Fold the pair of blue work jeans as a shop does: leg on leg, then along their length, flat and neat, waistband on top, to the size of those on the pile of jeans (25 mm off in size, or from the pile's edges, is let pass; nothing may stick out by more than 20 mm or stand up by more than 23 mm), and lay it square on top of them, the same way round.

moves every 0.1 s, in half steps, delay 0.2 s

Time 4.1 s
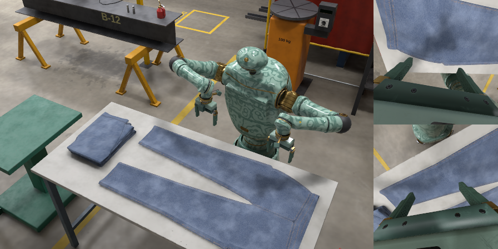C540 R511821640500600500575500434110e473769702 L599833579500600500425500566110e668791591

hold
R501494502 L501494502
R502480503e506478506 L501480502e500492500
R502462503498500501500e512460511 L501464502498500501500e500478500
R502450503e515450512 L503452505e499468503
R502446503e517448511 L501444504e497462502
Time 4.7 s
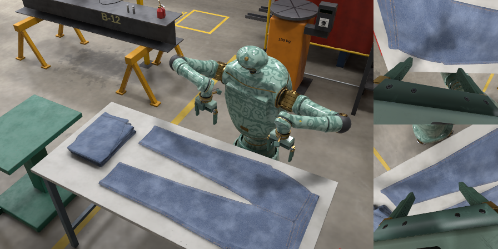C540 R511817640500600500575500434110e473767702 L599829579500600500425500566110e668790591

R500450500e515450509 L498450501e497460502
R500456500e514454507 L498458501e498460504
R500460500e513456506 L500460500e501462504
R500460500e512458507 L500458500e499462503
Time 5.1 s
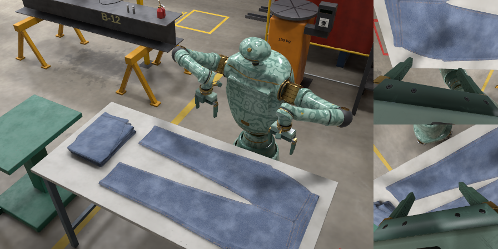C540 R511806640500600499575500434110e477756704 L599818580500600499425500566110e668782592

R500460500e513456506 L498458501e498462504
R497466499e511460505 L498466501e498466504
R497478499e507470503 L500480500e499474503
R500492500502500499500 Le498488501
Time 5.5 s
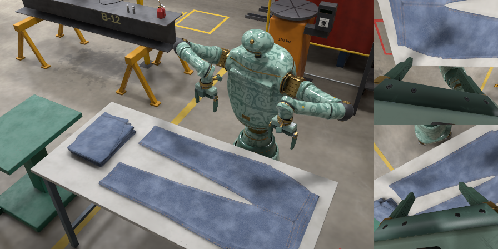C540 R511797640500600499575500434110e480746706 L599809579500600499425500566110e667773593

R500500500 L500500500
R499500498500500500500
L500496500500500500500
L501496502
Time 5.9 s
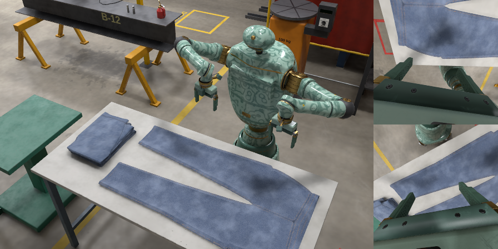C540 R511796640500600500575500434110e481742706 L599808579500600499425500566110e667770593

R502498503 B500499501
B502496505
B506491512
B510486519
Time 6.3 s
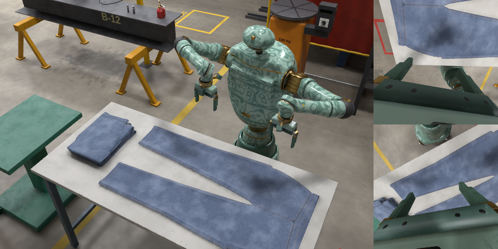C540 R511796640500600500575500434110e481742706 L599808579500600499424500565110e667770593

B513480526
L498498501 B516475533
B519471539
B521467543
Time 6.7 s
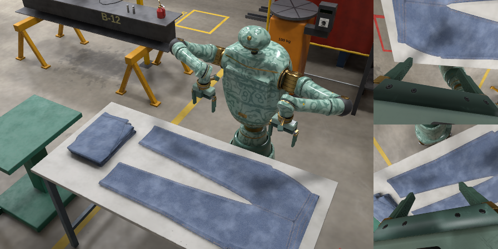C540 R508796635500600500580500439110e474742700 L600808581500600500420500560110e667770598

B523464547
B526462551
B527460554
B528459555
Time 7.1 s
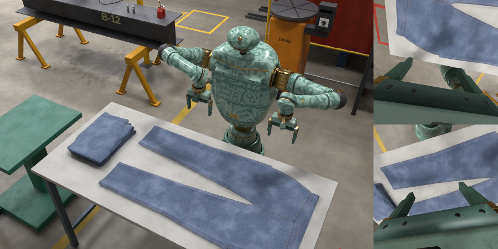C540 R501796626500600500587500451110e460742687 L600808585500600499413500549110e664770611

B528459555
B527460555
B526461553
B525463550
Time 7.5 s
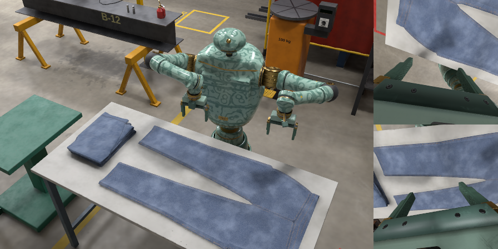C540 R496796613500600500594500467110e445742666 L600808589500600499406500533110e659770626

B523465546
B521468542
B518473537
B515477530
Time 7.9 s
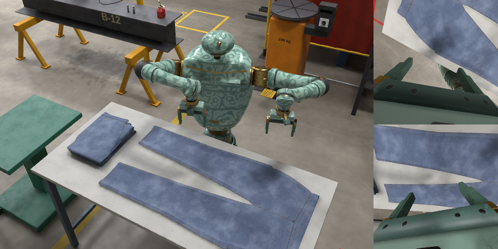C540 R493796601500600500598500481110e435742645 L600808594500600500402500518110e652770639

L503500501501500502500 B512482524
B508487517
B504493509
hold
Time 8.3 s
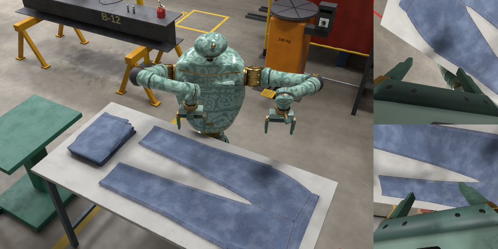C540 R492796594500600500599500490110e430742631 L599808596500600500400500510110e647770646

hold
hold
hold
hold
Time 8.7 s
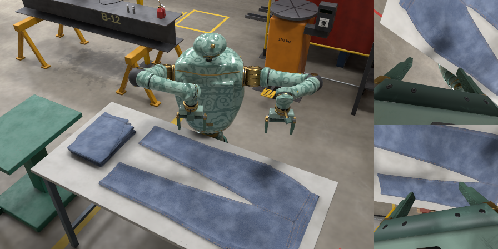C540 R492796593500600500600500491110e429742629 L599808596500600500400500509110e646770647

hold
hold
R487500506500508500500
R473500513500516500500
R457500519500522500500
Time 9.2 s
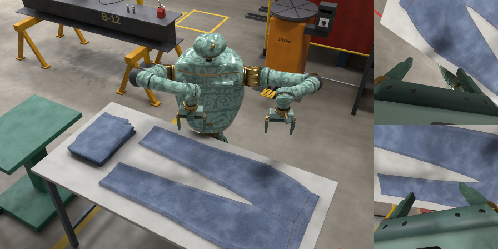C540 R492796593500600500600500491110e429742629 L599808596500600500400500509110e646770647

R448500522500528500500
R444500525500530500500
R444500525500530500500
R447500525500530500500
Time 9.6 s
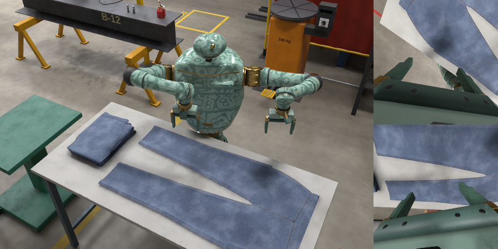C540 R484796597500600500597500474110e420743633 L599808596500600500400500509110e646770647

R447500525501530502500
R446500524501530502500
R446500524500530500500
R444500525502530499500
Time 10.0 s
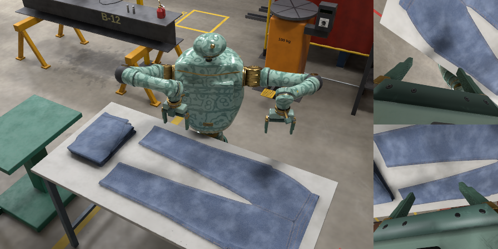C540 R471796602500600500588500453110e409744640 L599808596500600500400500509110e646770647

R444500525503532501500
R446500524501530502500
R447500525500530500500
R446500524500530500500
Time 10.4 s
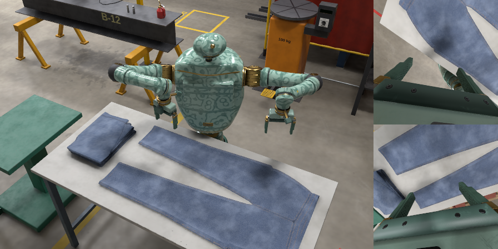C540 R459797607501600500574500433110e400747649 L599808596500600500400500509110e646770647

R444500525501530502500
R444500525501530502500
R446500524501530502500
R447500525500530500500
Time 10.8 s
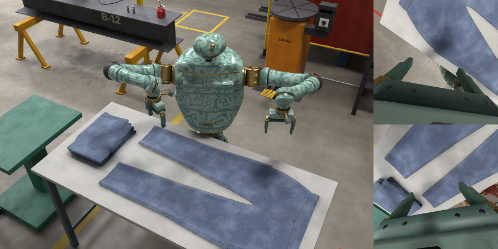C540 R447797613501600500556500417110e391750659 L599808596500600500400500509110e646770647

R446500524500530500500
R446500524501530502500
R446500524501532502500
R446500524501530502500
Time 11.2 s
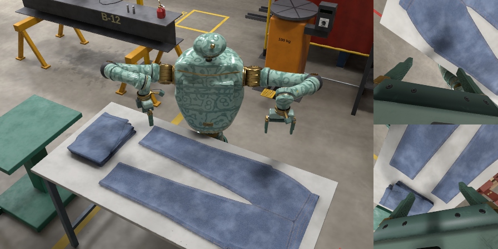C540 R435797618501600500536500407110e385755669 L599808596500600500400500509110e646770647

R446502524501530502500
R446500524500530500500
R446500524500530500500
R446500524499530503500
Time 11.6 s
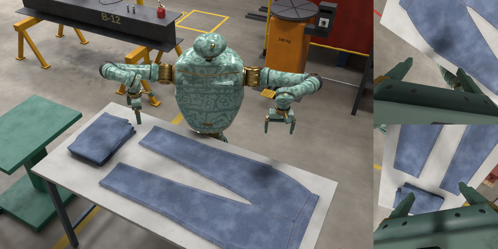C540 R423797623500600500512500401110e381762679 L599808596500600500400500509110e646770647

R446500524501530502500
R446500524501530502500
R444500525501530502500
R443500523501530502500
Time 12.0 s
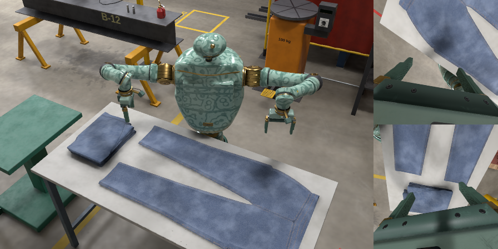C540 R411797629501600500489500401110e378769688 L599808596500600500400500509110e646770647

R447500521501530502500
R459500518501524502500
R468500514501518502500
R472498511499514503500
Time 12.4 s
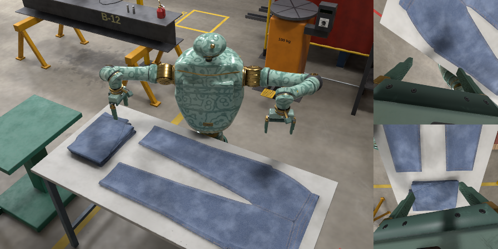C540 R399798634501600500466500406110e377776694 L599808596500600500400500509110e646770647

R474498512499514503500
R474500512501514502500
R476500511500512500500
R484500505500508500500
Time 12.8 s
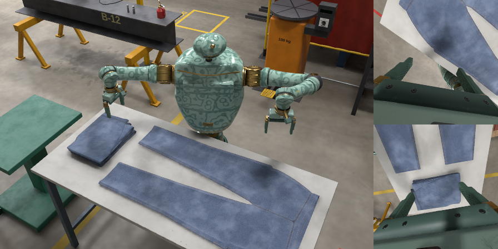C540 R392798637500600500454500411110e378778698 L599808596500600500400500509110e646770647

R494500502
hold
hold
R496510483500500500497
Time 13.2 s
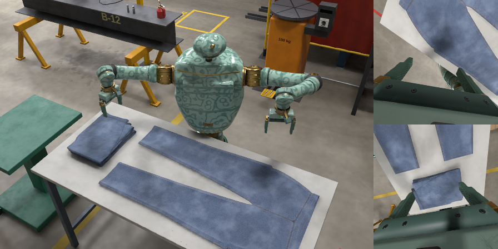C540 R389798638500600500448500414110e378778700 L599808596500600500400500509110e646770647

R492524462500500500492
R489538443
R487548432500500500495
R487554429
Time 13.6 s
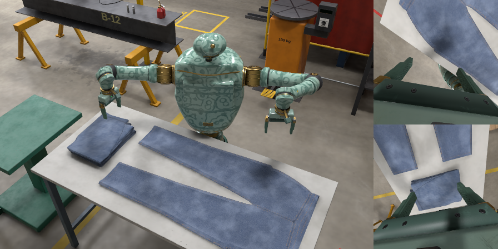C540 R388800634500600500449500414102e378778698 L599808596500600500400500509110e646770647

R485556431498500501495
R485558433
R485562438498500501495e504510455 Le502500499
R486564442e506514455
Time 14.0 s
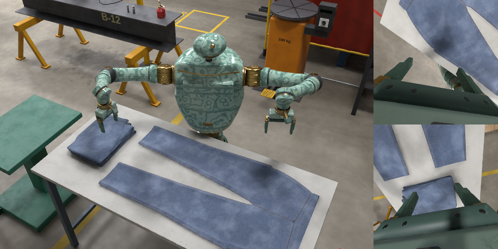C540 R384812618500600501448501414092e378776688 L599808596500600500400500509110e646770647

R485564445498500501495e509514458
R486564449
R485568455497500499496
R485570455
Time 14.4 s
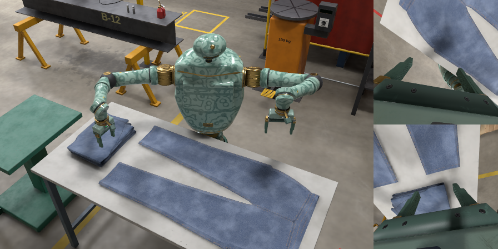C540 R381826605500600501448501414082e379778677 L599807596500600500400500509110e646769647

R484570458498500501497
R485572462
R487576466498498501497
R486580468
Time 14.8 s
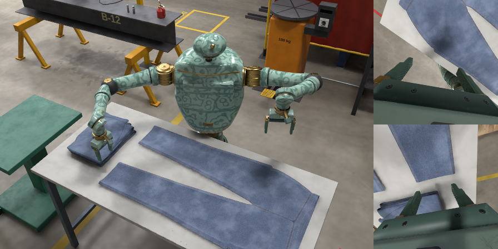C540 R378842595500600501448501415075e382782667 L599808596500600500400500509110e646769647

R487580473
R490564481
R492544488
R497522495
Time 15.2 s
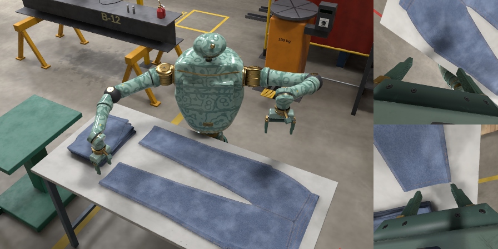C540 R375859588501600500449501414072e386789658 L599808596500600500400500509110e646769647

R500506500498500501497
hold
hold
R498498501502500499497
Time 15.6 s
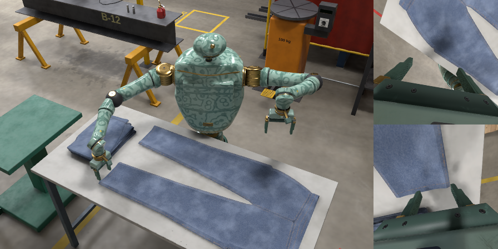C540 R374865586500600500449500414072e388792655 L599808596500600500400500509110e646769647

R500498500502500499497
hold
hold
hold
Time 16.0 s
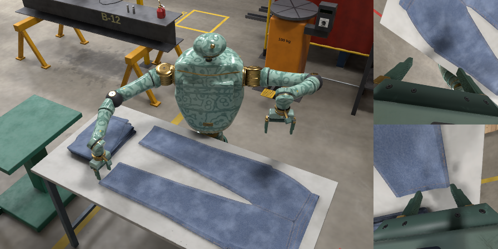C540 R374865586500600500449500414069e388792655 L599808596500600500400500509110e646769647

R498508497
R496516491500500500493
R496524486
R496532486
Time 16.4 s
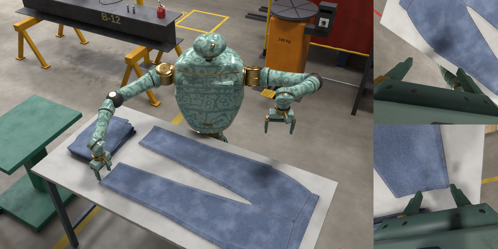C540 R374867586500600500449501414062e389793654 L599808596500600500400500509110e646769647

R496536491
R497534495
R499526498498500501500
R500518500498500501497
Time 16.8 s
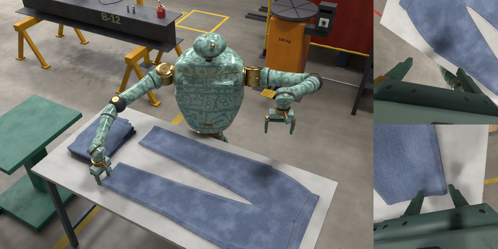C540 R373874583501600501449501414062e393797649 L599808596500600500400500509110e646769647

R500508500498500501497
hold
hold
hold
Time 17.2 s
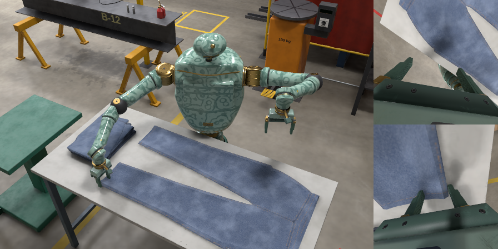C540 R373877583500600500449500414059e394799648 L599808596500600500400500509110e646769647

hold
R500504500500500500494
hold
hold
hold
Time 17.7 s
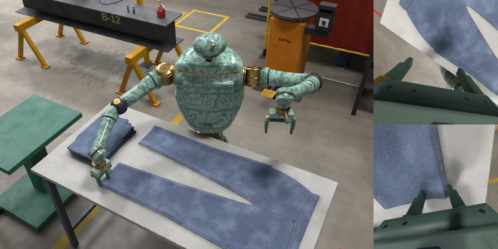C540 R373877583500600500449500414053e394799648 L599808596500600500400500509110e646769647

R498502501500500500490
R498502501498500501490
R497502499498500501503
hold
hold
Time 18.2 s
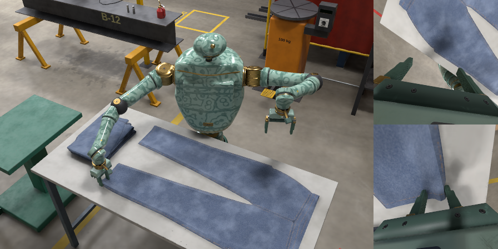C540 R373877583500600500449500414044e394799648 L599808596500600500400500509110e646769647

hold
R498502501500500500490
R498502501500500500490
R498502501498500501503
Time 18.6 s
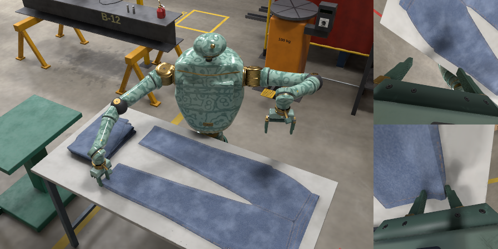C540 R373877583500600500449500414044e394799648 L599808596500600500400500509110e646769647

hold
R498502501500500500495
hold
hold
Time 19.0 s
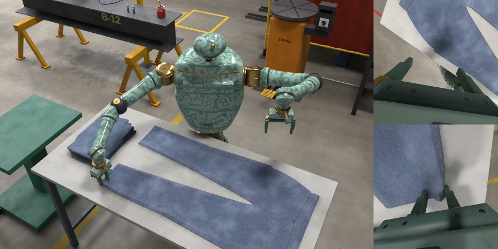C540 R373877583500600500449500414040e394799648 L599808596500600500400500509110e646769647

hold
R498502501499500503492
hold
R498502501500500500500
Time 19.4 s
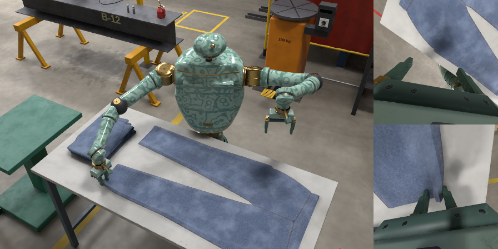C540 R373877583500600500449500414025e395799648 L599808596500600500400500509110e646769647

hold
R498502501500500500494
hold
hold
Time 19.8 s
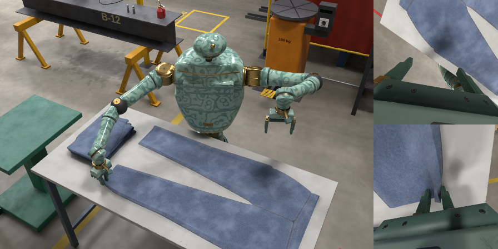C540 R373877583500600500449500414019e394799648 L599808596500600500400500509110e646769647

hold
R497504499498500501492
hold
hold
hold
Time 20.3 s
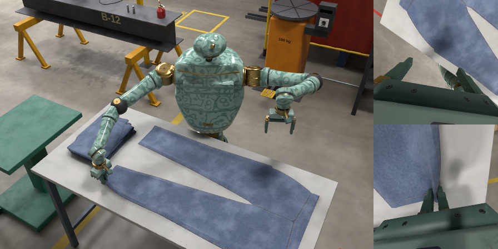C540 R373877583500600500449500414011e394799648 L599808596500600500400500509110e646769647

R498502501500500500496
hold
hold
hold
hold
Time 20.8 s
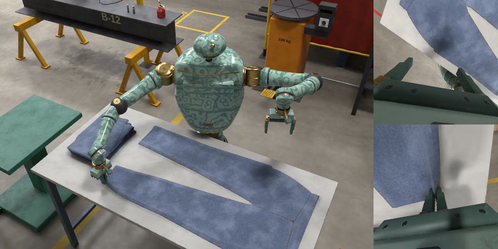C540 R373877582500600500449500414006e394799648 L599808596500600500400500509110e646769647

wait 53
R499490506501500504500
R501476509500500507500
R506462513498500508500
R508454516499500510500
R510456519499500513500
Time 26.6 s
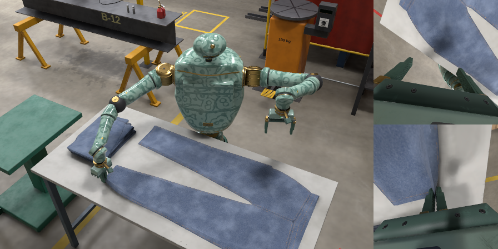C540 R373874583497600500449498414006e392797650 L599808596500600500400500509110e646769647

R513460523495500515500
R515462526497500517500
R517464529497500517500
R521466532495500518500
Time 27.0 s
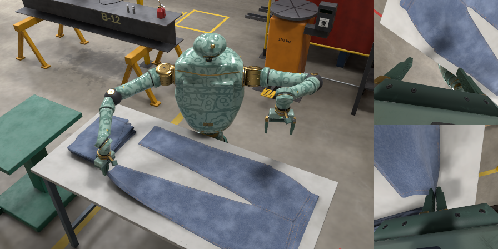C540 R376864588486599497449490414006e386791658 L599808596500600500400500509110e646769647

R523470535498500518500
R524472537498500518500
R525476538497500517500
R522482533497502514500
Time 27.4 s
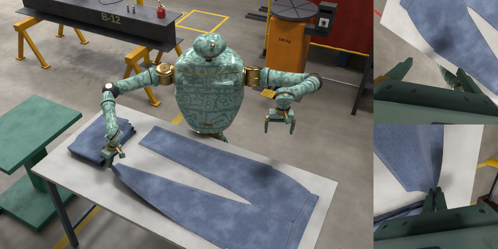C540 R381857595472596494452481415006e382787666 L599808596500600500400500509110e646769647

R515488523498502508500
R508494512
R503498505501500502500
R501500502
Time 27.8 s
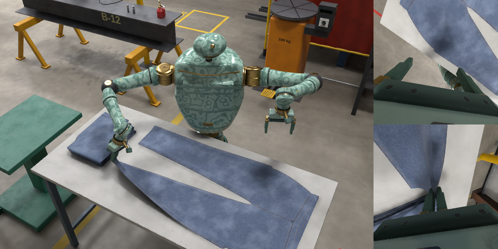C540 R385854601464593492453474416006e381786671 L599808596500600500400500509110e646769647

hold
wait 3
B500500499
R499500498500498500500 B500501498
R499500496 B500502497
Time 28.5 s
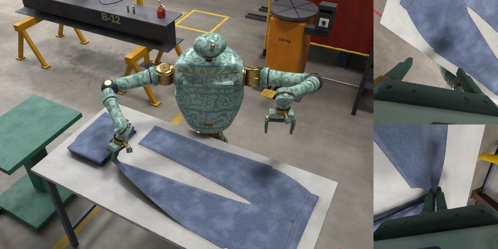C540 R386854601463593492453475415006e381786671 L599808596500600500400500509110e646769647

R501498494500498500500 B501503495
R502498492 B501504494
R500498488500498500500 B501505493
R501498487500496500500 B501506492
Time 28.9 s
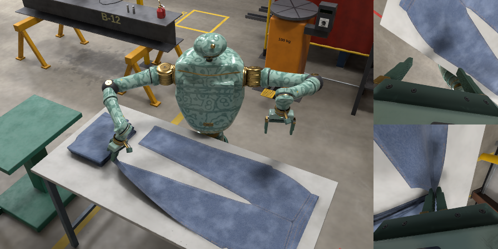C540 R385854601464593492453475415006e381786672 L599808595500600500400500510110e646769646

R503498486498494501500 B501506490
R503498483498494501500 B501507489
R501500483500496500500 B501508488
R501498480500496500500 B501509486
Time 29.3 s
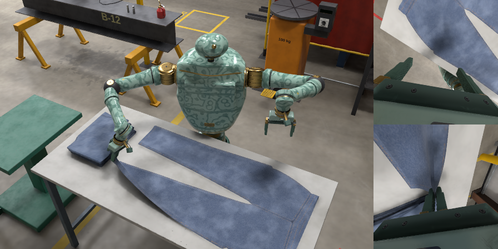C540 R385854601464593492454474415006e383786673 L598808592500600500401500513110e647769642

R505498478500494500500 B501509485
R503498476500494500500 B501510484
R502498474500492500500 B502510484
R502498474500492500500 B502511483
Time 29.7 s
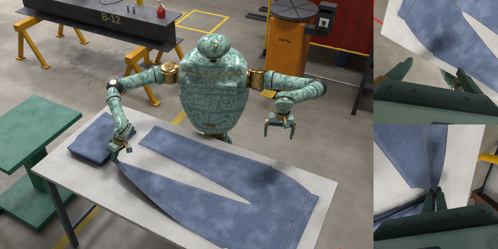C540 R385854601464593492453475415006e387786674 L597808587500600500401500517110e648769636

R504498473498492501500 B502512482
R506498472498492501500 B502513480
R503498472501492502500 B502513479
R504500469500492500500 B502513479
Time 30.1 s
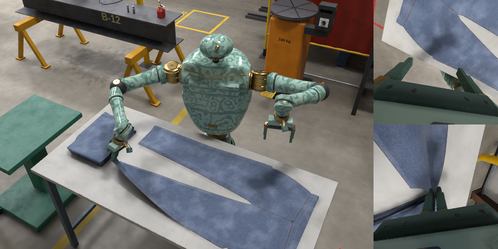C540 R385854601464593492454474415006e392787675 L596808582500600500403500522110e649769627

R502500467500492500500 B502513479
R504498466500492500500 B502514478
R507498467498490501500 B503514477
R505498468498490501500 B503515477
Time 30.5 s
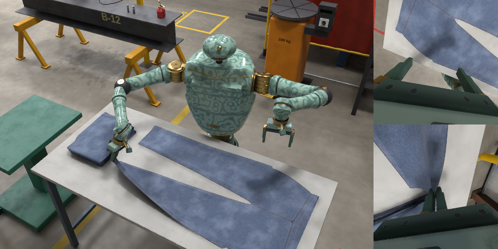C540 R385854601464593493453475415006e397788676 L593808575500600500404500529110e650769617

R503500465500490500500 B502515477
R505498463500492500500 B502515476
R506496465500492500500 B503515476
R506498465500490500500 B503515476
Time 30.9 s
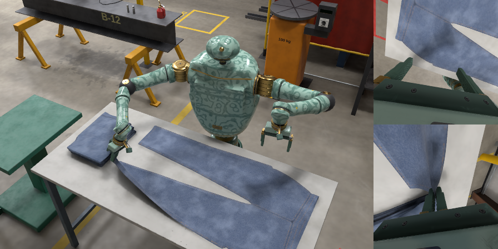C540 R385854601464593492453475415006e404788677 L590808568500600500407500536110e649769606

R505500463498490501500 B502515476
R503498465499490503500 B502516476
R504498466501490502500 B503516476
R506498465500490500500 B503515476
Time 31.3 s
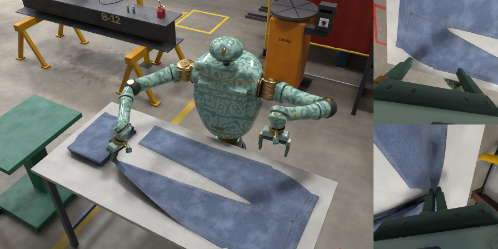C540 R385854601464593492453475415006e411789677 L586808561500600500410500543110e648769595

R505500463500490500500 B502515476
R504498466498490501500 B502515476
R505496468498490501500 B502515477
R504498466500492500500 B503514478
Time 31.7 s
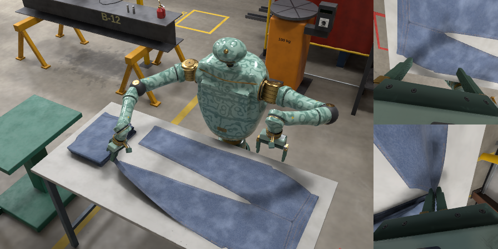C540 R385854601464593493453475415006e418790676 L582808555500600500413500549110e647769583

R504500466500492500500 B503514478
R505500468500492500500 B502514478
R505498471498492501500 B502513479
R505496471498492501500 B502512480
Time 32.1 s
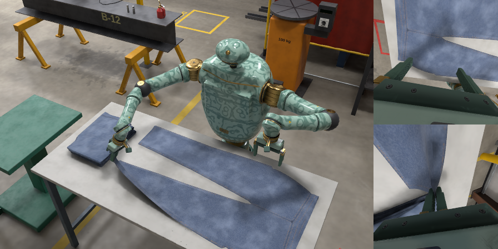C540 R385854601464593493453475415006e425790674 L578808549500600500417500555110e644769573

R503498472500492500500 B502512481
R502500474500492500500 B502512482
R504498473501492502500 B502511482
R503498476501494502500 B501511483
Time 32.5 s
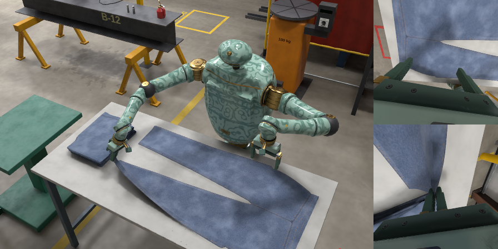C540 R385854601464593492453475415006e431791672 L573808544500600500420500560110e641769564

R503498479498494501500 B501510485
R504498481498494501500 B502509486
R502498482500494500500 B502508487
R501500483500496500500 B501508487
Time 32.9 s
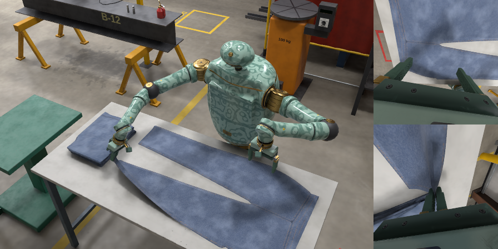C540 R385854602463593492453474415006e436791670 L570808540500600500423500564110e638769556

R502498484500496500500 B501507489
R503496486500496500500 B501506490
R501498487 B501506492
R501500490500498500500 B500505493
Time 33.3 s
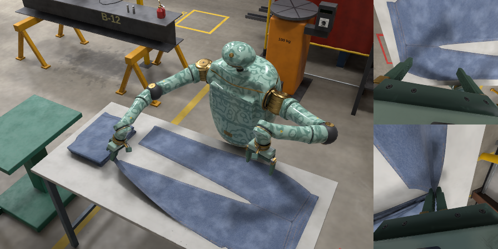C540 R385854602464593492453475415006e440791668 L567808537500600500426500567110e636769550

R502498492501496502500 B500504494
R501496494 B501503495
B501502497
R499500498 B500501498
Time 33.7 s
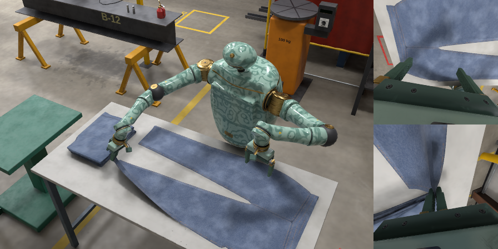C540 R385854602464593493453475415006e443791666 L566808536500600500427500569110e634769547

hold
R501498502498500501500
hold
hold
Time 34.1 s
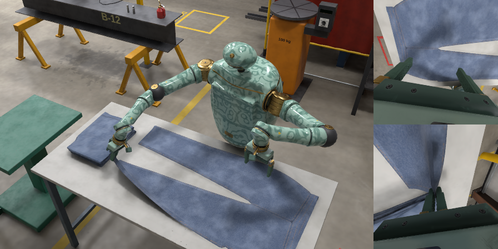C540 R385854602463593493453475415006e444791666 L565808536500600500428500569110e634769546

hold
hold
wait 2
L503500491500506500500
L506500480500514500494
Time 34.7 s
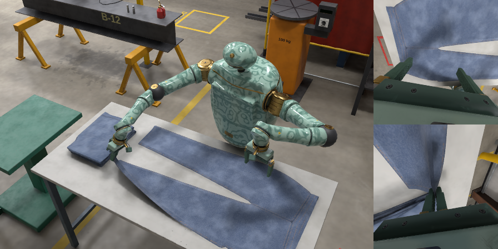C540 R385854602463593492453474416006e444791666 L565808535500600500428500569110e634769546

L509504470501522497500
L511508462501528497492
L510512460499530498500
L510516460499530498496
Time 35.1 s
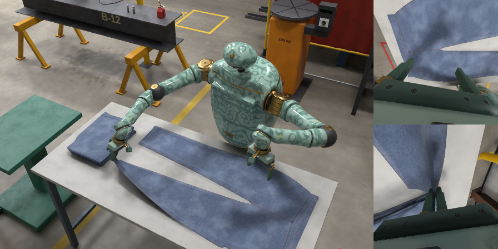C540 R385854602463593492453474416006e444791666 L567808530501600501437500578100e634770546

L510518460499528498500
L509522458501528497496
L509526458499530496500
L507530460498530497496
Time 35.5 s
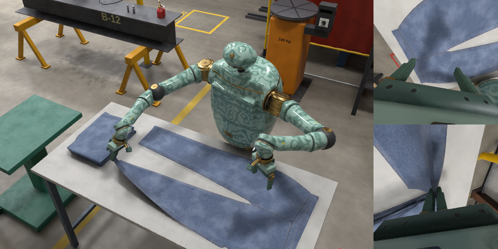C540 R385854602463593492453474416006e444791666 L569812521503600501456501590092e633772545

L508532461499530498500
L510534460499528498496
L509536458499528498500
L507538460499530498496
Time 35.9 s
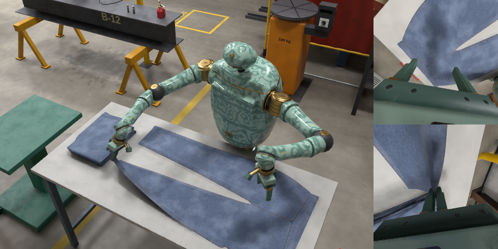C540 R385854602463593492453474416006e444791666 L571819512506600500478501598084e631775544

L505540461499530498500
L507542460499530498497
L507544460499530498500
L505546461499528498496
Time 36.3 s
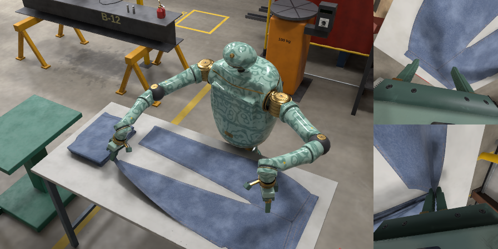C540 R385854602463593492453474416006e444791666 L572829502508600499501501600077e628778543

L505546461499528498500
L505546461499528498496
L504546459497526499500
L504548459497524499496
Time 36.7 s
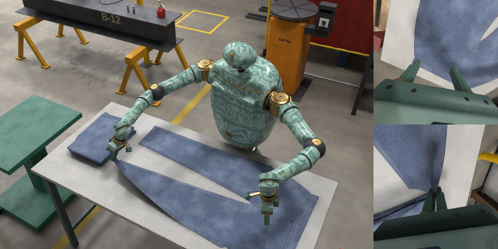C540 R385854602463593492453474416006e444791666 L574839493509600498523500597069e623783542

L505556461
L502564460497504499496
L501570461e455526494
L502572463e449528495
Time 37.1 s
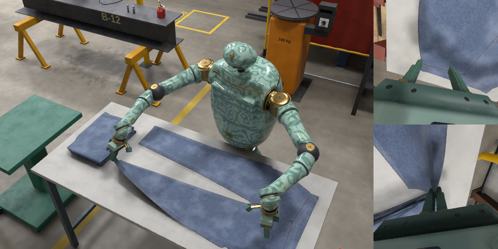C540 R385854602463593492453474416006e444791666 L575851484510599497536499593061e617788540

L501560468e453526498
L500542478e464522500
L498518489e481512500
L499504498e496502501
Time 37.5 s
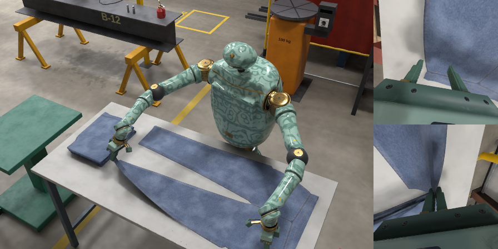C540 R385854602463593492453474416006e444791666 L576866477510599497536499593061e606794540

hold
hold
hold
hold
L501496502
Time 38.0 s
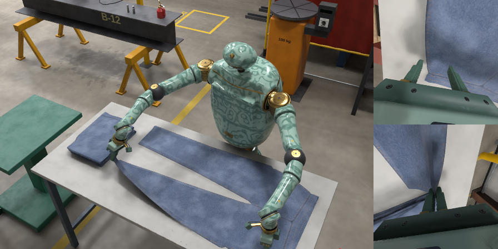C540 R385854602463593492453474416006e444791666 L576868476510599496536500593061e604796540

hold
hold
hold
L499506498
L499514498
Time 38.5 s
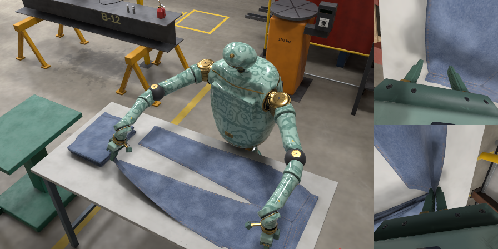C540 R385854602463593492453474416006e444792666 L576867476510599496536500593061e604796540

L496522498
L496526498
L496528498
L499528498
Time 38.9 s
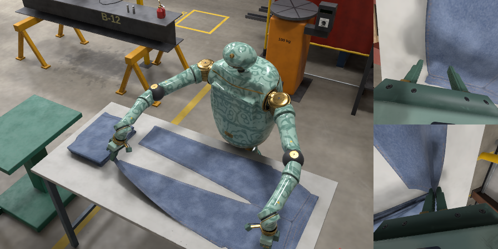C540 R385854602463593492453474416006e444791666 L575870476510599496536500593061e602797540

L500522500
L500514500
L500506500
hold
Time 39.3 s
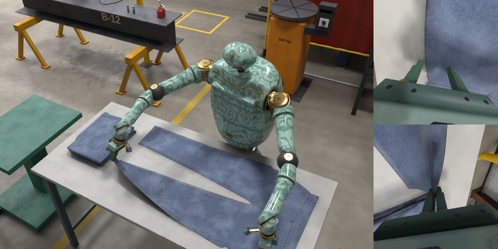C540 R385854602463593492453474416006e444791666 L575876475510599496536500593061e597801541

hold
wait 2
L502500503500500500492
L503500505500500500486
L503500505
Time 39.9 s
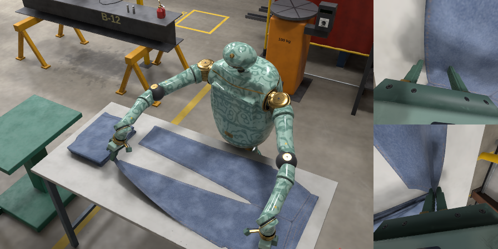C540 R385854602463593492453474416006e444792666 L575877475510599496536500593061e596801541

L503500505498500501490
L504500507498500501490
L504502507500500500494
L503500508
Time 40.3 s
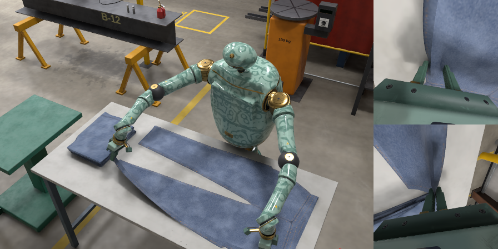C540 R385854602463593492453474416006e444792666 L575877476510599496536500593037e599801541

L503500508500500500494
L504502507
L503500505500500500493
L504500507
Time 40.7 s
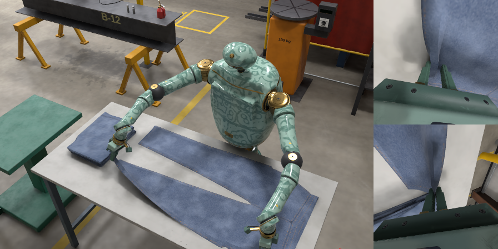C540 R384854602463593492453474416006e444792666 L575877478510599496536500593026e602801541

L503502505500500500493
L504502507
L504500507500500500494
L503500508500500500494
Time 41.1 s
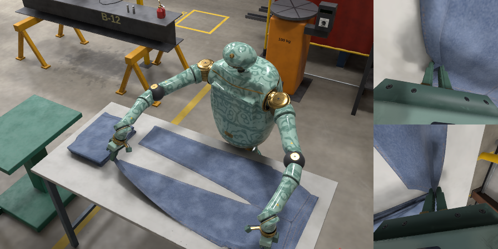C540 R385854602463593492453474416006e444792666 L576877479510599496536500593012e604800541

L503502508
hold
L502502503
hold
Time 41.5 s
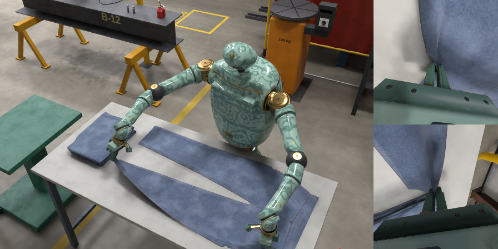C540 R385854602463593492453474416006e444792666 L576877480510599496536500593007e607800541

hold
hold
R502490503501500497500 L502486503502500499500
R504480507501500494500 L503470505503502501500
R507468510502500492500 L505452508503504501500
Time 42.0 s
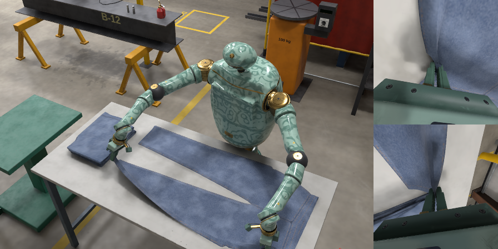C540 R385854602464593492453475416006e444792666 L577877480510599496536500593007e607800541

R510462515502500489500 L509442513504506499500
R510460519502500489500 L513440516506506498500
R513458523502500489500 L514442517506506498500
R518454527502500489500 L515444523504506499500
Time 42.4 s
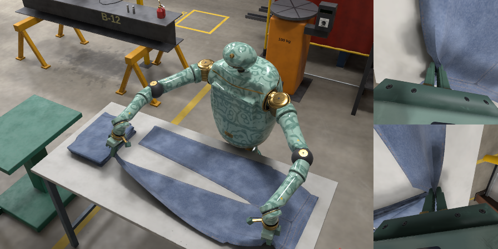C540 R386847604470595494451479415006e442788668 L578866483510600499540497592007e612796540

R519450533502500489500 L519444528506506501500
R521450536501500490500 L523446535506506501500
R525452538501500490500 L524448537506506501500
R526458543502500489500 L525454538506504501500
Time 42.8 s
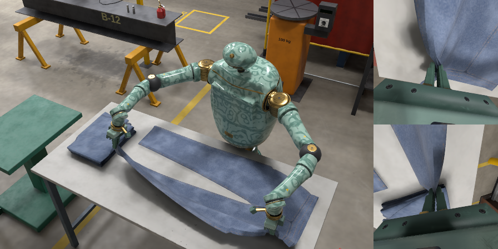C540 R390837610478597495450484415006e439782674 L581854488509600502544494590007e620790541

R527462545502500489500 L525458538503504501500
R528466546501500490500 L525462538501506502500
R530470550502502492500 L526466540
R530474552503502491500 L527468542499504503500
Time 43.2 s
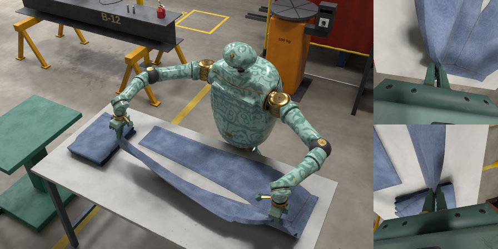C540 R396828619486599495450488414006e436776685 L586845496508600504547493588007e631786544

R531478554503500491500 L527470542499504503500
R532482556502500492500 L527476542499504503500
R532486556503500491500 L526480543499504503500
R532490556504500492500 L527484545498504501500
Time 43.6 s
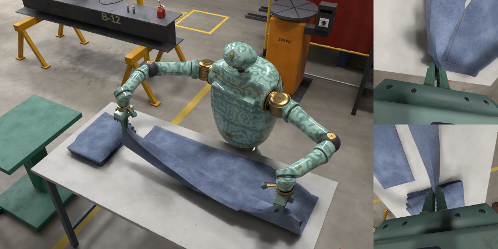C540 R403823630492600496449493415006e435773697 L592839505506600503550495586007e641783550

R534492555503500493500 L529486543497504502500
R534494555503500493500 L527488542497504502500
R531494554504500495500 L527490542497502502500
R524498544502500496500 L522494533497502502500
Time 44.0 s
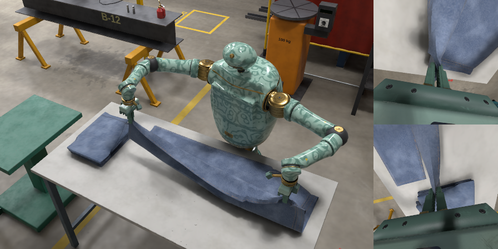C540 R410821641497600498449497414006e436772709 L597836515504600500553498585007e651780557

R518498531502500496500 L515496523
R508498516
R502500506 L501500502
hold
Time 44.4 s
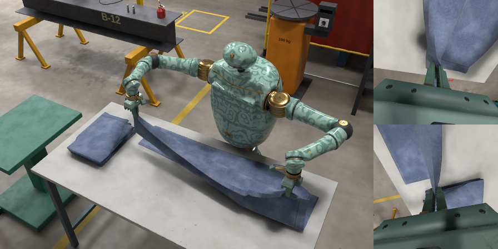C540 R415820650500600500449500414006e437773718 L601835521503600498554500584007e658777563

hold
L503498501
hold
hold
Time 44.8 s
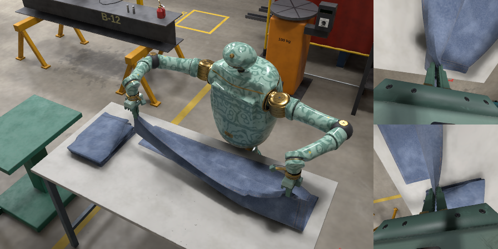C540 R415820650500600500449500414006e437773719 L601835521503600498554500584007e658777564

hold
hold
hold
hold
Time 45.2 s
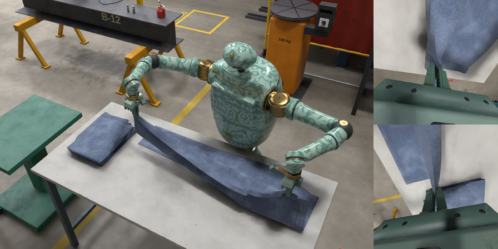C540 R415820650500600500449500414006e437773719 L601835521503600498554500584007e658777564

hold
hold
hold
hold
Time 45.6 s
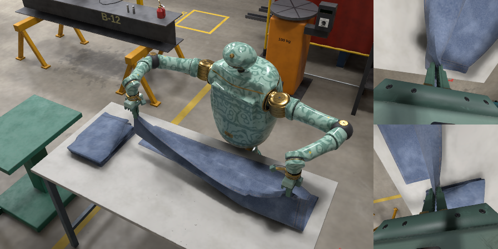C540 R415820650500600500449500414006e437773719 L601835521503600498554500584007e658777564

hold
hold
hold
hold
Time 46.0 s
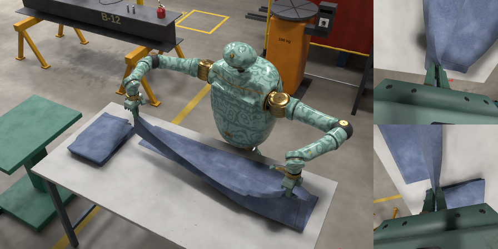C540 R415821650500600500449500414006e437773719 L601835521503600498554500584007e658777564

hold
hold
hold
hold
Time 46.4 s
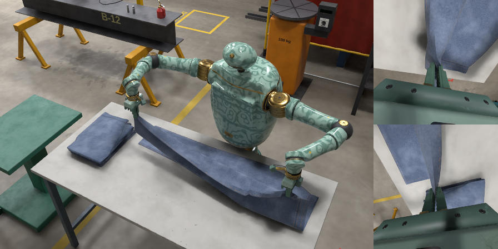C540 R415820650500600500449500414006e437773719 L601835521503600498554500584007e658777564

hold
hold
hold
hold
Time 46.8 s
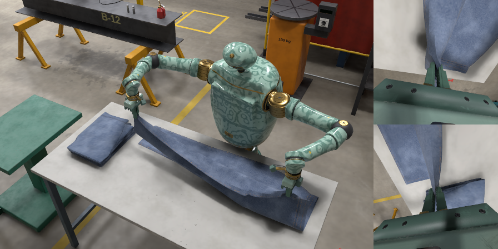C540 R415820650500600500449500414006e437773719 L601835521503600498554500584007e658777564

hold
hold
hold
hold
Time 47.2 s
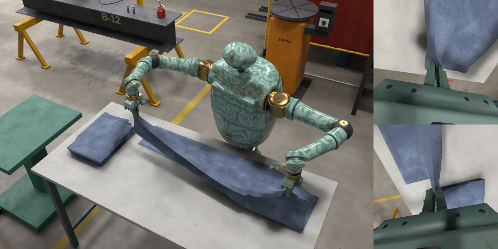C540 R415820650500600500449500414006e437773719 L601835521503600498554500584007e658777564

hold
hold
hold
hold
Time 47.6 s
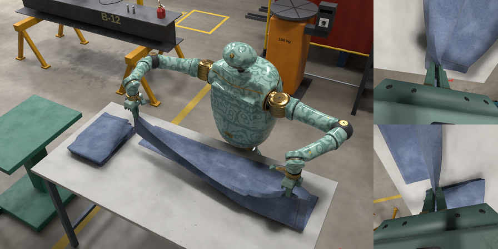C540 R415821650500600500449500414006e437773719 L601835521503600498554500584007e658777564

hold
hold
hold
hold
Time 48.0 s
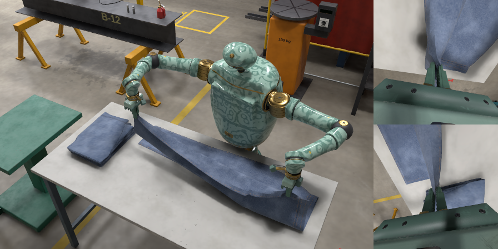C540 R415820650500600500449500414006e437773719 L601835521503600498554500584007e658777564

hold
hold
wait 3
R503506508498500501500 L507500510497502502500
R506514513497500502500 L514502522493502504500e522500526
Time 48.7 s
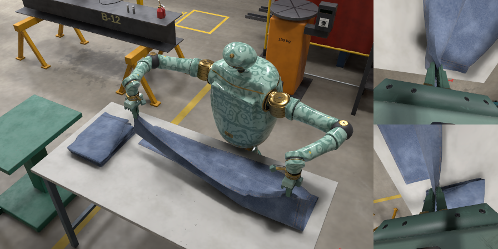C540 R415821650500600500449500414006e437773719 L601835521503600498554500584007e658777564

R509522521495500503500 L522504533492502505500
R511528524493500504500 L525508538490502507500
R512532526493500504500 L525512541489502505500
R512534526492500503500 L524514540489504505500
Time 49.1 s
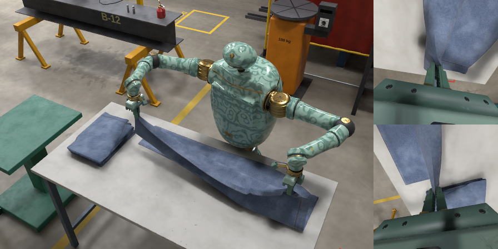C540 R416824652499600498449497414006e438774723 L604836525500600494556504583007e662777569

R512536526492500503500 L523516538492504505500
R513536527493500504500 L523518538492502505500e527504556
R513538527493500504500 L523520535492502505500e527508559
R512538526493500504500 L523522535492502505500
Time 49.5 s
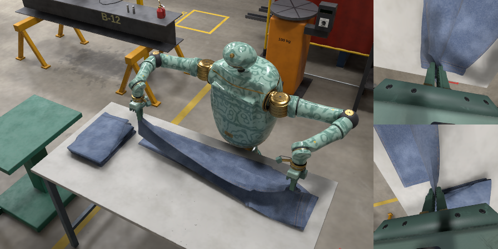C540 R419832658496600492449491415006e441778732 L609839534496599487557513581007e670775581

R512540526492500505500 L522526533492502503500
R513540527492500505500 L519528533492504503500
R515540526493500504500 L518530531492504505500
R515540526493500504500 L518530527493502504500e512514552
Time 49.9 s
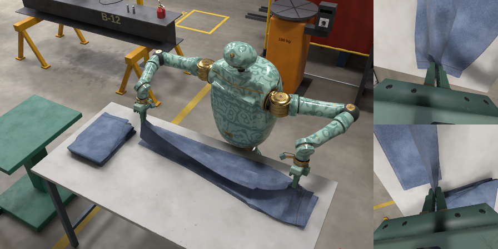C540 R422841663492599487449485415006e446780740 L614845542492598481558520579007e675777593

R515538526493500504500 L515530526494502502500e508518545
R515536526493500504500 L515530526494502502500e504516543
R514536529493500504500 L515532523497502502500e504514538
R515538531493500504500 L514534522497502502500
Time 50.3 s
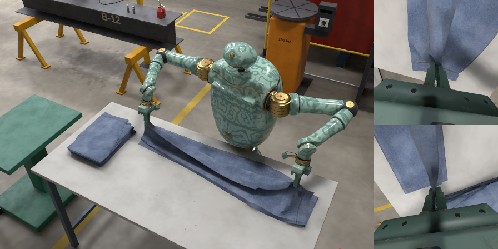C540 R425850669489598482450478416006e450782747 L617852548489596476559526576007e677779604

R516538528493500504500 L513536520496502501500e503500522
R514538524492500503500 L510534519496502501500e502492513
R513540523492500503500 L509536518497502502500e500492507
R513542523495500503500 L511538517497502502500e498492501
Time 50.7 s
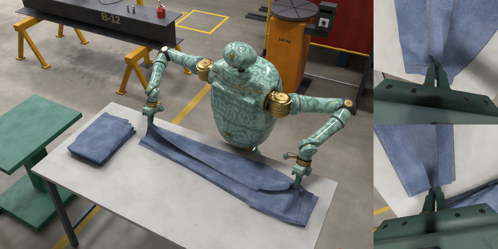C540 R428858675485596477451472417006e455781753 L620860553488595473560529574006e678782612

R513542520495500503500 L509538513e500494493
R511542517 L508536512497502502500e498496489
R508534512498500501500 L505530508e500500493
R505522508498500501500 L503520505e500502493
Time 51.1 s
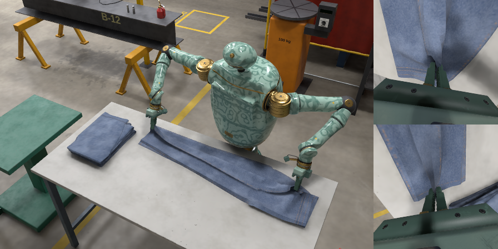C540 R431868679483595472451467419006e458781756 L622868556486595470561532573006e678780612

R503512505 L502510503499500498500e499502496
hold
L500498500500500500500
hold
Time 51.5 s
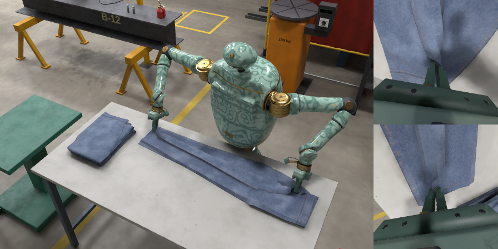C540 R432873681483594471452466419006e458782756 L623873558485594469562533571006e678780610

L500500500
hold
L502496503
L504494507e499486498
L505494508e499478496
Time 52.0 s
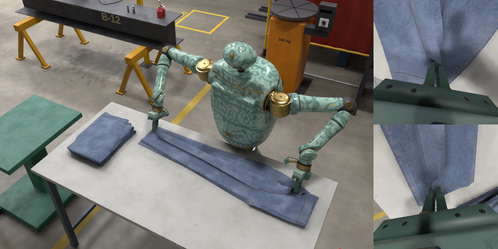C540 R432873681483594471452466419006e458782756 L623873558485594469562533571006e678780610

L507494510e499478498
L507496510e501480502
L508498512e499486503
L506502513e500488500
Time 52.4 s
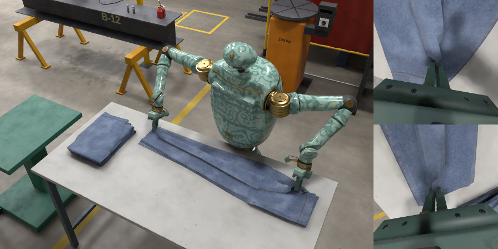C540 R432873681483594471452466419006e458782756 L624872559485594469562533571006e678776610

L506506513e499490498
L505506508e498496497
L503506505e500494493
hold
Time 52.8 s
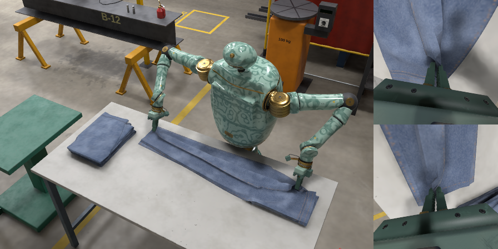C540 R432873681483594471452466419006e458782756 L626872562485594469562533571006e678774610

hold
hold
hold
L503500501
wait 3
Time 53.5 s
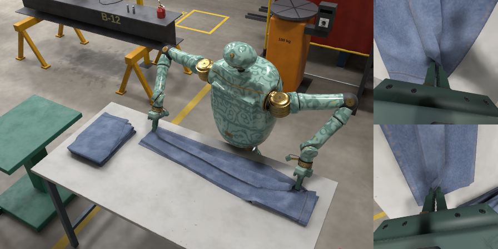C540 R432873681483594471452466419006e458782756 L626873562485594469562533571006e678773609

hold
R501496502502500499539 L502498503503500498539
R502494503505500497500 L503496505507500496500
L501496502
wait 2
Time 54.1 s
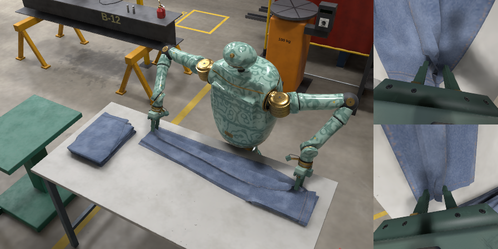C540 R433873682484595473451468419045e458782756 L627873563487595471562531572045e677772607

R501498502502500499505 L500498500500500500505
R500492500 L500490500504498499500
R500482500503500498500 L500482500508498497500
R501468504513502494500 L502470503516498492500
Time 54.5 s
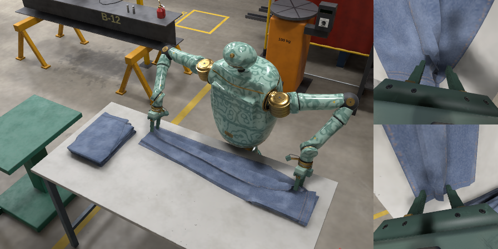C540 R433872682485595474451469418050e458782756 L627873563487595472562530572050e677771607

R502456506519500490513 L503458505524496489512
R502450503518500488500 L503454505524494489500e480448465
R503450501517500489508 L501450502521494491508e482456480
R503448498513500491500 L500448493516494495500e487462492
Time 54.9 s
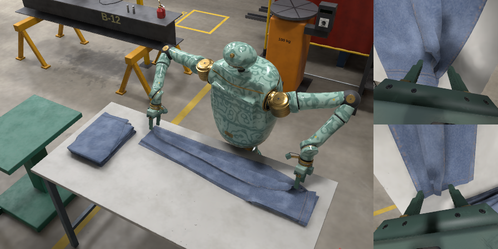C540 R433866683489598482450478416063e458781756 L627866563493598483562518576062e674762600

R502446492510500493508 L498448482509494496508e490468499
R500446481508500495500 L496446472506492498500e490472499
R500446474509500496508 L494444466506492498508e489476495
R497444471509500496500 L493444457506492498500e490482488
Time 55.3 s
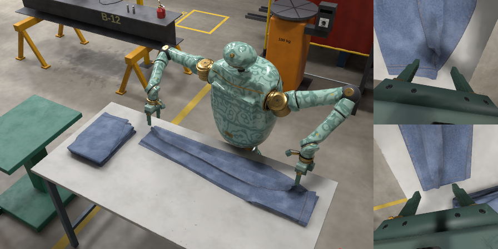C540 R433854682495600492448491415079e456780754 L627854561498600494559506581078e671753598

R498444468507500496503 L491448453504492499503
R498456472505500497500 L492458459504494499500
R498470479505500497500 L495470470503494501500
R498484489 L497484485
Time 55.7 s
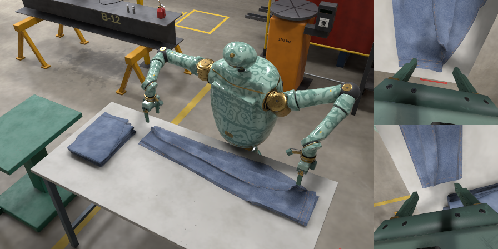C540 R433842676499600498448497414090e450780747 L624842553499600499554501584089e669749595

L499494496500500500500
hold
hold
B499500501
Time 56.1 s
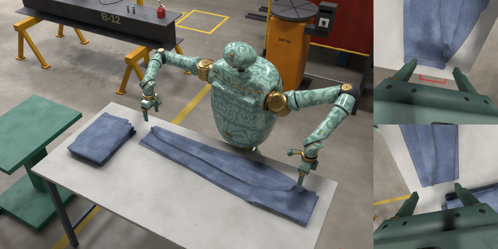C540 R433838673500600500448500414090e448780744 L624838549499600500552500586089e668748593

B492498511
B479493528
B466489544
B458487553
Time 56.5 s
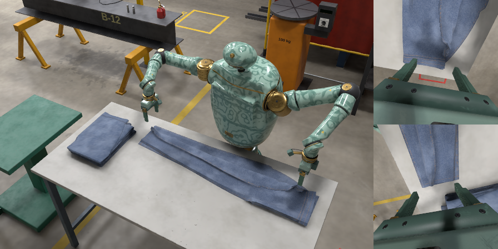C540 R433838672500600500449500414090e448780743 L625838550500600500551500586089e670748596

B457486555
B463488548
B474492534
B488496516
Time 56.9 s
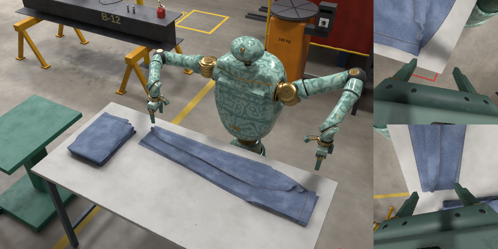C540 R442837668500600500463500407090e446780740 L651838577499600500537500593089e687748628

hold
hold
hold
hold
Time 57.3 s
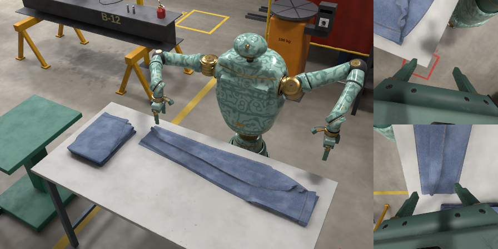C540 R446838667500600500469500405090e445780739 L660838589499600500531501595089e693748643

hold
hold
hold
hold
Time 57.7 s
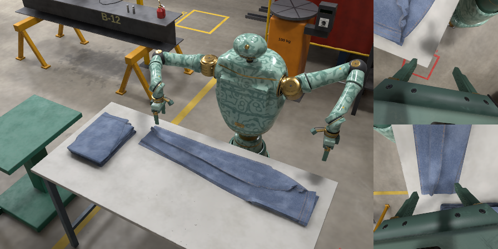C540 R446838667500600500469500405090e445780739 L660838589499600500531500595089e693748642

hold
R502500492502502499500 L481500486502502499500
R505502482506504498500 L460500469505504497500
R508504473509506496500 L440502456509506496500
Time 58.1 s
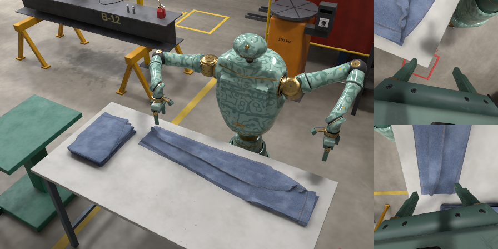C540 R446838667500600500469500405090e445780739 L660838589499600500531500595089e693748642

R513506470509506496500 L425502449511506495500
R516508470509508496500 L421502449511508495500
R516508470511508495500 L420502455509508496500
R519508471511506495500 L420502459509508496500
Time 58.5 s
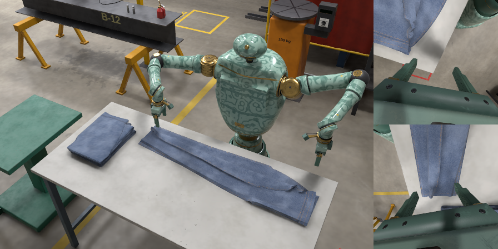C540 R448839661503600506465506406090e442781731 L647838579503600506535493594089e691754624

R522510471509506496500 L420504462509508496500
R525512472509508496500 L423504467508508495500e442660423
R525512472509508496500 L423504470508508495500e422630429
R526512474508508495500 L420504473508510495500e414576432
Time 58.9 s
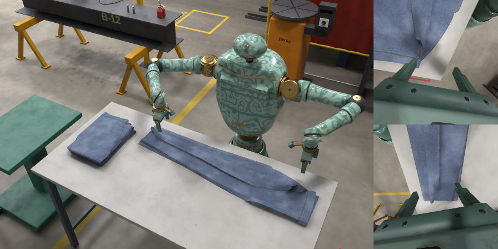C540 R452841655507599514460515409090e440783719 L629839570506599514540484590089e685779603

R527512472510508493500 L422506480510510493500e419532439
R528512474511508495500 L428504485508508495500e426508446
R531514475509506496500 L431504490508508495500e431496454
R531516475509506496500 L436506497508508495500e435490459
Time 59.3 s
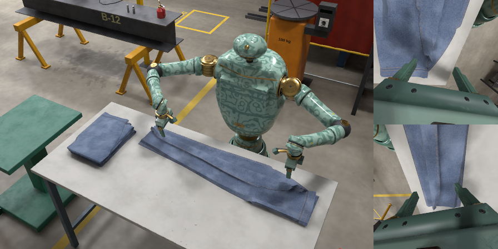C540 R458844648512597521456524414090e440785708 L612841564511597522544475586089e667798588

R531514475509508496500 L436508501508508495500e436486465
R534514475510506493500 L440510506510506493500e437486470
R537516476512502492500 L440512511513502494500e436484472
R541520478514500493500 L439518516514500493500e431490476
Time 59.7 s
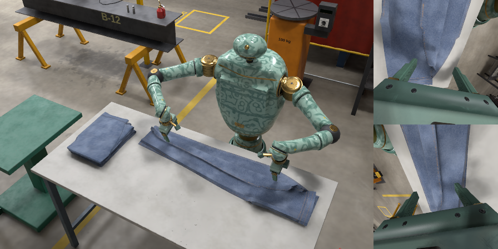C540 R464847642516594528452533419090e441788697 L597843563517594528548467581089e651796579

R542518480513500491500 L437520520513500491500
R544520480513500491500 L433526525513500491500
R548522483513500491500 L432530531514500493500
R551524483515500490500 L429534535514500493500
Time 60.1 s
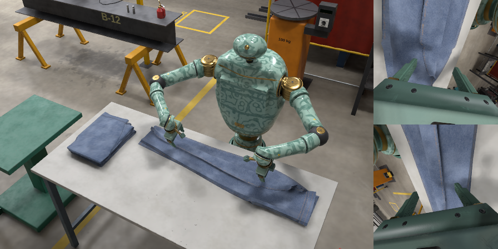C540 R473851637523590538454544423090e445791686 L583847566524589538546455577089e635794573

R552526485515500490500 L430538539513500491500
R555528485513500491500 L432540545513498491500
R553526486512500492500 L434538546513498494500
R543520489510500493500 L449530539509500496500
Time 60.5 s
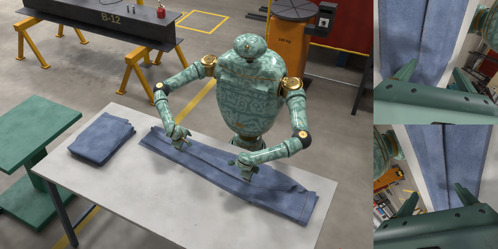C540 R484857633529583548457556429090e451796675 L567855574530583548543444571089e616799573

R531512492507502496500 L465520528507500496500
R517506496503502498500 L484510515503500498500
hold
L501500502
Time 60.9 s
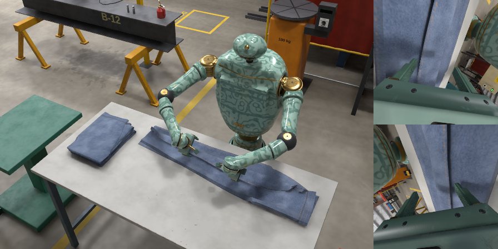C540 R494862630533577555460564434090e457801668 L555862582534577555539436566089e602803577

hold
R499500503
R499506503 L500504500
R501510502 L500510500
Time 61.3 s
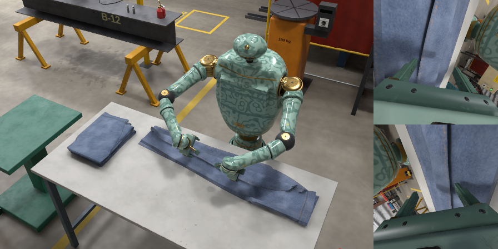C540 R494862630534576555460564435090e457801667 L555862583534577555539436566089e602804577

R502514503 L501516502
R502518503 L502518506
R504516507 L504516509
R507512510 L507510510
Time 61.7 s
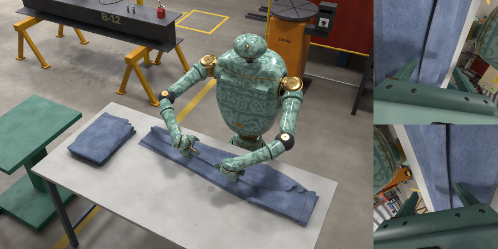C540 R494864630534576555460564435090e457802667 L555864582534577555539436566089e601805578

R508508512 L507506510
R507502510 L505504508
R503500508 L503502505
hold
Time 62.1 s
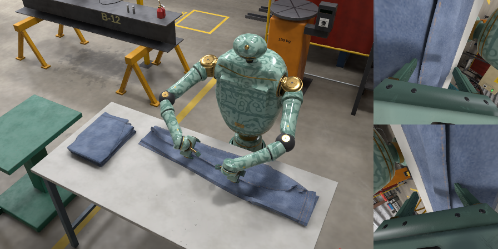C540 R496867632534577555460564435090e457804668 L556867584534577555540436566089e603807578

hold
hold
R503500505 L503498505
R507500510 L505498508
R511500517 L509498513e513510501
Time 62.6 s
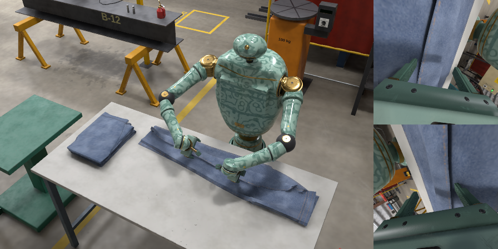C540 R496867633534577555460564434090e457804669 L556868585534577555540436566089e603808578

R512500521 L509498518
R510498519 L509496518
R508496516 L510494515
R507490510 L508486512
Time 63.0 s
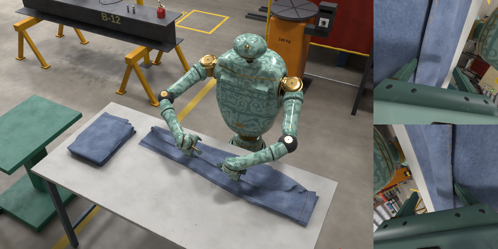C540 R498867636534577554460564434090e456805671 L558867588534577555540436566089e606809578

R504486507 L505478508
R503484505 L505476508
R503486505 L507478510
R503488505 L507478510
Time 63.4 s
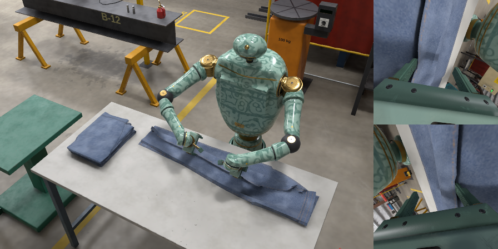C540 R499866638534577555460564434090e455805673 L559865590533577554540436566089e609808577

R504488507 L508480512
R504490507 L508480512
R504490507 L508482512
R504490507 L509484513
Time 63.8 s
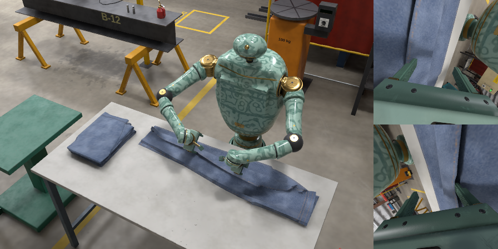C540 R500863639534577555460564435090e454804674 L561860592533577554540436566089e611805576

R504492507 L510484515
R505492508 L510484515
R507492510 L510486515
R505492511 L511488517
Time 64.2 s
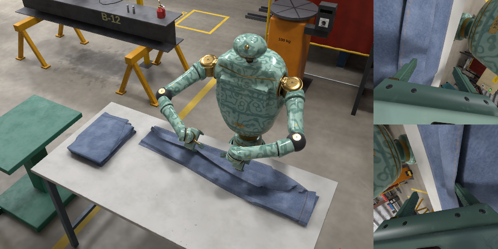C540 R501861640534577555460564435090e453803675 L562856595533577554540436566089e614803575

R507494510 L509488518
R505496508 L507490514
R503496505 L507494510
hold
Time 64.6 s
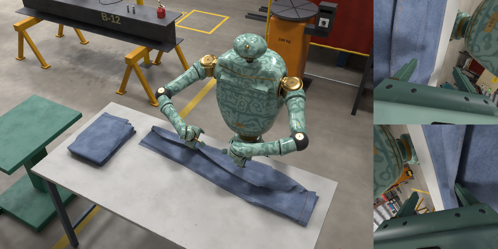C540 R502860642534577555460564435090e452803676 L564854598533577554540436566089e617802574

hold
hold
hold
R501500502
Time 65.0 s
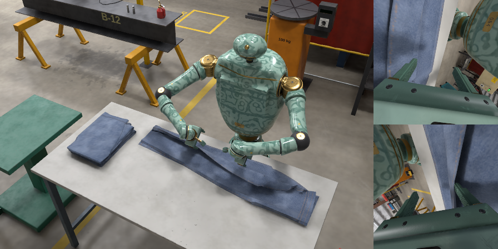C540 R502859643534577555460564435090e452803677 L565853600533577555540436566089e618801574

hold
hold
hold
L501500490
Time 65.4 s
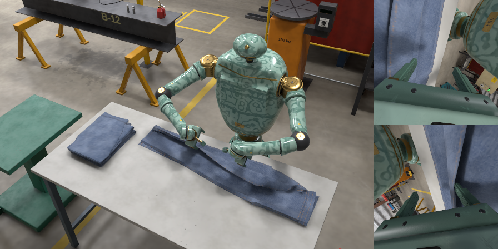C540 R502859643534577555460564435090e452803677 L565853600533577555540436566089e618801574

L499502477
L497506466
L497510459
L499512458
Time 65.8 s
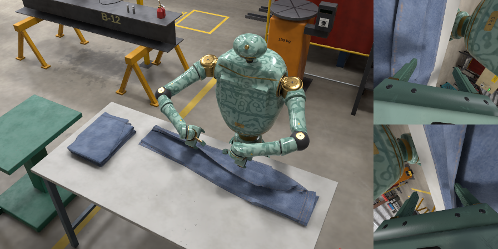C540 R502859643534577555460564435090e452803677 L565853596533577555540436566089e617801574

L502514460
L504518462
L506520462
L511520462
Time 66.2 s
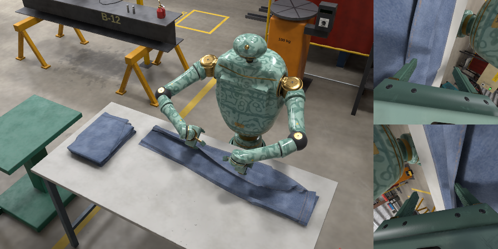C540 R502859643534577555460564435090e452803677 L565857587533577555540436566089e615801574

L512524463
L512528471
L511530481
L508526495
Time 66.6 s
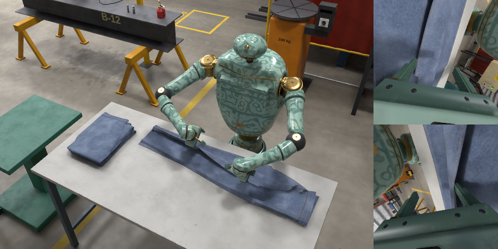C540 R502859643534577555460564435090e452803677 L567862578534576555539435565089e613803575

L507518503
L505508504
hold
hold
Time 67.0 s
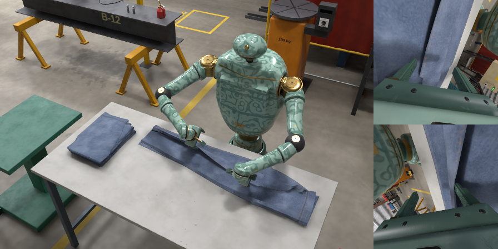C540 R502859643534577555460564435090e452803677 L569867577534576555539436566089e613806576

L503500505
L506500513e514510503
R502498503 L510500519
L514500522
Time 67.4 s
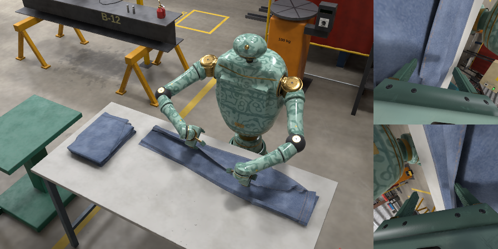C540 R502859643534577555460564435090e452803677 L570867578534577555539436566089e614806576

R502500503 L515498523
R503500505 L514494524
R503500505 L514492522
R503500508 L513488520
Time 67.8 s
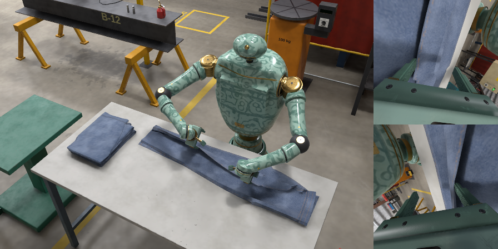C540 R503859644534577555460564435090e452803677 L572867583534577554540436566089e619808576

R503500508 L512484518
R504500507 L512482518
R504500507 L512484518
R504500507 L510484519
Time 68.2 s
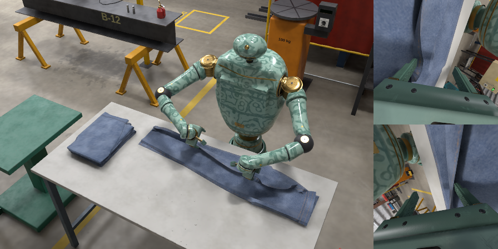C540 R503860645534577555460564435090e451804678 L575864587534577554540436566089e623807576

R504500507 L512484521
R504500507e502508503 L513484520
R505500508e502510506 L513488520
R505502508 L513492520
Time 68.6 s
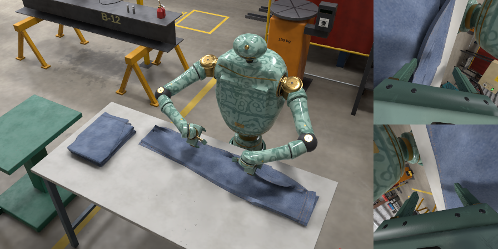C540 R504860646534577555460564435090e451804679 L577861591533577554540436566089e627805575

R505502508 L514494522
R505502508 L513496523
R505504511 L513496523
R505504511 L514496522
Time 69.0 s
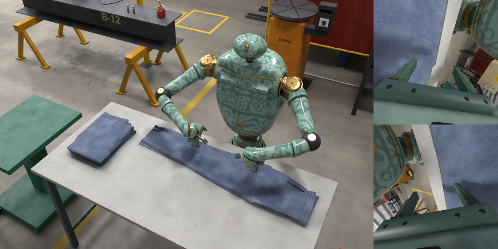C540 R505860648534577555460564435090e451806680 L580859596533577554540436566089e631804575

R505502508 L512498518
R503502505 L509500513
hold
hold
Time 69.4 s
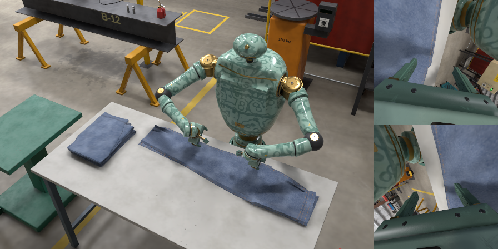C540 R506861650534577555460564435090e451807681 L583859600533577554540436566089e634804576

hold
R488490500495498503500 L505490489495500503500
R472480502488498508500 L512482478488500508500
R459472503482500512500 L520476465483500511500
R447466506477500513500 L526472456478500514500
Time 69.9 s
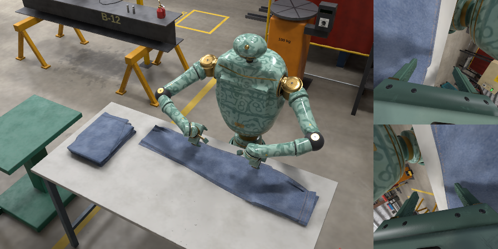C540 R505861650533578554460563433090e451806682 L584858599533578553540437567089e636803576

R440466506476500514500 L530470454477500515500
R438468507478500514500 L531470453476500514500e553484515
R439470509480500513500 L533474452477500513500
R436472511482500512500 L536478450481500510500
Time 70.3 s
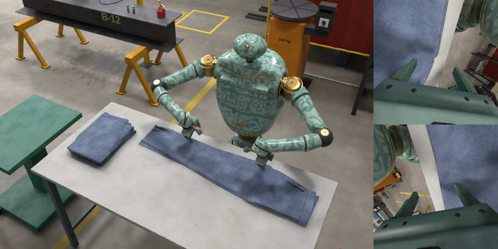C540 R494854651525588540454547424090e445798692 L589852590524588540546453576089e646798577

R432472513482500512500 L539476450483500511500
R431474515483500511500 L539476450483500511500
R430474517485500510500 L539478450482500509500
R428476518485500510500 L541480449484500508500
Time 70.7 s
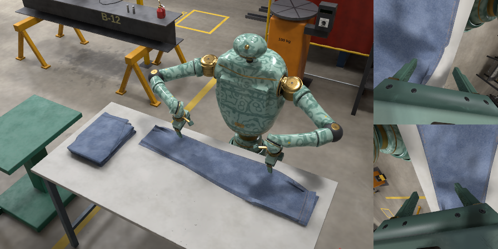C540 R479847653516595526450530419090e441790705 L597847579515595526549470582089e658795582

R427478520485500510500 L545480449485500510500
R423478522483500511500 L547482448483500511500
R423480525483500511500 L549484446482500509500
R423482525485500510500 L547484448482500509500
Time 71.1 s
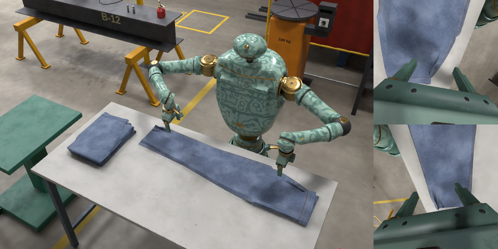C540 R463842657508599514449516416090e440785720 L606842567508599514551484584089e668790587

R437486520488500508500 L537488459486500507500
R457492514492500505500 L526492471492500505500
R478496507495500503500 L513496484495500503500
R494498502
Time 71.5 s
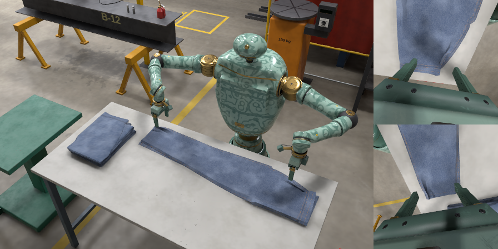C540 R447838662502600502448503415090e443782733 L616838557501600502552498585089e676786594

hold
hold
hold
hold
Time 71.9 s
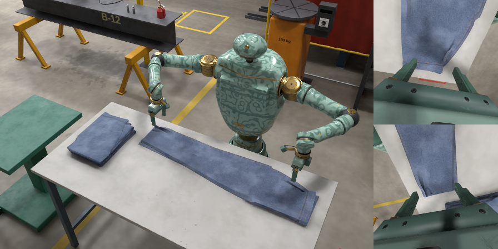C540 R444838663500600500448500415090e443781736 L618838554500600500552500585089e677786595

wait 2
R496510512500500500492 L503508505500504500493
R489520524500500500478 L508520512500506500479
R485530536 L512530518500508500500
R481538544500500500487 L515538519500512500486
R481544541 L514544517500514500500
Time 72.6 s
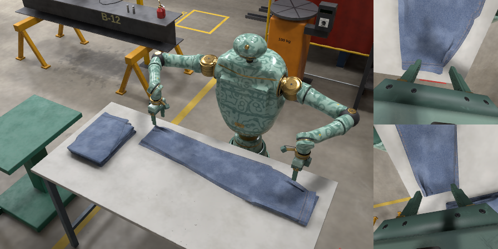C540 R443840665500600500448500415068e444781738 L619840556500600500554500584068e678785596

R482546538500500500486 L513546516500512500486
R484546534 L512546514500512500500
R485548532500500500486 L510548512500514500486
R484550527 L508550512498514501500
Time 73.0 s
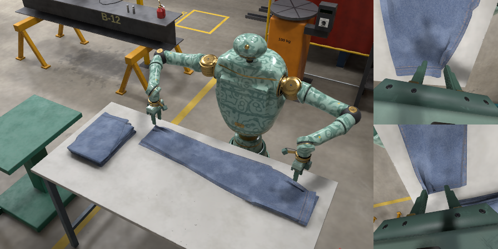C540 R439850674500600500448500415041e447781745 L622850559500600500562500579040e681785598

R487550523500500500491 L507550510498512501492
R489550519 L505552508500510500500
R490550518 L505552508500508500500
R492542513 L503542505
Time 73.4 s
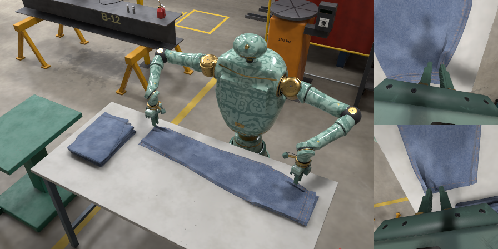C540 R436861680501600500448500415018e448781747 L624861562500600499570500572018e681786599

R496530508 L502528503
R499514503 L501514502
hold
hold
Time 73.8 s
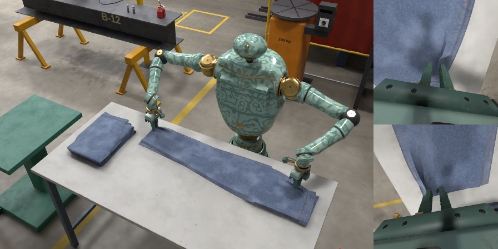C540 R434871683501600500448500415018e448783746 L624870563500600500572500569018e681789599

hold
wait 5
R500504500 L500502500
R500508500 L500506500
R500512500 L500512500
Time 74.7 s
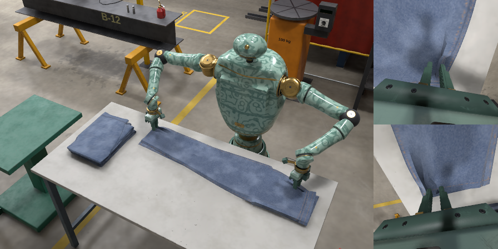C540 R434871683501600500448500415018e448783746 L624871563500600500572500569018e680789599

R500514500 L500516500
R501516502 L500516500
R499514503 L501514502
R500510500 L501512502
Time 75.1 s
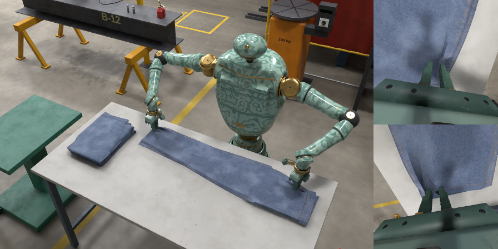C540 R434873683501600500448500414018e447784745 L624873563500600500572500569018e680791598

R500508500 L500508500
R500504500
L500502500500500500497
L500502500500500500491
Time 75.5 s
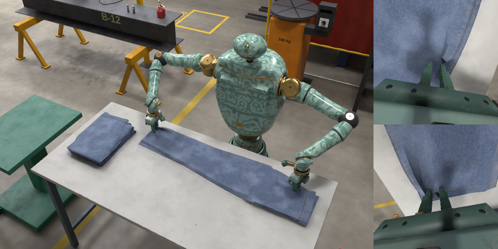C540 R434876683501600500448500415018e447784744 L625876563500600500572500569018e679792598

hold
L500500500500500500509
R500502500
hold
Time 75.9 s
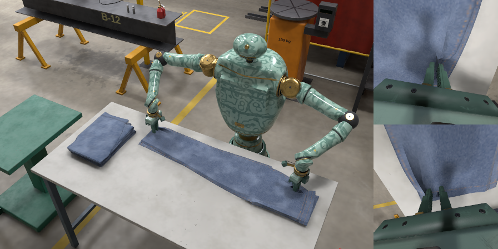C540 R434876683500600500448500415018e447784744 L625876563500600500572500569009e679792598

hold
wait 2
R502502503500500500509 L502500503500500500507
R503502505500500500518 L505500504500500500513
R504502507 L506502506
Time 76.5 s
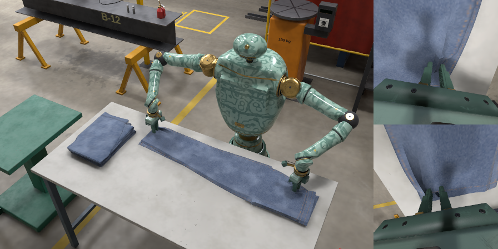C540 R434876683500600500448500415018e447784744 L625876563500600500572500569018e679792598

R504502507500500500509 L506502506500500500508
R505502508 L506500506
R505502508500500500509 L506500506500500500507
R504502509 L506502506
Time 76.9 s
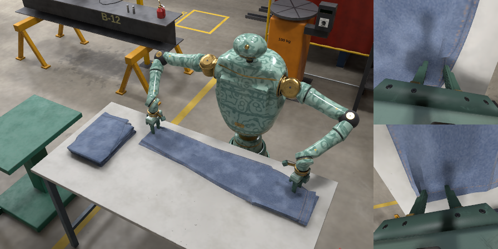C540 R434876684500600500448500415044e447784745 L625876564500600500572500569039e680791599

R503502508500500500509 L506500506500500500506
R505502508 L504500507
R504502507 L503500505
R503502505 L504500502
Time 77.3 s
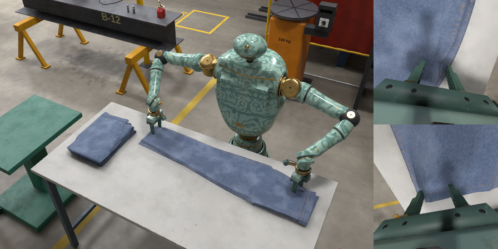C540 R435876685500600499448500415062e448783746 L627876565500600499572500569052e681790599

hold
hold
hold
R499490503 L500484500
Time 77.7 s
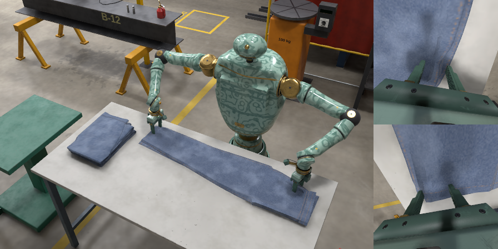C540 R436876686500600499448499415062e448783747 L627876565500600499572500569052e681789600

R499476503 L499464498
R500466500 L498448497
R500462500500504500500 L497440495500500500512
R499464503500512500500 L493438493500496500500
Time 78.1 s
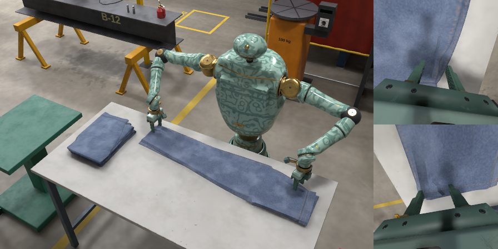C540 R436873686500600500448500415062e449782748 L627871565500600500572500569052e682788600

R496466505500520500500 L488440489502492499522
R495468511502524499500 L483442485502490499500
R492470517502526499500 L478442481500490500511
R490474521500524500500 L471444478500490500500
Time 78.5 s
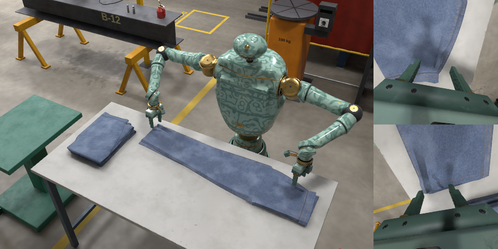C540 R435865687500600500439500421062e450780751 L625857563500600500569500572074e683784601

R486476526500524500500 L466446474500490500511
R485478529500526500500e516494525 L461448470500490500500
R486480533500524500500 L459450470500492500504
R488488529500518500500 L465462475500494500500
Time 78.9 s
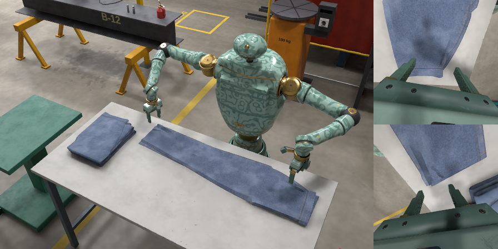C540 R433859692500600500425500434062e453777755 L618845558500600499563500578096e679786597

R490494521500512500500 L475476483500494500500
R495496511500506500500 L489488491
hold
hold
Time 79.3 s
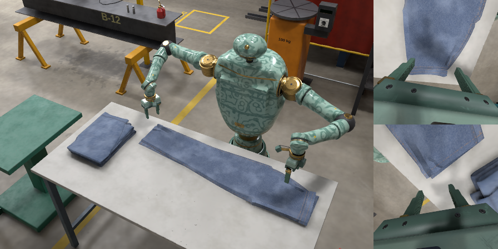C540 R430857698500600500417500444062e456775760 L611838553500600500559500581100e672790591

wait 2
B500500501
B500503510
B499508527
B498512544
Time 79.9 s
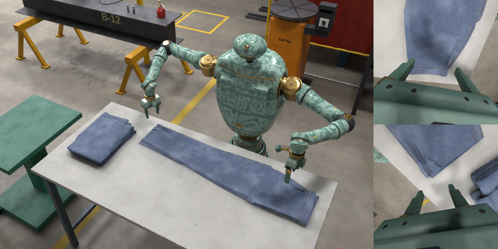C540 R430857697500600500417500444062e457775760 L612838553500600500559500581100e672790590

L504502499 B498515555
B498517558
B498516555
B498512544
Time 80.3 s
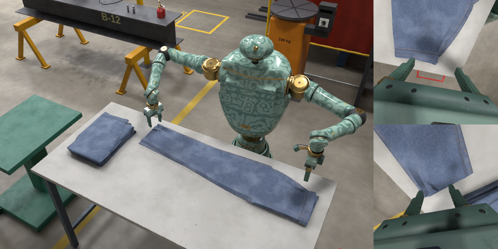C540 R437857674500600500426500433062e454775743 L637838557500600500547500588100e689790600

B499507528
hold
hold
hold
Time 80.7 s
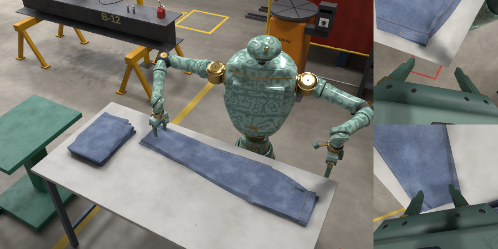C540 R445856656500600500434500425062e454775723 L657838563500600499536501593100e706790614

hold
hold
hold
hold
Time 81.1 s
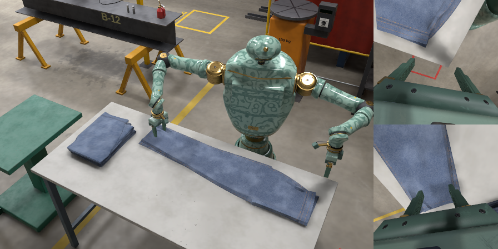C540 R444857656500600500434500425062e454775723 L656838562500600500536500593100e705790614

R498500504500508500500
R494500509500516500500
R492502513501522497500
R488504515501526497500
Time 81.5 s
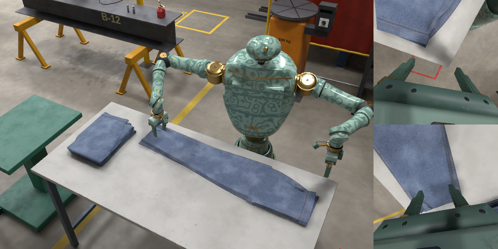C540 R444857657500600500431500428062e454775724 L656838562500600500536500593100e706790614

R487504516501530497500
R489502517500530500500
R489502517500530500500
R488502515501530497500
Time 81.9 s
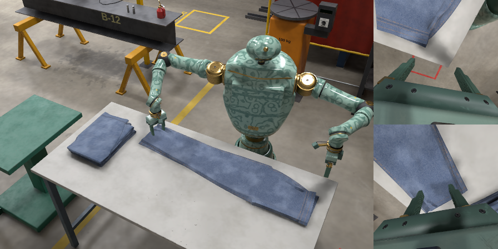C540 R441858660502600500417502444062e455775725 L656838562500600500536500593100e706790614

R488502515501530497500
R487502516502530499500
R488502518501530497500
R489504517499528498500
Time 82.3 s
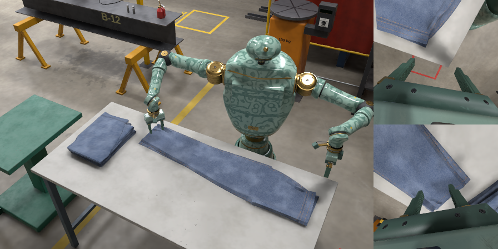C540 R439858663503600500407503464062e456774727 L656838562500600500536500593100e706790614

R488504515500528500500e505506511
R488502515502530499500
R488502515501530497500
R487502516499530498500
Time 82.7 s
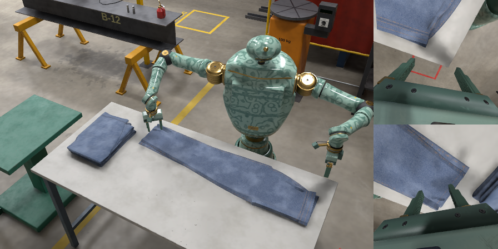C540 R436859667505600499401504486062e457774729 L656838562500600500536500593100e705790614

R487502516500530500500
R488502515501530497500
R488502515501530497500
R487502516502528499500
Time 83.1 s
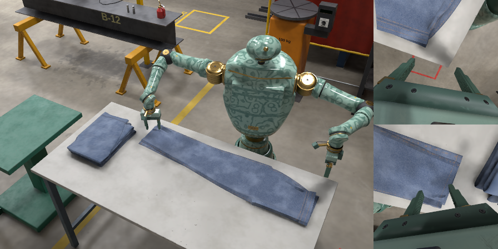C540 R433860670506600498401506510062e458774731 L656838562500600500536500593100e705790614

R487504516500528500500
R488504515499530498500
R488502515501530497500
R488502515502528499500e504504507
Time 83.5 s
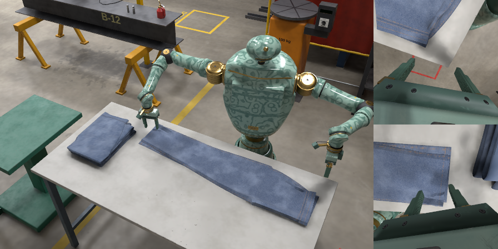C540 R430861674507600497406507532062e458774732 L656838562500600500536500593100e705790614

R492502513500522500500e504506507
R494500509500516500500e502502503
Re500500500
R498500501500502500500
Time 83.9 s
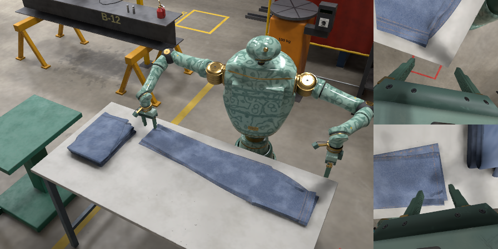C540 R428861676507600496414508550062e459775734 L656838562500600500536500593100e706790614

R500500500
hold
hold
R502508499
R503518498
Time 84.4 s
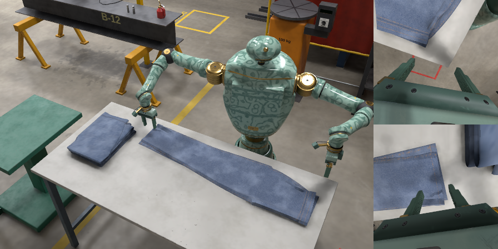C540 R428861677507600496415508552062e459775734 L656838562500600500536500593100e706790614

R504526495499500498500
R505532497
R505536497
R503536498
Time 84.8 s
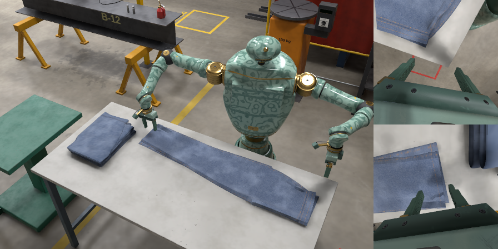C540 R428866676508600495415509552062e458775732 L656838562500600500536500593100e706790614

R502536499
R500534500
R500526500
R500518500
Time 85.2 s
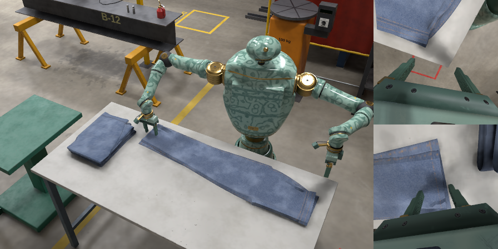C540 R429874675508600495415509552062e456777729 L656838562500600500536500593100e706790614

hold
R501506502
hold
hold
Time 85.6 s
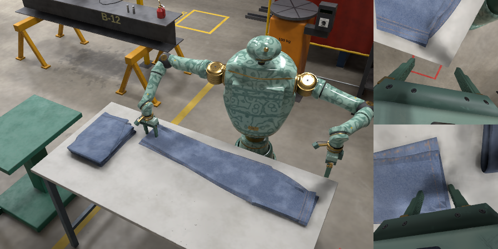C540 R429877675507600495415509552062e455778727 L656838562500600500536500593100e706790614

R501506502497500495500
R501506502495500492494
R503508501496500491500
R506510498497500492488
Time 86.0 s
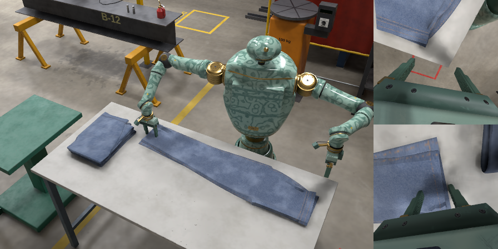C540 R429877675509599494415511552062e455778727 L656838562500600500536500593100e706790614

R508510497497500492500
R511510495497500492482
R513510494496500491500
R516508492493500490490
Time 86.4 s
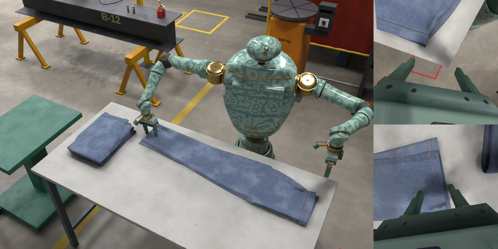C540 R429876675511599493415513552052e455778727 L656838562500600500536500593100e705790614

R518510491492500488490
R517508489494498487492
R518510488493498486500
R517508489491500487493e497510495
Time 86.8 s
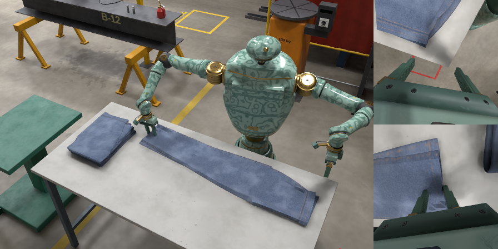C540 R429876675514598490416517552038e455778727 L656838563500600499537501593100e705790614

R518510488490500485500e498512497
R517510486491498487492e498514497
R520510487495498489500e497506492
R517508486497500492490e496500491
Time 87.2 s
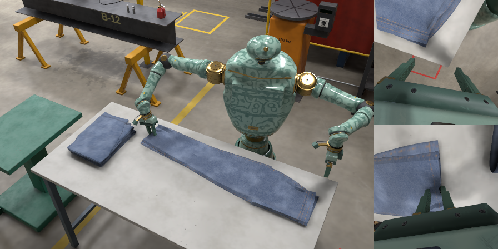C540 R431876674522597486418526551019e455779727 L656838563500600499536501593100e705790614

R519508485497498495490e497504495
R512506490498498497494
R508506495498500497494
hold
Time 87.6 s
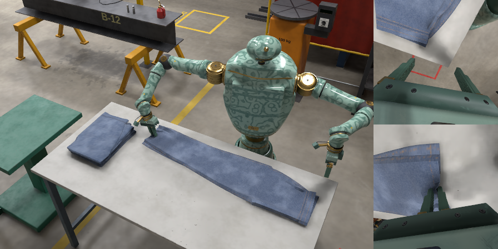C540 R434876672524596485418528550011e455780727 L657838562500600500536500593100e706790614

hold
hold
hold
R504500499501500502500
R504488499
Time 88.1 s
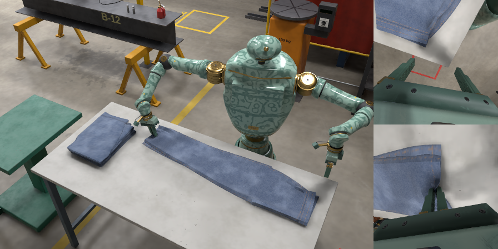C540 R434876672525596484419530550008e455780727 L656838562500600500536500593100e706790614

R506476498501498502500
R509464496502500503500
R511458495502500503500
R510458493502500503490
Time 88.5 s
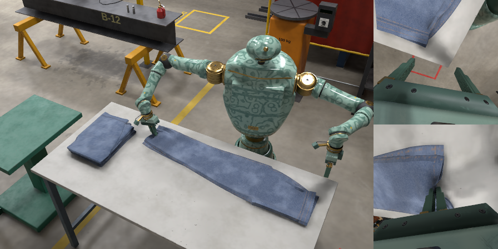C540 R435873672524596485418528550005e456779729 L656838562500600500536500593100e706790614

R512460492
R513464494501500502500
R511470495
R508478495501500502500
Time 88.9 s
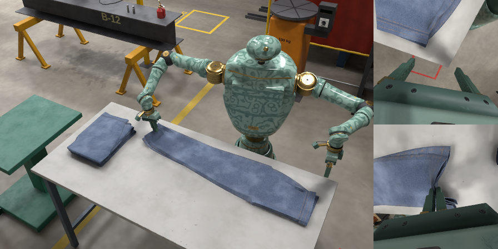C540 R437864670521597486418525551005e458776733 L656838562500600500536500593100e706790614

hold
hold
hold
hold
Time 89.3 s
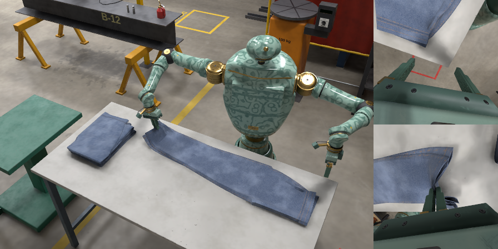C540 R439859669520597487417524551005e459775734 L656838562500600500536500593100e705790614

hold
R508484495501500502500
R517468489503500505500e505498508
R526454485505500508500e508496512
R533444481505500508500
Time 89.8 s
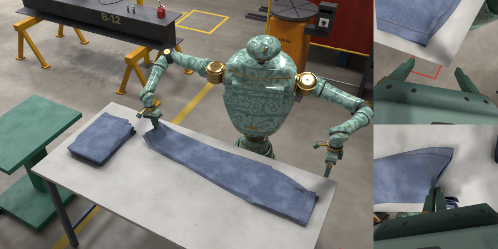C540 R439858669520597487417523551005e460775734 L656838562500600500536500593100e705790614

R536444479507500507500
R538448475508498509500
R540452474507498510500
R542456473507500510500
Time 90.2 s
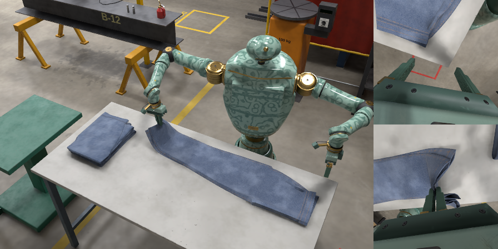C540 R446847665513599492416515552005e461773736 L656838562500600500536500593100e705790614

R543462474507500510500
R545468473507500510500
R548468471507500510500
R551468469507500510500
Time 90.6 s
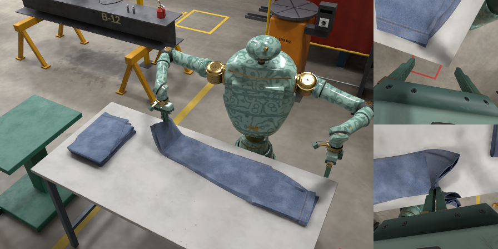C540 R455837659505600497415505552005e458772732 L656838562500600500536500593100e705790614

R553472468507500510500
R555474466507500510500
R556476465508500512500
R558478464508500512500
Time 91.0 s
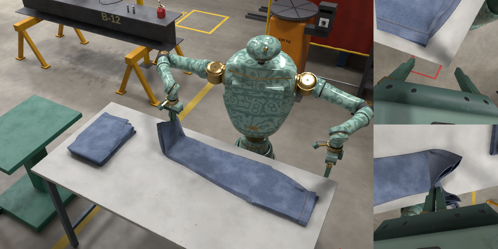C540 R466830652496600502415496552005e453774722 L656838562500600500536500593100e705790614

R558482464507500510500
R556484465507500510500e491524391
R556490465508500512500e497514390
R556496465508500512500e505502391
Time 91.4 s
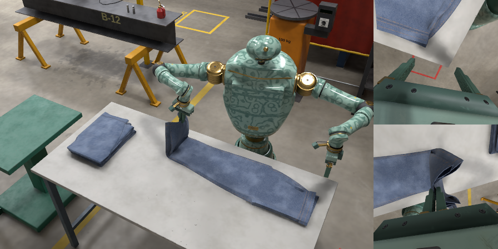C540 R479826644488599507416486552005e448780701 L656838562500600500536500593100e705790614

R557502467507500510500e516492394
R556506468507500510500e524482398
R555510466507500510500e532482400
R556512465507498510500e539482403
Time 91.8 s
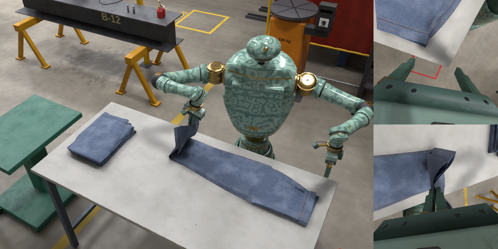C540 R491825636479597513417476551005e449781676 L656838562500600500536500593100e705790614

R556516465507498510500e543482409
R556520465507500510500e552482411
R556522465505500511500e556484418
R555522466505500511500e560486424
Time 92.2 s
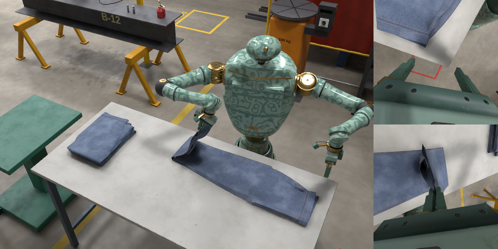C540 R504828628471594518419466549005e457777654 L656838562500600500536500593100e705790614

R551524469507500510500e565494431
R551526471507500510500
R550528470504500509500
R548530471504500509500e567504449
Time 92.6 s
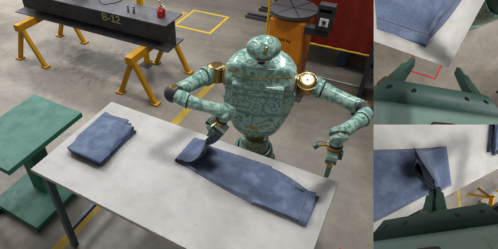C540 R516833620463590523423456547005e470774637 L656838562500600500536500593100e705790614

R546532472507500510500
R546536472507500510500
R543542471505500511500
R542546473505498511500
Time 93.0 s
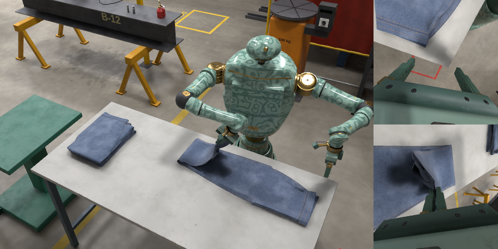C540 R527840614456586528427448544005e485776625 L656838562500600500536500593100e705790614

R540548476504498509500
R538550477504500509500
R535552480505500508500
R533552481505500508500
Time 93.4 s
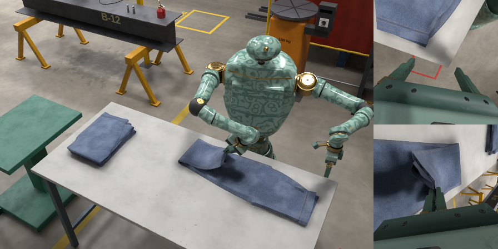C540 R536851607449580531431440542005e501782618 L656838562500600500536500593100e705790614

R529556483504500509500
R526556485504498509500
R518544488502498506500
R512530492499500503500
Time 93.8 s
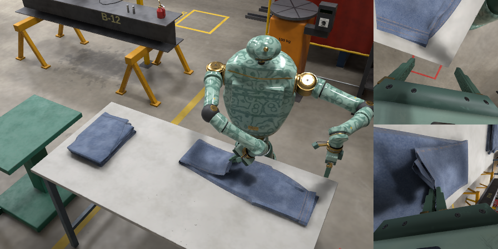C540 R543863603444575536436433539005e517791615 L656838562500600500536500593100e705790614

R505516497501500502500
hold
hold
hold
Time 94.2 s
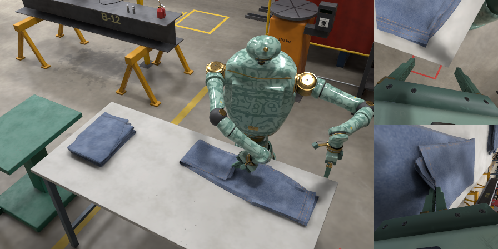C540 R546871601441572537439430537005e525796616 L656838562500600500536500593100e705790614

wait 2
R503500501500500500525
R504502499
hold
R502498499499500498504
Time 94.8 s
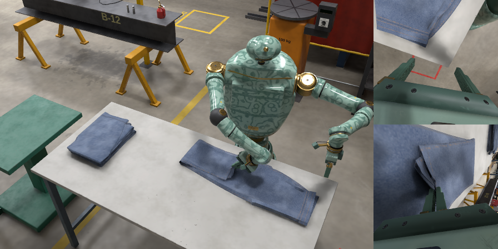C540 R547871601441572537439430537016e526796616 L656838562500600500536500593100e706790614

R510486493496500493500
R521472488492500488510
R521462488488500482500
R513458494486500476506
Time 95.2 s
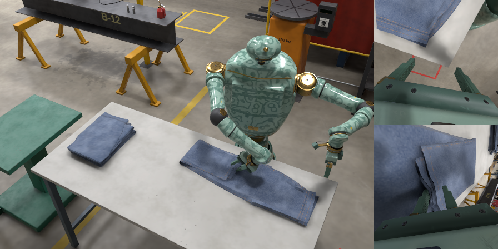C540 R548870600442574536437432538034e525796615 L656838562500600500536500593100e706790614

R501456502485500474500
R493456507485500474506
R488458510485500474500e416494517
R484462513485500474505
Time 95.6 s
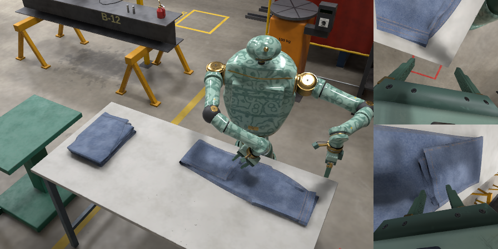C540 R551861598456586527427448544050e514790615 L656838562500600500536500593100e706790614

R481466515486498476500
R478468517488496479505
R474470519495490484500
R469472523498484489504
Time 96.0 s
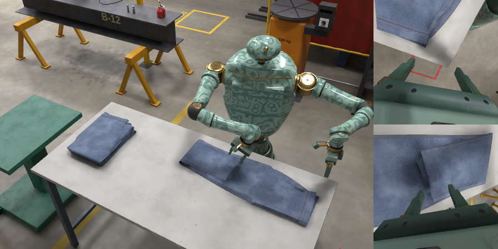C540 R547852601474595515418470549061e496789620 L656838562500600500536500593100e706790614

R464474526499480491500
R458474530499480491505
R452474536498480489500
R449476539498480489504
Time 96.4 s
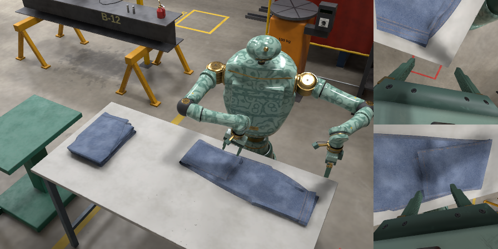C540 R541846606482598509411480540070e483786627 L656838562500600500536500593100e706790614

R444478542499480491500
R439480545499480491505
R435482547499480491500
R430484551499480491504
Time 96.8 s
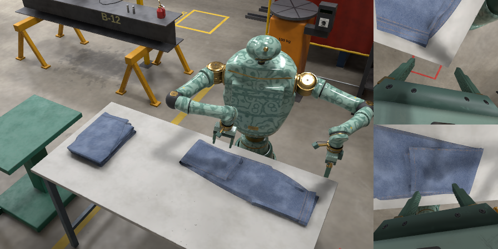C540 R529840614489599504404488526079e468783639 L656838562500600500536500593100e706790614

R425486554499482491500
R426488556499482491500
R440490544497486492500
R459494532499490496500
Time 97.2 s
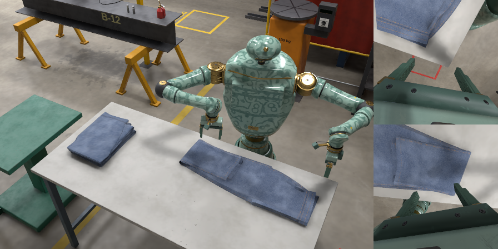C540 R514837625496600501401496511088e453781661 L656838562500600500536500593100e706790614

R479498516
R495500503500498500503
R500500500500500500500
hold
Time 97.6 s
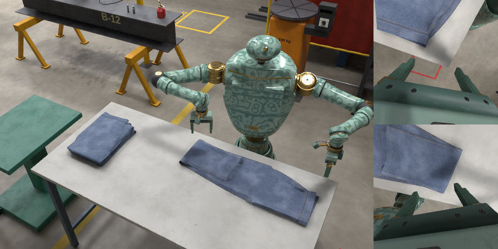C540 R504836632500600500400500503088e448780679 L656838562500600500536500593100e706790614

hold
hold
B500500499
B501496492
B502489479
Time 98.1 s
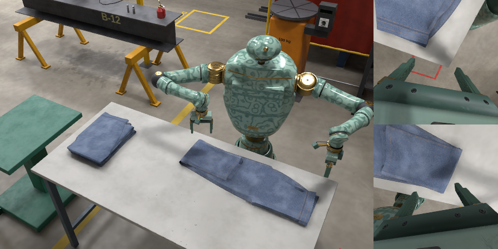C540 R504836632500600500400500503091e448780679 L656838562500600500536500593100e705790614

B504481464
B505474450
B505469441
B505466434
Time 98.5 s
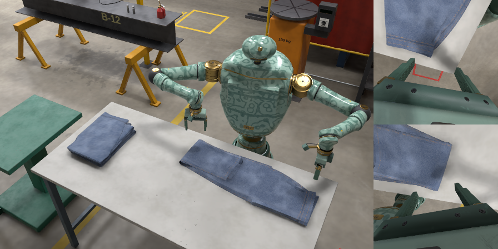C540 R494835640500600500401500511091e443780688 L640838558500600500544501590100e696790607

B506465430
B506465430
B506466435
B505470442
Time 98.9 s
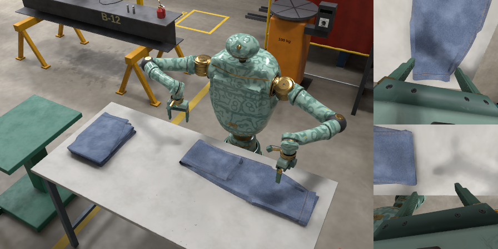C540 R469836663500600500405500531091e431780719 L595838553500600500562500579100e662790590

B504475452
B503482465
B502490480
hold
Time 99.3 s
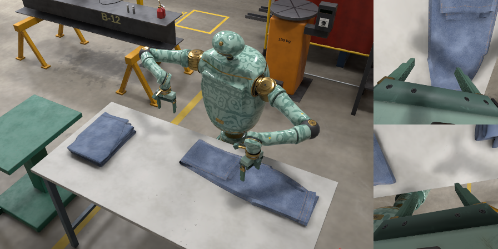C540 R454836686500600500411500546091e425780749 L559838556500600500574500567100e629790581

hold
hold
hold
hold
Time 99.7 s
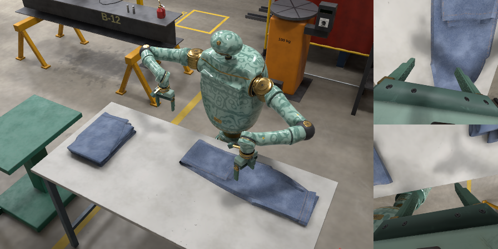C540 R453836688500600500412500548091e424780755 L555838556500600500575500566100e623790579

hold
hold
R498498504500498500500 L511502498500492500500
R491498508500494500500 L523504495500484500497
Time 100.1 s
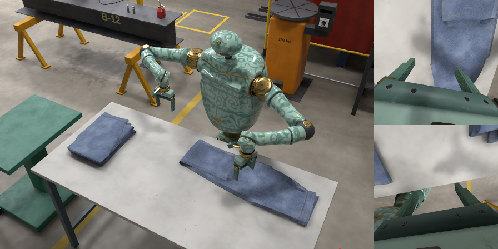C540 R452836688500600500412500548091e424780755 L555838556500600500575500566100e623790579

R486498512500490500500 L533506492503478501500
R484498513500488500500 L540508488503474501500
R483498511500488500500 L543510486503470501500
R482498512500488500500 L544512487503470501497
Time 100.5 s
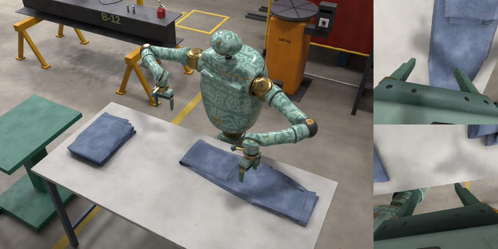C540 R450835690500600500410500543091e425779758 L561839555500600501566500575097e626788581

R483498514500488500500 L544510487502470499500
R483498514500490500500 L544510487502470499500
R482498512500490500500 L544510487503470501500
R482498512500488500500 L544510487503470501496
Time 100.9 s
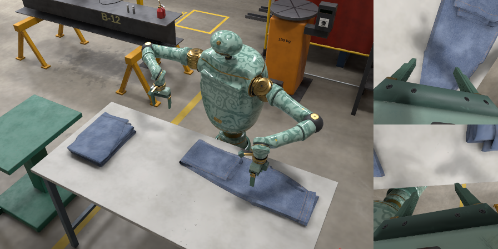C540 R446835693500600500406500535091e427779762 L571842552499600502546499589094e633784585

R483498514500488500500 L544510487502470499500
R483498514500488500500 L544510487502470499500
R483498514501488502500 L542510487503470501500
R483498514501488502500 L542510487503470501496
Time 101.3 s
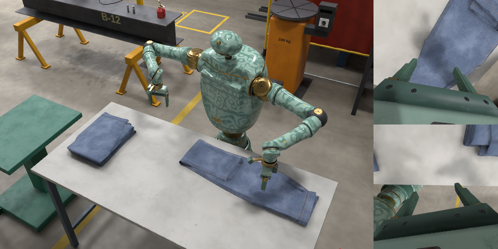C540 R442835696501600500404501526091e429779767 L581844549499600503525497597090e638780589

R483498514500488500500 L544510487503470501500
R483498514500488500500 L544510487502470499500
R482498512500488500500 L544510487502470499500
R482498512500490500500 L544510487503472501496
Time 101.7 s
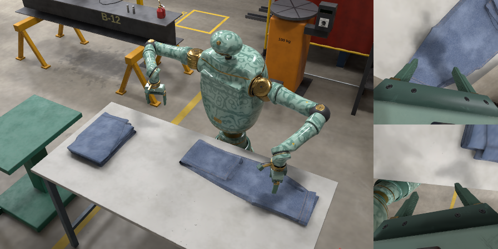C540 R438834699500600500401500517091e431779770 L590846546497600504501496600086e641776592

R483496514500490500500 L543510486503470501500
R483496514498488501500 L543510486502470499500
R483498514500488500500 L544510487502470499500
R482498512500488500500 L544510487503470501497
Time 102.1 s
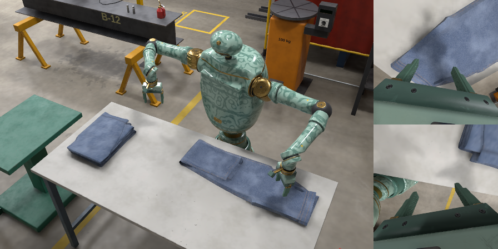C540 R434834701500600500400500508091e433779774 L600849543496600505478494597082e643773594

R483498511500488500500 L542510487503470501500
R484498513500488500500 L544510487502472499500
R483498514500488500500 L544510487502470499500
R483498514501490502500 L543510486502470499496
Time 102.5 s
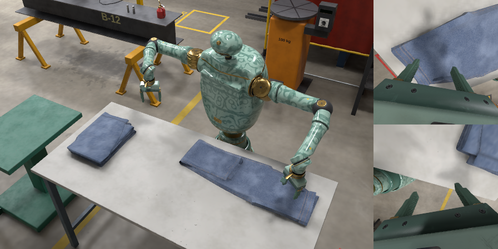C540 R430834704500600500400500499091e435779776 L610851540495600506457492590079e644772596

R483498514501490502500 L543510486501470502500
R482498512500488500500 L544512487503470501500
R482498512500488500500 L544510487502470499500
R483498514500488500500 L542510487502470499496
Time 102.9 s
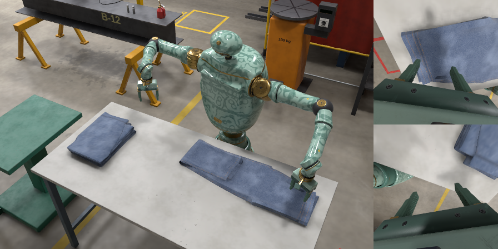C540 R426833707500600500400500490091e436779779 L620853537493600506437491577075e645771596

R483498514500488500500 L543510486502470499500
R483498514500488500500 L542510487503472501500
R487498509500492500500 L534508490502478499500
R490498507500494500500 L524506493500486500500
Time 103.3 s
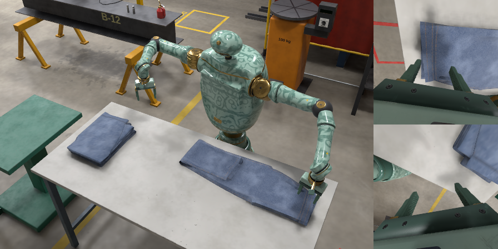C540 R422833710500600500402500481091e438779780 L629856534492599506421490560071e644772596

L511502498500492500500
hold
hold
hold
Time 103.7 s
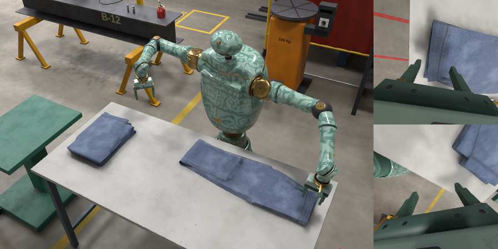C540 R420833711500600500403500477091e438779781 L633857533491599506415490552071e644773595

L498508497500500500497
L495518496500500500496
L494528494501500502500
L494532494
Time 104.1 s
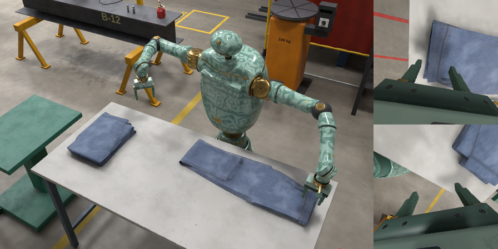C540 R420833711500600500403500477091e438779781 L633858532491599506415489552067e643774595

L494536494
L495536496501500502495
L495536496
L496536498
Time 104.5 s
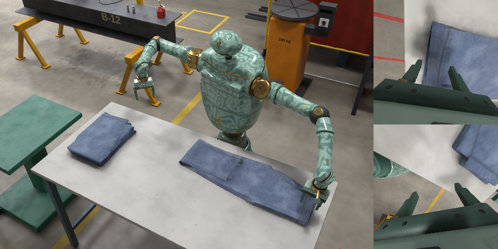C540 R420833711500600500403500477091e438779781 L631866531490599507415488552062e641779592

L499536498
L500536500498500501500
L501530502
L501518502
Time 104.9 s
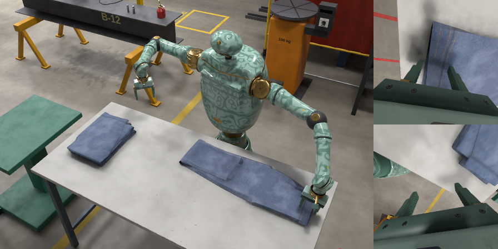C540 R420833711500600500403500477091e438779781 L631874530489599507415487552062e638784590

L501516502
hold
hold
L497516502503500505495
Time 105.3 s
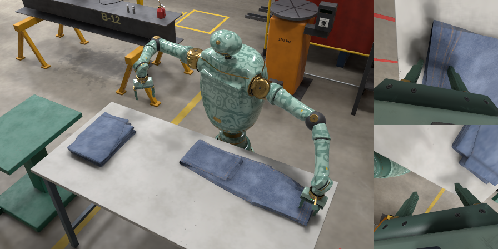C540 R420833712500600500403500477091e438779781 L631876530490599505415489552061e638786589

L493516504504502507489
L490514507505502508500
L487514509505500508490
L483516511508500509490
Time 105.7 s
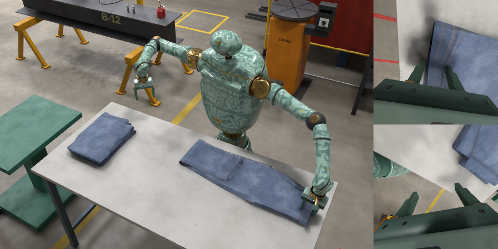C540 R420833711500600500403500477091e438779781 L632876530489599506416488552051e638786589

L482514512508500509493
L480514513508500512500
L477516513508500512492
L479516512507500510490
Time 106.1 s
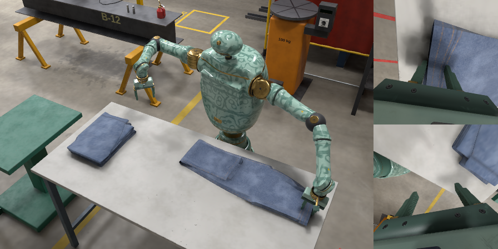C540 R421833711500600500403500477091e438779781 L631876531487599508416484552038e637786589

hold
L484514508504502507507
hold
L503502498500500500500
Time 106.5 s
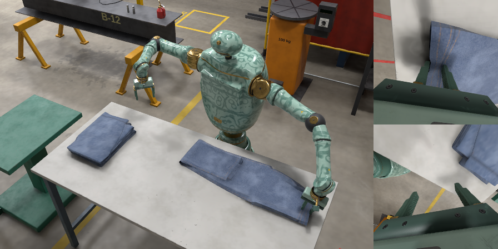C540 R420833711500600500403500477091e438779781 L630876531484598509416482551031e637787589

L502502496
hold
hold
hold
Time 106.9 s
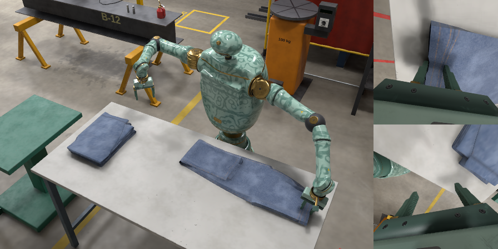C540 R420833711500600500403500477091e438779781 L630875531485598510416482552038e637787589

L500500500501500502494
L503500498502500503490
L505500497501500502492
L506502498
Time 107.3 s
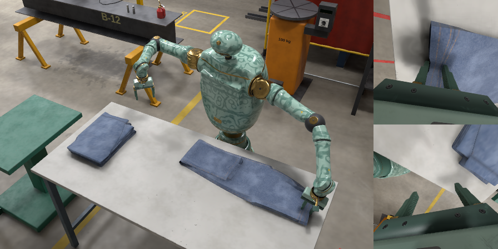C540 R420833711500600500403500477091e438779781 L630875531484598510417481552029e637787588

L504504499498500497500
L502506499497500495500
L500506500497500495500
L501506502
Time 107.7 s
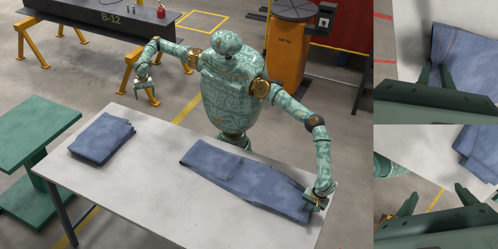C540 R420833711500600500403500477091e438779781 L631876530485598510416482552025e636788588

hold
hold
L498506501502500503495
L497506502503500505490
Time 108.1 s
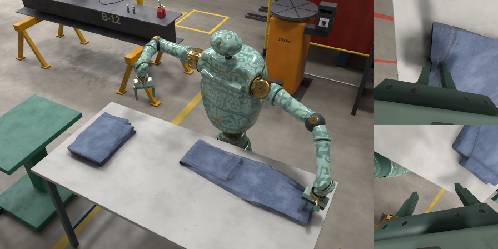C540 R420833711500600500403500477091e438779781 L631876530486599508416483552025e637787589

L495506503504500507500
L495506503505500508491
L493504504505500508491
L492506505504500507494
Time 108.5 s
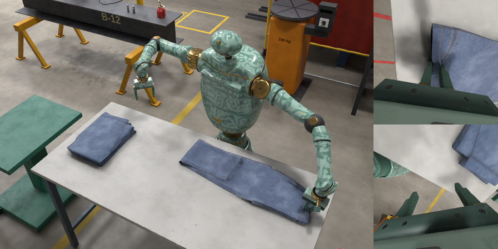C540 R420833711500600500403500477091e438779781 L630875531481598511417478551012e636788588

L493504504502502503494
L498504504503502501494
hold
L498506501500500500500
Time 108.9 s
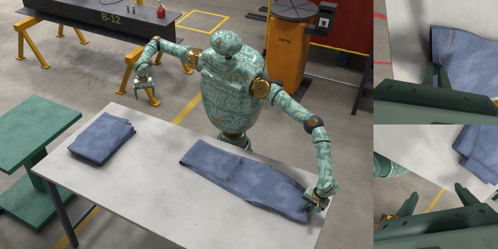C540 R420833711500600500403500477091e438779781 L629875531477596513418474551011e635789588

hold
hold
hold
L497496502
L495486503
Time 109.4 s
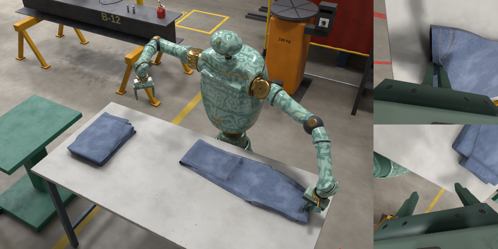C540 R420833711500600500403500477091e438779781 L629875531477596513418473551011e635790588

L493474504
L494464506
L493462507
L492462505499500498500
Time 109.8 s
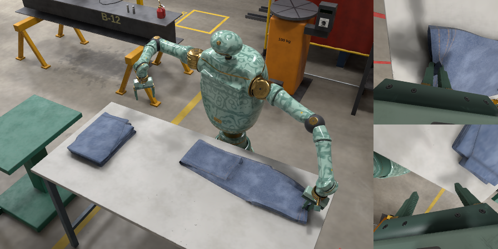C540 R420833711500600500403500477091e438779781 L629872532477596514418474551011e637787588

L492462505
L490462507499500498500
L488462508
L490464507499500498500
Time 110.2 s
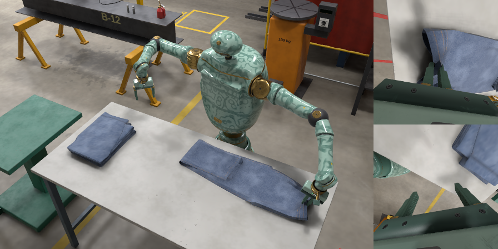C540 R420833711500600500403500477091e438779781 L627864533479597513418475551011e640780591

L492472505
L493482504
L497492502
hold
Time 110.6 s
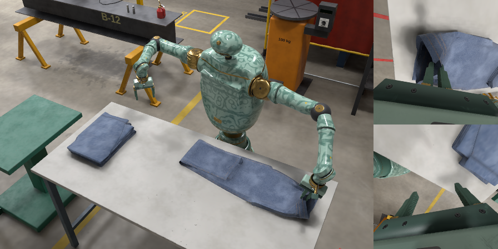C540 R420833711500600500403500477091e438779781 L624857534480597512417477551011e642775594

hold
L501498502
hold
L498500501
L497500502 B500501500
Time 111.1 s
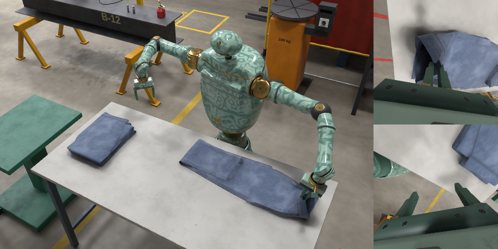C540 R420833711500600500403500477091e438779781 L624856535480597512417476551011e643774594

L495500503 B500502501
L495498503 B499503501
L492498503 B499504501
L491498504 B499505501
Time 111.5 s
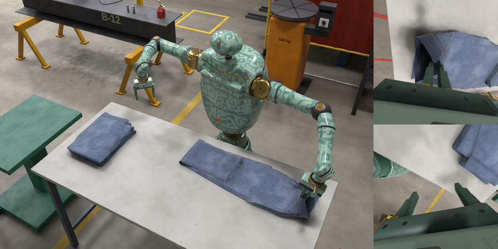C540 R421833711500600500403500477091e439779781 L624856535480597512417477551011e643774594

L487500506 B499506502
L486500507 B499506502
L486498507500502500500 B499507502
L481498508 B499508502
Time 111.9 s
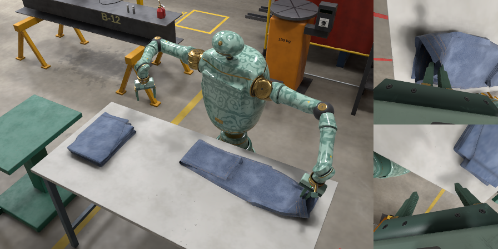C540 R422833709500600500403500476091e440779779 L624856535480597512417477551011e646774593

L481500508 B499509502
L479500509 B499509502
L478498510 B498510502
L476498511500502500500 B498511503
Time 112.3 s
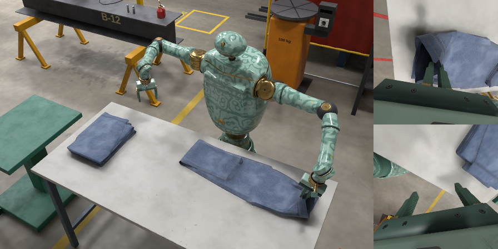C540 R425833706500600500403500476091e443779776 L624856535480597512417477551011e649773592

L474500512 B498511503
L473500513 B498512503
L471498514500502500500 B498513503
L473498513 B498513503
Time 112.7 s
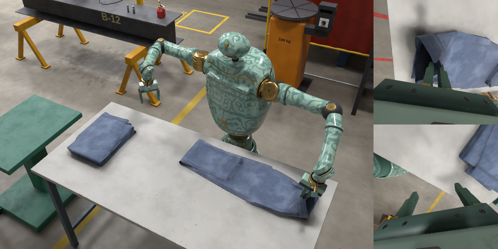C540 R429833702500600500403500475091e446779773 L624856535480597512417477551011e654772591

L470498513 B498513504
L468498514501502502500 B498514504
L467498515 B498515504
L467500515 B498515504
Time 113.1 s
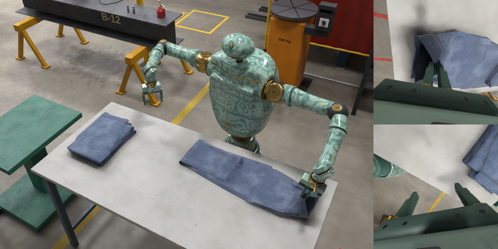C540 R434833698500600500403500474091e450779768 L624856535480597511417477551011e660772588

L467500515500502500500 B498515504
L465498516 B497516504
L462498515500502500500 B497516504
L465498516 B498516504
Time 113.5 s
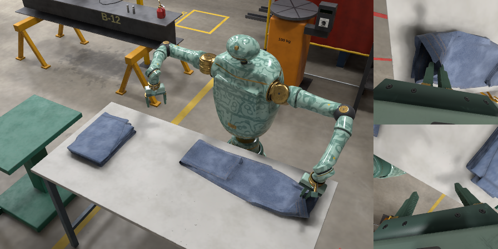C540 R440833692500600500404500473091e455779763 L624856535480597512417477551011e667772585

L463498517501502502500 B498517504
L462498515 B497517504
L462498515500502500500 B497517504
L463498517 B497517504
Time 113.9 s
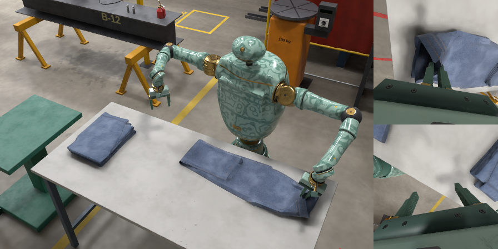C540 R446833687500600500404500472091e460779758 L624856535480597512417477551011e674773581

L462498518500502500500 B497517504
L463498517 B498516505
L463500517500502500500 B498516505
L462498515 B497517504
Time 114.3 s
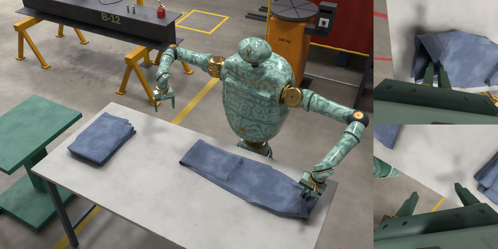C540 R453833681500600500404500470091e466779752 L624856535480597512417477551011e681776577

L462498515500502500500 B497517504
L465498516 B497516504
L465498516501502502500 B498515504
L465498516 B498515504
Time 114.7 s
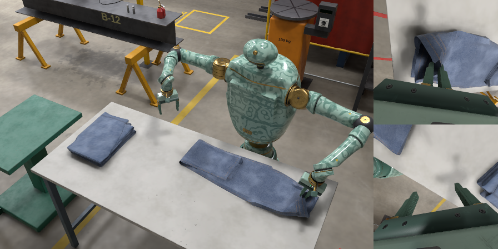C540 R459833675500600500405500469091e471779747 L624856535480597512417477551011e687779572

L465500516500502500500 B498516504
L467500515500504500500 B497516504
L470498513 B497514504
L469498515 B498514504
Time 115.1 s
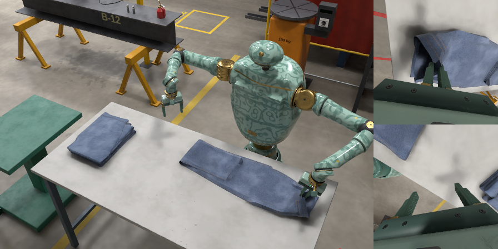C540 R465833670500600500405500468091e476779742 L624856535480597512417477551011e692783568

L469498515 B498514503
L472498511500502500500 B498513503
L473498510 B498512503
L472498511 B498512503
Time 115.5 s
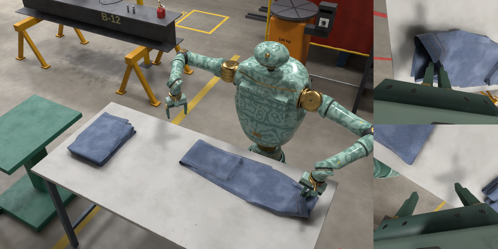C540 R471833665500600500406500467091e481779737 L624856535480597512417477551011e696787564

L474498512 B498511503
L476498511500502500500 B499511503
L478498510 B499510503
L479500509 B498509502
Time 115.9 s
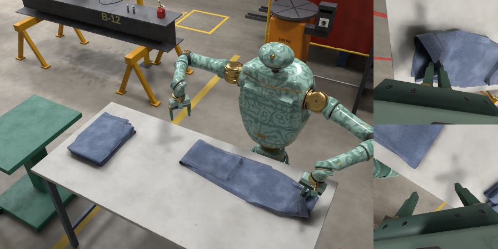C540 R476833662500600500406500466091e485779733 L624856535480597512417477550011e699791560

L482500509e487506492 B498508502
L485498510500502500500e490502492 B499508502
L486498507 B499507502
L486500504 B499506501
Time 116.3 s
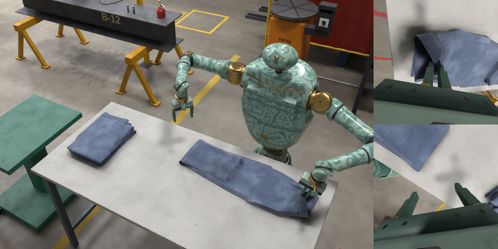C540 R479833659500600500406500465091e489779730 L624856535480597512417477551011e700794557

L487498506 B499505501
L490498507 B499505501
L493500504 B500504501
L495500503 B500503501
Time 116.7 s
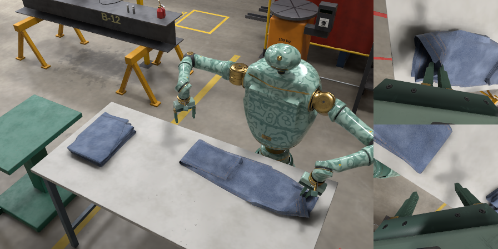C540 R482833657500600500406500465091e491779729 L624856535480597512417477551011e701795554

hold
L497498502 B500501500
hold
hold
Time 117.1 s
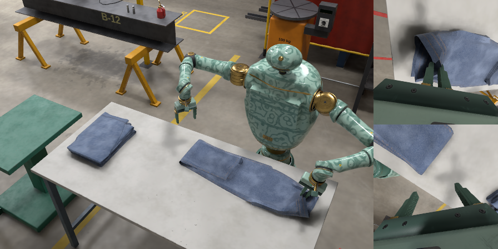C540 R483833655500600500407500465091e492779727 L624856535480597512417477550011e702796553

hold
hold
L502508499501500502500
L505518497
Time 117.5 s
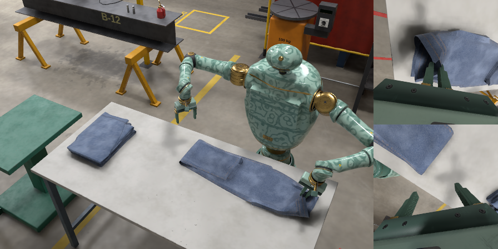C540 R483833655500600500406500465091e492779727 L624856535480597512417477551011e702796553

L508526495502500503500
L510532493503500505500
L512530492502500506500
L515526490502502506500
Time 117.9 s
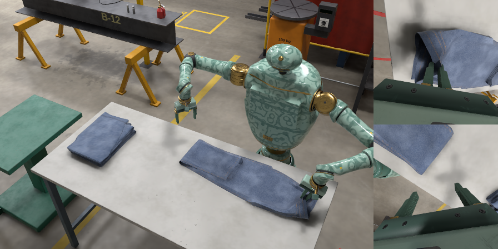C540 R483833655500600500406500465091e492779727 L625860534478597514417474550011e702797554

L517522489503502505500
L517518489503500505500
L520514487502500506500
L523510485503500508500
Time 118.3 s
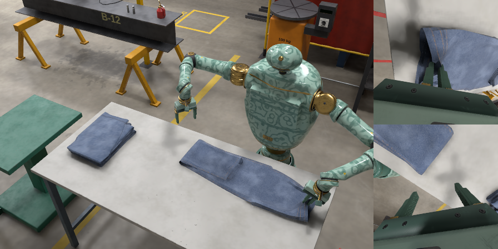C540 R483833656500600500406500465091e492779727 L628866532474595516419470550011e704797555

L526508485504500507500
L529508483504498507500
L530508480503498505500
L530506480503500505500
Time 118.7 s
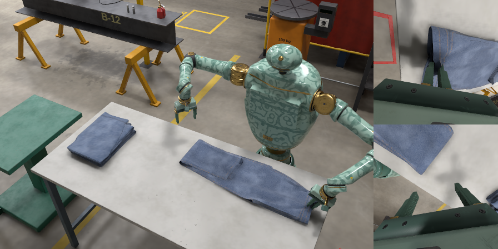C540 R483833656500600500406500465091e492779727 L633869529469593519421464549011e706796557

L529504483504500507500
L529504483503500508500
L528504481502500506500
L529504483503500505500
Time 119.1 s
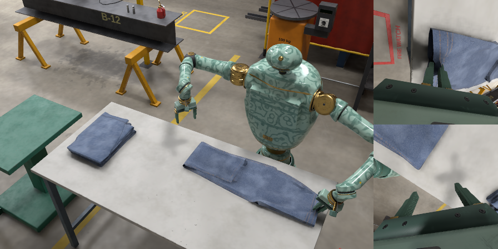C540 R483833656500600500406500465091e492779727 L640870525464591522423458548011e708794558

L529504483504500507500
L527504482504500507500
L522502486503500505500
L516500492
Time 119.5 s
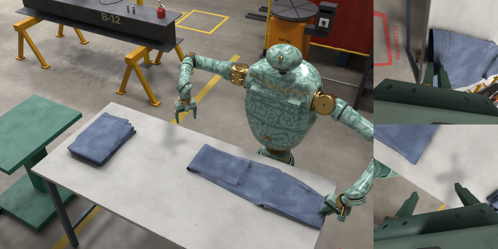C540 R483833656500600500406500465091e492779727 L646871521459588525426452547011e709794559

L509500496
L503500498500498500500
hold
L500498500500500500500
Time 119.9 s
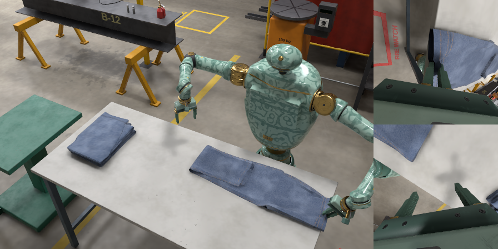C540 R483833656500600500406500465091e492779727 L649871520458587526426450546011e709794559

hold
hold
L507500496501500502500
L513500491503500505500
L518502488504500507500
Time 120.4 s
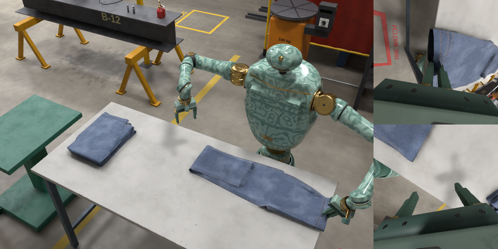C540 R483833656500600500406500465091e492779727 L649871519458587526426450546011e709794559

L522504486504500509500
L523504485504500509500
L525504484505500508500
L523504485505500508500
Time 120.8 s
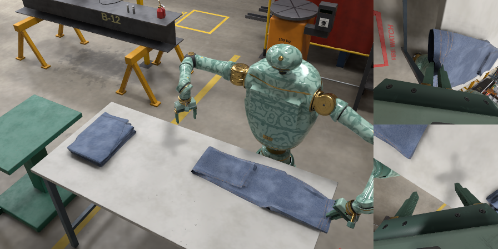C540 R483833656500600500406500465091e492779727 L652872517452583529430444544011e708796559

L522504486505500508500
L518504488504500507500
L513504491503500505500
hold
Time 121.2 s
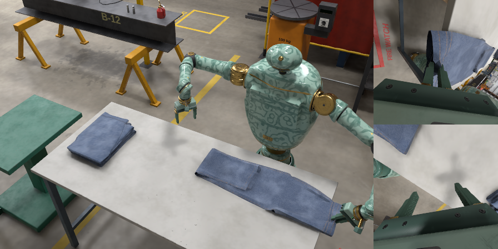C540 R483833656500600500406500465091e492779727 L657873514447578533434437541011e706800558

hold
hold
hold
hold
hold
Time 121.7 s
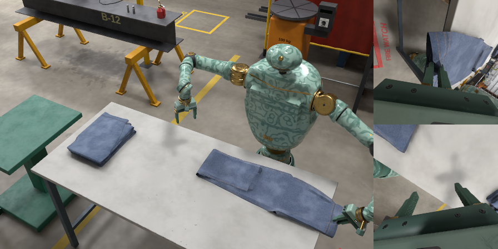C540 R483833656500600500406500465091e492779727 L658873513446577534435436541011e705801557

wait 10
L497494502500500500514
L493490504500500500534
L492486505502500503500
L492484505504500507520
L497482502507500510500
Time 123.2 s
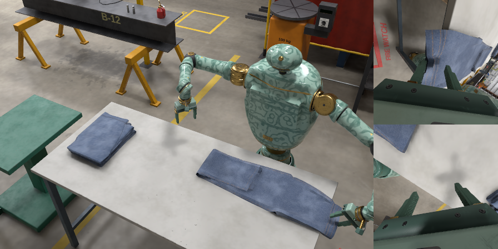C540 R483833655500600500406500465091e492779727 L657872513445576534435436540045e705800557

L503482498505500511511
L510488493506500513500
L516498495508500512500
L509514496e484530501
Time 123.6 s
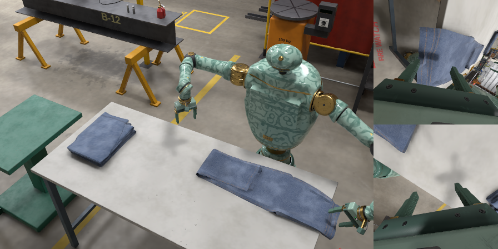C540 R483833655500600500406500465091e492779727 L657868513440571537440429538076e705801557

L501526502e486534500
L494530506e489530505
L489526509e493526507
L486522512e497520507
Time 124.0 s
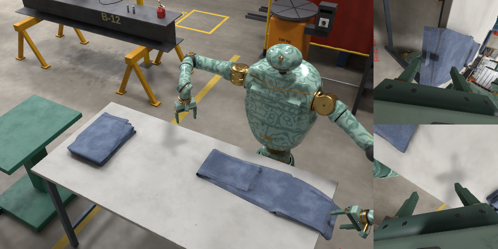C540 R483833656500600500406500465091e492779727 L659872513437567539443426535076e702806557

L483516511e500514507
L485510510e502510506
L490506507e502508506
L496502505
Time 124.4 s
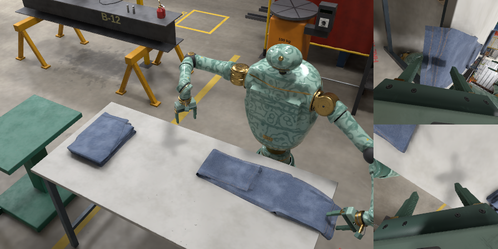C540 R483833655500600500406500465091e492779727 L655877515437567539443426535076e701811559

L498500501
hold
hold
hold
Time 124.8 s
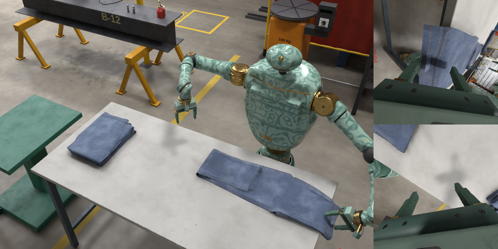C540 R483833655500600500406500465091e492779727 L654877516437567539443426536076e701812559

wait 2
L492500505500500500496
L485502510500500500479
L489498509
L494494506500500500481
L499492503
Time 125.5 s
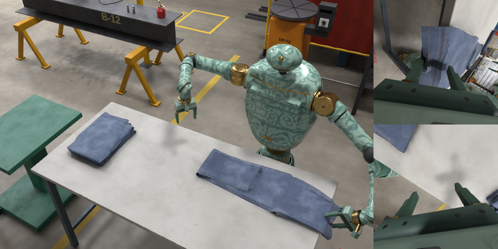C540 R483833656500600500406500465091e492779727 L653878517437567539443426536055e701812560

L503490498500500500490
L507492496501500502490
L507496496501500502490
L507500496500500500490
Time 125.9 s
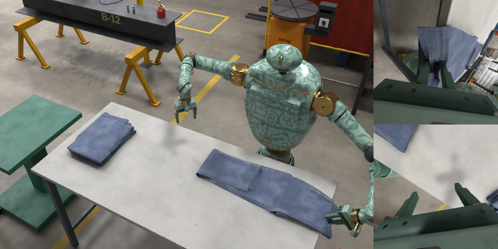C540 R483833656500600500406500465091e492779727 L652876517437567539443426536026e702811560

L508502497500500500492
L504502499500500500492
L500500500500500500495
hold
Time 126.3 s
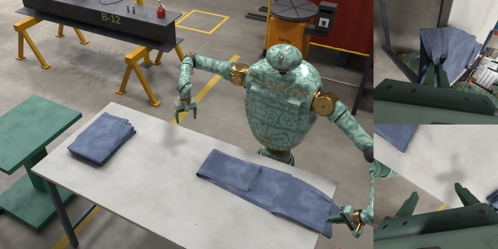C540 R483833656500600500406500465091e492779727 L654876516437567540443426535008e702811560

hold
hold
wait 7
L500490500499500498500
L498478501
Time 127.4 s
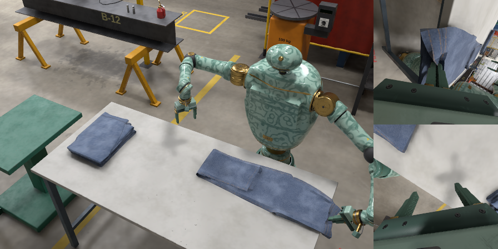C540 R483833656500600500406500465091e492779727 L654876516437567540443426535003e701812560

L496466505498500497500
L493460507498500497500
L493456507497500495500
L493456507497500495500
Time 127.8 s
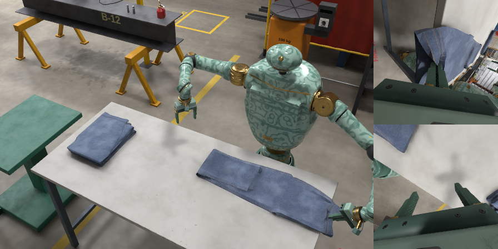C540 R483833655500600500406500465091e492779727 L653871517439569538442428537003e704808560

L490456507497500495500
L490458507496500493500
L490458507496500493500
L488460508497500495500
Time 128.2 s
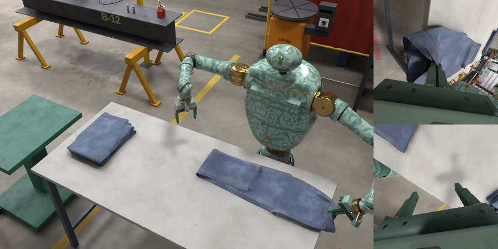C540 R483833656500600500406500465091e492779727 L651861518442573536438431539003e709800561

L490468507497500495500
L493478504
L498488501
hold
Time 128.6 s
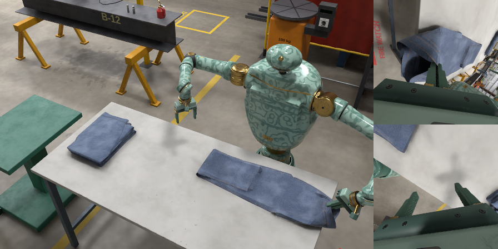C540 R483833656500600500406500465091e492779727 L648854519445576534435436541003e712792561

hold
hold
L504508499
L511518495502500503500
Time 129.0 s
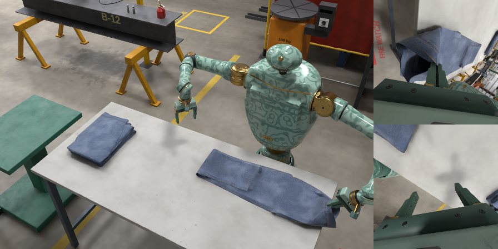C540 R483833655500600500406500465091e492779727 L648853519445576534435435541003e712791561

L516526492503500505500
L518532491504500507500
L518536491504500507500
L516538492504500507500
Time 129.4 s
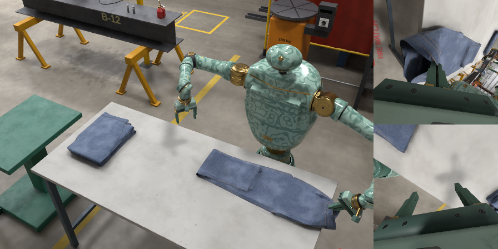C540 R483833655500600500406500465091e492779727 L651857518443574536437433539003e711794561

L514540493503500505500
L512540492503500505500
L510540493502500506500
L508540495
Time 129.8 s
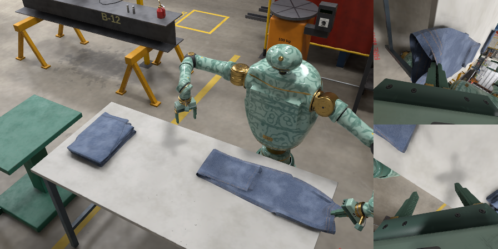C540 R483833655500600500406500465091e492779727 L655866516439570538441428537003e707803560

L506532498501500502500
L503520501501500502527
L498504501
L495490503500500500540
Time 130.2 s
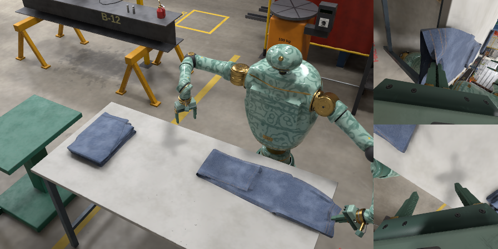C540 R483833655500600500406500465091e492779727 L656874515437567539443426536003e703810560

L503482501500500500530
L513480494500500500536
L518488488
L519500485500500500519
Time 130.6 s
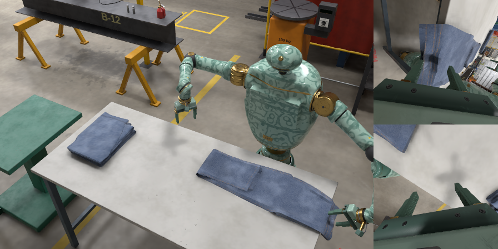C540 R483833656500600500406500465091e492779727 L656872515437567539443426536075e703809560

L507516493
L494530502500500500504
L484540508e479534502
L477544513502500503500
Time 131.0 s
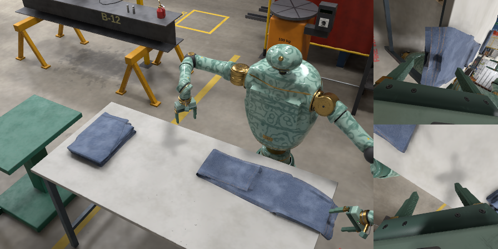C540 R483833655500600500406500465091e492779727 L659874513437567539444425535108e701810558

L470534520503500505500
L462520523503500505500
L462506525502500503500
L463498524
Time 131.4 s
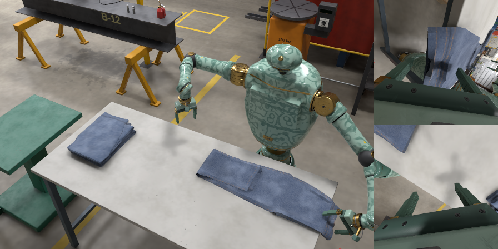C540 R483833655500600500406500465091e492779727 L653882517435564541446423534108e697817559

L479496516
hold
L500500500
hold
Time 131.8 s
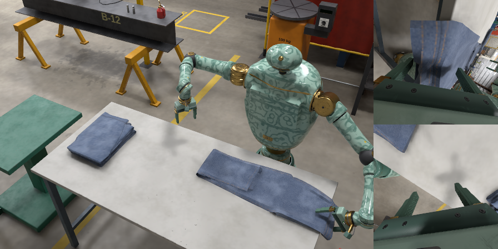C540 R483833656500600500406500465091e492779727 L647882521435563541446423534108e699818562

hold
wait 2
L497492502
L493486504501500502487
L501484502
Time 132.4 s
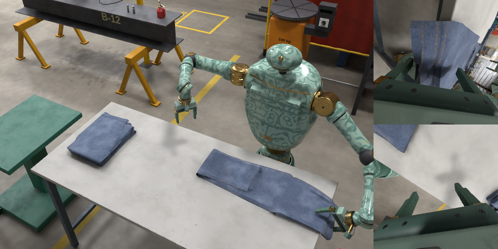C540 R483833656500600500406500465091e492779727 L647882520434563541446423534108e699818562

L509484496500500500485
L517484489
L520484487500500500482
L521484488
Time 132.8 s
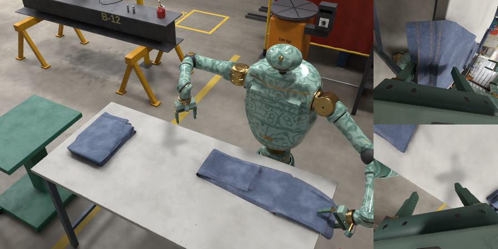C540 R483833655500600500406500465091e492779727 L647879520434563541447422533080e700816562

L519484490500500500483
L513484491
L507486496500500500485
L504490499
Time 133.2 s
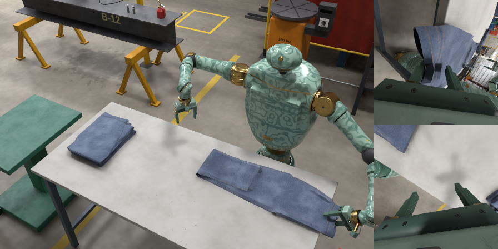C540 R483833655500600500406500465091e492779727 L652876518434563541447422533045e701814561

L501492502500500500489
L500496500
L502502499500500500490
L502504499500500500490
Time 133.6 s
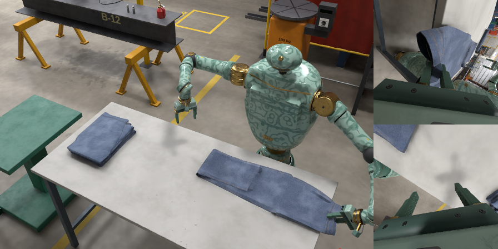C540 R483833656500600500406500465091e492779727 L653873517434563541447422533020e701813560

L503504498500500500494
L504502499500500500494
L501500502500500500494
hold
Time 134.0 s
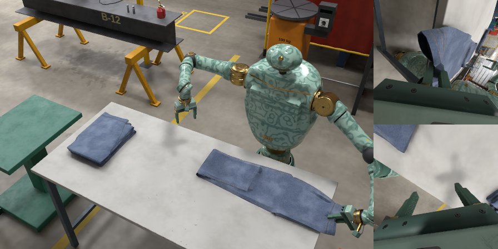C540 R483833655500600500406500465091e492779727 L653874517434563541446422533011e701813560

L500500500
hold
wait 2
L498490501499500498500
L498478501498500497500
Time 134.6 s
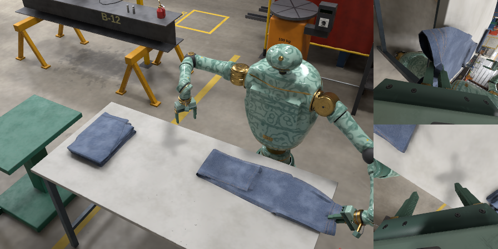C540 R483833655500600500406500465091e492779727 L653874517434563541446422533011e701814560

L498468504496500493500
L494464506495500492500
L494460506496500493500
L493460507496500493500
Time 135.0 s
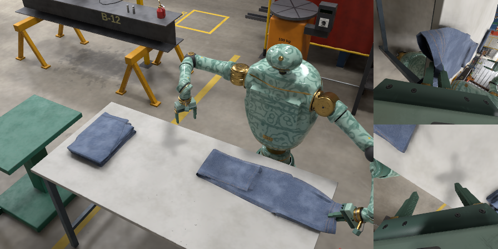C540 R483833655500600500406500465091e492779727 L653870517436566540444425535011e704810561

L493460507495500492500
L492460505496500493500
L490460507496500493500
L490462507496500493500
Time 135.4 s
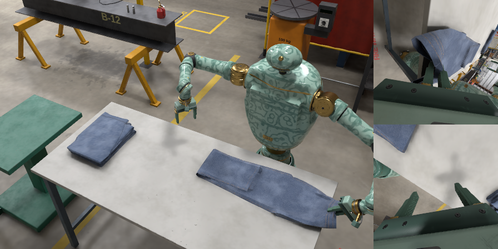C540 R483833655500600500406500465091e492779727 L651862518441572537439430538011e709801562

L493470504497500495500
L495480503498500497500
L498488501
hold
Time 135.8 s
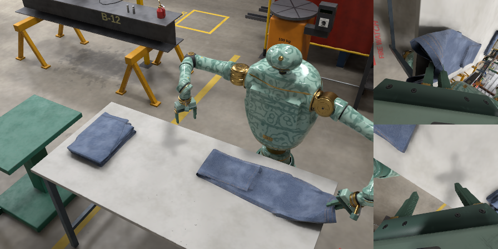C540 R483833656500600500406500465091e492779727 L649854519445576534436435540011e712794562

L500498500500500500500
hold
hold
L497484502498500497500
L490468507497500495500
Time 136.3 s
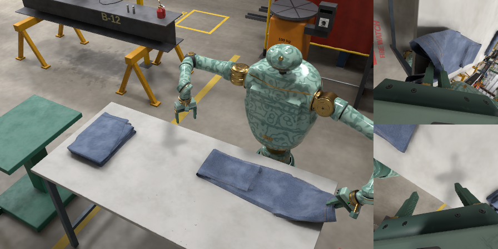C540 R483833655500600500406500465091e492779727 L648853519445577534435436541011e712793562

L483452511497500492500
L478444514496498491500
L474442515493498490500
L471444517493500490500
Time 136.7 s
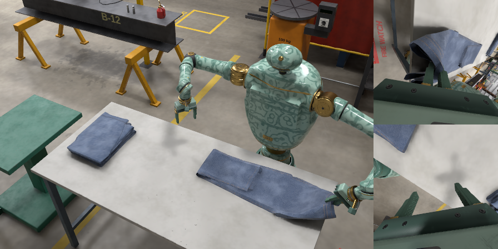C540 R483833656500600500406500465091e492779727 L646847521448579532432439542011e713788562

L471446517495500489500
L469448518495500489500
L465454520493500490500
L465458520493500490500
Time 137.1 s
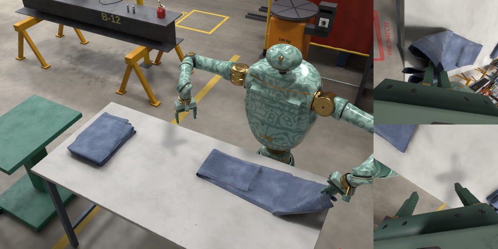C540 R483833656500600500406500465091e492779727 L639835524455585528427448544011e713784561

L463460520494500487500
L461460521494500487500
L459462522494500487500
L459464525493500486500
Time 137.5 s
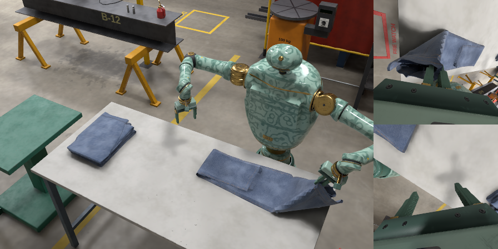C540 R483833656500600500406500465091e492779727 L632825528463590523422457546011e709790558

L455466527491500487500
L453466526491500487500
L453468526493500486500
L451470527493500486500
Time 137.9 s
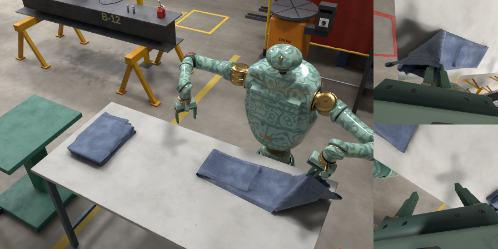C540 R483833655500600500406500465091e492779727 L622818533473595517418468548011e698793550

L449474529492498488500
L450476530492498488500
L460482524493500490500
L472488516496500493500
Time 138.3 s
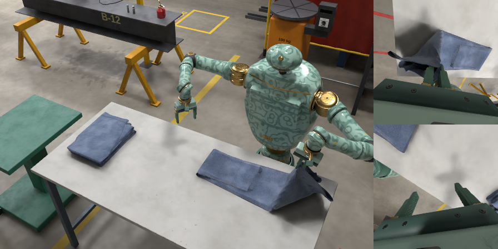C540 R483833655500600500406500465091e492779727 L611812539483598511415480549010e684790542

L487492509
hold
hold
hold
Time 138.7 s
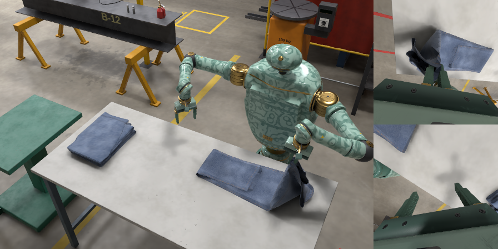C540 R483833655500600500406500465091e492779727 L604809543488599507414486549010e675785539

hold
hold
hold
hold
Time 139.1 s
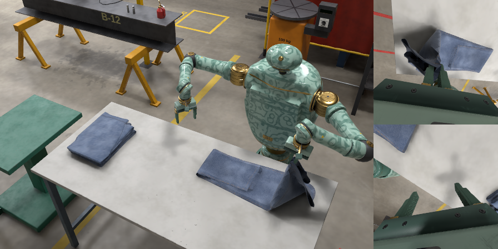C540 R483833655500600500406500465091e492779727 L604809543488599507414486549010e675785539

B501494500
B501485500
B502474501
B503464501
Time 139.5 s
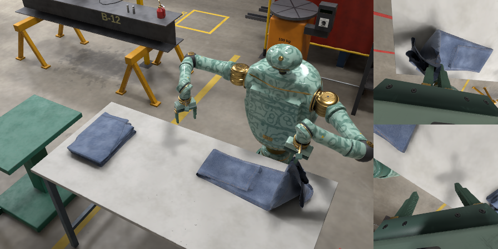C540 R483833656500600500406500465091e491779728 L604809543488599508414486549010e674785539

B504457501
B505451500
B505448500
B505447501
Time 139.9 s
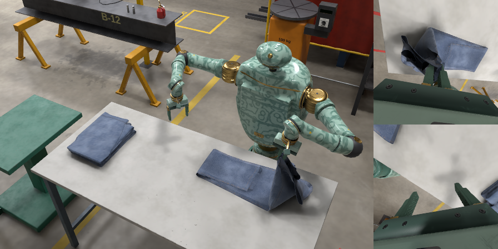C540 R470833663500600500407500464091e478779735 L591809551488599507414486549010e662785547

B505448501
B504452501
B504458501
B503465501
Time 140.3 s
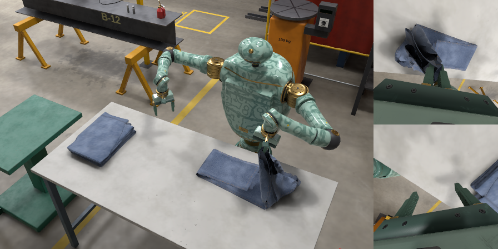C540 R449833675500600500407500464091e458779747 L571809563488599507414486549010e642785559

B502474500
B501484500
hold
hold
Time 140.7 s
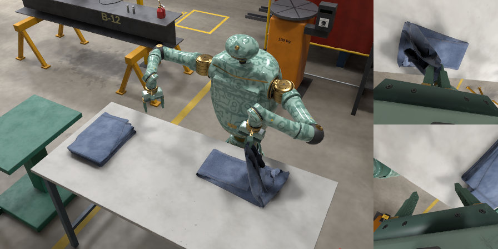C540 R435833683501600500407501464091e444779755 L557809572488599507414486549010e629785568

B500500500
hold
hold
hold
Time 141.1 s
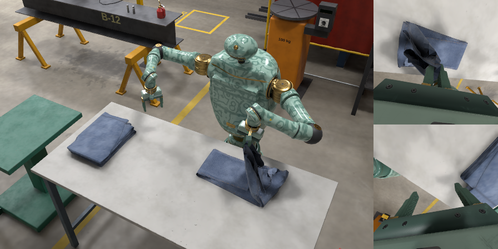C540 R435833684500600500407500464091e443779756 L557809572488599507414486549010e627785568

hold
hold
hold
hold
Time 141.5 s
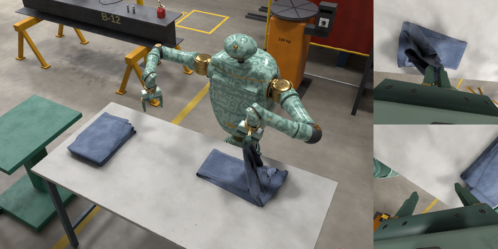C540 R434833684500600500407500464091e443779756 L556809572488599507414486549010e627785568

hold
hold
hold
hold
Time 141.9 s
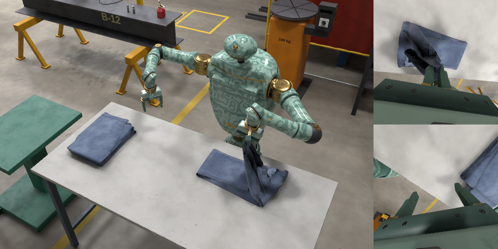C540 R434833684500600500407500464091e443779756 L556809572488599507414486549010e627785568

hold
hold
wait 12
L502490499499500498500
L505482497497500495500
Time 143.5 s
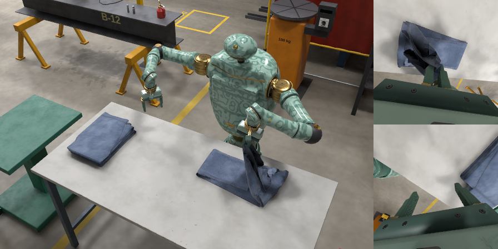C540 R434833684500600500407500464091e443779756 L556809572488599507414486549010e627785568

L508474495496500493500e502460499
L510468493496500493500e503448501
L510464493495498492500e501446502
L509464492495498492500e497450502
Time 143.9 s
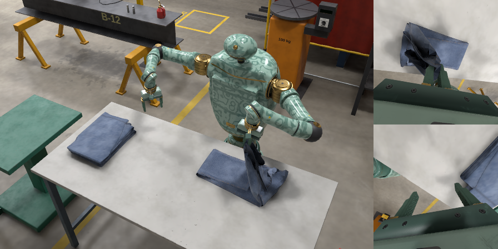C540 R434833684500600500407500464091e443779756 L557806571491599505413490549010e627781568

L507464493495500492500e495452503
L507466493496500493500e499454506
L507472496497500495500e499462506
L505482497498500497500e499478503
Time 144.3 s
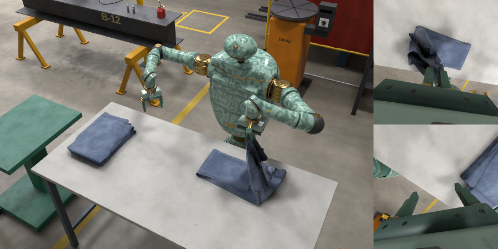C540 R434833684500600500407500464091e443779756 L559798570497600502413497549010e627770569

L503490498e499488506
hold
hold
hold
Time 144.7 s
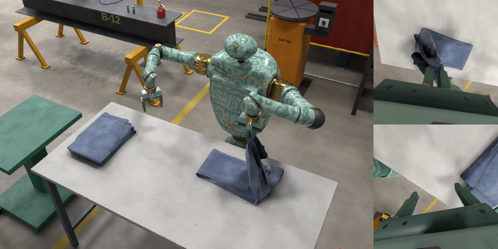C540 R434833684500600500407500464091e443779756 L560794569500600500413500549010e627764570

hold
hold
hold
hold
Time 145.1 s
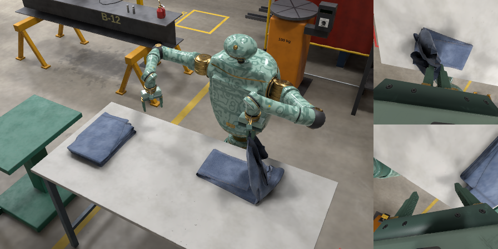C540 R434833684500600500407500464091e443779756 L560794569500600500413500549010e627764570

hold
hold
hold
hold
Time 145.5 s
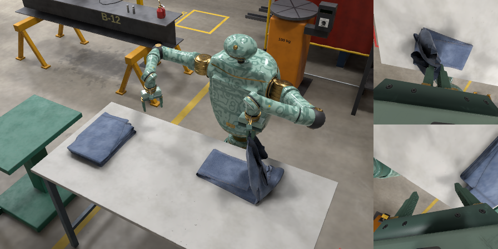C540 R434833684500600500407500464091e443779756 L560794569500600500413500549010e627764570

L488502508498500497500
L477508515497500495500e473478499
L465512520496500493500
L460516524495498492500
L459520525493498490500
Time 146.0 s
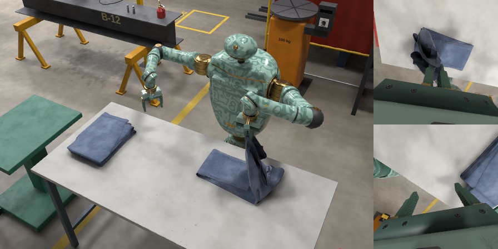C540 R434833684500600500407500464091e443779756 L557796570502600499413502549010e624762569

L458522523493500490500
L459522525495500492500
L460524524493500493500
L460526524492500491500
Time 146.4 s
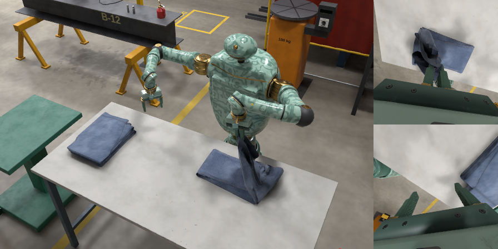C540 R434833684500600500407500464091e443779756 L548800575510599494413512548010e612759568

L462526523493498490500e439504502
L464528521495498492500
L465530520493500490500
L465532520492500491500
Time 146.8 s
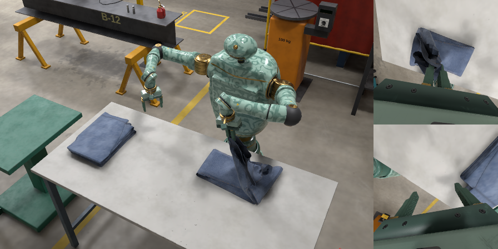C540 R434833684500600500407500464091e443779756 L539806580518598489414520546010e598758569

L465534520492500491500
L467536519493500490500
L467538519493498490500
L469540518493498490500e444520517
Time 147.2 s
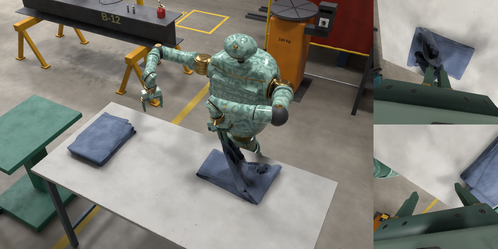C540 R434833684500600500407500464091e443779756 L531814585525595484415530544010e585760571

L471540517492500491500e447524518
L472540516492500491500e447526521
L472540516493500490500
L474542515495500492500
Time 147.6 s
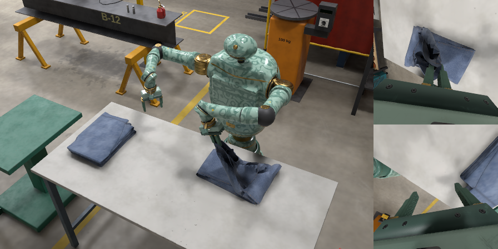C540 R434833684500600500407500464091e443779756 L524823589533592479418539541010e572764576

L476544514495500492500
L476544514493500493500
L476546514494502494500
L477548513496502493500
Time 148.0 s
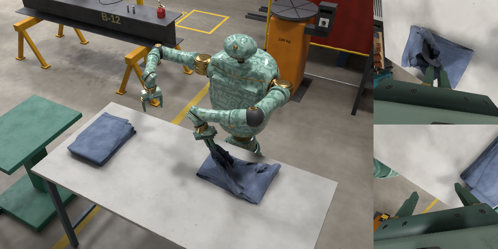C540 R434833684500600500407500464091e443779756 L518833592541588475421548539010e561769581

L479548512496500493500e462544530
L481548510496500493500e465546530
L483548511493500493500e469544533
L483550511494500494500
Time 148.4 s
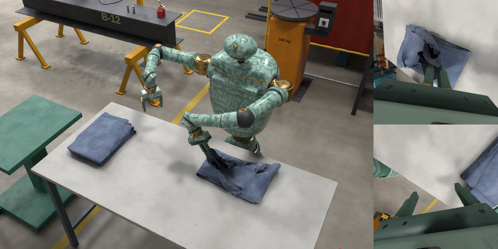C540 R434833684500600500407500464091e443779756 L513844594546584472425554537010e553778588

L484550508496500493500
L486550507496502493500
L488550508495502496500
L492540505498500497500
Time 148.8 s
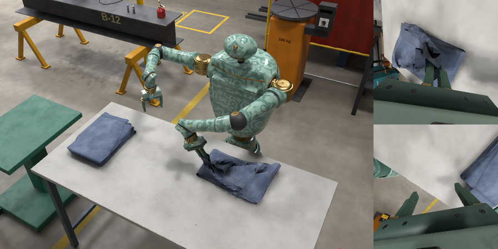C540 R434833684500600500407500464091e443779756 L509855596552579468428561535010e546787596

L495526503499500498500
L498512501
hold
L501500502500500500500
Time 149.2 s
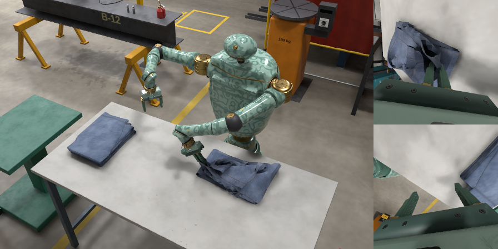C540 R434833684500600500407500464091e443779756 L507864597555577466431564533010e543795603

hold
hold
hold
hold
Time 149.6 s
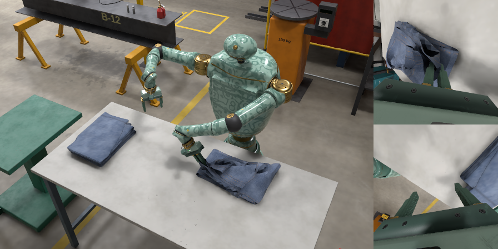C540 R434833684500600500407500464091e443779756 L507865598555577466431564533010e542796603

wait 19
L498500501500500500526
L497502502
hold
L498498501501500502504
L493482504504502507500
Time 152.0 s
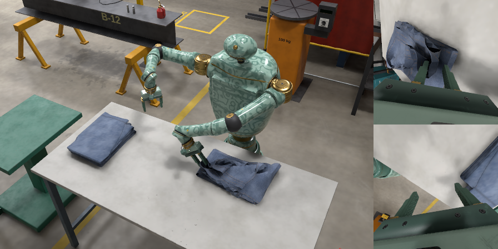C540 R434833684500600500407500464091e443779756 L507865598555577466431564533036e542796604

L488466508509504511508
L488454510514506515500
L489448509517508518508
L497448502519512518500e536474450
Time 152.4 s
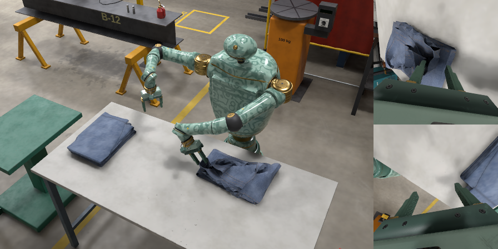C540 R434833684500600500407500464091e443779756 L505862599550580468429560537048e543793601

L507452496520516516509e544482447
L516454492520518516500e549484446
L522456490518518517508e554488448
L526460488517518515500
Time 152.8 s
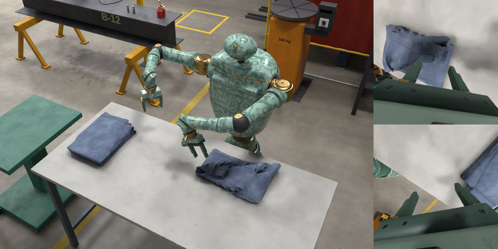C540 R434833684500600500407500464091e443779756 L504850599536590476426543551065e551787590

L527462487519518514508
L529466486519520514500
L529470486516520513506
L529474486512522511500
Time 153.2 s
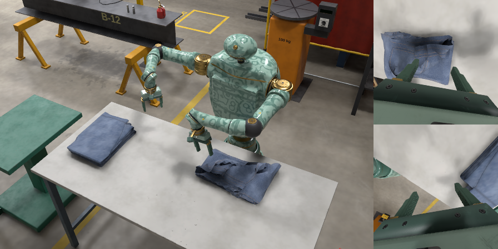C540 R434833684500600500407500464091e443779756 L509841597521597485430526566081e564785579

L532474486510528508506
L536476486508530504500
L538478485508528504506e551514483
L539480484506528506500
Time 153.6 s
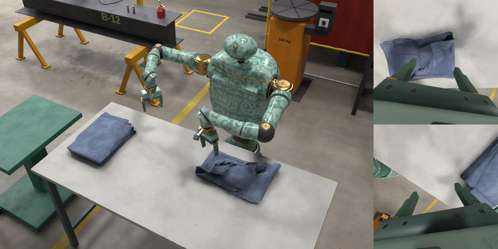C540 R434833684500600500407500464091e443779756 L515835593510599492442512580093e576786572

L544480483506528506506
L547482484508528504500
L546486482507528507503
L536492486506522506500
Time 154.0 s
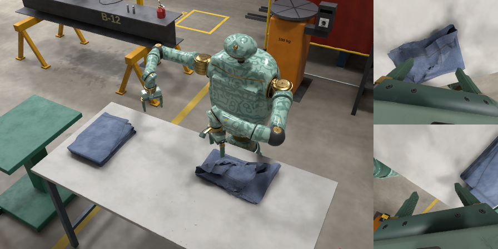C540 R434833684500600500407500464091e443779756 L524830590504600496461506592105e588788569

L526494492504514502500
L512496497
L503498501500502500500
hold
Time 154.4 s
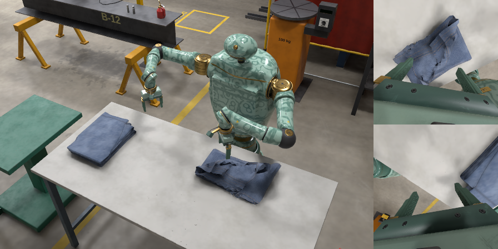C540 R434833684500600500407500464091e443779756 L533828586500600500477500597108e599790567

L502500499
L499500498502500499496
L492500496507502500500
L484502494514504503492
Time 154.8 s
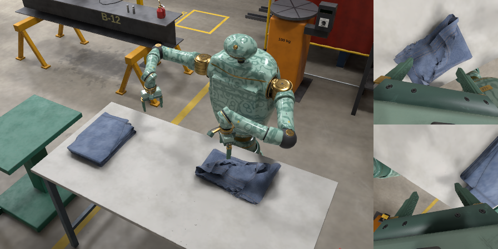C540 R434833684500600500407500464091e443779756 L533828586500600500478500598108e600790567

L476508489521506503500e490532507
L472514487527508504492
L472518487529508505500
L473520489529508505492
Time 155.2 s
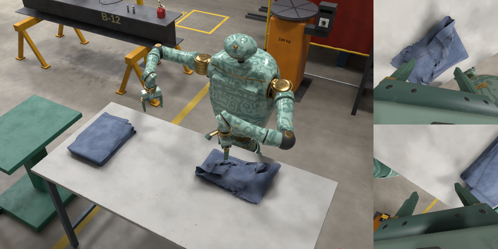C540 R434833684500600500407500464091e443779756 L530829585499599510481490598096e598794568

L475524490529508505500
L477528491528508503492
L480532492527508504500
L481534493527508504492
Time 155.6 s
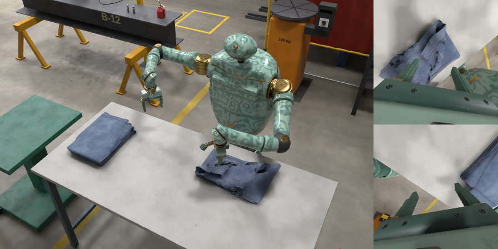C540 R434833684500600500407500464091e443779756 L524834582498594534488466593080e594801570

L483536497529508505500
L486536497529508505494
L488538500527508504500
L491542501526508502494
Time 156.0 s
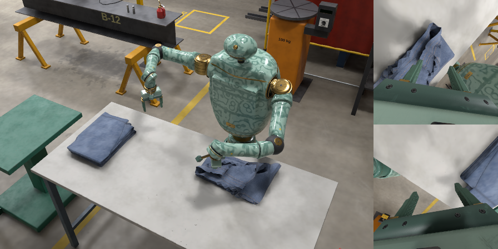C540 R434833684500600500407500464091e443779756 L520842580498584554495446584064e588806573

L492550503527506501500
L494556502526506500500
L496548501519504500500
L498534501512502500500
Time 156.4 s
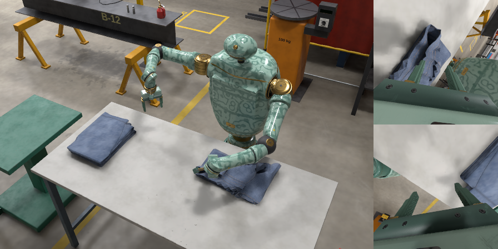C540 R434833684500600500407500464091e443779756 L518852581501570571501429570052e579810578

L501516502506502501500
L500504500500500500497
L502500499499500498497
hold
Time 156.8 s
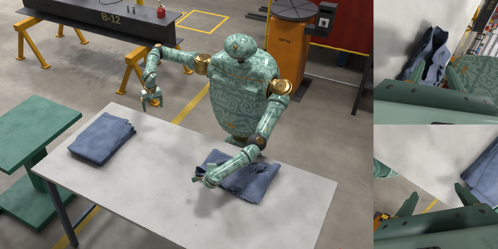C540 R434833684500600500407500464091e443779756 L517860581503561579503421561052e570811583

hold
L500498500
hold
hold
L501502504
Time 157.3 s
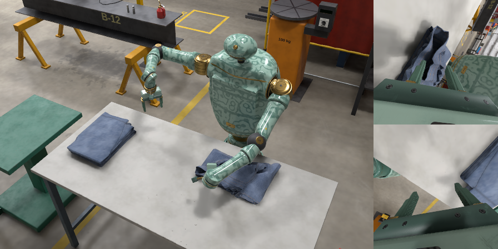C540 R434833684500600500407500464091e443779756 L517860581503561579502421561049e569810583

L502504511
L503504515
L500504519
L502502521
L502500521
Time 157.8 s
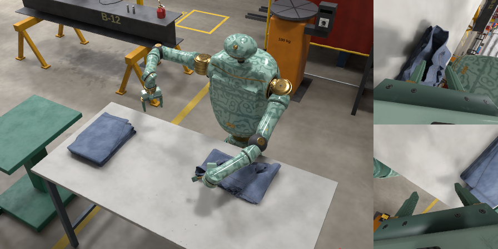C540 R434833684500600500407500464091e443779756 L517861583503561579502421561049e572812583

L503502522501500502500
L502500521
L501500516
L500498512
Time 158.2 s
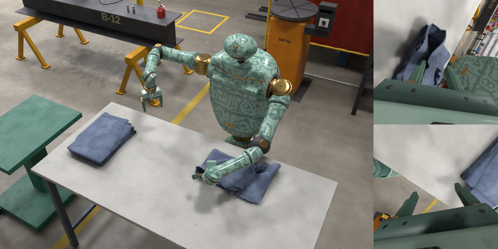C540 R434833684500600500407500464091e443779756 L517861588503561579502421561049e576816582

hold
L501500502
hold
hold
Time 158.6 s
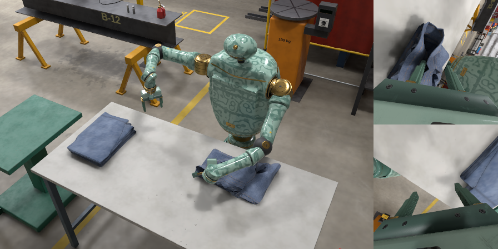C540 R434833684500600500407500464091e443779756 L517861590503561579502421561049e577817582

L498504501
L498510504
L498508511e498514508
L499502517
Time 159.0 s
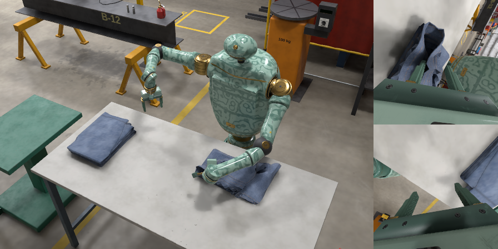C540 R434833684500600500407500464091e443779756 L517862590503561579502421561049e577817583

L500500519
L503500515500500500491
L502498506
L501494497500500500488
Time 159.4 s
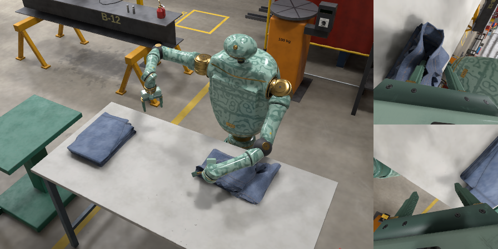C540 R434833684500600500407500464091e443779756 L517863593503561579502421561049e578820584

L500494493
L500494493500500500489
L500496493
L500498493500500500492
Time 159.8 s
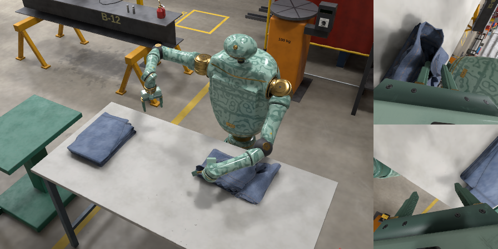C540 R434833684500600500407500464091e443779756 L517862593503561579502421561028e578820583

L500500493500500500483
L500502493
L501502494
hold
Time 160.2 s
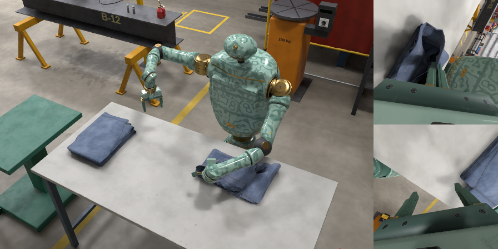C540 R434833684500600500407500464091e443779756 L517862592503561579502421561002e577819583

hold
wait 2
L499490503493502500500
L500480507486506500500
L502472511479510502500
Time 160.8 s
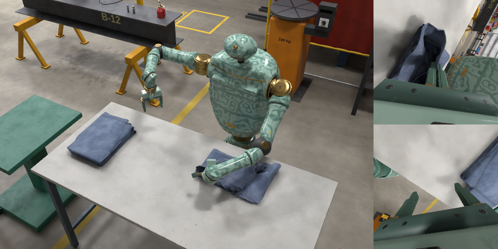C540 R434833684500600500407500464091e443779756 L517862591503561579502421561002e577818583

L503470515475512502500
L501474516473514503500
L501480516473514503500
L502484518474516500500
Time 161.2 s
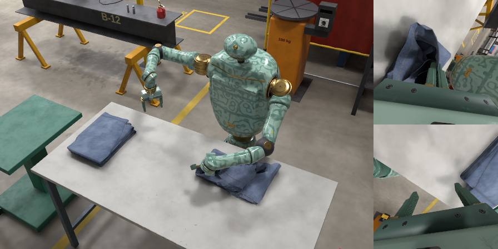C540 R434833684500600500407500464091e443779756 L517857593507573568507431572002e580817581

L502484521476518499500
L502486521476518499500
L503488522474518500500
L501490523475518502500
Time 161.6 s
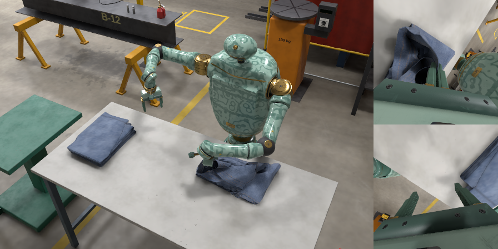C540 R434833684500600500407500464091e443779756 L517853597514585551518447583002e580813579

L501492523477518501500e483492504
L502494525476518499500
L502496528476518499500
L504502531478518495500e476472499
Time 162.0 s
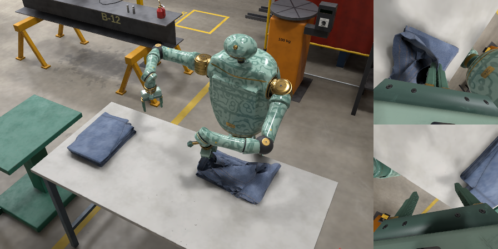C540 R434833684500600500407500464091e443779756 L517851601519593532530464588002e577811579

L505508533481516493500e471470503
L505514537485516491500e469484511
L509522539485514491500e466496518
L508528538483514489500e467502522
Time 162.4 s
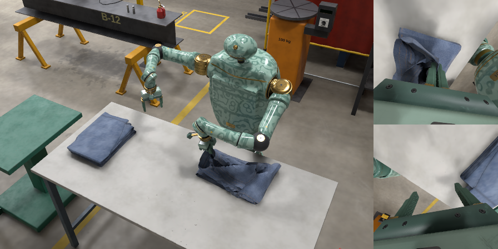C540 R434833684500600500407500464091e443779756 L517852608524596512541478589002e571806580

L506530534485514488500
L505532530489510491500
L504534524492504491500
L504530517495502492500
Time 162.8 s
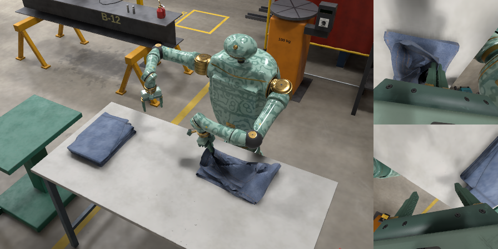C540 R434833684500600500407500464091e443779756 L519858616533594498549485586002e564806585

L504522509497502495500
L502510506
L501502502
L500500500500500500500
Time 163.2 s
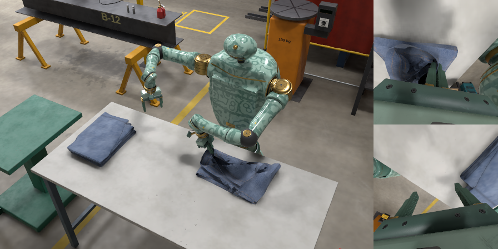C540 R434833684500600500407500464091e443779756 L519864620539592492551486585002e560808589

hold
hold
L501498502
hold
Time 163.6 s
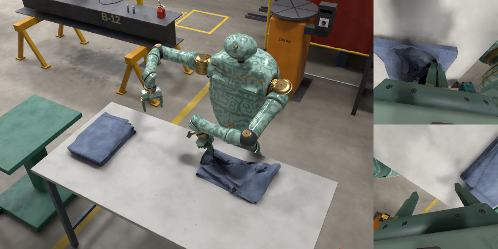C540 R434833684500600500407500464091e443779756 L519865620539592492551486585002e560808589

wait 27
L501500502499500498500
L501504502496500493500
L498508501492500488524
hold
hold
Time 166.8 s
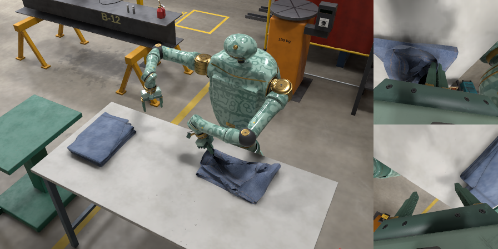C540 R434833684500600500407500464091e443779756 L519865620542590490550486585002e558808590

hold
hold
hold
hold
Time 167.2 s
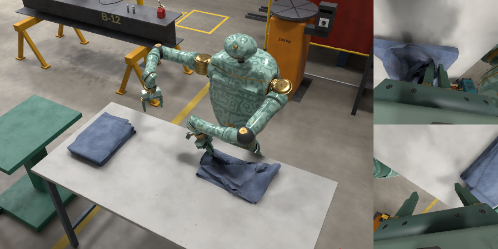C540 R434833684500600500407500464091e443779756 L519866620544589489550486586024e556807591

hold
L500498500500500500504
L495480503504500507500
L490460507507500514507
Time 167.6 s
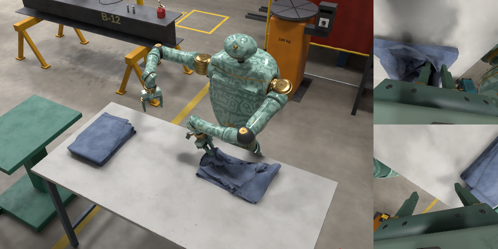C540 R434833684500600500407500464091e443779756 L519866620544589489550486586030e556807591

L487448506507498514500
L488442500505496511514
L495440492503492512500
L503440479503488515514
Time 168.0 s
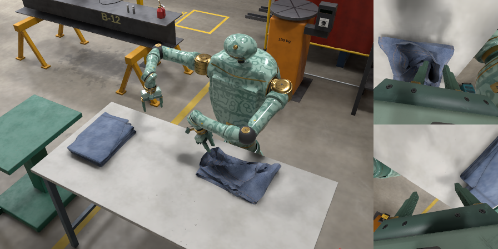C540 R434833684500600500407500464091e443779756 L517857621536593493550487586050e558803588

L512444468503486515500e540472462
L517446460503486515515e548476461
L517450457501486516500e552478463
L519456456501486516508
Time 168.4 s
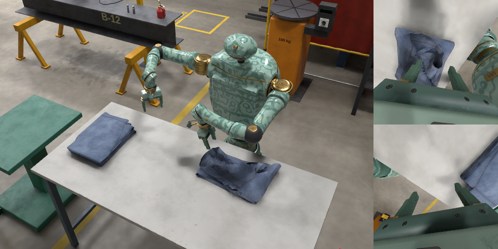C540 R434833684500600500407500464091e443779756 L518844616525597498544491590078e563795581

L524464456500484514500
L525468455499482513508
L528472455499480510500
L530474451499480510508
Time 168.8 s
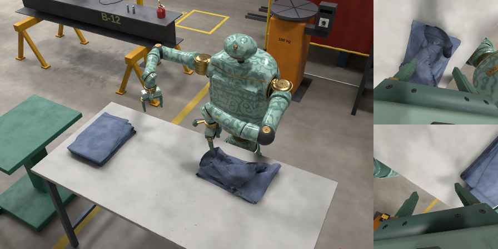C540 R434833684500600500407500464091e443779756 L522835606513599500533495594096e576791573

L535478448498480511500e567502482
L537482447498482511504
L530488459498486508500
L520494472499490506500
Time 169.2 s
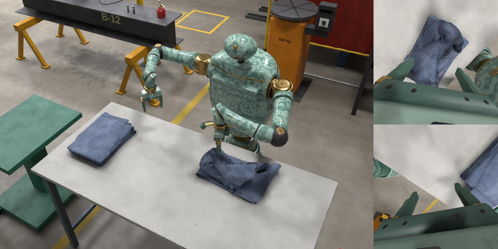C540 R434833684500600500407500464091e443779756 L529829594504600500519499598108e590789568

L510498486
L504498495500498500500
hold
hold
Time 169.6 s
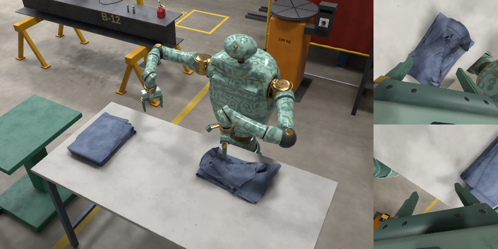C540 R434833684500600500407500464091e443779756 L533828589500600500513500599108e599789567

hold
B504500505
B510501513
B516502522
B519502527
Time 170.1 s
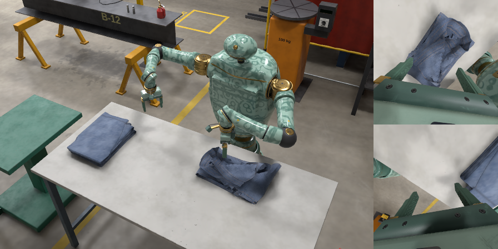C540 R434833683500600500407500463091e442779755 L534828589500600500512500599108e599789566

B520502528
B519502526
B516502521
B510501513
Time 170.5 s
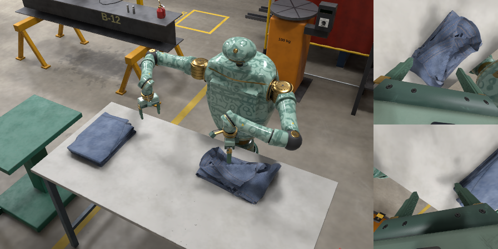C540 R431833665500600500410500456091e434779738 L538828579500600500504500600108e605789562

hold
hold
R517498489502500496496 L508498502 B500500500
R533500466504502492489 L516500492500502500500
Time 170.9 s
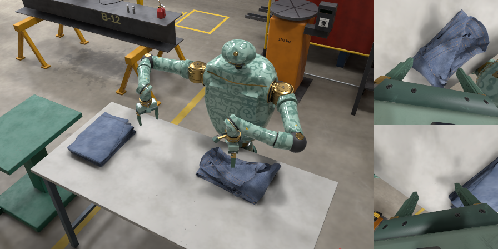C540 R430833655500600501412501453091e430779728 L540828573500600500500500600108e609789560

R550502448507504488500 L523500485500504500500
R562502442507504486494 L530498487500506500500
R567502442506504484500 L531498489500506500500
R566504440506504484493 L532500486500506500500
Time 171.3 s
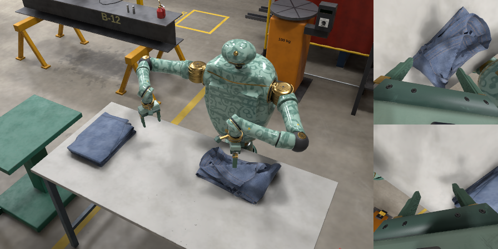C540 R437833649506600504411507454080e426779719 L543828572500600500501500600108e612789560

R566506440506504484500 L531500485500506500500
R566506440506504484494 L531498485500504500500
R565508443506504484500 L532498486500504500500
R565508445506504484494e505510425 L529500486500506500500
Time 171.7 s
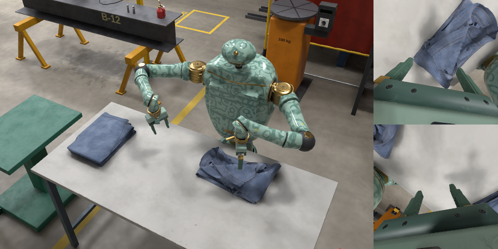C540 R452834635518598509412520458067e423780701 L550828569500600500506500600108e619790561

R565508445506504484500 L528500484498506501500
R565508445506504484495 L531498485498504501500e528510510
R563510447506502484500 L531498485500504500500
R562512449507502481500 L528500484500504500500
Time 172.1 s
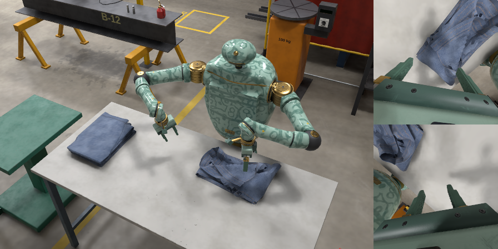C540 R466836622530594514414533462055e424783683 L557828565500600500510500600108e626790562

R565516453507500481500 L528500484
R567520456507496481500 L529500486
R571524458508496480500 L528498484
R571528463508496480497 L527498482
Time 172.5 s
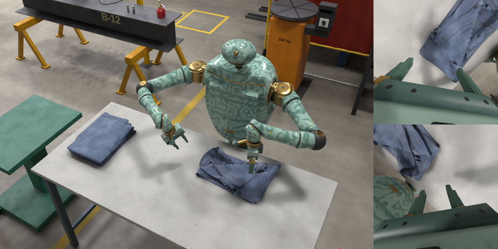C540 R480839611543588519419547465050e429789667 L564828562499600500512500599108e633791565

R573532469508496480500 L528500484
R575536472508496480500 L529500483
R575538472508496480500 L528500481
R573538473507496481500 L525500484
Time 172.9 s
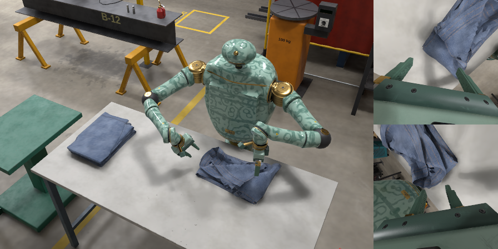C540 R496845602555579527429562466047e437797654 L570828558500600500512500599108e639791567

R559532480506496487500 L520498487
R538522489503498491500 L514498493
R518510495 L508498497
R504502499
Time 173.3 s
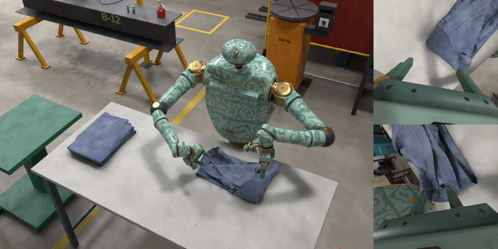C540 R512853596564569534439573468047e448805644 L575828554500600500512500599108e643791569

hold
hold
R505502497
R512504490
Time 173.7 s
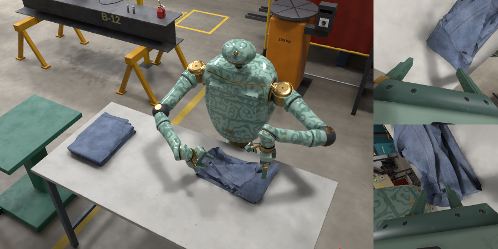C540 R514855596566567534441574469047e450806643 L576828554500600500512500599108e644791569

R517508486
R520510487
R519510490
R519510492
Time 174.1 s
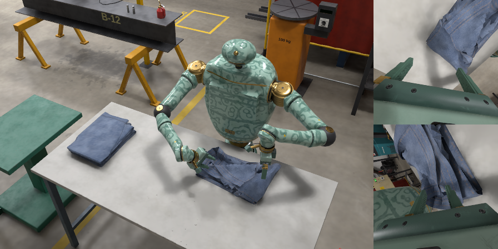C540 R516856594566567534441574469047e453807641 L576828554500600500512500599108e644791569

R517512496
R516514499
R518512505
R519510511
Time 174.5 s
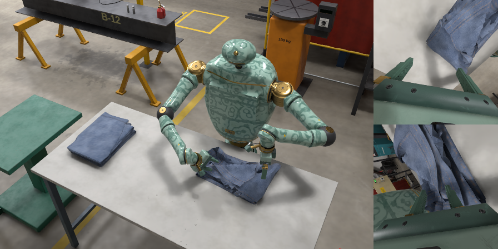C540 R521858592566567535441574469047e456808638 L576828554500600500512500599108e644791569

R520506513
R520502513
R523500513
R523500513
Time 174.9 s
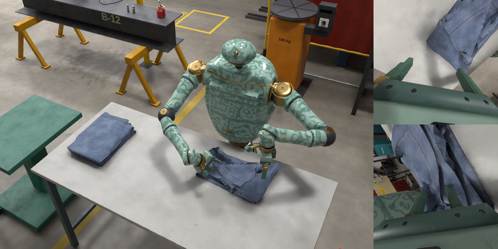C540 R525861593566567534441574469047e458811639 L576828554500600500512500599108e644791569

R518500512
R512500507
R505500504
hold
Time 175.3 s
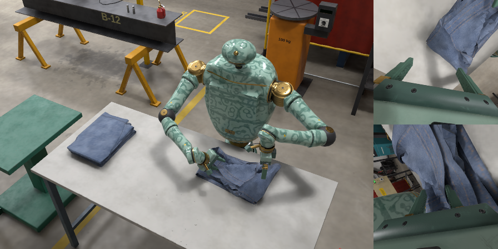C540 R529861596566567534441574469047e458812639 L576828554500600500512500599108e644791569

hold
hold
R500500500500500500487
R497502499500500500475
R497502499
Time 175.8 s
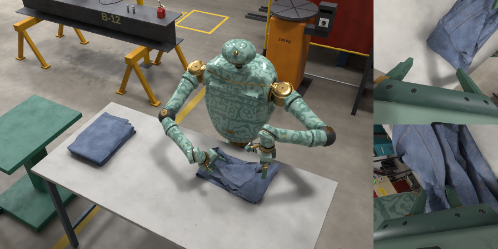C540 R530861596566567534441574469047e458813639 L576828554500600500512500599108e644791569

R496502498500500500493
R496502498
R494502499500500500485
R493504497
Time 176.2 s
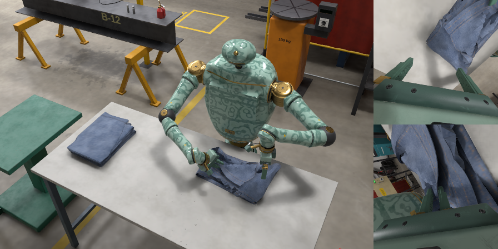C540 R529862596566567534441574469015e458813639 L576828554500600500512500599108e644791569

R493504497
R496502498
hold
hold
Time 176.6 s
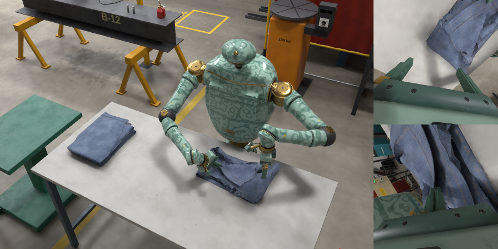C540 R528863595566567534441574469002e458813639 L576828554500600500512500599108e644791569

hold
hold
R496496498500496500500
R489494495501492497500
R485494491502488496500
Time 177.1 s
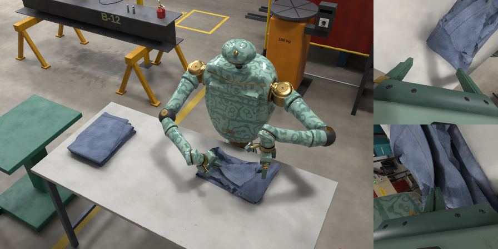C540 R528863595566567535441574469002e458812639 L576828554500600500512500599108e644791569

R480492487502486499500
R480494487502486499500
R480496487502486496500
R480500487502484496500
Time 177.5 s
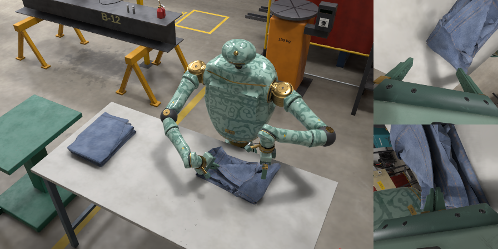C540 R524861592563565541445576464002e461809635 L576828554500600500512500599108e644791569

R478502485502482499500
R480506484502480499500
R481506486502482499500
R485506488500486500500
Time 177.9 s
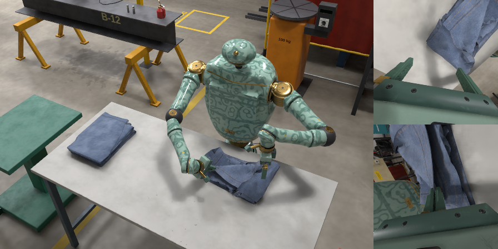C540 R519862589559563551452578459002e468806630 L576828554500600500512501599108e644791569

R490504492500490500500
R493502497
hold
hold
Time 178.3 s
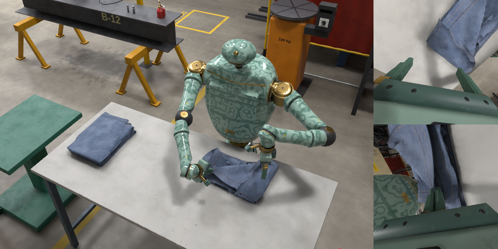C540 R517863587555562556457579456002e481804624 L576828554500600500512500599108e644791569

hold
hold
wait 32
R497502499498504501500
R494506499498510501500
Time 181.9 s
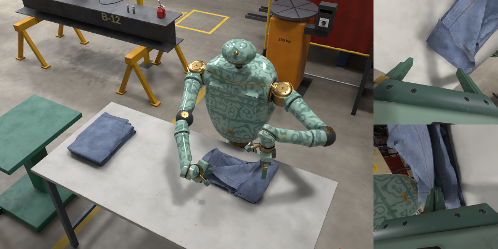C540 R516863587555562556457579456002e482804624 L576828554500600500512500599108e644791569

R491508497498516501500
R487510494497520502500
R487512494497522502500
R487510494497522502500
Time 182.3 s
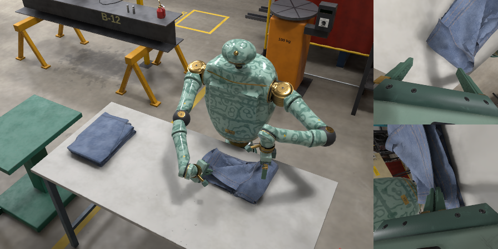C540 R515865586558563552453578458002e477805626 L576828554500600500512500599108e644791569

R489508495497518502500
R493506497497512502500
R497502499498506501500
hold
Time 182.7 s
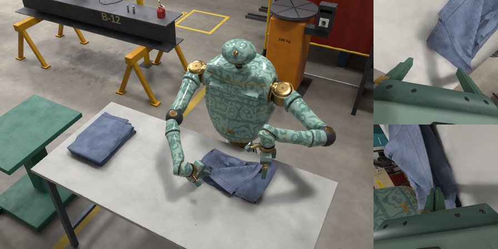C540 R513867585564565541445576465002e468807630 L576828554500600500512500599108e644791569

hold
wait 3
R502494503500502500515
R506490506500502500531
R509488506
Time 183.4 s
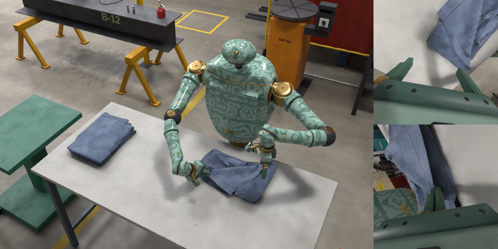C540 R512867585565566539444575466002e466808632 L576828554500600500512500599108e644791569

R509488506500500500517
R509488506
R509488506
hold
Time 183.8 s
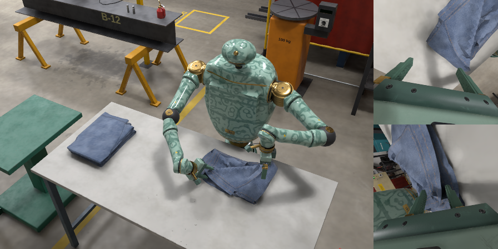C540 R514865586565566538444575466050e464807633 L576828554500600500512500599108e644791569

hold
R493500497
R485502491500500500505
R476504485
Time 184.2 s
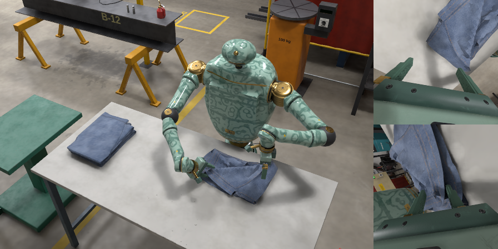C540 R515864587565566538444575466050e463807633 L576828554500600500512500599108e644791569

R472506483
R476504485
R483502489
hold
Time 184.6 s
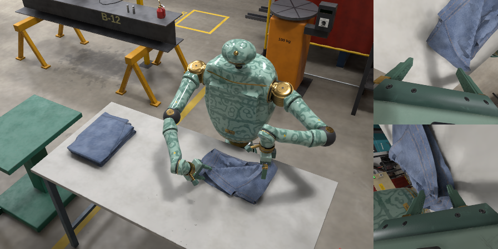C540 R510865584565565538444576466055e466806631 L576828554500600500512500599108e644791569

hold
R500498500
hold
L497502499500500500494
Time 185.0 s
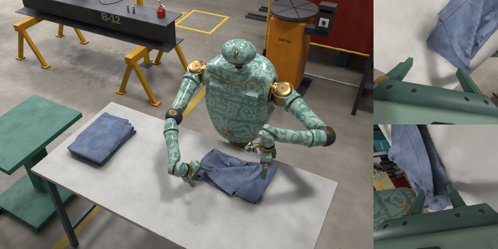C540 R508865582565565538444576466055e468805630 L576828554500600500512500599108e644791569

L486512493506500498500
L473522484513498498483
L457534475519496500500
L448544472523496499489
L444548477523494499500e427534481
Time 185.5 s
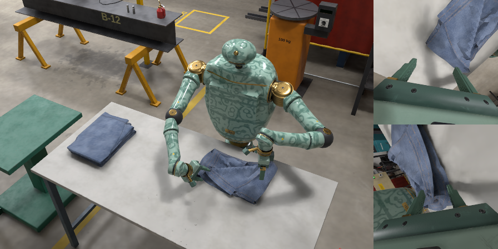C540 R508865582565566538444576466055e468805630 L573830552501600505512495599091e640792568

L443548482523494499489e426534486
L446548487523496499500e427530491
L450548493523496499490e430528496
L452552500523494499500
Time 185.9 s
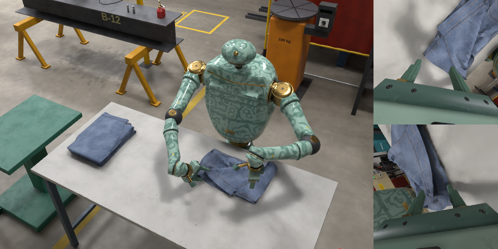C540 R508865582565566538444576466055e468805630 L561841546501597524508476597069e624799564

L456554505523494499494
L456554510523496499500
L455554515522496500493
L452554522519496500500
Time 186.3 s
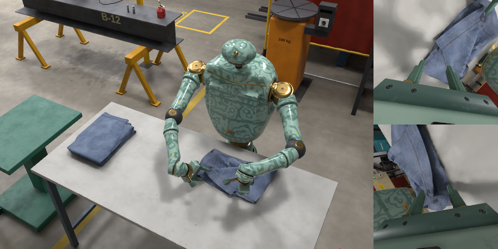C540 R508865582565566538444576466055e468805630 L551853546501591542504458591053e609805564

L454554525519496500500
L465542523516498502500
L479528519510498501500
L491514511
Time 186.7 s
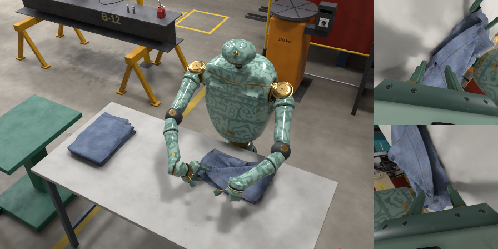C540 R508865582565566538444576466055e468805630 L541865550501582557501443582046e593810567

L498504504500500500497
L500500500
hold
L500498500
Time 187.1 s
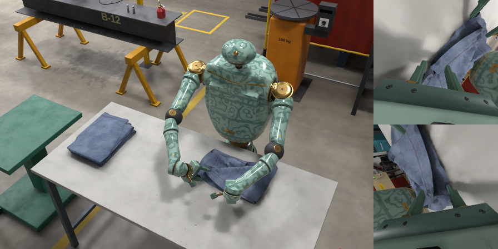C540 R508865582565566538444576466055e468805630 L538869553500579561500439579044e588812569

hold
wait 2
L503504501
L507510503
L509512506
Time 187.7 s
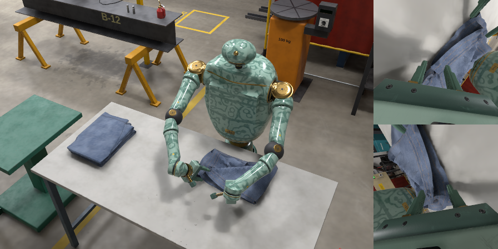C540 R508865582565565538444576466055e468805630 L538869553500579561500439579043e588812569

L511512505
L510510508
L509504513
L504500517
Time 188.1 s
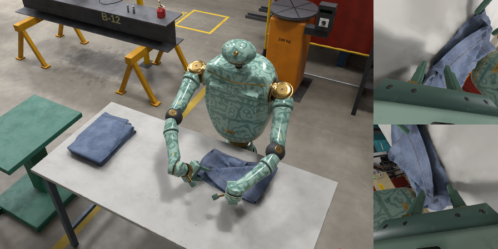C540 R508865582565565538444576466055e468805630 L540872554500579561500439579043e590814569

L502500521
L498500523
L500496522
L500494519
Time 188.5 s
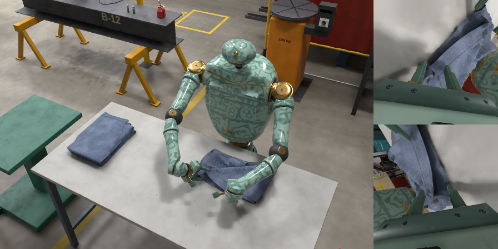C540 R508865582565565538444576466055e468805630 L541873558500579561500439579043e594816569

L500492519
L501492516
L501494509
L501498504
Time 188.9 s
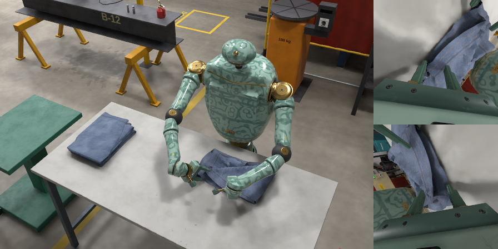C540 R508865582565565538444576466055e468805630 L540872561500580561500439580043e598817569

L499498503
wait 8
L501502497500500500493
L500504493500500500485
L500504493
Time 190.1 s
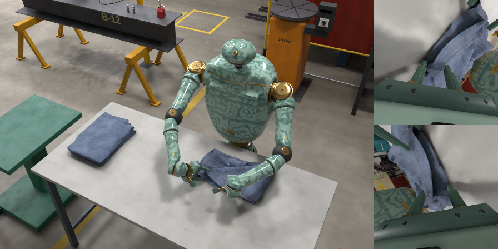C540 R508865582565566538444576466055e468805630 L540871562500579561500439579043e599817569

L500504493500500500490
L500504493500500500490
L500506493500500500491
L501506494500500500491
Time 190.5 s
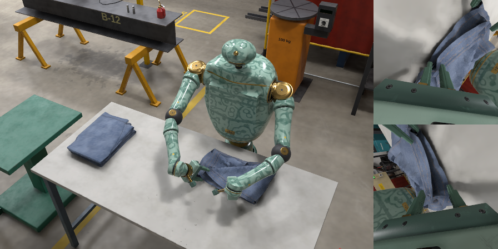C540 R508865582565566538444576466055e468805630 L540872561500579561500439579018e597817569

L501504494500500500497
L499502496
L499504496
L501504494
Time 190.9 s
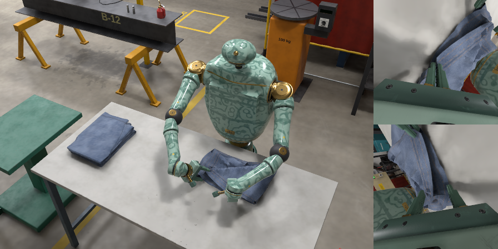C540 R508865582565566538444576466055e468805630 L540874559500579561500439579004e595817570

L501502494
hold
L500500500
hold
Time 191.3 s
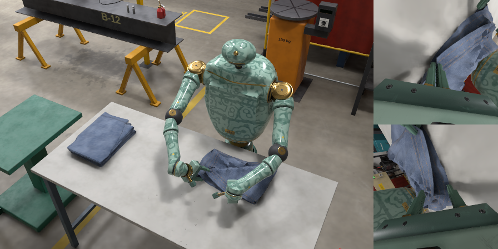C540 R508865582565566538444576466055e468805630 L540875558500579562500438579004e594816570

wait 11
L499488503496500501500
L499474506493500500500
L498462511491500501500
L495454515488500500500
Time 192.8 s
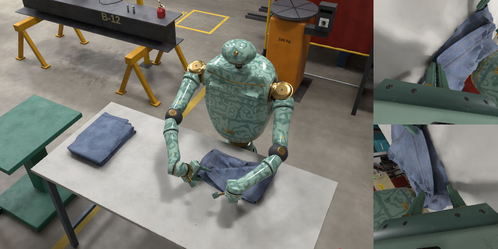C540 R508865582565565538444576466055e468805630 L540874558500580560500440580004e595816570

L495450515487502499500
L495452518488502500500
L493454519487504502500
L494454520486506500500e512486492
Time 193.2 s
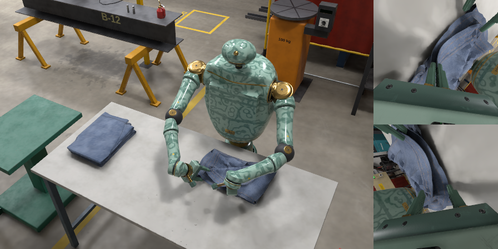C540 R508865582565565538444576466055e468805630 L539864560501585553501447585004e601813567

L494456520486506500500
L493456522487506502500
L491456523486508500500
L489456524486508500500
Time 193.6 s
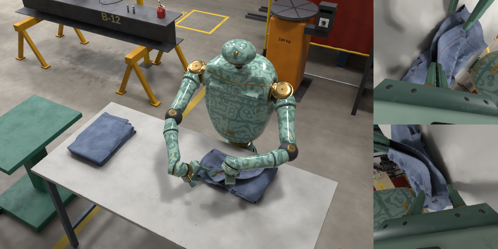C540 R508865582565565538444576466055e468806630 L537854564501591542504458590004e604809565

L489458527486506500500
L489460527487506502500
L491468523488506500500
L494478516493504500500
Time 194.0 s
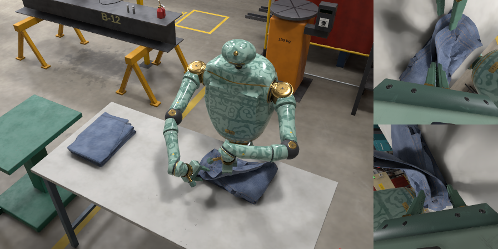C540 R508865582565565538444576466055e468806630 L535845569503595531509468594004e603803563

L497488509
L499496503500500500500
hold
hold
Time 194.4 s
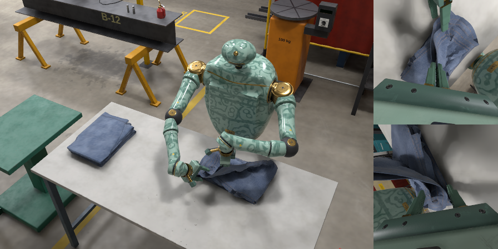C540 R508865582565565538444576466055e468806630 L533840573503597525512474596004e602799562

hold
R496502505499496503503
R492504510498492504506
R495506511496490505500
R499506510496490505503
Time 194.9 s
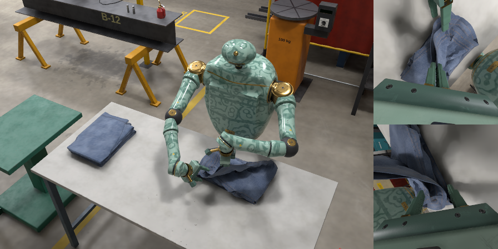C540 R507865583564566539444575465061e468805630 L533840573503597526512474596004e602799562

R506504513496488505500
R510502515496488505500
R512500514
R513498513
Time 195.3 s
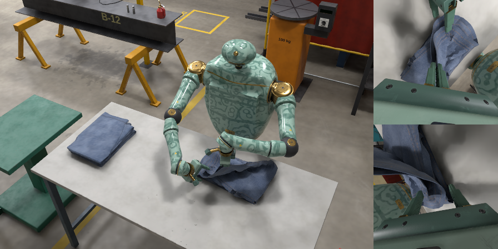C540 R508867585558570542444571458064e467805630 L533840573503597526512474596004e602799562

R511498509
R507500507
hold
R501500502501498502500
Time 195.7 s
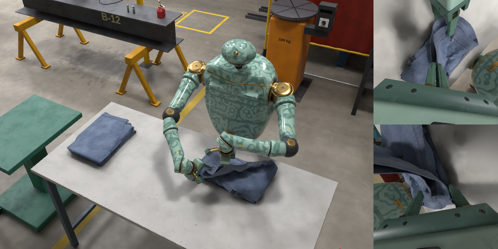C540 R510867587556571543444571456064e465805631 L533840573503597526512474596004e602799562

hold
R501498502500500500500
hold
hold
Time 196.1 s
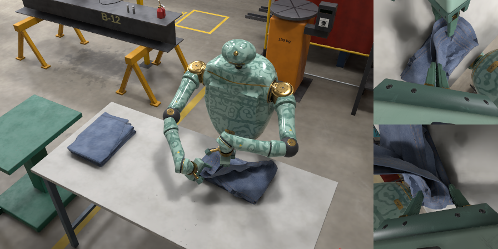C540 R510867587556571544444571456064e465805631 L533840573503597526512474596004e602799562

hold
R501500502500500500493
R502502503500500500486
R505502504
R506500506500500500490
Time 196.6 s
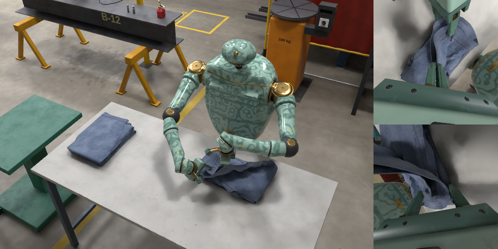C540 R510867588556571543444571456057e465805631 L533840573503597526512474596004e602799562

R506498506500500500490
R506498506500500500490
R506496506500500500490
R503496505500500500490
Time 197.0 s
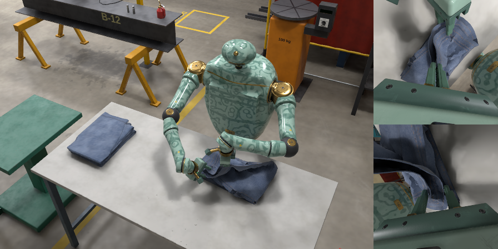C540 R511867588556571543444571456040e464805632 L533840573503597526512474596004e602799562

R501494502500500500490
R501494502500500500490
R500498500500500500490
R497500499500500500491
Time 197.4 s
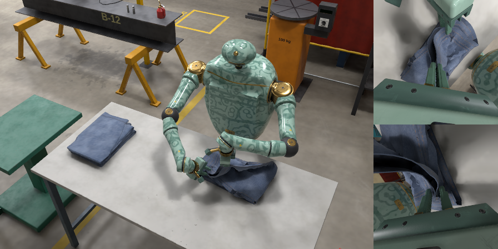C540 R512866589556571543444571457021e463805632 L533840573503597526512474596004e602799562

R499500498500500500495
R500500500500500500495
hold
hold
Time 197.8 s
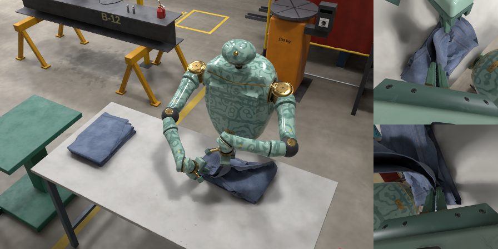C540 R512866589556571543444571457005e463805632 L533840573503597526512474596004e602799562

hold
R501500502500500500490
hold
hold
R498498501
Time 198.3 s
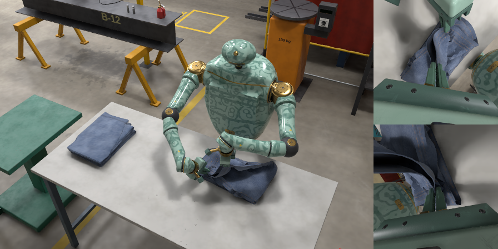C540 R512867589556571543444571457005e463805632 L533840573503597526512474596004e602799562

hold
hold
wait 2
R497494499494500499500 L498498504498500501500
R493488497486500497500 L496496508
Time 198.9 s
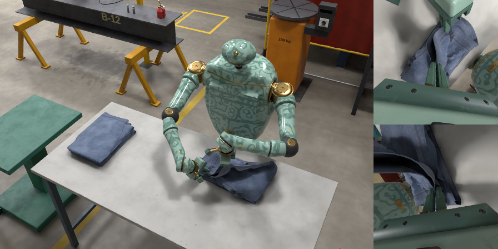C540 R512866589556571543444571457005e463805632 L533840573503597526512474596004e602799562

R489482495481502496500 L493494512496500501500
R487478494477502494500 L492494513493500500500
R484478494474502493500 L492496513494500502500
R483480492474502493500 L492496513496500501500
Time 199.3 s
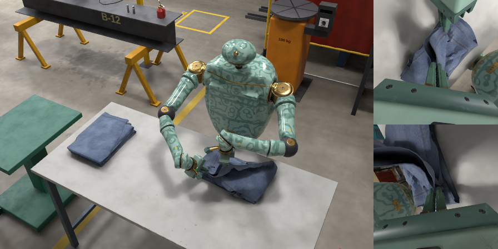C540 R510864588558574535445567449005e458805635 L532839574503597523512477596004e601799562

R482484490475502495500 L492496513496500501500
R482486490475502495500 L490498514494500502500
R482490490474502493500 L490498514494500502500
R480496492474502493500 L491498515496502501500
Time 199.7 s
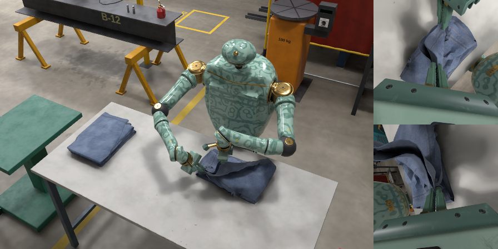C540 R506860586561577519447558438004e449804642 L530838577502598519512481597004e599798562

R480498492475502495500 L493500514496502501500e486504504
R479496490475502495500 L492500513496502501500e486506504
R479498490475502495500 L491498515496504501500
R478498488474504493500 L491498515493504500500
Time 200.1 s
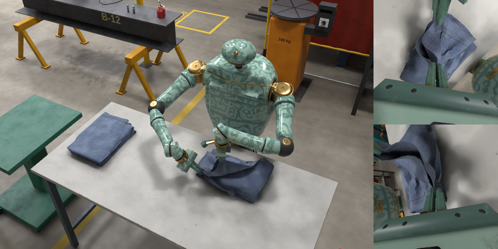C540 R501859584565576503448547428004e444806650 L528838580502599515513485598004e597798562

R478498488474502493500 L490498514493502500500
R476496489475502495500 L490500514496502501500
R478496488475502495500 L491500515496504501500
R481496489474502493500 L491500515494504502500
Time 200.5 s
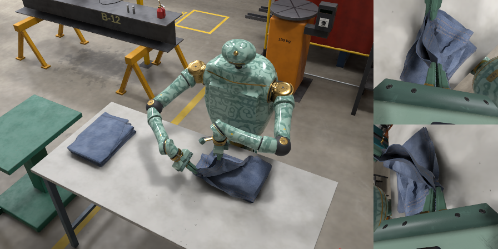C540 R497859581568572487449534421004e440809657 L525838583502599511516489598004e593798563

R480498492474502493500 L489500517494504502500
R482500490474502493500 L489500517494502502500
R482504490475504495500 L490500514494502502500
R482508490475504495500 L490502514494502502500
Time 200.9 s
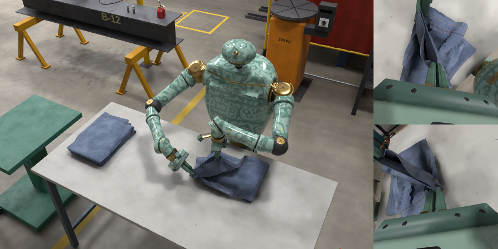C540 R492858579571565472449520417004e438813663 L523839586501600506519494598004e590798563

R482510490474502493500 L491502515494502502500
R482510490475502495500 L491502515496502501500
R484510494481504496500 L494502513497502499500
R488508496486504497500 L498500511497502499500
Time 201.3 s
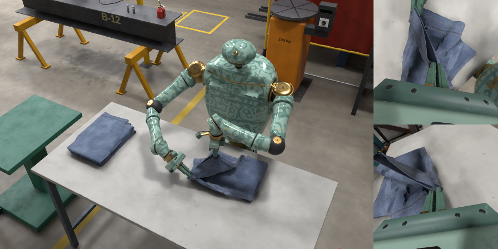C540 R489860576573555460448507415004e439818669 L520839589500600501520499598004e587798564

R491504497
L502498503
hold
hold
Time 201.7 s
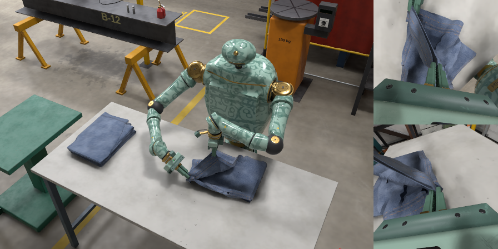C540 R487861576574550454447500415004e440822672 L519840591499600499521501598004e585797565

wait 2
L500500512497500499500
L498504523496498501500
L494506535493496500500e477504508
L491510542488496500500
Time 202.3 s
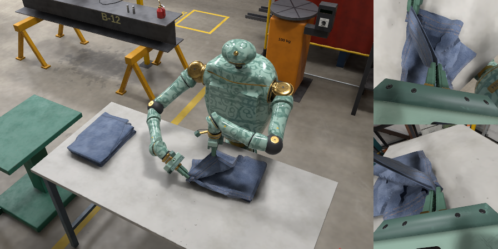C540 R487861576573550454447500415004e440822672 L519840592499600497521503598004e584797565

L489512541488496500500
L488512539489496502500
L485514536489496502500
L483514535488496500500
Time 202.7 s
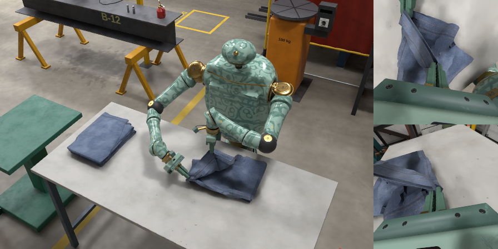C540 R487861576573550454447500415004e440822672 L516843600498599489517511598004e578797567

L480514532488496500500
L477516530489496502500
L474518526489496502500
L473520525490494499500e458508530
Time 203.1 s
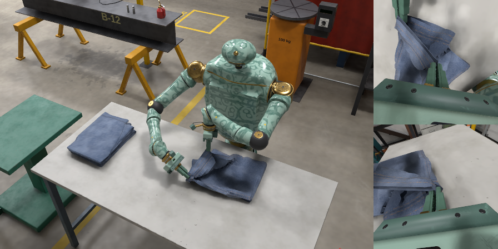C540 R487861576573550454447500415004e440822672 L512846606497598479514521597004e569796571

L470520524490494499500
L470522524489494502500
L474524522489494502500
L474526519491494501500
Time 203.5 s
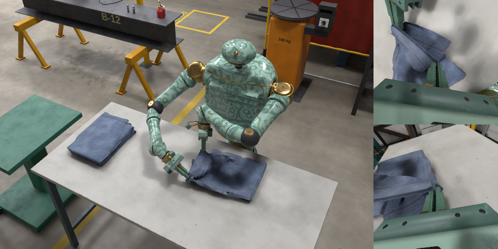C540 R487862576573550454447500415004e440822672 L505851611497596470510530595004e560797578

L474528515489494502500
L476530511487496502500
L483526507489496502500
L489518505494496502500
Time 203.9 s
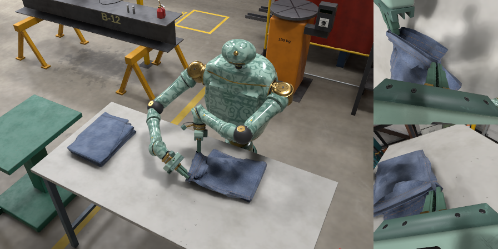C540 R487862576573550454447500415004e440822672 L499857614498592462505538592004e552799585

L495508503
L499502503500500500500
hold
hold
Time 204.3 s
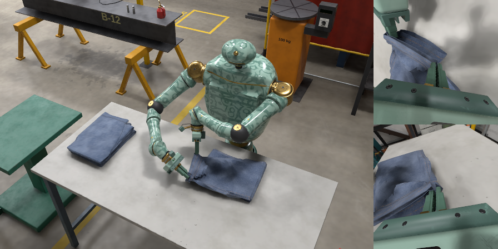C540 R486862576573550454447500415004e440822672 L497860615498590457503543590003e549800589

L501508504e502514503
L500514507500500500510
L500514507
L499510506500500500515
hold
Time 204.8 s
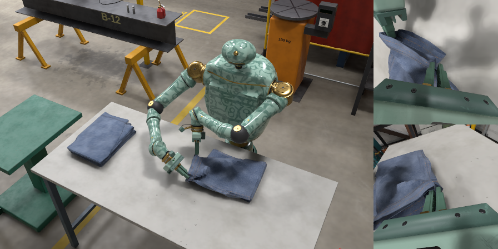C540 R486862576573550454447500415004e439822672 L497862615498590457503543590013e549803590

L501500504
L502498506
L502498506
hold
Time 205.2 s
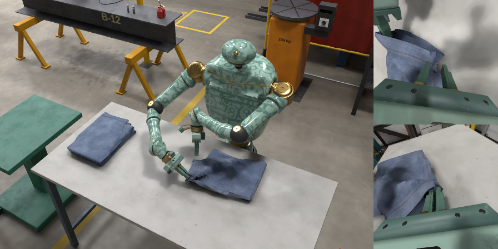C540 R487861575573550454447500415004e440822672 L497863616498590457503543590028e549803591

hold
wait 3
L501496502
L501478509
L503458515
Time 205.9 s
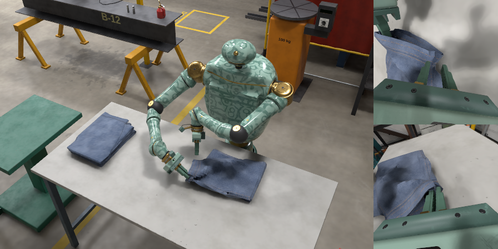C540 R487861575573550454447500415004e440822672 L497863617498590457503543590028e549803591

L506450513504502499500
L511452505509502499492
L524462482515504497500e531488460
L540470459519506497494e559504440
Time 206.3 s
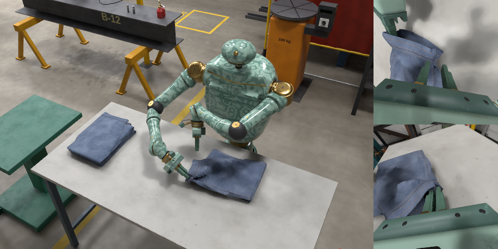C540 R487861576573550454447500415004e440822672 L497856619498591459504542591028e547797590

L555478442521508498500e581512430
L561484433521508498495e595518433
L561490433519506497500e597522443
L558496435518506498500e593524456
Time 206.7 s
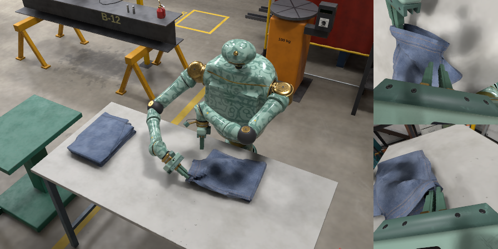C540 R487861575573550454447500415004e440822672 L506849611497596471509529595014e559796578

L553502434513506498500e589526468
L549506432511504498500
L548510430508504497500
L548514430508504497503
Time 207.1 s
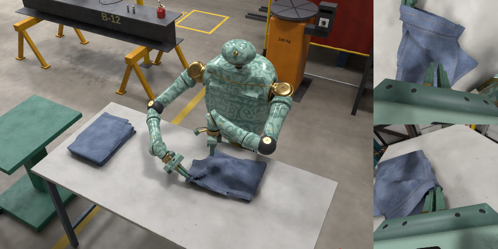C540 R487862575573550454447500415004e439822672 L518848596497599485514516598009e580802567

L546518429508504497503
L543520431509504499489e566528502
L539524436507504500500e558530508
L537526440506504498500e549524509
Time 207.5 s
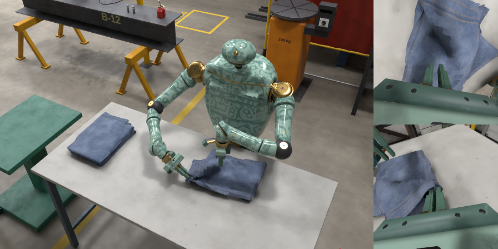C540 R487861575573550454447500415004e440822672 L529851580499600492517508598012e598806564

L532528447506504498500
L527536458506502498500
L522550464
L518562469500500500500
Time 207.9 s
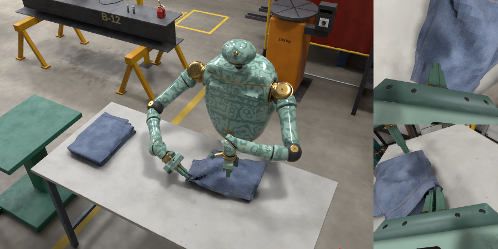C540 R487861575573550454447500415004e440822672 L538857567500600498521502598000e609812566

L513556480
L508542490498500501500
L502522496
hold
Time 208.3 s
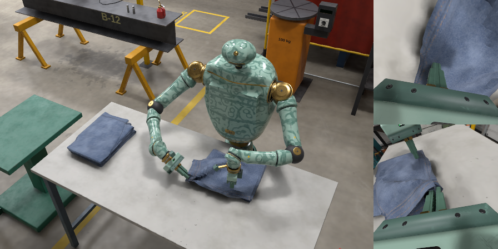C540 R487861575573550454447500415004e440822672 L542869560500600500521500598000e613818570

hold
hold
L500504500
L500510500
L500510500
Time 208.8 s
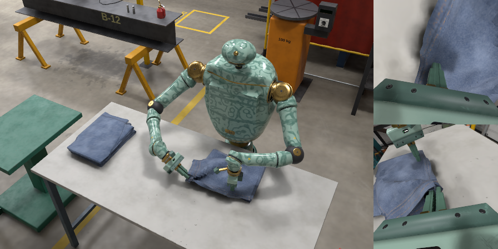C540 R487861575573550454447500415004e440822672 L543872560500600500521500598000e613820571

L501508502
L499506503
L498506501
hold
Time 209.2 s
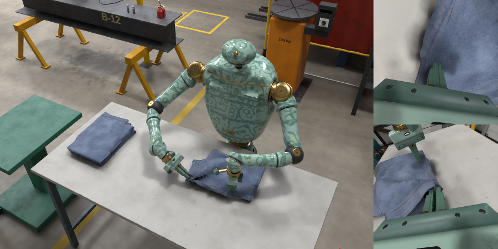C540 R487861575573550454447500415004e440822672 L543874560500600500521500598000e613821571

L501500502
hold
hold
hold
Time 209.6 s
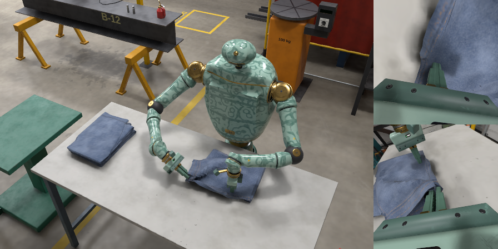C540 R487861575573550454447500415004e440822672 L543875560500600500521500598000e613822572

hold
L500502500
L500504500
hold
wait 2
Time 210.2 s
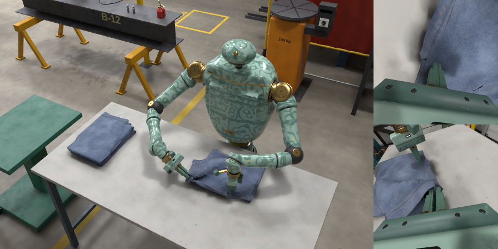C540 R487861575573550454447500415004e440822672 L543876560500600500521500598000e613822572

R498500504
R494500506
R491500508
R491500511
R489500512
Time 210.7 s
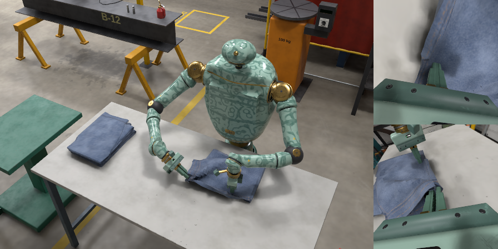C540 R486862576573550454447500415004e439822673 L543876560500600500521500598000e613822572

R487500513
R487500513
R489502512
R488502510
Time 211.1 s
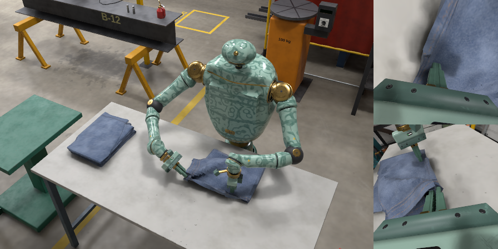C540 R484862579573550454447500415004e438821675 L543876560500600500521500598000e613822572

R488500510
R489500509
R491500508
hold
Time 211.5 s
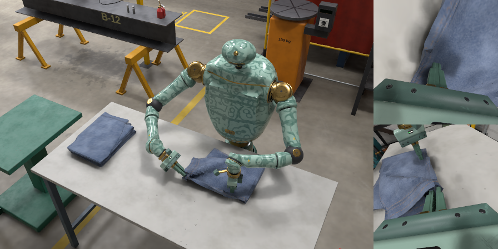C540 R482862581573550454447500415004e438821677 L543876560500600500521500598000e613822572

hold
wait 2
L501504502
L500508500
L500508500
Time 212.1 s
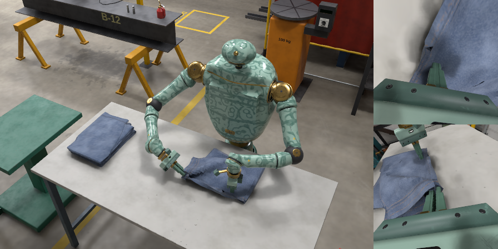C540 R481863581573550454447500415004e437821678 L543876560500600500521500598000e613822572

L501506502
hold
L500506500
hold
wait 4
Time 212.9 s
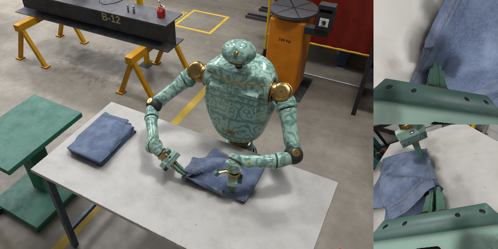C540 R481862581573550454447500415004e437821678 L543876560500600500521500598000e613822572

R496498501
R492500503
R491500504
R489500505
R487500506
R486500507
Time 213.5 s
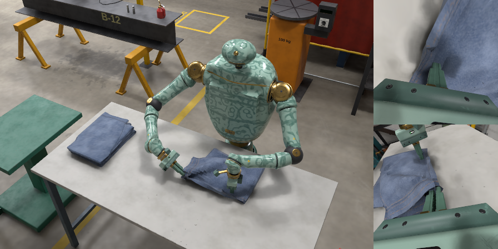C540 R480863582573550454447500415004e437821678 L543876560500600500521500598000e613822572

R486500507
R486500507
R487500506
R489500505
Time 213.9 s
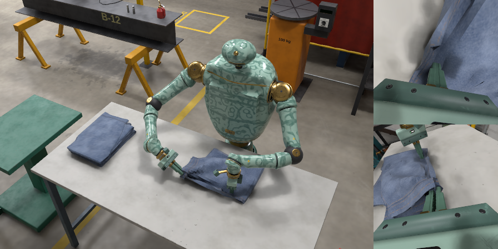C540 R479863583574550454447500415004e437821679 L542876560500600500521500598000e613822572

hold
hold
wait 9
R493500500498500501510
R494500499498500501514
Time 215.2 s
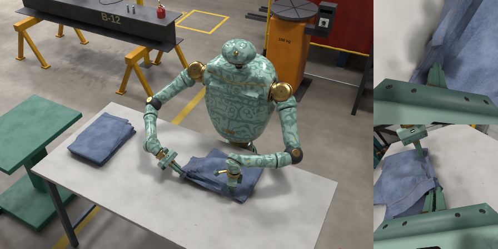C540 R478863584574550454447500415004e436821680 L542876560499600500521500598000e613822572

hold
hold
hold
R502500499
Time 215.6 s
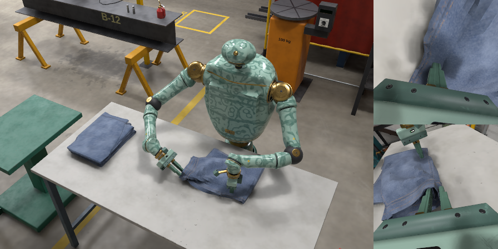C540 R477863584574549454447500415018e436821680 L542876560500600500521500598000e613822572

hold
hold
hold
hold
R503498501
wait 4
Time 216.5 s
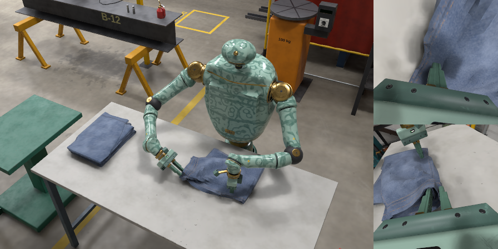C540 R478863584574550454447500415018e436821680 L542876560500600500521500598000e613822572

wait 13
R505496497
R508494495500500500491
R507496496
hold
hold
R500498500500500500495
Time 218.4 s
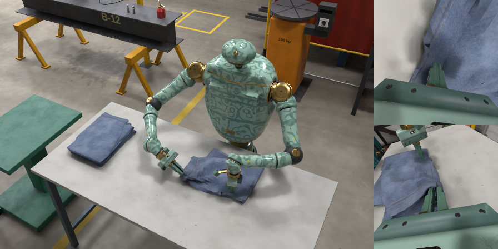C540 R479862583573550454447500415008e437821679 L542876560500600500521500598000e613822572

hold
hold
hold
hold
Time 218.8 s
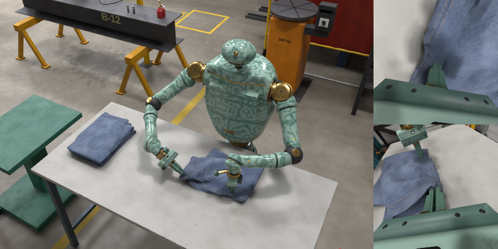C540 R479862583574550454447500415003e437821679 L542876560500600500521500598000e613822572

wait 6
R499500503
R496500505
R490500507
R488502508
R487502509
R487502509
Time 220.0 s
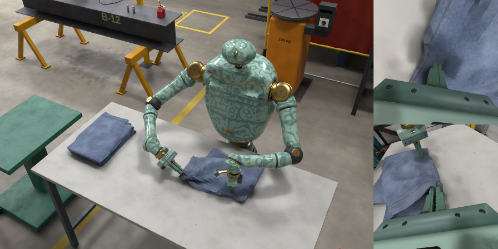C540 R477862584574550454447500415003e436820680 L542876560500600500521500598000e613822572

R487502509
R488502508
R487500509
R487500509
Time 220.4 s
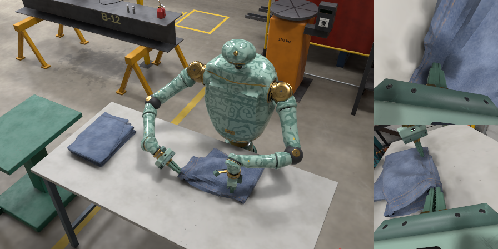C540 R475863586574550454447500415003e436820682 L542876560500600500521500598000e613822572

R487500506
R489500505
hold
hold
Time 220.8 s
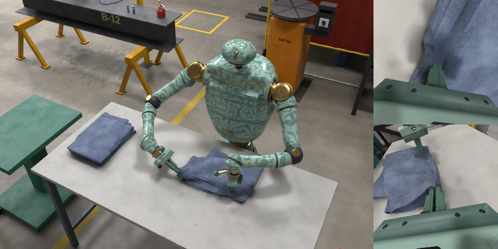C540 R473863587574549454447500415003e435820683 L542876560499600500521500598000e613822572

R492498503501502502500
hold
hold
hold
hold
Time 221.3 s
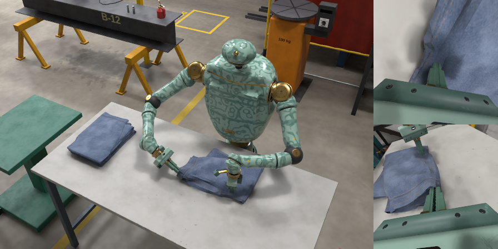C540 R473863588574550454447500415003e435820683 L542876560499600500521500598000e613822572

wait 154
R496498501
R499498498
R502496499
R504496499
R506496498
R508496497
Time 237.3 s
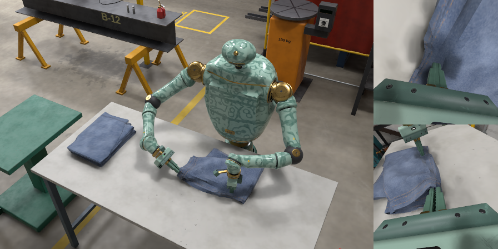C540 R474863587573550454447500415003e435820683 L542876560499600500521500598000e613822572

R508496497
R506498498
R504498499
hold
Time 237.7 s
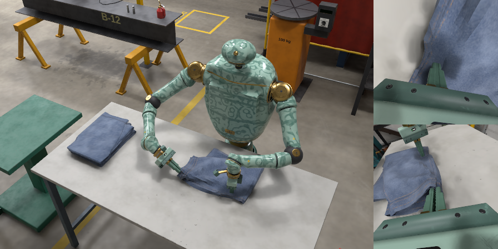C540 R475863587573550454447500415003e435820683 L542876560500600500521500598000e613822572

hold
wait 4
L503490501
R504498499 L504474499500500500510
R506498501 L503456501497502502507
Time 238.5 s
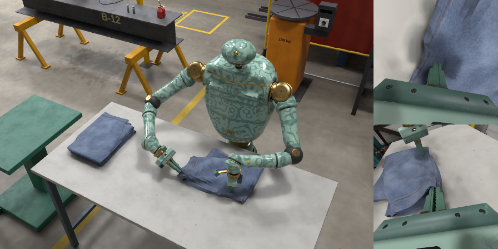C540 R475863587573550454447500415003e435820683 L542876560500600500521500598000e613822572

R506498501 L501444502494504502508
R504498502 L495440503488508503500e501478487
R503498501 L490442507482510505510e499482491
R503498501 L487444509480510506500
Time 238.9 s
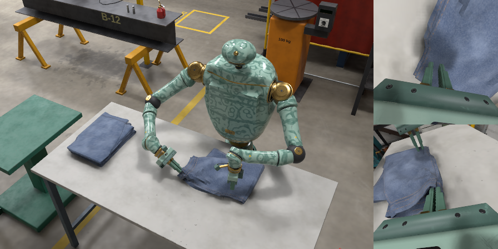C540 R476862587573550454447500415003e435820683 L543866560498600496523504597014e614818570

L483444514480510506511
R504498502 L477446520482512505500
L470448524482512505510
L467450529480510506500
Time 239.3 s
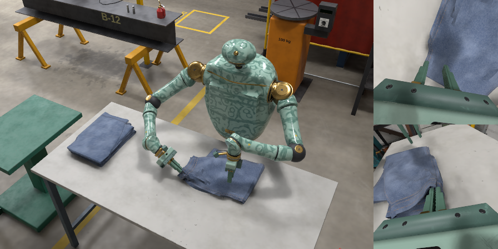C540 R477862587573550454447500415003e435820683 L539853562493598481530520593035e613813567

L466452532480510506505
R502498499 L472462526486510504500
L480474518492506503500
L489488509497502502500
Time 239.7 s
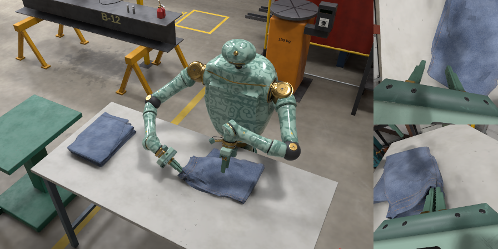C540 R477862587573550454447500415003e435820683 L531842568486594468537535586050e606807564

hold
R501498502
hold
hold
L501498502
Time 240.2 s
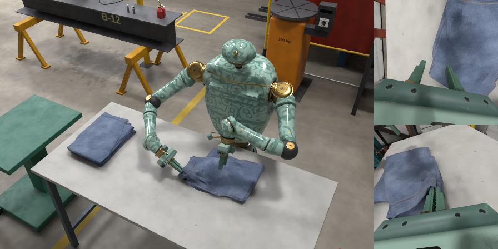C540 R477862587573550454447500415003e435820683 L529840570484593466538538585050e602805564

R500500500 Le498506501 B500499501
B499498502
B498498503
R499498498500502500500 B498498503
R499498498 B498497504
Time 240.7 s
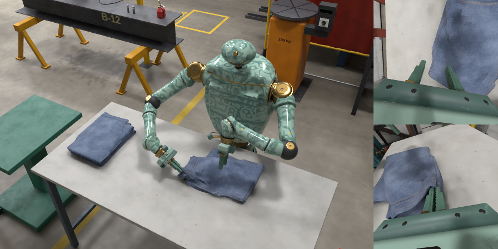C540 R477862587573550454447500415003e435820683 L529840570485593466537537585050e602806564

R499500498500502500500 B498496504
R498500497 B498495505
R498498497500502500500 B497495506
R499498498500504500500 B496495506
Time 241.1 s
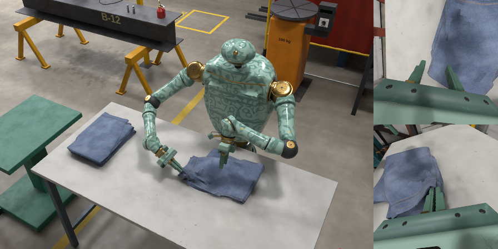C540 R477862587573550454447500415003e434820683 L530840571485593466536537585050e603806566

R499498498 B496494507
R498498497500502500500 B496493508
R497500495500504500500 B496492508
R497500495 L500500500 B496492509
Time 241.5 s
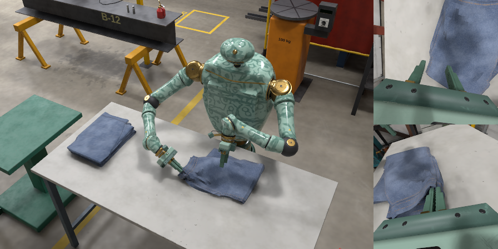C540 R477862587573550454447500415003e433820683 L531840574486593465535537586050e604806569

R498498497500504500500 B495492510
R498498494500504500500 B495492510
R497498495500504500500 B494491510
R496498493500504500500 B494490511
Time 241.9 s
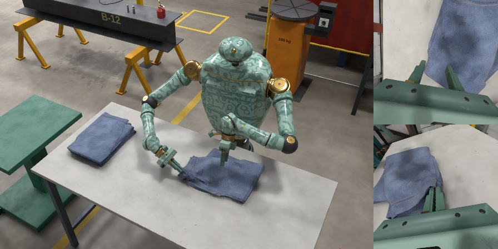C540 R477862586573550454447500415003e431820683 L531840576487593465532537587050e605806574

R497498495498506501500 B494490512
R497500495500506500500 B494489512
R496500493500504500500 B494489512
R496500493499504498500 B493489513
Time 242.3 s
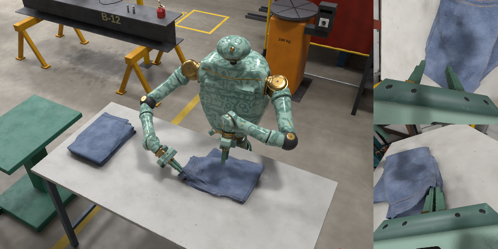C540 R477862586573550454447500415003e428820682 L533840579488593465529537588050e606806580

R497498492500506500500 B493488514
R498498494500506500500 B493488514
R496500493500506500500 B493488514
R495500492500506500500 B492487514
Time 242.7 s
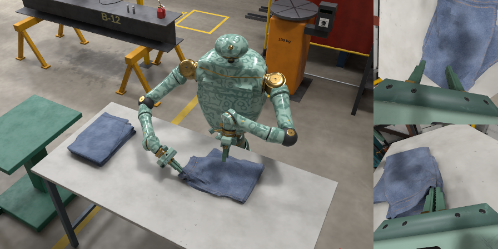C540 R477862586573550454447500415003e426821682 L534840583489593464525537589050e607806587

R495498492498506501500 B492487515
R496498493498506501500 B492487515
R497500492500506500500 B492486516
R495500492500506500500 B492486516
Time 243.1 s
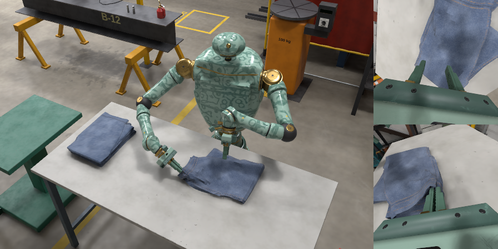C540 R477862586573550454447500415003e422821682 L535840588491593464521537590050e608806595

R493498493500506500500 B492486516
R495498492500508500500 B491486516
R496498491500508500500 B491486517
R495498492500506500500 B492485517
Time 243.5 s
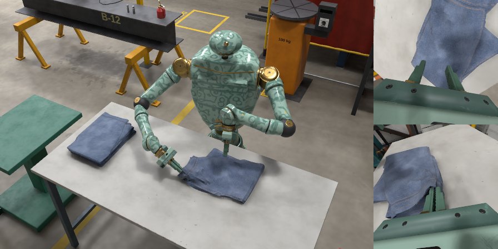C540 R477862586573550454447500415003e419821681 L536840593493593463517537591050e608806603

R493498490500506500500 B492485516
R493500490500508500500 B491485516
R496498491500508500500 B491485517
R497498492500506500500 B491485517
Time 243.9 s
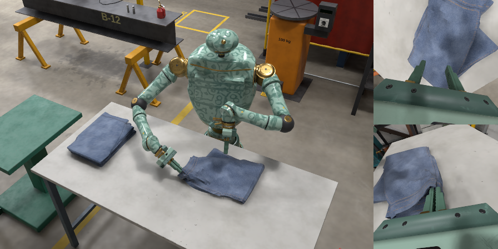C540 R477862586573550454447500415003e415821680 L536840598495593463512537592050e608806612

R495500492500506500500 B491486517
R493500490500506500500 B492486517
R495498492498506501500 B492485517
R495498492500508500500 B491485517
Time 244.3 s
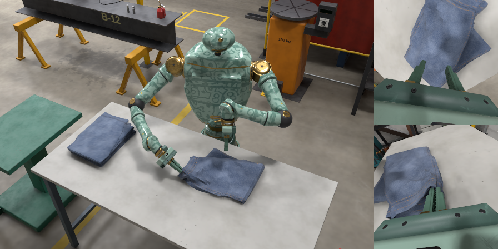C540 R477862586573550454447500415003e412821678 L537840603497593463507537592050e608806621

R495500492500508500500 B491485517
R495498492500506500500 B491486516
R496498491500506500500 B492486516
R496498491499506498500 B492486516
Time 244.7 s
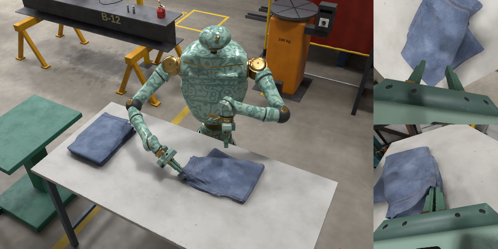C540 R477862586573550454447500415003e408821677 L537840609499593463502537593050e607806630

R495500492499506498500 B492486516
R493500493500506500500 B492486516
R495498492498506501500 B492486516
R496498491498508501500 B492487515
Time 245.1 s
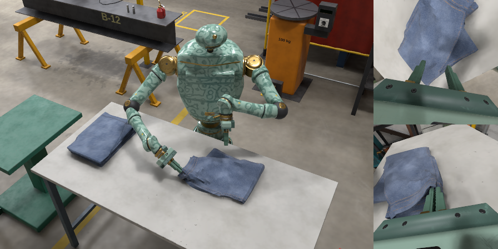C540 R477862586574550454447500415003e405821675 L537840614501593463498537593050e606806639

R496498493500506500500 B492487515
R496498493500506500500 B492487515
R496500493500506500500 B493488514
R496500493500506500500 B493488513
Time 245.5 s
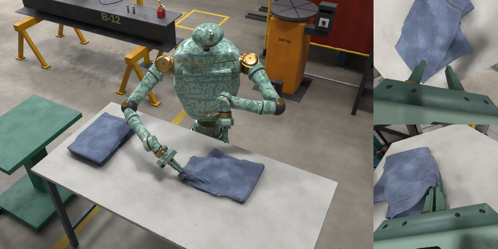C540 R477862586574550454447500415003e402821674 L537840619502593463493537592050e604806647

R497500492500506500500 B493488513
R496498493500504500500 B493489513
R496498493500504500500 B494489513
R497498495500506500500 B494490512
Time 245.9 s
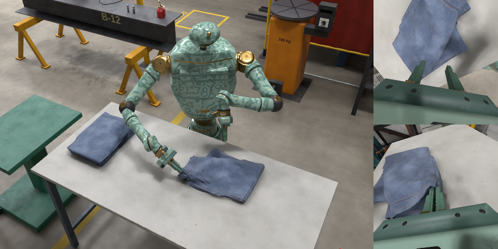C540 R477862586573550454447500415003e399821672 L536840623504593463489537592050e603806654

R496500493 B494490511
R497498495500504500500 B494490511
R497498495500504500500 B495491511
R497498495500504500500 B495492510
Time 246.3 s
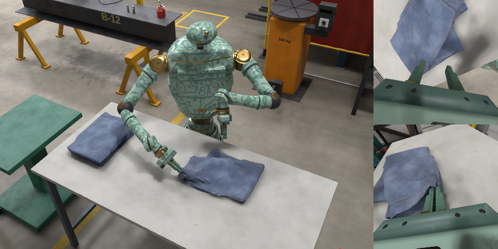C540 R477862586574550454447500415003e397821670 L536840626505593463486537592050e601806660

R498498494500504500500 B495492509
R498498497500504500500 B495492508
R496498498 B496493508
R497498495500504500500 B496494508
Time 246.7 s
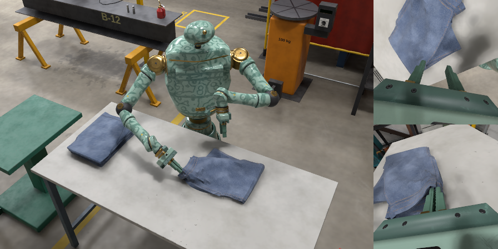C540 R477862586574550454447500415003e395820669 L535840629506593463483537591050e599806665

B497494507
R499498498498502501500 B497495506
R496500498 B497495505
R499500498500502500500 B497496505
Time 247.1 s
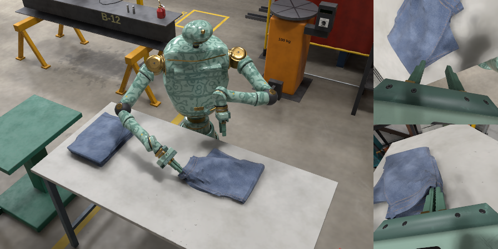C540 R477862586574550454447500415003e394820668 L535840632507593463481537591050e598806669

R499498498 B498496504
B498497503
R499500498500502500500 B498498503
B499498502
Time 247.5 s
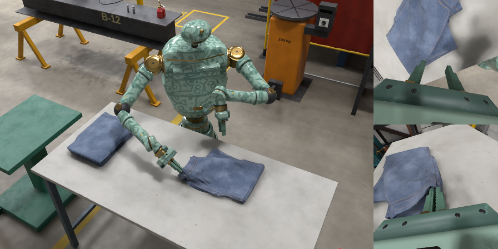C540 R477862586574550454447500415003e393820667 L534840633508593463480537591050e597806672

B500498502
hold
hold
hold
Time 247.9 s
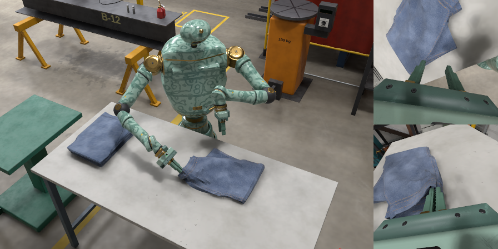C540 R477862586573550454447500415003e392820667 L534840633508593463479537590050e596806673

L484502505496498498500
L465506509492498498500
L450508511488496496500
L441512512485494495497
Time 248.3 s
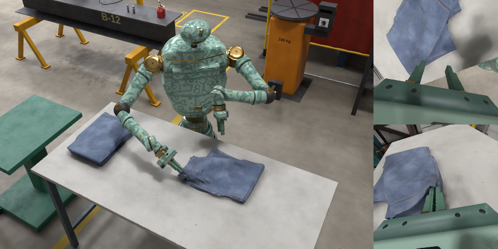C540 R477862586573550454447500415003e392820667 L532841634509592462479539589050e595806672

L438516512482494495500e436506472
L439520509483494497500
L442522507485494495500
L446522505484494494500
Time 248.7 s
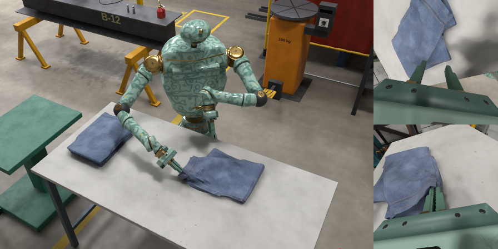C540 R477862586573550454447500415003e392820667 L519844636514586451477551583047e583806666

L451524501482496495500
L454526499483496497500e442496488
L458526494483494497500e440494489
L460526490481494493500
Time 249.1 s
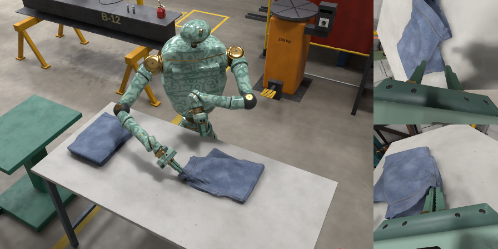C540 R477862586573550454447500415003e392820667 L507850637520579442476562575047e569807662

L462530489478492493500
L462534486476492492500
L466538484475492490500
L470540484475492490500
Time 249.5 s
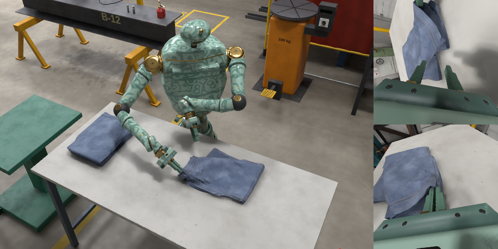C540 R477862586573550454447500415003e392820667 L498856634527567431475574563047e555808661

L479542483478492493500
L490542481484494494500
L500534481
L507524481
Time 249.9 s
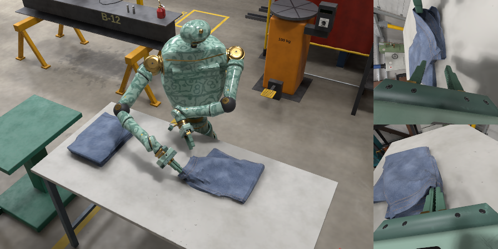C540 R477862586573550454447500415003e392820666 L492866630537552423478585547047e541814666

L508514490
L503504498500500500500
hold
hold
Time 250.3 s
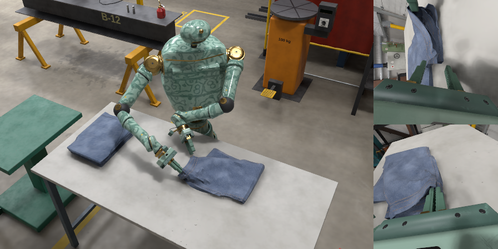C540 R477862586573550454447500415003e392820667 L493870627537550422478587545047e539816667

L503498501503508501500
L506496501506514501500
L508496502508520502500
L510496501511524502500e541464478
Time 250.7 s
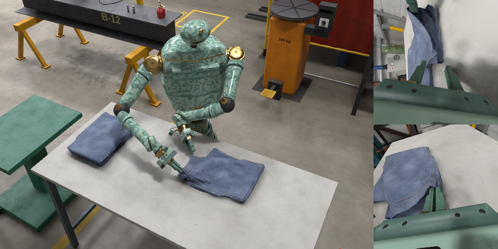C540 R477862586573550454447500415003e392820667 L493870627534551421480586547047e540815666

L509496499511528502500
L508498497511528502500
L506500498511526502500
L505498497511526502500
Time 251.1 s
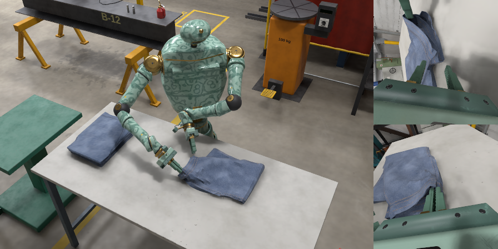C540 R477862586573550454447500415003e392820667 L495869627518558420489582557047e548808662

L505500497511526502500
L504502495513526501500
L504502495512528500500e531462492
L504504495511528498503
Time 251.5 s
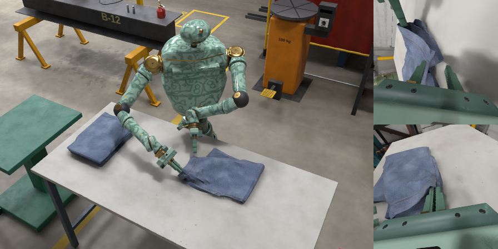C540 R477862586573550454447500415003e392820667 L496869626501565424499576565047e557802659

L503506493511526498500
L503506493512526500500
L501506494512528500500
L501506494511526498500
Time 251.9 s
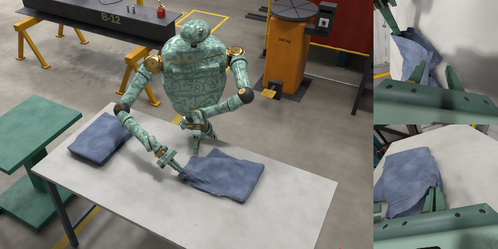C540 R477862586573550454447500415003e392820667 L496871624487571431515571569050e564794658

L500506493509520499500
L500506488507514500500
L496502483
L492500481500502500500
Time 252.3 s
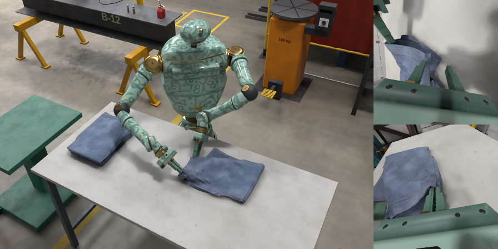C540 R477862586573550454447500415003e392820667 L497872622476576439528565571050e568790658

L490500481
L491500482
L492500484
L493500490
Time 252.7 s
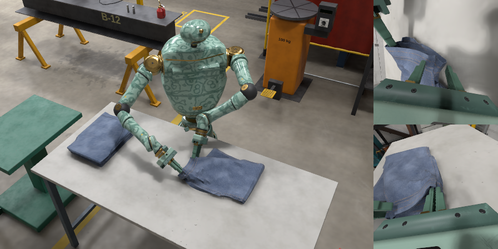C540 R477862586573550454447500415003e392820667 L495872618475577441529564571050e567788657

L497500495
hold
hold
hold
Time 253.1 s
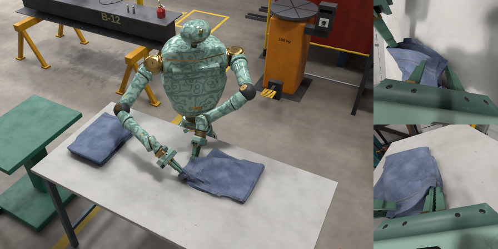C540 R477862586573550454447500415003e392820667 L494872616475577441529564571050e566788657

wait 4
L498500497500500500497
L497500492500500500492
L497502492
L499504498500500500492e494498499
L499504503
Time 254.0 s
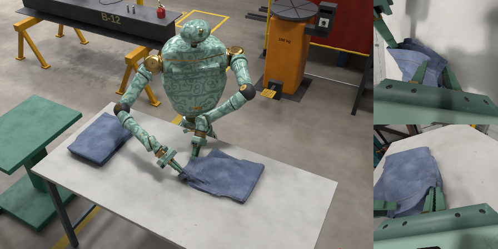C540 R477862586573550454447500415003e392820667 L494872615475577441529564571042e565788657

L501504504500500500490
L502504506500500500490
L504504507500500500490
L504504507500500500490
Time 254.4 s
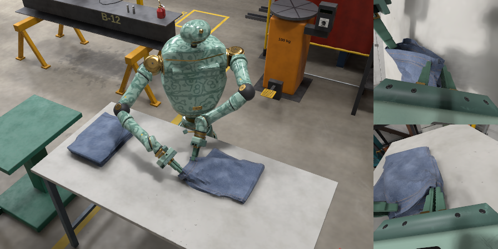C540 R477862586573550454447500415003e392820667 L494874615475577441529564571024e564789657

L503504508500500500494
L503504508
L504504509500500500494
L503506512500500500494
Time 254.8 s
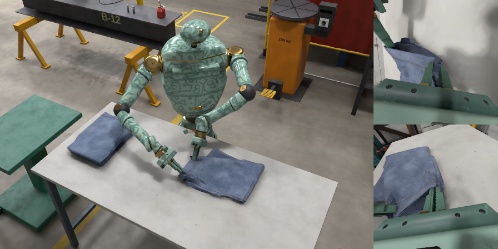C540 R477862586574550455447500415003e392820667 L494874616475577441529564571012e565790657

L502508513502500499495
L503508512502500499495
L502506511503500501495
hold
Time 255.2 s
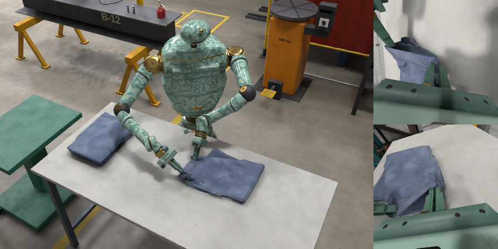C540 R478863587574551456448500414003e392820667 L495875617476576439529565570009e566791657

hold
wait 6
R497494495 L501498509502502499500
R498494497 L501490509500504500500
R497496499499504498500 L503482508497504502500
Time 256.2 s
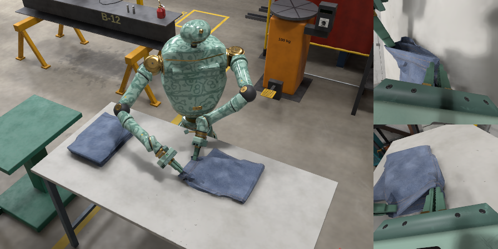C540 R478863587574551456448500414003e392820667 L495875617475575439528566570009e566791657

R498496501499504498500 L505476504495506503500
R500498500495506496500 L504474499493506504500
R500500500493506493500 L505476497492508503500
R501500502492506488500 L506478498491508504500
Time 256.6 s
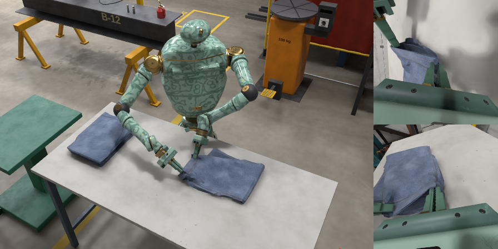C540 R478862587574550454447500415003e392820667 L496872618472573438530568567009e569790658

R504498502490508485500 L507478500492508505500e522490505
R504500502490508485500 L510478501492508505500
R503500501490506485500 L510480501492510503500
R501500502492506488500 L509486499494508502500
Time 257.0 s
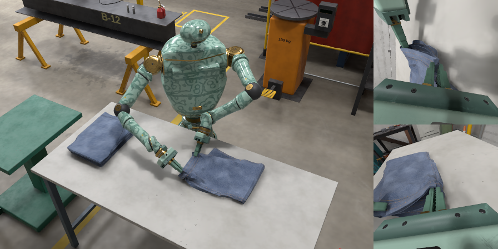C540 R478862587575541448443500418003e392824670 L497867617466568435531573561008e574788658

R500500500496504493500 L507492500497504502500
R500500500498502497500 L506496501497502502500
hold
L500498500
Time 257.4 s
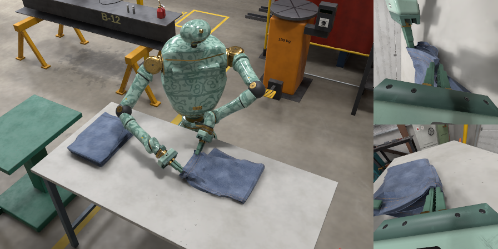C540 R478863587576532443440500420003e393829674 L499864617462565434533576556008e578787660

hold
hold
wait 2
R498498497498500501510
R494498494498500501519
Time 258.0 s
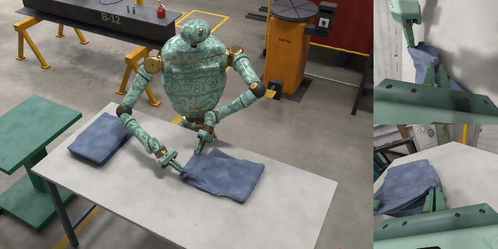C540 R478863587575531442439500421003e393829675 L499864617461564434533577555008e579787660

R494500494
R496500493
R503500493
R510504493
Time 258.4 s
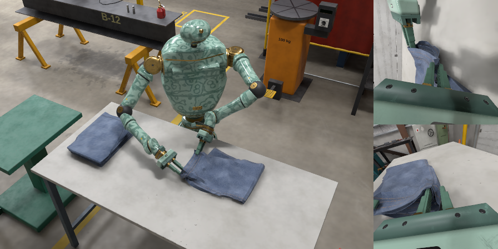C540 R477863586575531442439500421022e394829675 L499864617461564434533577555008e579787660

R514506493
R514504493
R509502496
hold
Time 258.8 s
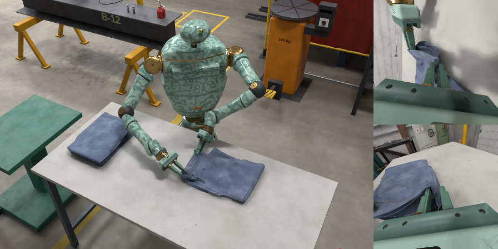C540 R479864584575531442439499421022e396831673 L499864617461564434533577555008e579787660

hold
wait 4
L501498504
R500498500 L503500508
L504500509
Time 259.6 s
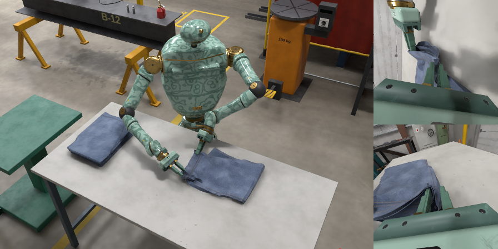C540 R480864584575531442439500421022e397831673 L499864617461564434533577555008e579787660

L505500511
L504500514
L503500515
R500498500 L503500515
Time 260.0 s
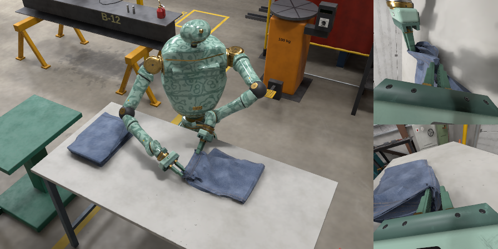C540 R480864584575531442439500421023e397831673 L500864618461564434533577555009e580788660

L504502517
R499496496 L505502518
L505502518
L504502517
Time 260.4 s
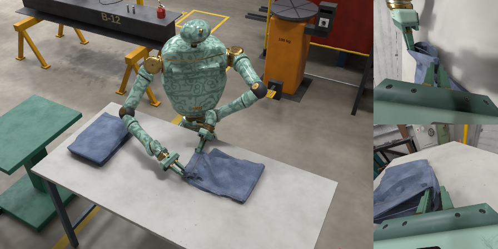C540 R481864584576532443440500420024e397831673 L500864620461563433532577555009e581789661

L504502517
R495496492499504498500
hold
hold
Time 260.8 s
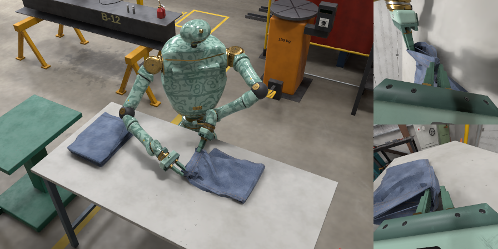C540 R481864585576532444441500420024e397831673 L501864622461563433532578554009e582790661

hold
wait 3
L501502509
L500502507
L498500504
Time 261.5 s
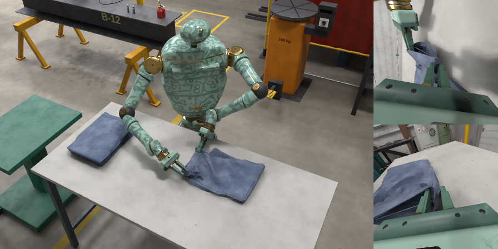C540 R481864585576531444441501420024e397831673 L501864622461563433532578554009e582790661

L497500502
L497500502
L497500502
hold
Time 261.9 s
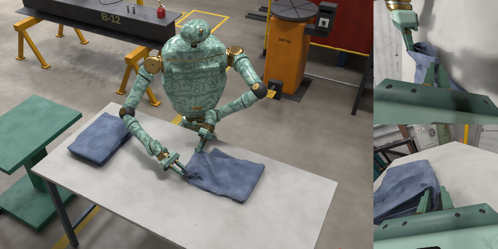C540 R481864584576531443440500420024e398831673 L500864621461563433532577555009e581789661

L501500504
hold
hold
R499498498500502500491
R501498502500502500485
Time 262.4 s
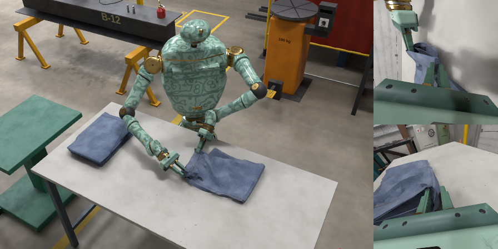C540 R481864584576531443440500420023e398831673 L500864620461564433532577555009e581789661

R501498502
R501498502
R501498502
R501498502
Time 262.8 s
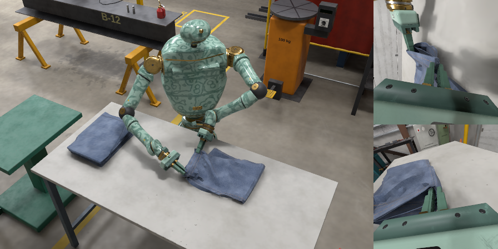C540 R482864585576531443440501420008e397831673 L500864620461563433532577555009e581789661

hold
R499498498498502501495
hold
hold
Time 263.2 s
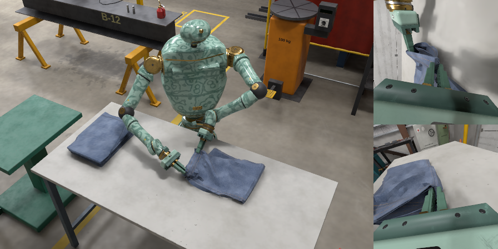C540 R482864586576531443439500420007e397830673 L500864621461564433532577555009e581789661

hold
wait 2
R491488501502500503500 L500490507504500502500
R486478507505500508500 L500480507506500506500
R484468513508498512500 L502470506508502509500
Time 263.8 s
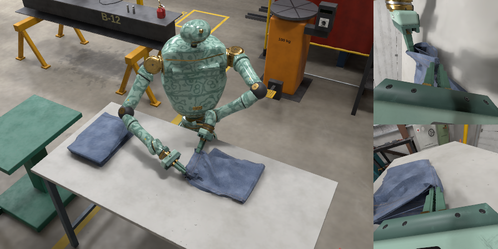C540 R482864586576532443440500420004e396830673 L500864620461564434532577555009e581789661

R485462514510496515500 L505462504508502512500e522466505
R489460512512496514500 L507458503509500513500
R491458508512498514500 L507458500508500512500
R496456505509498513500 L506456498508500512500
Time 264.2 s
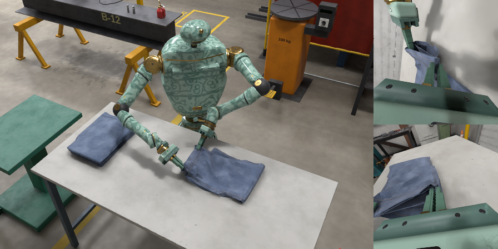C540 R480857589573542447441500419004e390822670 L500857621456564437526576559008e584784661

R501456502506498513500 L509456496507500510500
R504456499508500512500 L512456497507500510500
R508454497508500512500 L516456495507500510500
R511454495507498510500 L519456492507500510500
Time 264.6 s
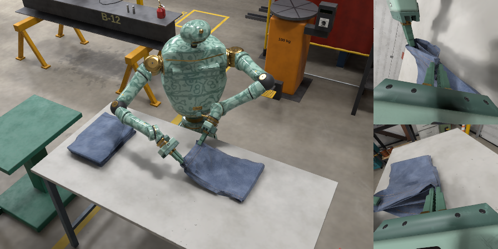C540 R480847590570552451443500418004e388816667 L502848620450563441520575563008e590777663

R514456493507498510500 L519458492507500510500
R513464491505500508500 L516466495505500508500
R510474493503500505500 L512476497503500505500
hold
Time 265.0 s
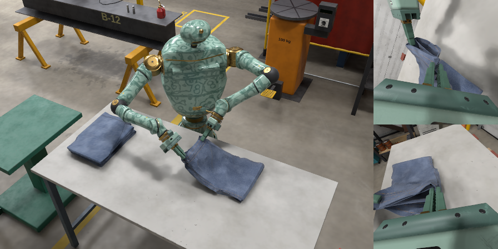C540 R482838588566560455443500418004e391810661 L506839618445562444514573567008e595770667

R499494498499500503500 L501496502
R497498499
hold
hold
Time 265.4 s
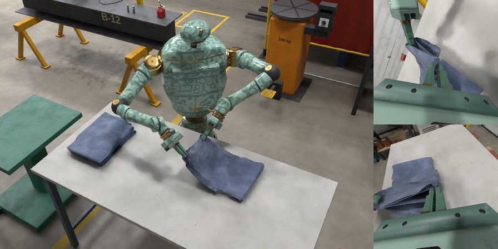C540 R484836588565562455443500418004e392808659 L507837618444562445513572568008e597767668

hold
hold
L501498502
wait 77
R507490493 L511490498502500499500
R520480487500498500500 L522480490504498499500
R531468482 L532470484504498499500
R537462476501498502500 L539464479506498498500
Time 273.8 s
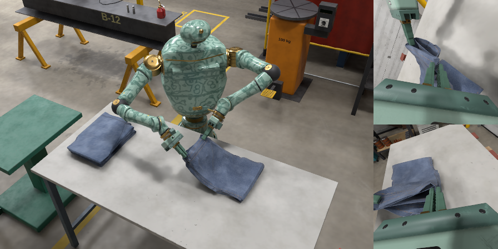C540 R484835587565562455443500418004e393808658 L507836617444562445513572568008e597766669

R538458475 L541460478508496497500
R540458476499498503500 L540460481508496497500
R540458476499498503500 L539458479508498497500
R538460477 L539460479507498496500
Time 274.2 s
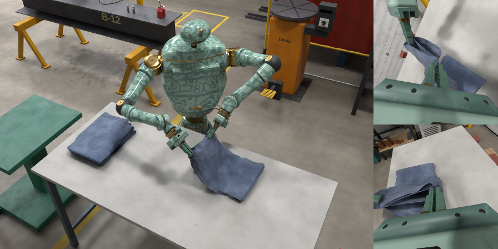C540 R492828582565563457445501417004e401804652 L515829612445565447512569572007e597754673

R527470482 L529468486505498497500
R517480489 L516478492502498499500
R512484492500498500500 L505480482496494501500e534528501
R510486493 L508484487497496499500e583580503
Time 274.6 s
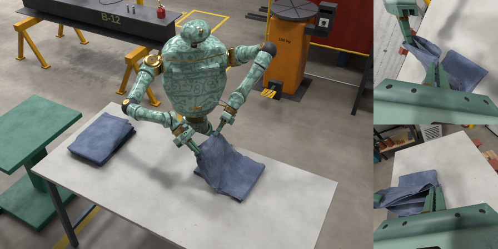C540 R500820578565564458445500416004e410799646 L522821608447568449512565575007e589737677

R513486494 L517490503506502498500e585584509
R514486493 L518488505e547548510
R517476489497500499500 L516476495504500499500e527528508
R525466484 L524466486506498498500
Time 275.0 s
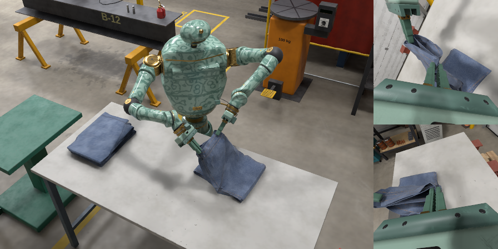C540 R503817576565564459446501416004e413798644 L525818606448568449511565576007e601748678

R535456477498500497500 L536458481506500498500
R540454476498500497500 L539454479506500498500
R538452477496500498500 L535454480506498498500
R535452477495500496500 L532452479506496498500
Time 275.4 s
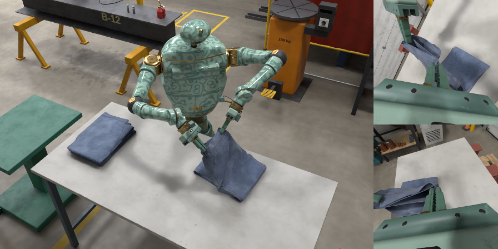C540 R509811572566563459446500416004e420793642 L531811603448571452511562578007e606753680

R535452477 L535452480506496498500
R538452477498502497500 L536452479506498498500
R533458481498502497500 L531458482506498498500
R523468487 L521468488e494486502
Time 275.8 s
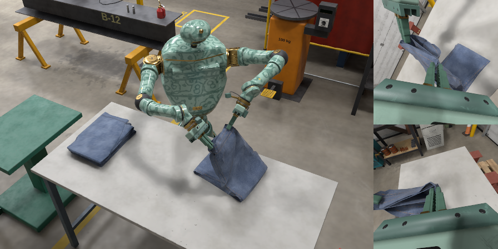C540 R517801567567561458447500415004e431787639 L539801598450573454510558581007e608753681

R512480492498500497500 L512478492
R503490498 L504490499502500499500
hold
hold
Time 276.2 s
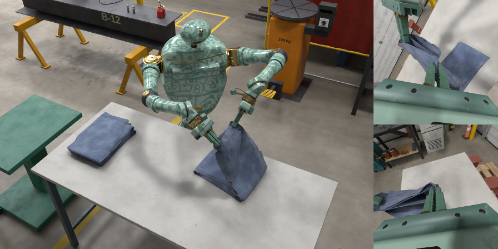C540 R523794563568559457446500416004e439782639 L544794595450575456510555583007e607751681

hold
hold
hold
hold
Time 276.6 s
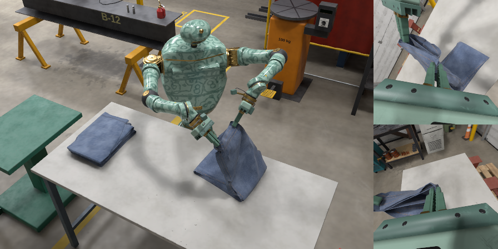C540 R523794563568559457446500416004e439782639 L544794595450575457510555583007e606751681

B501501500
B504505500
B508509500
B511513500
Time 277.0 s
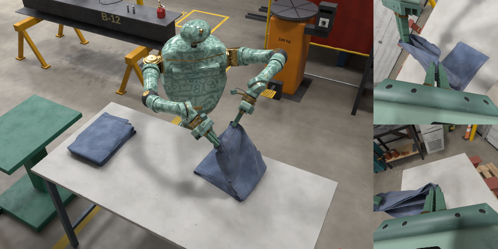C540 R523794563568559457446500416004e439782639 L544794594450575457510555583007e607751681

B513516500
B516519500
B518522500
R500498500 B519523500
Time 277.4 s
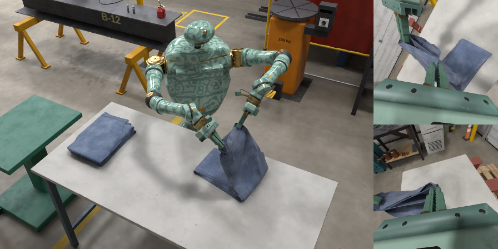C540 R529794559568559457446500416004e445782635 L550794591450575457510555583007e613751677

L503498501 B520523500
B520524501
B519523501
B517521500
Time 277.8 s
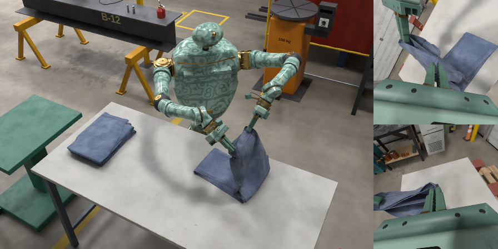C540 R540794552568559457446500416004e456782628 L561794584450575456510555583007e624751670

B515519500
B513516500
B511512500
B507508500
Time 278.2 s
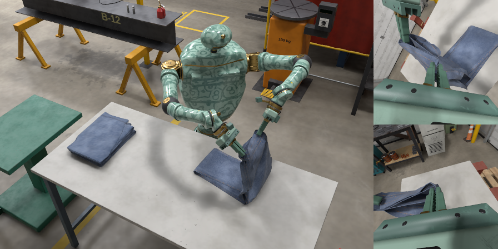C540 R551794546568559457446500416004e467782622 L572794577450575457510555583007e634751664

B503504500
hold
hold
hold
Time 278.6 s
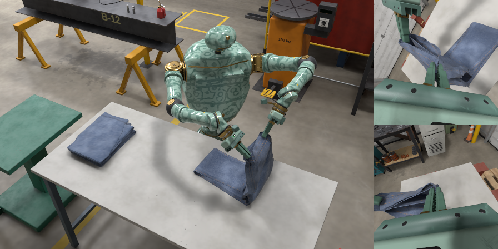C540 R556794543568559457446500416004e471782619 L577794574450575457510555583007e639751662

hold
hold
hold
L499498503
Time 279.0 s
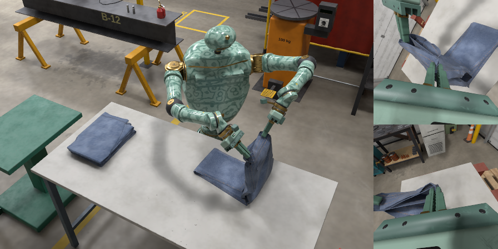C540 R555794543568559457446500416004e471782619 L576794575450575456510555583007e639751662

hold
hold
hold
hold
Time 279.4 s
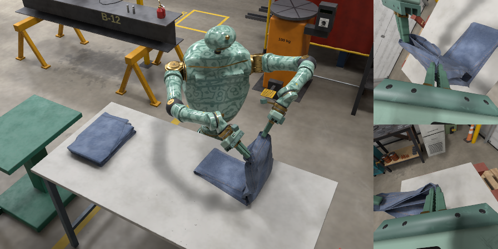C540 R555794543568559457446500416004e471782619 L576794575450575456510555583007e638752661

hold
hold
hold
hold
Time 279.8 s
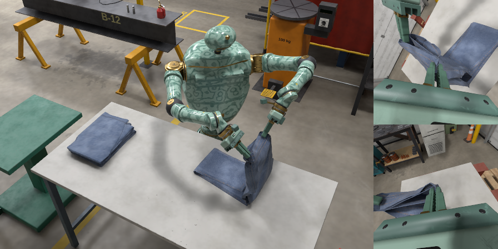C540 R555794543568559457446500416004e471782619 L576794575450575456510555583007e638752661

hold
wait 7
R500490500 L501490502
R502480499 L502480499
R503470498 L503470498
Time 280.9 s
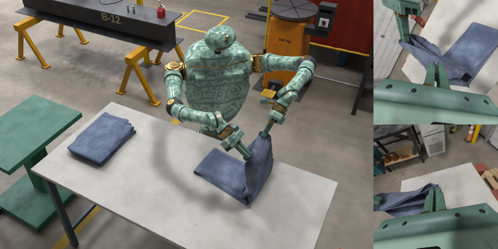C540 R555794543568559457446500416004e471782619 L576794575450575456510555583007e638752661

R502466496 L503466498
R502464496 L503464498
R505464497 L503464498
R503470498 L504470499
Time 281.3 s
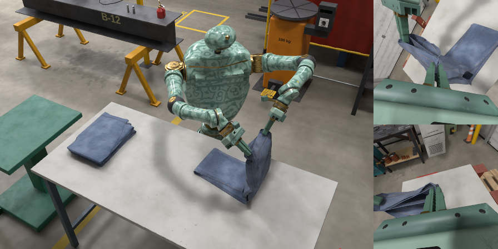C540 R556788542568559457446500416004e474778619 L577789574450575457510555583007e638750661

R502478499 L503480501
L501488502
hold
hold
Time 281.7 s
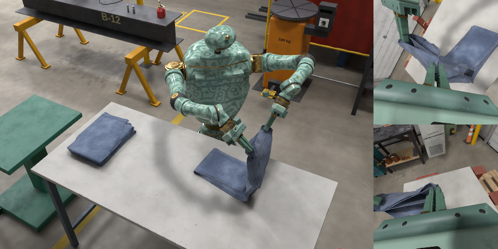C540 R557782542568559457446500416004e477773620 L578783573450575457510555583007e636749661

R498496501
hold
hold
hold
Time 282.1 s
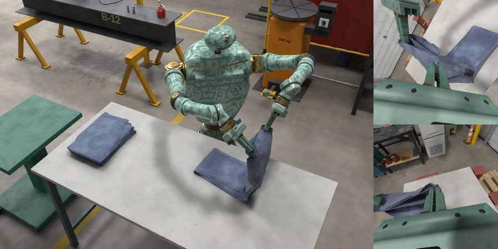C540 R557782541568559457446500416004e477773620 L578783573450575457510555583007e636748661

hold
hold
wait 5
R496500491498504497500 L504498488
R494504480497508495500 L509502470498502501500
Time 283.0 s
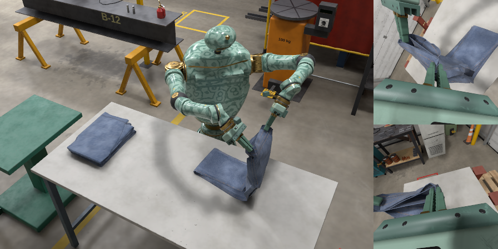C540 R557782541568559457446500416004e477773620 L578783573450575457510555583007e636748661

R494510473493510493500 L513510458498504501500
R499518469492512491500 L518516455497504499500e480536465
R503524472492512491500 L521522460e485544469
R509528477492510491500 L523530470500502500500
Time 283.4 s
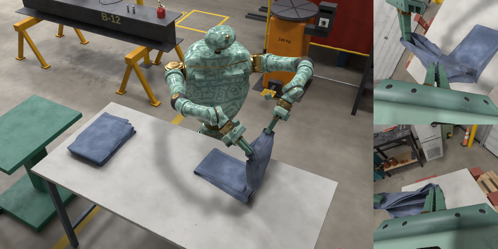C540 R556783537568555452442500418004e478775620 L579784567449574457511555583007e634752657

R513536484495506492500 L520536482
R510538493 L510538493
R486532512 L487534513
R465524530502500503500 L464522533
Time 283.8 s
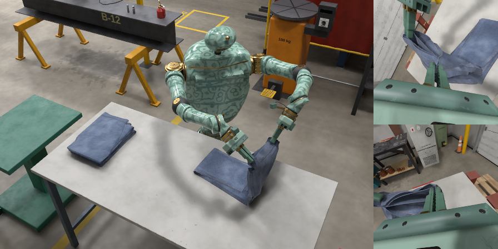C540 R558791532568549445437500423004e479781619 L584791560448574458512555582007e631760652

R453518538504500507500 L454518540497500499500
R453516541505500508500 L457516540497502499500
R456518539507500507500 L460518538497502499500
R457520536508500509500 L459520536496502498500e510490512
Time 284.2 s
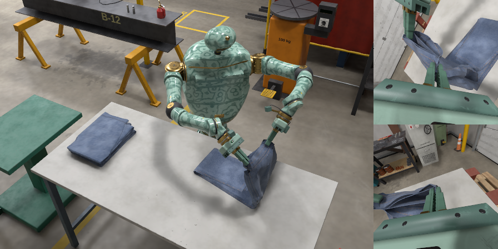C540 R552797536566550445436500423004e469787619 L578798565448574457512556582007e635762654

R457520536508500509500 L459518536494502499500e508486509
R457520536508500509500 L460520538
R460522534507500507500 L464522536497502499500
R462524533506500506500 L464524533496502498500
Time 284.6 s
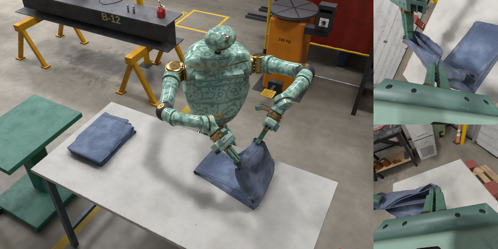C540 R543801544563557447436500423004e457789620 L569802572448573455514559579007e637760657

R462528533 L466528532496502498500
R462530530502500503500 L466530532494504499500
R464534529 L468534531
R467536529 L469538530496502498500
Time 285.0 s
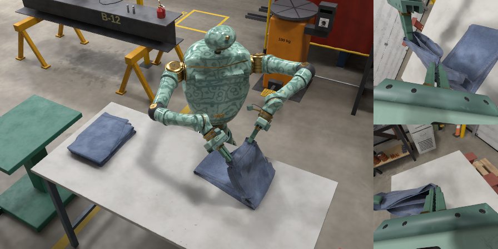C540 R535807551561561449436500423004e447791623 L561808579448572453515562577007e637759657

R465538528501500502500 L469538530496502498500
R464540529 L469538530496502498500
R467540529502498503500 L469540530496502498500
R465540528 L469540530496502498500
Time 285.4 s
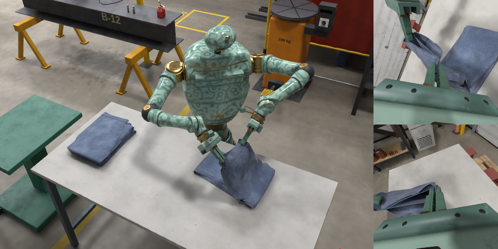C540 R528815557560562450436500423004e438796627 L553816585448570451517564575007e636760656

R465538528 L469538530496502498500
R464538529 L469536530493502497500
R464538529499502498500 L469536530493502497500
R465536528 L470538527495502496500
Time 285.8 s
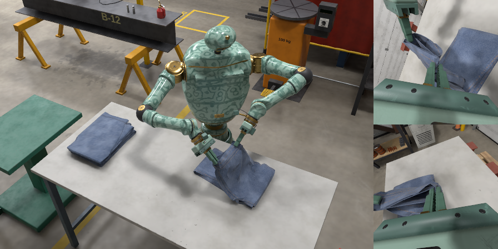C540 R521824563560563451437500423004e430800632 L546825591448569450518566572007e634764653

R467536526498500497500 L470538527495502496500
R467538526 L470538527495500496500
R465538528498500497500 L470538527495500496500
R464538526498500497500 L470536527493502497500e480538487
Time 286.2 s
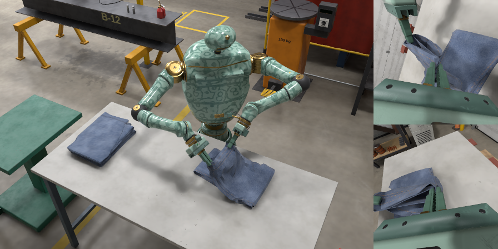C540 R513833569560562450436500423004e422804639 L539833597449568448521569569007e631773649

R464538526496500498500 L471536529493502497500
R465536528496500498500 L471538529495502496500
R464536529498500497500 L468536528495502496500
R464534529498500497500 L468534528495502496500
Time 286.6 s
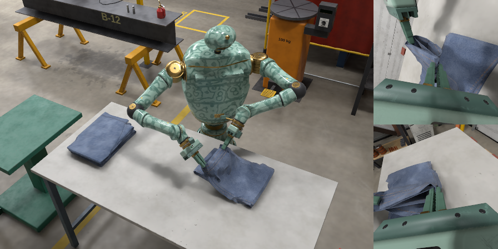C540 R506841575562559449436500423004e415807648 L532842603449567445523572566007e627782646

R464534529495500496500 L468534528492502496500
R464534529494500494500 L468534528492502496500
R462532530496500493500 L468532528494504494500
R461530528496500493500 L468532528493504493500
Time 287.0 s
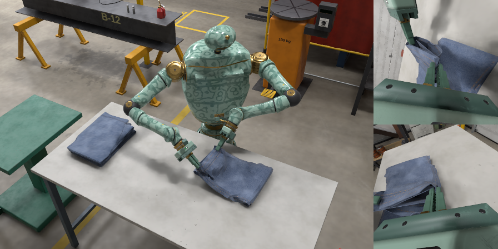C540 R499849581564556447436500423004e409809656 L525850609450565443526574562007e620792644

R461530528494502494500 L467532529493502493500
R462530530494502494500 L468530528493502493500
R470522524497500495500 L475522524494502494500
R478514514498500497500 L485516517495502496500
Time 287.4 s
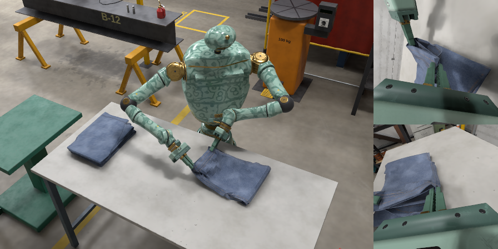C540 R492856587567550445436500423004e403808665 L517857615451565442530576558007e612800643

R488508508 L494508509
R492502503
hold
L502500499
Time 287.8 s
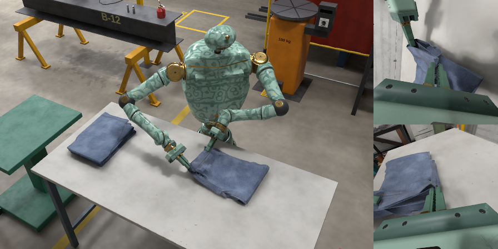C540 R487860591568547444436500423004e401807668 L513860619451564440533577555007e608805643

R497500499
hold
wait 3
R496502501496500498500 L499504503
R494506502493500493500 L498506504497502499500
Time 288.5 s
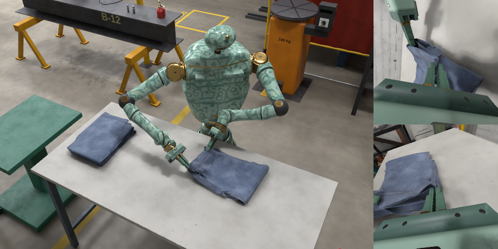C540 R487860591568547444436500423004e401807668 L513861619452564440533577555007e608805643

R493510504491502489500 L496510508494502499500e492504498
R492510505488502486500 L494512509494502499500e489508498
R489512505487500484500 L493512507496502498500e491512501
R492512505487500484500 L493512507495502496500
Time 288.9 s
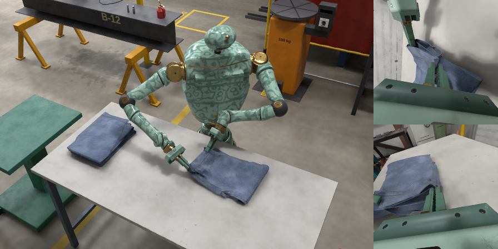C540 R487862592571539441436500423004e401809670 L512863620451562439534578553007e607806643

R493510504487500484500 L494512509493502497500
R492510505487500484500 L494512509494504499500
R493510504490500488500 L494510506
R495506503493502493500 L496506505497502499500
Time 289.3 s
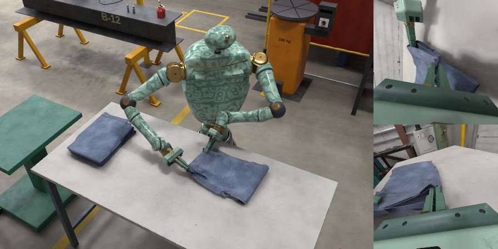C540 R485864593575524438437500423004e402812672 L510866621451561437536579549007e604809644

R497502502 L499502503497500499500
R496500501499500498500 L501500502
R497500499
hold
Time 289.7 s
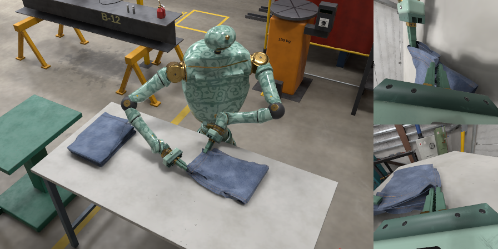C540 R484865594576517437436500423004e403814672 L510867622451560437536580548007e604811645

hold
hold
R496500498501502502510 L497496499500500500509
R493502493501502502521 L496492498500500500521
R492502491500500500500 L497490495
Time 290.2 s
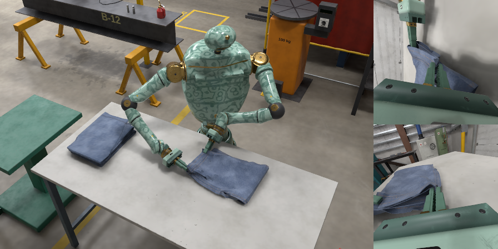C540 R484865593576517437436500423006e403814672 L510867622451560437536580548007e604811645

R492502491500500500504 L497490495499500498506
R489502495500500500500
R487502499500500500504 L501494502
R480502506 L507494510
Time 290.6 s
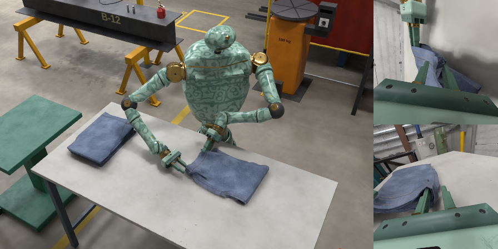C540 R482866591576517437436500423029e403814671 L509865621452560437537580548034e603810644

R473500513500500500503 L513494520500500500504
R467496522 L518492527
R463492527500500500504 L516486532
R463488527 L512478533
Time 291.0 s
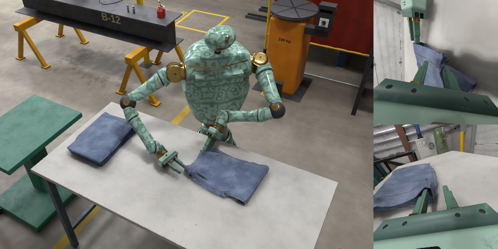C540 R477866593576517437436500423036e402812672 L511864624452560437537580548038e604810644

R469488523 L507474529
R482492512 L501484516e501492497
L499494506500500500503
hold
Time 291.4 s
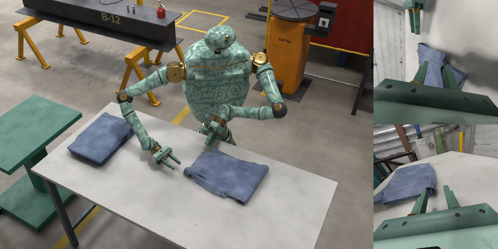C540 R470864599576518437436500423040e398805676 L513859630451560437537580548038e607811645

hold
hold
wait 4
B499498500
B495494500
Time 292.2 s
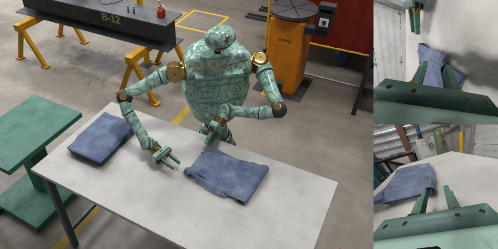C540 R470864599576517437436500423040e397805676 L513859630452560437537580548041e607810645

B490487500
B485481500
B481476500
B478471500
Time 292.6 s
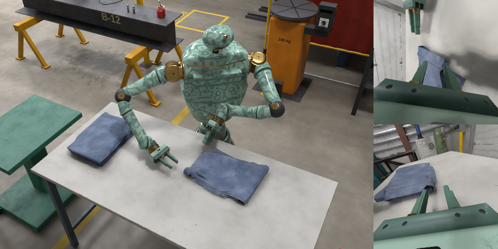C540 R466864601576518437436500423040e394805678 L509859633451560437537580548041e603810647

B476469499
B475468499
B476469500
B477471500
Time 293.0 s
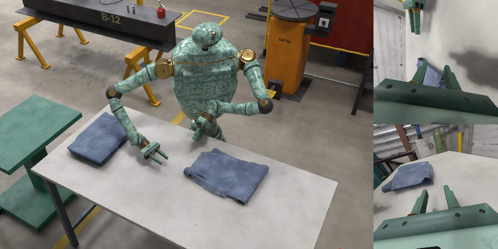C540 R451864609576517437436500423040e381805686 L494859641451560437537580547041e590810654

B480474500
B484478500
B488484500
B493491499
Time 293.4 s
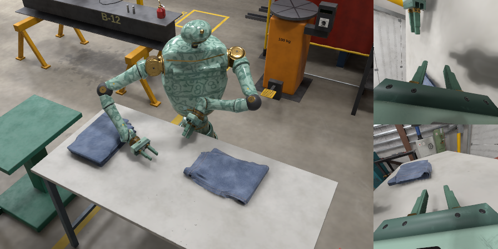C540 R437864617576517437436500423040e366805694 L480859649451560437537580547041e576810663

hold
hold
R514496503507500496503 L512496485500496500500 B500500500
R527492508513502491507 L522490471498490501506
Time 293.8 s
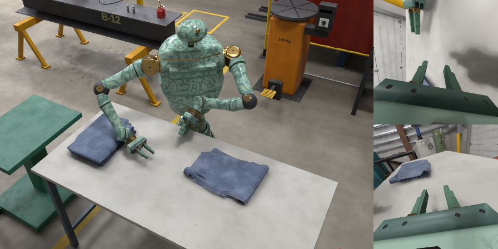C540 R433864619576517437436500423040e361805697 L477859651451560437537580547041e570810665

R538490511521502488500 L531486460497484502500
R548490511527504487504 L540484452497480502505
R551490512528504484500 L542484451497480502500
R550490510529502483505 L538486456497480502504e518490502
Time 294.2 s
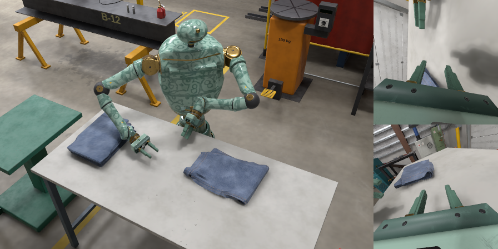C540 R440863621576520438435514425051e361805697 L482857644457559432532581549051e573809666

R547490505529502483500 L530490466497480502500
R544492502528504484503 L524492475497478502500
R543494500528506484500 L520496482497476502500
R539494498528506484500 L516498487496474501504
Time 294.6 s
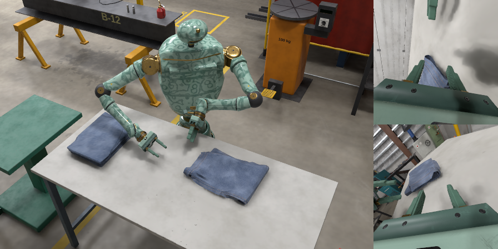C540 R451861622577523441437539433059e363807695 L490854635467557424523582552055e578808667

R537496495528508484500 L514500493496472501500
R538496492528508484505 L514500496496470501500
R541496492528506484500 L515502497497468499500e469542515
R539496491528506484503e535574532 L515504497497468499504
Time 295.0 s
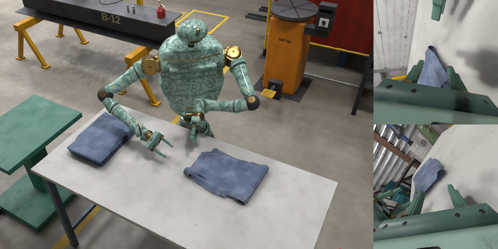C540 R459860621577526442440560447064e366813694 L494854632483554418511584553059e575815669

R535496491528508484500e545582540 L514504500496470501500
R532498491529508486503 L516504502496470501500
R533498488529508486500 L513504501496470501500
R534500487528508484503 L510504501496470501504
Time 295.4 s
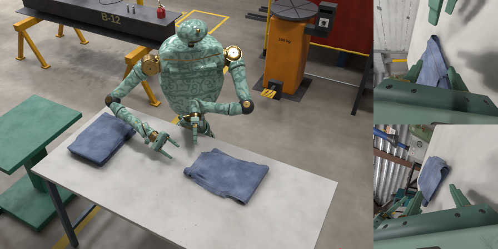C540 R468859619578529445447577465070e373827699 L497855632503552415499585552063e568825673

R536502489528508484500 L507502503496468501500
R536502489528508484503 L506504506494468499500
R537506487527508482500 L504504507493468497500
R536510486525508484503 L503504508494468499504
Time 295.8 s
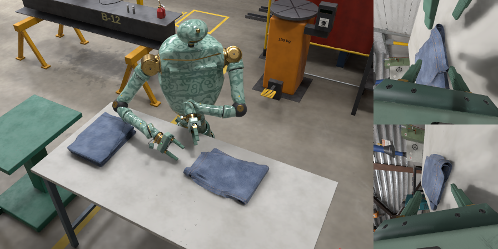C540 R476860616579531447456589486076e383837699 L499857632523550416487587548067e559835681

R534514487525508484500 L499504510494470499500
R533516488525508484500 L499504513494470499500
R527512490520506487500 L498504511496476498500e450520540
R517508493513504491500 L498504508496484498500e463514531
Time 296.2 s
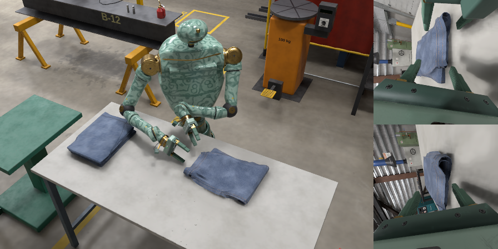C540 R483862613580531448468594507079e392843697 L500858634543546422478589540071e547843690

R511504498507502496500 L499500506499492498500
L499498503500498500500
hold
hold
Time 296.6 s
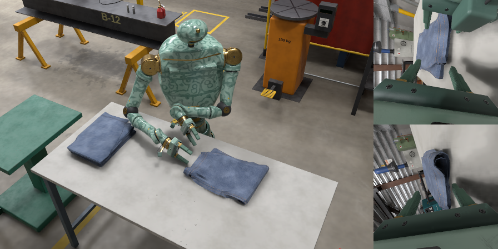C540 R487864611580531449474595516079e398846696 L499858636552544427475590536071e538846697

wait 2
R498500501
hold
R498500501
R498498501
hold
L500502500
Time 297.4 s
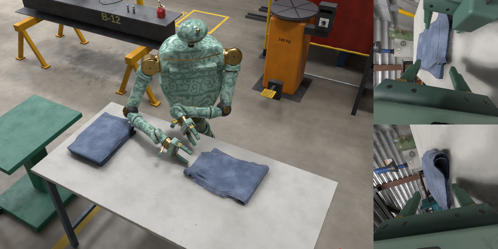C540 R487864611580531449474595516079e398846696 L499859636552544427475590536071e539846697

R500500500 L501506494
L500512488497500499497
L500518481
L500520478497500499497
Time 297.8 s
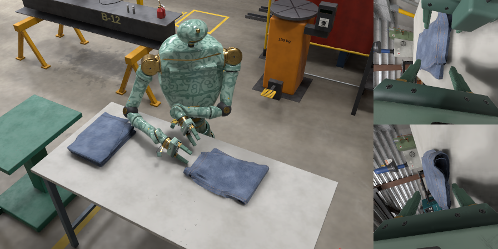C540 R486864611580531449474595516079e398846696 L499859636552544427475590536071e539846696

L502522477498500497500
L503522476498500497500
L505520475
L508518476497500499500
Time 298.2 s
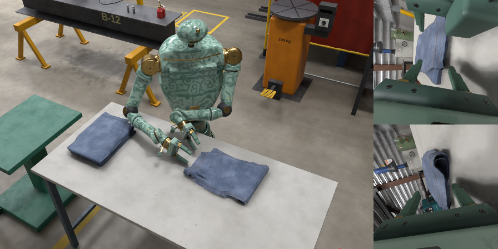C540 R486864611580531449474595516079e398846696 L500864631553541426476591534066e539844692

L507514481
L506508487
L503504493500502500500
hold
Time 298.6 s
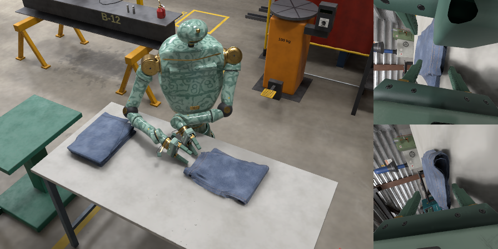C540 R487864611580531449474595516079e398846696 L501868626553539425477592532066e540841689

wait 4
L499500503
hold
hold
hold
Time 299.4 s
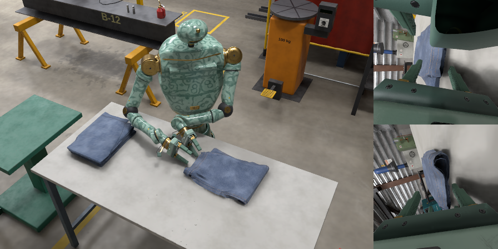C540 R487864611580531449474595516079e398846696 L501869625553539425477592532066e540841688

L503500498
L506500494
L509502492
L512502490
L514500488
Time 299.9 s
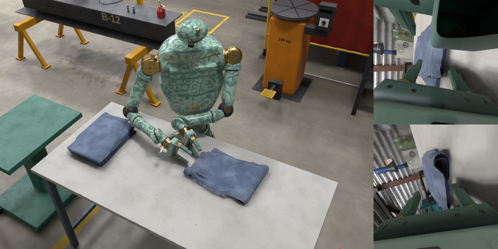C540 R486864611580531449474595516079e398846696 L502869624553539425477592532066e541841688

L516500487
L514500488
L514500488
L516500487
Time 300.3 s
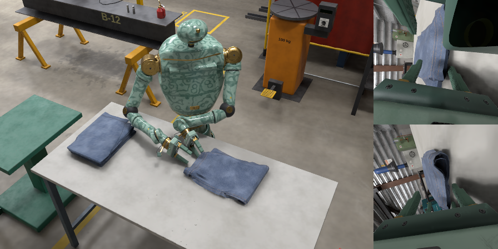C540 R486864611580531449474595516079e398846696 L505869622553540425477592532066e543840687

L516500487
L514500488
L516500487
L516502487
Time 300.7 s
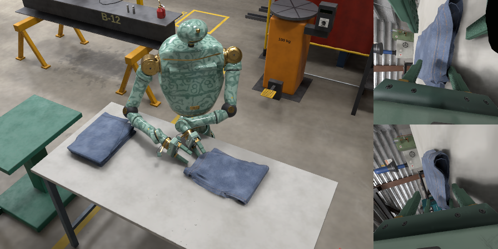C540 R486864611580531449474595516079e398846696 L508869619553540425477592532066e545839685

L517502489
L513502491
L512502492
hold
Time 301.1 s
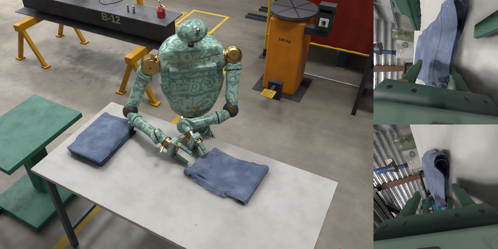C540 R486864611580531449474595516079e398846696 L511869617553540425477592532066e548838684

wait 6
L500500500
L495500503
L488498510
L481496515
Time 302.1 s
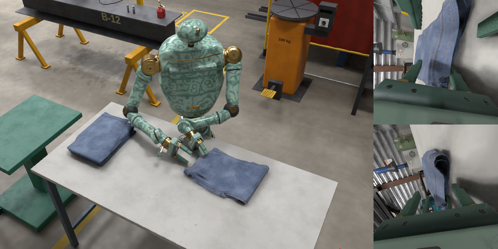C540 R486864611580531449474595516079e398846696 L511869617553540425477592532066e548838684

L480496518
L482494517e486502504
L482494517
L482494517
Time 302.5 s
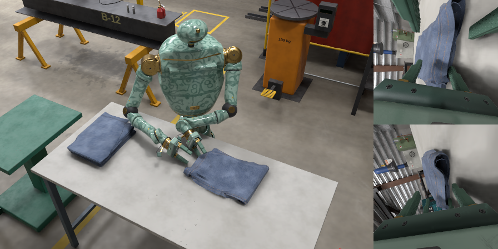C540 R486864611580531449474595516079e398846696 L508868619553539425477592532066e546840685

L483494518
L485494517
L484494515
L482496517
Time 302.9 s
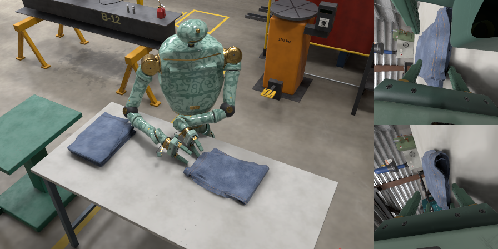C540 R486864611580531449474595516079e398846696 L504867623553539425477592532066e543840687

L483496518
L485496517
L489496512
L491496508
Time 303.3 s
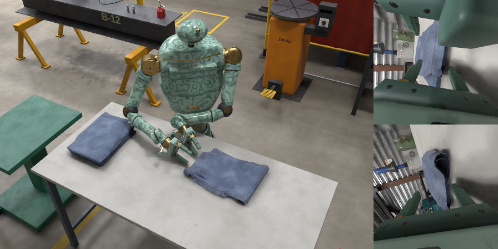C540 R486864611580531449474595516079e398846696 L500867627553539425477592532066e539842690

hold
hold
L501500502
hold
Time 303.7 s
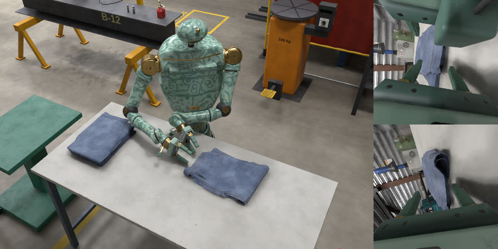C540 R486864611580531449474595516079e398846696 L498866628553539425477592532066e538842691

L501500502500500500497
L506500506501498502497
L513500513505496504497
L519500518508496504500
L522502519509496506497
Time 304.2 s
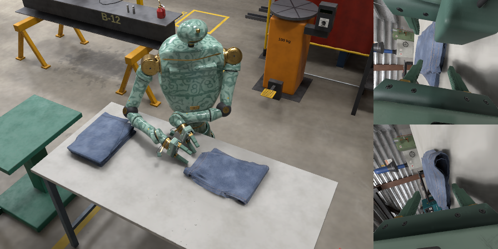C540 R486864611580531449474595516079e398846696 L499866629553541426476591533060e538843692

L525504520510494508500
L524502518510494508497
L523502516509494506500
L523504513508496504500e515508509
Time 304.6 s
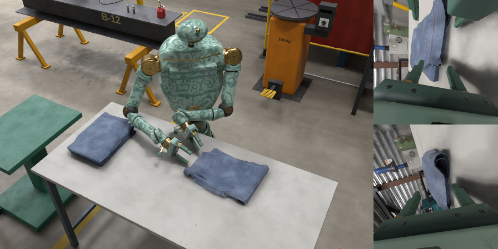C540 R487864611580531449474595516079e398846696 L504867634553549431470587538054e541846696

L523506509506496506500
L525508505506496506496
L528510503506498506500
L529510500505498504500
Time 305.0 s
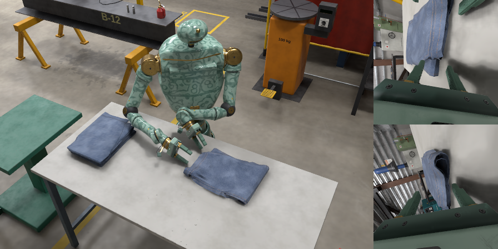C540 R487864611580531449474595516079e398846696 L509868636553555436465583542050e545848699

L528512496505498504500
L528512491505498504500
L526508488505498504500
L523506487504498502497
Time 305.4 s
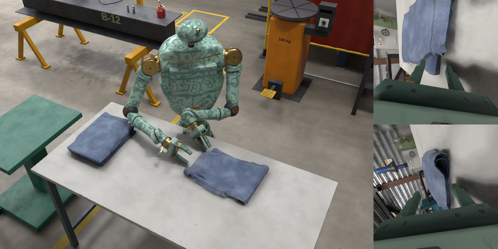C540 R486864611580531449474595516079e398846696 L516871635552560439461580545050e550849699

L521504484
L521504481500500500497
L521502481e524488482
L522500483
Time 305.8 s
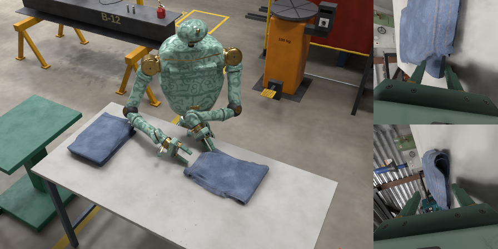C540 R486864611580531449474595516079e398846696 L521872632552562441460579547047e555848698

L519500485
L513500491
hold
L503500498
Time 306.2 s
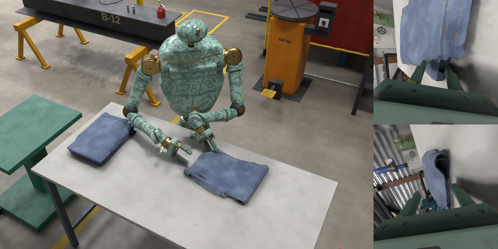C540 R486864611580531449474595516079e398846696 L525872629552562441459579547047e559846695

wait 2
L503502501500500500497
L502504503
L503506505500500500490
L502506506500500500484
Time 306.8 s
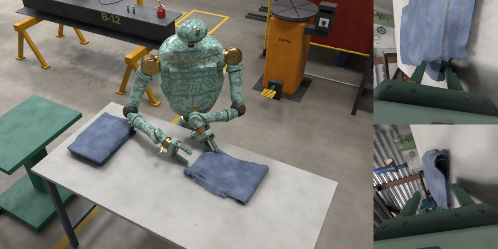C540 R486864611580531449474595516079e398846696 L525872628551562441459578547046e560846694

L499506506
L498506504499500498490
L498506504499500498490
L498506504500500500491
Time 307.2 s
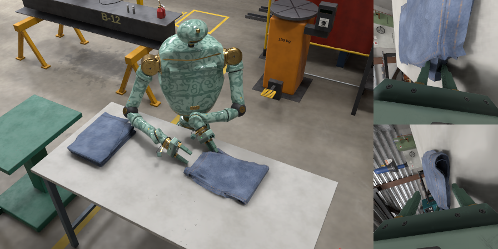C540 R487864611580531449474595516079e398846696 L526874629551562441459578547028e560846695

L498506504501500502491
L496506505500500500494
L496506505500500500494
L497506507500500500495
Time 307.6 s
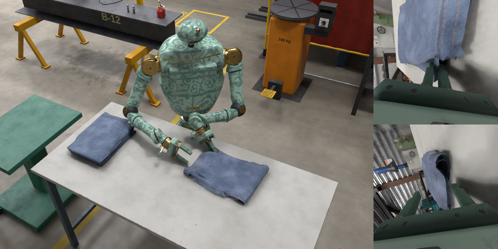C540 R487864611580531449474595516079e398846696 L525875630552562441459579546012e560846696

L499506506501500502495
L499504503501500502495
hold
hold
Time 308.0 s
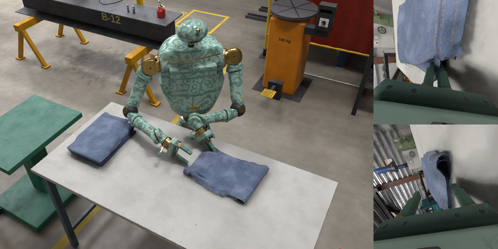C540 R487864611580531449474595516079e398846696 L525876631552561440460579546010e560847696

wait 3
L498498504
L498490504500502500500
L495480503499504498500
L495474503498504497500
L496470501496504498500
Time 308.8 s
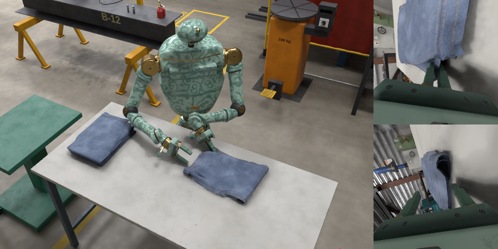C540 R487864611580531449474595516079e398846696 L524875631551561440460579546010e560847696

L497468499496504498500e503496493
L499468498495504496500
L496470498495504496500
L495470496496506498500
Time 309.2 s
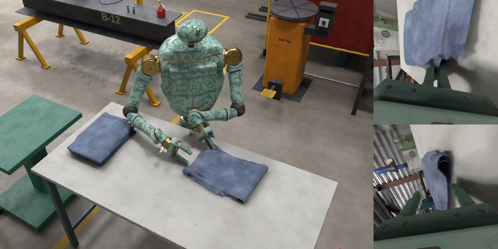C540 R487864611580531449474595516079e398846696 L524869631551559437463581546009e560847696

L495470496496506498500
L498470497495504496500
L497470495495504496500
L495476496496504498500
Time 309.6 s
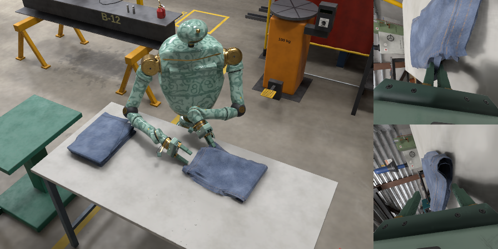C540 R487864611580531449474595516079e398846696 L523863630549556434466583545009e560846695

L497482499
L498490501497502499500
hold
hold
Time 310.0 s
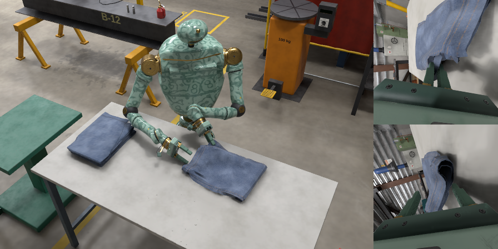C540 R487864611580531449474595516079e398846696 L522858628549554431469584544009e559845694

hold
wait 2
R498498511500500500504 L500492500
R497498524502498499510 L500488500500502500500
R496496531499494498500 L500484500500504500500
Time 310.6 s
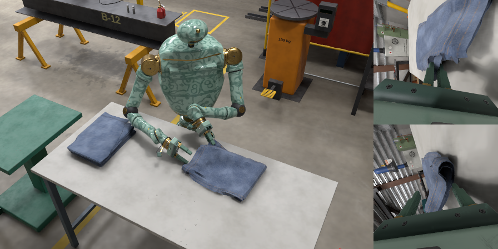C540 R487864611580531449474595516079e398846696 L522857628549553431469585543009e559845694

R503496534498492497504 L500484500499506498500
R514498532499492498500 L501488502
R525498527499492498500 L501494502
R531498522499494498500
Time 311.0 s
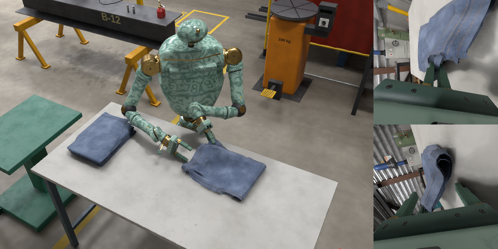C540 R487864618583529452475596515093e395845700 L522855628547553429471585545009e560845693

R533498517499494498503
R533498510499494498500
R531498499
R530498487
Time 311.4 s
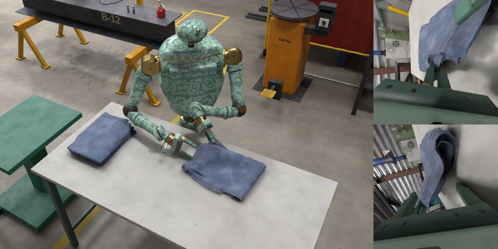C540 R493863622585528456475596513095e397847700 L523854628547553429471585545009e560845693

R532498484
R531498482
R530500480
R530500480
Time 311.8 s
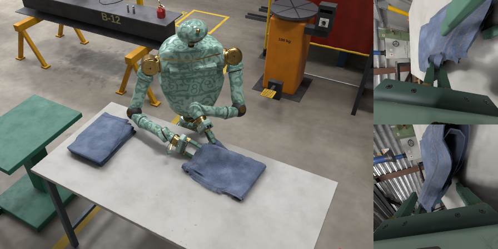C540 R501863619586528457475596512096e403849696 L523854628547553429471585545009e560845693

R529498483
R527498482
R526498481
R522500486
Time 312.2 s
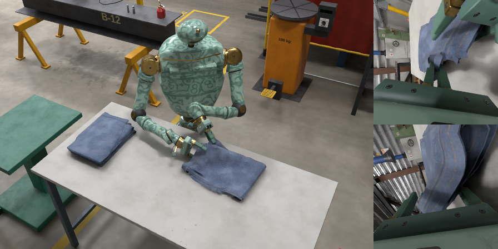C540 R507863615586528457475596512096e410850692 L523854628547553429471585545009e560845693

R515498490
R507498496
hold
hold
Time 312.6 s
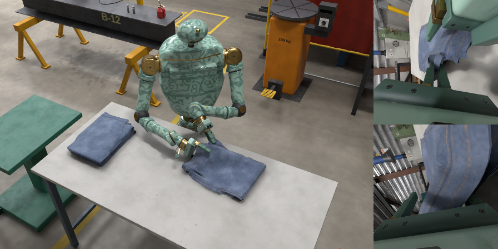C540 R511863612586528457475596512096e415850689 L523854628547553429471585545009e560845693

hold
R496494501499500498500
R492488498498502497497
R491484497497504495500
R489482495497504492500
R486482493497504492500
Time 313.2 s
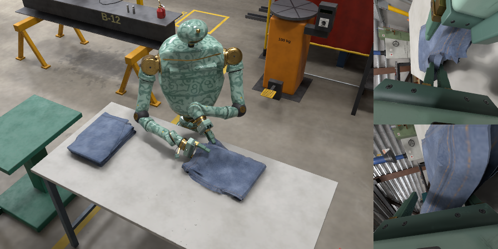C540 R511862611586527456476596512093e414850689 L523854628547553429471585545009e560845693

R485482491496504493496
R485482491496504493500
R486482490497504495497
R485484488498504497500e489496498
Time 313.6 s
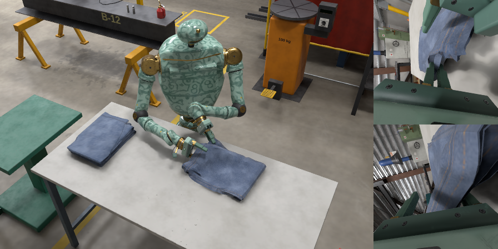C540 R508859610586521453482598510089e413850690 L523854628547553429471585545009e560845693

R482486488498504497497e488494496
R482488488498506497500e492496498
R484488487498506497495e496498501
R484490487496504498500
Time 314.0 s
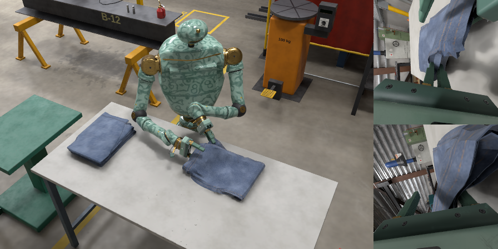C540 R504855607585517450485598509083e411849690 L523854628547553429471585545009e560845693

R481492486497504499496
R481494486499506498500
R481494486499506498500
R486496490
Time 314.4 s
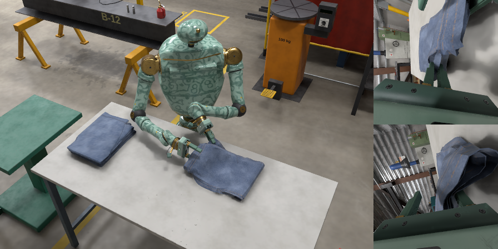C540 R501854604583515446487599508075e409848690 L523854628547553429471585545009e560845693

R490496492
R495498496500502500500
R499498498500502500497
hold
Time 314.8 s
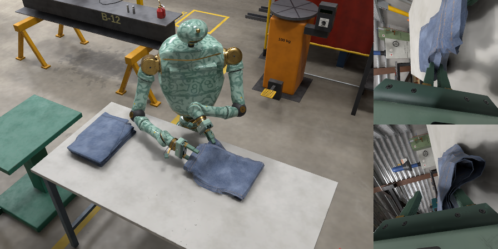C540 R497853601582514444488599508075e408848690 L523854628547553429471585545009e560845693

hold
hold
hold
hold
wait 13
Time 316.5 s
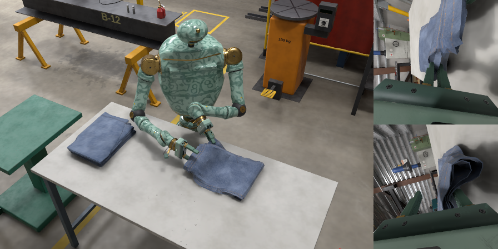C540 R497853601581514444488599509072e409848690 L523854628547553429471585545009e560845693

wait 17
R501504502502500503488
R501508502505500508476
R503508501506500513500
R502510499506500513488
R500510500508500512500
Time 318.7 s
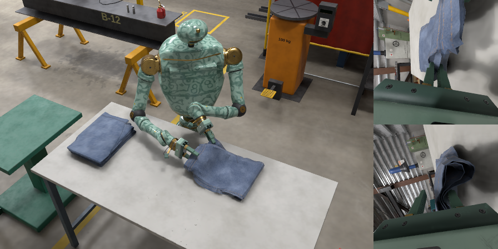C540 R497854601581520444484598511048e409848689 L523854628547553429471585544009e560845693

R498510501507500510490
R497510502505500508500
R497508502503500505490
R497508502
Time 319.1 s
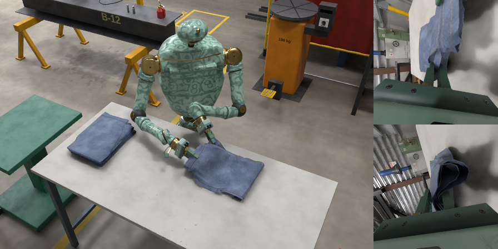C540 R498857601579529446476596516026e410848688 L523854628547553429471585545009e560845693

R498510504500500500492
R496510505500500500492
R495510503500500500494
R497506502500500500494
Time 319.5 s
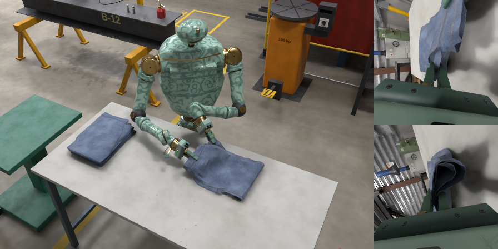C540 R497859602578531446475595518012e410848688 L522854628547553429471585545009e560845693

R498500501500502500494
R500498500500502500494
R500498500500500500495
hold
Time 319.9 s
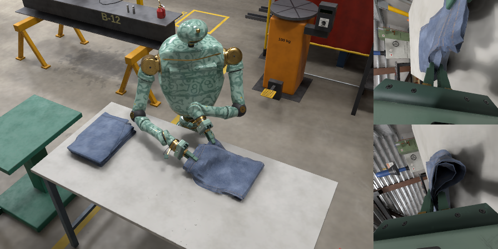C540 R496860602578531446475595518011e410848689 L522855628546553429471585545009e560845693

hold
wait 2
R500490500 L501504502
R502482499501500504500 L500512500497500499500
R505474497503500505500 L502522499
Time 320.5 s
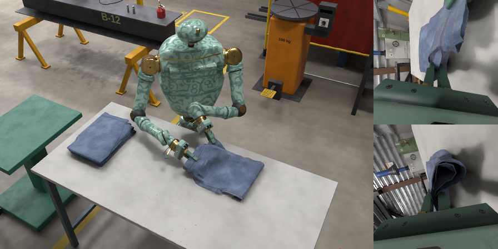C540 R497860602578531446475595518011e410848689 L522855628546553429471585545009e560845693

R505468497503500505500 L501528497496502498500e515492490
R505468497503500505500 L499528496e513490487
R503472498503500505500 L501528494498500497500
R504472499503500505500 L499526491
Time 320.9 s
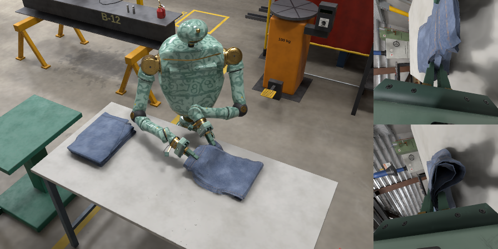C540 R497855601577535447471594520011e410847686 L523859627547551428472586543009e563844692

R503476498502502503500 L496526491499500498500
R503478498502502503500 L494526487497500499500
R503478498502500503500 L492526484
R502480496502500503500 L491526482499500498500
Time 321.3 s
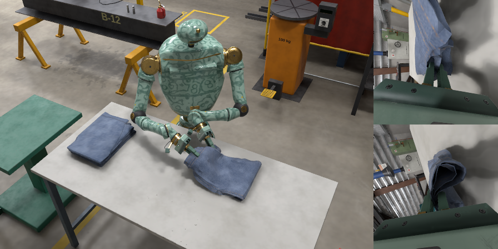C540 R499850601575540447467592522011e411846683 L522865625548549427473587541009e563842690

R502482496502500503500 L490526481
R501484497 L490522485502500499500
R501486497500500500500 L495518492
L498512497
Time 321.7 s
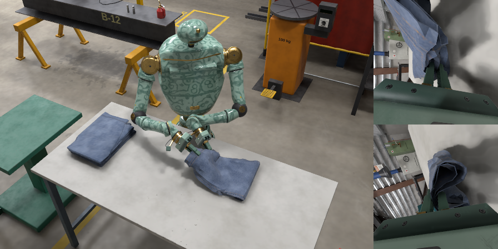C540 R500848600574544449464590525011e412844679 L520870621548547426474588538010e560841687

hold
hold
hold
hold
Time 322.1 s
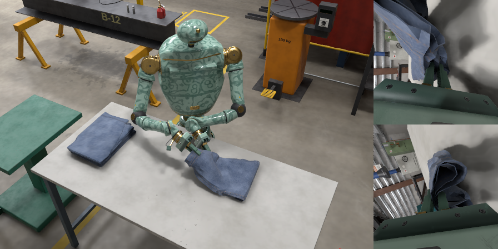C540 R500847600574545449463590525011e412844678 L519871619548546425474589538010e559840686

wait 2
L504504499503500498512
L506500498503500498534
L508494497501500497500
L503490498496500498524
L495488503495500496500e495498496
L484498513495500496516
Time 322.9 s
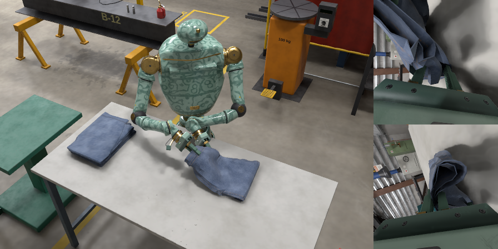C540 R500846599574544449464590525011e412844678 L520870619549545425475589538043e559840686

L475492516492500496500
L463496527496500498508
L455492530498500501500
L452496529
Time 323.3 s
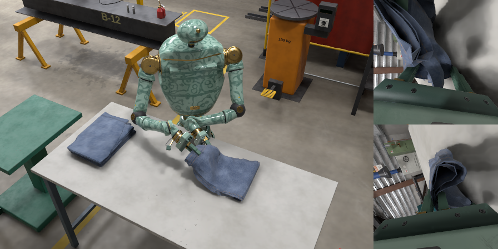C540 R500846599574544449464590525011e412844678 L518867620551538423479592532077e557840686

L471496517
hold
hold
hold
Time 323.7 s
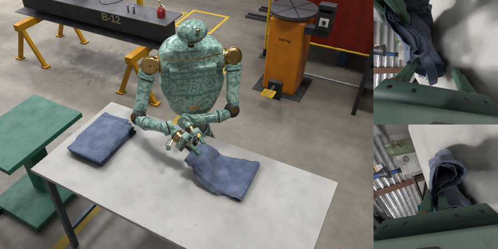C540 R500846600574544449464590525011e412844678 L510866625551537422479593531084e550843689

hold
hold
L496504505500500500494
L491506508500500500484
L486506512
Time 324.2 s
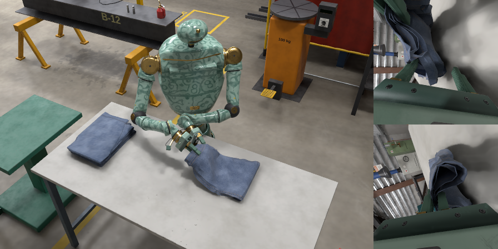C540 R500846599574544449464590525011e412844678 L510866625550538422479593531084e550843689

L481510515500500500484
L476510518
L474510522
L479500519502500503500
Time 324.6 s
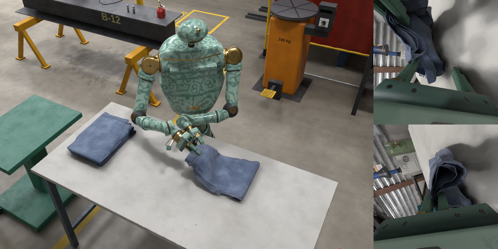C540 R500846600574544449464590525011e412844678 L508867626552535422482594529079e548843690

L482498517
L483498514
L481498515
L485498514
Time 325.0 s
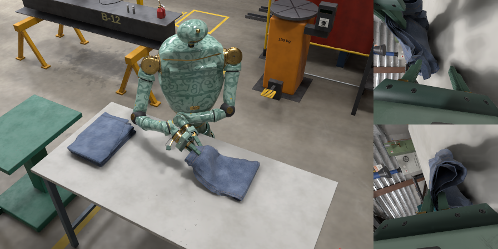C540 R500846600574544449464590525011e412844678 L503868631551538422479593531067e544845693

L492498510
L495498503
hold
hold
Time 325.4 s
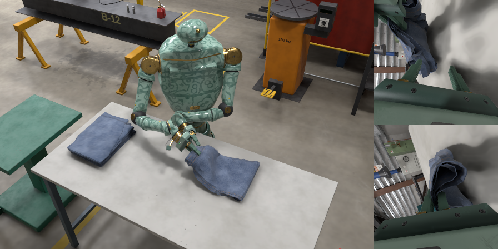C540 R500846600574544449464590525011e412844678 L500868633551538422479593531067e541846695

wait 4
L497490509495496503507
L494482516490494507521e489504509
L492476517484490508500e484504513
L493474514481488510507
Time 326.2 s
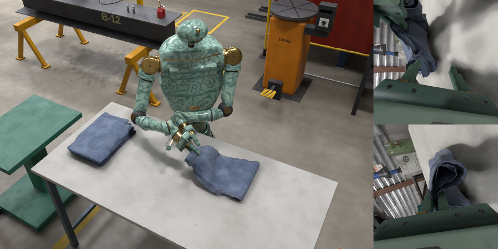C540 R500846599574544449464590525011e412844678 L499867633551537422478593530074e540846695

L496474508479488509500
L499476503477490508506
L505478497477490508500
L507478493478490510506
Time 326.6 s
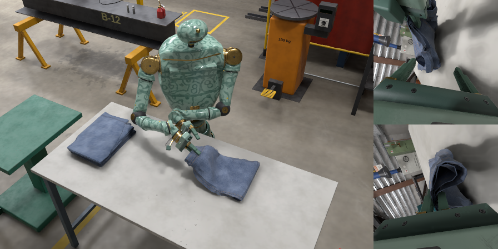C540 R500846600574544449464590525011e412844678 L498862636555530422470594515095e536847698

L508480487478490510500
L511484483477492508503
L512488482483494507500
L510492486489496505500
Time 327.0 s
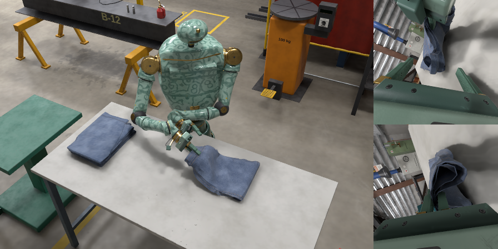C540 R500846600574544449464590525011e412844678 L499857634559520422463593496107e535847699

L506496494494498502500
hold
hold
L504498495500500500500
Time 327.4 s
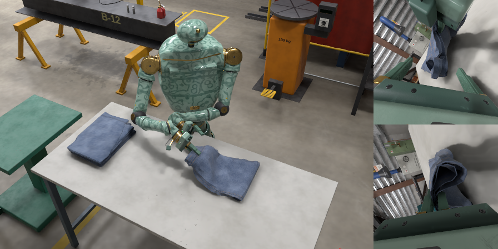C540 R500846599574544449464590525011e412844678 L501856631561514422460590485110e535846697

L508496487
L514494481498498501500
L519492478
L520492475498498501500e516490477
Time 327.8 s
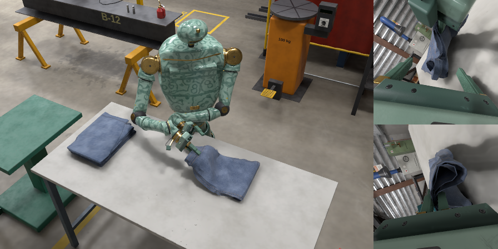C540 R500846600574544449464590525011e412844678 L502855630561514422460590485110e536845696

L520492475
L518490476501500502500
L519488478
L522488478501500502500
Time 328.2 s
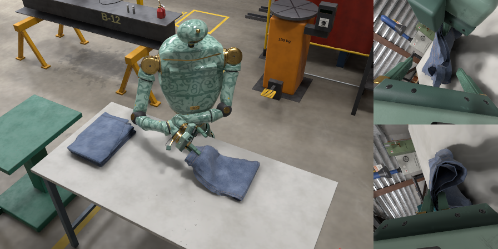C540 R500846600574544449464590525011e412844678 L507854624562514423460590483110e539844692

L520488480501500502496
L521486481506500501500
L522484486512500500494
L516482492514502496500
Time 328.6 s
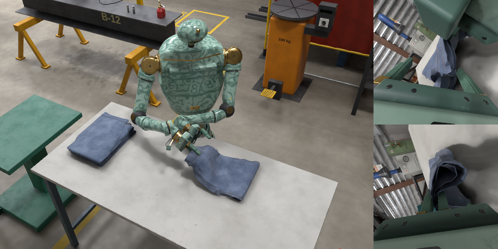C540 R500846599574544449464590525011e412844678 L511851619562516423458589484107e543842689

L512482497514504496494
L511484498516504495500
L506486498516504495497
L503490501511504495500
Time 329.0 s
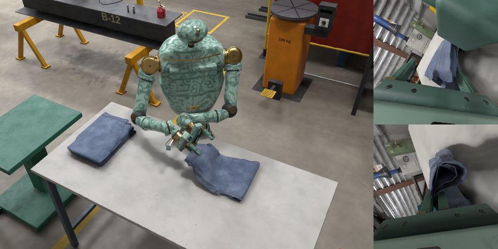C540 R500846599574544449464590525011e412844678 L515848616561522424460591494095e546841687

L501494502508502497500
hold
hold
hold
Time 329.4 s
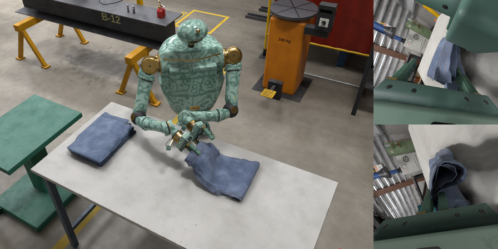C540 R500846599574544449464590525011e412844678 L516846616560528425462593504092e548840686

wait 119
L498500501
L493506504497500499500
L487514509494498499500
L481520515490498499500e484502505
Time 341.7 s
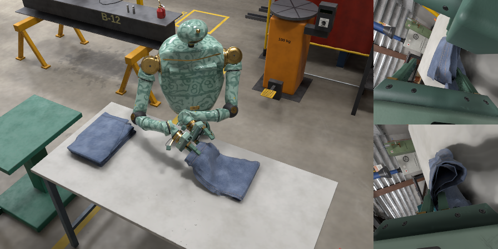C540 R500846599574544449464590525011e412844678 L516846616560528425462593504092e547840686

L477524520488498500497
L475526524492500503497
L473524528498502504496
L472522530501504504500
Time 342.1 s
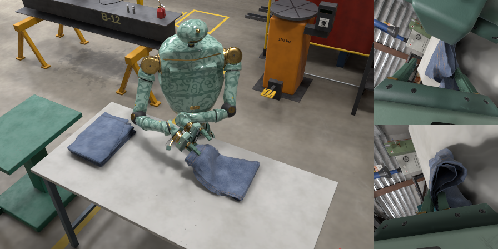C540 R500846599574544449464590525011e412844678 L512850619561522424463593497092e544841688

L474520534502504506495
L473516539508506509500
L474512541516508513495
L485512536519508514500
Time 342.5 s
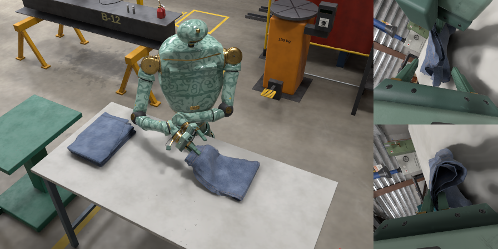C540 R500846600574544449464590525011e412844678 L506856625559524423459591498083e541844693

L501512531519508514496
L516510528519508514500
L528508527518506512500e539512515
L529508522515504509500e534510511
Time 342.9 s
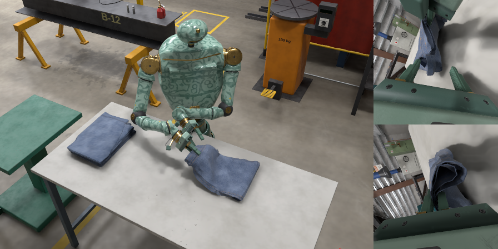C540 R500846600574544449464590525011e412844678 L503859633550540424450586513074e542848698

L523504513511504505500e524508511
L512500507
L504500502501500502497
L500500500500500500497
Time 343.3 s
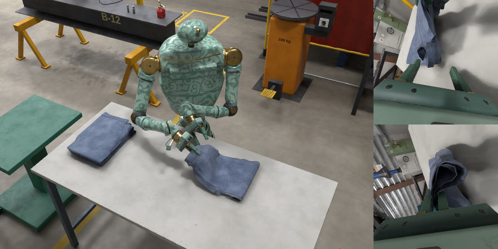C540 R500846600574544449464590525011e412844678 L508861638544553427445580525074e549850701

hold
hold
L499498503
hold
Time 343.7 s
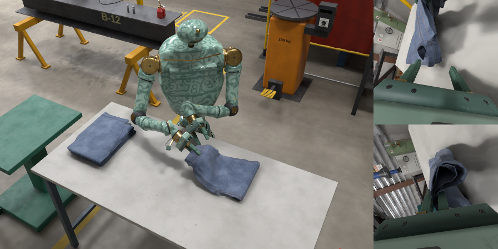C540 R500846600574544449464590525011e412844678 L509861638543553427445580525071e550850701

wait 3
L505504497499500498497
L511510491497500495500
L516514487496500493495
L519516485495500492491
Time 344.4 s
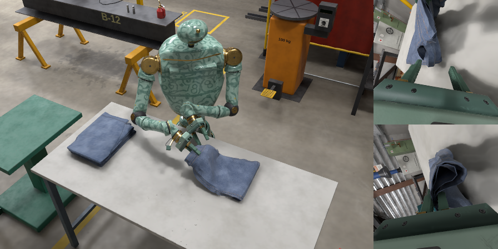C540 R500846600574544449464590525011e412844678 L510861637544552427446580525068e550850701

L521516481495500492500
L520514480495500492497
L522510478496500493500
L522508478499500496500
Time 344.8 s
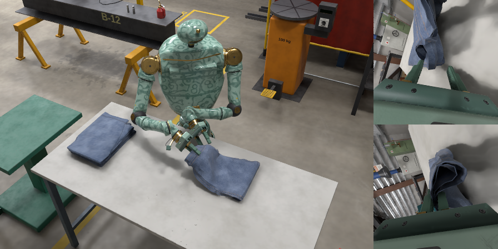C540 R500846600574544449464590525011e412844678 L514865633547546425451585521056e554849699

L521506477499500496500
L521506477498500497497e518486481
L521504477e520484480
L522504478
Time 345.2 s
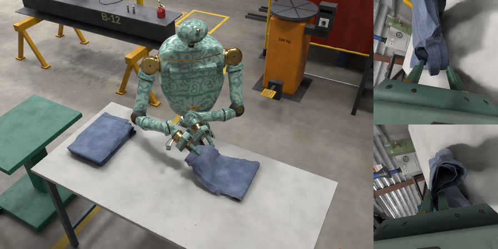C540 R500846600574544449464590525011e412844678 L519867628549543424454587519053e558847695

L518502483
L512500490500500500497
hold
L502498499
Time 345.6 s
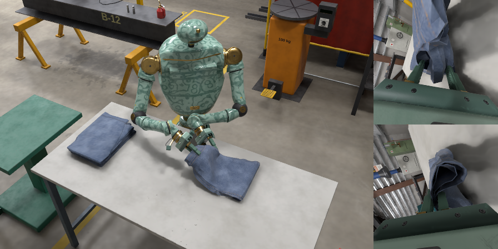C540 R500846599574544449464590525011e412844678 L523868624549542424455587519050e562844692

hold
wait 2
L498500501500500500503
hold
L499498503500500500496
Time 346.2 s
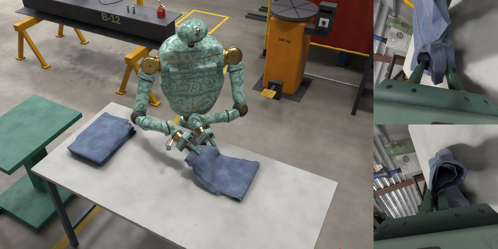C540 R500846600574544449464590525011e412844678 L523868623549542424455587519050e562843691

L499496506500500500490
L497496507
hold
hold
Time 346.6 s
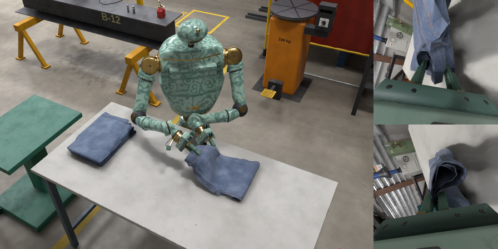C540 R500846600574544449464590525011e412844678 L523867624549543424455587519043e562844692

L499498503500500500490
L499498503500500500490
hold
hold
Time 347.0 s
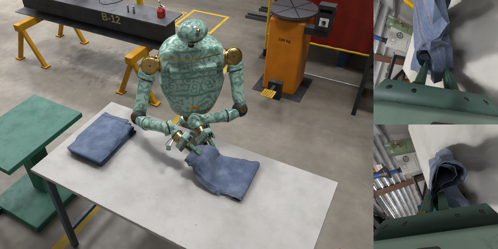C540 R500846599574544449464590525011e412844678 L523867624549543424455587519033e562844692

L500498500500500500490
L500498500500500500490
L500498500500500500503
hold
L499500503500500500490
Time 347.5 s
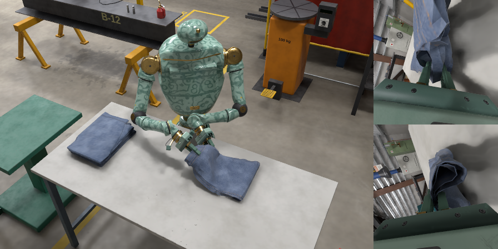C540 R500846599574544449464590525011e412844678 L523867624549543424455587519023e562844692

L499500503500500500490
hold
L500498500
L500498500498500501492
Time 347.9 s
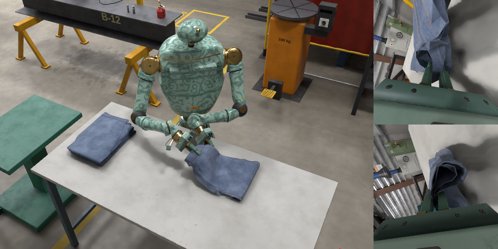C540 R500846600574544449464590525011e412844678 L523867624549543424455587519016e562844692

hold
hold
hold
L501498502500500500495
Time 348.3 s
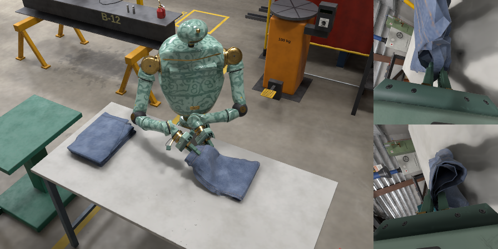C540 R500846600574544449464590525011e412844678 L523867624549543424454587519011e562844692

L501498502500500500495
L500500500500500500495
L498500501500500500495
L499498503500500500495
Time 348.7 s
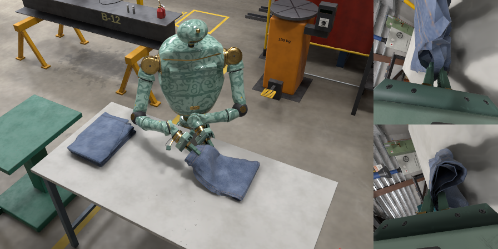C540 R500846600574544449464590525011e412844678 L523867624549543424454587519009e562844692

hold
hold
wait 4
L501492504501498497500
L503482508504494495500
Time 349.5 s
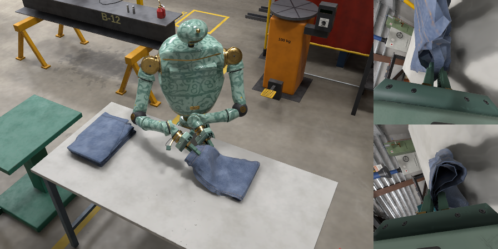C540 R500846600574544449464590525011e412844678 L523867624549543424454587519009e562844692

L503474512506492494500
L504468514506492491500
L504464514505492489500
L503464512506492491500
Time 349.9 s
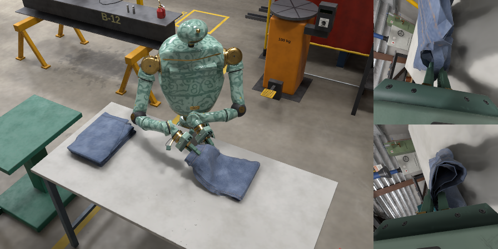C540 R500846599574544449464590525011e412844678 L523864626553543427456588520009e560845694

R498496501501500502500 L504464509507492493500
R500494500 L501464509507492493500
R501494502 L503464508507492493500e461508514
R503492501501500502500 L503464508507494493500e461508516
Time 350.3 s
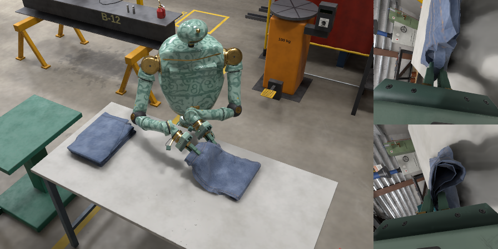C540 R500846600574544449463590525011e412843678 L524856628560544433461589523009e553847696

R503488498 L503464505507496496500e466504513
R507486496502502503500 L508466502506496498500e472502509
R513480494502502503500 L512468497506498498500e479500504
R516476492502500503500 L514470493506498498500e484498501
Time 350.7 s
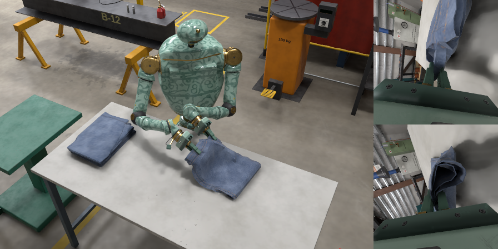C540 R500844599573546450462589526011e413843676 L525849629565545439463589527009e545849699

R515476490 L514476493504500499500e489496498
R510482493501500502500 L511484495503500501500e494498499
R506490498
L500494500
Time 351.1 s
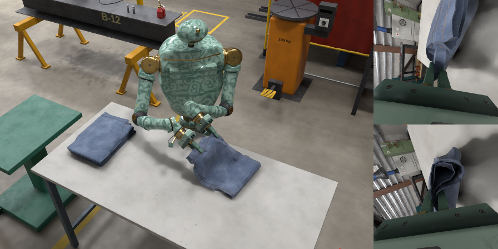C540 R503840597572548450461588527011e415840672 L528843628566548442463588531009e542848699

hold
L499498503
hold
hold
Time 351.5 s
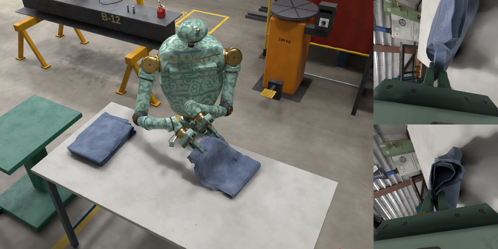C540 R504839597572549450460587528011e416839671 L528842627566549443463587532009e541848699

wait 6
R498494501 L499492503
R498484501e498486501 L499484503e492488505
R500474500e502474503 L498474501e491476508
R499466503e504466507 L499464503e497464507
R499460503e505462508 L501458504e501458504
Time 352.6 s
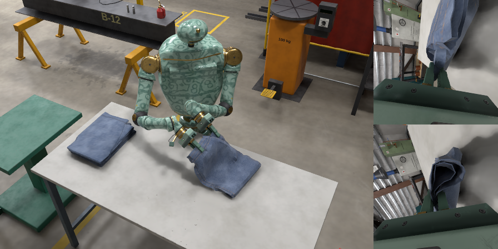C540 R504838597572549450460587528011e416838670 L529841627566549443463587532009e540847700

R501452502e504456507 L499452503e499454503
R499444503498502501500e504452502 L499446503e496452501
R498450501e502454503 L498450501e498454501
R498458501e502456506 L498458501e499456503
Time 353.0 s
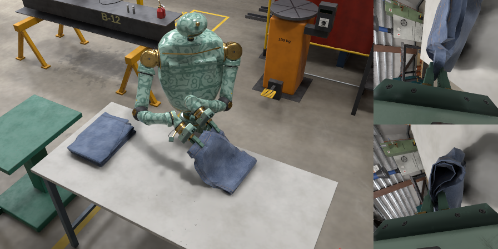C540 R504829597572548450460587528011e417829672 L529832627566549443463587531009e540838701

R500460500e502458506 L499460503499500498500e502456503
R500458500e503456505 L499458503e502456503
R499456503e503456505 L499456503e501456502
R499454503e502456503 L499454503e499456503
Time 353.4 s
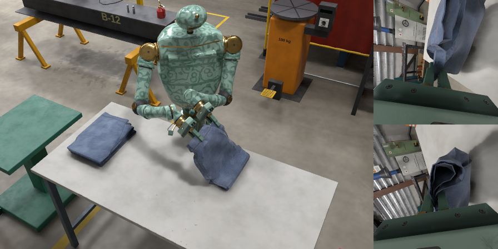C540 R504819597572549450460587528011e418819672 L528822627566549443463587531009e540828701

R498458501e502458503 L501456502e501456502
R500462500e502458506 L498462501e501458502
R501458502e502458503 L498460501e501456502
R499456503e502458503 L499458503e501456502
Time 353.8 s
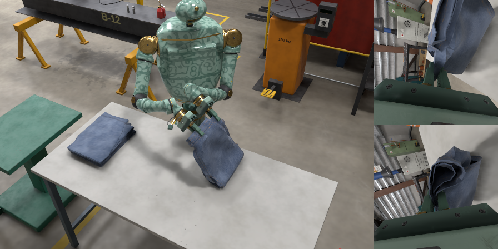C540 R504809597571549450460587528011e418809673 L529813627566548443463587531009e540818702

R498458501e501458504 L501456502e501458502
R498460501e501458504 L501458502e501458502
R500458500e502458503 L499458503e501458502
R499458503e502458503 L499458503e501458502
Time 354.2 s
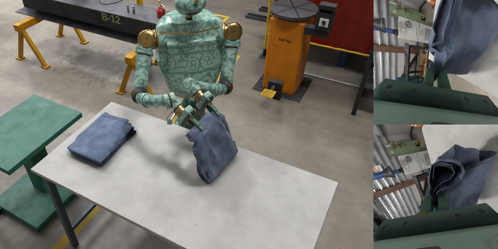C540 R504801597571549450460587528011e419800674 L529804627566549443463587531009e540808702

R499458503e499458503 L499458503e501458502
R498460501e499458503 L499460503e501458502
R498458501e501458502 L500458500e500458500
R501460502e502460503 L500460500e501458502
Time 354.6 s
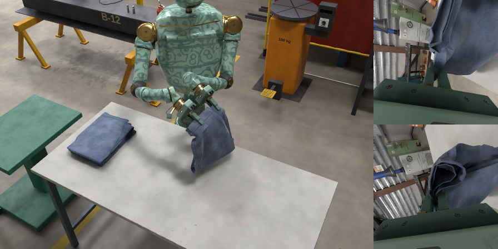C540 R504792597571549450460587528011e419790675 L528795627566549443463587531009e540799702

R501460502e502460503 L499460503e501458502
R499458503e501458502 L499458503500500500500e501458502
R498458501e499458503 L499458503e501458502
R498464501e501460504 L498464501e504458502
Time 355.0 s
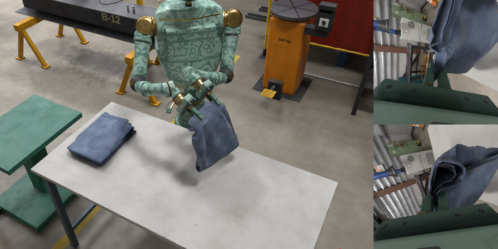C540 R504783597571549450460587528011e420781675 L529787627566548443463587531009e540790703

R499474503e502466506 L499474503e507464503
R501482502e502480503 L499482503e504478502
hold
hold
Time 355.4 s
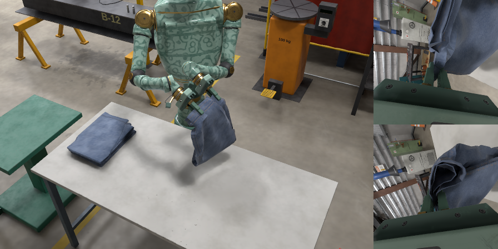C540 R504776597571549450460587528011e420772676 L528780627566549443463587532009e541780703

R498496501
hold
hold
hold
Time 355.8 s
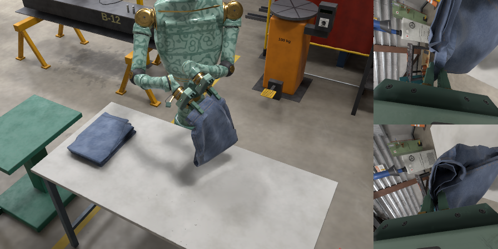C540 R504776597571549450460587528011e420772676 L528779627566549443463587532009e541780703

L501496502
hold
hold
hold
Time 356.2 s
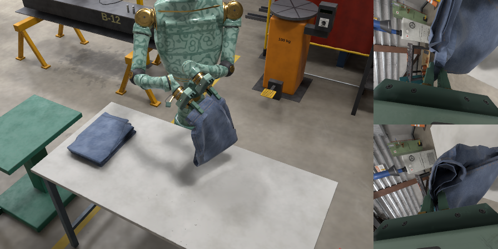C540 R504776597571549450460587528011e420772676 L529779627566549443463587532009e541780703

hold
hold
hold
hold
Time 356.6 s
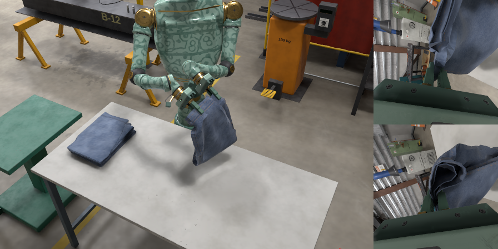C540 R504776597571549450460587528011e420772676 L529779627566549443463587532009e541780703

hold
hold
hold
hold
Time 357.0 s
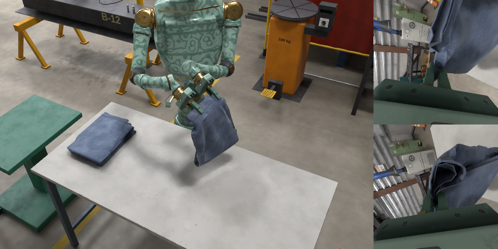C540 R504776597571549450460587528011e420772676 L529779627566549443463587532009e541780703

hold
hold
hold
hold
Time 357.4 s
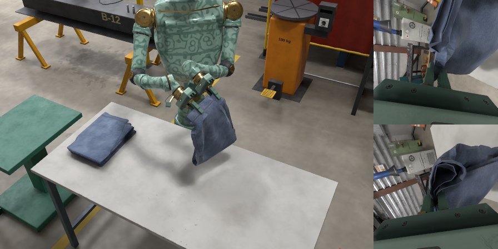C540 R504776597571549450460587528011e420772676 L529779627566549443463587532009e541780703

hold
hold
hold
B500500497
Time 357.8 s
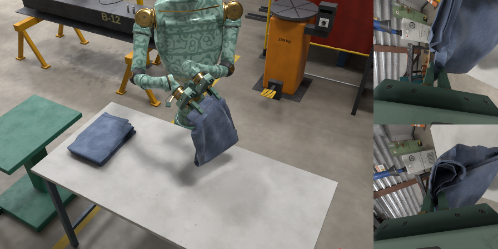C540 R504776597571549450460587528011e420772676 L529779627566549443463587532009e541780703

B500499491
B500498483
B501497475
B501497467
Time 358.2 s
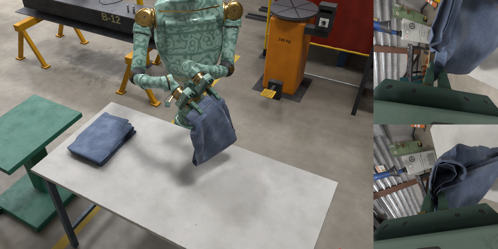C540 R503776596571549449460587528011e419772677 L527779626565549442463587532009e540780702

B501496460
B501496454
B501495448
B501494442
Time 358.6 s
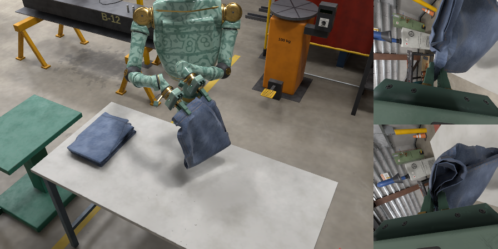C540 R487776595565549442463587532011e411772684 L514779623559549436466587535009e534780697

B501494437
R499496503501500497500 B501494432
B502493428
B502492425
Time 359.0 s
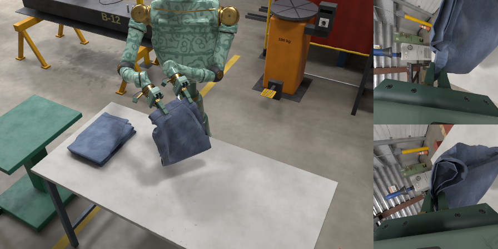C540 R458776597554549432469587538011e400772698 L490779620547549427473587541009e523780689

B501492422
B501492420
B502492419
B502492419
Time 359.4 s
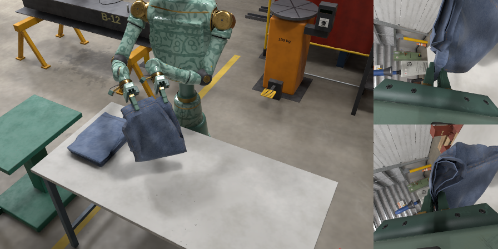C540 R422776608538549421480587544011e388772719 L458779622529549418483587546009e506780682

B501492419
B501492420
R501496504 B501493422
B501493425
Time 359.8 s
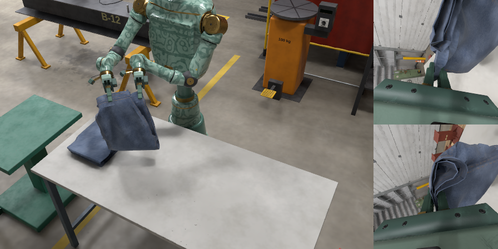C540 R387775628517549414491587548011e382772744 L425779633508549413495587549009e487780679

B502493428
B502493432
B501494436
B501494442
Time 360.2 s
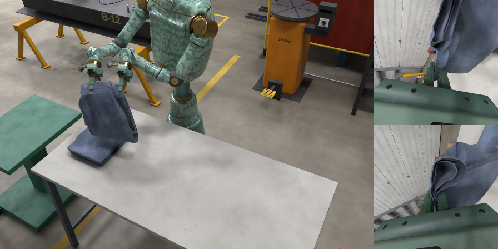C540 R359775655496548413503587548011e382772768 L398779650487549414507587548009e469780680

B501495448
B501496454
R502498499 B501496460
B501497467
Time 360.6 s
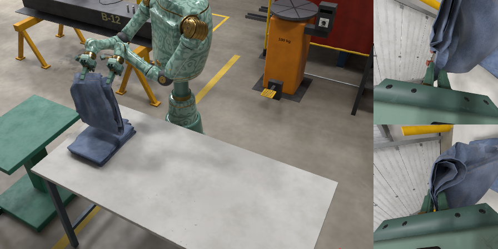C540 R343775679480548415511588547011e386772787 L380779668471549417516587546009e455780684

B501498475
B500498482
B500499490
hold
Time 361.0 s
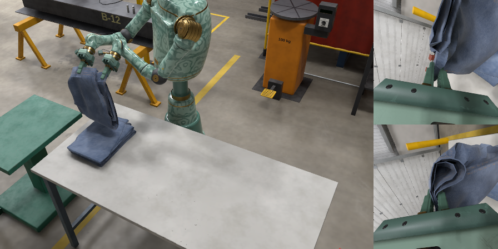C540 R335775694471548417516587546011e389772797 L371779679463549421520587544009e448780688

hold
L502498499500500500500
hold
hold
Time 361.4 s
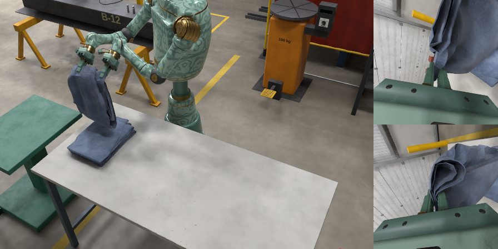C540 R334775697470549418517587545011e390772799 L370779681461549422521587544009e446780688

hold
hold
hold
hold
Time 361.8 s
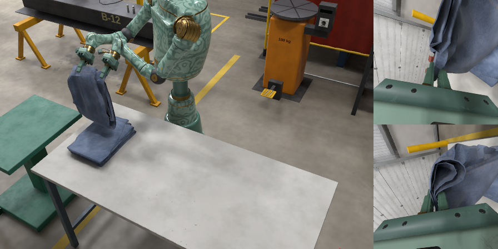C540 R334775697470548418517587545011e390772798 L370779681462549422521587544009e446780688

hold
hold
hold
hold
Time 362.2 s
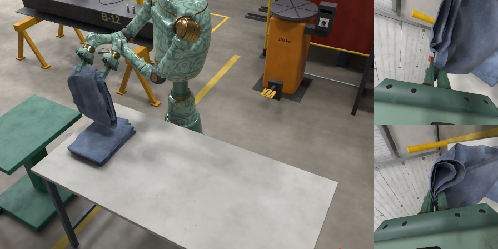C540 R334775697470549418517587545011e390772798 L370779681462549422521587544009e446780688

hold
hold
hold
hold
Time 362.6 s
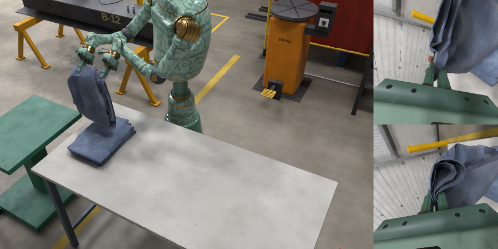C540 R334775697470549418517587545011e390772798 L370779681462549422521587544009e446780688

hold
hold
hold
hold
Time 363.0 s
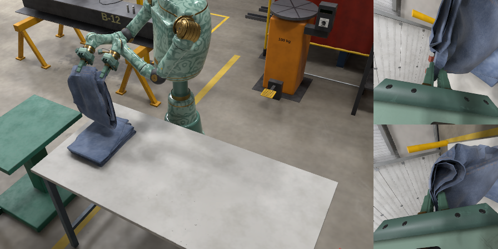C540 R334775697470549418517587545011e390772798 L370779681462549422521587544009e446780688

hold
hold
hold
hold
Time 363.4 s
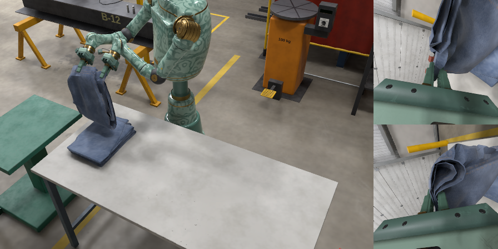C540 R334775697470549418517587545011e390772798 L370779681462549422521587544009e446780688

hold
hold
hold
hold
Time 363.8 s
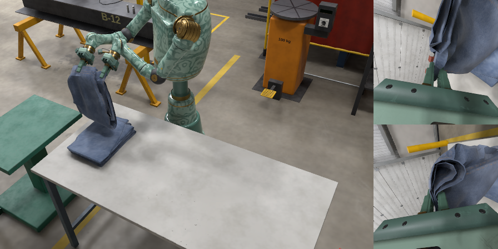C540 R334775697470549418517587545011e390772798 L370779681462549422521587544009e446780688

hold
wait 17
B500500502
B499501513
B499501530
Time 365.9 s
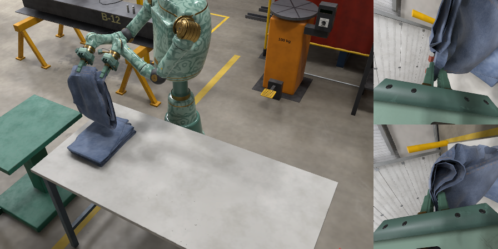C540 R334775697470549418517587545011e390772798 L370779681462549422521587544009e446780688

B498502546
L503498498 B498503556
B498503559
B498502554
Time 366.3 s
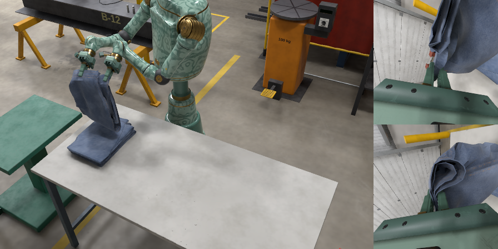C540 R341775682479548415512587547011e387772791 L378779670470549418516587546009e452780686

B498502541
B499501524
hold
hold
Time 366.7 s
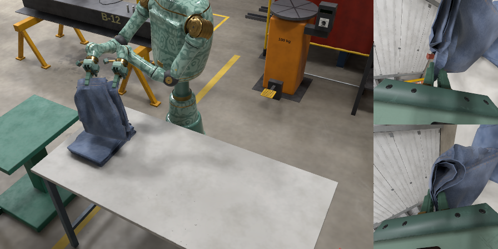C540 R354775662491549413505587548011e382772776 L392779656482549415509587548009e464780683

hold
hold
hold
L503498501500500500500
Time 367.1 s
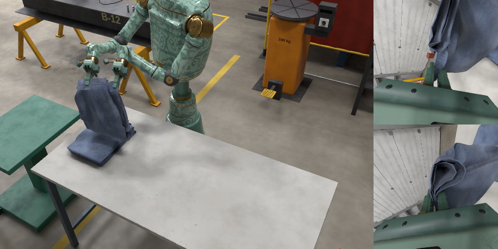C540 R354775662492548413505587548011e382772775 L392779656483549415509587548009e465780683

hold
hold
hold
L503496501
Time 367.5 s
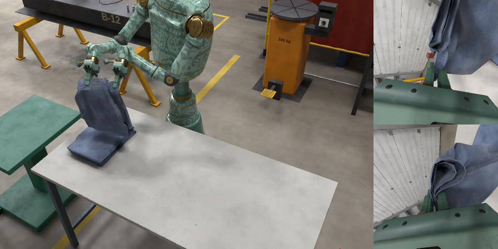C540 R354775662492549413505587548011e382772775 L392779656483549415509587549009e465780683

R501496502e494508499 Le494512502
R501494502e489516498 L501496502e491522504
R501496502e488520496 Le487526506
Re487520494 L501494502e487526506
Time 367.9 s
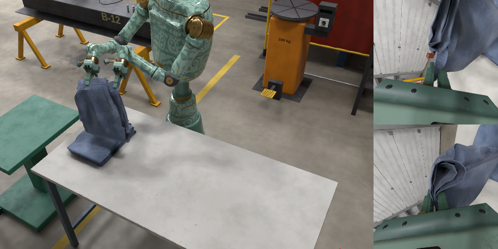C540 R354776662492549413505587548011e381772775 L393779656483550415509587549009e464780683

Re487522494 Le486528507
Re487520494 L503496501e487526506
R501496502e489516495 L503498501e491520504
R501500502e493510497 Le494514502
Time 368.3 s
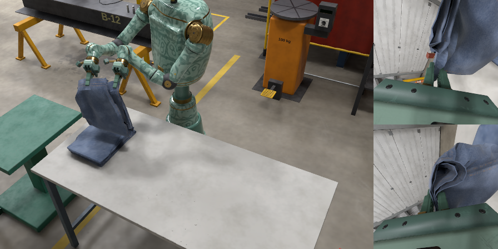C540 R354775662492549413505587548011e379777774 L392779656483550415510587549009e461786684

hold
R503496501
hold
hold
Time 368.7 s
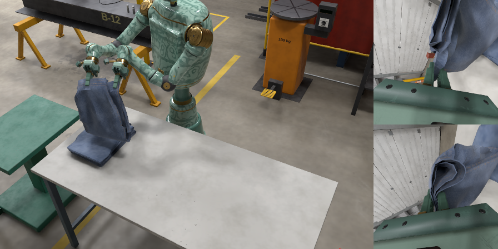C540 R354775662492549413505587548011e377780773 L392779656483550415509587549009e460790685

hold
hold
hold
R500498500 L500498500
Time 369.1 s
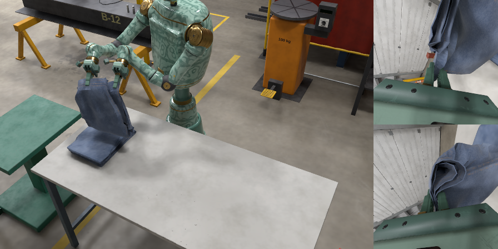C540 R354775662492549413505587548011e377779773 L392779656483550415509587549009e460789685

R493498497 L495498496
R487498494 L487498492
R481498489 L478498485498502501500
R474498486498502501500 L475498483
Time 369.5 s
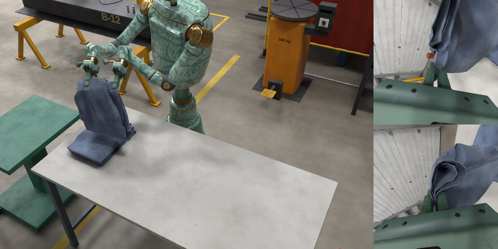C540 R353776662492549413505587548011e377779773 L391779655483550415509587549009e459789685

R471500485 L472498483
R473500484500502500500 L472498483500502500500
R473498484 L472498483
R473498484 L472498483498502501500
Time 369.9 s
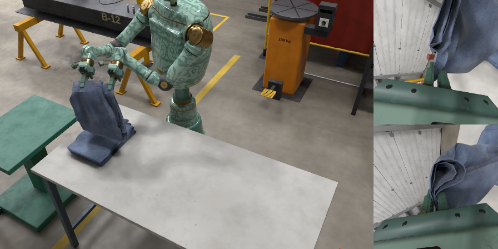C540 R347776658491548413505588548011e376777769 L385779651483549415510587548009e456786681

R473498484498502501500 L473498482
R471498485 L473498482498502501500
R472498487 L472498483
R474498486500502500500 L472498483498502501500
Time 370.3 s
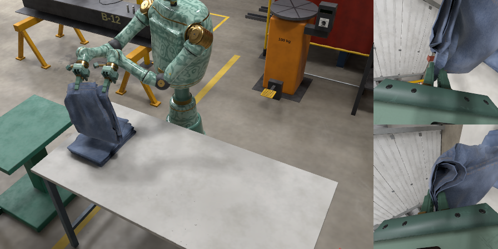C540 R341777654490548413506587548011e375774765 L379780647482549415510587548009e453782678

R473500484 L472498483498504501500
R473500484 L473498482
R474498486498502501500 L473498482e485472481
R474498486 L472498483500502500500
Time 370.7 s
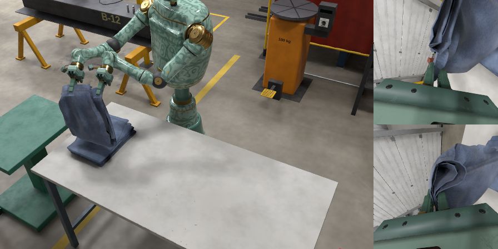C540 R334777651490549413506587548011e374769760 L372780642480548415510587547009e449777674

R471498485 L472498483
R473498484500502500500 L473498484498502501500
R472498487 L472496483498502501500
R474498486498502501500 L473496484
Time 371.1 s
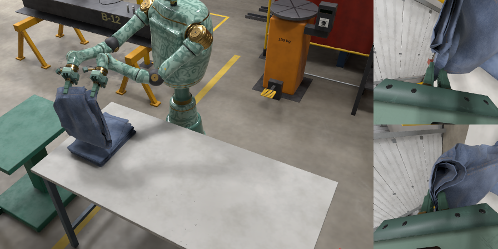C540 R328778647489548413506587548011e374764754 L365780638480549415511587547009e445770671

R479498490 L480496487498502501500
R487496494500502500500 L487496492
R494496499 L496496498500502500500
L501496502
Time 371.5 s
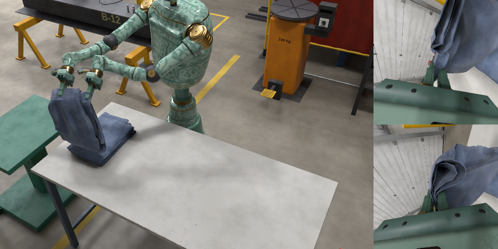C540 R322778644488548413507588548011e374757748 L360780634479548415511588547009e442764670

hold
hold
hold
hold
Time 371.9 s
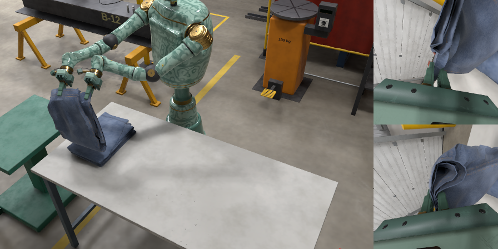C540 R322778643488549413507587548011e374756747 L359780634479549415512587547009e441764670

R503496501
hold
hold
hold
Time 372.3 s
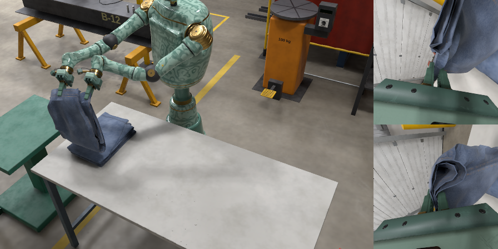C540 R322778643488549413507587548011e374756747 L359780634479549415512587547009e441764670

hold
hold
hold
R502494503 L501496502
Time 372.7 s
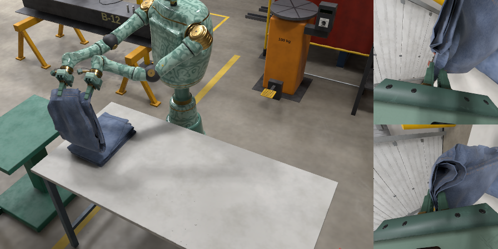C540 R322778643488549413507587548011e374756747 L359780634479549415512587547009e441764670

hold
Re498512501 Le498506497
Re497518502 Le497514495
R503496501e492520503 Le497518495
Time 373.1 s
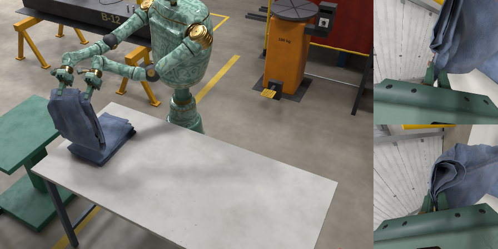C540 R322777644488549413507587548011e374756747 L359780634479549415511587547009e441764670

Re492518503 L501494502e496518498
Re492522503 Le494522499
Re489524502 L502494503e493526497
Re488526503 L504494502e493528497
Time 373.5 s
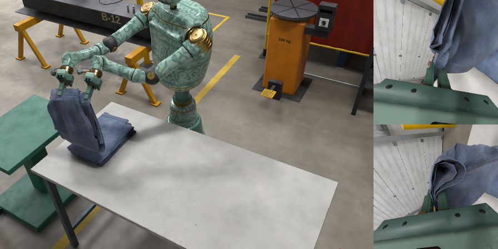C540 R322778643488549414507587548011e373760748 L359780634479549415512587547009e441767669

Re488526503 Le491528497
R503494501e487528502 Le491530497
Re486530500 Le489532498
Re486530500 Le487532499
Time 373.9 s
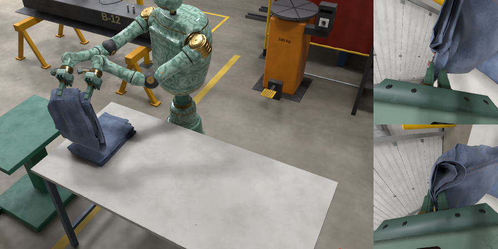C540 R322778644488549414507587548011e370766748 L359780634479549415512587548009e439773669

Re486528500 Le487532499
Re487528499 Le487532499
Re486528497 Le487530499
Re486526497 Le486530500
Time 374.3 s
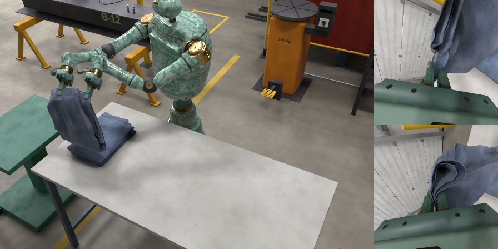C540 R322777644488549414507587548011e367772748 L359780634479549415512587548009e436780668

Re486524497 L503496501e487528499
R501498502e487522499 L503496501497500499500e488526500
Re489520498 Le488524500
Re489518498 L504496502498500501500e488522500
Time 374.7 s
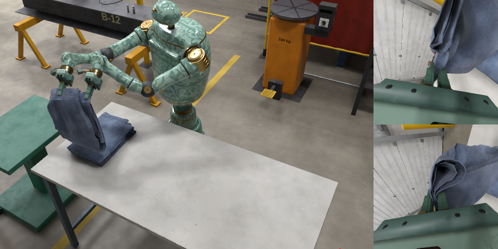C540 R322777644488549414507587548011e364778748 L359780634479549415512587548009e433787668

Re491516497 L504498502e490520499
Re492514498 Le491516501
R503498501e493512497 Le493512500
Re496510498 L501500502
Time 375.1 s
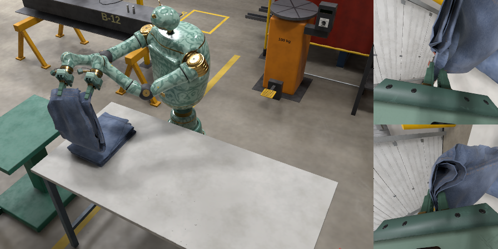C540 R322777643488549413507587548011e362782747 L359780634479549415512587547009e430792669

hold
hold
L504496502
hold
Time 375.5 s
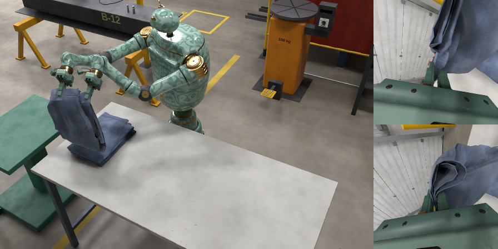C540 R322778643488549413507587548011e361784747 L359780634479549415512587547009e429794669

hold
hold
hold
hold
hold
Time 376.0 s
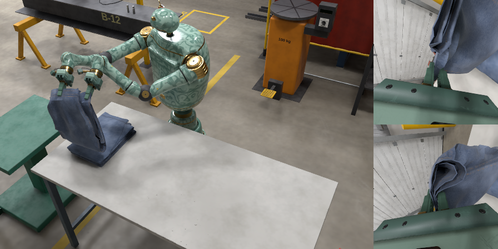C540 R322778643488549413507587548011e361784747 L359780634479549415512587547009e429794669

hold
hold
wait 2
R499496498 L499498498
R497498495 L497498495498498501500
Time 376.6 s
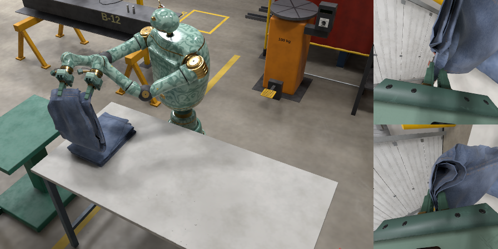C540 R322778643488549413507587548011e361784747 L359780634479549415512587547009e429794669

R493498490498498501500 L496498493
R491498487 L493498493497498499500
R491498487498498501500 L492500491
R492500488498498501500 L495500492498498501500
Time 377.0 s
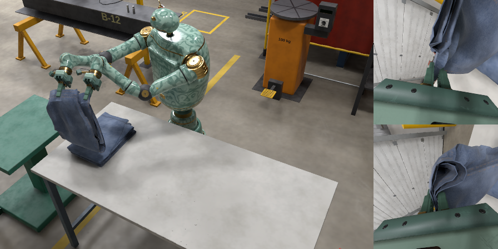C540 R320778641489548413506588548011e361783745 L358781632480548415511588547009e429792668

R493502490498498501500 L495502492498498501500
R492504491497498499500 L496504493498498501500
R492502491497498499500 L494504494498498501500
R495502492498498501500 L494504494498496501500
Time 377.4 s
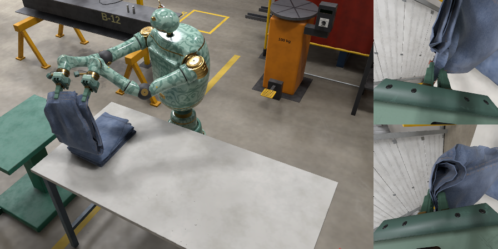C540 R318779638490548413505588548011e363779742 L356782630481548414510588546009e428790667

R495504492498498501500 L496502493
R495504492498498501500 L497504495497498499500
R496504493498498501500 L497506495
R496506493 L495506496498498501500
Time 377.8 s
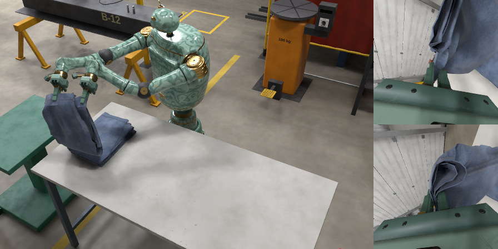C540 R316781636492547412504588547011e365775738 L354783628483547413509588546009e428788667

R496508493500498500500 L498508497
R497510495 L498510497
R501510497 L501512497
R500512500 L502512499
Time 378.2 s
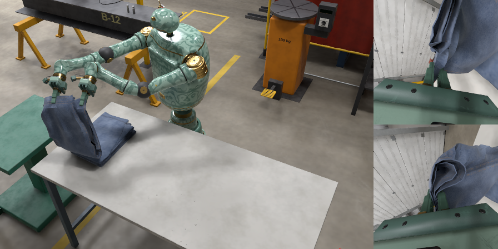C540 R315783634494547412503588547011e367770735 L353786627484547413508589546009e428787667

R501514502 L501512502
R503510501 L502512503
R501508502 L504510502500498500500
R501506502 L503506501
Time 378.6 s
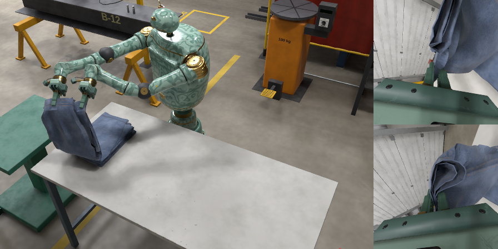C540 R315787634494547412503588547011e368770734 L353789626484547413508589546009e428789667

hold
hold
hold
hold
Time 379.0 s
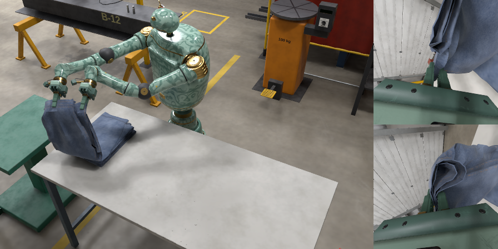C540 R315788634494547412503588547011e368771734 L353791626485547413508588546009e428790667

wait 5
R504498507 L506500506498502501500
R509502513 L509502511
R513508520498502501500 L513506516498502501500
R517510522498504501500 L515508519500504500500
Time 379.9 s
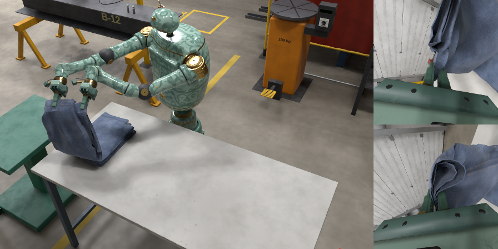C540 R315789634493547412503588547011e368773735 L353791627484547413508588546009e429791667

R520510523497504499500 L517508518499504498500
R520508523 L518508517498504501500
R520508523500502500500 L518510517498504501500
R517510522500504500500 L517510518
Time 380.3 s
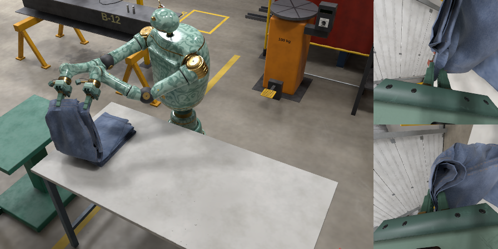C540 R318791639491547412505589546011e364786743 L356794631482547414510588546009e431796667

R517510522500504500500 L517508518499502498500
R517510522499504498500 L517510518500504500500
R517510522 L517510518498504501500
R517512522500502500500 L515510516498504501500
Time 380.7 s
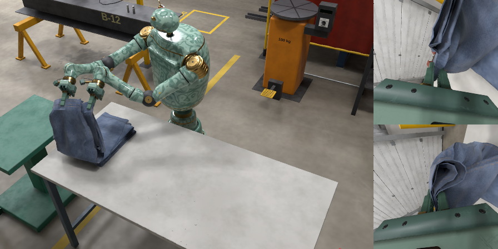C540 R322794644488547413506588546011e363794749 L359797634479547414511588545009e433802668

R515512523500504500500 L515510516500504500500
R517512522500504500500 L515512516
R517510522500504500500e503530519 L515510516497504499500
R517512522500504500500 L515512516e512522497
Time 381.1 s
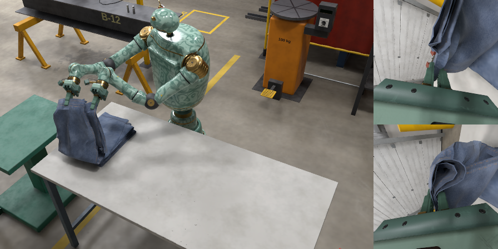C540 R325797649485547413508588546011e362801755 L362800638476547415513588545009e436808669

R516512521498504501500 L515512516500504500500e512518497
R516512521497504499500 L515510516500504500500
R517512522499504498500 L515512516500504500500
R517514522 L515514516
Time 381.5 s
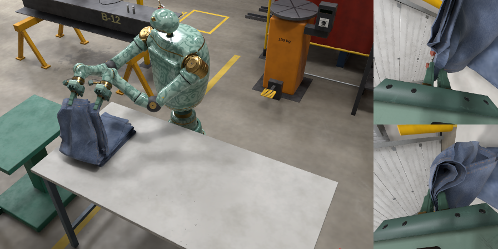C540 R328800653482546413509589546011e363807760 L365803641474547416514588545009e439813669

R516514521500504500500 L515512516498504501500
R516514521 L514514517
R516514521500504500500 L515514516500504500500
R514514522500504500500 L514512517500504500500
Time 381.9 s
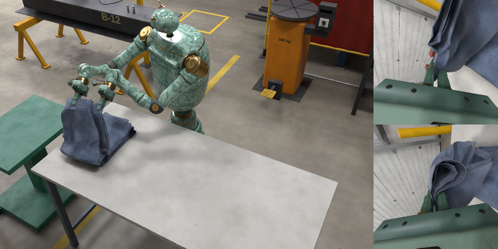C540 R331804658480547414510589545011e364812765 L368807645471546416515589544009e442817670

R516514521500504500500 L513514516499504498500
R516514521 L514514515497504499500
R516514521499504498500 L514514515498504501500
R516516521 L514516515
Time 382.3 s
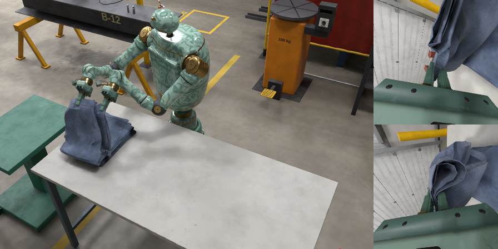C540 R335808662477547415512588545011e366816769 L371810648469547417517588543009e445821671

R515516519500504500500 L514516515500504500500
R515514519500504500500 L513516516
R517516518 L514516515500504500500
R516518521500504500500 L514516515
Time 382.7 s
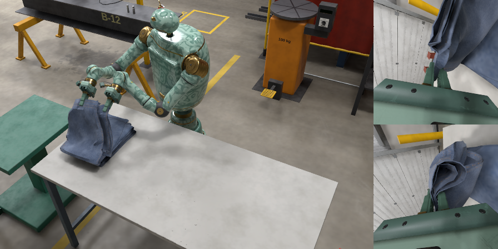C540 R338811666475547415513588545011e368820774 L374814651466546418518589543009e448825672

R516516521e500506529 L513514516499504498500
R515516519499504498500e485490536 L513516516499504498500
R510512515e482482534 L509512511
R507508510500502500500e484482523 L507508507
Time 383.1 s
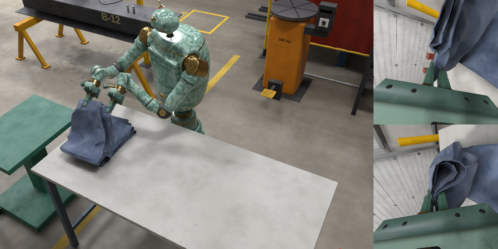C540 R341816671472547416514588545011e370823779 L376819654464547419520588542009e452828672

Re491490511 L505504504500502500500
hold
hold
R502498503
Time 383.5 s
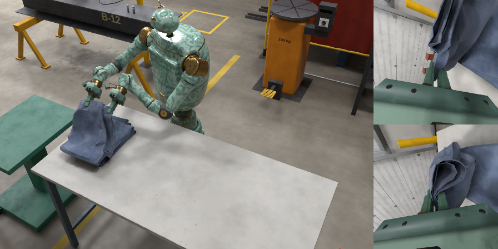C540 R342817672471547416515588544011e367820784 L377821655463547420520588542009e454830672

L503496501
hold
hold
hold
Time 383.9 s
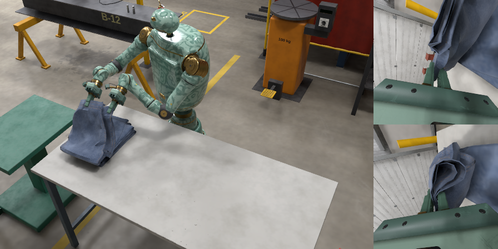C540 R342817672471547416515588544011e367820785 L377820655463547420520588542009e454830672

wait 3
R502498499 B500500499
R502498496 L503498498498498501500 B499501497
R502498492500498500500 L504498495 B498502495
R503496491500496500500 L504496492500498500500 B498503493
R504496488 L503496491500496500500 B498504491
R502498484499496498500 L503498491499494498500 B497505490
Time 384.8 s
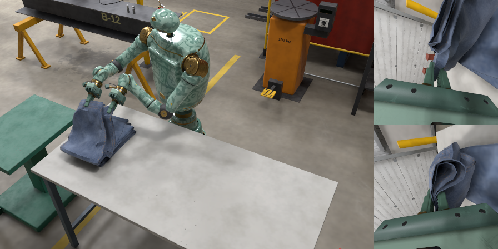C540 R342818672471547417515588544011e367820784 L377821655463546420520589542009e454830672

R501498480499494498500 L507498488 B496505488
R503496479498494501500 L507496486498496501500 B495506486
R505496478498494501500 L506498484498494501500 B495507484
R505496475500494500500 L508498483500492500500 B495507483
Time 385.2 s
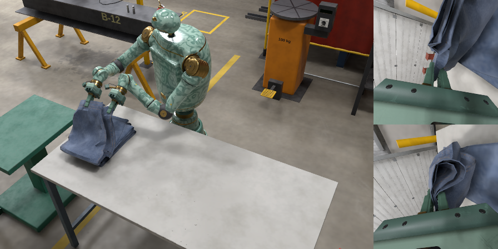C540 R342818672472547416515588544011e370819784 L377820655463547420520588542009e454830672

R503498472500492500500 L508498480500492500500e498496494 B495507481
R503498472500492500500 L507496481500492500500e499496491 B494508480
R504496469500492500500 L508496480500492500500 B493509479
R505496468500492500500 L509498477500492500500 B493510479
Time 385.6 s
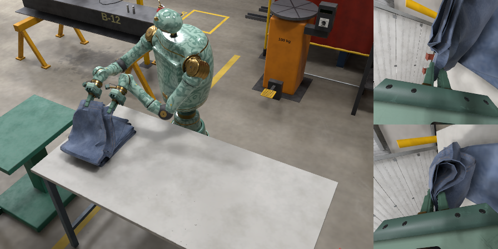C540 R342818672471547416515588544011e376818783 L377821655463547420520588542009e453829671

R504496466499492498500 L509498477497490499500 B494510478
R502500467499492498500 L508498476497490499500 B494509477
R502498467500490500500 L508498476500492500500 B493509477
R504498466498490501500 L509496477500492500500 B493510477
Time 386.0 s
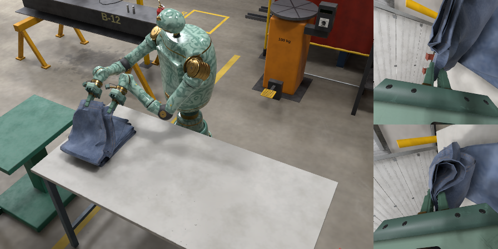C540 R342817672471547417515588545011e382816782 L377820655463546420520589542009e453829670

R506496465498492501500 L511496476500490500500 B493510476
R503498465500492500500 L510498475500490500500 B493510476
R502498467500492500500 L509500477498492501500 B493510477
R505496468500492500500 L509498477498492501500 B493509478
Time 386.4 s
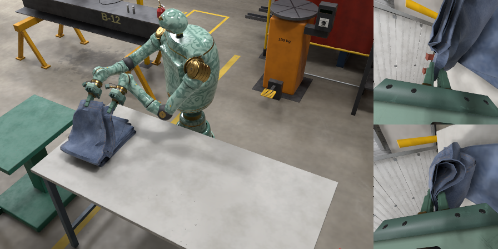C540 R342818672471547416515588544011e389813780 L377820655463547420520588543009e453829670

R505496468500492500500 L509496477499490498500 B493509479
R502496470500492500500 L508496480499492498500 B494509480
R503498472499492498500 L507498481500492500500 B494508480
R502498474499494498500 L507498481500492500500 B495508482
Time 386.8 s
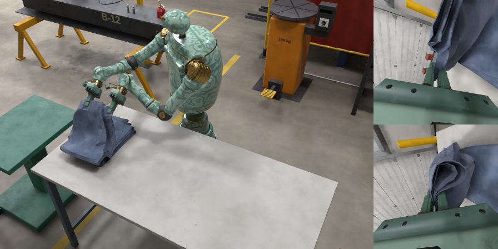C540 R342817672471547417515588545011e395810778 L377820655463547420520588542009e452829669

R502498477500494500500 L507496486498494501500 B495507483
R502496477500494500500 L506498484498494501500 B495506485
R504496481498496501500 L506498487500494500500 B496506486
R503496483498496501500 L505498489500496500500 B497505488
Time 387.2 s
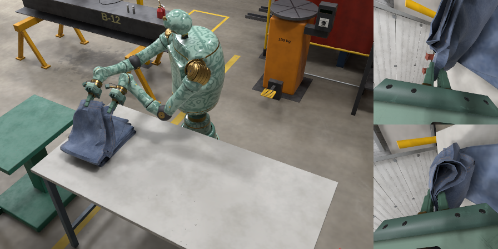C540 R342818673471547417515588545011e400807775 L377820656462547420520588542009e452829669

R502498484500496500500 L505498489499496498500 B497504490
R501498490 L504498492 B497504492
R503496493500498500500 L504496495498498501500 B498503494
R504496495 L504496495 B499502496
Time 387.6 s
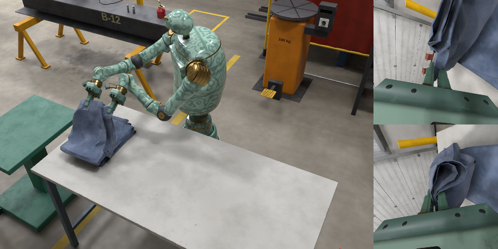C540 R342818672471547417515588544011e404806773 L377821656463547420520588542009e452829669

R501498497 B499501498
hold
hold
hold
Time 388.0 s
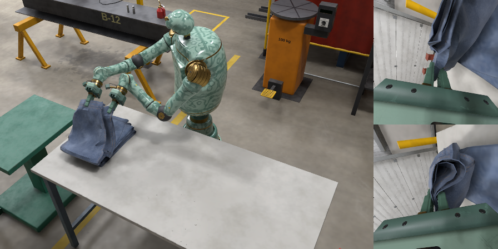C540 R342818672471547417515588544011e405805772 L377820655462546420520589542009e452829668

hold
hold
L503498501
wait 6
R506502506 L505502504
R509506511500502500500 L507506507500502500500
R512512514 L510510512
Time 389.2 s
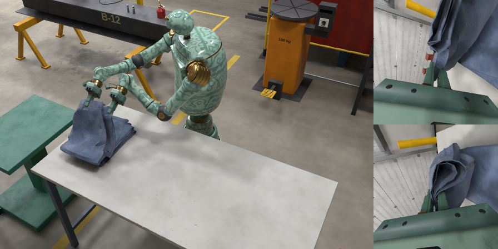C540 R342817672471547417515588544011e405805772 L377820656462546420520589542009e452829668

R515514516499502498500 L513514516500502500500
R515516519499504498500 L513516516500504500500
R515516519 L513514516500504500500
R515516519500502500500 L514516515
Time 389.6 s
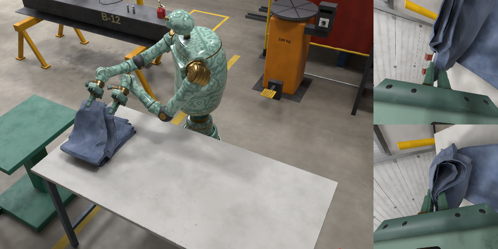C540 R344820675469547417516588544011e407808775 L379823658461546420520589542009e454831669

R515516519500504500500 L513516516500502500500
R515518519 L513516516500504500500
R514516517500502500500 L513516516
R514516517499502498500 L512516514500504500500
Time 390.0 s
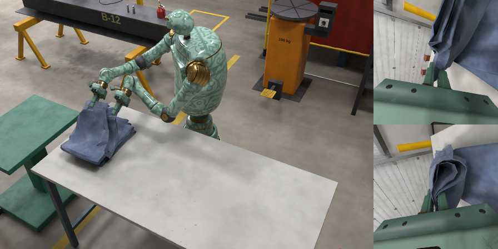C540 R347824679467547418517588544011e409813780 L381827661459547422521588542009e458833669

R512516518499504498500 L513518516
R513518520 L513518516499504498500
R515518519500502500500 L512518514
R514518517500504500500 L512518514500502500500
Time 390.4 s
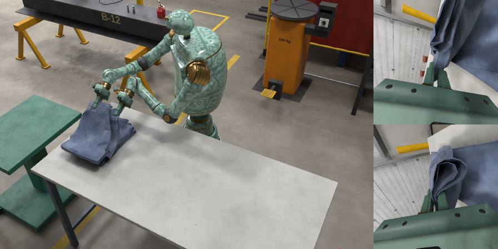C540 R350829683466547419519588543011e411817785 L384832664457547423522588541009e461836670

R513518516 L511518517500502500500
R514518517498502501500 L510518515500502500500
R512518518 L512518514500502500500
R512518518499502498500 L512518514500504500500
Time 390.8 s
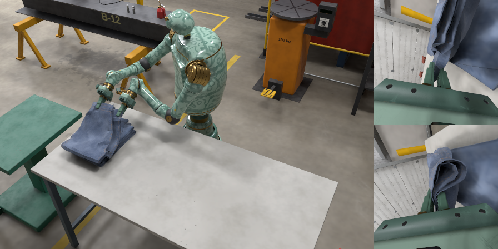C540 R352833687464547420519588543011e414821789 L386836668456547423523588540009e464837670

R513518516499502498500 L512518514
R511518517498502501500 L512518514498502501500e507504496
R510518519498502501500 L511520517
R512520518499504498500 L510520515499502498500
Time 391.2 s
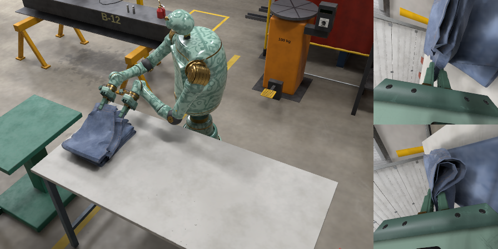C540 R355838691463547420520588542011e418824793 L388840670454547424524588540009e466839671

R513520516 L510520515499504498500
R511520517500502500500 L510518515
R511518517498502501500 L510518515500502500500
R509514513 L506516513500502500500
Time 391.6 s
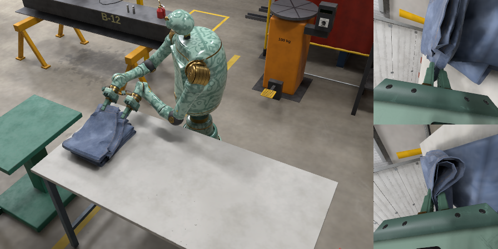C540 R357842694461546420521589541011e421827796 L390845674453546425524589538009e468840670

R507508510 L505510508
R503504505
L502500503
hold
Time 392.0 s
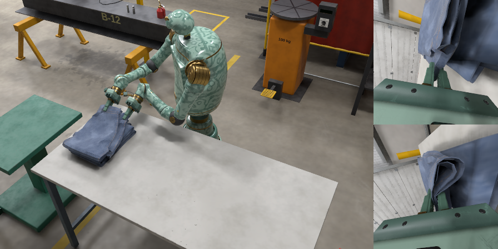C540 R359846697460545420520589540011e424829798 L391849676452545425525589538009e470840671

hold
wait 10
R503502505500502500500 L502502503500502500500
R504506507 L503506505
R505510508 L505510508
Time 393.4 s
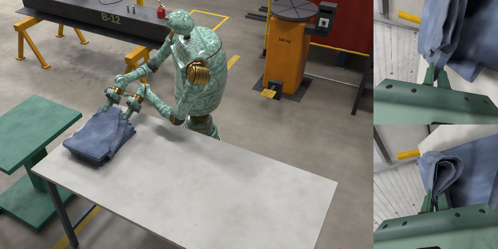C540 R359846697460545420520589540011e424830799 L391849676452545425525589538009e470840671

R507514510 L507514510
R508516512498502501500 L507516510498502501500
R508516512 L505516508
R507516510 L505516508
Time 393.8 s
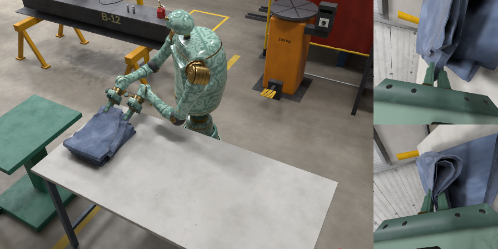C540 R360849699459545421521589540011e426831800 L392852677451545425525589538009e471841672

R505516508 L505516508500502500500
R505518508499502498500 L505516508
R508516509497502499500 L507516507
R509516506 L507516507498502501500
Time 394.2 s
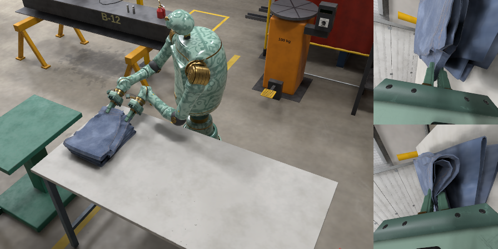C540 R361853701458544421520590540011e429832801 L393856679450544425524590537009e472841672

R507516507498500501500 L505516508
R506518506 L507516507498500501500
R506518506497500499500 L507516507498500501500
R508518504497500499500 L506518506498500501500
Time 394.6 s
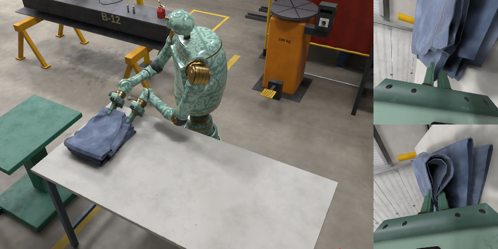C540 R362857702458543420520590538011e431834802 L394860680449543425524590536009e473842672

R508518504498500501500 L506518506497500499500e499500498
R507516503 L508520504
R504514502 L508520504
R503512501501500497500
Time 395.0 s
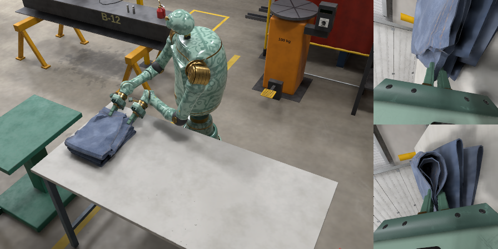C540 R363860703457540419519591536011e433835803 L395862681448539424522592533009e473842672

hold
hold
hold
R503502501 L507506503
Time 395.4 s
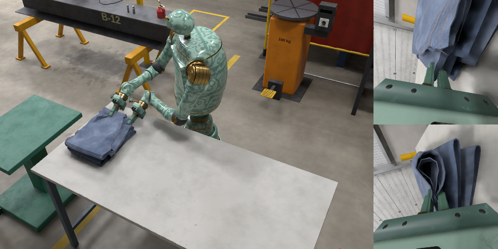C540 R363861703456539419518592534011e434835803 L395863681448538423521593532009e473842672

R503496501 L507498503
R503496501 L508496504
L508498504502500499500
hold
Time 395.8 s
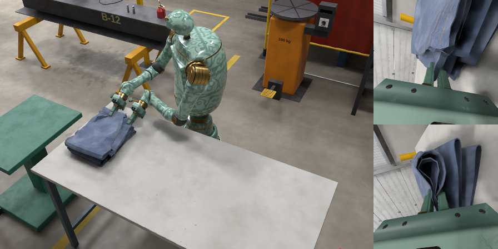C540 R363860703457540419519592535011e434835803 L395862681449540424523591533009e473842672

hold
hold
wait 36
L501496502501500497510
L500492500502500499515
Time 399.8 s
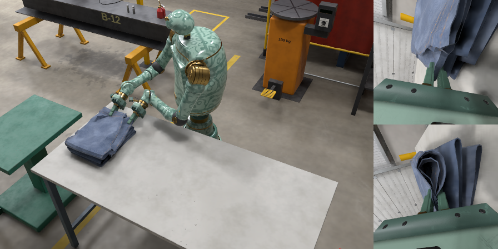C540 R363860703457540419519592535011e434835803 L396862681449540424522592533009e474842672

L502494499
L503494501
L508494497
L514496496500500500500
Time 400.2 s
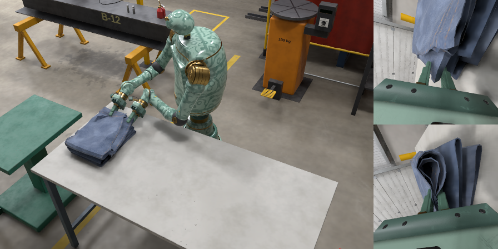C540 R363860703457540419519592535011e434835803 L395860681449541424523591534024e473842672

L518498495
L518498495500500500503
R501502502 L518498495
L519498497
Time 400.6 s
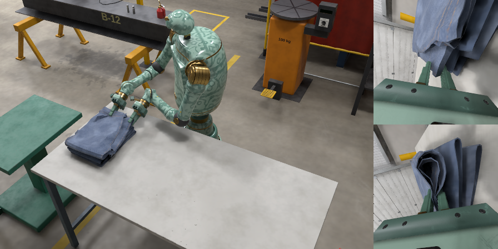C540 R363860703457540419519592535011e434835803 L398860680449541425523591534024e476843671

L519500500500502500500
L517500501
L518500498498502501500
L518498498498502501500
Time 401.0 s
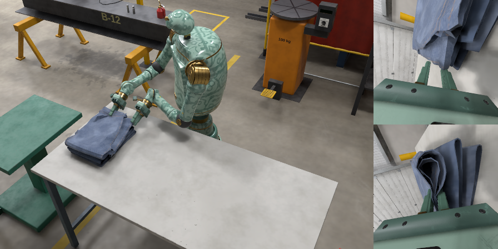C540 R363860703457540419519592535011e434835803 L402860680448541425523591534027e479844670

L515498497500502500500
L514498496500504500503
L511498495501504497500
L510496493503504498500
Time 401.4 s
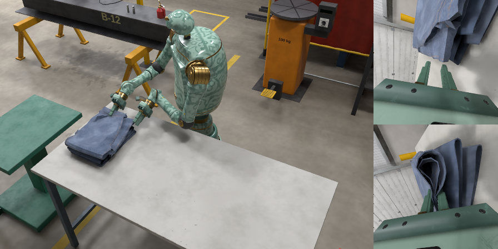C540 R363860703457540419519592535011e434835803 L406859679446541426523591533028e483845668

L509494492502506499500e505498478
L510494493502506499500e503498476
L510492493503506498500
L510490493503506498503
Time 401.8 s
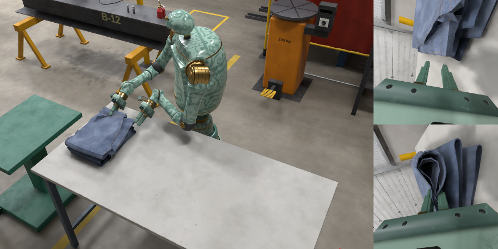C540 R363860703457540419519592535011e434835803 L408858678444542429526591533030e485845664

L509488492501504497500
L509488492501504497500
L510486493502506499500
L510486493502506499500
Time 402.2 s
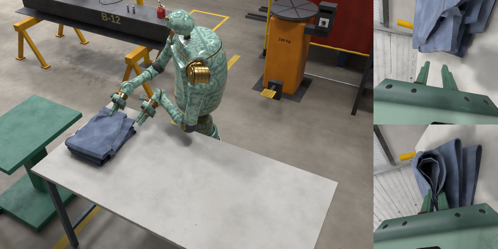C540 R363860703457540419519592535011e434835803 L410856676442545432529589534030e486845660

L506488494502504499500
L504492495502502499500
hold
hold
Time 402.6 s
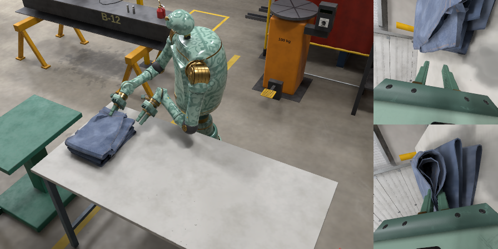C540 R363860703457540419519592535011e434835803 L412853675440546435532589534033e488845657

hold
L500486493502506496505
L500474486504514495511
L499464477504520492500
L497456471507524488507
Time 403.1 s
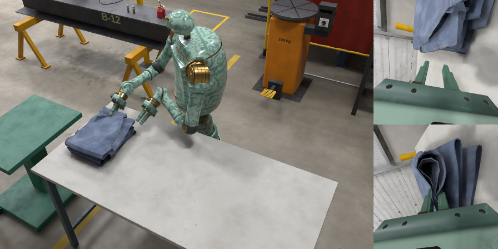C540 R363860703457540419519592535011e434835803 L412852674439548437534588534038e488845655

L492454469507524488500
L489456469507524488507e489478447
L487456470507526488500
L486458471507526488507
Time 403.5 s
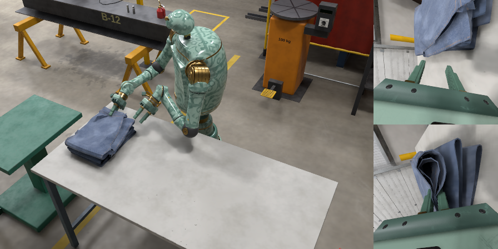C540 R363860703457540419519592535011e434835803 L411843668434556450546583532051e488842645

L482460473507526488500
L478460474507526488506
L476462475507524488500
L475464476505524489505
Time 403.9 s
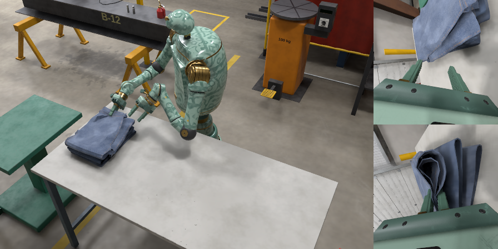C540 R363860703457540419519592535011e434835803 L407834661432565467560576526065e485836634

L472464475502526489500
L468466473501528490506
L465466473500528488500
L461466473500526488505
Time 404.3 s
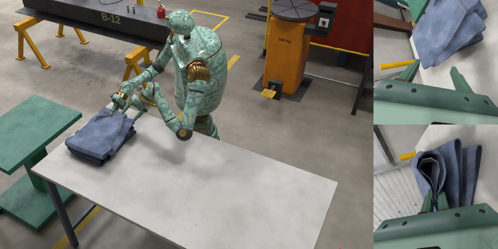C540 R363860703457540419519592535011e434835803 L401826656433572483571569516076e480829626

L457468475500526488500
L456470474498526489505
L452470474499528491500
L449470474501528490505
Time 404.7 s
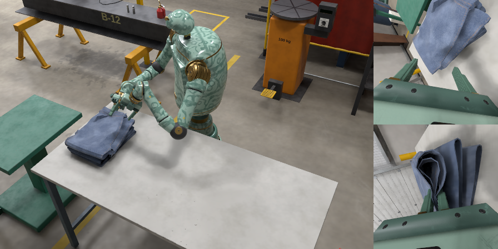C540 R363860703457540419519592535011e434835803 L392819650438579496579562501087e472819619

L445470474498526489500
L442472474498526489506e444464513
L439474473498526489500e441464520
L439476476499524491500e442458524
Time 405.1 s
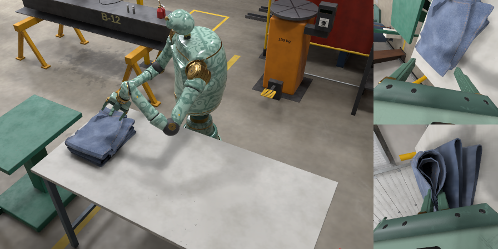C540 R363860703457540419519592535011e434835803 L381812644446584508582555483097e463810617

L450482483498520494500e452462522
L466488489498512497500e468474516
L484494494499506498500
L496498498499502498503
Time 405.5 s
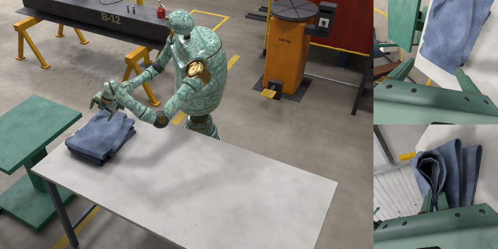C540 R363860703457540419519592535011e434835803 L368808638455588518582548468103e450801622

hold
L500500500498498501500
hold
hold
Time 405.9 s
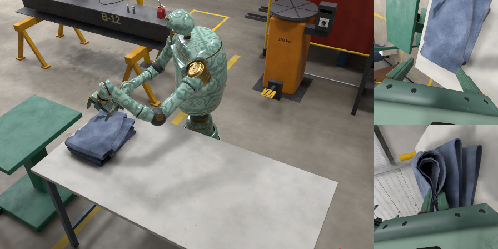C540 R363860703457540419519592535011e434835803 L366807638457588519581547465106e448799623

L516508495502500503494
L530516487504502509486
L540526481506502513500
L548534478508502516491
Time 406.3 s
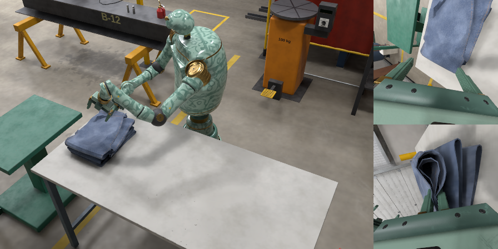C540 R363860703457540419519592535011e434835803 L367808637456588519581548466100e450801622

L548538478509502518500
L545540478508502516492e571560499
L542542480508502516500e568558508
L537544483508502516491e566556516
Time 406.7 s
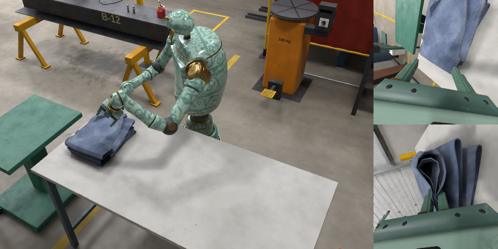C540 R363860703457540419519592535011e434835803 L377815633446581524574559467083e464813618

L532544486507502517500
L528546489507502517493
L523548487508502516500
L518548491509502518494
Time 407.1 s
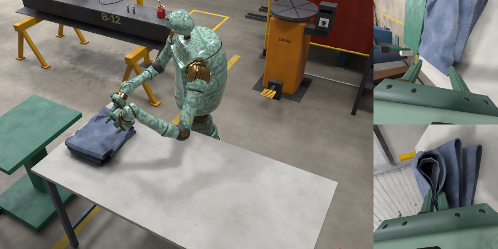C540 R363860703457540419519592535011e434835803 L385824629437571530565570470066e479825621

L514552493509502518500e536542551
L513554494508502519495
L509556496509502521500
L509558496510502519494
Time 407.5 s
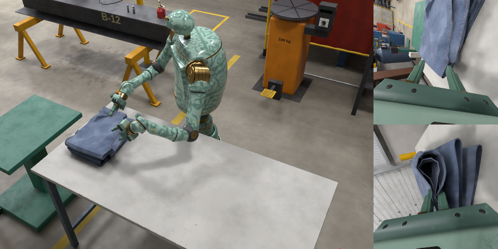C540 R363860703457540419519592535011e434835803 L390836627429560536554580474053e489835630

L506560498510502519500
L502560499508502519497e503520548
L497560502504500514500
L492558505503500508500
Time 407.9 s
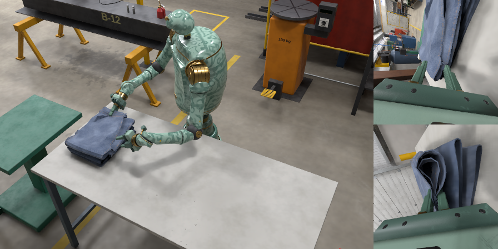C540 R363860703457540419519592535011e434835803 L392849626421545542540589479042e494841640

L492546505502500503500
L492530503
L497516502
hold
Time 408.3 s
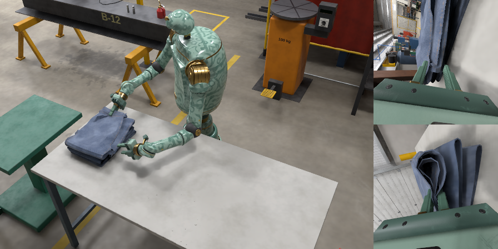C540 R363860703457540419519592535011e434835803 L391861627418538544533593482039e492843647

hold
L500498500
hold
hold
L499500506501500502503
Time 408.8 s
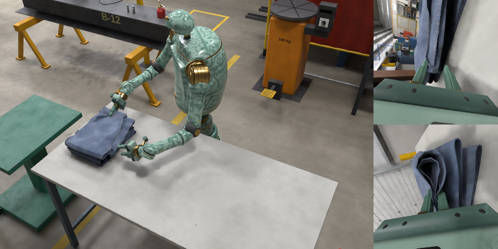C540 R363860703457540419519592535011e434835803 L390863627418538544534593482039e492843648

L498502511501500502510
L495502515
L492502517500500500506
L490502518
L489502517500500500505
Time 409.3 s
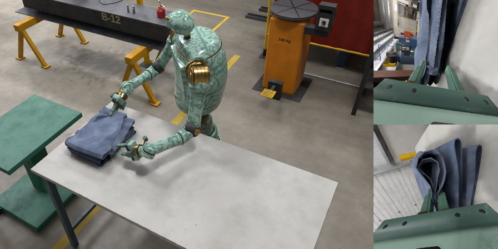C540 R363860703457540419519592535011e434835803 L389864629418537544533593483049e492844649

L488502515
L485502514500500500504
L484500513
L484500513
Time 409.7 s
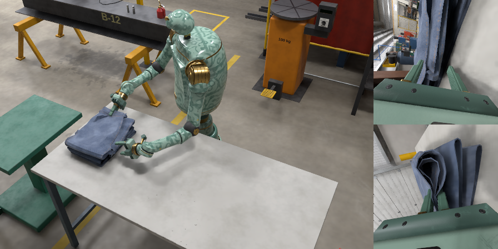C540 R363860703457540419519592535011e434835803 L387864633418537544533593483060e490844651

L482498512
L479496512498498501491e480500513
L486496507
L495492503500500500482
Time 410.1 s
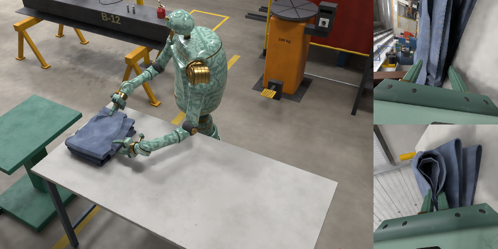C540 R363860703457540419519592535011e434835803 L383865635418537544533593483064e487844652

L500484500
L502480499500500500493
L501482502
L501488502
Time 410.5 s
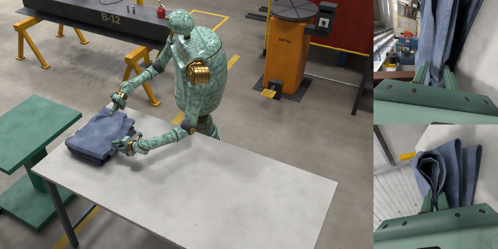C540 R363860703457540419519592535011e434835803 L381863636418537543533593483037e486844653

L500494500
hold
hold
L500500500500500500483
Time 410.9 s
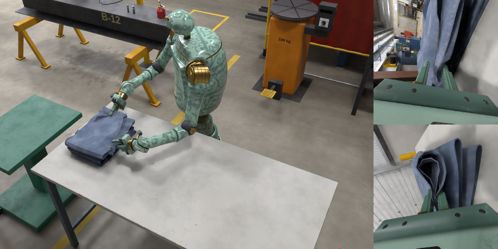C540 R363860703457540419519592535011e434835803 L381860636418537543533593482030e486844653

L498502501500500500477
L500502500
L503502501
hold
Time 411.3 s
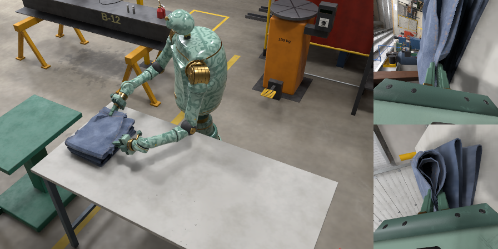C540 R363860703457540419519592535011e434835803 L381861637418537543533593482007e486844653

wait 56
L499498498
L498496497500502500500
L495496496
L495496496500502500500
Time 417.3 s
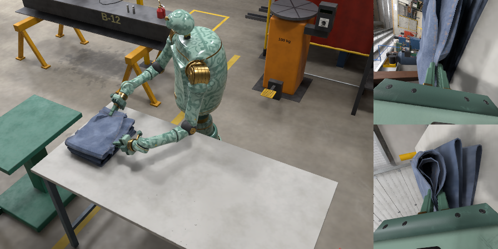C540 R363860703457540419519592535011e434835803 L381861636418537543533593482007e486844653

L495498496
L494498494500502500500
L492498496500502500500
L492500496500504500500
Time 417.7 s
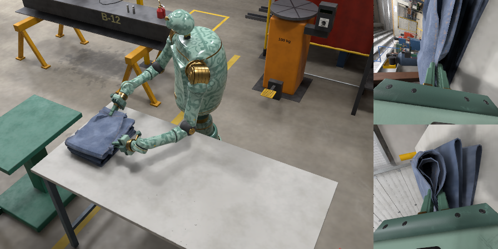C540 R363860703457540419519592535011e434835803 L380860636419537545533593482007e485843651

L492500496
L492498496500502500500
L493498497500504500500
L492500498
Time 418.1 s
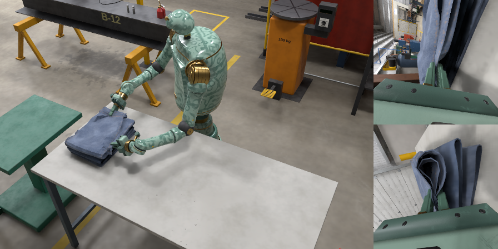C540 R363860703457540419519592535011e434835803 L378860635420537547532593481007e482842649

L492500498500502500500
L492498498498502501500
L493500500
L496500501500502500500
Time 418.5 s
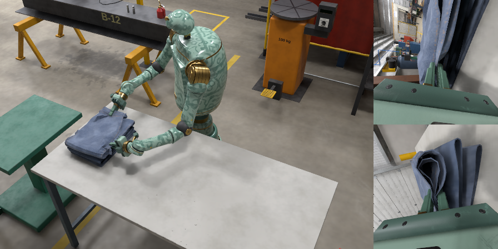C540 R363860703457540419519592535011e434835803 L377860634421537549532593481007e480841648

L497498499
hold
hold
hold
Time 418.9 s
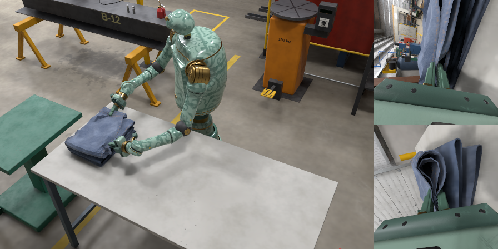C540 R363860703457540419519592535011e434835803 L376860634422537550531593480007e479840647

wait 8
L501500502
hold
L503500505500498500500
L504500507
L503500505
L502502503
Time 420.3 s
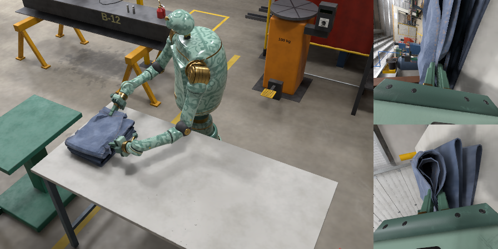C540 R363860703457540419519592535011e434835803 L376860635422537550531593480007e479840647

hold
hold
L501498502
hold
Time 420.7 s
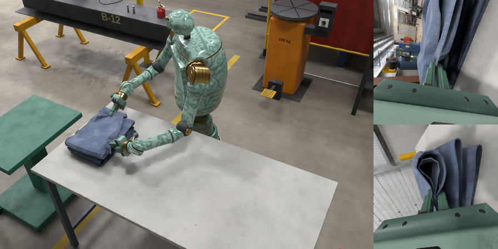C540 R363860703457540419519592535011e434835803 L376860635421537549531593480007e480841648

L501500502500500500505
hold
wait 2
L500498500500500500508
L498494501
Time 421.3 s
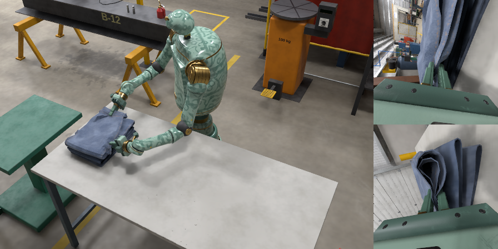C540 R363860703457540419519592535011e434835803 L377861636421537549531593480012e480841648

L500492500500500500503
L509494496
L516498492500498500500
L518500491
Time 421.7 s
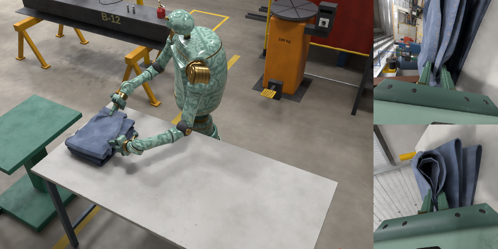C540 R363860703457540419519592535011e434835803 L376860636421537549532593480023e480841648

L518502491500498500500
L516502492
L516500492500498500503e511504505
L518500491
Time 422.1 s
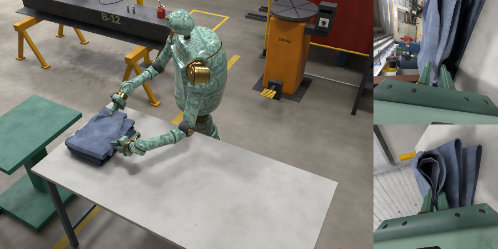C540 R363860703457540419519592535011e434835803 L380860634421537548532593480023e484842648

L516500492500498500500
L516498492
L516498492
L518498491
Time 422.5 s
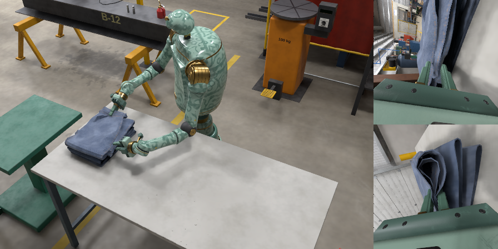C540 R363860703457540419519592535011e434835803 L384860632420537547532593481026e486842648

L515496490500498500500
hold
hold
L501500502
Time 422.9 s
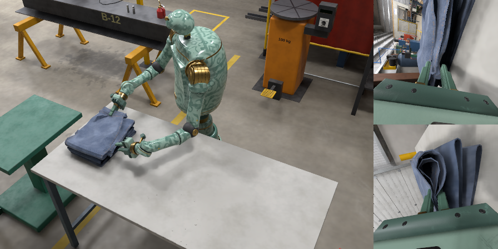C540 R363860703457540419519592535011e434835803 L387859630420537546532593481026e489843647

hold
L502496499500500500505
L505482497498500497500
L511466495495498492508
L514452493494496487500
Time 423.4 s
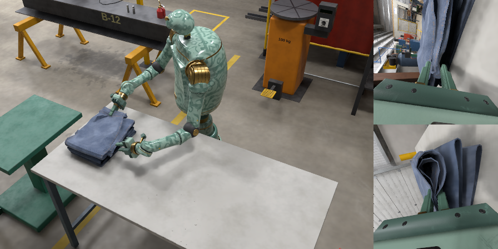C540 R363860703457540419519592535011e434835803 L388859629420537546532593481030e490843647

L512440492492496484510e506488465
L505438497490498481500e494482458
L497438502491498479511
L486440507491498479500
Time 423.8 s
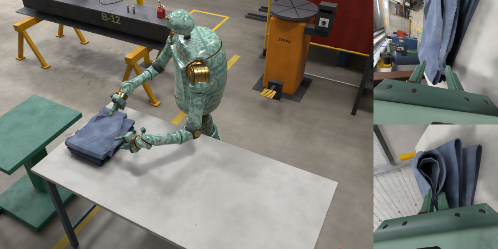C540 R363860703457540419519592535011e434835803 L390849628422547542541588478048e492841641

L474442512490500478511
L464444514489500476500e436454454
L459444518487498477511
L459446518488498479500
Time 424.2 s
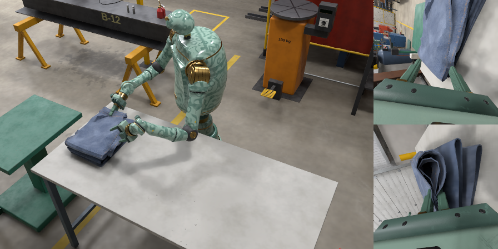C540 R363860703457540419519592535011e434835803 L387836629431562536556578472070e486834630

L459446515490498478510
L461448514490498478500
L460450512490498478509
L458450513490498478500e421430507
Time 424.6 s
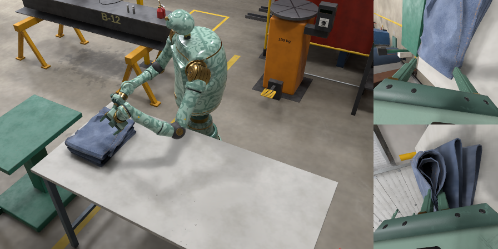C540 R363860703457540419519592535011e434835803 L377824632442576528569565467091e469821622

L458452513488496479505
L466462510490498485500
L477472505493498490500
L489486502
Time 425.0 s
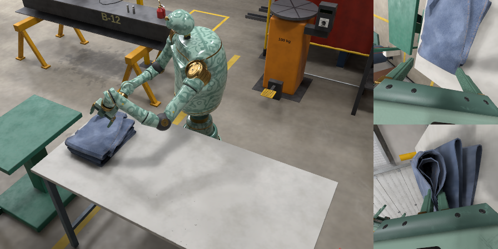C540 R363860703457540419519592535011e434835803 L368813635456587521579549464105e452805623

L498496501499500498500
hold
hold
R501498497502500499510
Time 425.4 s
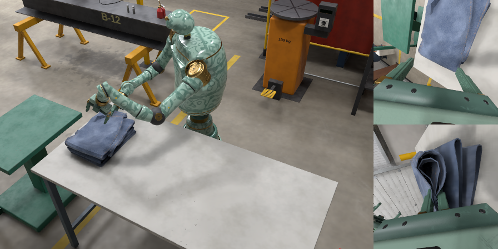C540 R363860703457540419519592535011e434835803 L365809635460590518582544463105e447799624

R499492496502500499518
R501492497
R500492500502500499505
R503490505 L500498500
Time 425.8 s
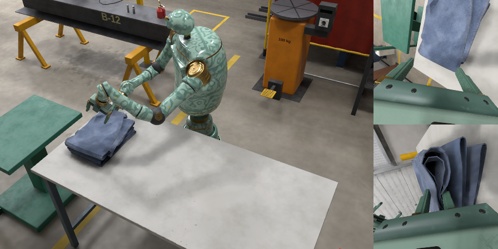C540 R363858703457540419519592535028e433835803 L365809635460590518582544463105e447799625

R508490512500500500504
R508492516
R509496518e501494523
R509498518e501494523
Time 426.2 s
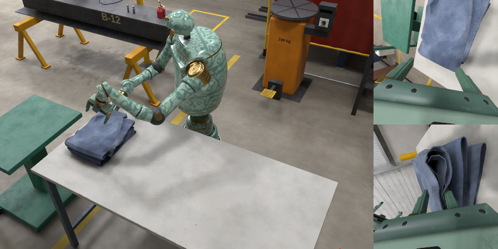C540 R364857704457540419519591535037e434835804 L365809635460590518582544463105e447799625

R509496518e505498518
R511496517e507500517
R510498515500498500504e505498516
R508498516
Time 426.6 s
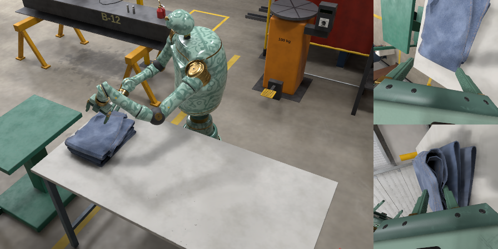C540 R366856708457540419519591536037e435834809 L365809635460590518582544463105e447799625

R508498516500500500500
R510498515
R508496516
R508496516
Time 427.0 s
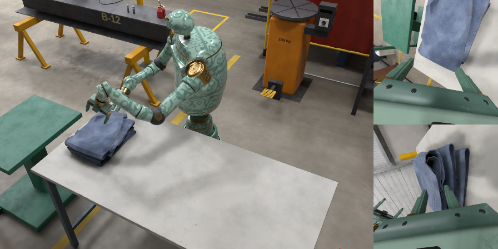C540 R368856711457541419519591536041e437834812 L365809635460590518582544463105e447799625

R510496515
R506498513
R505498508
hold
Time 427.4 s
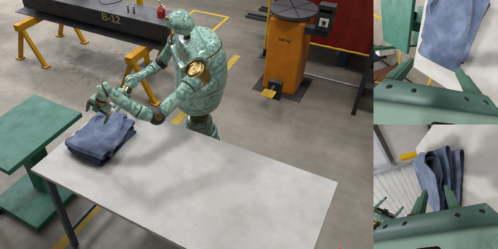C540 R370856715457541419519591536041e439834816 L365809635460590518582544463105e447799625

R501498502
hold
hold
hold
hold
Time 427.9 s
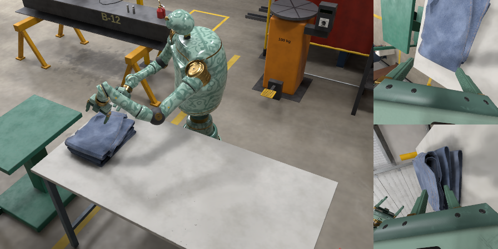C540 R370855716457541419519591536041e439833817 L365809635460590518582544463105e447799625

R500500500
R500502500
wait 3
R499482503506500498507
R496462505509500496517
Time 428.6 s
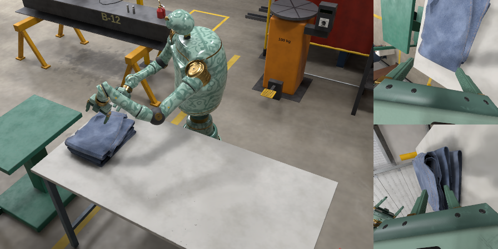C540 R370856716457541419519591536041e439833817 L365809635460590518582544463105e447799625

R494446506513500494500
R496438505516500492508
R496436501518500491500e444462499
R495440492518498491508
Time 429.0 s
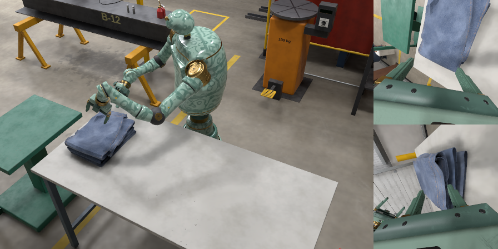C540 R369847717459548423522587543066e435831817 L365809635460590518582544463105e447799625

R488444479516498492500
R481446467516498492507
R474446457516498492500
R473448451516498492507
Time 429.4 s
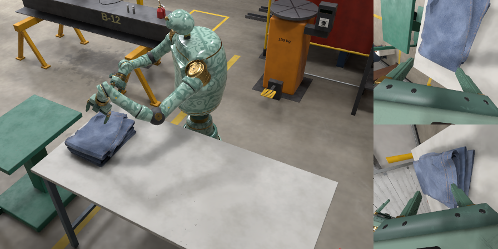C540 R367834714463561430528579554081e423823814 L365809635460590518582544463105e447799625

R472452447516498492500
R472454447514498493506
R473458451516498492500e451424436
R474460453517498493505e457416438
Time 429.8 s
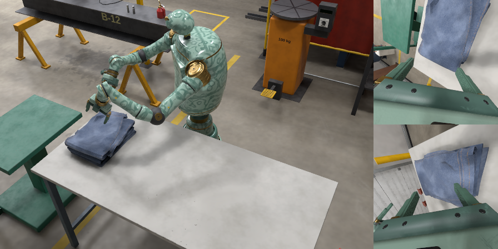C540 R361823703469571437532570564094e408811800 L365809635460590518582544463105e447799625

R474462453517498493500
R474464450516498492504
R472466447516500492500
R473468448517500493500
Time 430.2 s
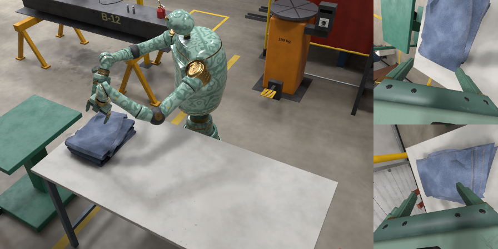C540 R354815692475581447535559573103e399795785 L365809635460590517582544463105e447799625

R480476458514500496500
R487484473509500496500
R492492488
R498496497501500502503
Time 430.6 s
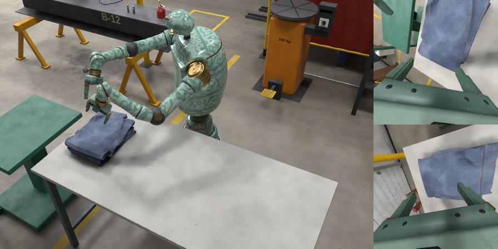C540 R349809681480588456537548579103e399779765 L365810635460590518582544463105e447799625

hold
hold
hold
hold
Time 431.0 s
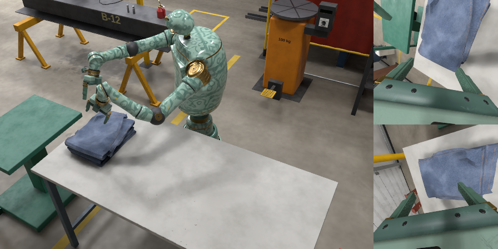C540 R348808680480588458537547580106e400776761 L365809635460590518582544463105e447799625

L508506490503500505492
L516516477504500509479
L525526465507502514500
L527532461509504518487
L527534458509502518500
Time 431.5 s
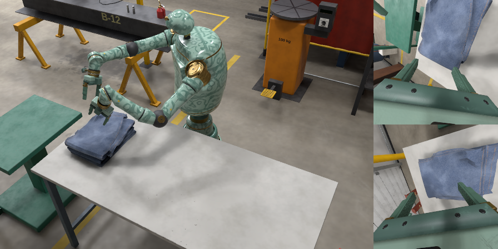C540 R348808680480588457537547580106e400777761 L367812632456587520580548464084e450802623

L526536459508502519486
L521538462508502519500e548548504
L519540463509502518487e543546510
L518542466509502518500
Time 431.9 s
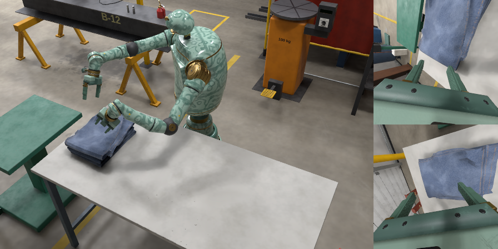C540 R348808680480588457537547580106e400777761 L373820623444579527571562466057e462813619

L515544468508502519489
L513544472508502519500
L511546473510502519490
L511550473510500519500
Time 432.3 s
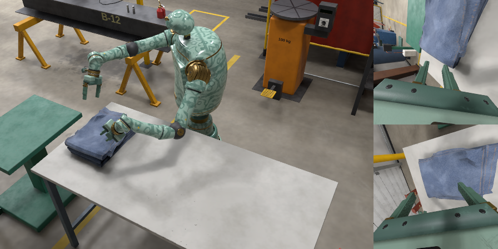C540 R348808680480588457537547580106e400777761 L376830615435568533561573469033e471822622

L508554473509500521490
L508556476509500521500
L507556478510500519493
L503554479509500521500e493514526
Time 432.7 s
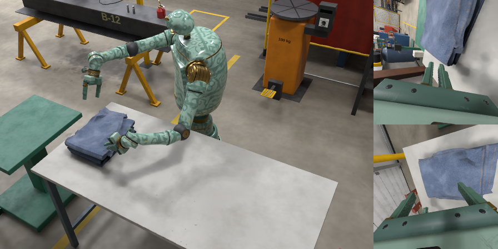C540 R348808680480588457537547580106e400777761 L378841610426554539548584475013e477829626

L496552483508500519495
L486548493507500514500
L478542503505500511500
L475532509503500508500
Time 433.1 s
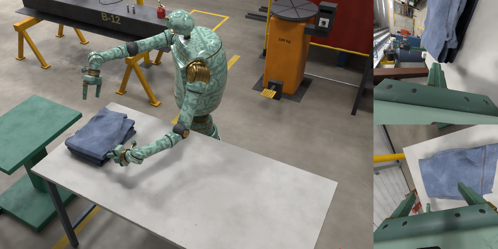C540 R348808680480588457537547580106e400777761 L378854606419540543535592482000e476832631

L478520510
L488510508501498502500
hold
hold
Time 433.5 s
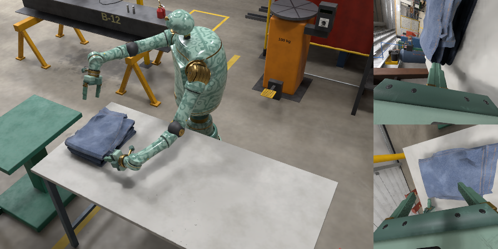C540 R348808680480588457537547580106e400777761 L373860608417534545530594484000e470830633

hold
L500498500
L498498501
L497498502
L495500503
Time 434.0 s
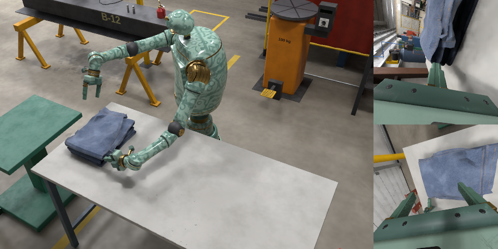C540 R348808680480588457537547580106e400777761 L373860608417534544530594484000e470830634

L495500503
L495498503
L495498503
L495498503
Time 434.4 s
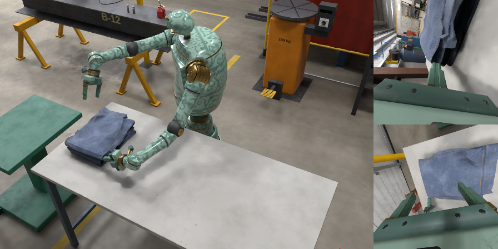C540 R348808680480588457537547580106e400777761 L372860608417534544530594484000e469830634

L495498503
L495498503
L496498505
L496498505
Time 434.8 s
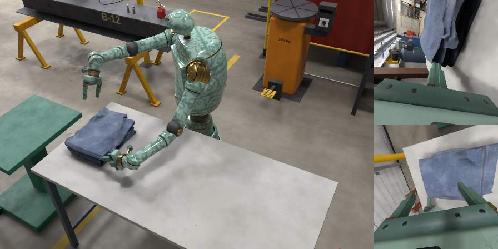C540 R348808680480588457537547580106e400777761 L371860609417534544530594484000e468829634

L495500503
L495500503
L497498502
L497498502
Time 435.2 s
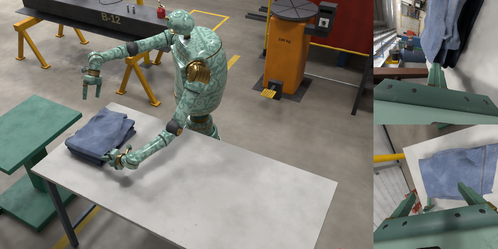C540 R348808680480588457537547580106e400777761 L369860609417534544530594484000e467829634

L495498503
L496498505
L495498503
L495500503
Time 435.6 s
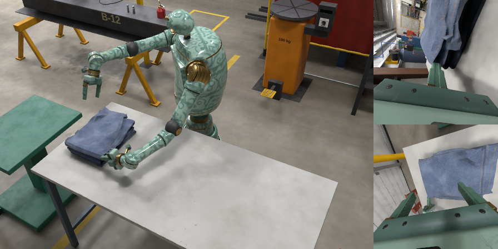C540 R348808680480588457537547580106e400777761 L368860610417534544530594484000e466828634

hold
L498498501
hold
hold
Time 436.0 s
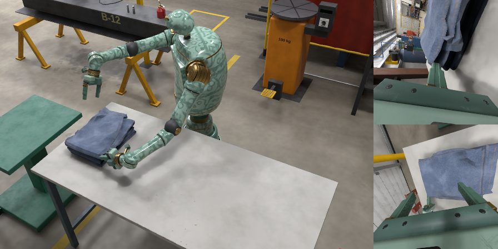C540 R348808680480588457537547580106e400777761 L367860611417534544530594484000e465828635

hold
L519498490
L537498480500500500510
L550492489500500500507
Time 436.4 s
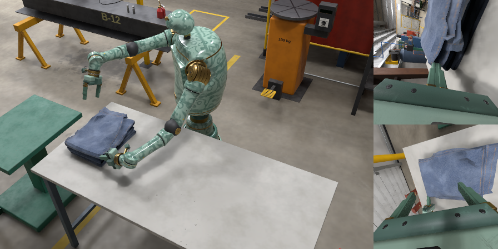C540 R348808680480588457537547580106e400777761 L368860611417534544530594484000e465828635

L555488504500500500507
L563480526
L564474542501502502504
L559480552501500502500
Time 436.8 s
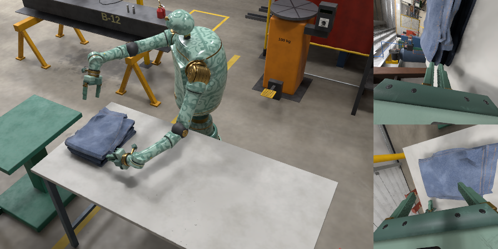C540 R348809680480588457537547580106e400777761 L379858609417535543531594484010e475833635

L550486558501496502504e561534549
L542490561501496502500e554530553
L537492564503496501505e550524554
L533492569503494501500e546520559
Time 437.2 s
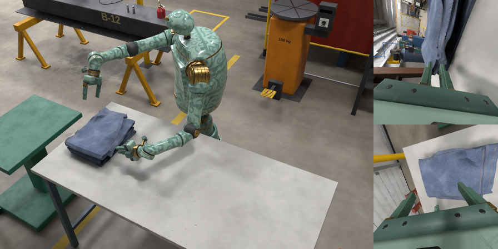C540 R348808680480588457537547580106e400777761 L391854621416534542531594484018e491841643

L532492570500494500504e543516562
L528494572500496500500e539512563
L527496573501496502504e535508568
L526496572501494502500e534504573
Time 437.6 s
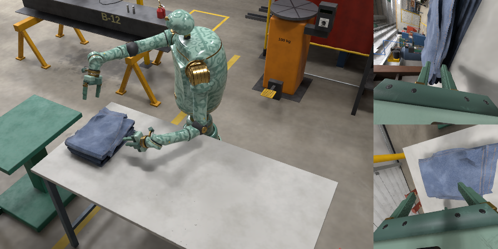C540 R348808680480588457537547580106e400777761 L398853636414535538532594486027e501846656

L523496564500494500500e534500566
L514498539500496500500e534498518
L506500513e534496468
Le533492445
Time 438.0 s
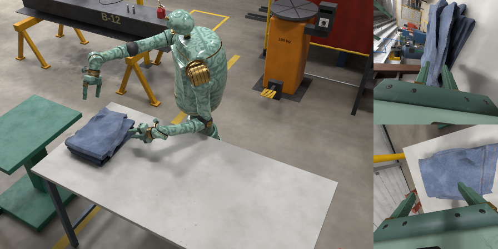C540 R348808680480588457537547580106e400777761 L404853650412534534532594487031e509847671

L502500499500500500503e531490441
R501500502 L511500524500496500500e537490476
L522498555501492502503
L528496572501488502500
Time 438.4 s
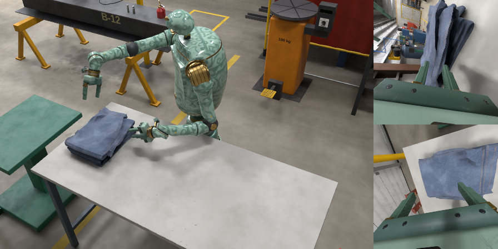C540 R348809680480588457537547580106e400777761 L404853651412535533532594487034e517846662

L529498577500486500500
L520498552500490500500e527488563
L508498519e518494502
L502500503502500499504e515498464
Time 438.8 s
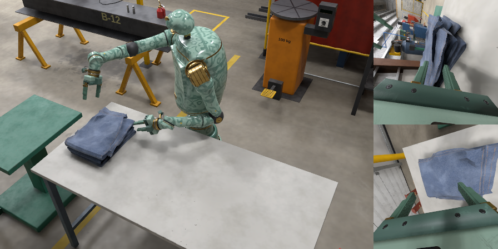C540 R348809680480588457537547580106e400777761 L410853667410534525533594490037e526844677

L506500520502498499500e517494496
L514500551500492500500e522486555
L514498551500490500500e524486544
L507498524e519494485
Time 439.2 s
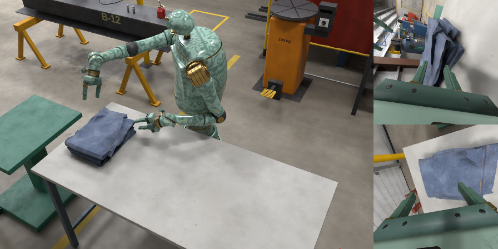C540 R348809680480588458537547580106e400777761 L411853671409535523534594492041e529842677

L502500503e514500448
L501500497501502502503e509500441
L502498518500498500500e508498480
L502498547500492500500e507492548
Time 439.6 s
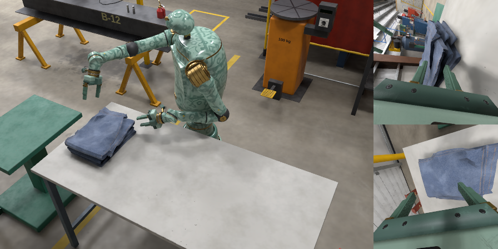C540 R348809680480588457537547580106e400777761 L413853676408534520534594493041e534841677

L501498545500490500500e506494546
L501498523e505500482
Le503504436
L502500499e498504425
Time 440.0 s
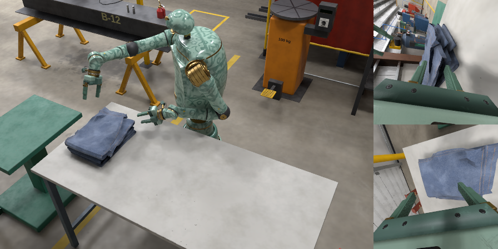C540 R348809681480588457537547580106e400777761 L413853684407535515534594494044e535839680

L501500502500502500500e494502425
L502500503e490498427
Le487496429
L497500509e484500458
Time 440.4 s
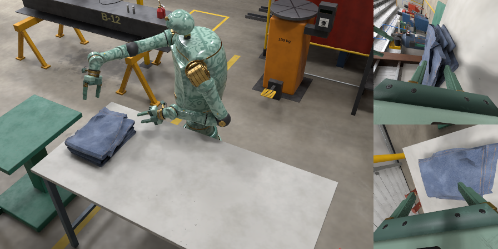C540 R348809680480588457537547580106e400777761 L413853683407534515534594494044e535840666

L487500530502494499500e483512525
L477502549502488499500
L466504558500488500500
L463506556500490500500
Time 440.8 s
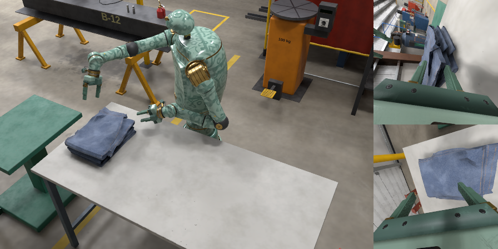C540 R348809680480588458537547580106e400777761 L411853688407534512534594496044e532841660

L467506541500492500500
L477504527500494500500
L489500512
hold
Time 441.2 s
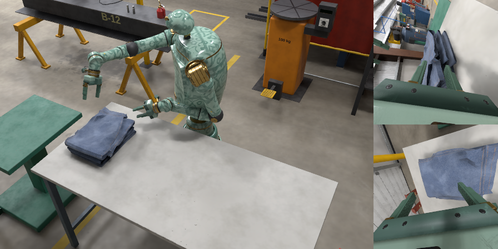C540 R348809680480588457537547580106e400777761 L404855698406534505534594498044e525843679

hold
hold
hold
hold
L503500501e497504481
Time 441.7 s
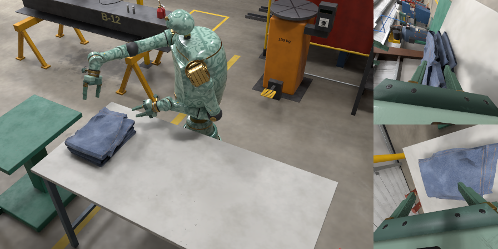C540 R348809680480588457537547580106e400777761 L403855699406534505534594498044e524843682

Le492506467
L499500503
L493502504501498502500
L494502506501496502500e493502507
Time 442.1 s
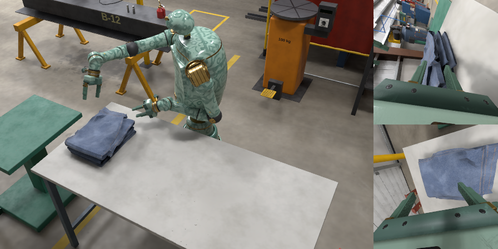C540 R348809680480588457537547580106e400777761 L403855699406534504534594498044e523844679

L498500504e491504487
Le489506472
L497502502500498500500
L490504507500494500500e489500517
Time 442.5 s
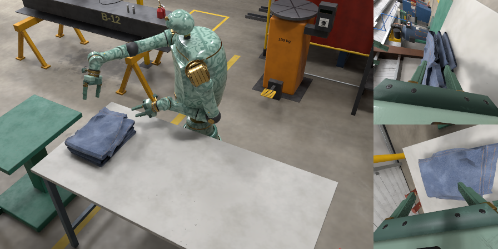C540 R348809680480588457537547580106e400777761 L402855700406534503534594499044e522845678

L489504509500492500500e488500515
Le487504492
Le487506473
L496500501500498500500
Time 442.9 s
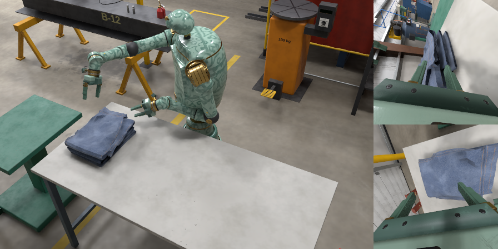C540 R348809680480588457537547580106e400777761 L400856701406533499533594500044e519845678

L487504506500492500500
L489502509e486502512
Le486504478
L500500500500500500497e485504469
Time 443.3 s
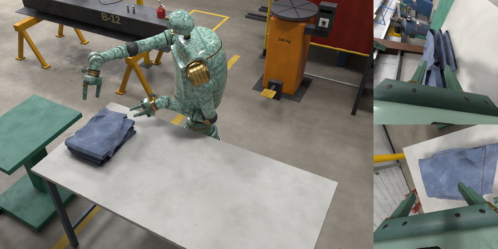C540 R348809680480588457537547580106e400777761 L398857702406533495533594502044e517846678

L496504501501496502500e485502491
L487504506499490503500e486500519
L484504508498490501500e484500527
L486502507500490500500e483500521
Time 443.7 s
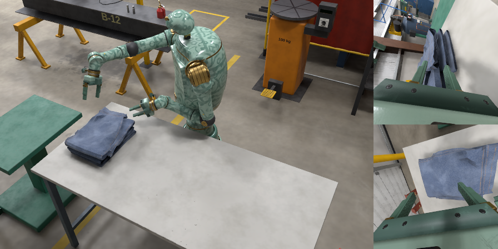C540 R348809680480588457537547580106e400777761 L397857702406532492532595503041e513847675

L492500503e482502498
L498500501e481504474
L500502500500498500497e480504473
L494502502500494500497
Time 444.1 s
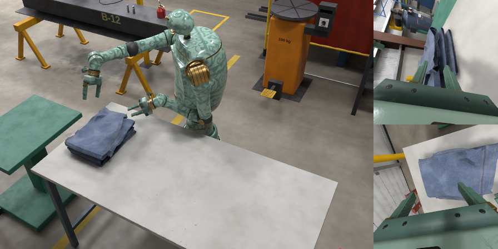C540 R348809680480588457537547580106e400777761 L395857703406532487531595504041e510847678

L486502504500492500500
L485500503501492502500
L485502503501494502500
L484502501500496500500
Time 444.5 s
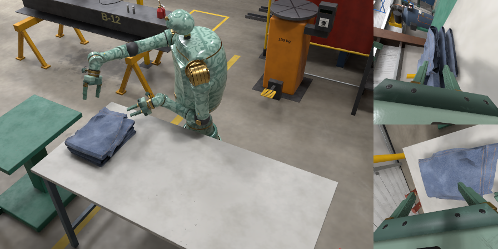C540 R348809680480588457537547580106e400777761 L393858704407531482531595506038e506847677

L483500499
L483500497e479502490
L482502495e476502485
L480500494
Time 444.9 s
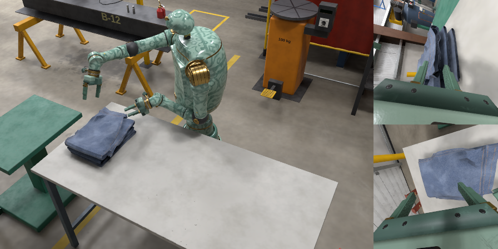C540 R348809680480588457537547580106e400777761 L389858704407531480530595507038e502847680

L481500496
L483500497
L483498497
L482498498
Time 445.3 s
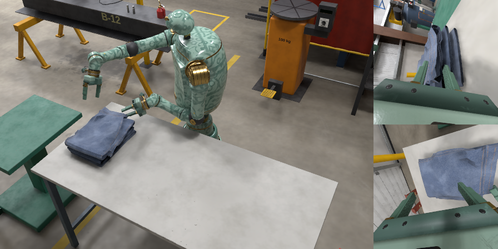C540 R348809680480588457537547580106e400777761 L384859703407531480530595507038e498847678

L483498497
L488500496
L492500498
hold
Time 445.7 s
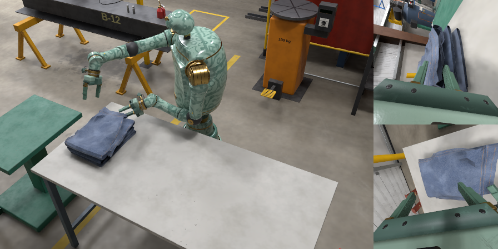C540 R348809680480588457537547580106e400777761 L380859702407531480530595507038e494847678

hold
L501498502500500500484
hold
hold
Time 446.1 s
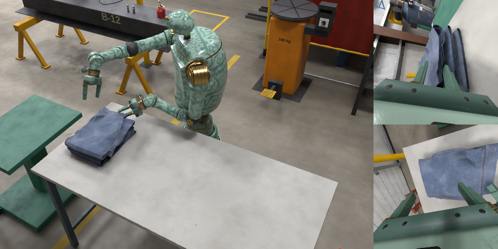C540 R348809680480588457537547580106e400777761 L380859702407531480530595507038e493847678

hold
L502500499500500500488
hold
hold
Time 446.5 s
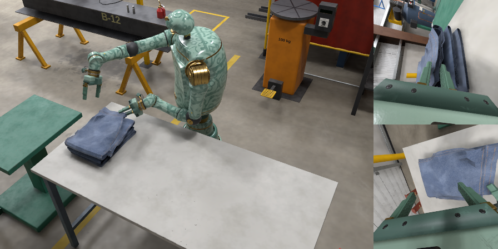C540 R348809680480588457537547580106e400777761 L380859702407531480530595507010e493847678

L500498500500500500495
L500498500500500500495
hold
hold
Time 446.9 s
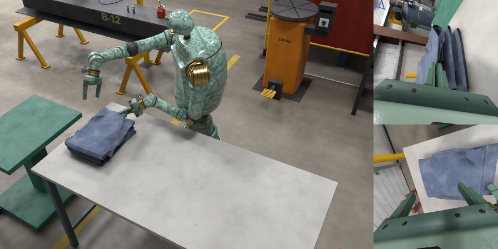C540 R348809680480588457537547580106e400777761 L380859702407531480531595507005e493847678

hold
L501500502498500501490
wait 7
L502498499
L503498498500502500500
L505498497
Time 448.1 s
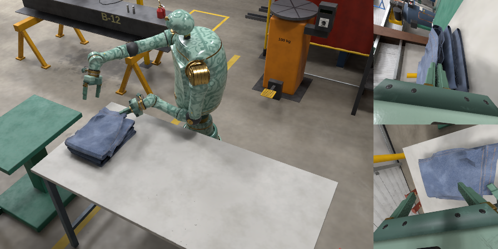C540 R348809680480588457537547580106e400777761 L380859702407531480530595506005e493847678

L506498498500502500500
L508498497500502500500
L508498497
L508498497500502500500
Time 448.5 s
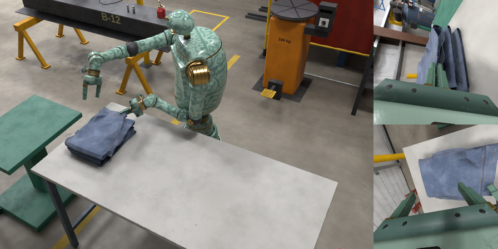C540 R348809680480588457537547580106e400777761 L380858701407531481530595506005e494847677

L506498498
L506498498500502500500
L508498497
L508496497498502501500
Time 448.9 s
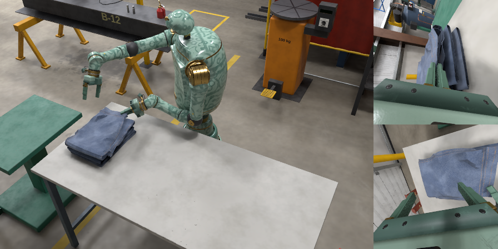C540 R348809680480588457537547580106e400777761 L382858701407531483531595506005e495847676

L508496497
L508498497500502500500
L506498498
L506498498500502500500
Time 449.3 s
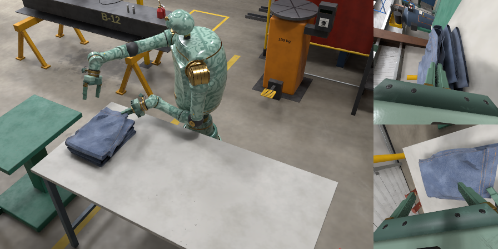C540 R348809680480588457537547580106e400777761 L383858700406531484530595505005e496847674

L508498497
L506498498500502500500
L504498499
hold
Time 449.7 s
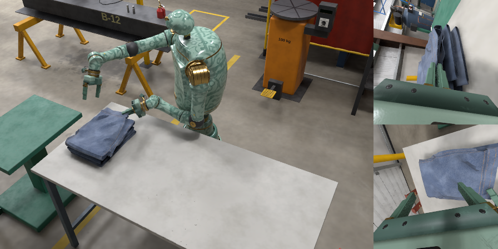C540 R348809680480588457537547580106e400777761 L384858700406531485531595505005e498847673

L503498501
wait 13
L500498500
L498500501
L497500502
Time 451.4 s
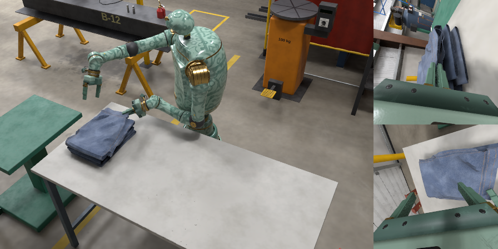C540 R348809680480588457537547580106e400777761 L385857699406531486531595505005e498847672

L495500503498498501500
L493502504
L495502503500498500500
L495502503
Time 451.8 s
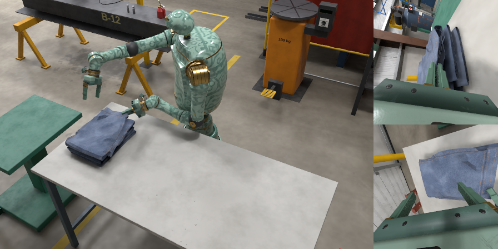C540 R348809680480588457537547580106e400777761 L383858700406531485530595505005e497847673

L495502503500498500500
L493500504500496500500
L492500503
L494502502500498500500
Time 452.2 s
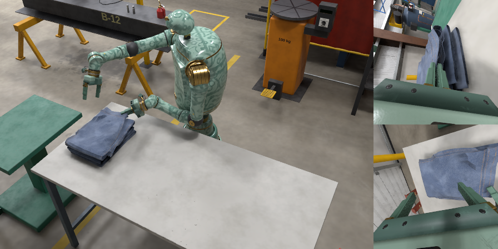C540 R348809680480588457537547580106e400777761 L382858701406531483530595506005e496847675

L495502503
L493500504500498500500
L492500503
L494502502500498500500
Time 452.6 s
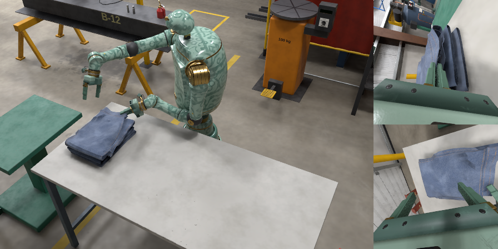C540 R348809680480588457537547580106e400777761 L381859701407531481530595506005e494847677

L495502503
L495500503500498500500
L497500502
hold
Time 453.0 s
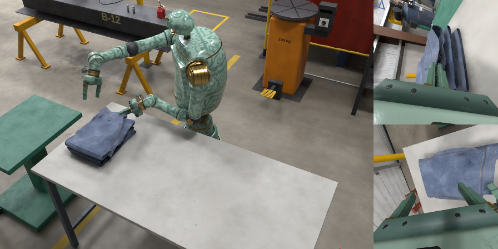C540 R348809680480588457537547580106e400777761 L379859702407531480530595507005e493847678

L500500500
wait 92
L500496500498500501510
L500492500498500501519
L503488501500502500500
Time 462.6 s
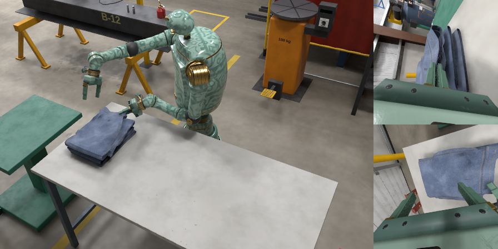C540 R348809680480588457537547580106e400777761 L379859702407531480530595507005e492846679

L506488501500502500509
L508490502
L511490502500500500505
L511492502
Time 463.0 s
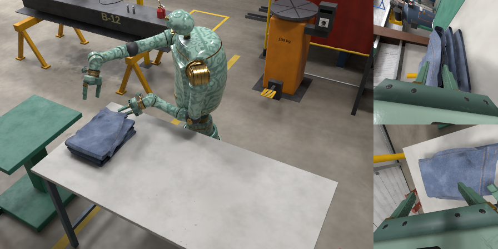C540 R348809680480588457537547580106e400777761 L379857702407531480530595506033e493847679

L511494502
L512498504
L512500504
L514500503
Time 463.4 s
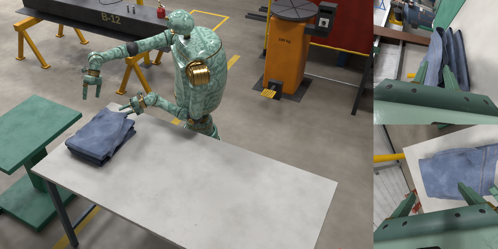C540 R348809680480588457537547580106e400777761 L381856702407531480530595506038e495847679

L514500503
L512500504
L512502504
L512504504
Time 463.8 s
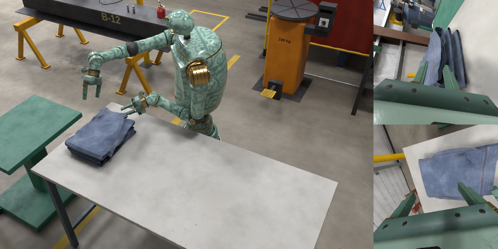C540 R348809680480588457537547580106e400777761 L384856703407531480530595506038e497847679

L513504506
L512504504
L508502502
hold
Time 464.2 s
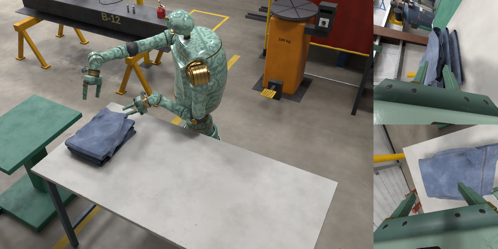C540 R348809680480588457537547580106e400777761 L387857704407531480530595506038e500847680

hold
L511496502500504500500
L522490505502508499500
L531486504501512497500
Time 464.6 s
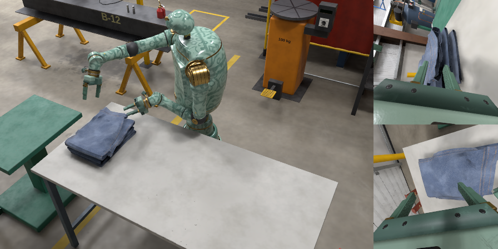C540 R348809680480588457537547580106e400777761 L388857704407531480530595506038e501847679

L534484497499514498497
L530486487500518500500
L527488480500520500500
L525488472499520498500
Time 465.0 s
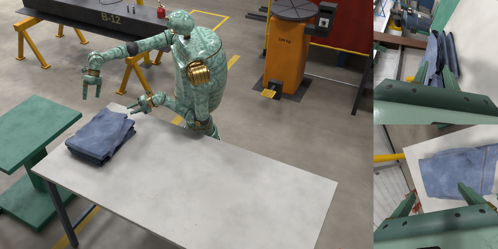C540 R348809680480588457537547580106e400777761 L394855705406532488532595504035e506847674

L522490469501522497500
L518492469500522500500
L512494468500522500500
L506496470500520500500
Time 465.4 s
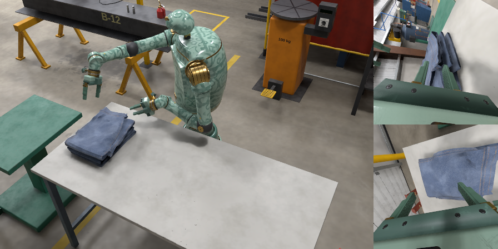C540 R348809680480588457537547580106e400777761 L399852699406534504534594499035e509846657

L500500471500518500497
L495502470500516500497
L489502469500516500500
L485504467500516500500
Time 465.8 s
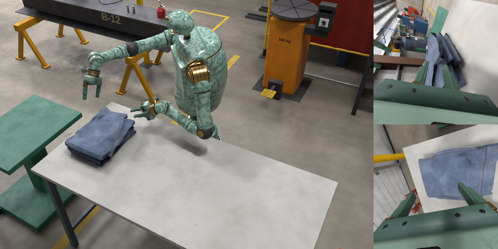C540 R348809680480588457537547580106e400777761 L401851692408534518533594494032e508841639

L481506464500516500500
L481504472500512500500
L486502483500508500500
L495502492
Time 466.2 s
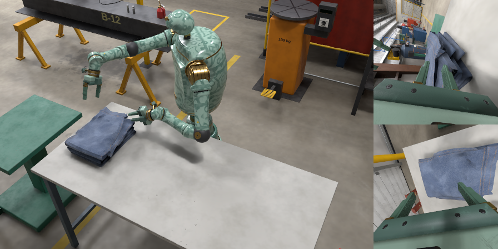C540 R348809680480588457537547580106e400777761 L397852684410534529532594490032e503833625

hold
hold
hold
L497500502
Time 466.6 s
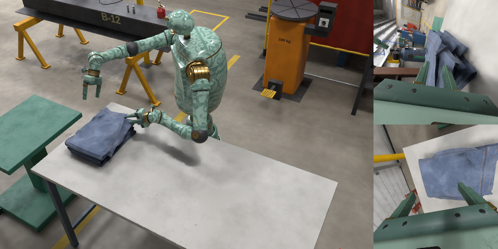C540 R348809680480588457537547580106e400777761 L395853682412534532532594489032e501830622

L495500503
L492502503
L489504502498498501500
L491502504
L491502504500498500500
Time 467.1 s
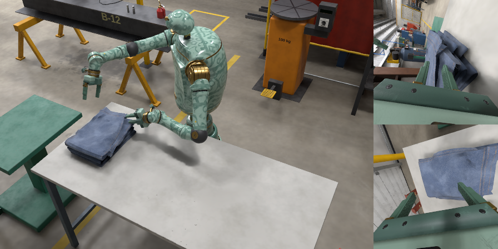C540 R348809680480588457537547580106e400777761 L394853682412534532532594489032e500831622

L491502504
L491502504499498498500
L488502503
L488502503500498500500
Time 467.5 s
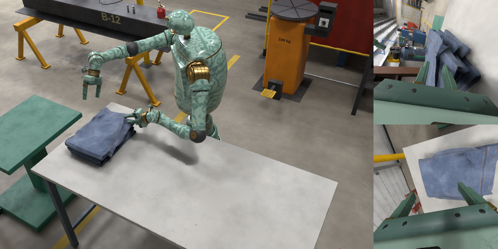C540 R348809680480588457537547580106e400777761 L392854683411534531532594489032e498832624

L489502505
L491502504
L491500504
L491500504
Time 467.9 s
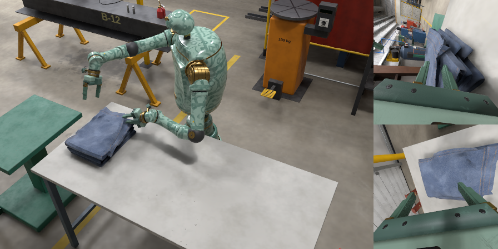C540 R348809680480588457537547580106e400777761 L389855684411534529533594489032e496833626

L489502505
L489502505
L491500504
L491500504
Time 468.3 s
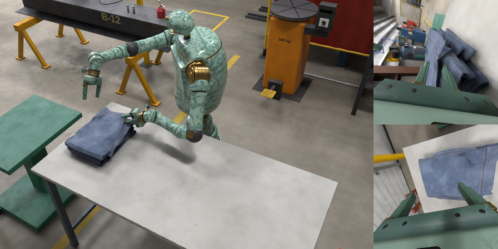C540 R348809680480588457537547580106e400777761 L386855684411534529533594489032e494834627

L492500503
L494498502
hold
hold
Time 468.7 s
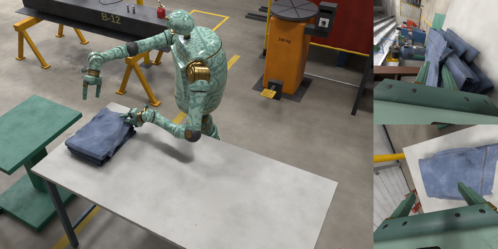C540 R348809680480588457537547580106e400777761 L384855685411534529533594489032e492834628

L500500500
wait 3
L498500501
L497500502
L495500503
L494500502
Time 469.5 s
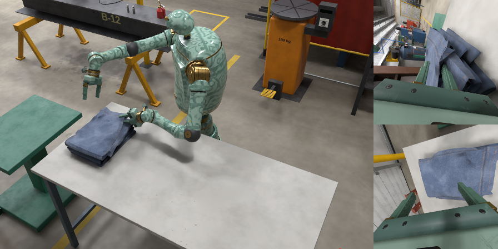C540 R348809680480588457537547580106e400777761 L383855685411534529533594489032e491834628

L494498502
L497498502
L498500501500500500493
L500502500
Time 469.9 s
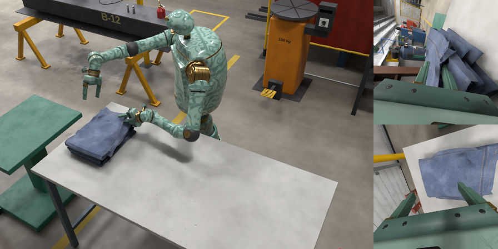C540 R348809680480588457537547580106e400777761 L382855686411534529533594489032e490834629

L501504502500500500491
L503506501
L503506501501500502493
L503506501
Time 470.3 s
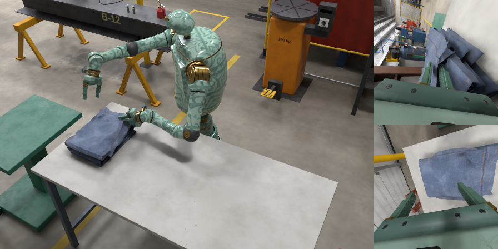C540 R348809680480588457537547580106e400777761 L382856686411535529533594489018e490834629

L504506499500500500496
L503506498
L502504499
hold
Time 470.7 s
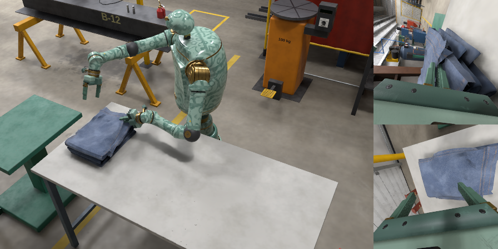C540 R348809680480588457537547580106e400777761 L383858686411534529532594489006e491835629

hold
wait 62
L503496501
L503494501
L503494498
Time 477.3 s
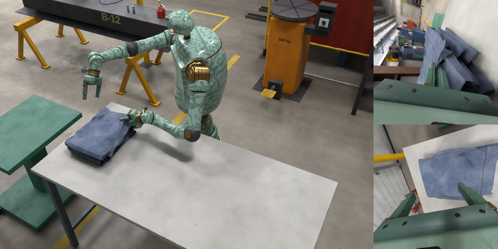C540 R348809680480588457537547580106e400777761 L383858685411534529532594489006e491835630

L503492498
L504492499500502500500
L504494499
L504496499500502500500
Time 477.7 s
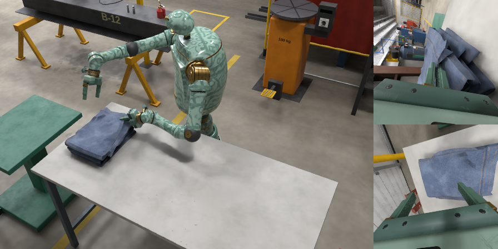C540 R348809680480588457537547580106e400777761 L383857685411534530532594489006e491834629

L506498498
L506498498500502500500
L506498498
L506496498500502500500
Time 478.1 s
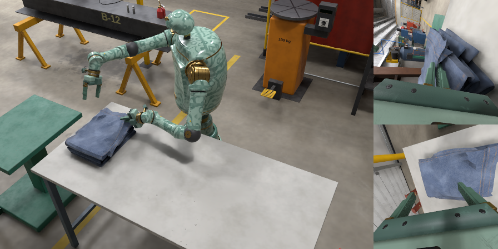C540 R348809680480588457537547580106e400777761 L384856685411534531532594489006e491833627

L508498497500504500500
L508498497
L508498497500502500500
L508498497500502500500
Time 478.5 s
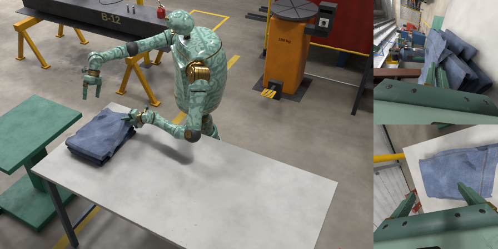C540 R348809680480588457537547580106e400777761 L385856684412534532532594488006e492832625

L509498496
L509498496500502500500
L508498497
L504498499500502500500
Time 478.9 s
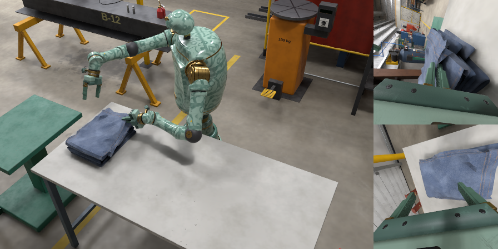C540 R348809680480588457537547580106e400777761 L387856683412534533532594488006e493831624

hold
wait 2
L503500498
hold
L505500497
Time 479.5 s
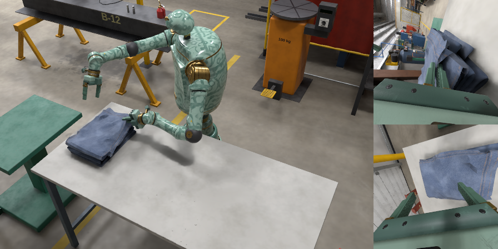C540 R348809680480588457537547580106e400777761 L387856683413534534532594488006e493830623

L505500497500502500500
L506500498
L504500499
L503500498
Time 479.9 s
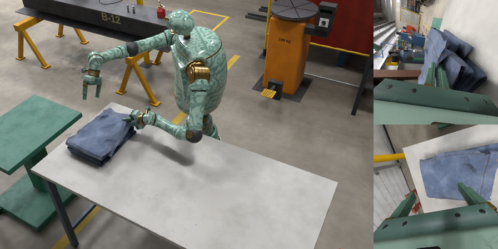C540 R348809680480588457537547580106e400777761 L388856682413535535532594487006e494830622

L505500497498502501500
L505500497
hold
hold
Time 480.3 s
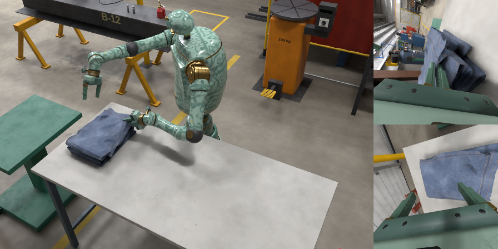C540 R348809680480588457537547580106e400777761 L388856682413534535532594487006e494829621

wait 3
L503504501
L503506501500500500514
L501500502
L500492500
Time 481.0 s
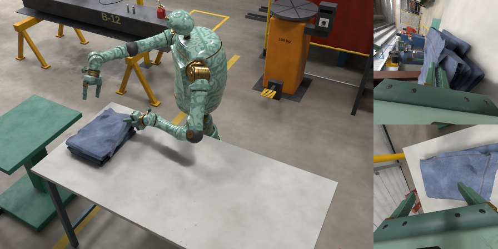C540 R348809680480588457537547580106e400777761 L389857682413534536532594486006e495829621

hold
L500496500500500500509
L504494499
L511490498500500500507
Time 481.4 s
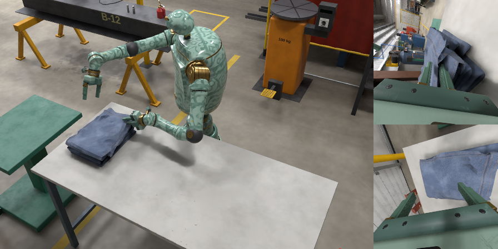C540 R348809680480588457537547580106e400777761 L389856682413534536532594487029e494829621

L517486493
L523486492
L526488492
L527490490500500500504
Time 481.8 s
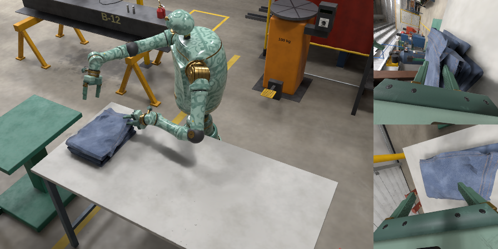C540 R348809680480588457537547580106e400777761 L391854681413534536532594487036e496828620

L526490488
L524492489501500502503
L522490486501498502500
L521490481500496500500
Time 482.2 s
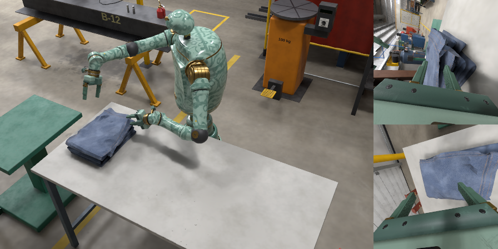C540 R348809680480588457537547580106e400777761 L397852678413534536532594487043e501826616

L520490482500496500500
L520490482500496500504
L520488482500494500500
L521490481
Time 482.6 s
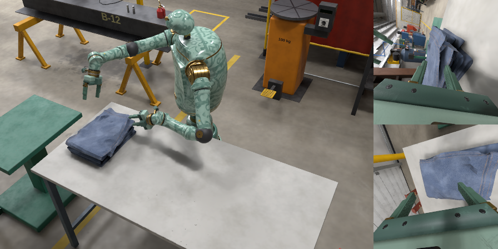C540 R348809680480588457537547580106e400777761 L401850674412534534532594488047e507824614

L521490481500496500500
L520488482500494500503
L515490486
L511494491500498500500
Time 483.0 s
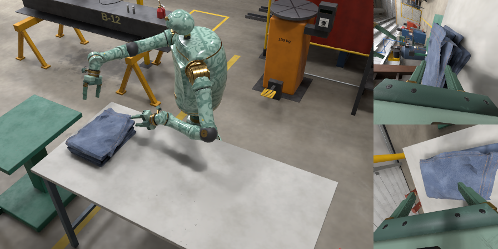C540 R348809680480588457537547580106e400777761 L406847670411534530532594489050e512821612

L506498494
hold
hold
hold
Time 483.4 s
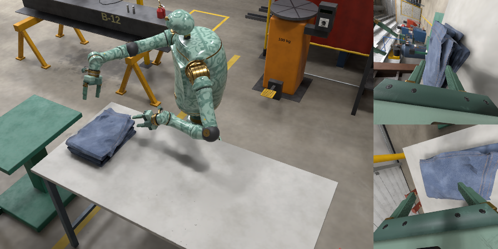C540 R348809680480588457537547580106e400777761 L408846668411534529533594489050e515819612

L500504488
L497512471500502500504
L497518456500506500500
L494520447500506500500
L490522442500506500500
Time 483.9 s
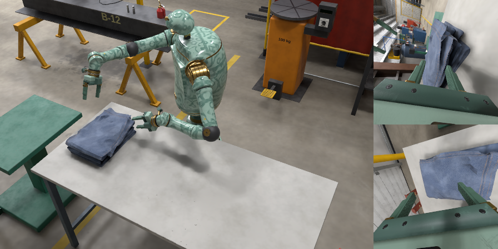C540 R348809680480588457537547580106e400777761 L407847665411534530533594489054e516817610

L487522444500506500504
L484518446500506500500
L482518447500506500500
L479518447500506500500
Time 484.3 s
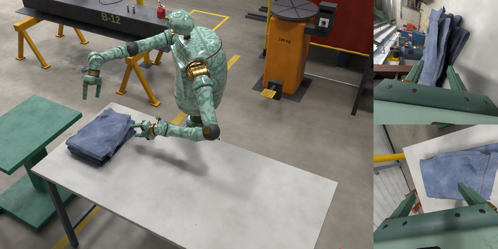C540 R348809680480588457537547580106e400777761 L405852653413534534532594488058e515811606

L478516448500504500500
L475516447498504501500
L473516448498504501504
L469514449500504500500
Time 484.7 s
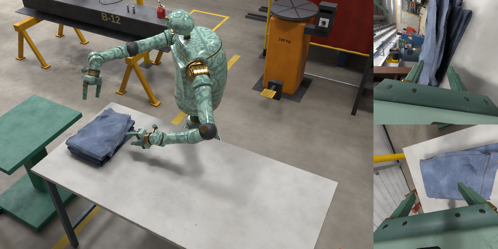C540 R348809680480588457537547580106e400777761 L400856641414534538531594487058e510807603

L468512452499504498500
L475508462
L484504475500502500500
L492502488
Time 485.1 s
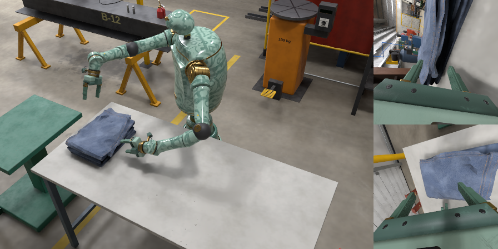C540 R348809680480588457537547580106e400777761 L394859629415534541531594485062e503806602

L498500497
hold
hold
L502480499497500495506
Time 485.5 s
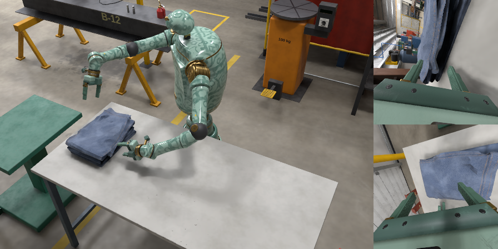C540 R348809680480588457537547580106e400777761 L391860625416534542530594485062e500806602

L503458498495500489518
L502444499493500486500
L502440499492502484500
L502444499491502482507e487418477
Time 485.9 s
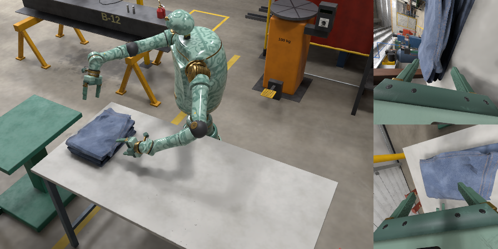C540 R348809680480588457537547580106e400777761 L391854625417539540536592483080e500800599

L497452499491500482500e483428485
L494458499492500484500
L492458498492500484507
L485452503491498479500e474442498
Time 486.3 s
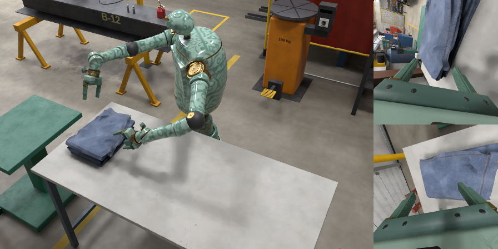C540 R348809680480588457537547580106e400777761 L391842625423551537546586477087e496783594

L473442506488498474506e463452503
L463436510485498474500e448452508
L460436512484498472504
L456438517486498471500
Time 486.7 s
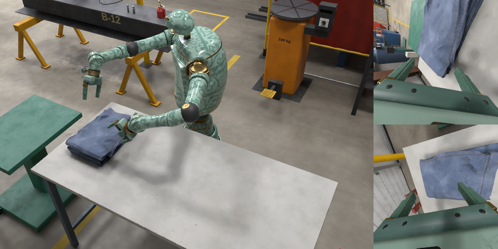C540 R349809680480588457537547580106e400777761 L386831626432565533559576472100e490770593

L453442519487498473503
L448446522488498474500
L443450526488498474500
L450458526488498479500
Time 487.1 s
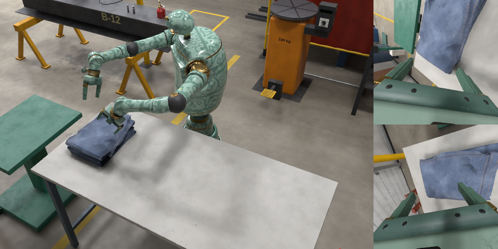C540 R348809680480588457537547580106e400777761 L375818630447581525574559466107e475759598

L463470520492498484500
L479482512496500491500
L493492504498500497500
L500498500
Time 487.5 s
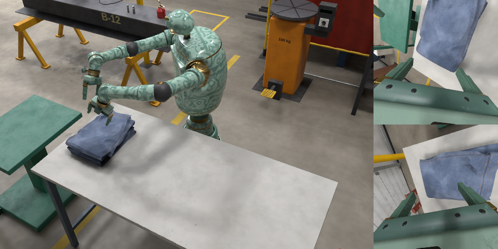C540 R348809680480588457537547580106e400777761 L365810635460590518582544464107e458751609

hold
hold
hold
hold
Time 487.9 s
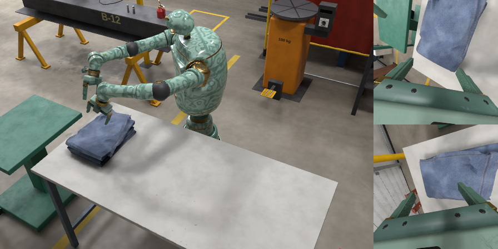C540 R348809680480588457537547580106e400777761 L365809635460590518582544463107e456750610

hold
hold
hold
hold
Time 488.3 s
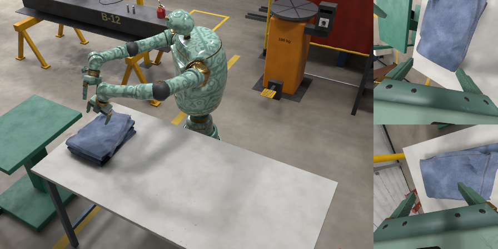C540 R348809680480588457537547580106e400777761 L365809635460590518582544463107e456750610

done
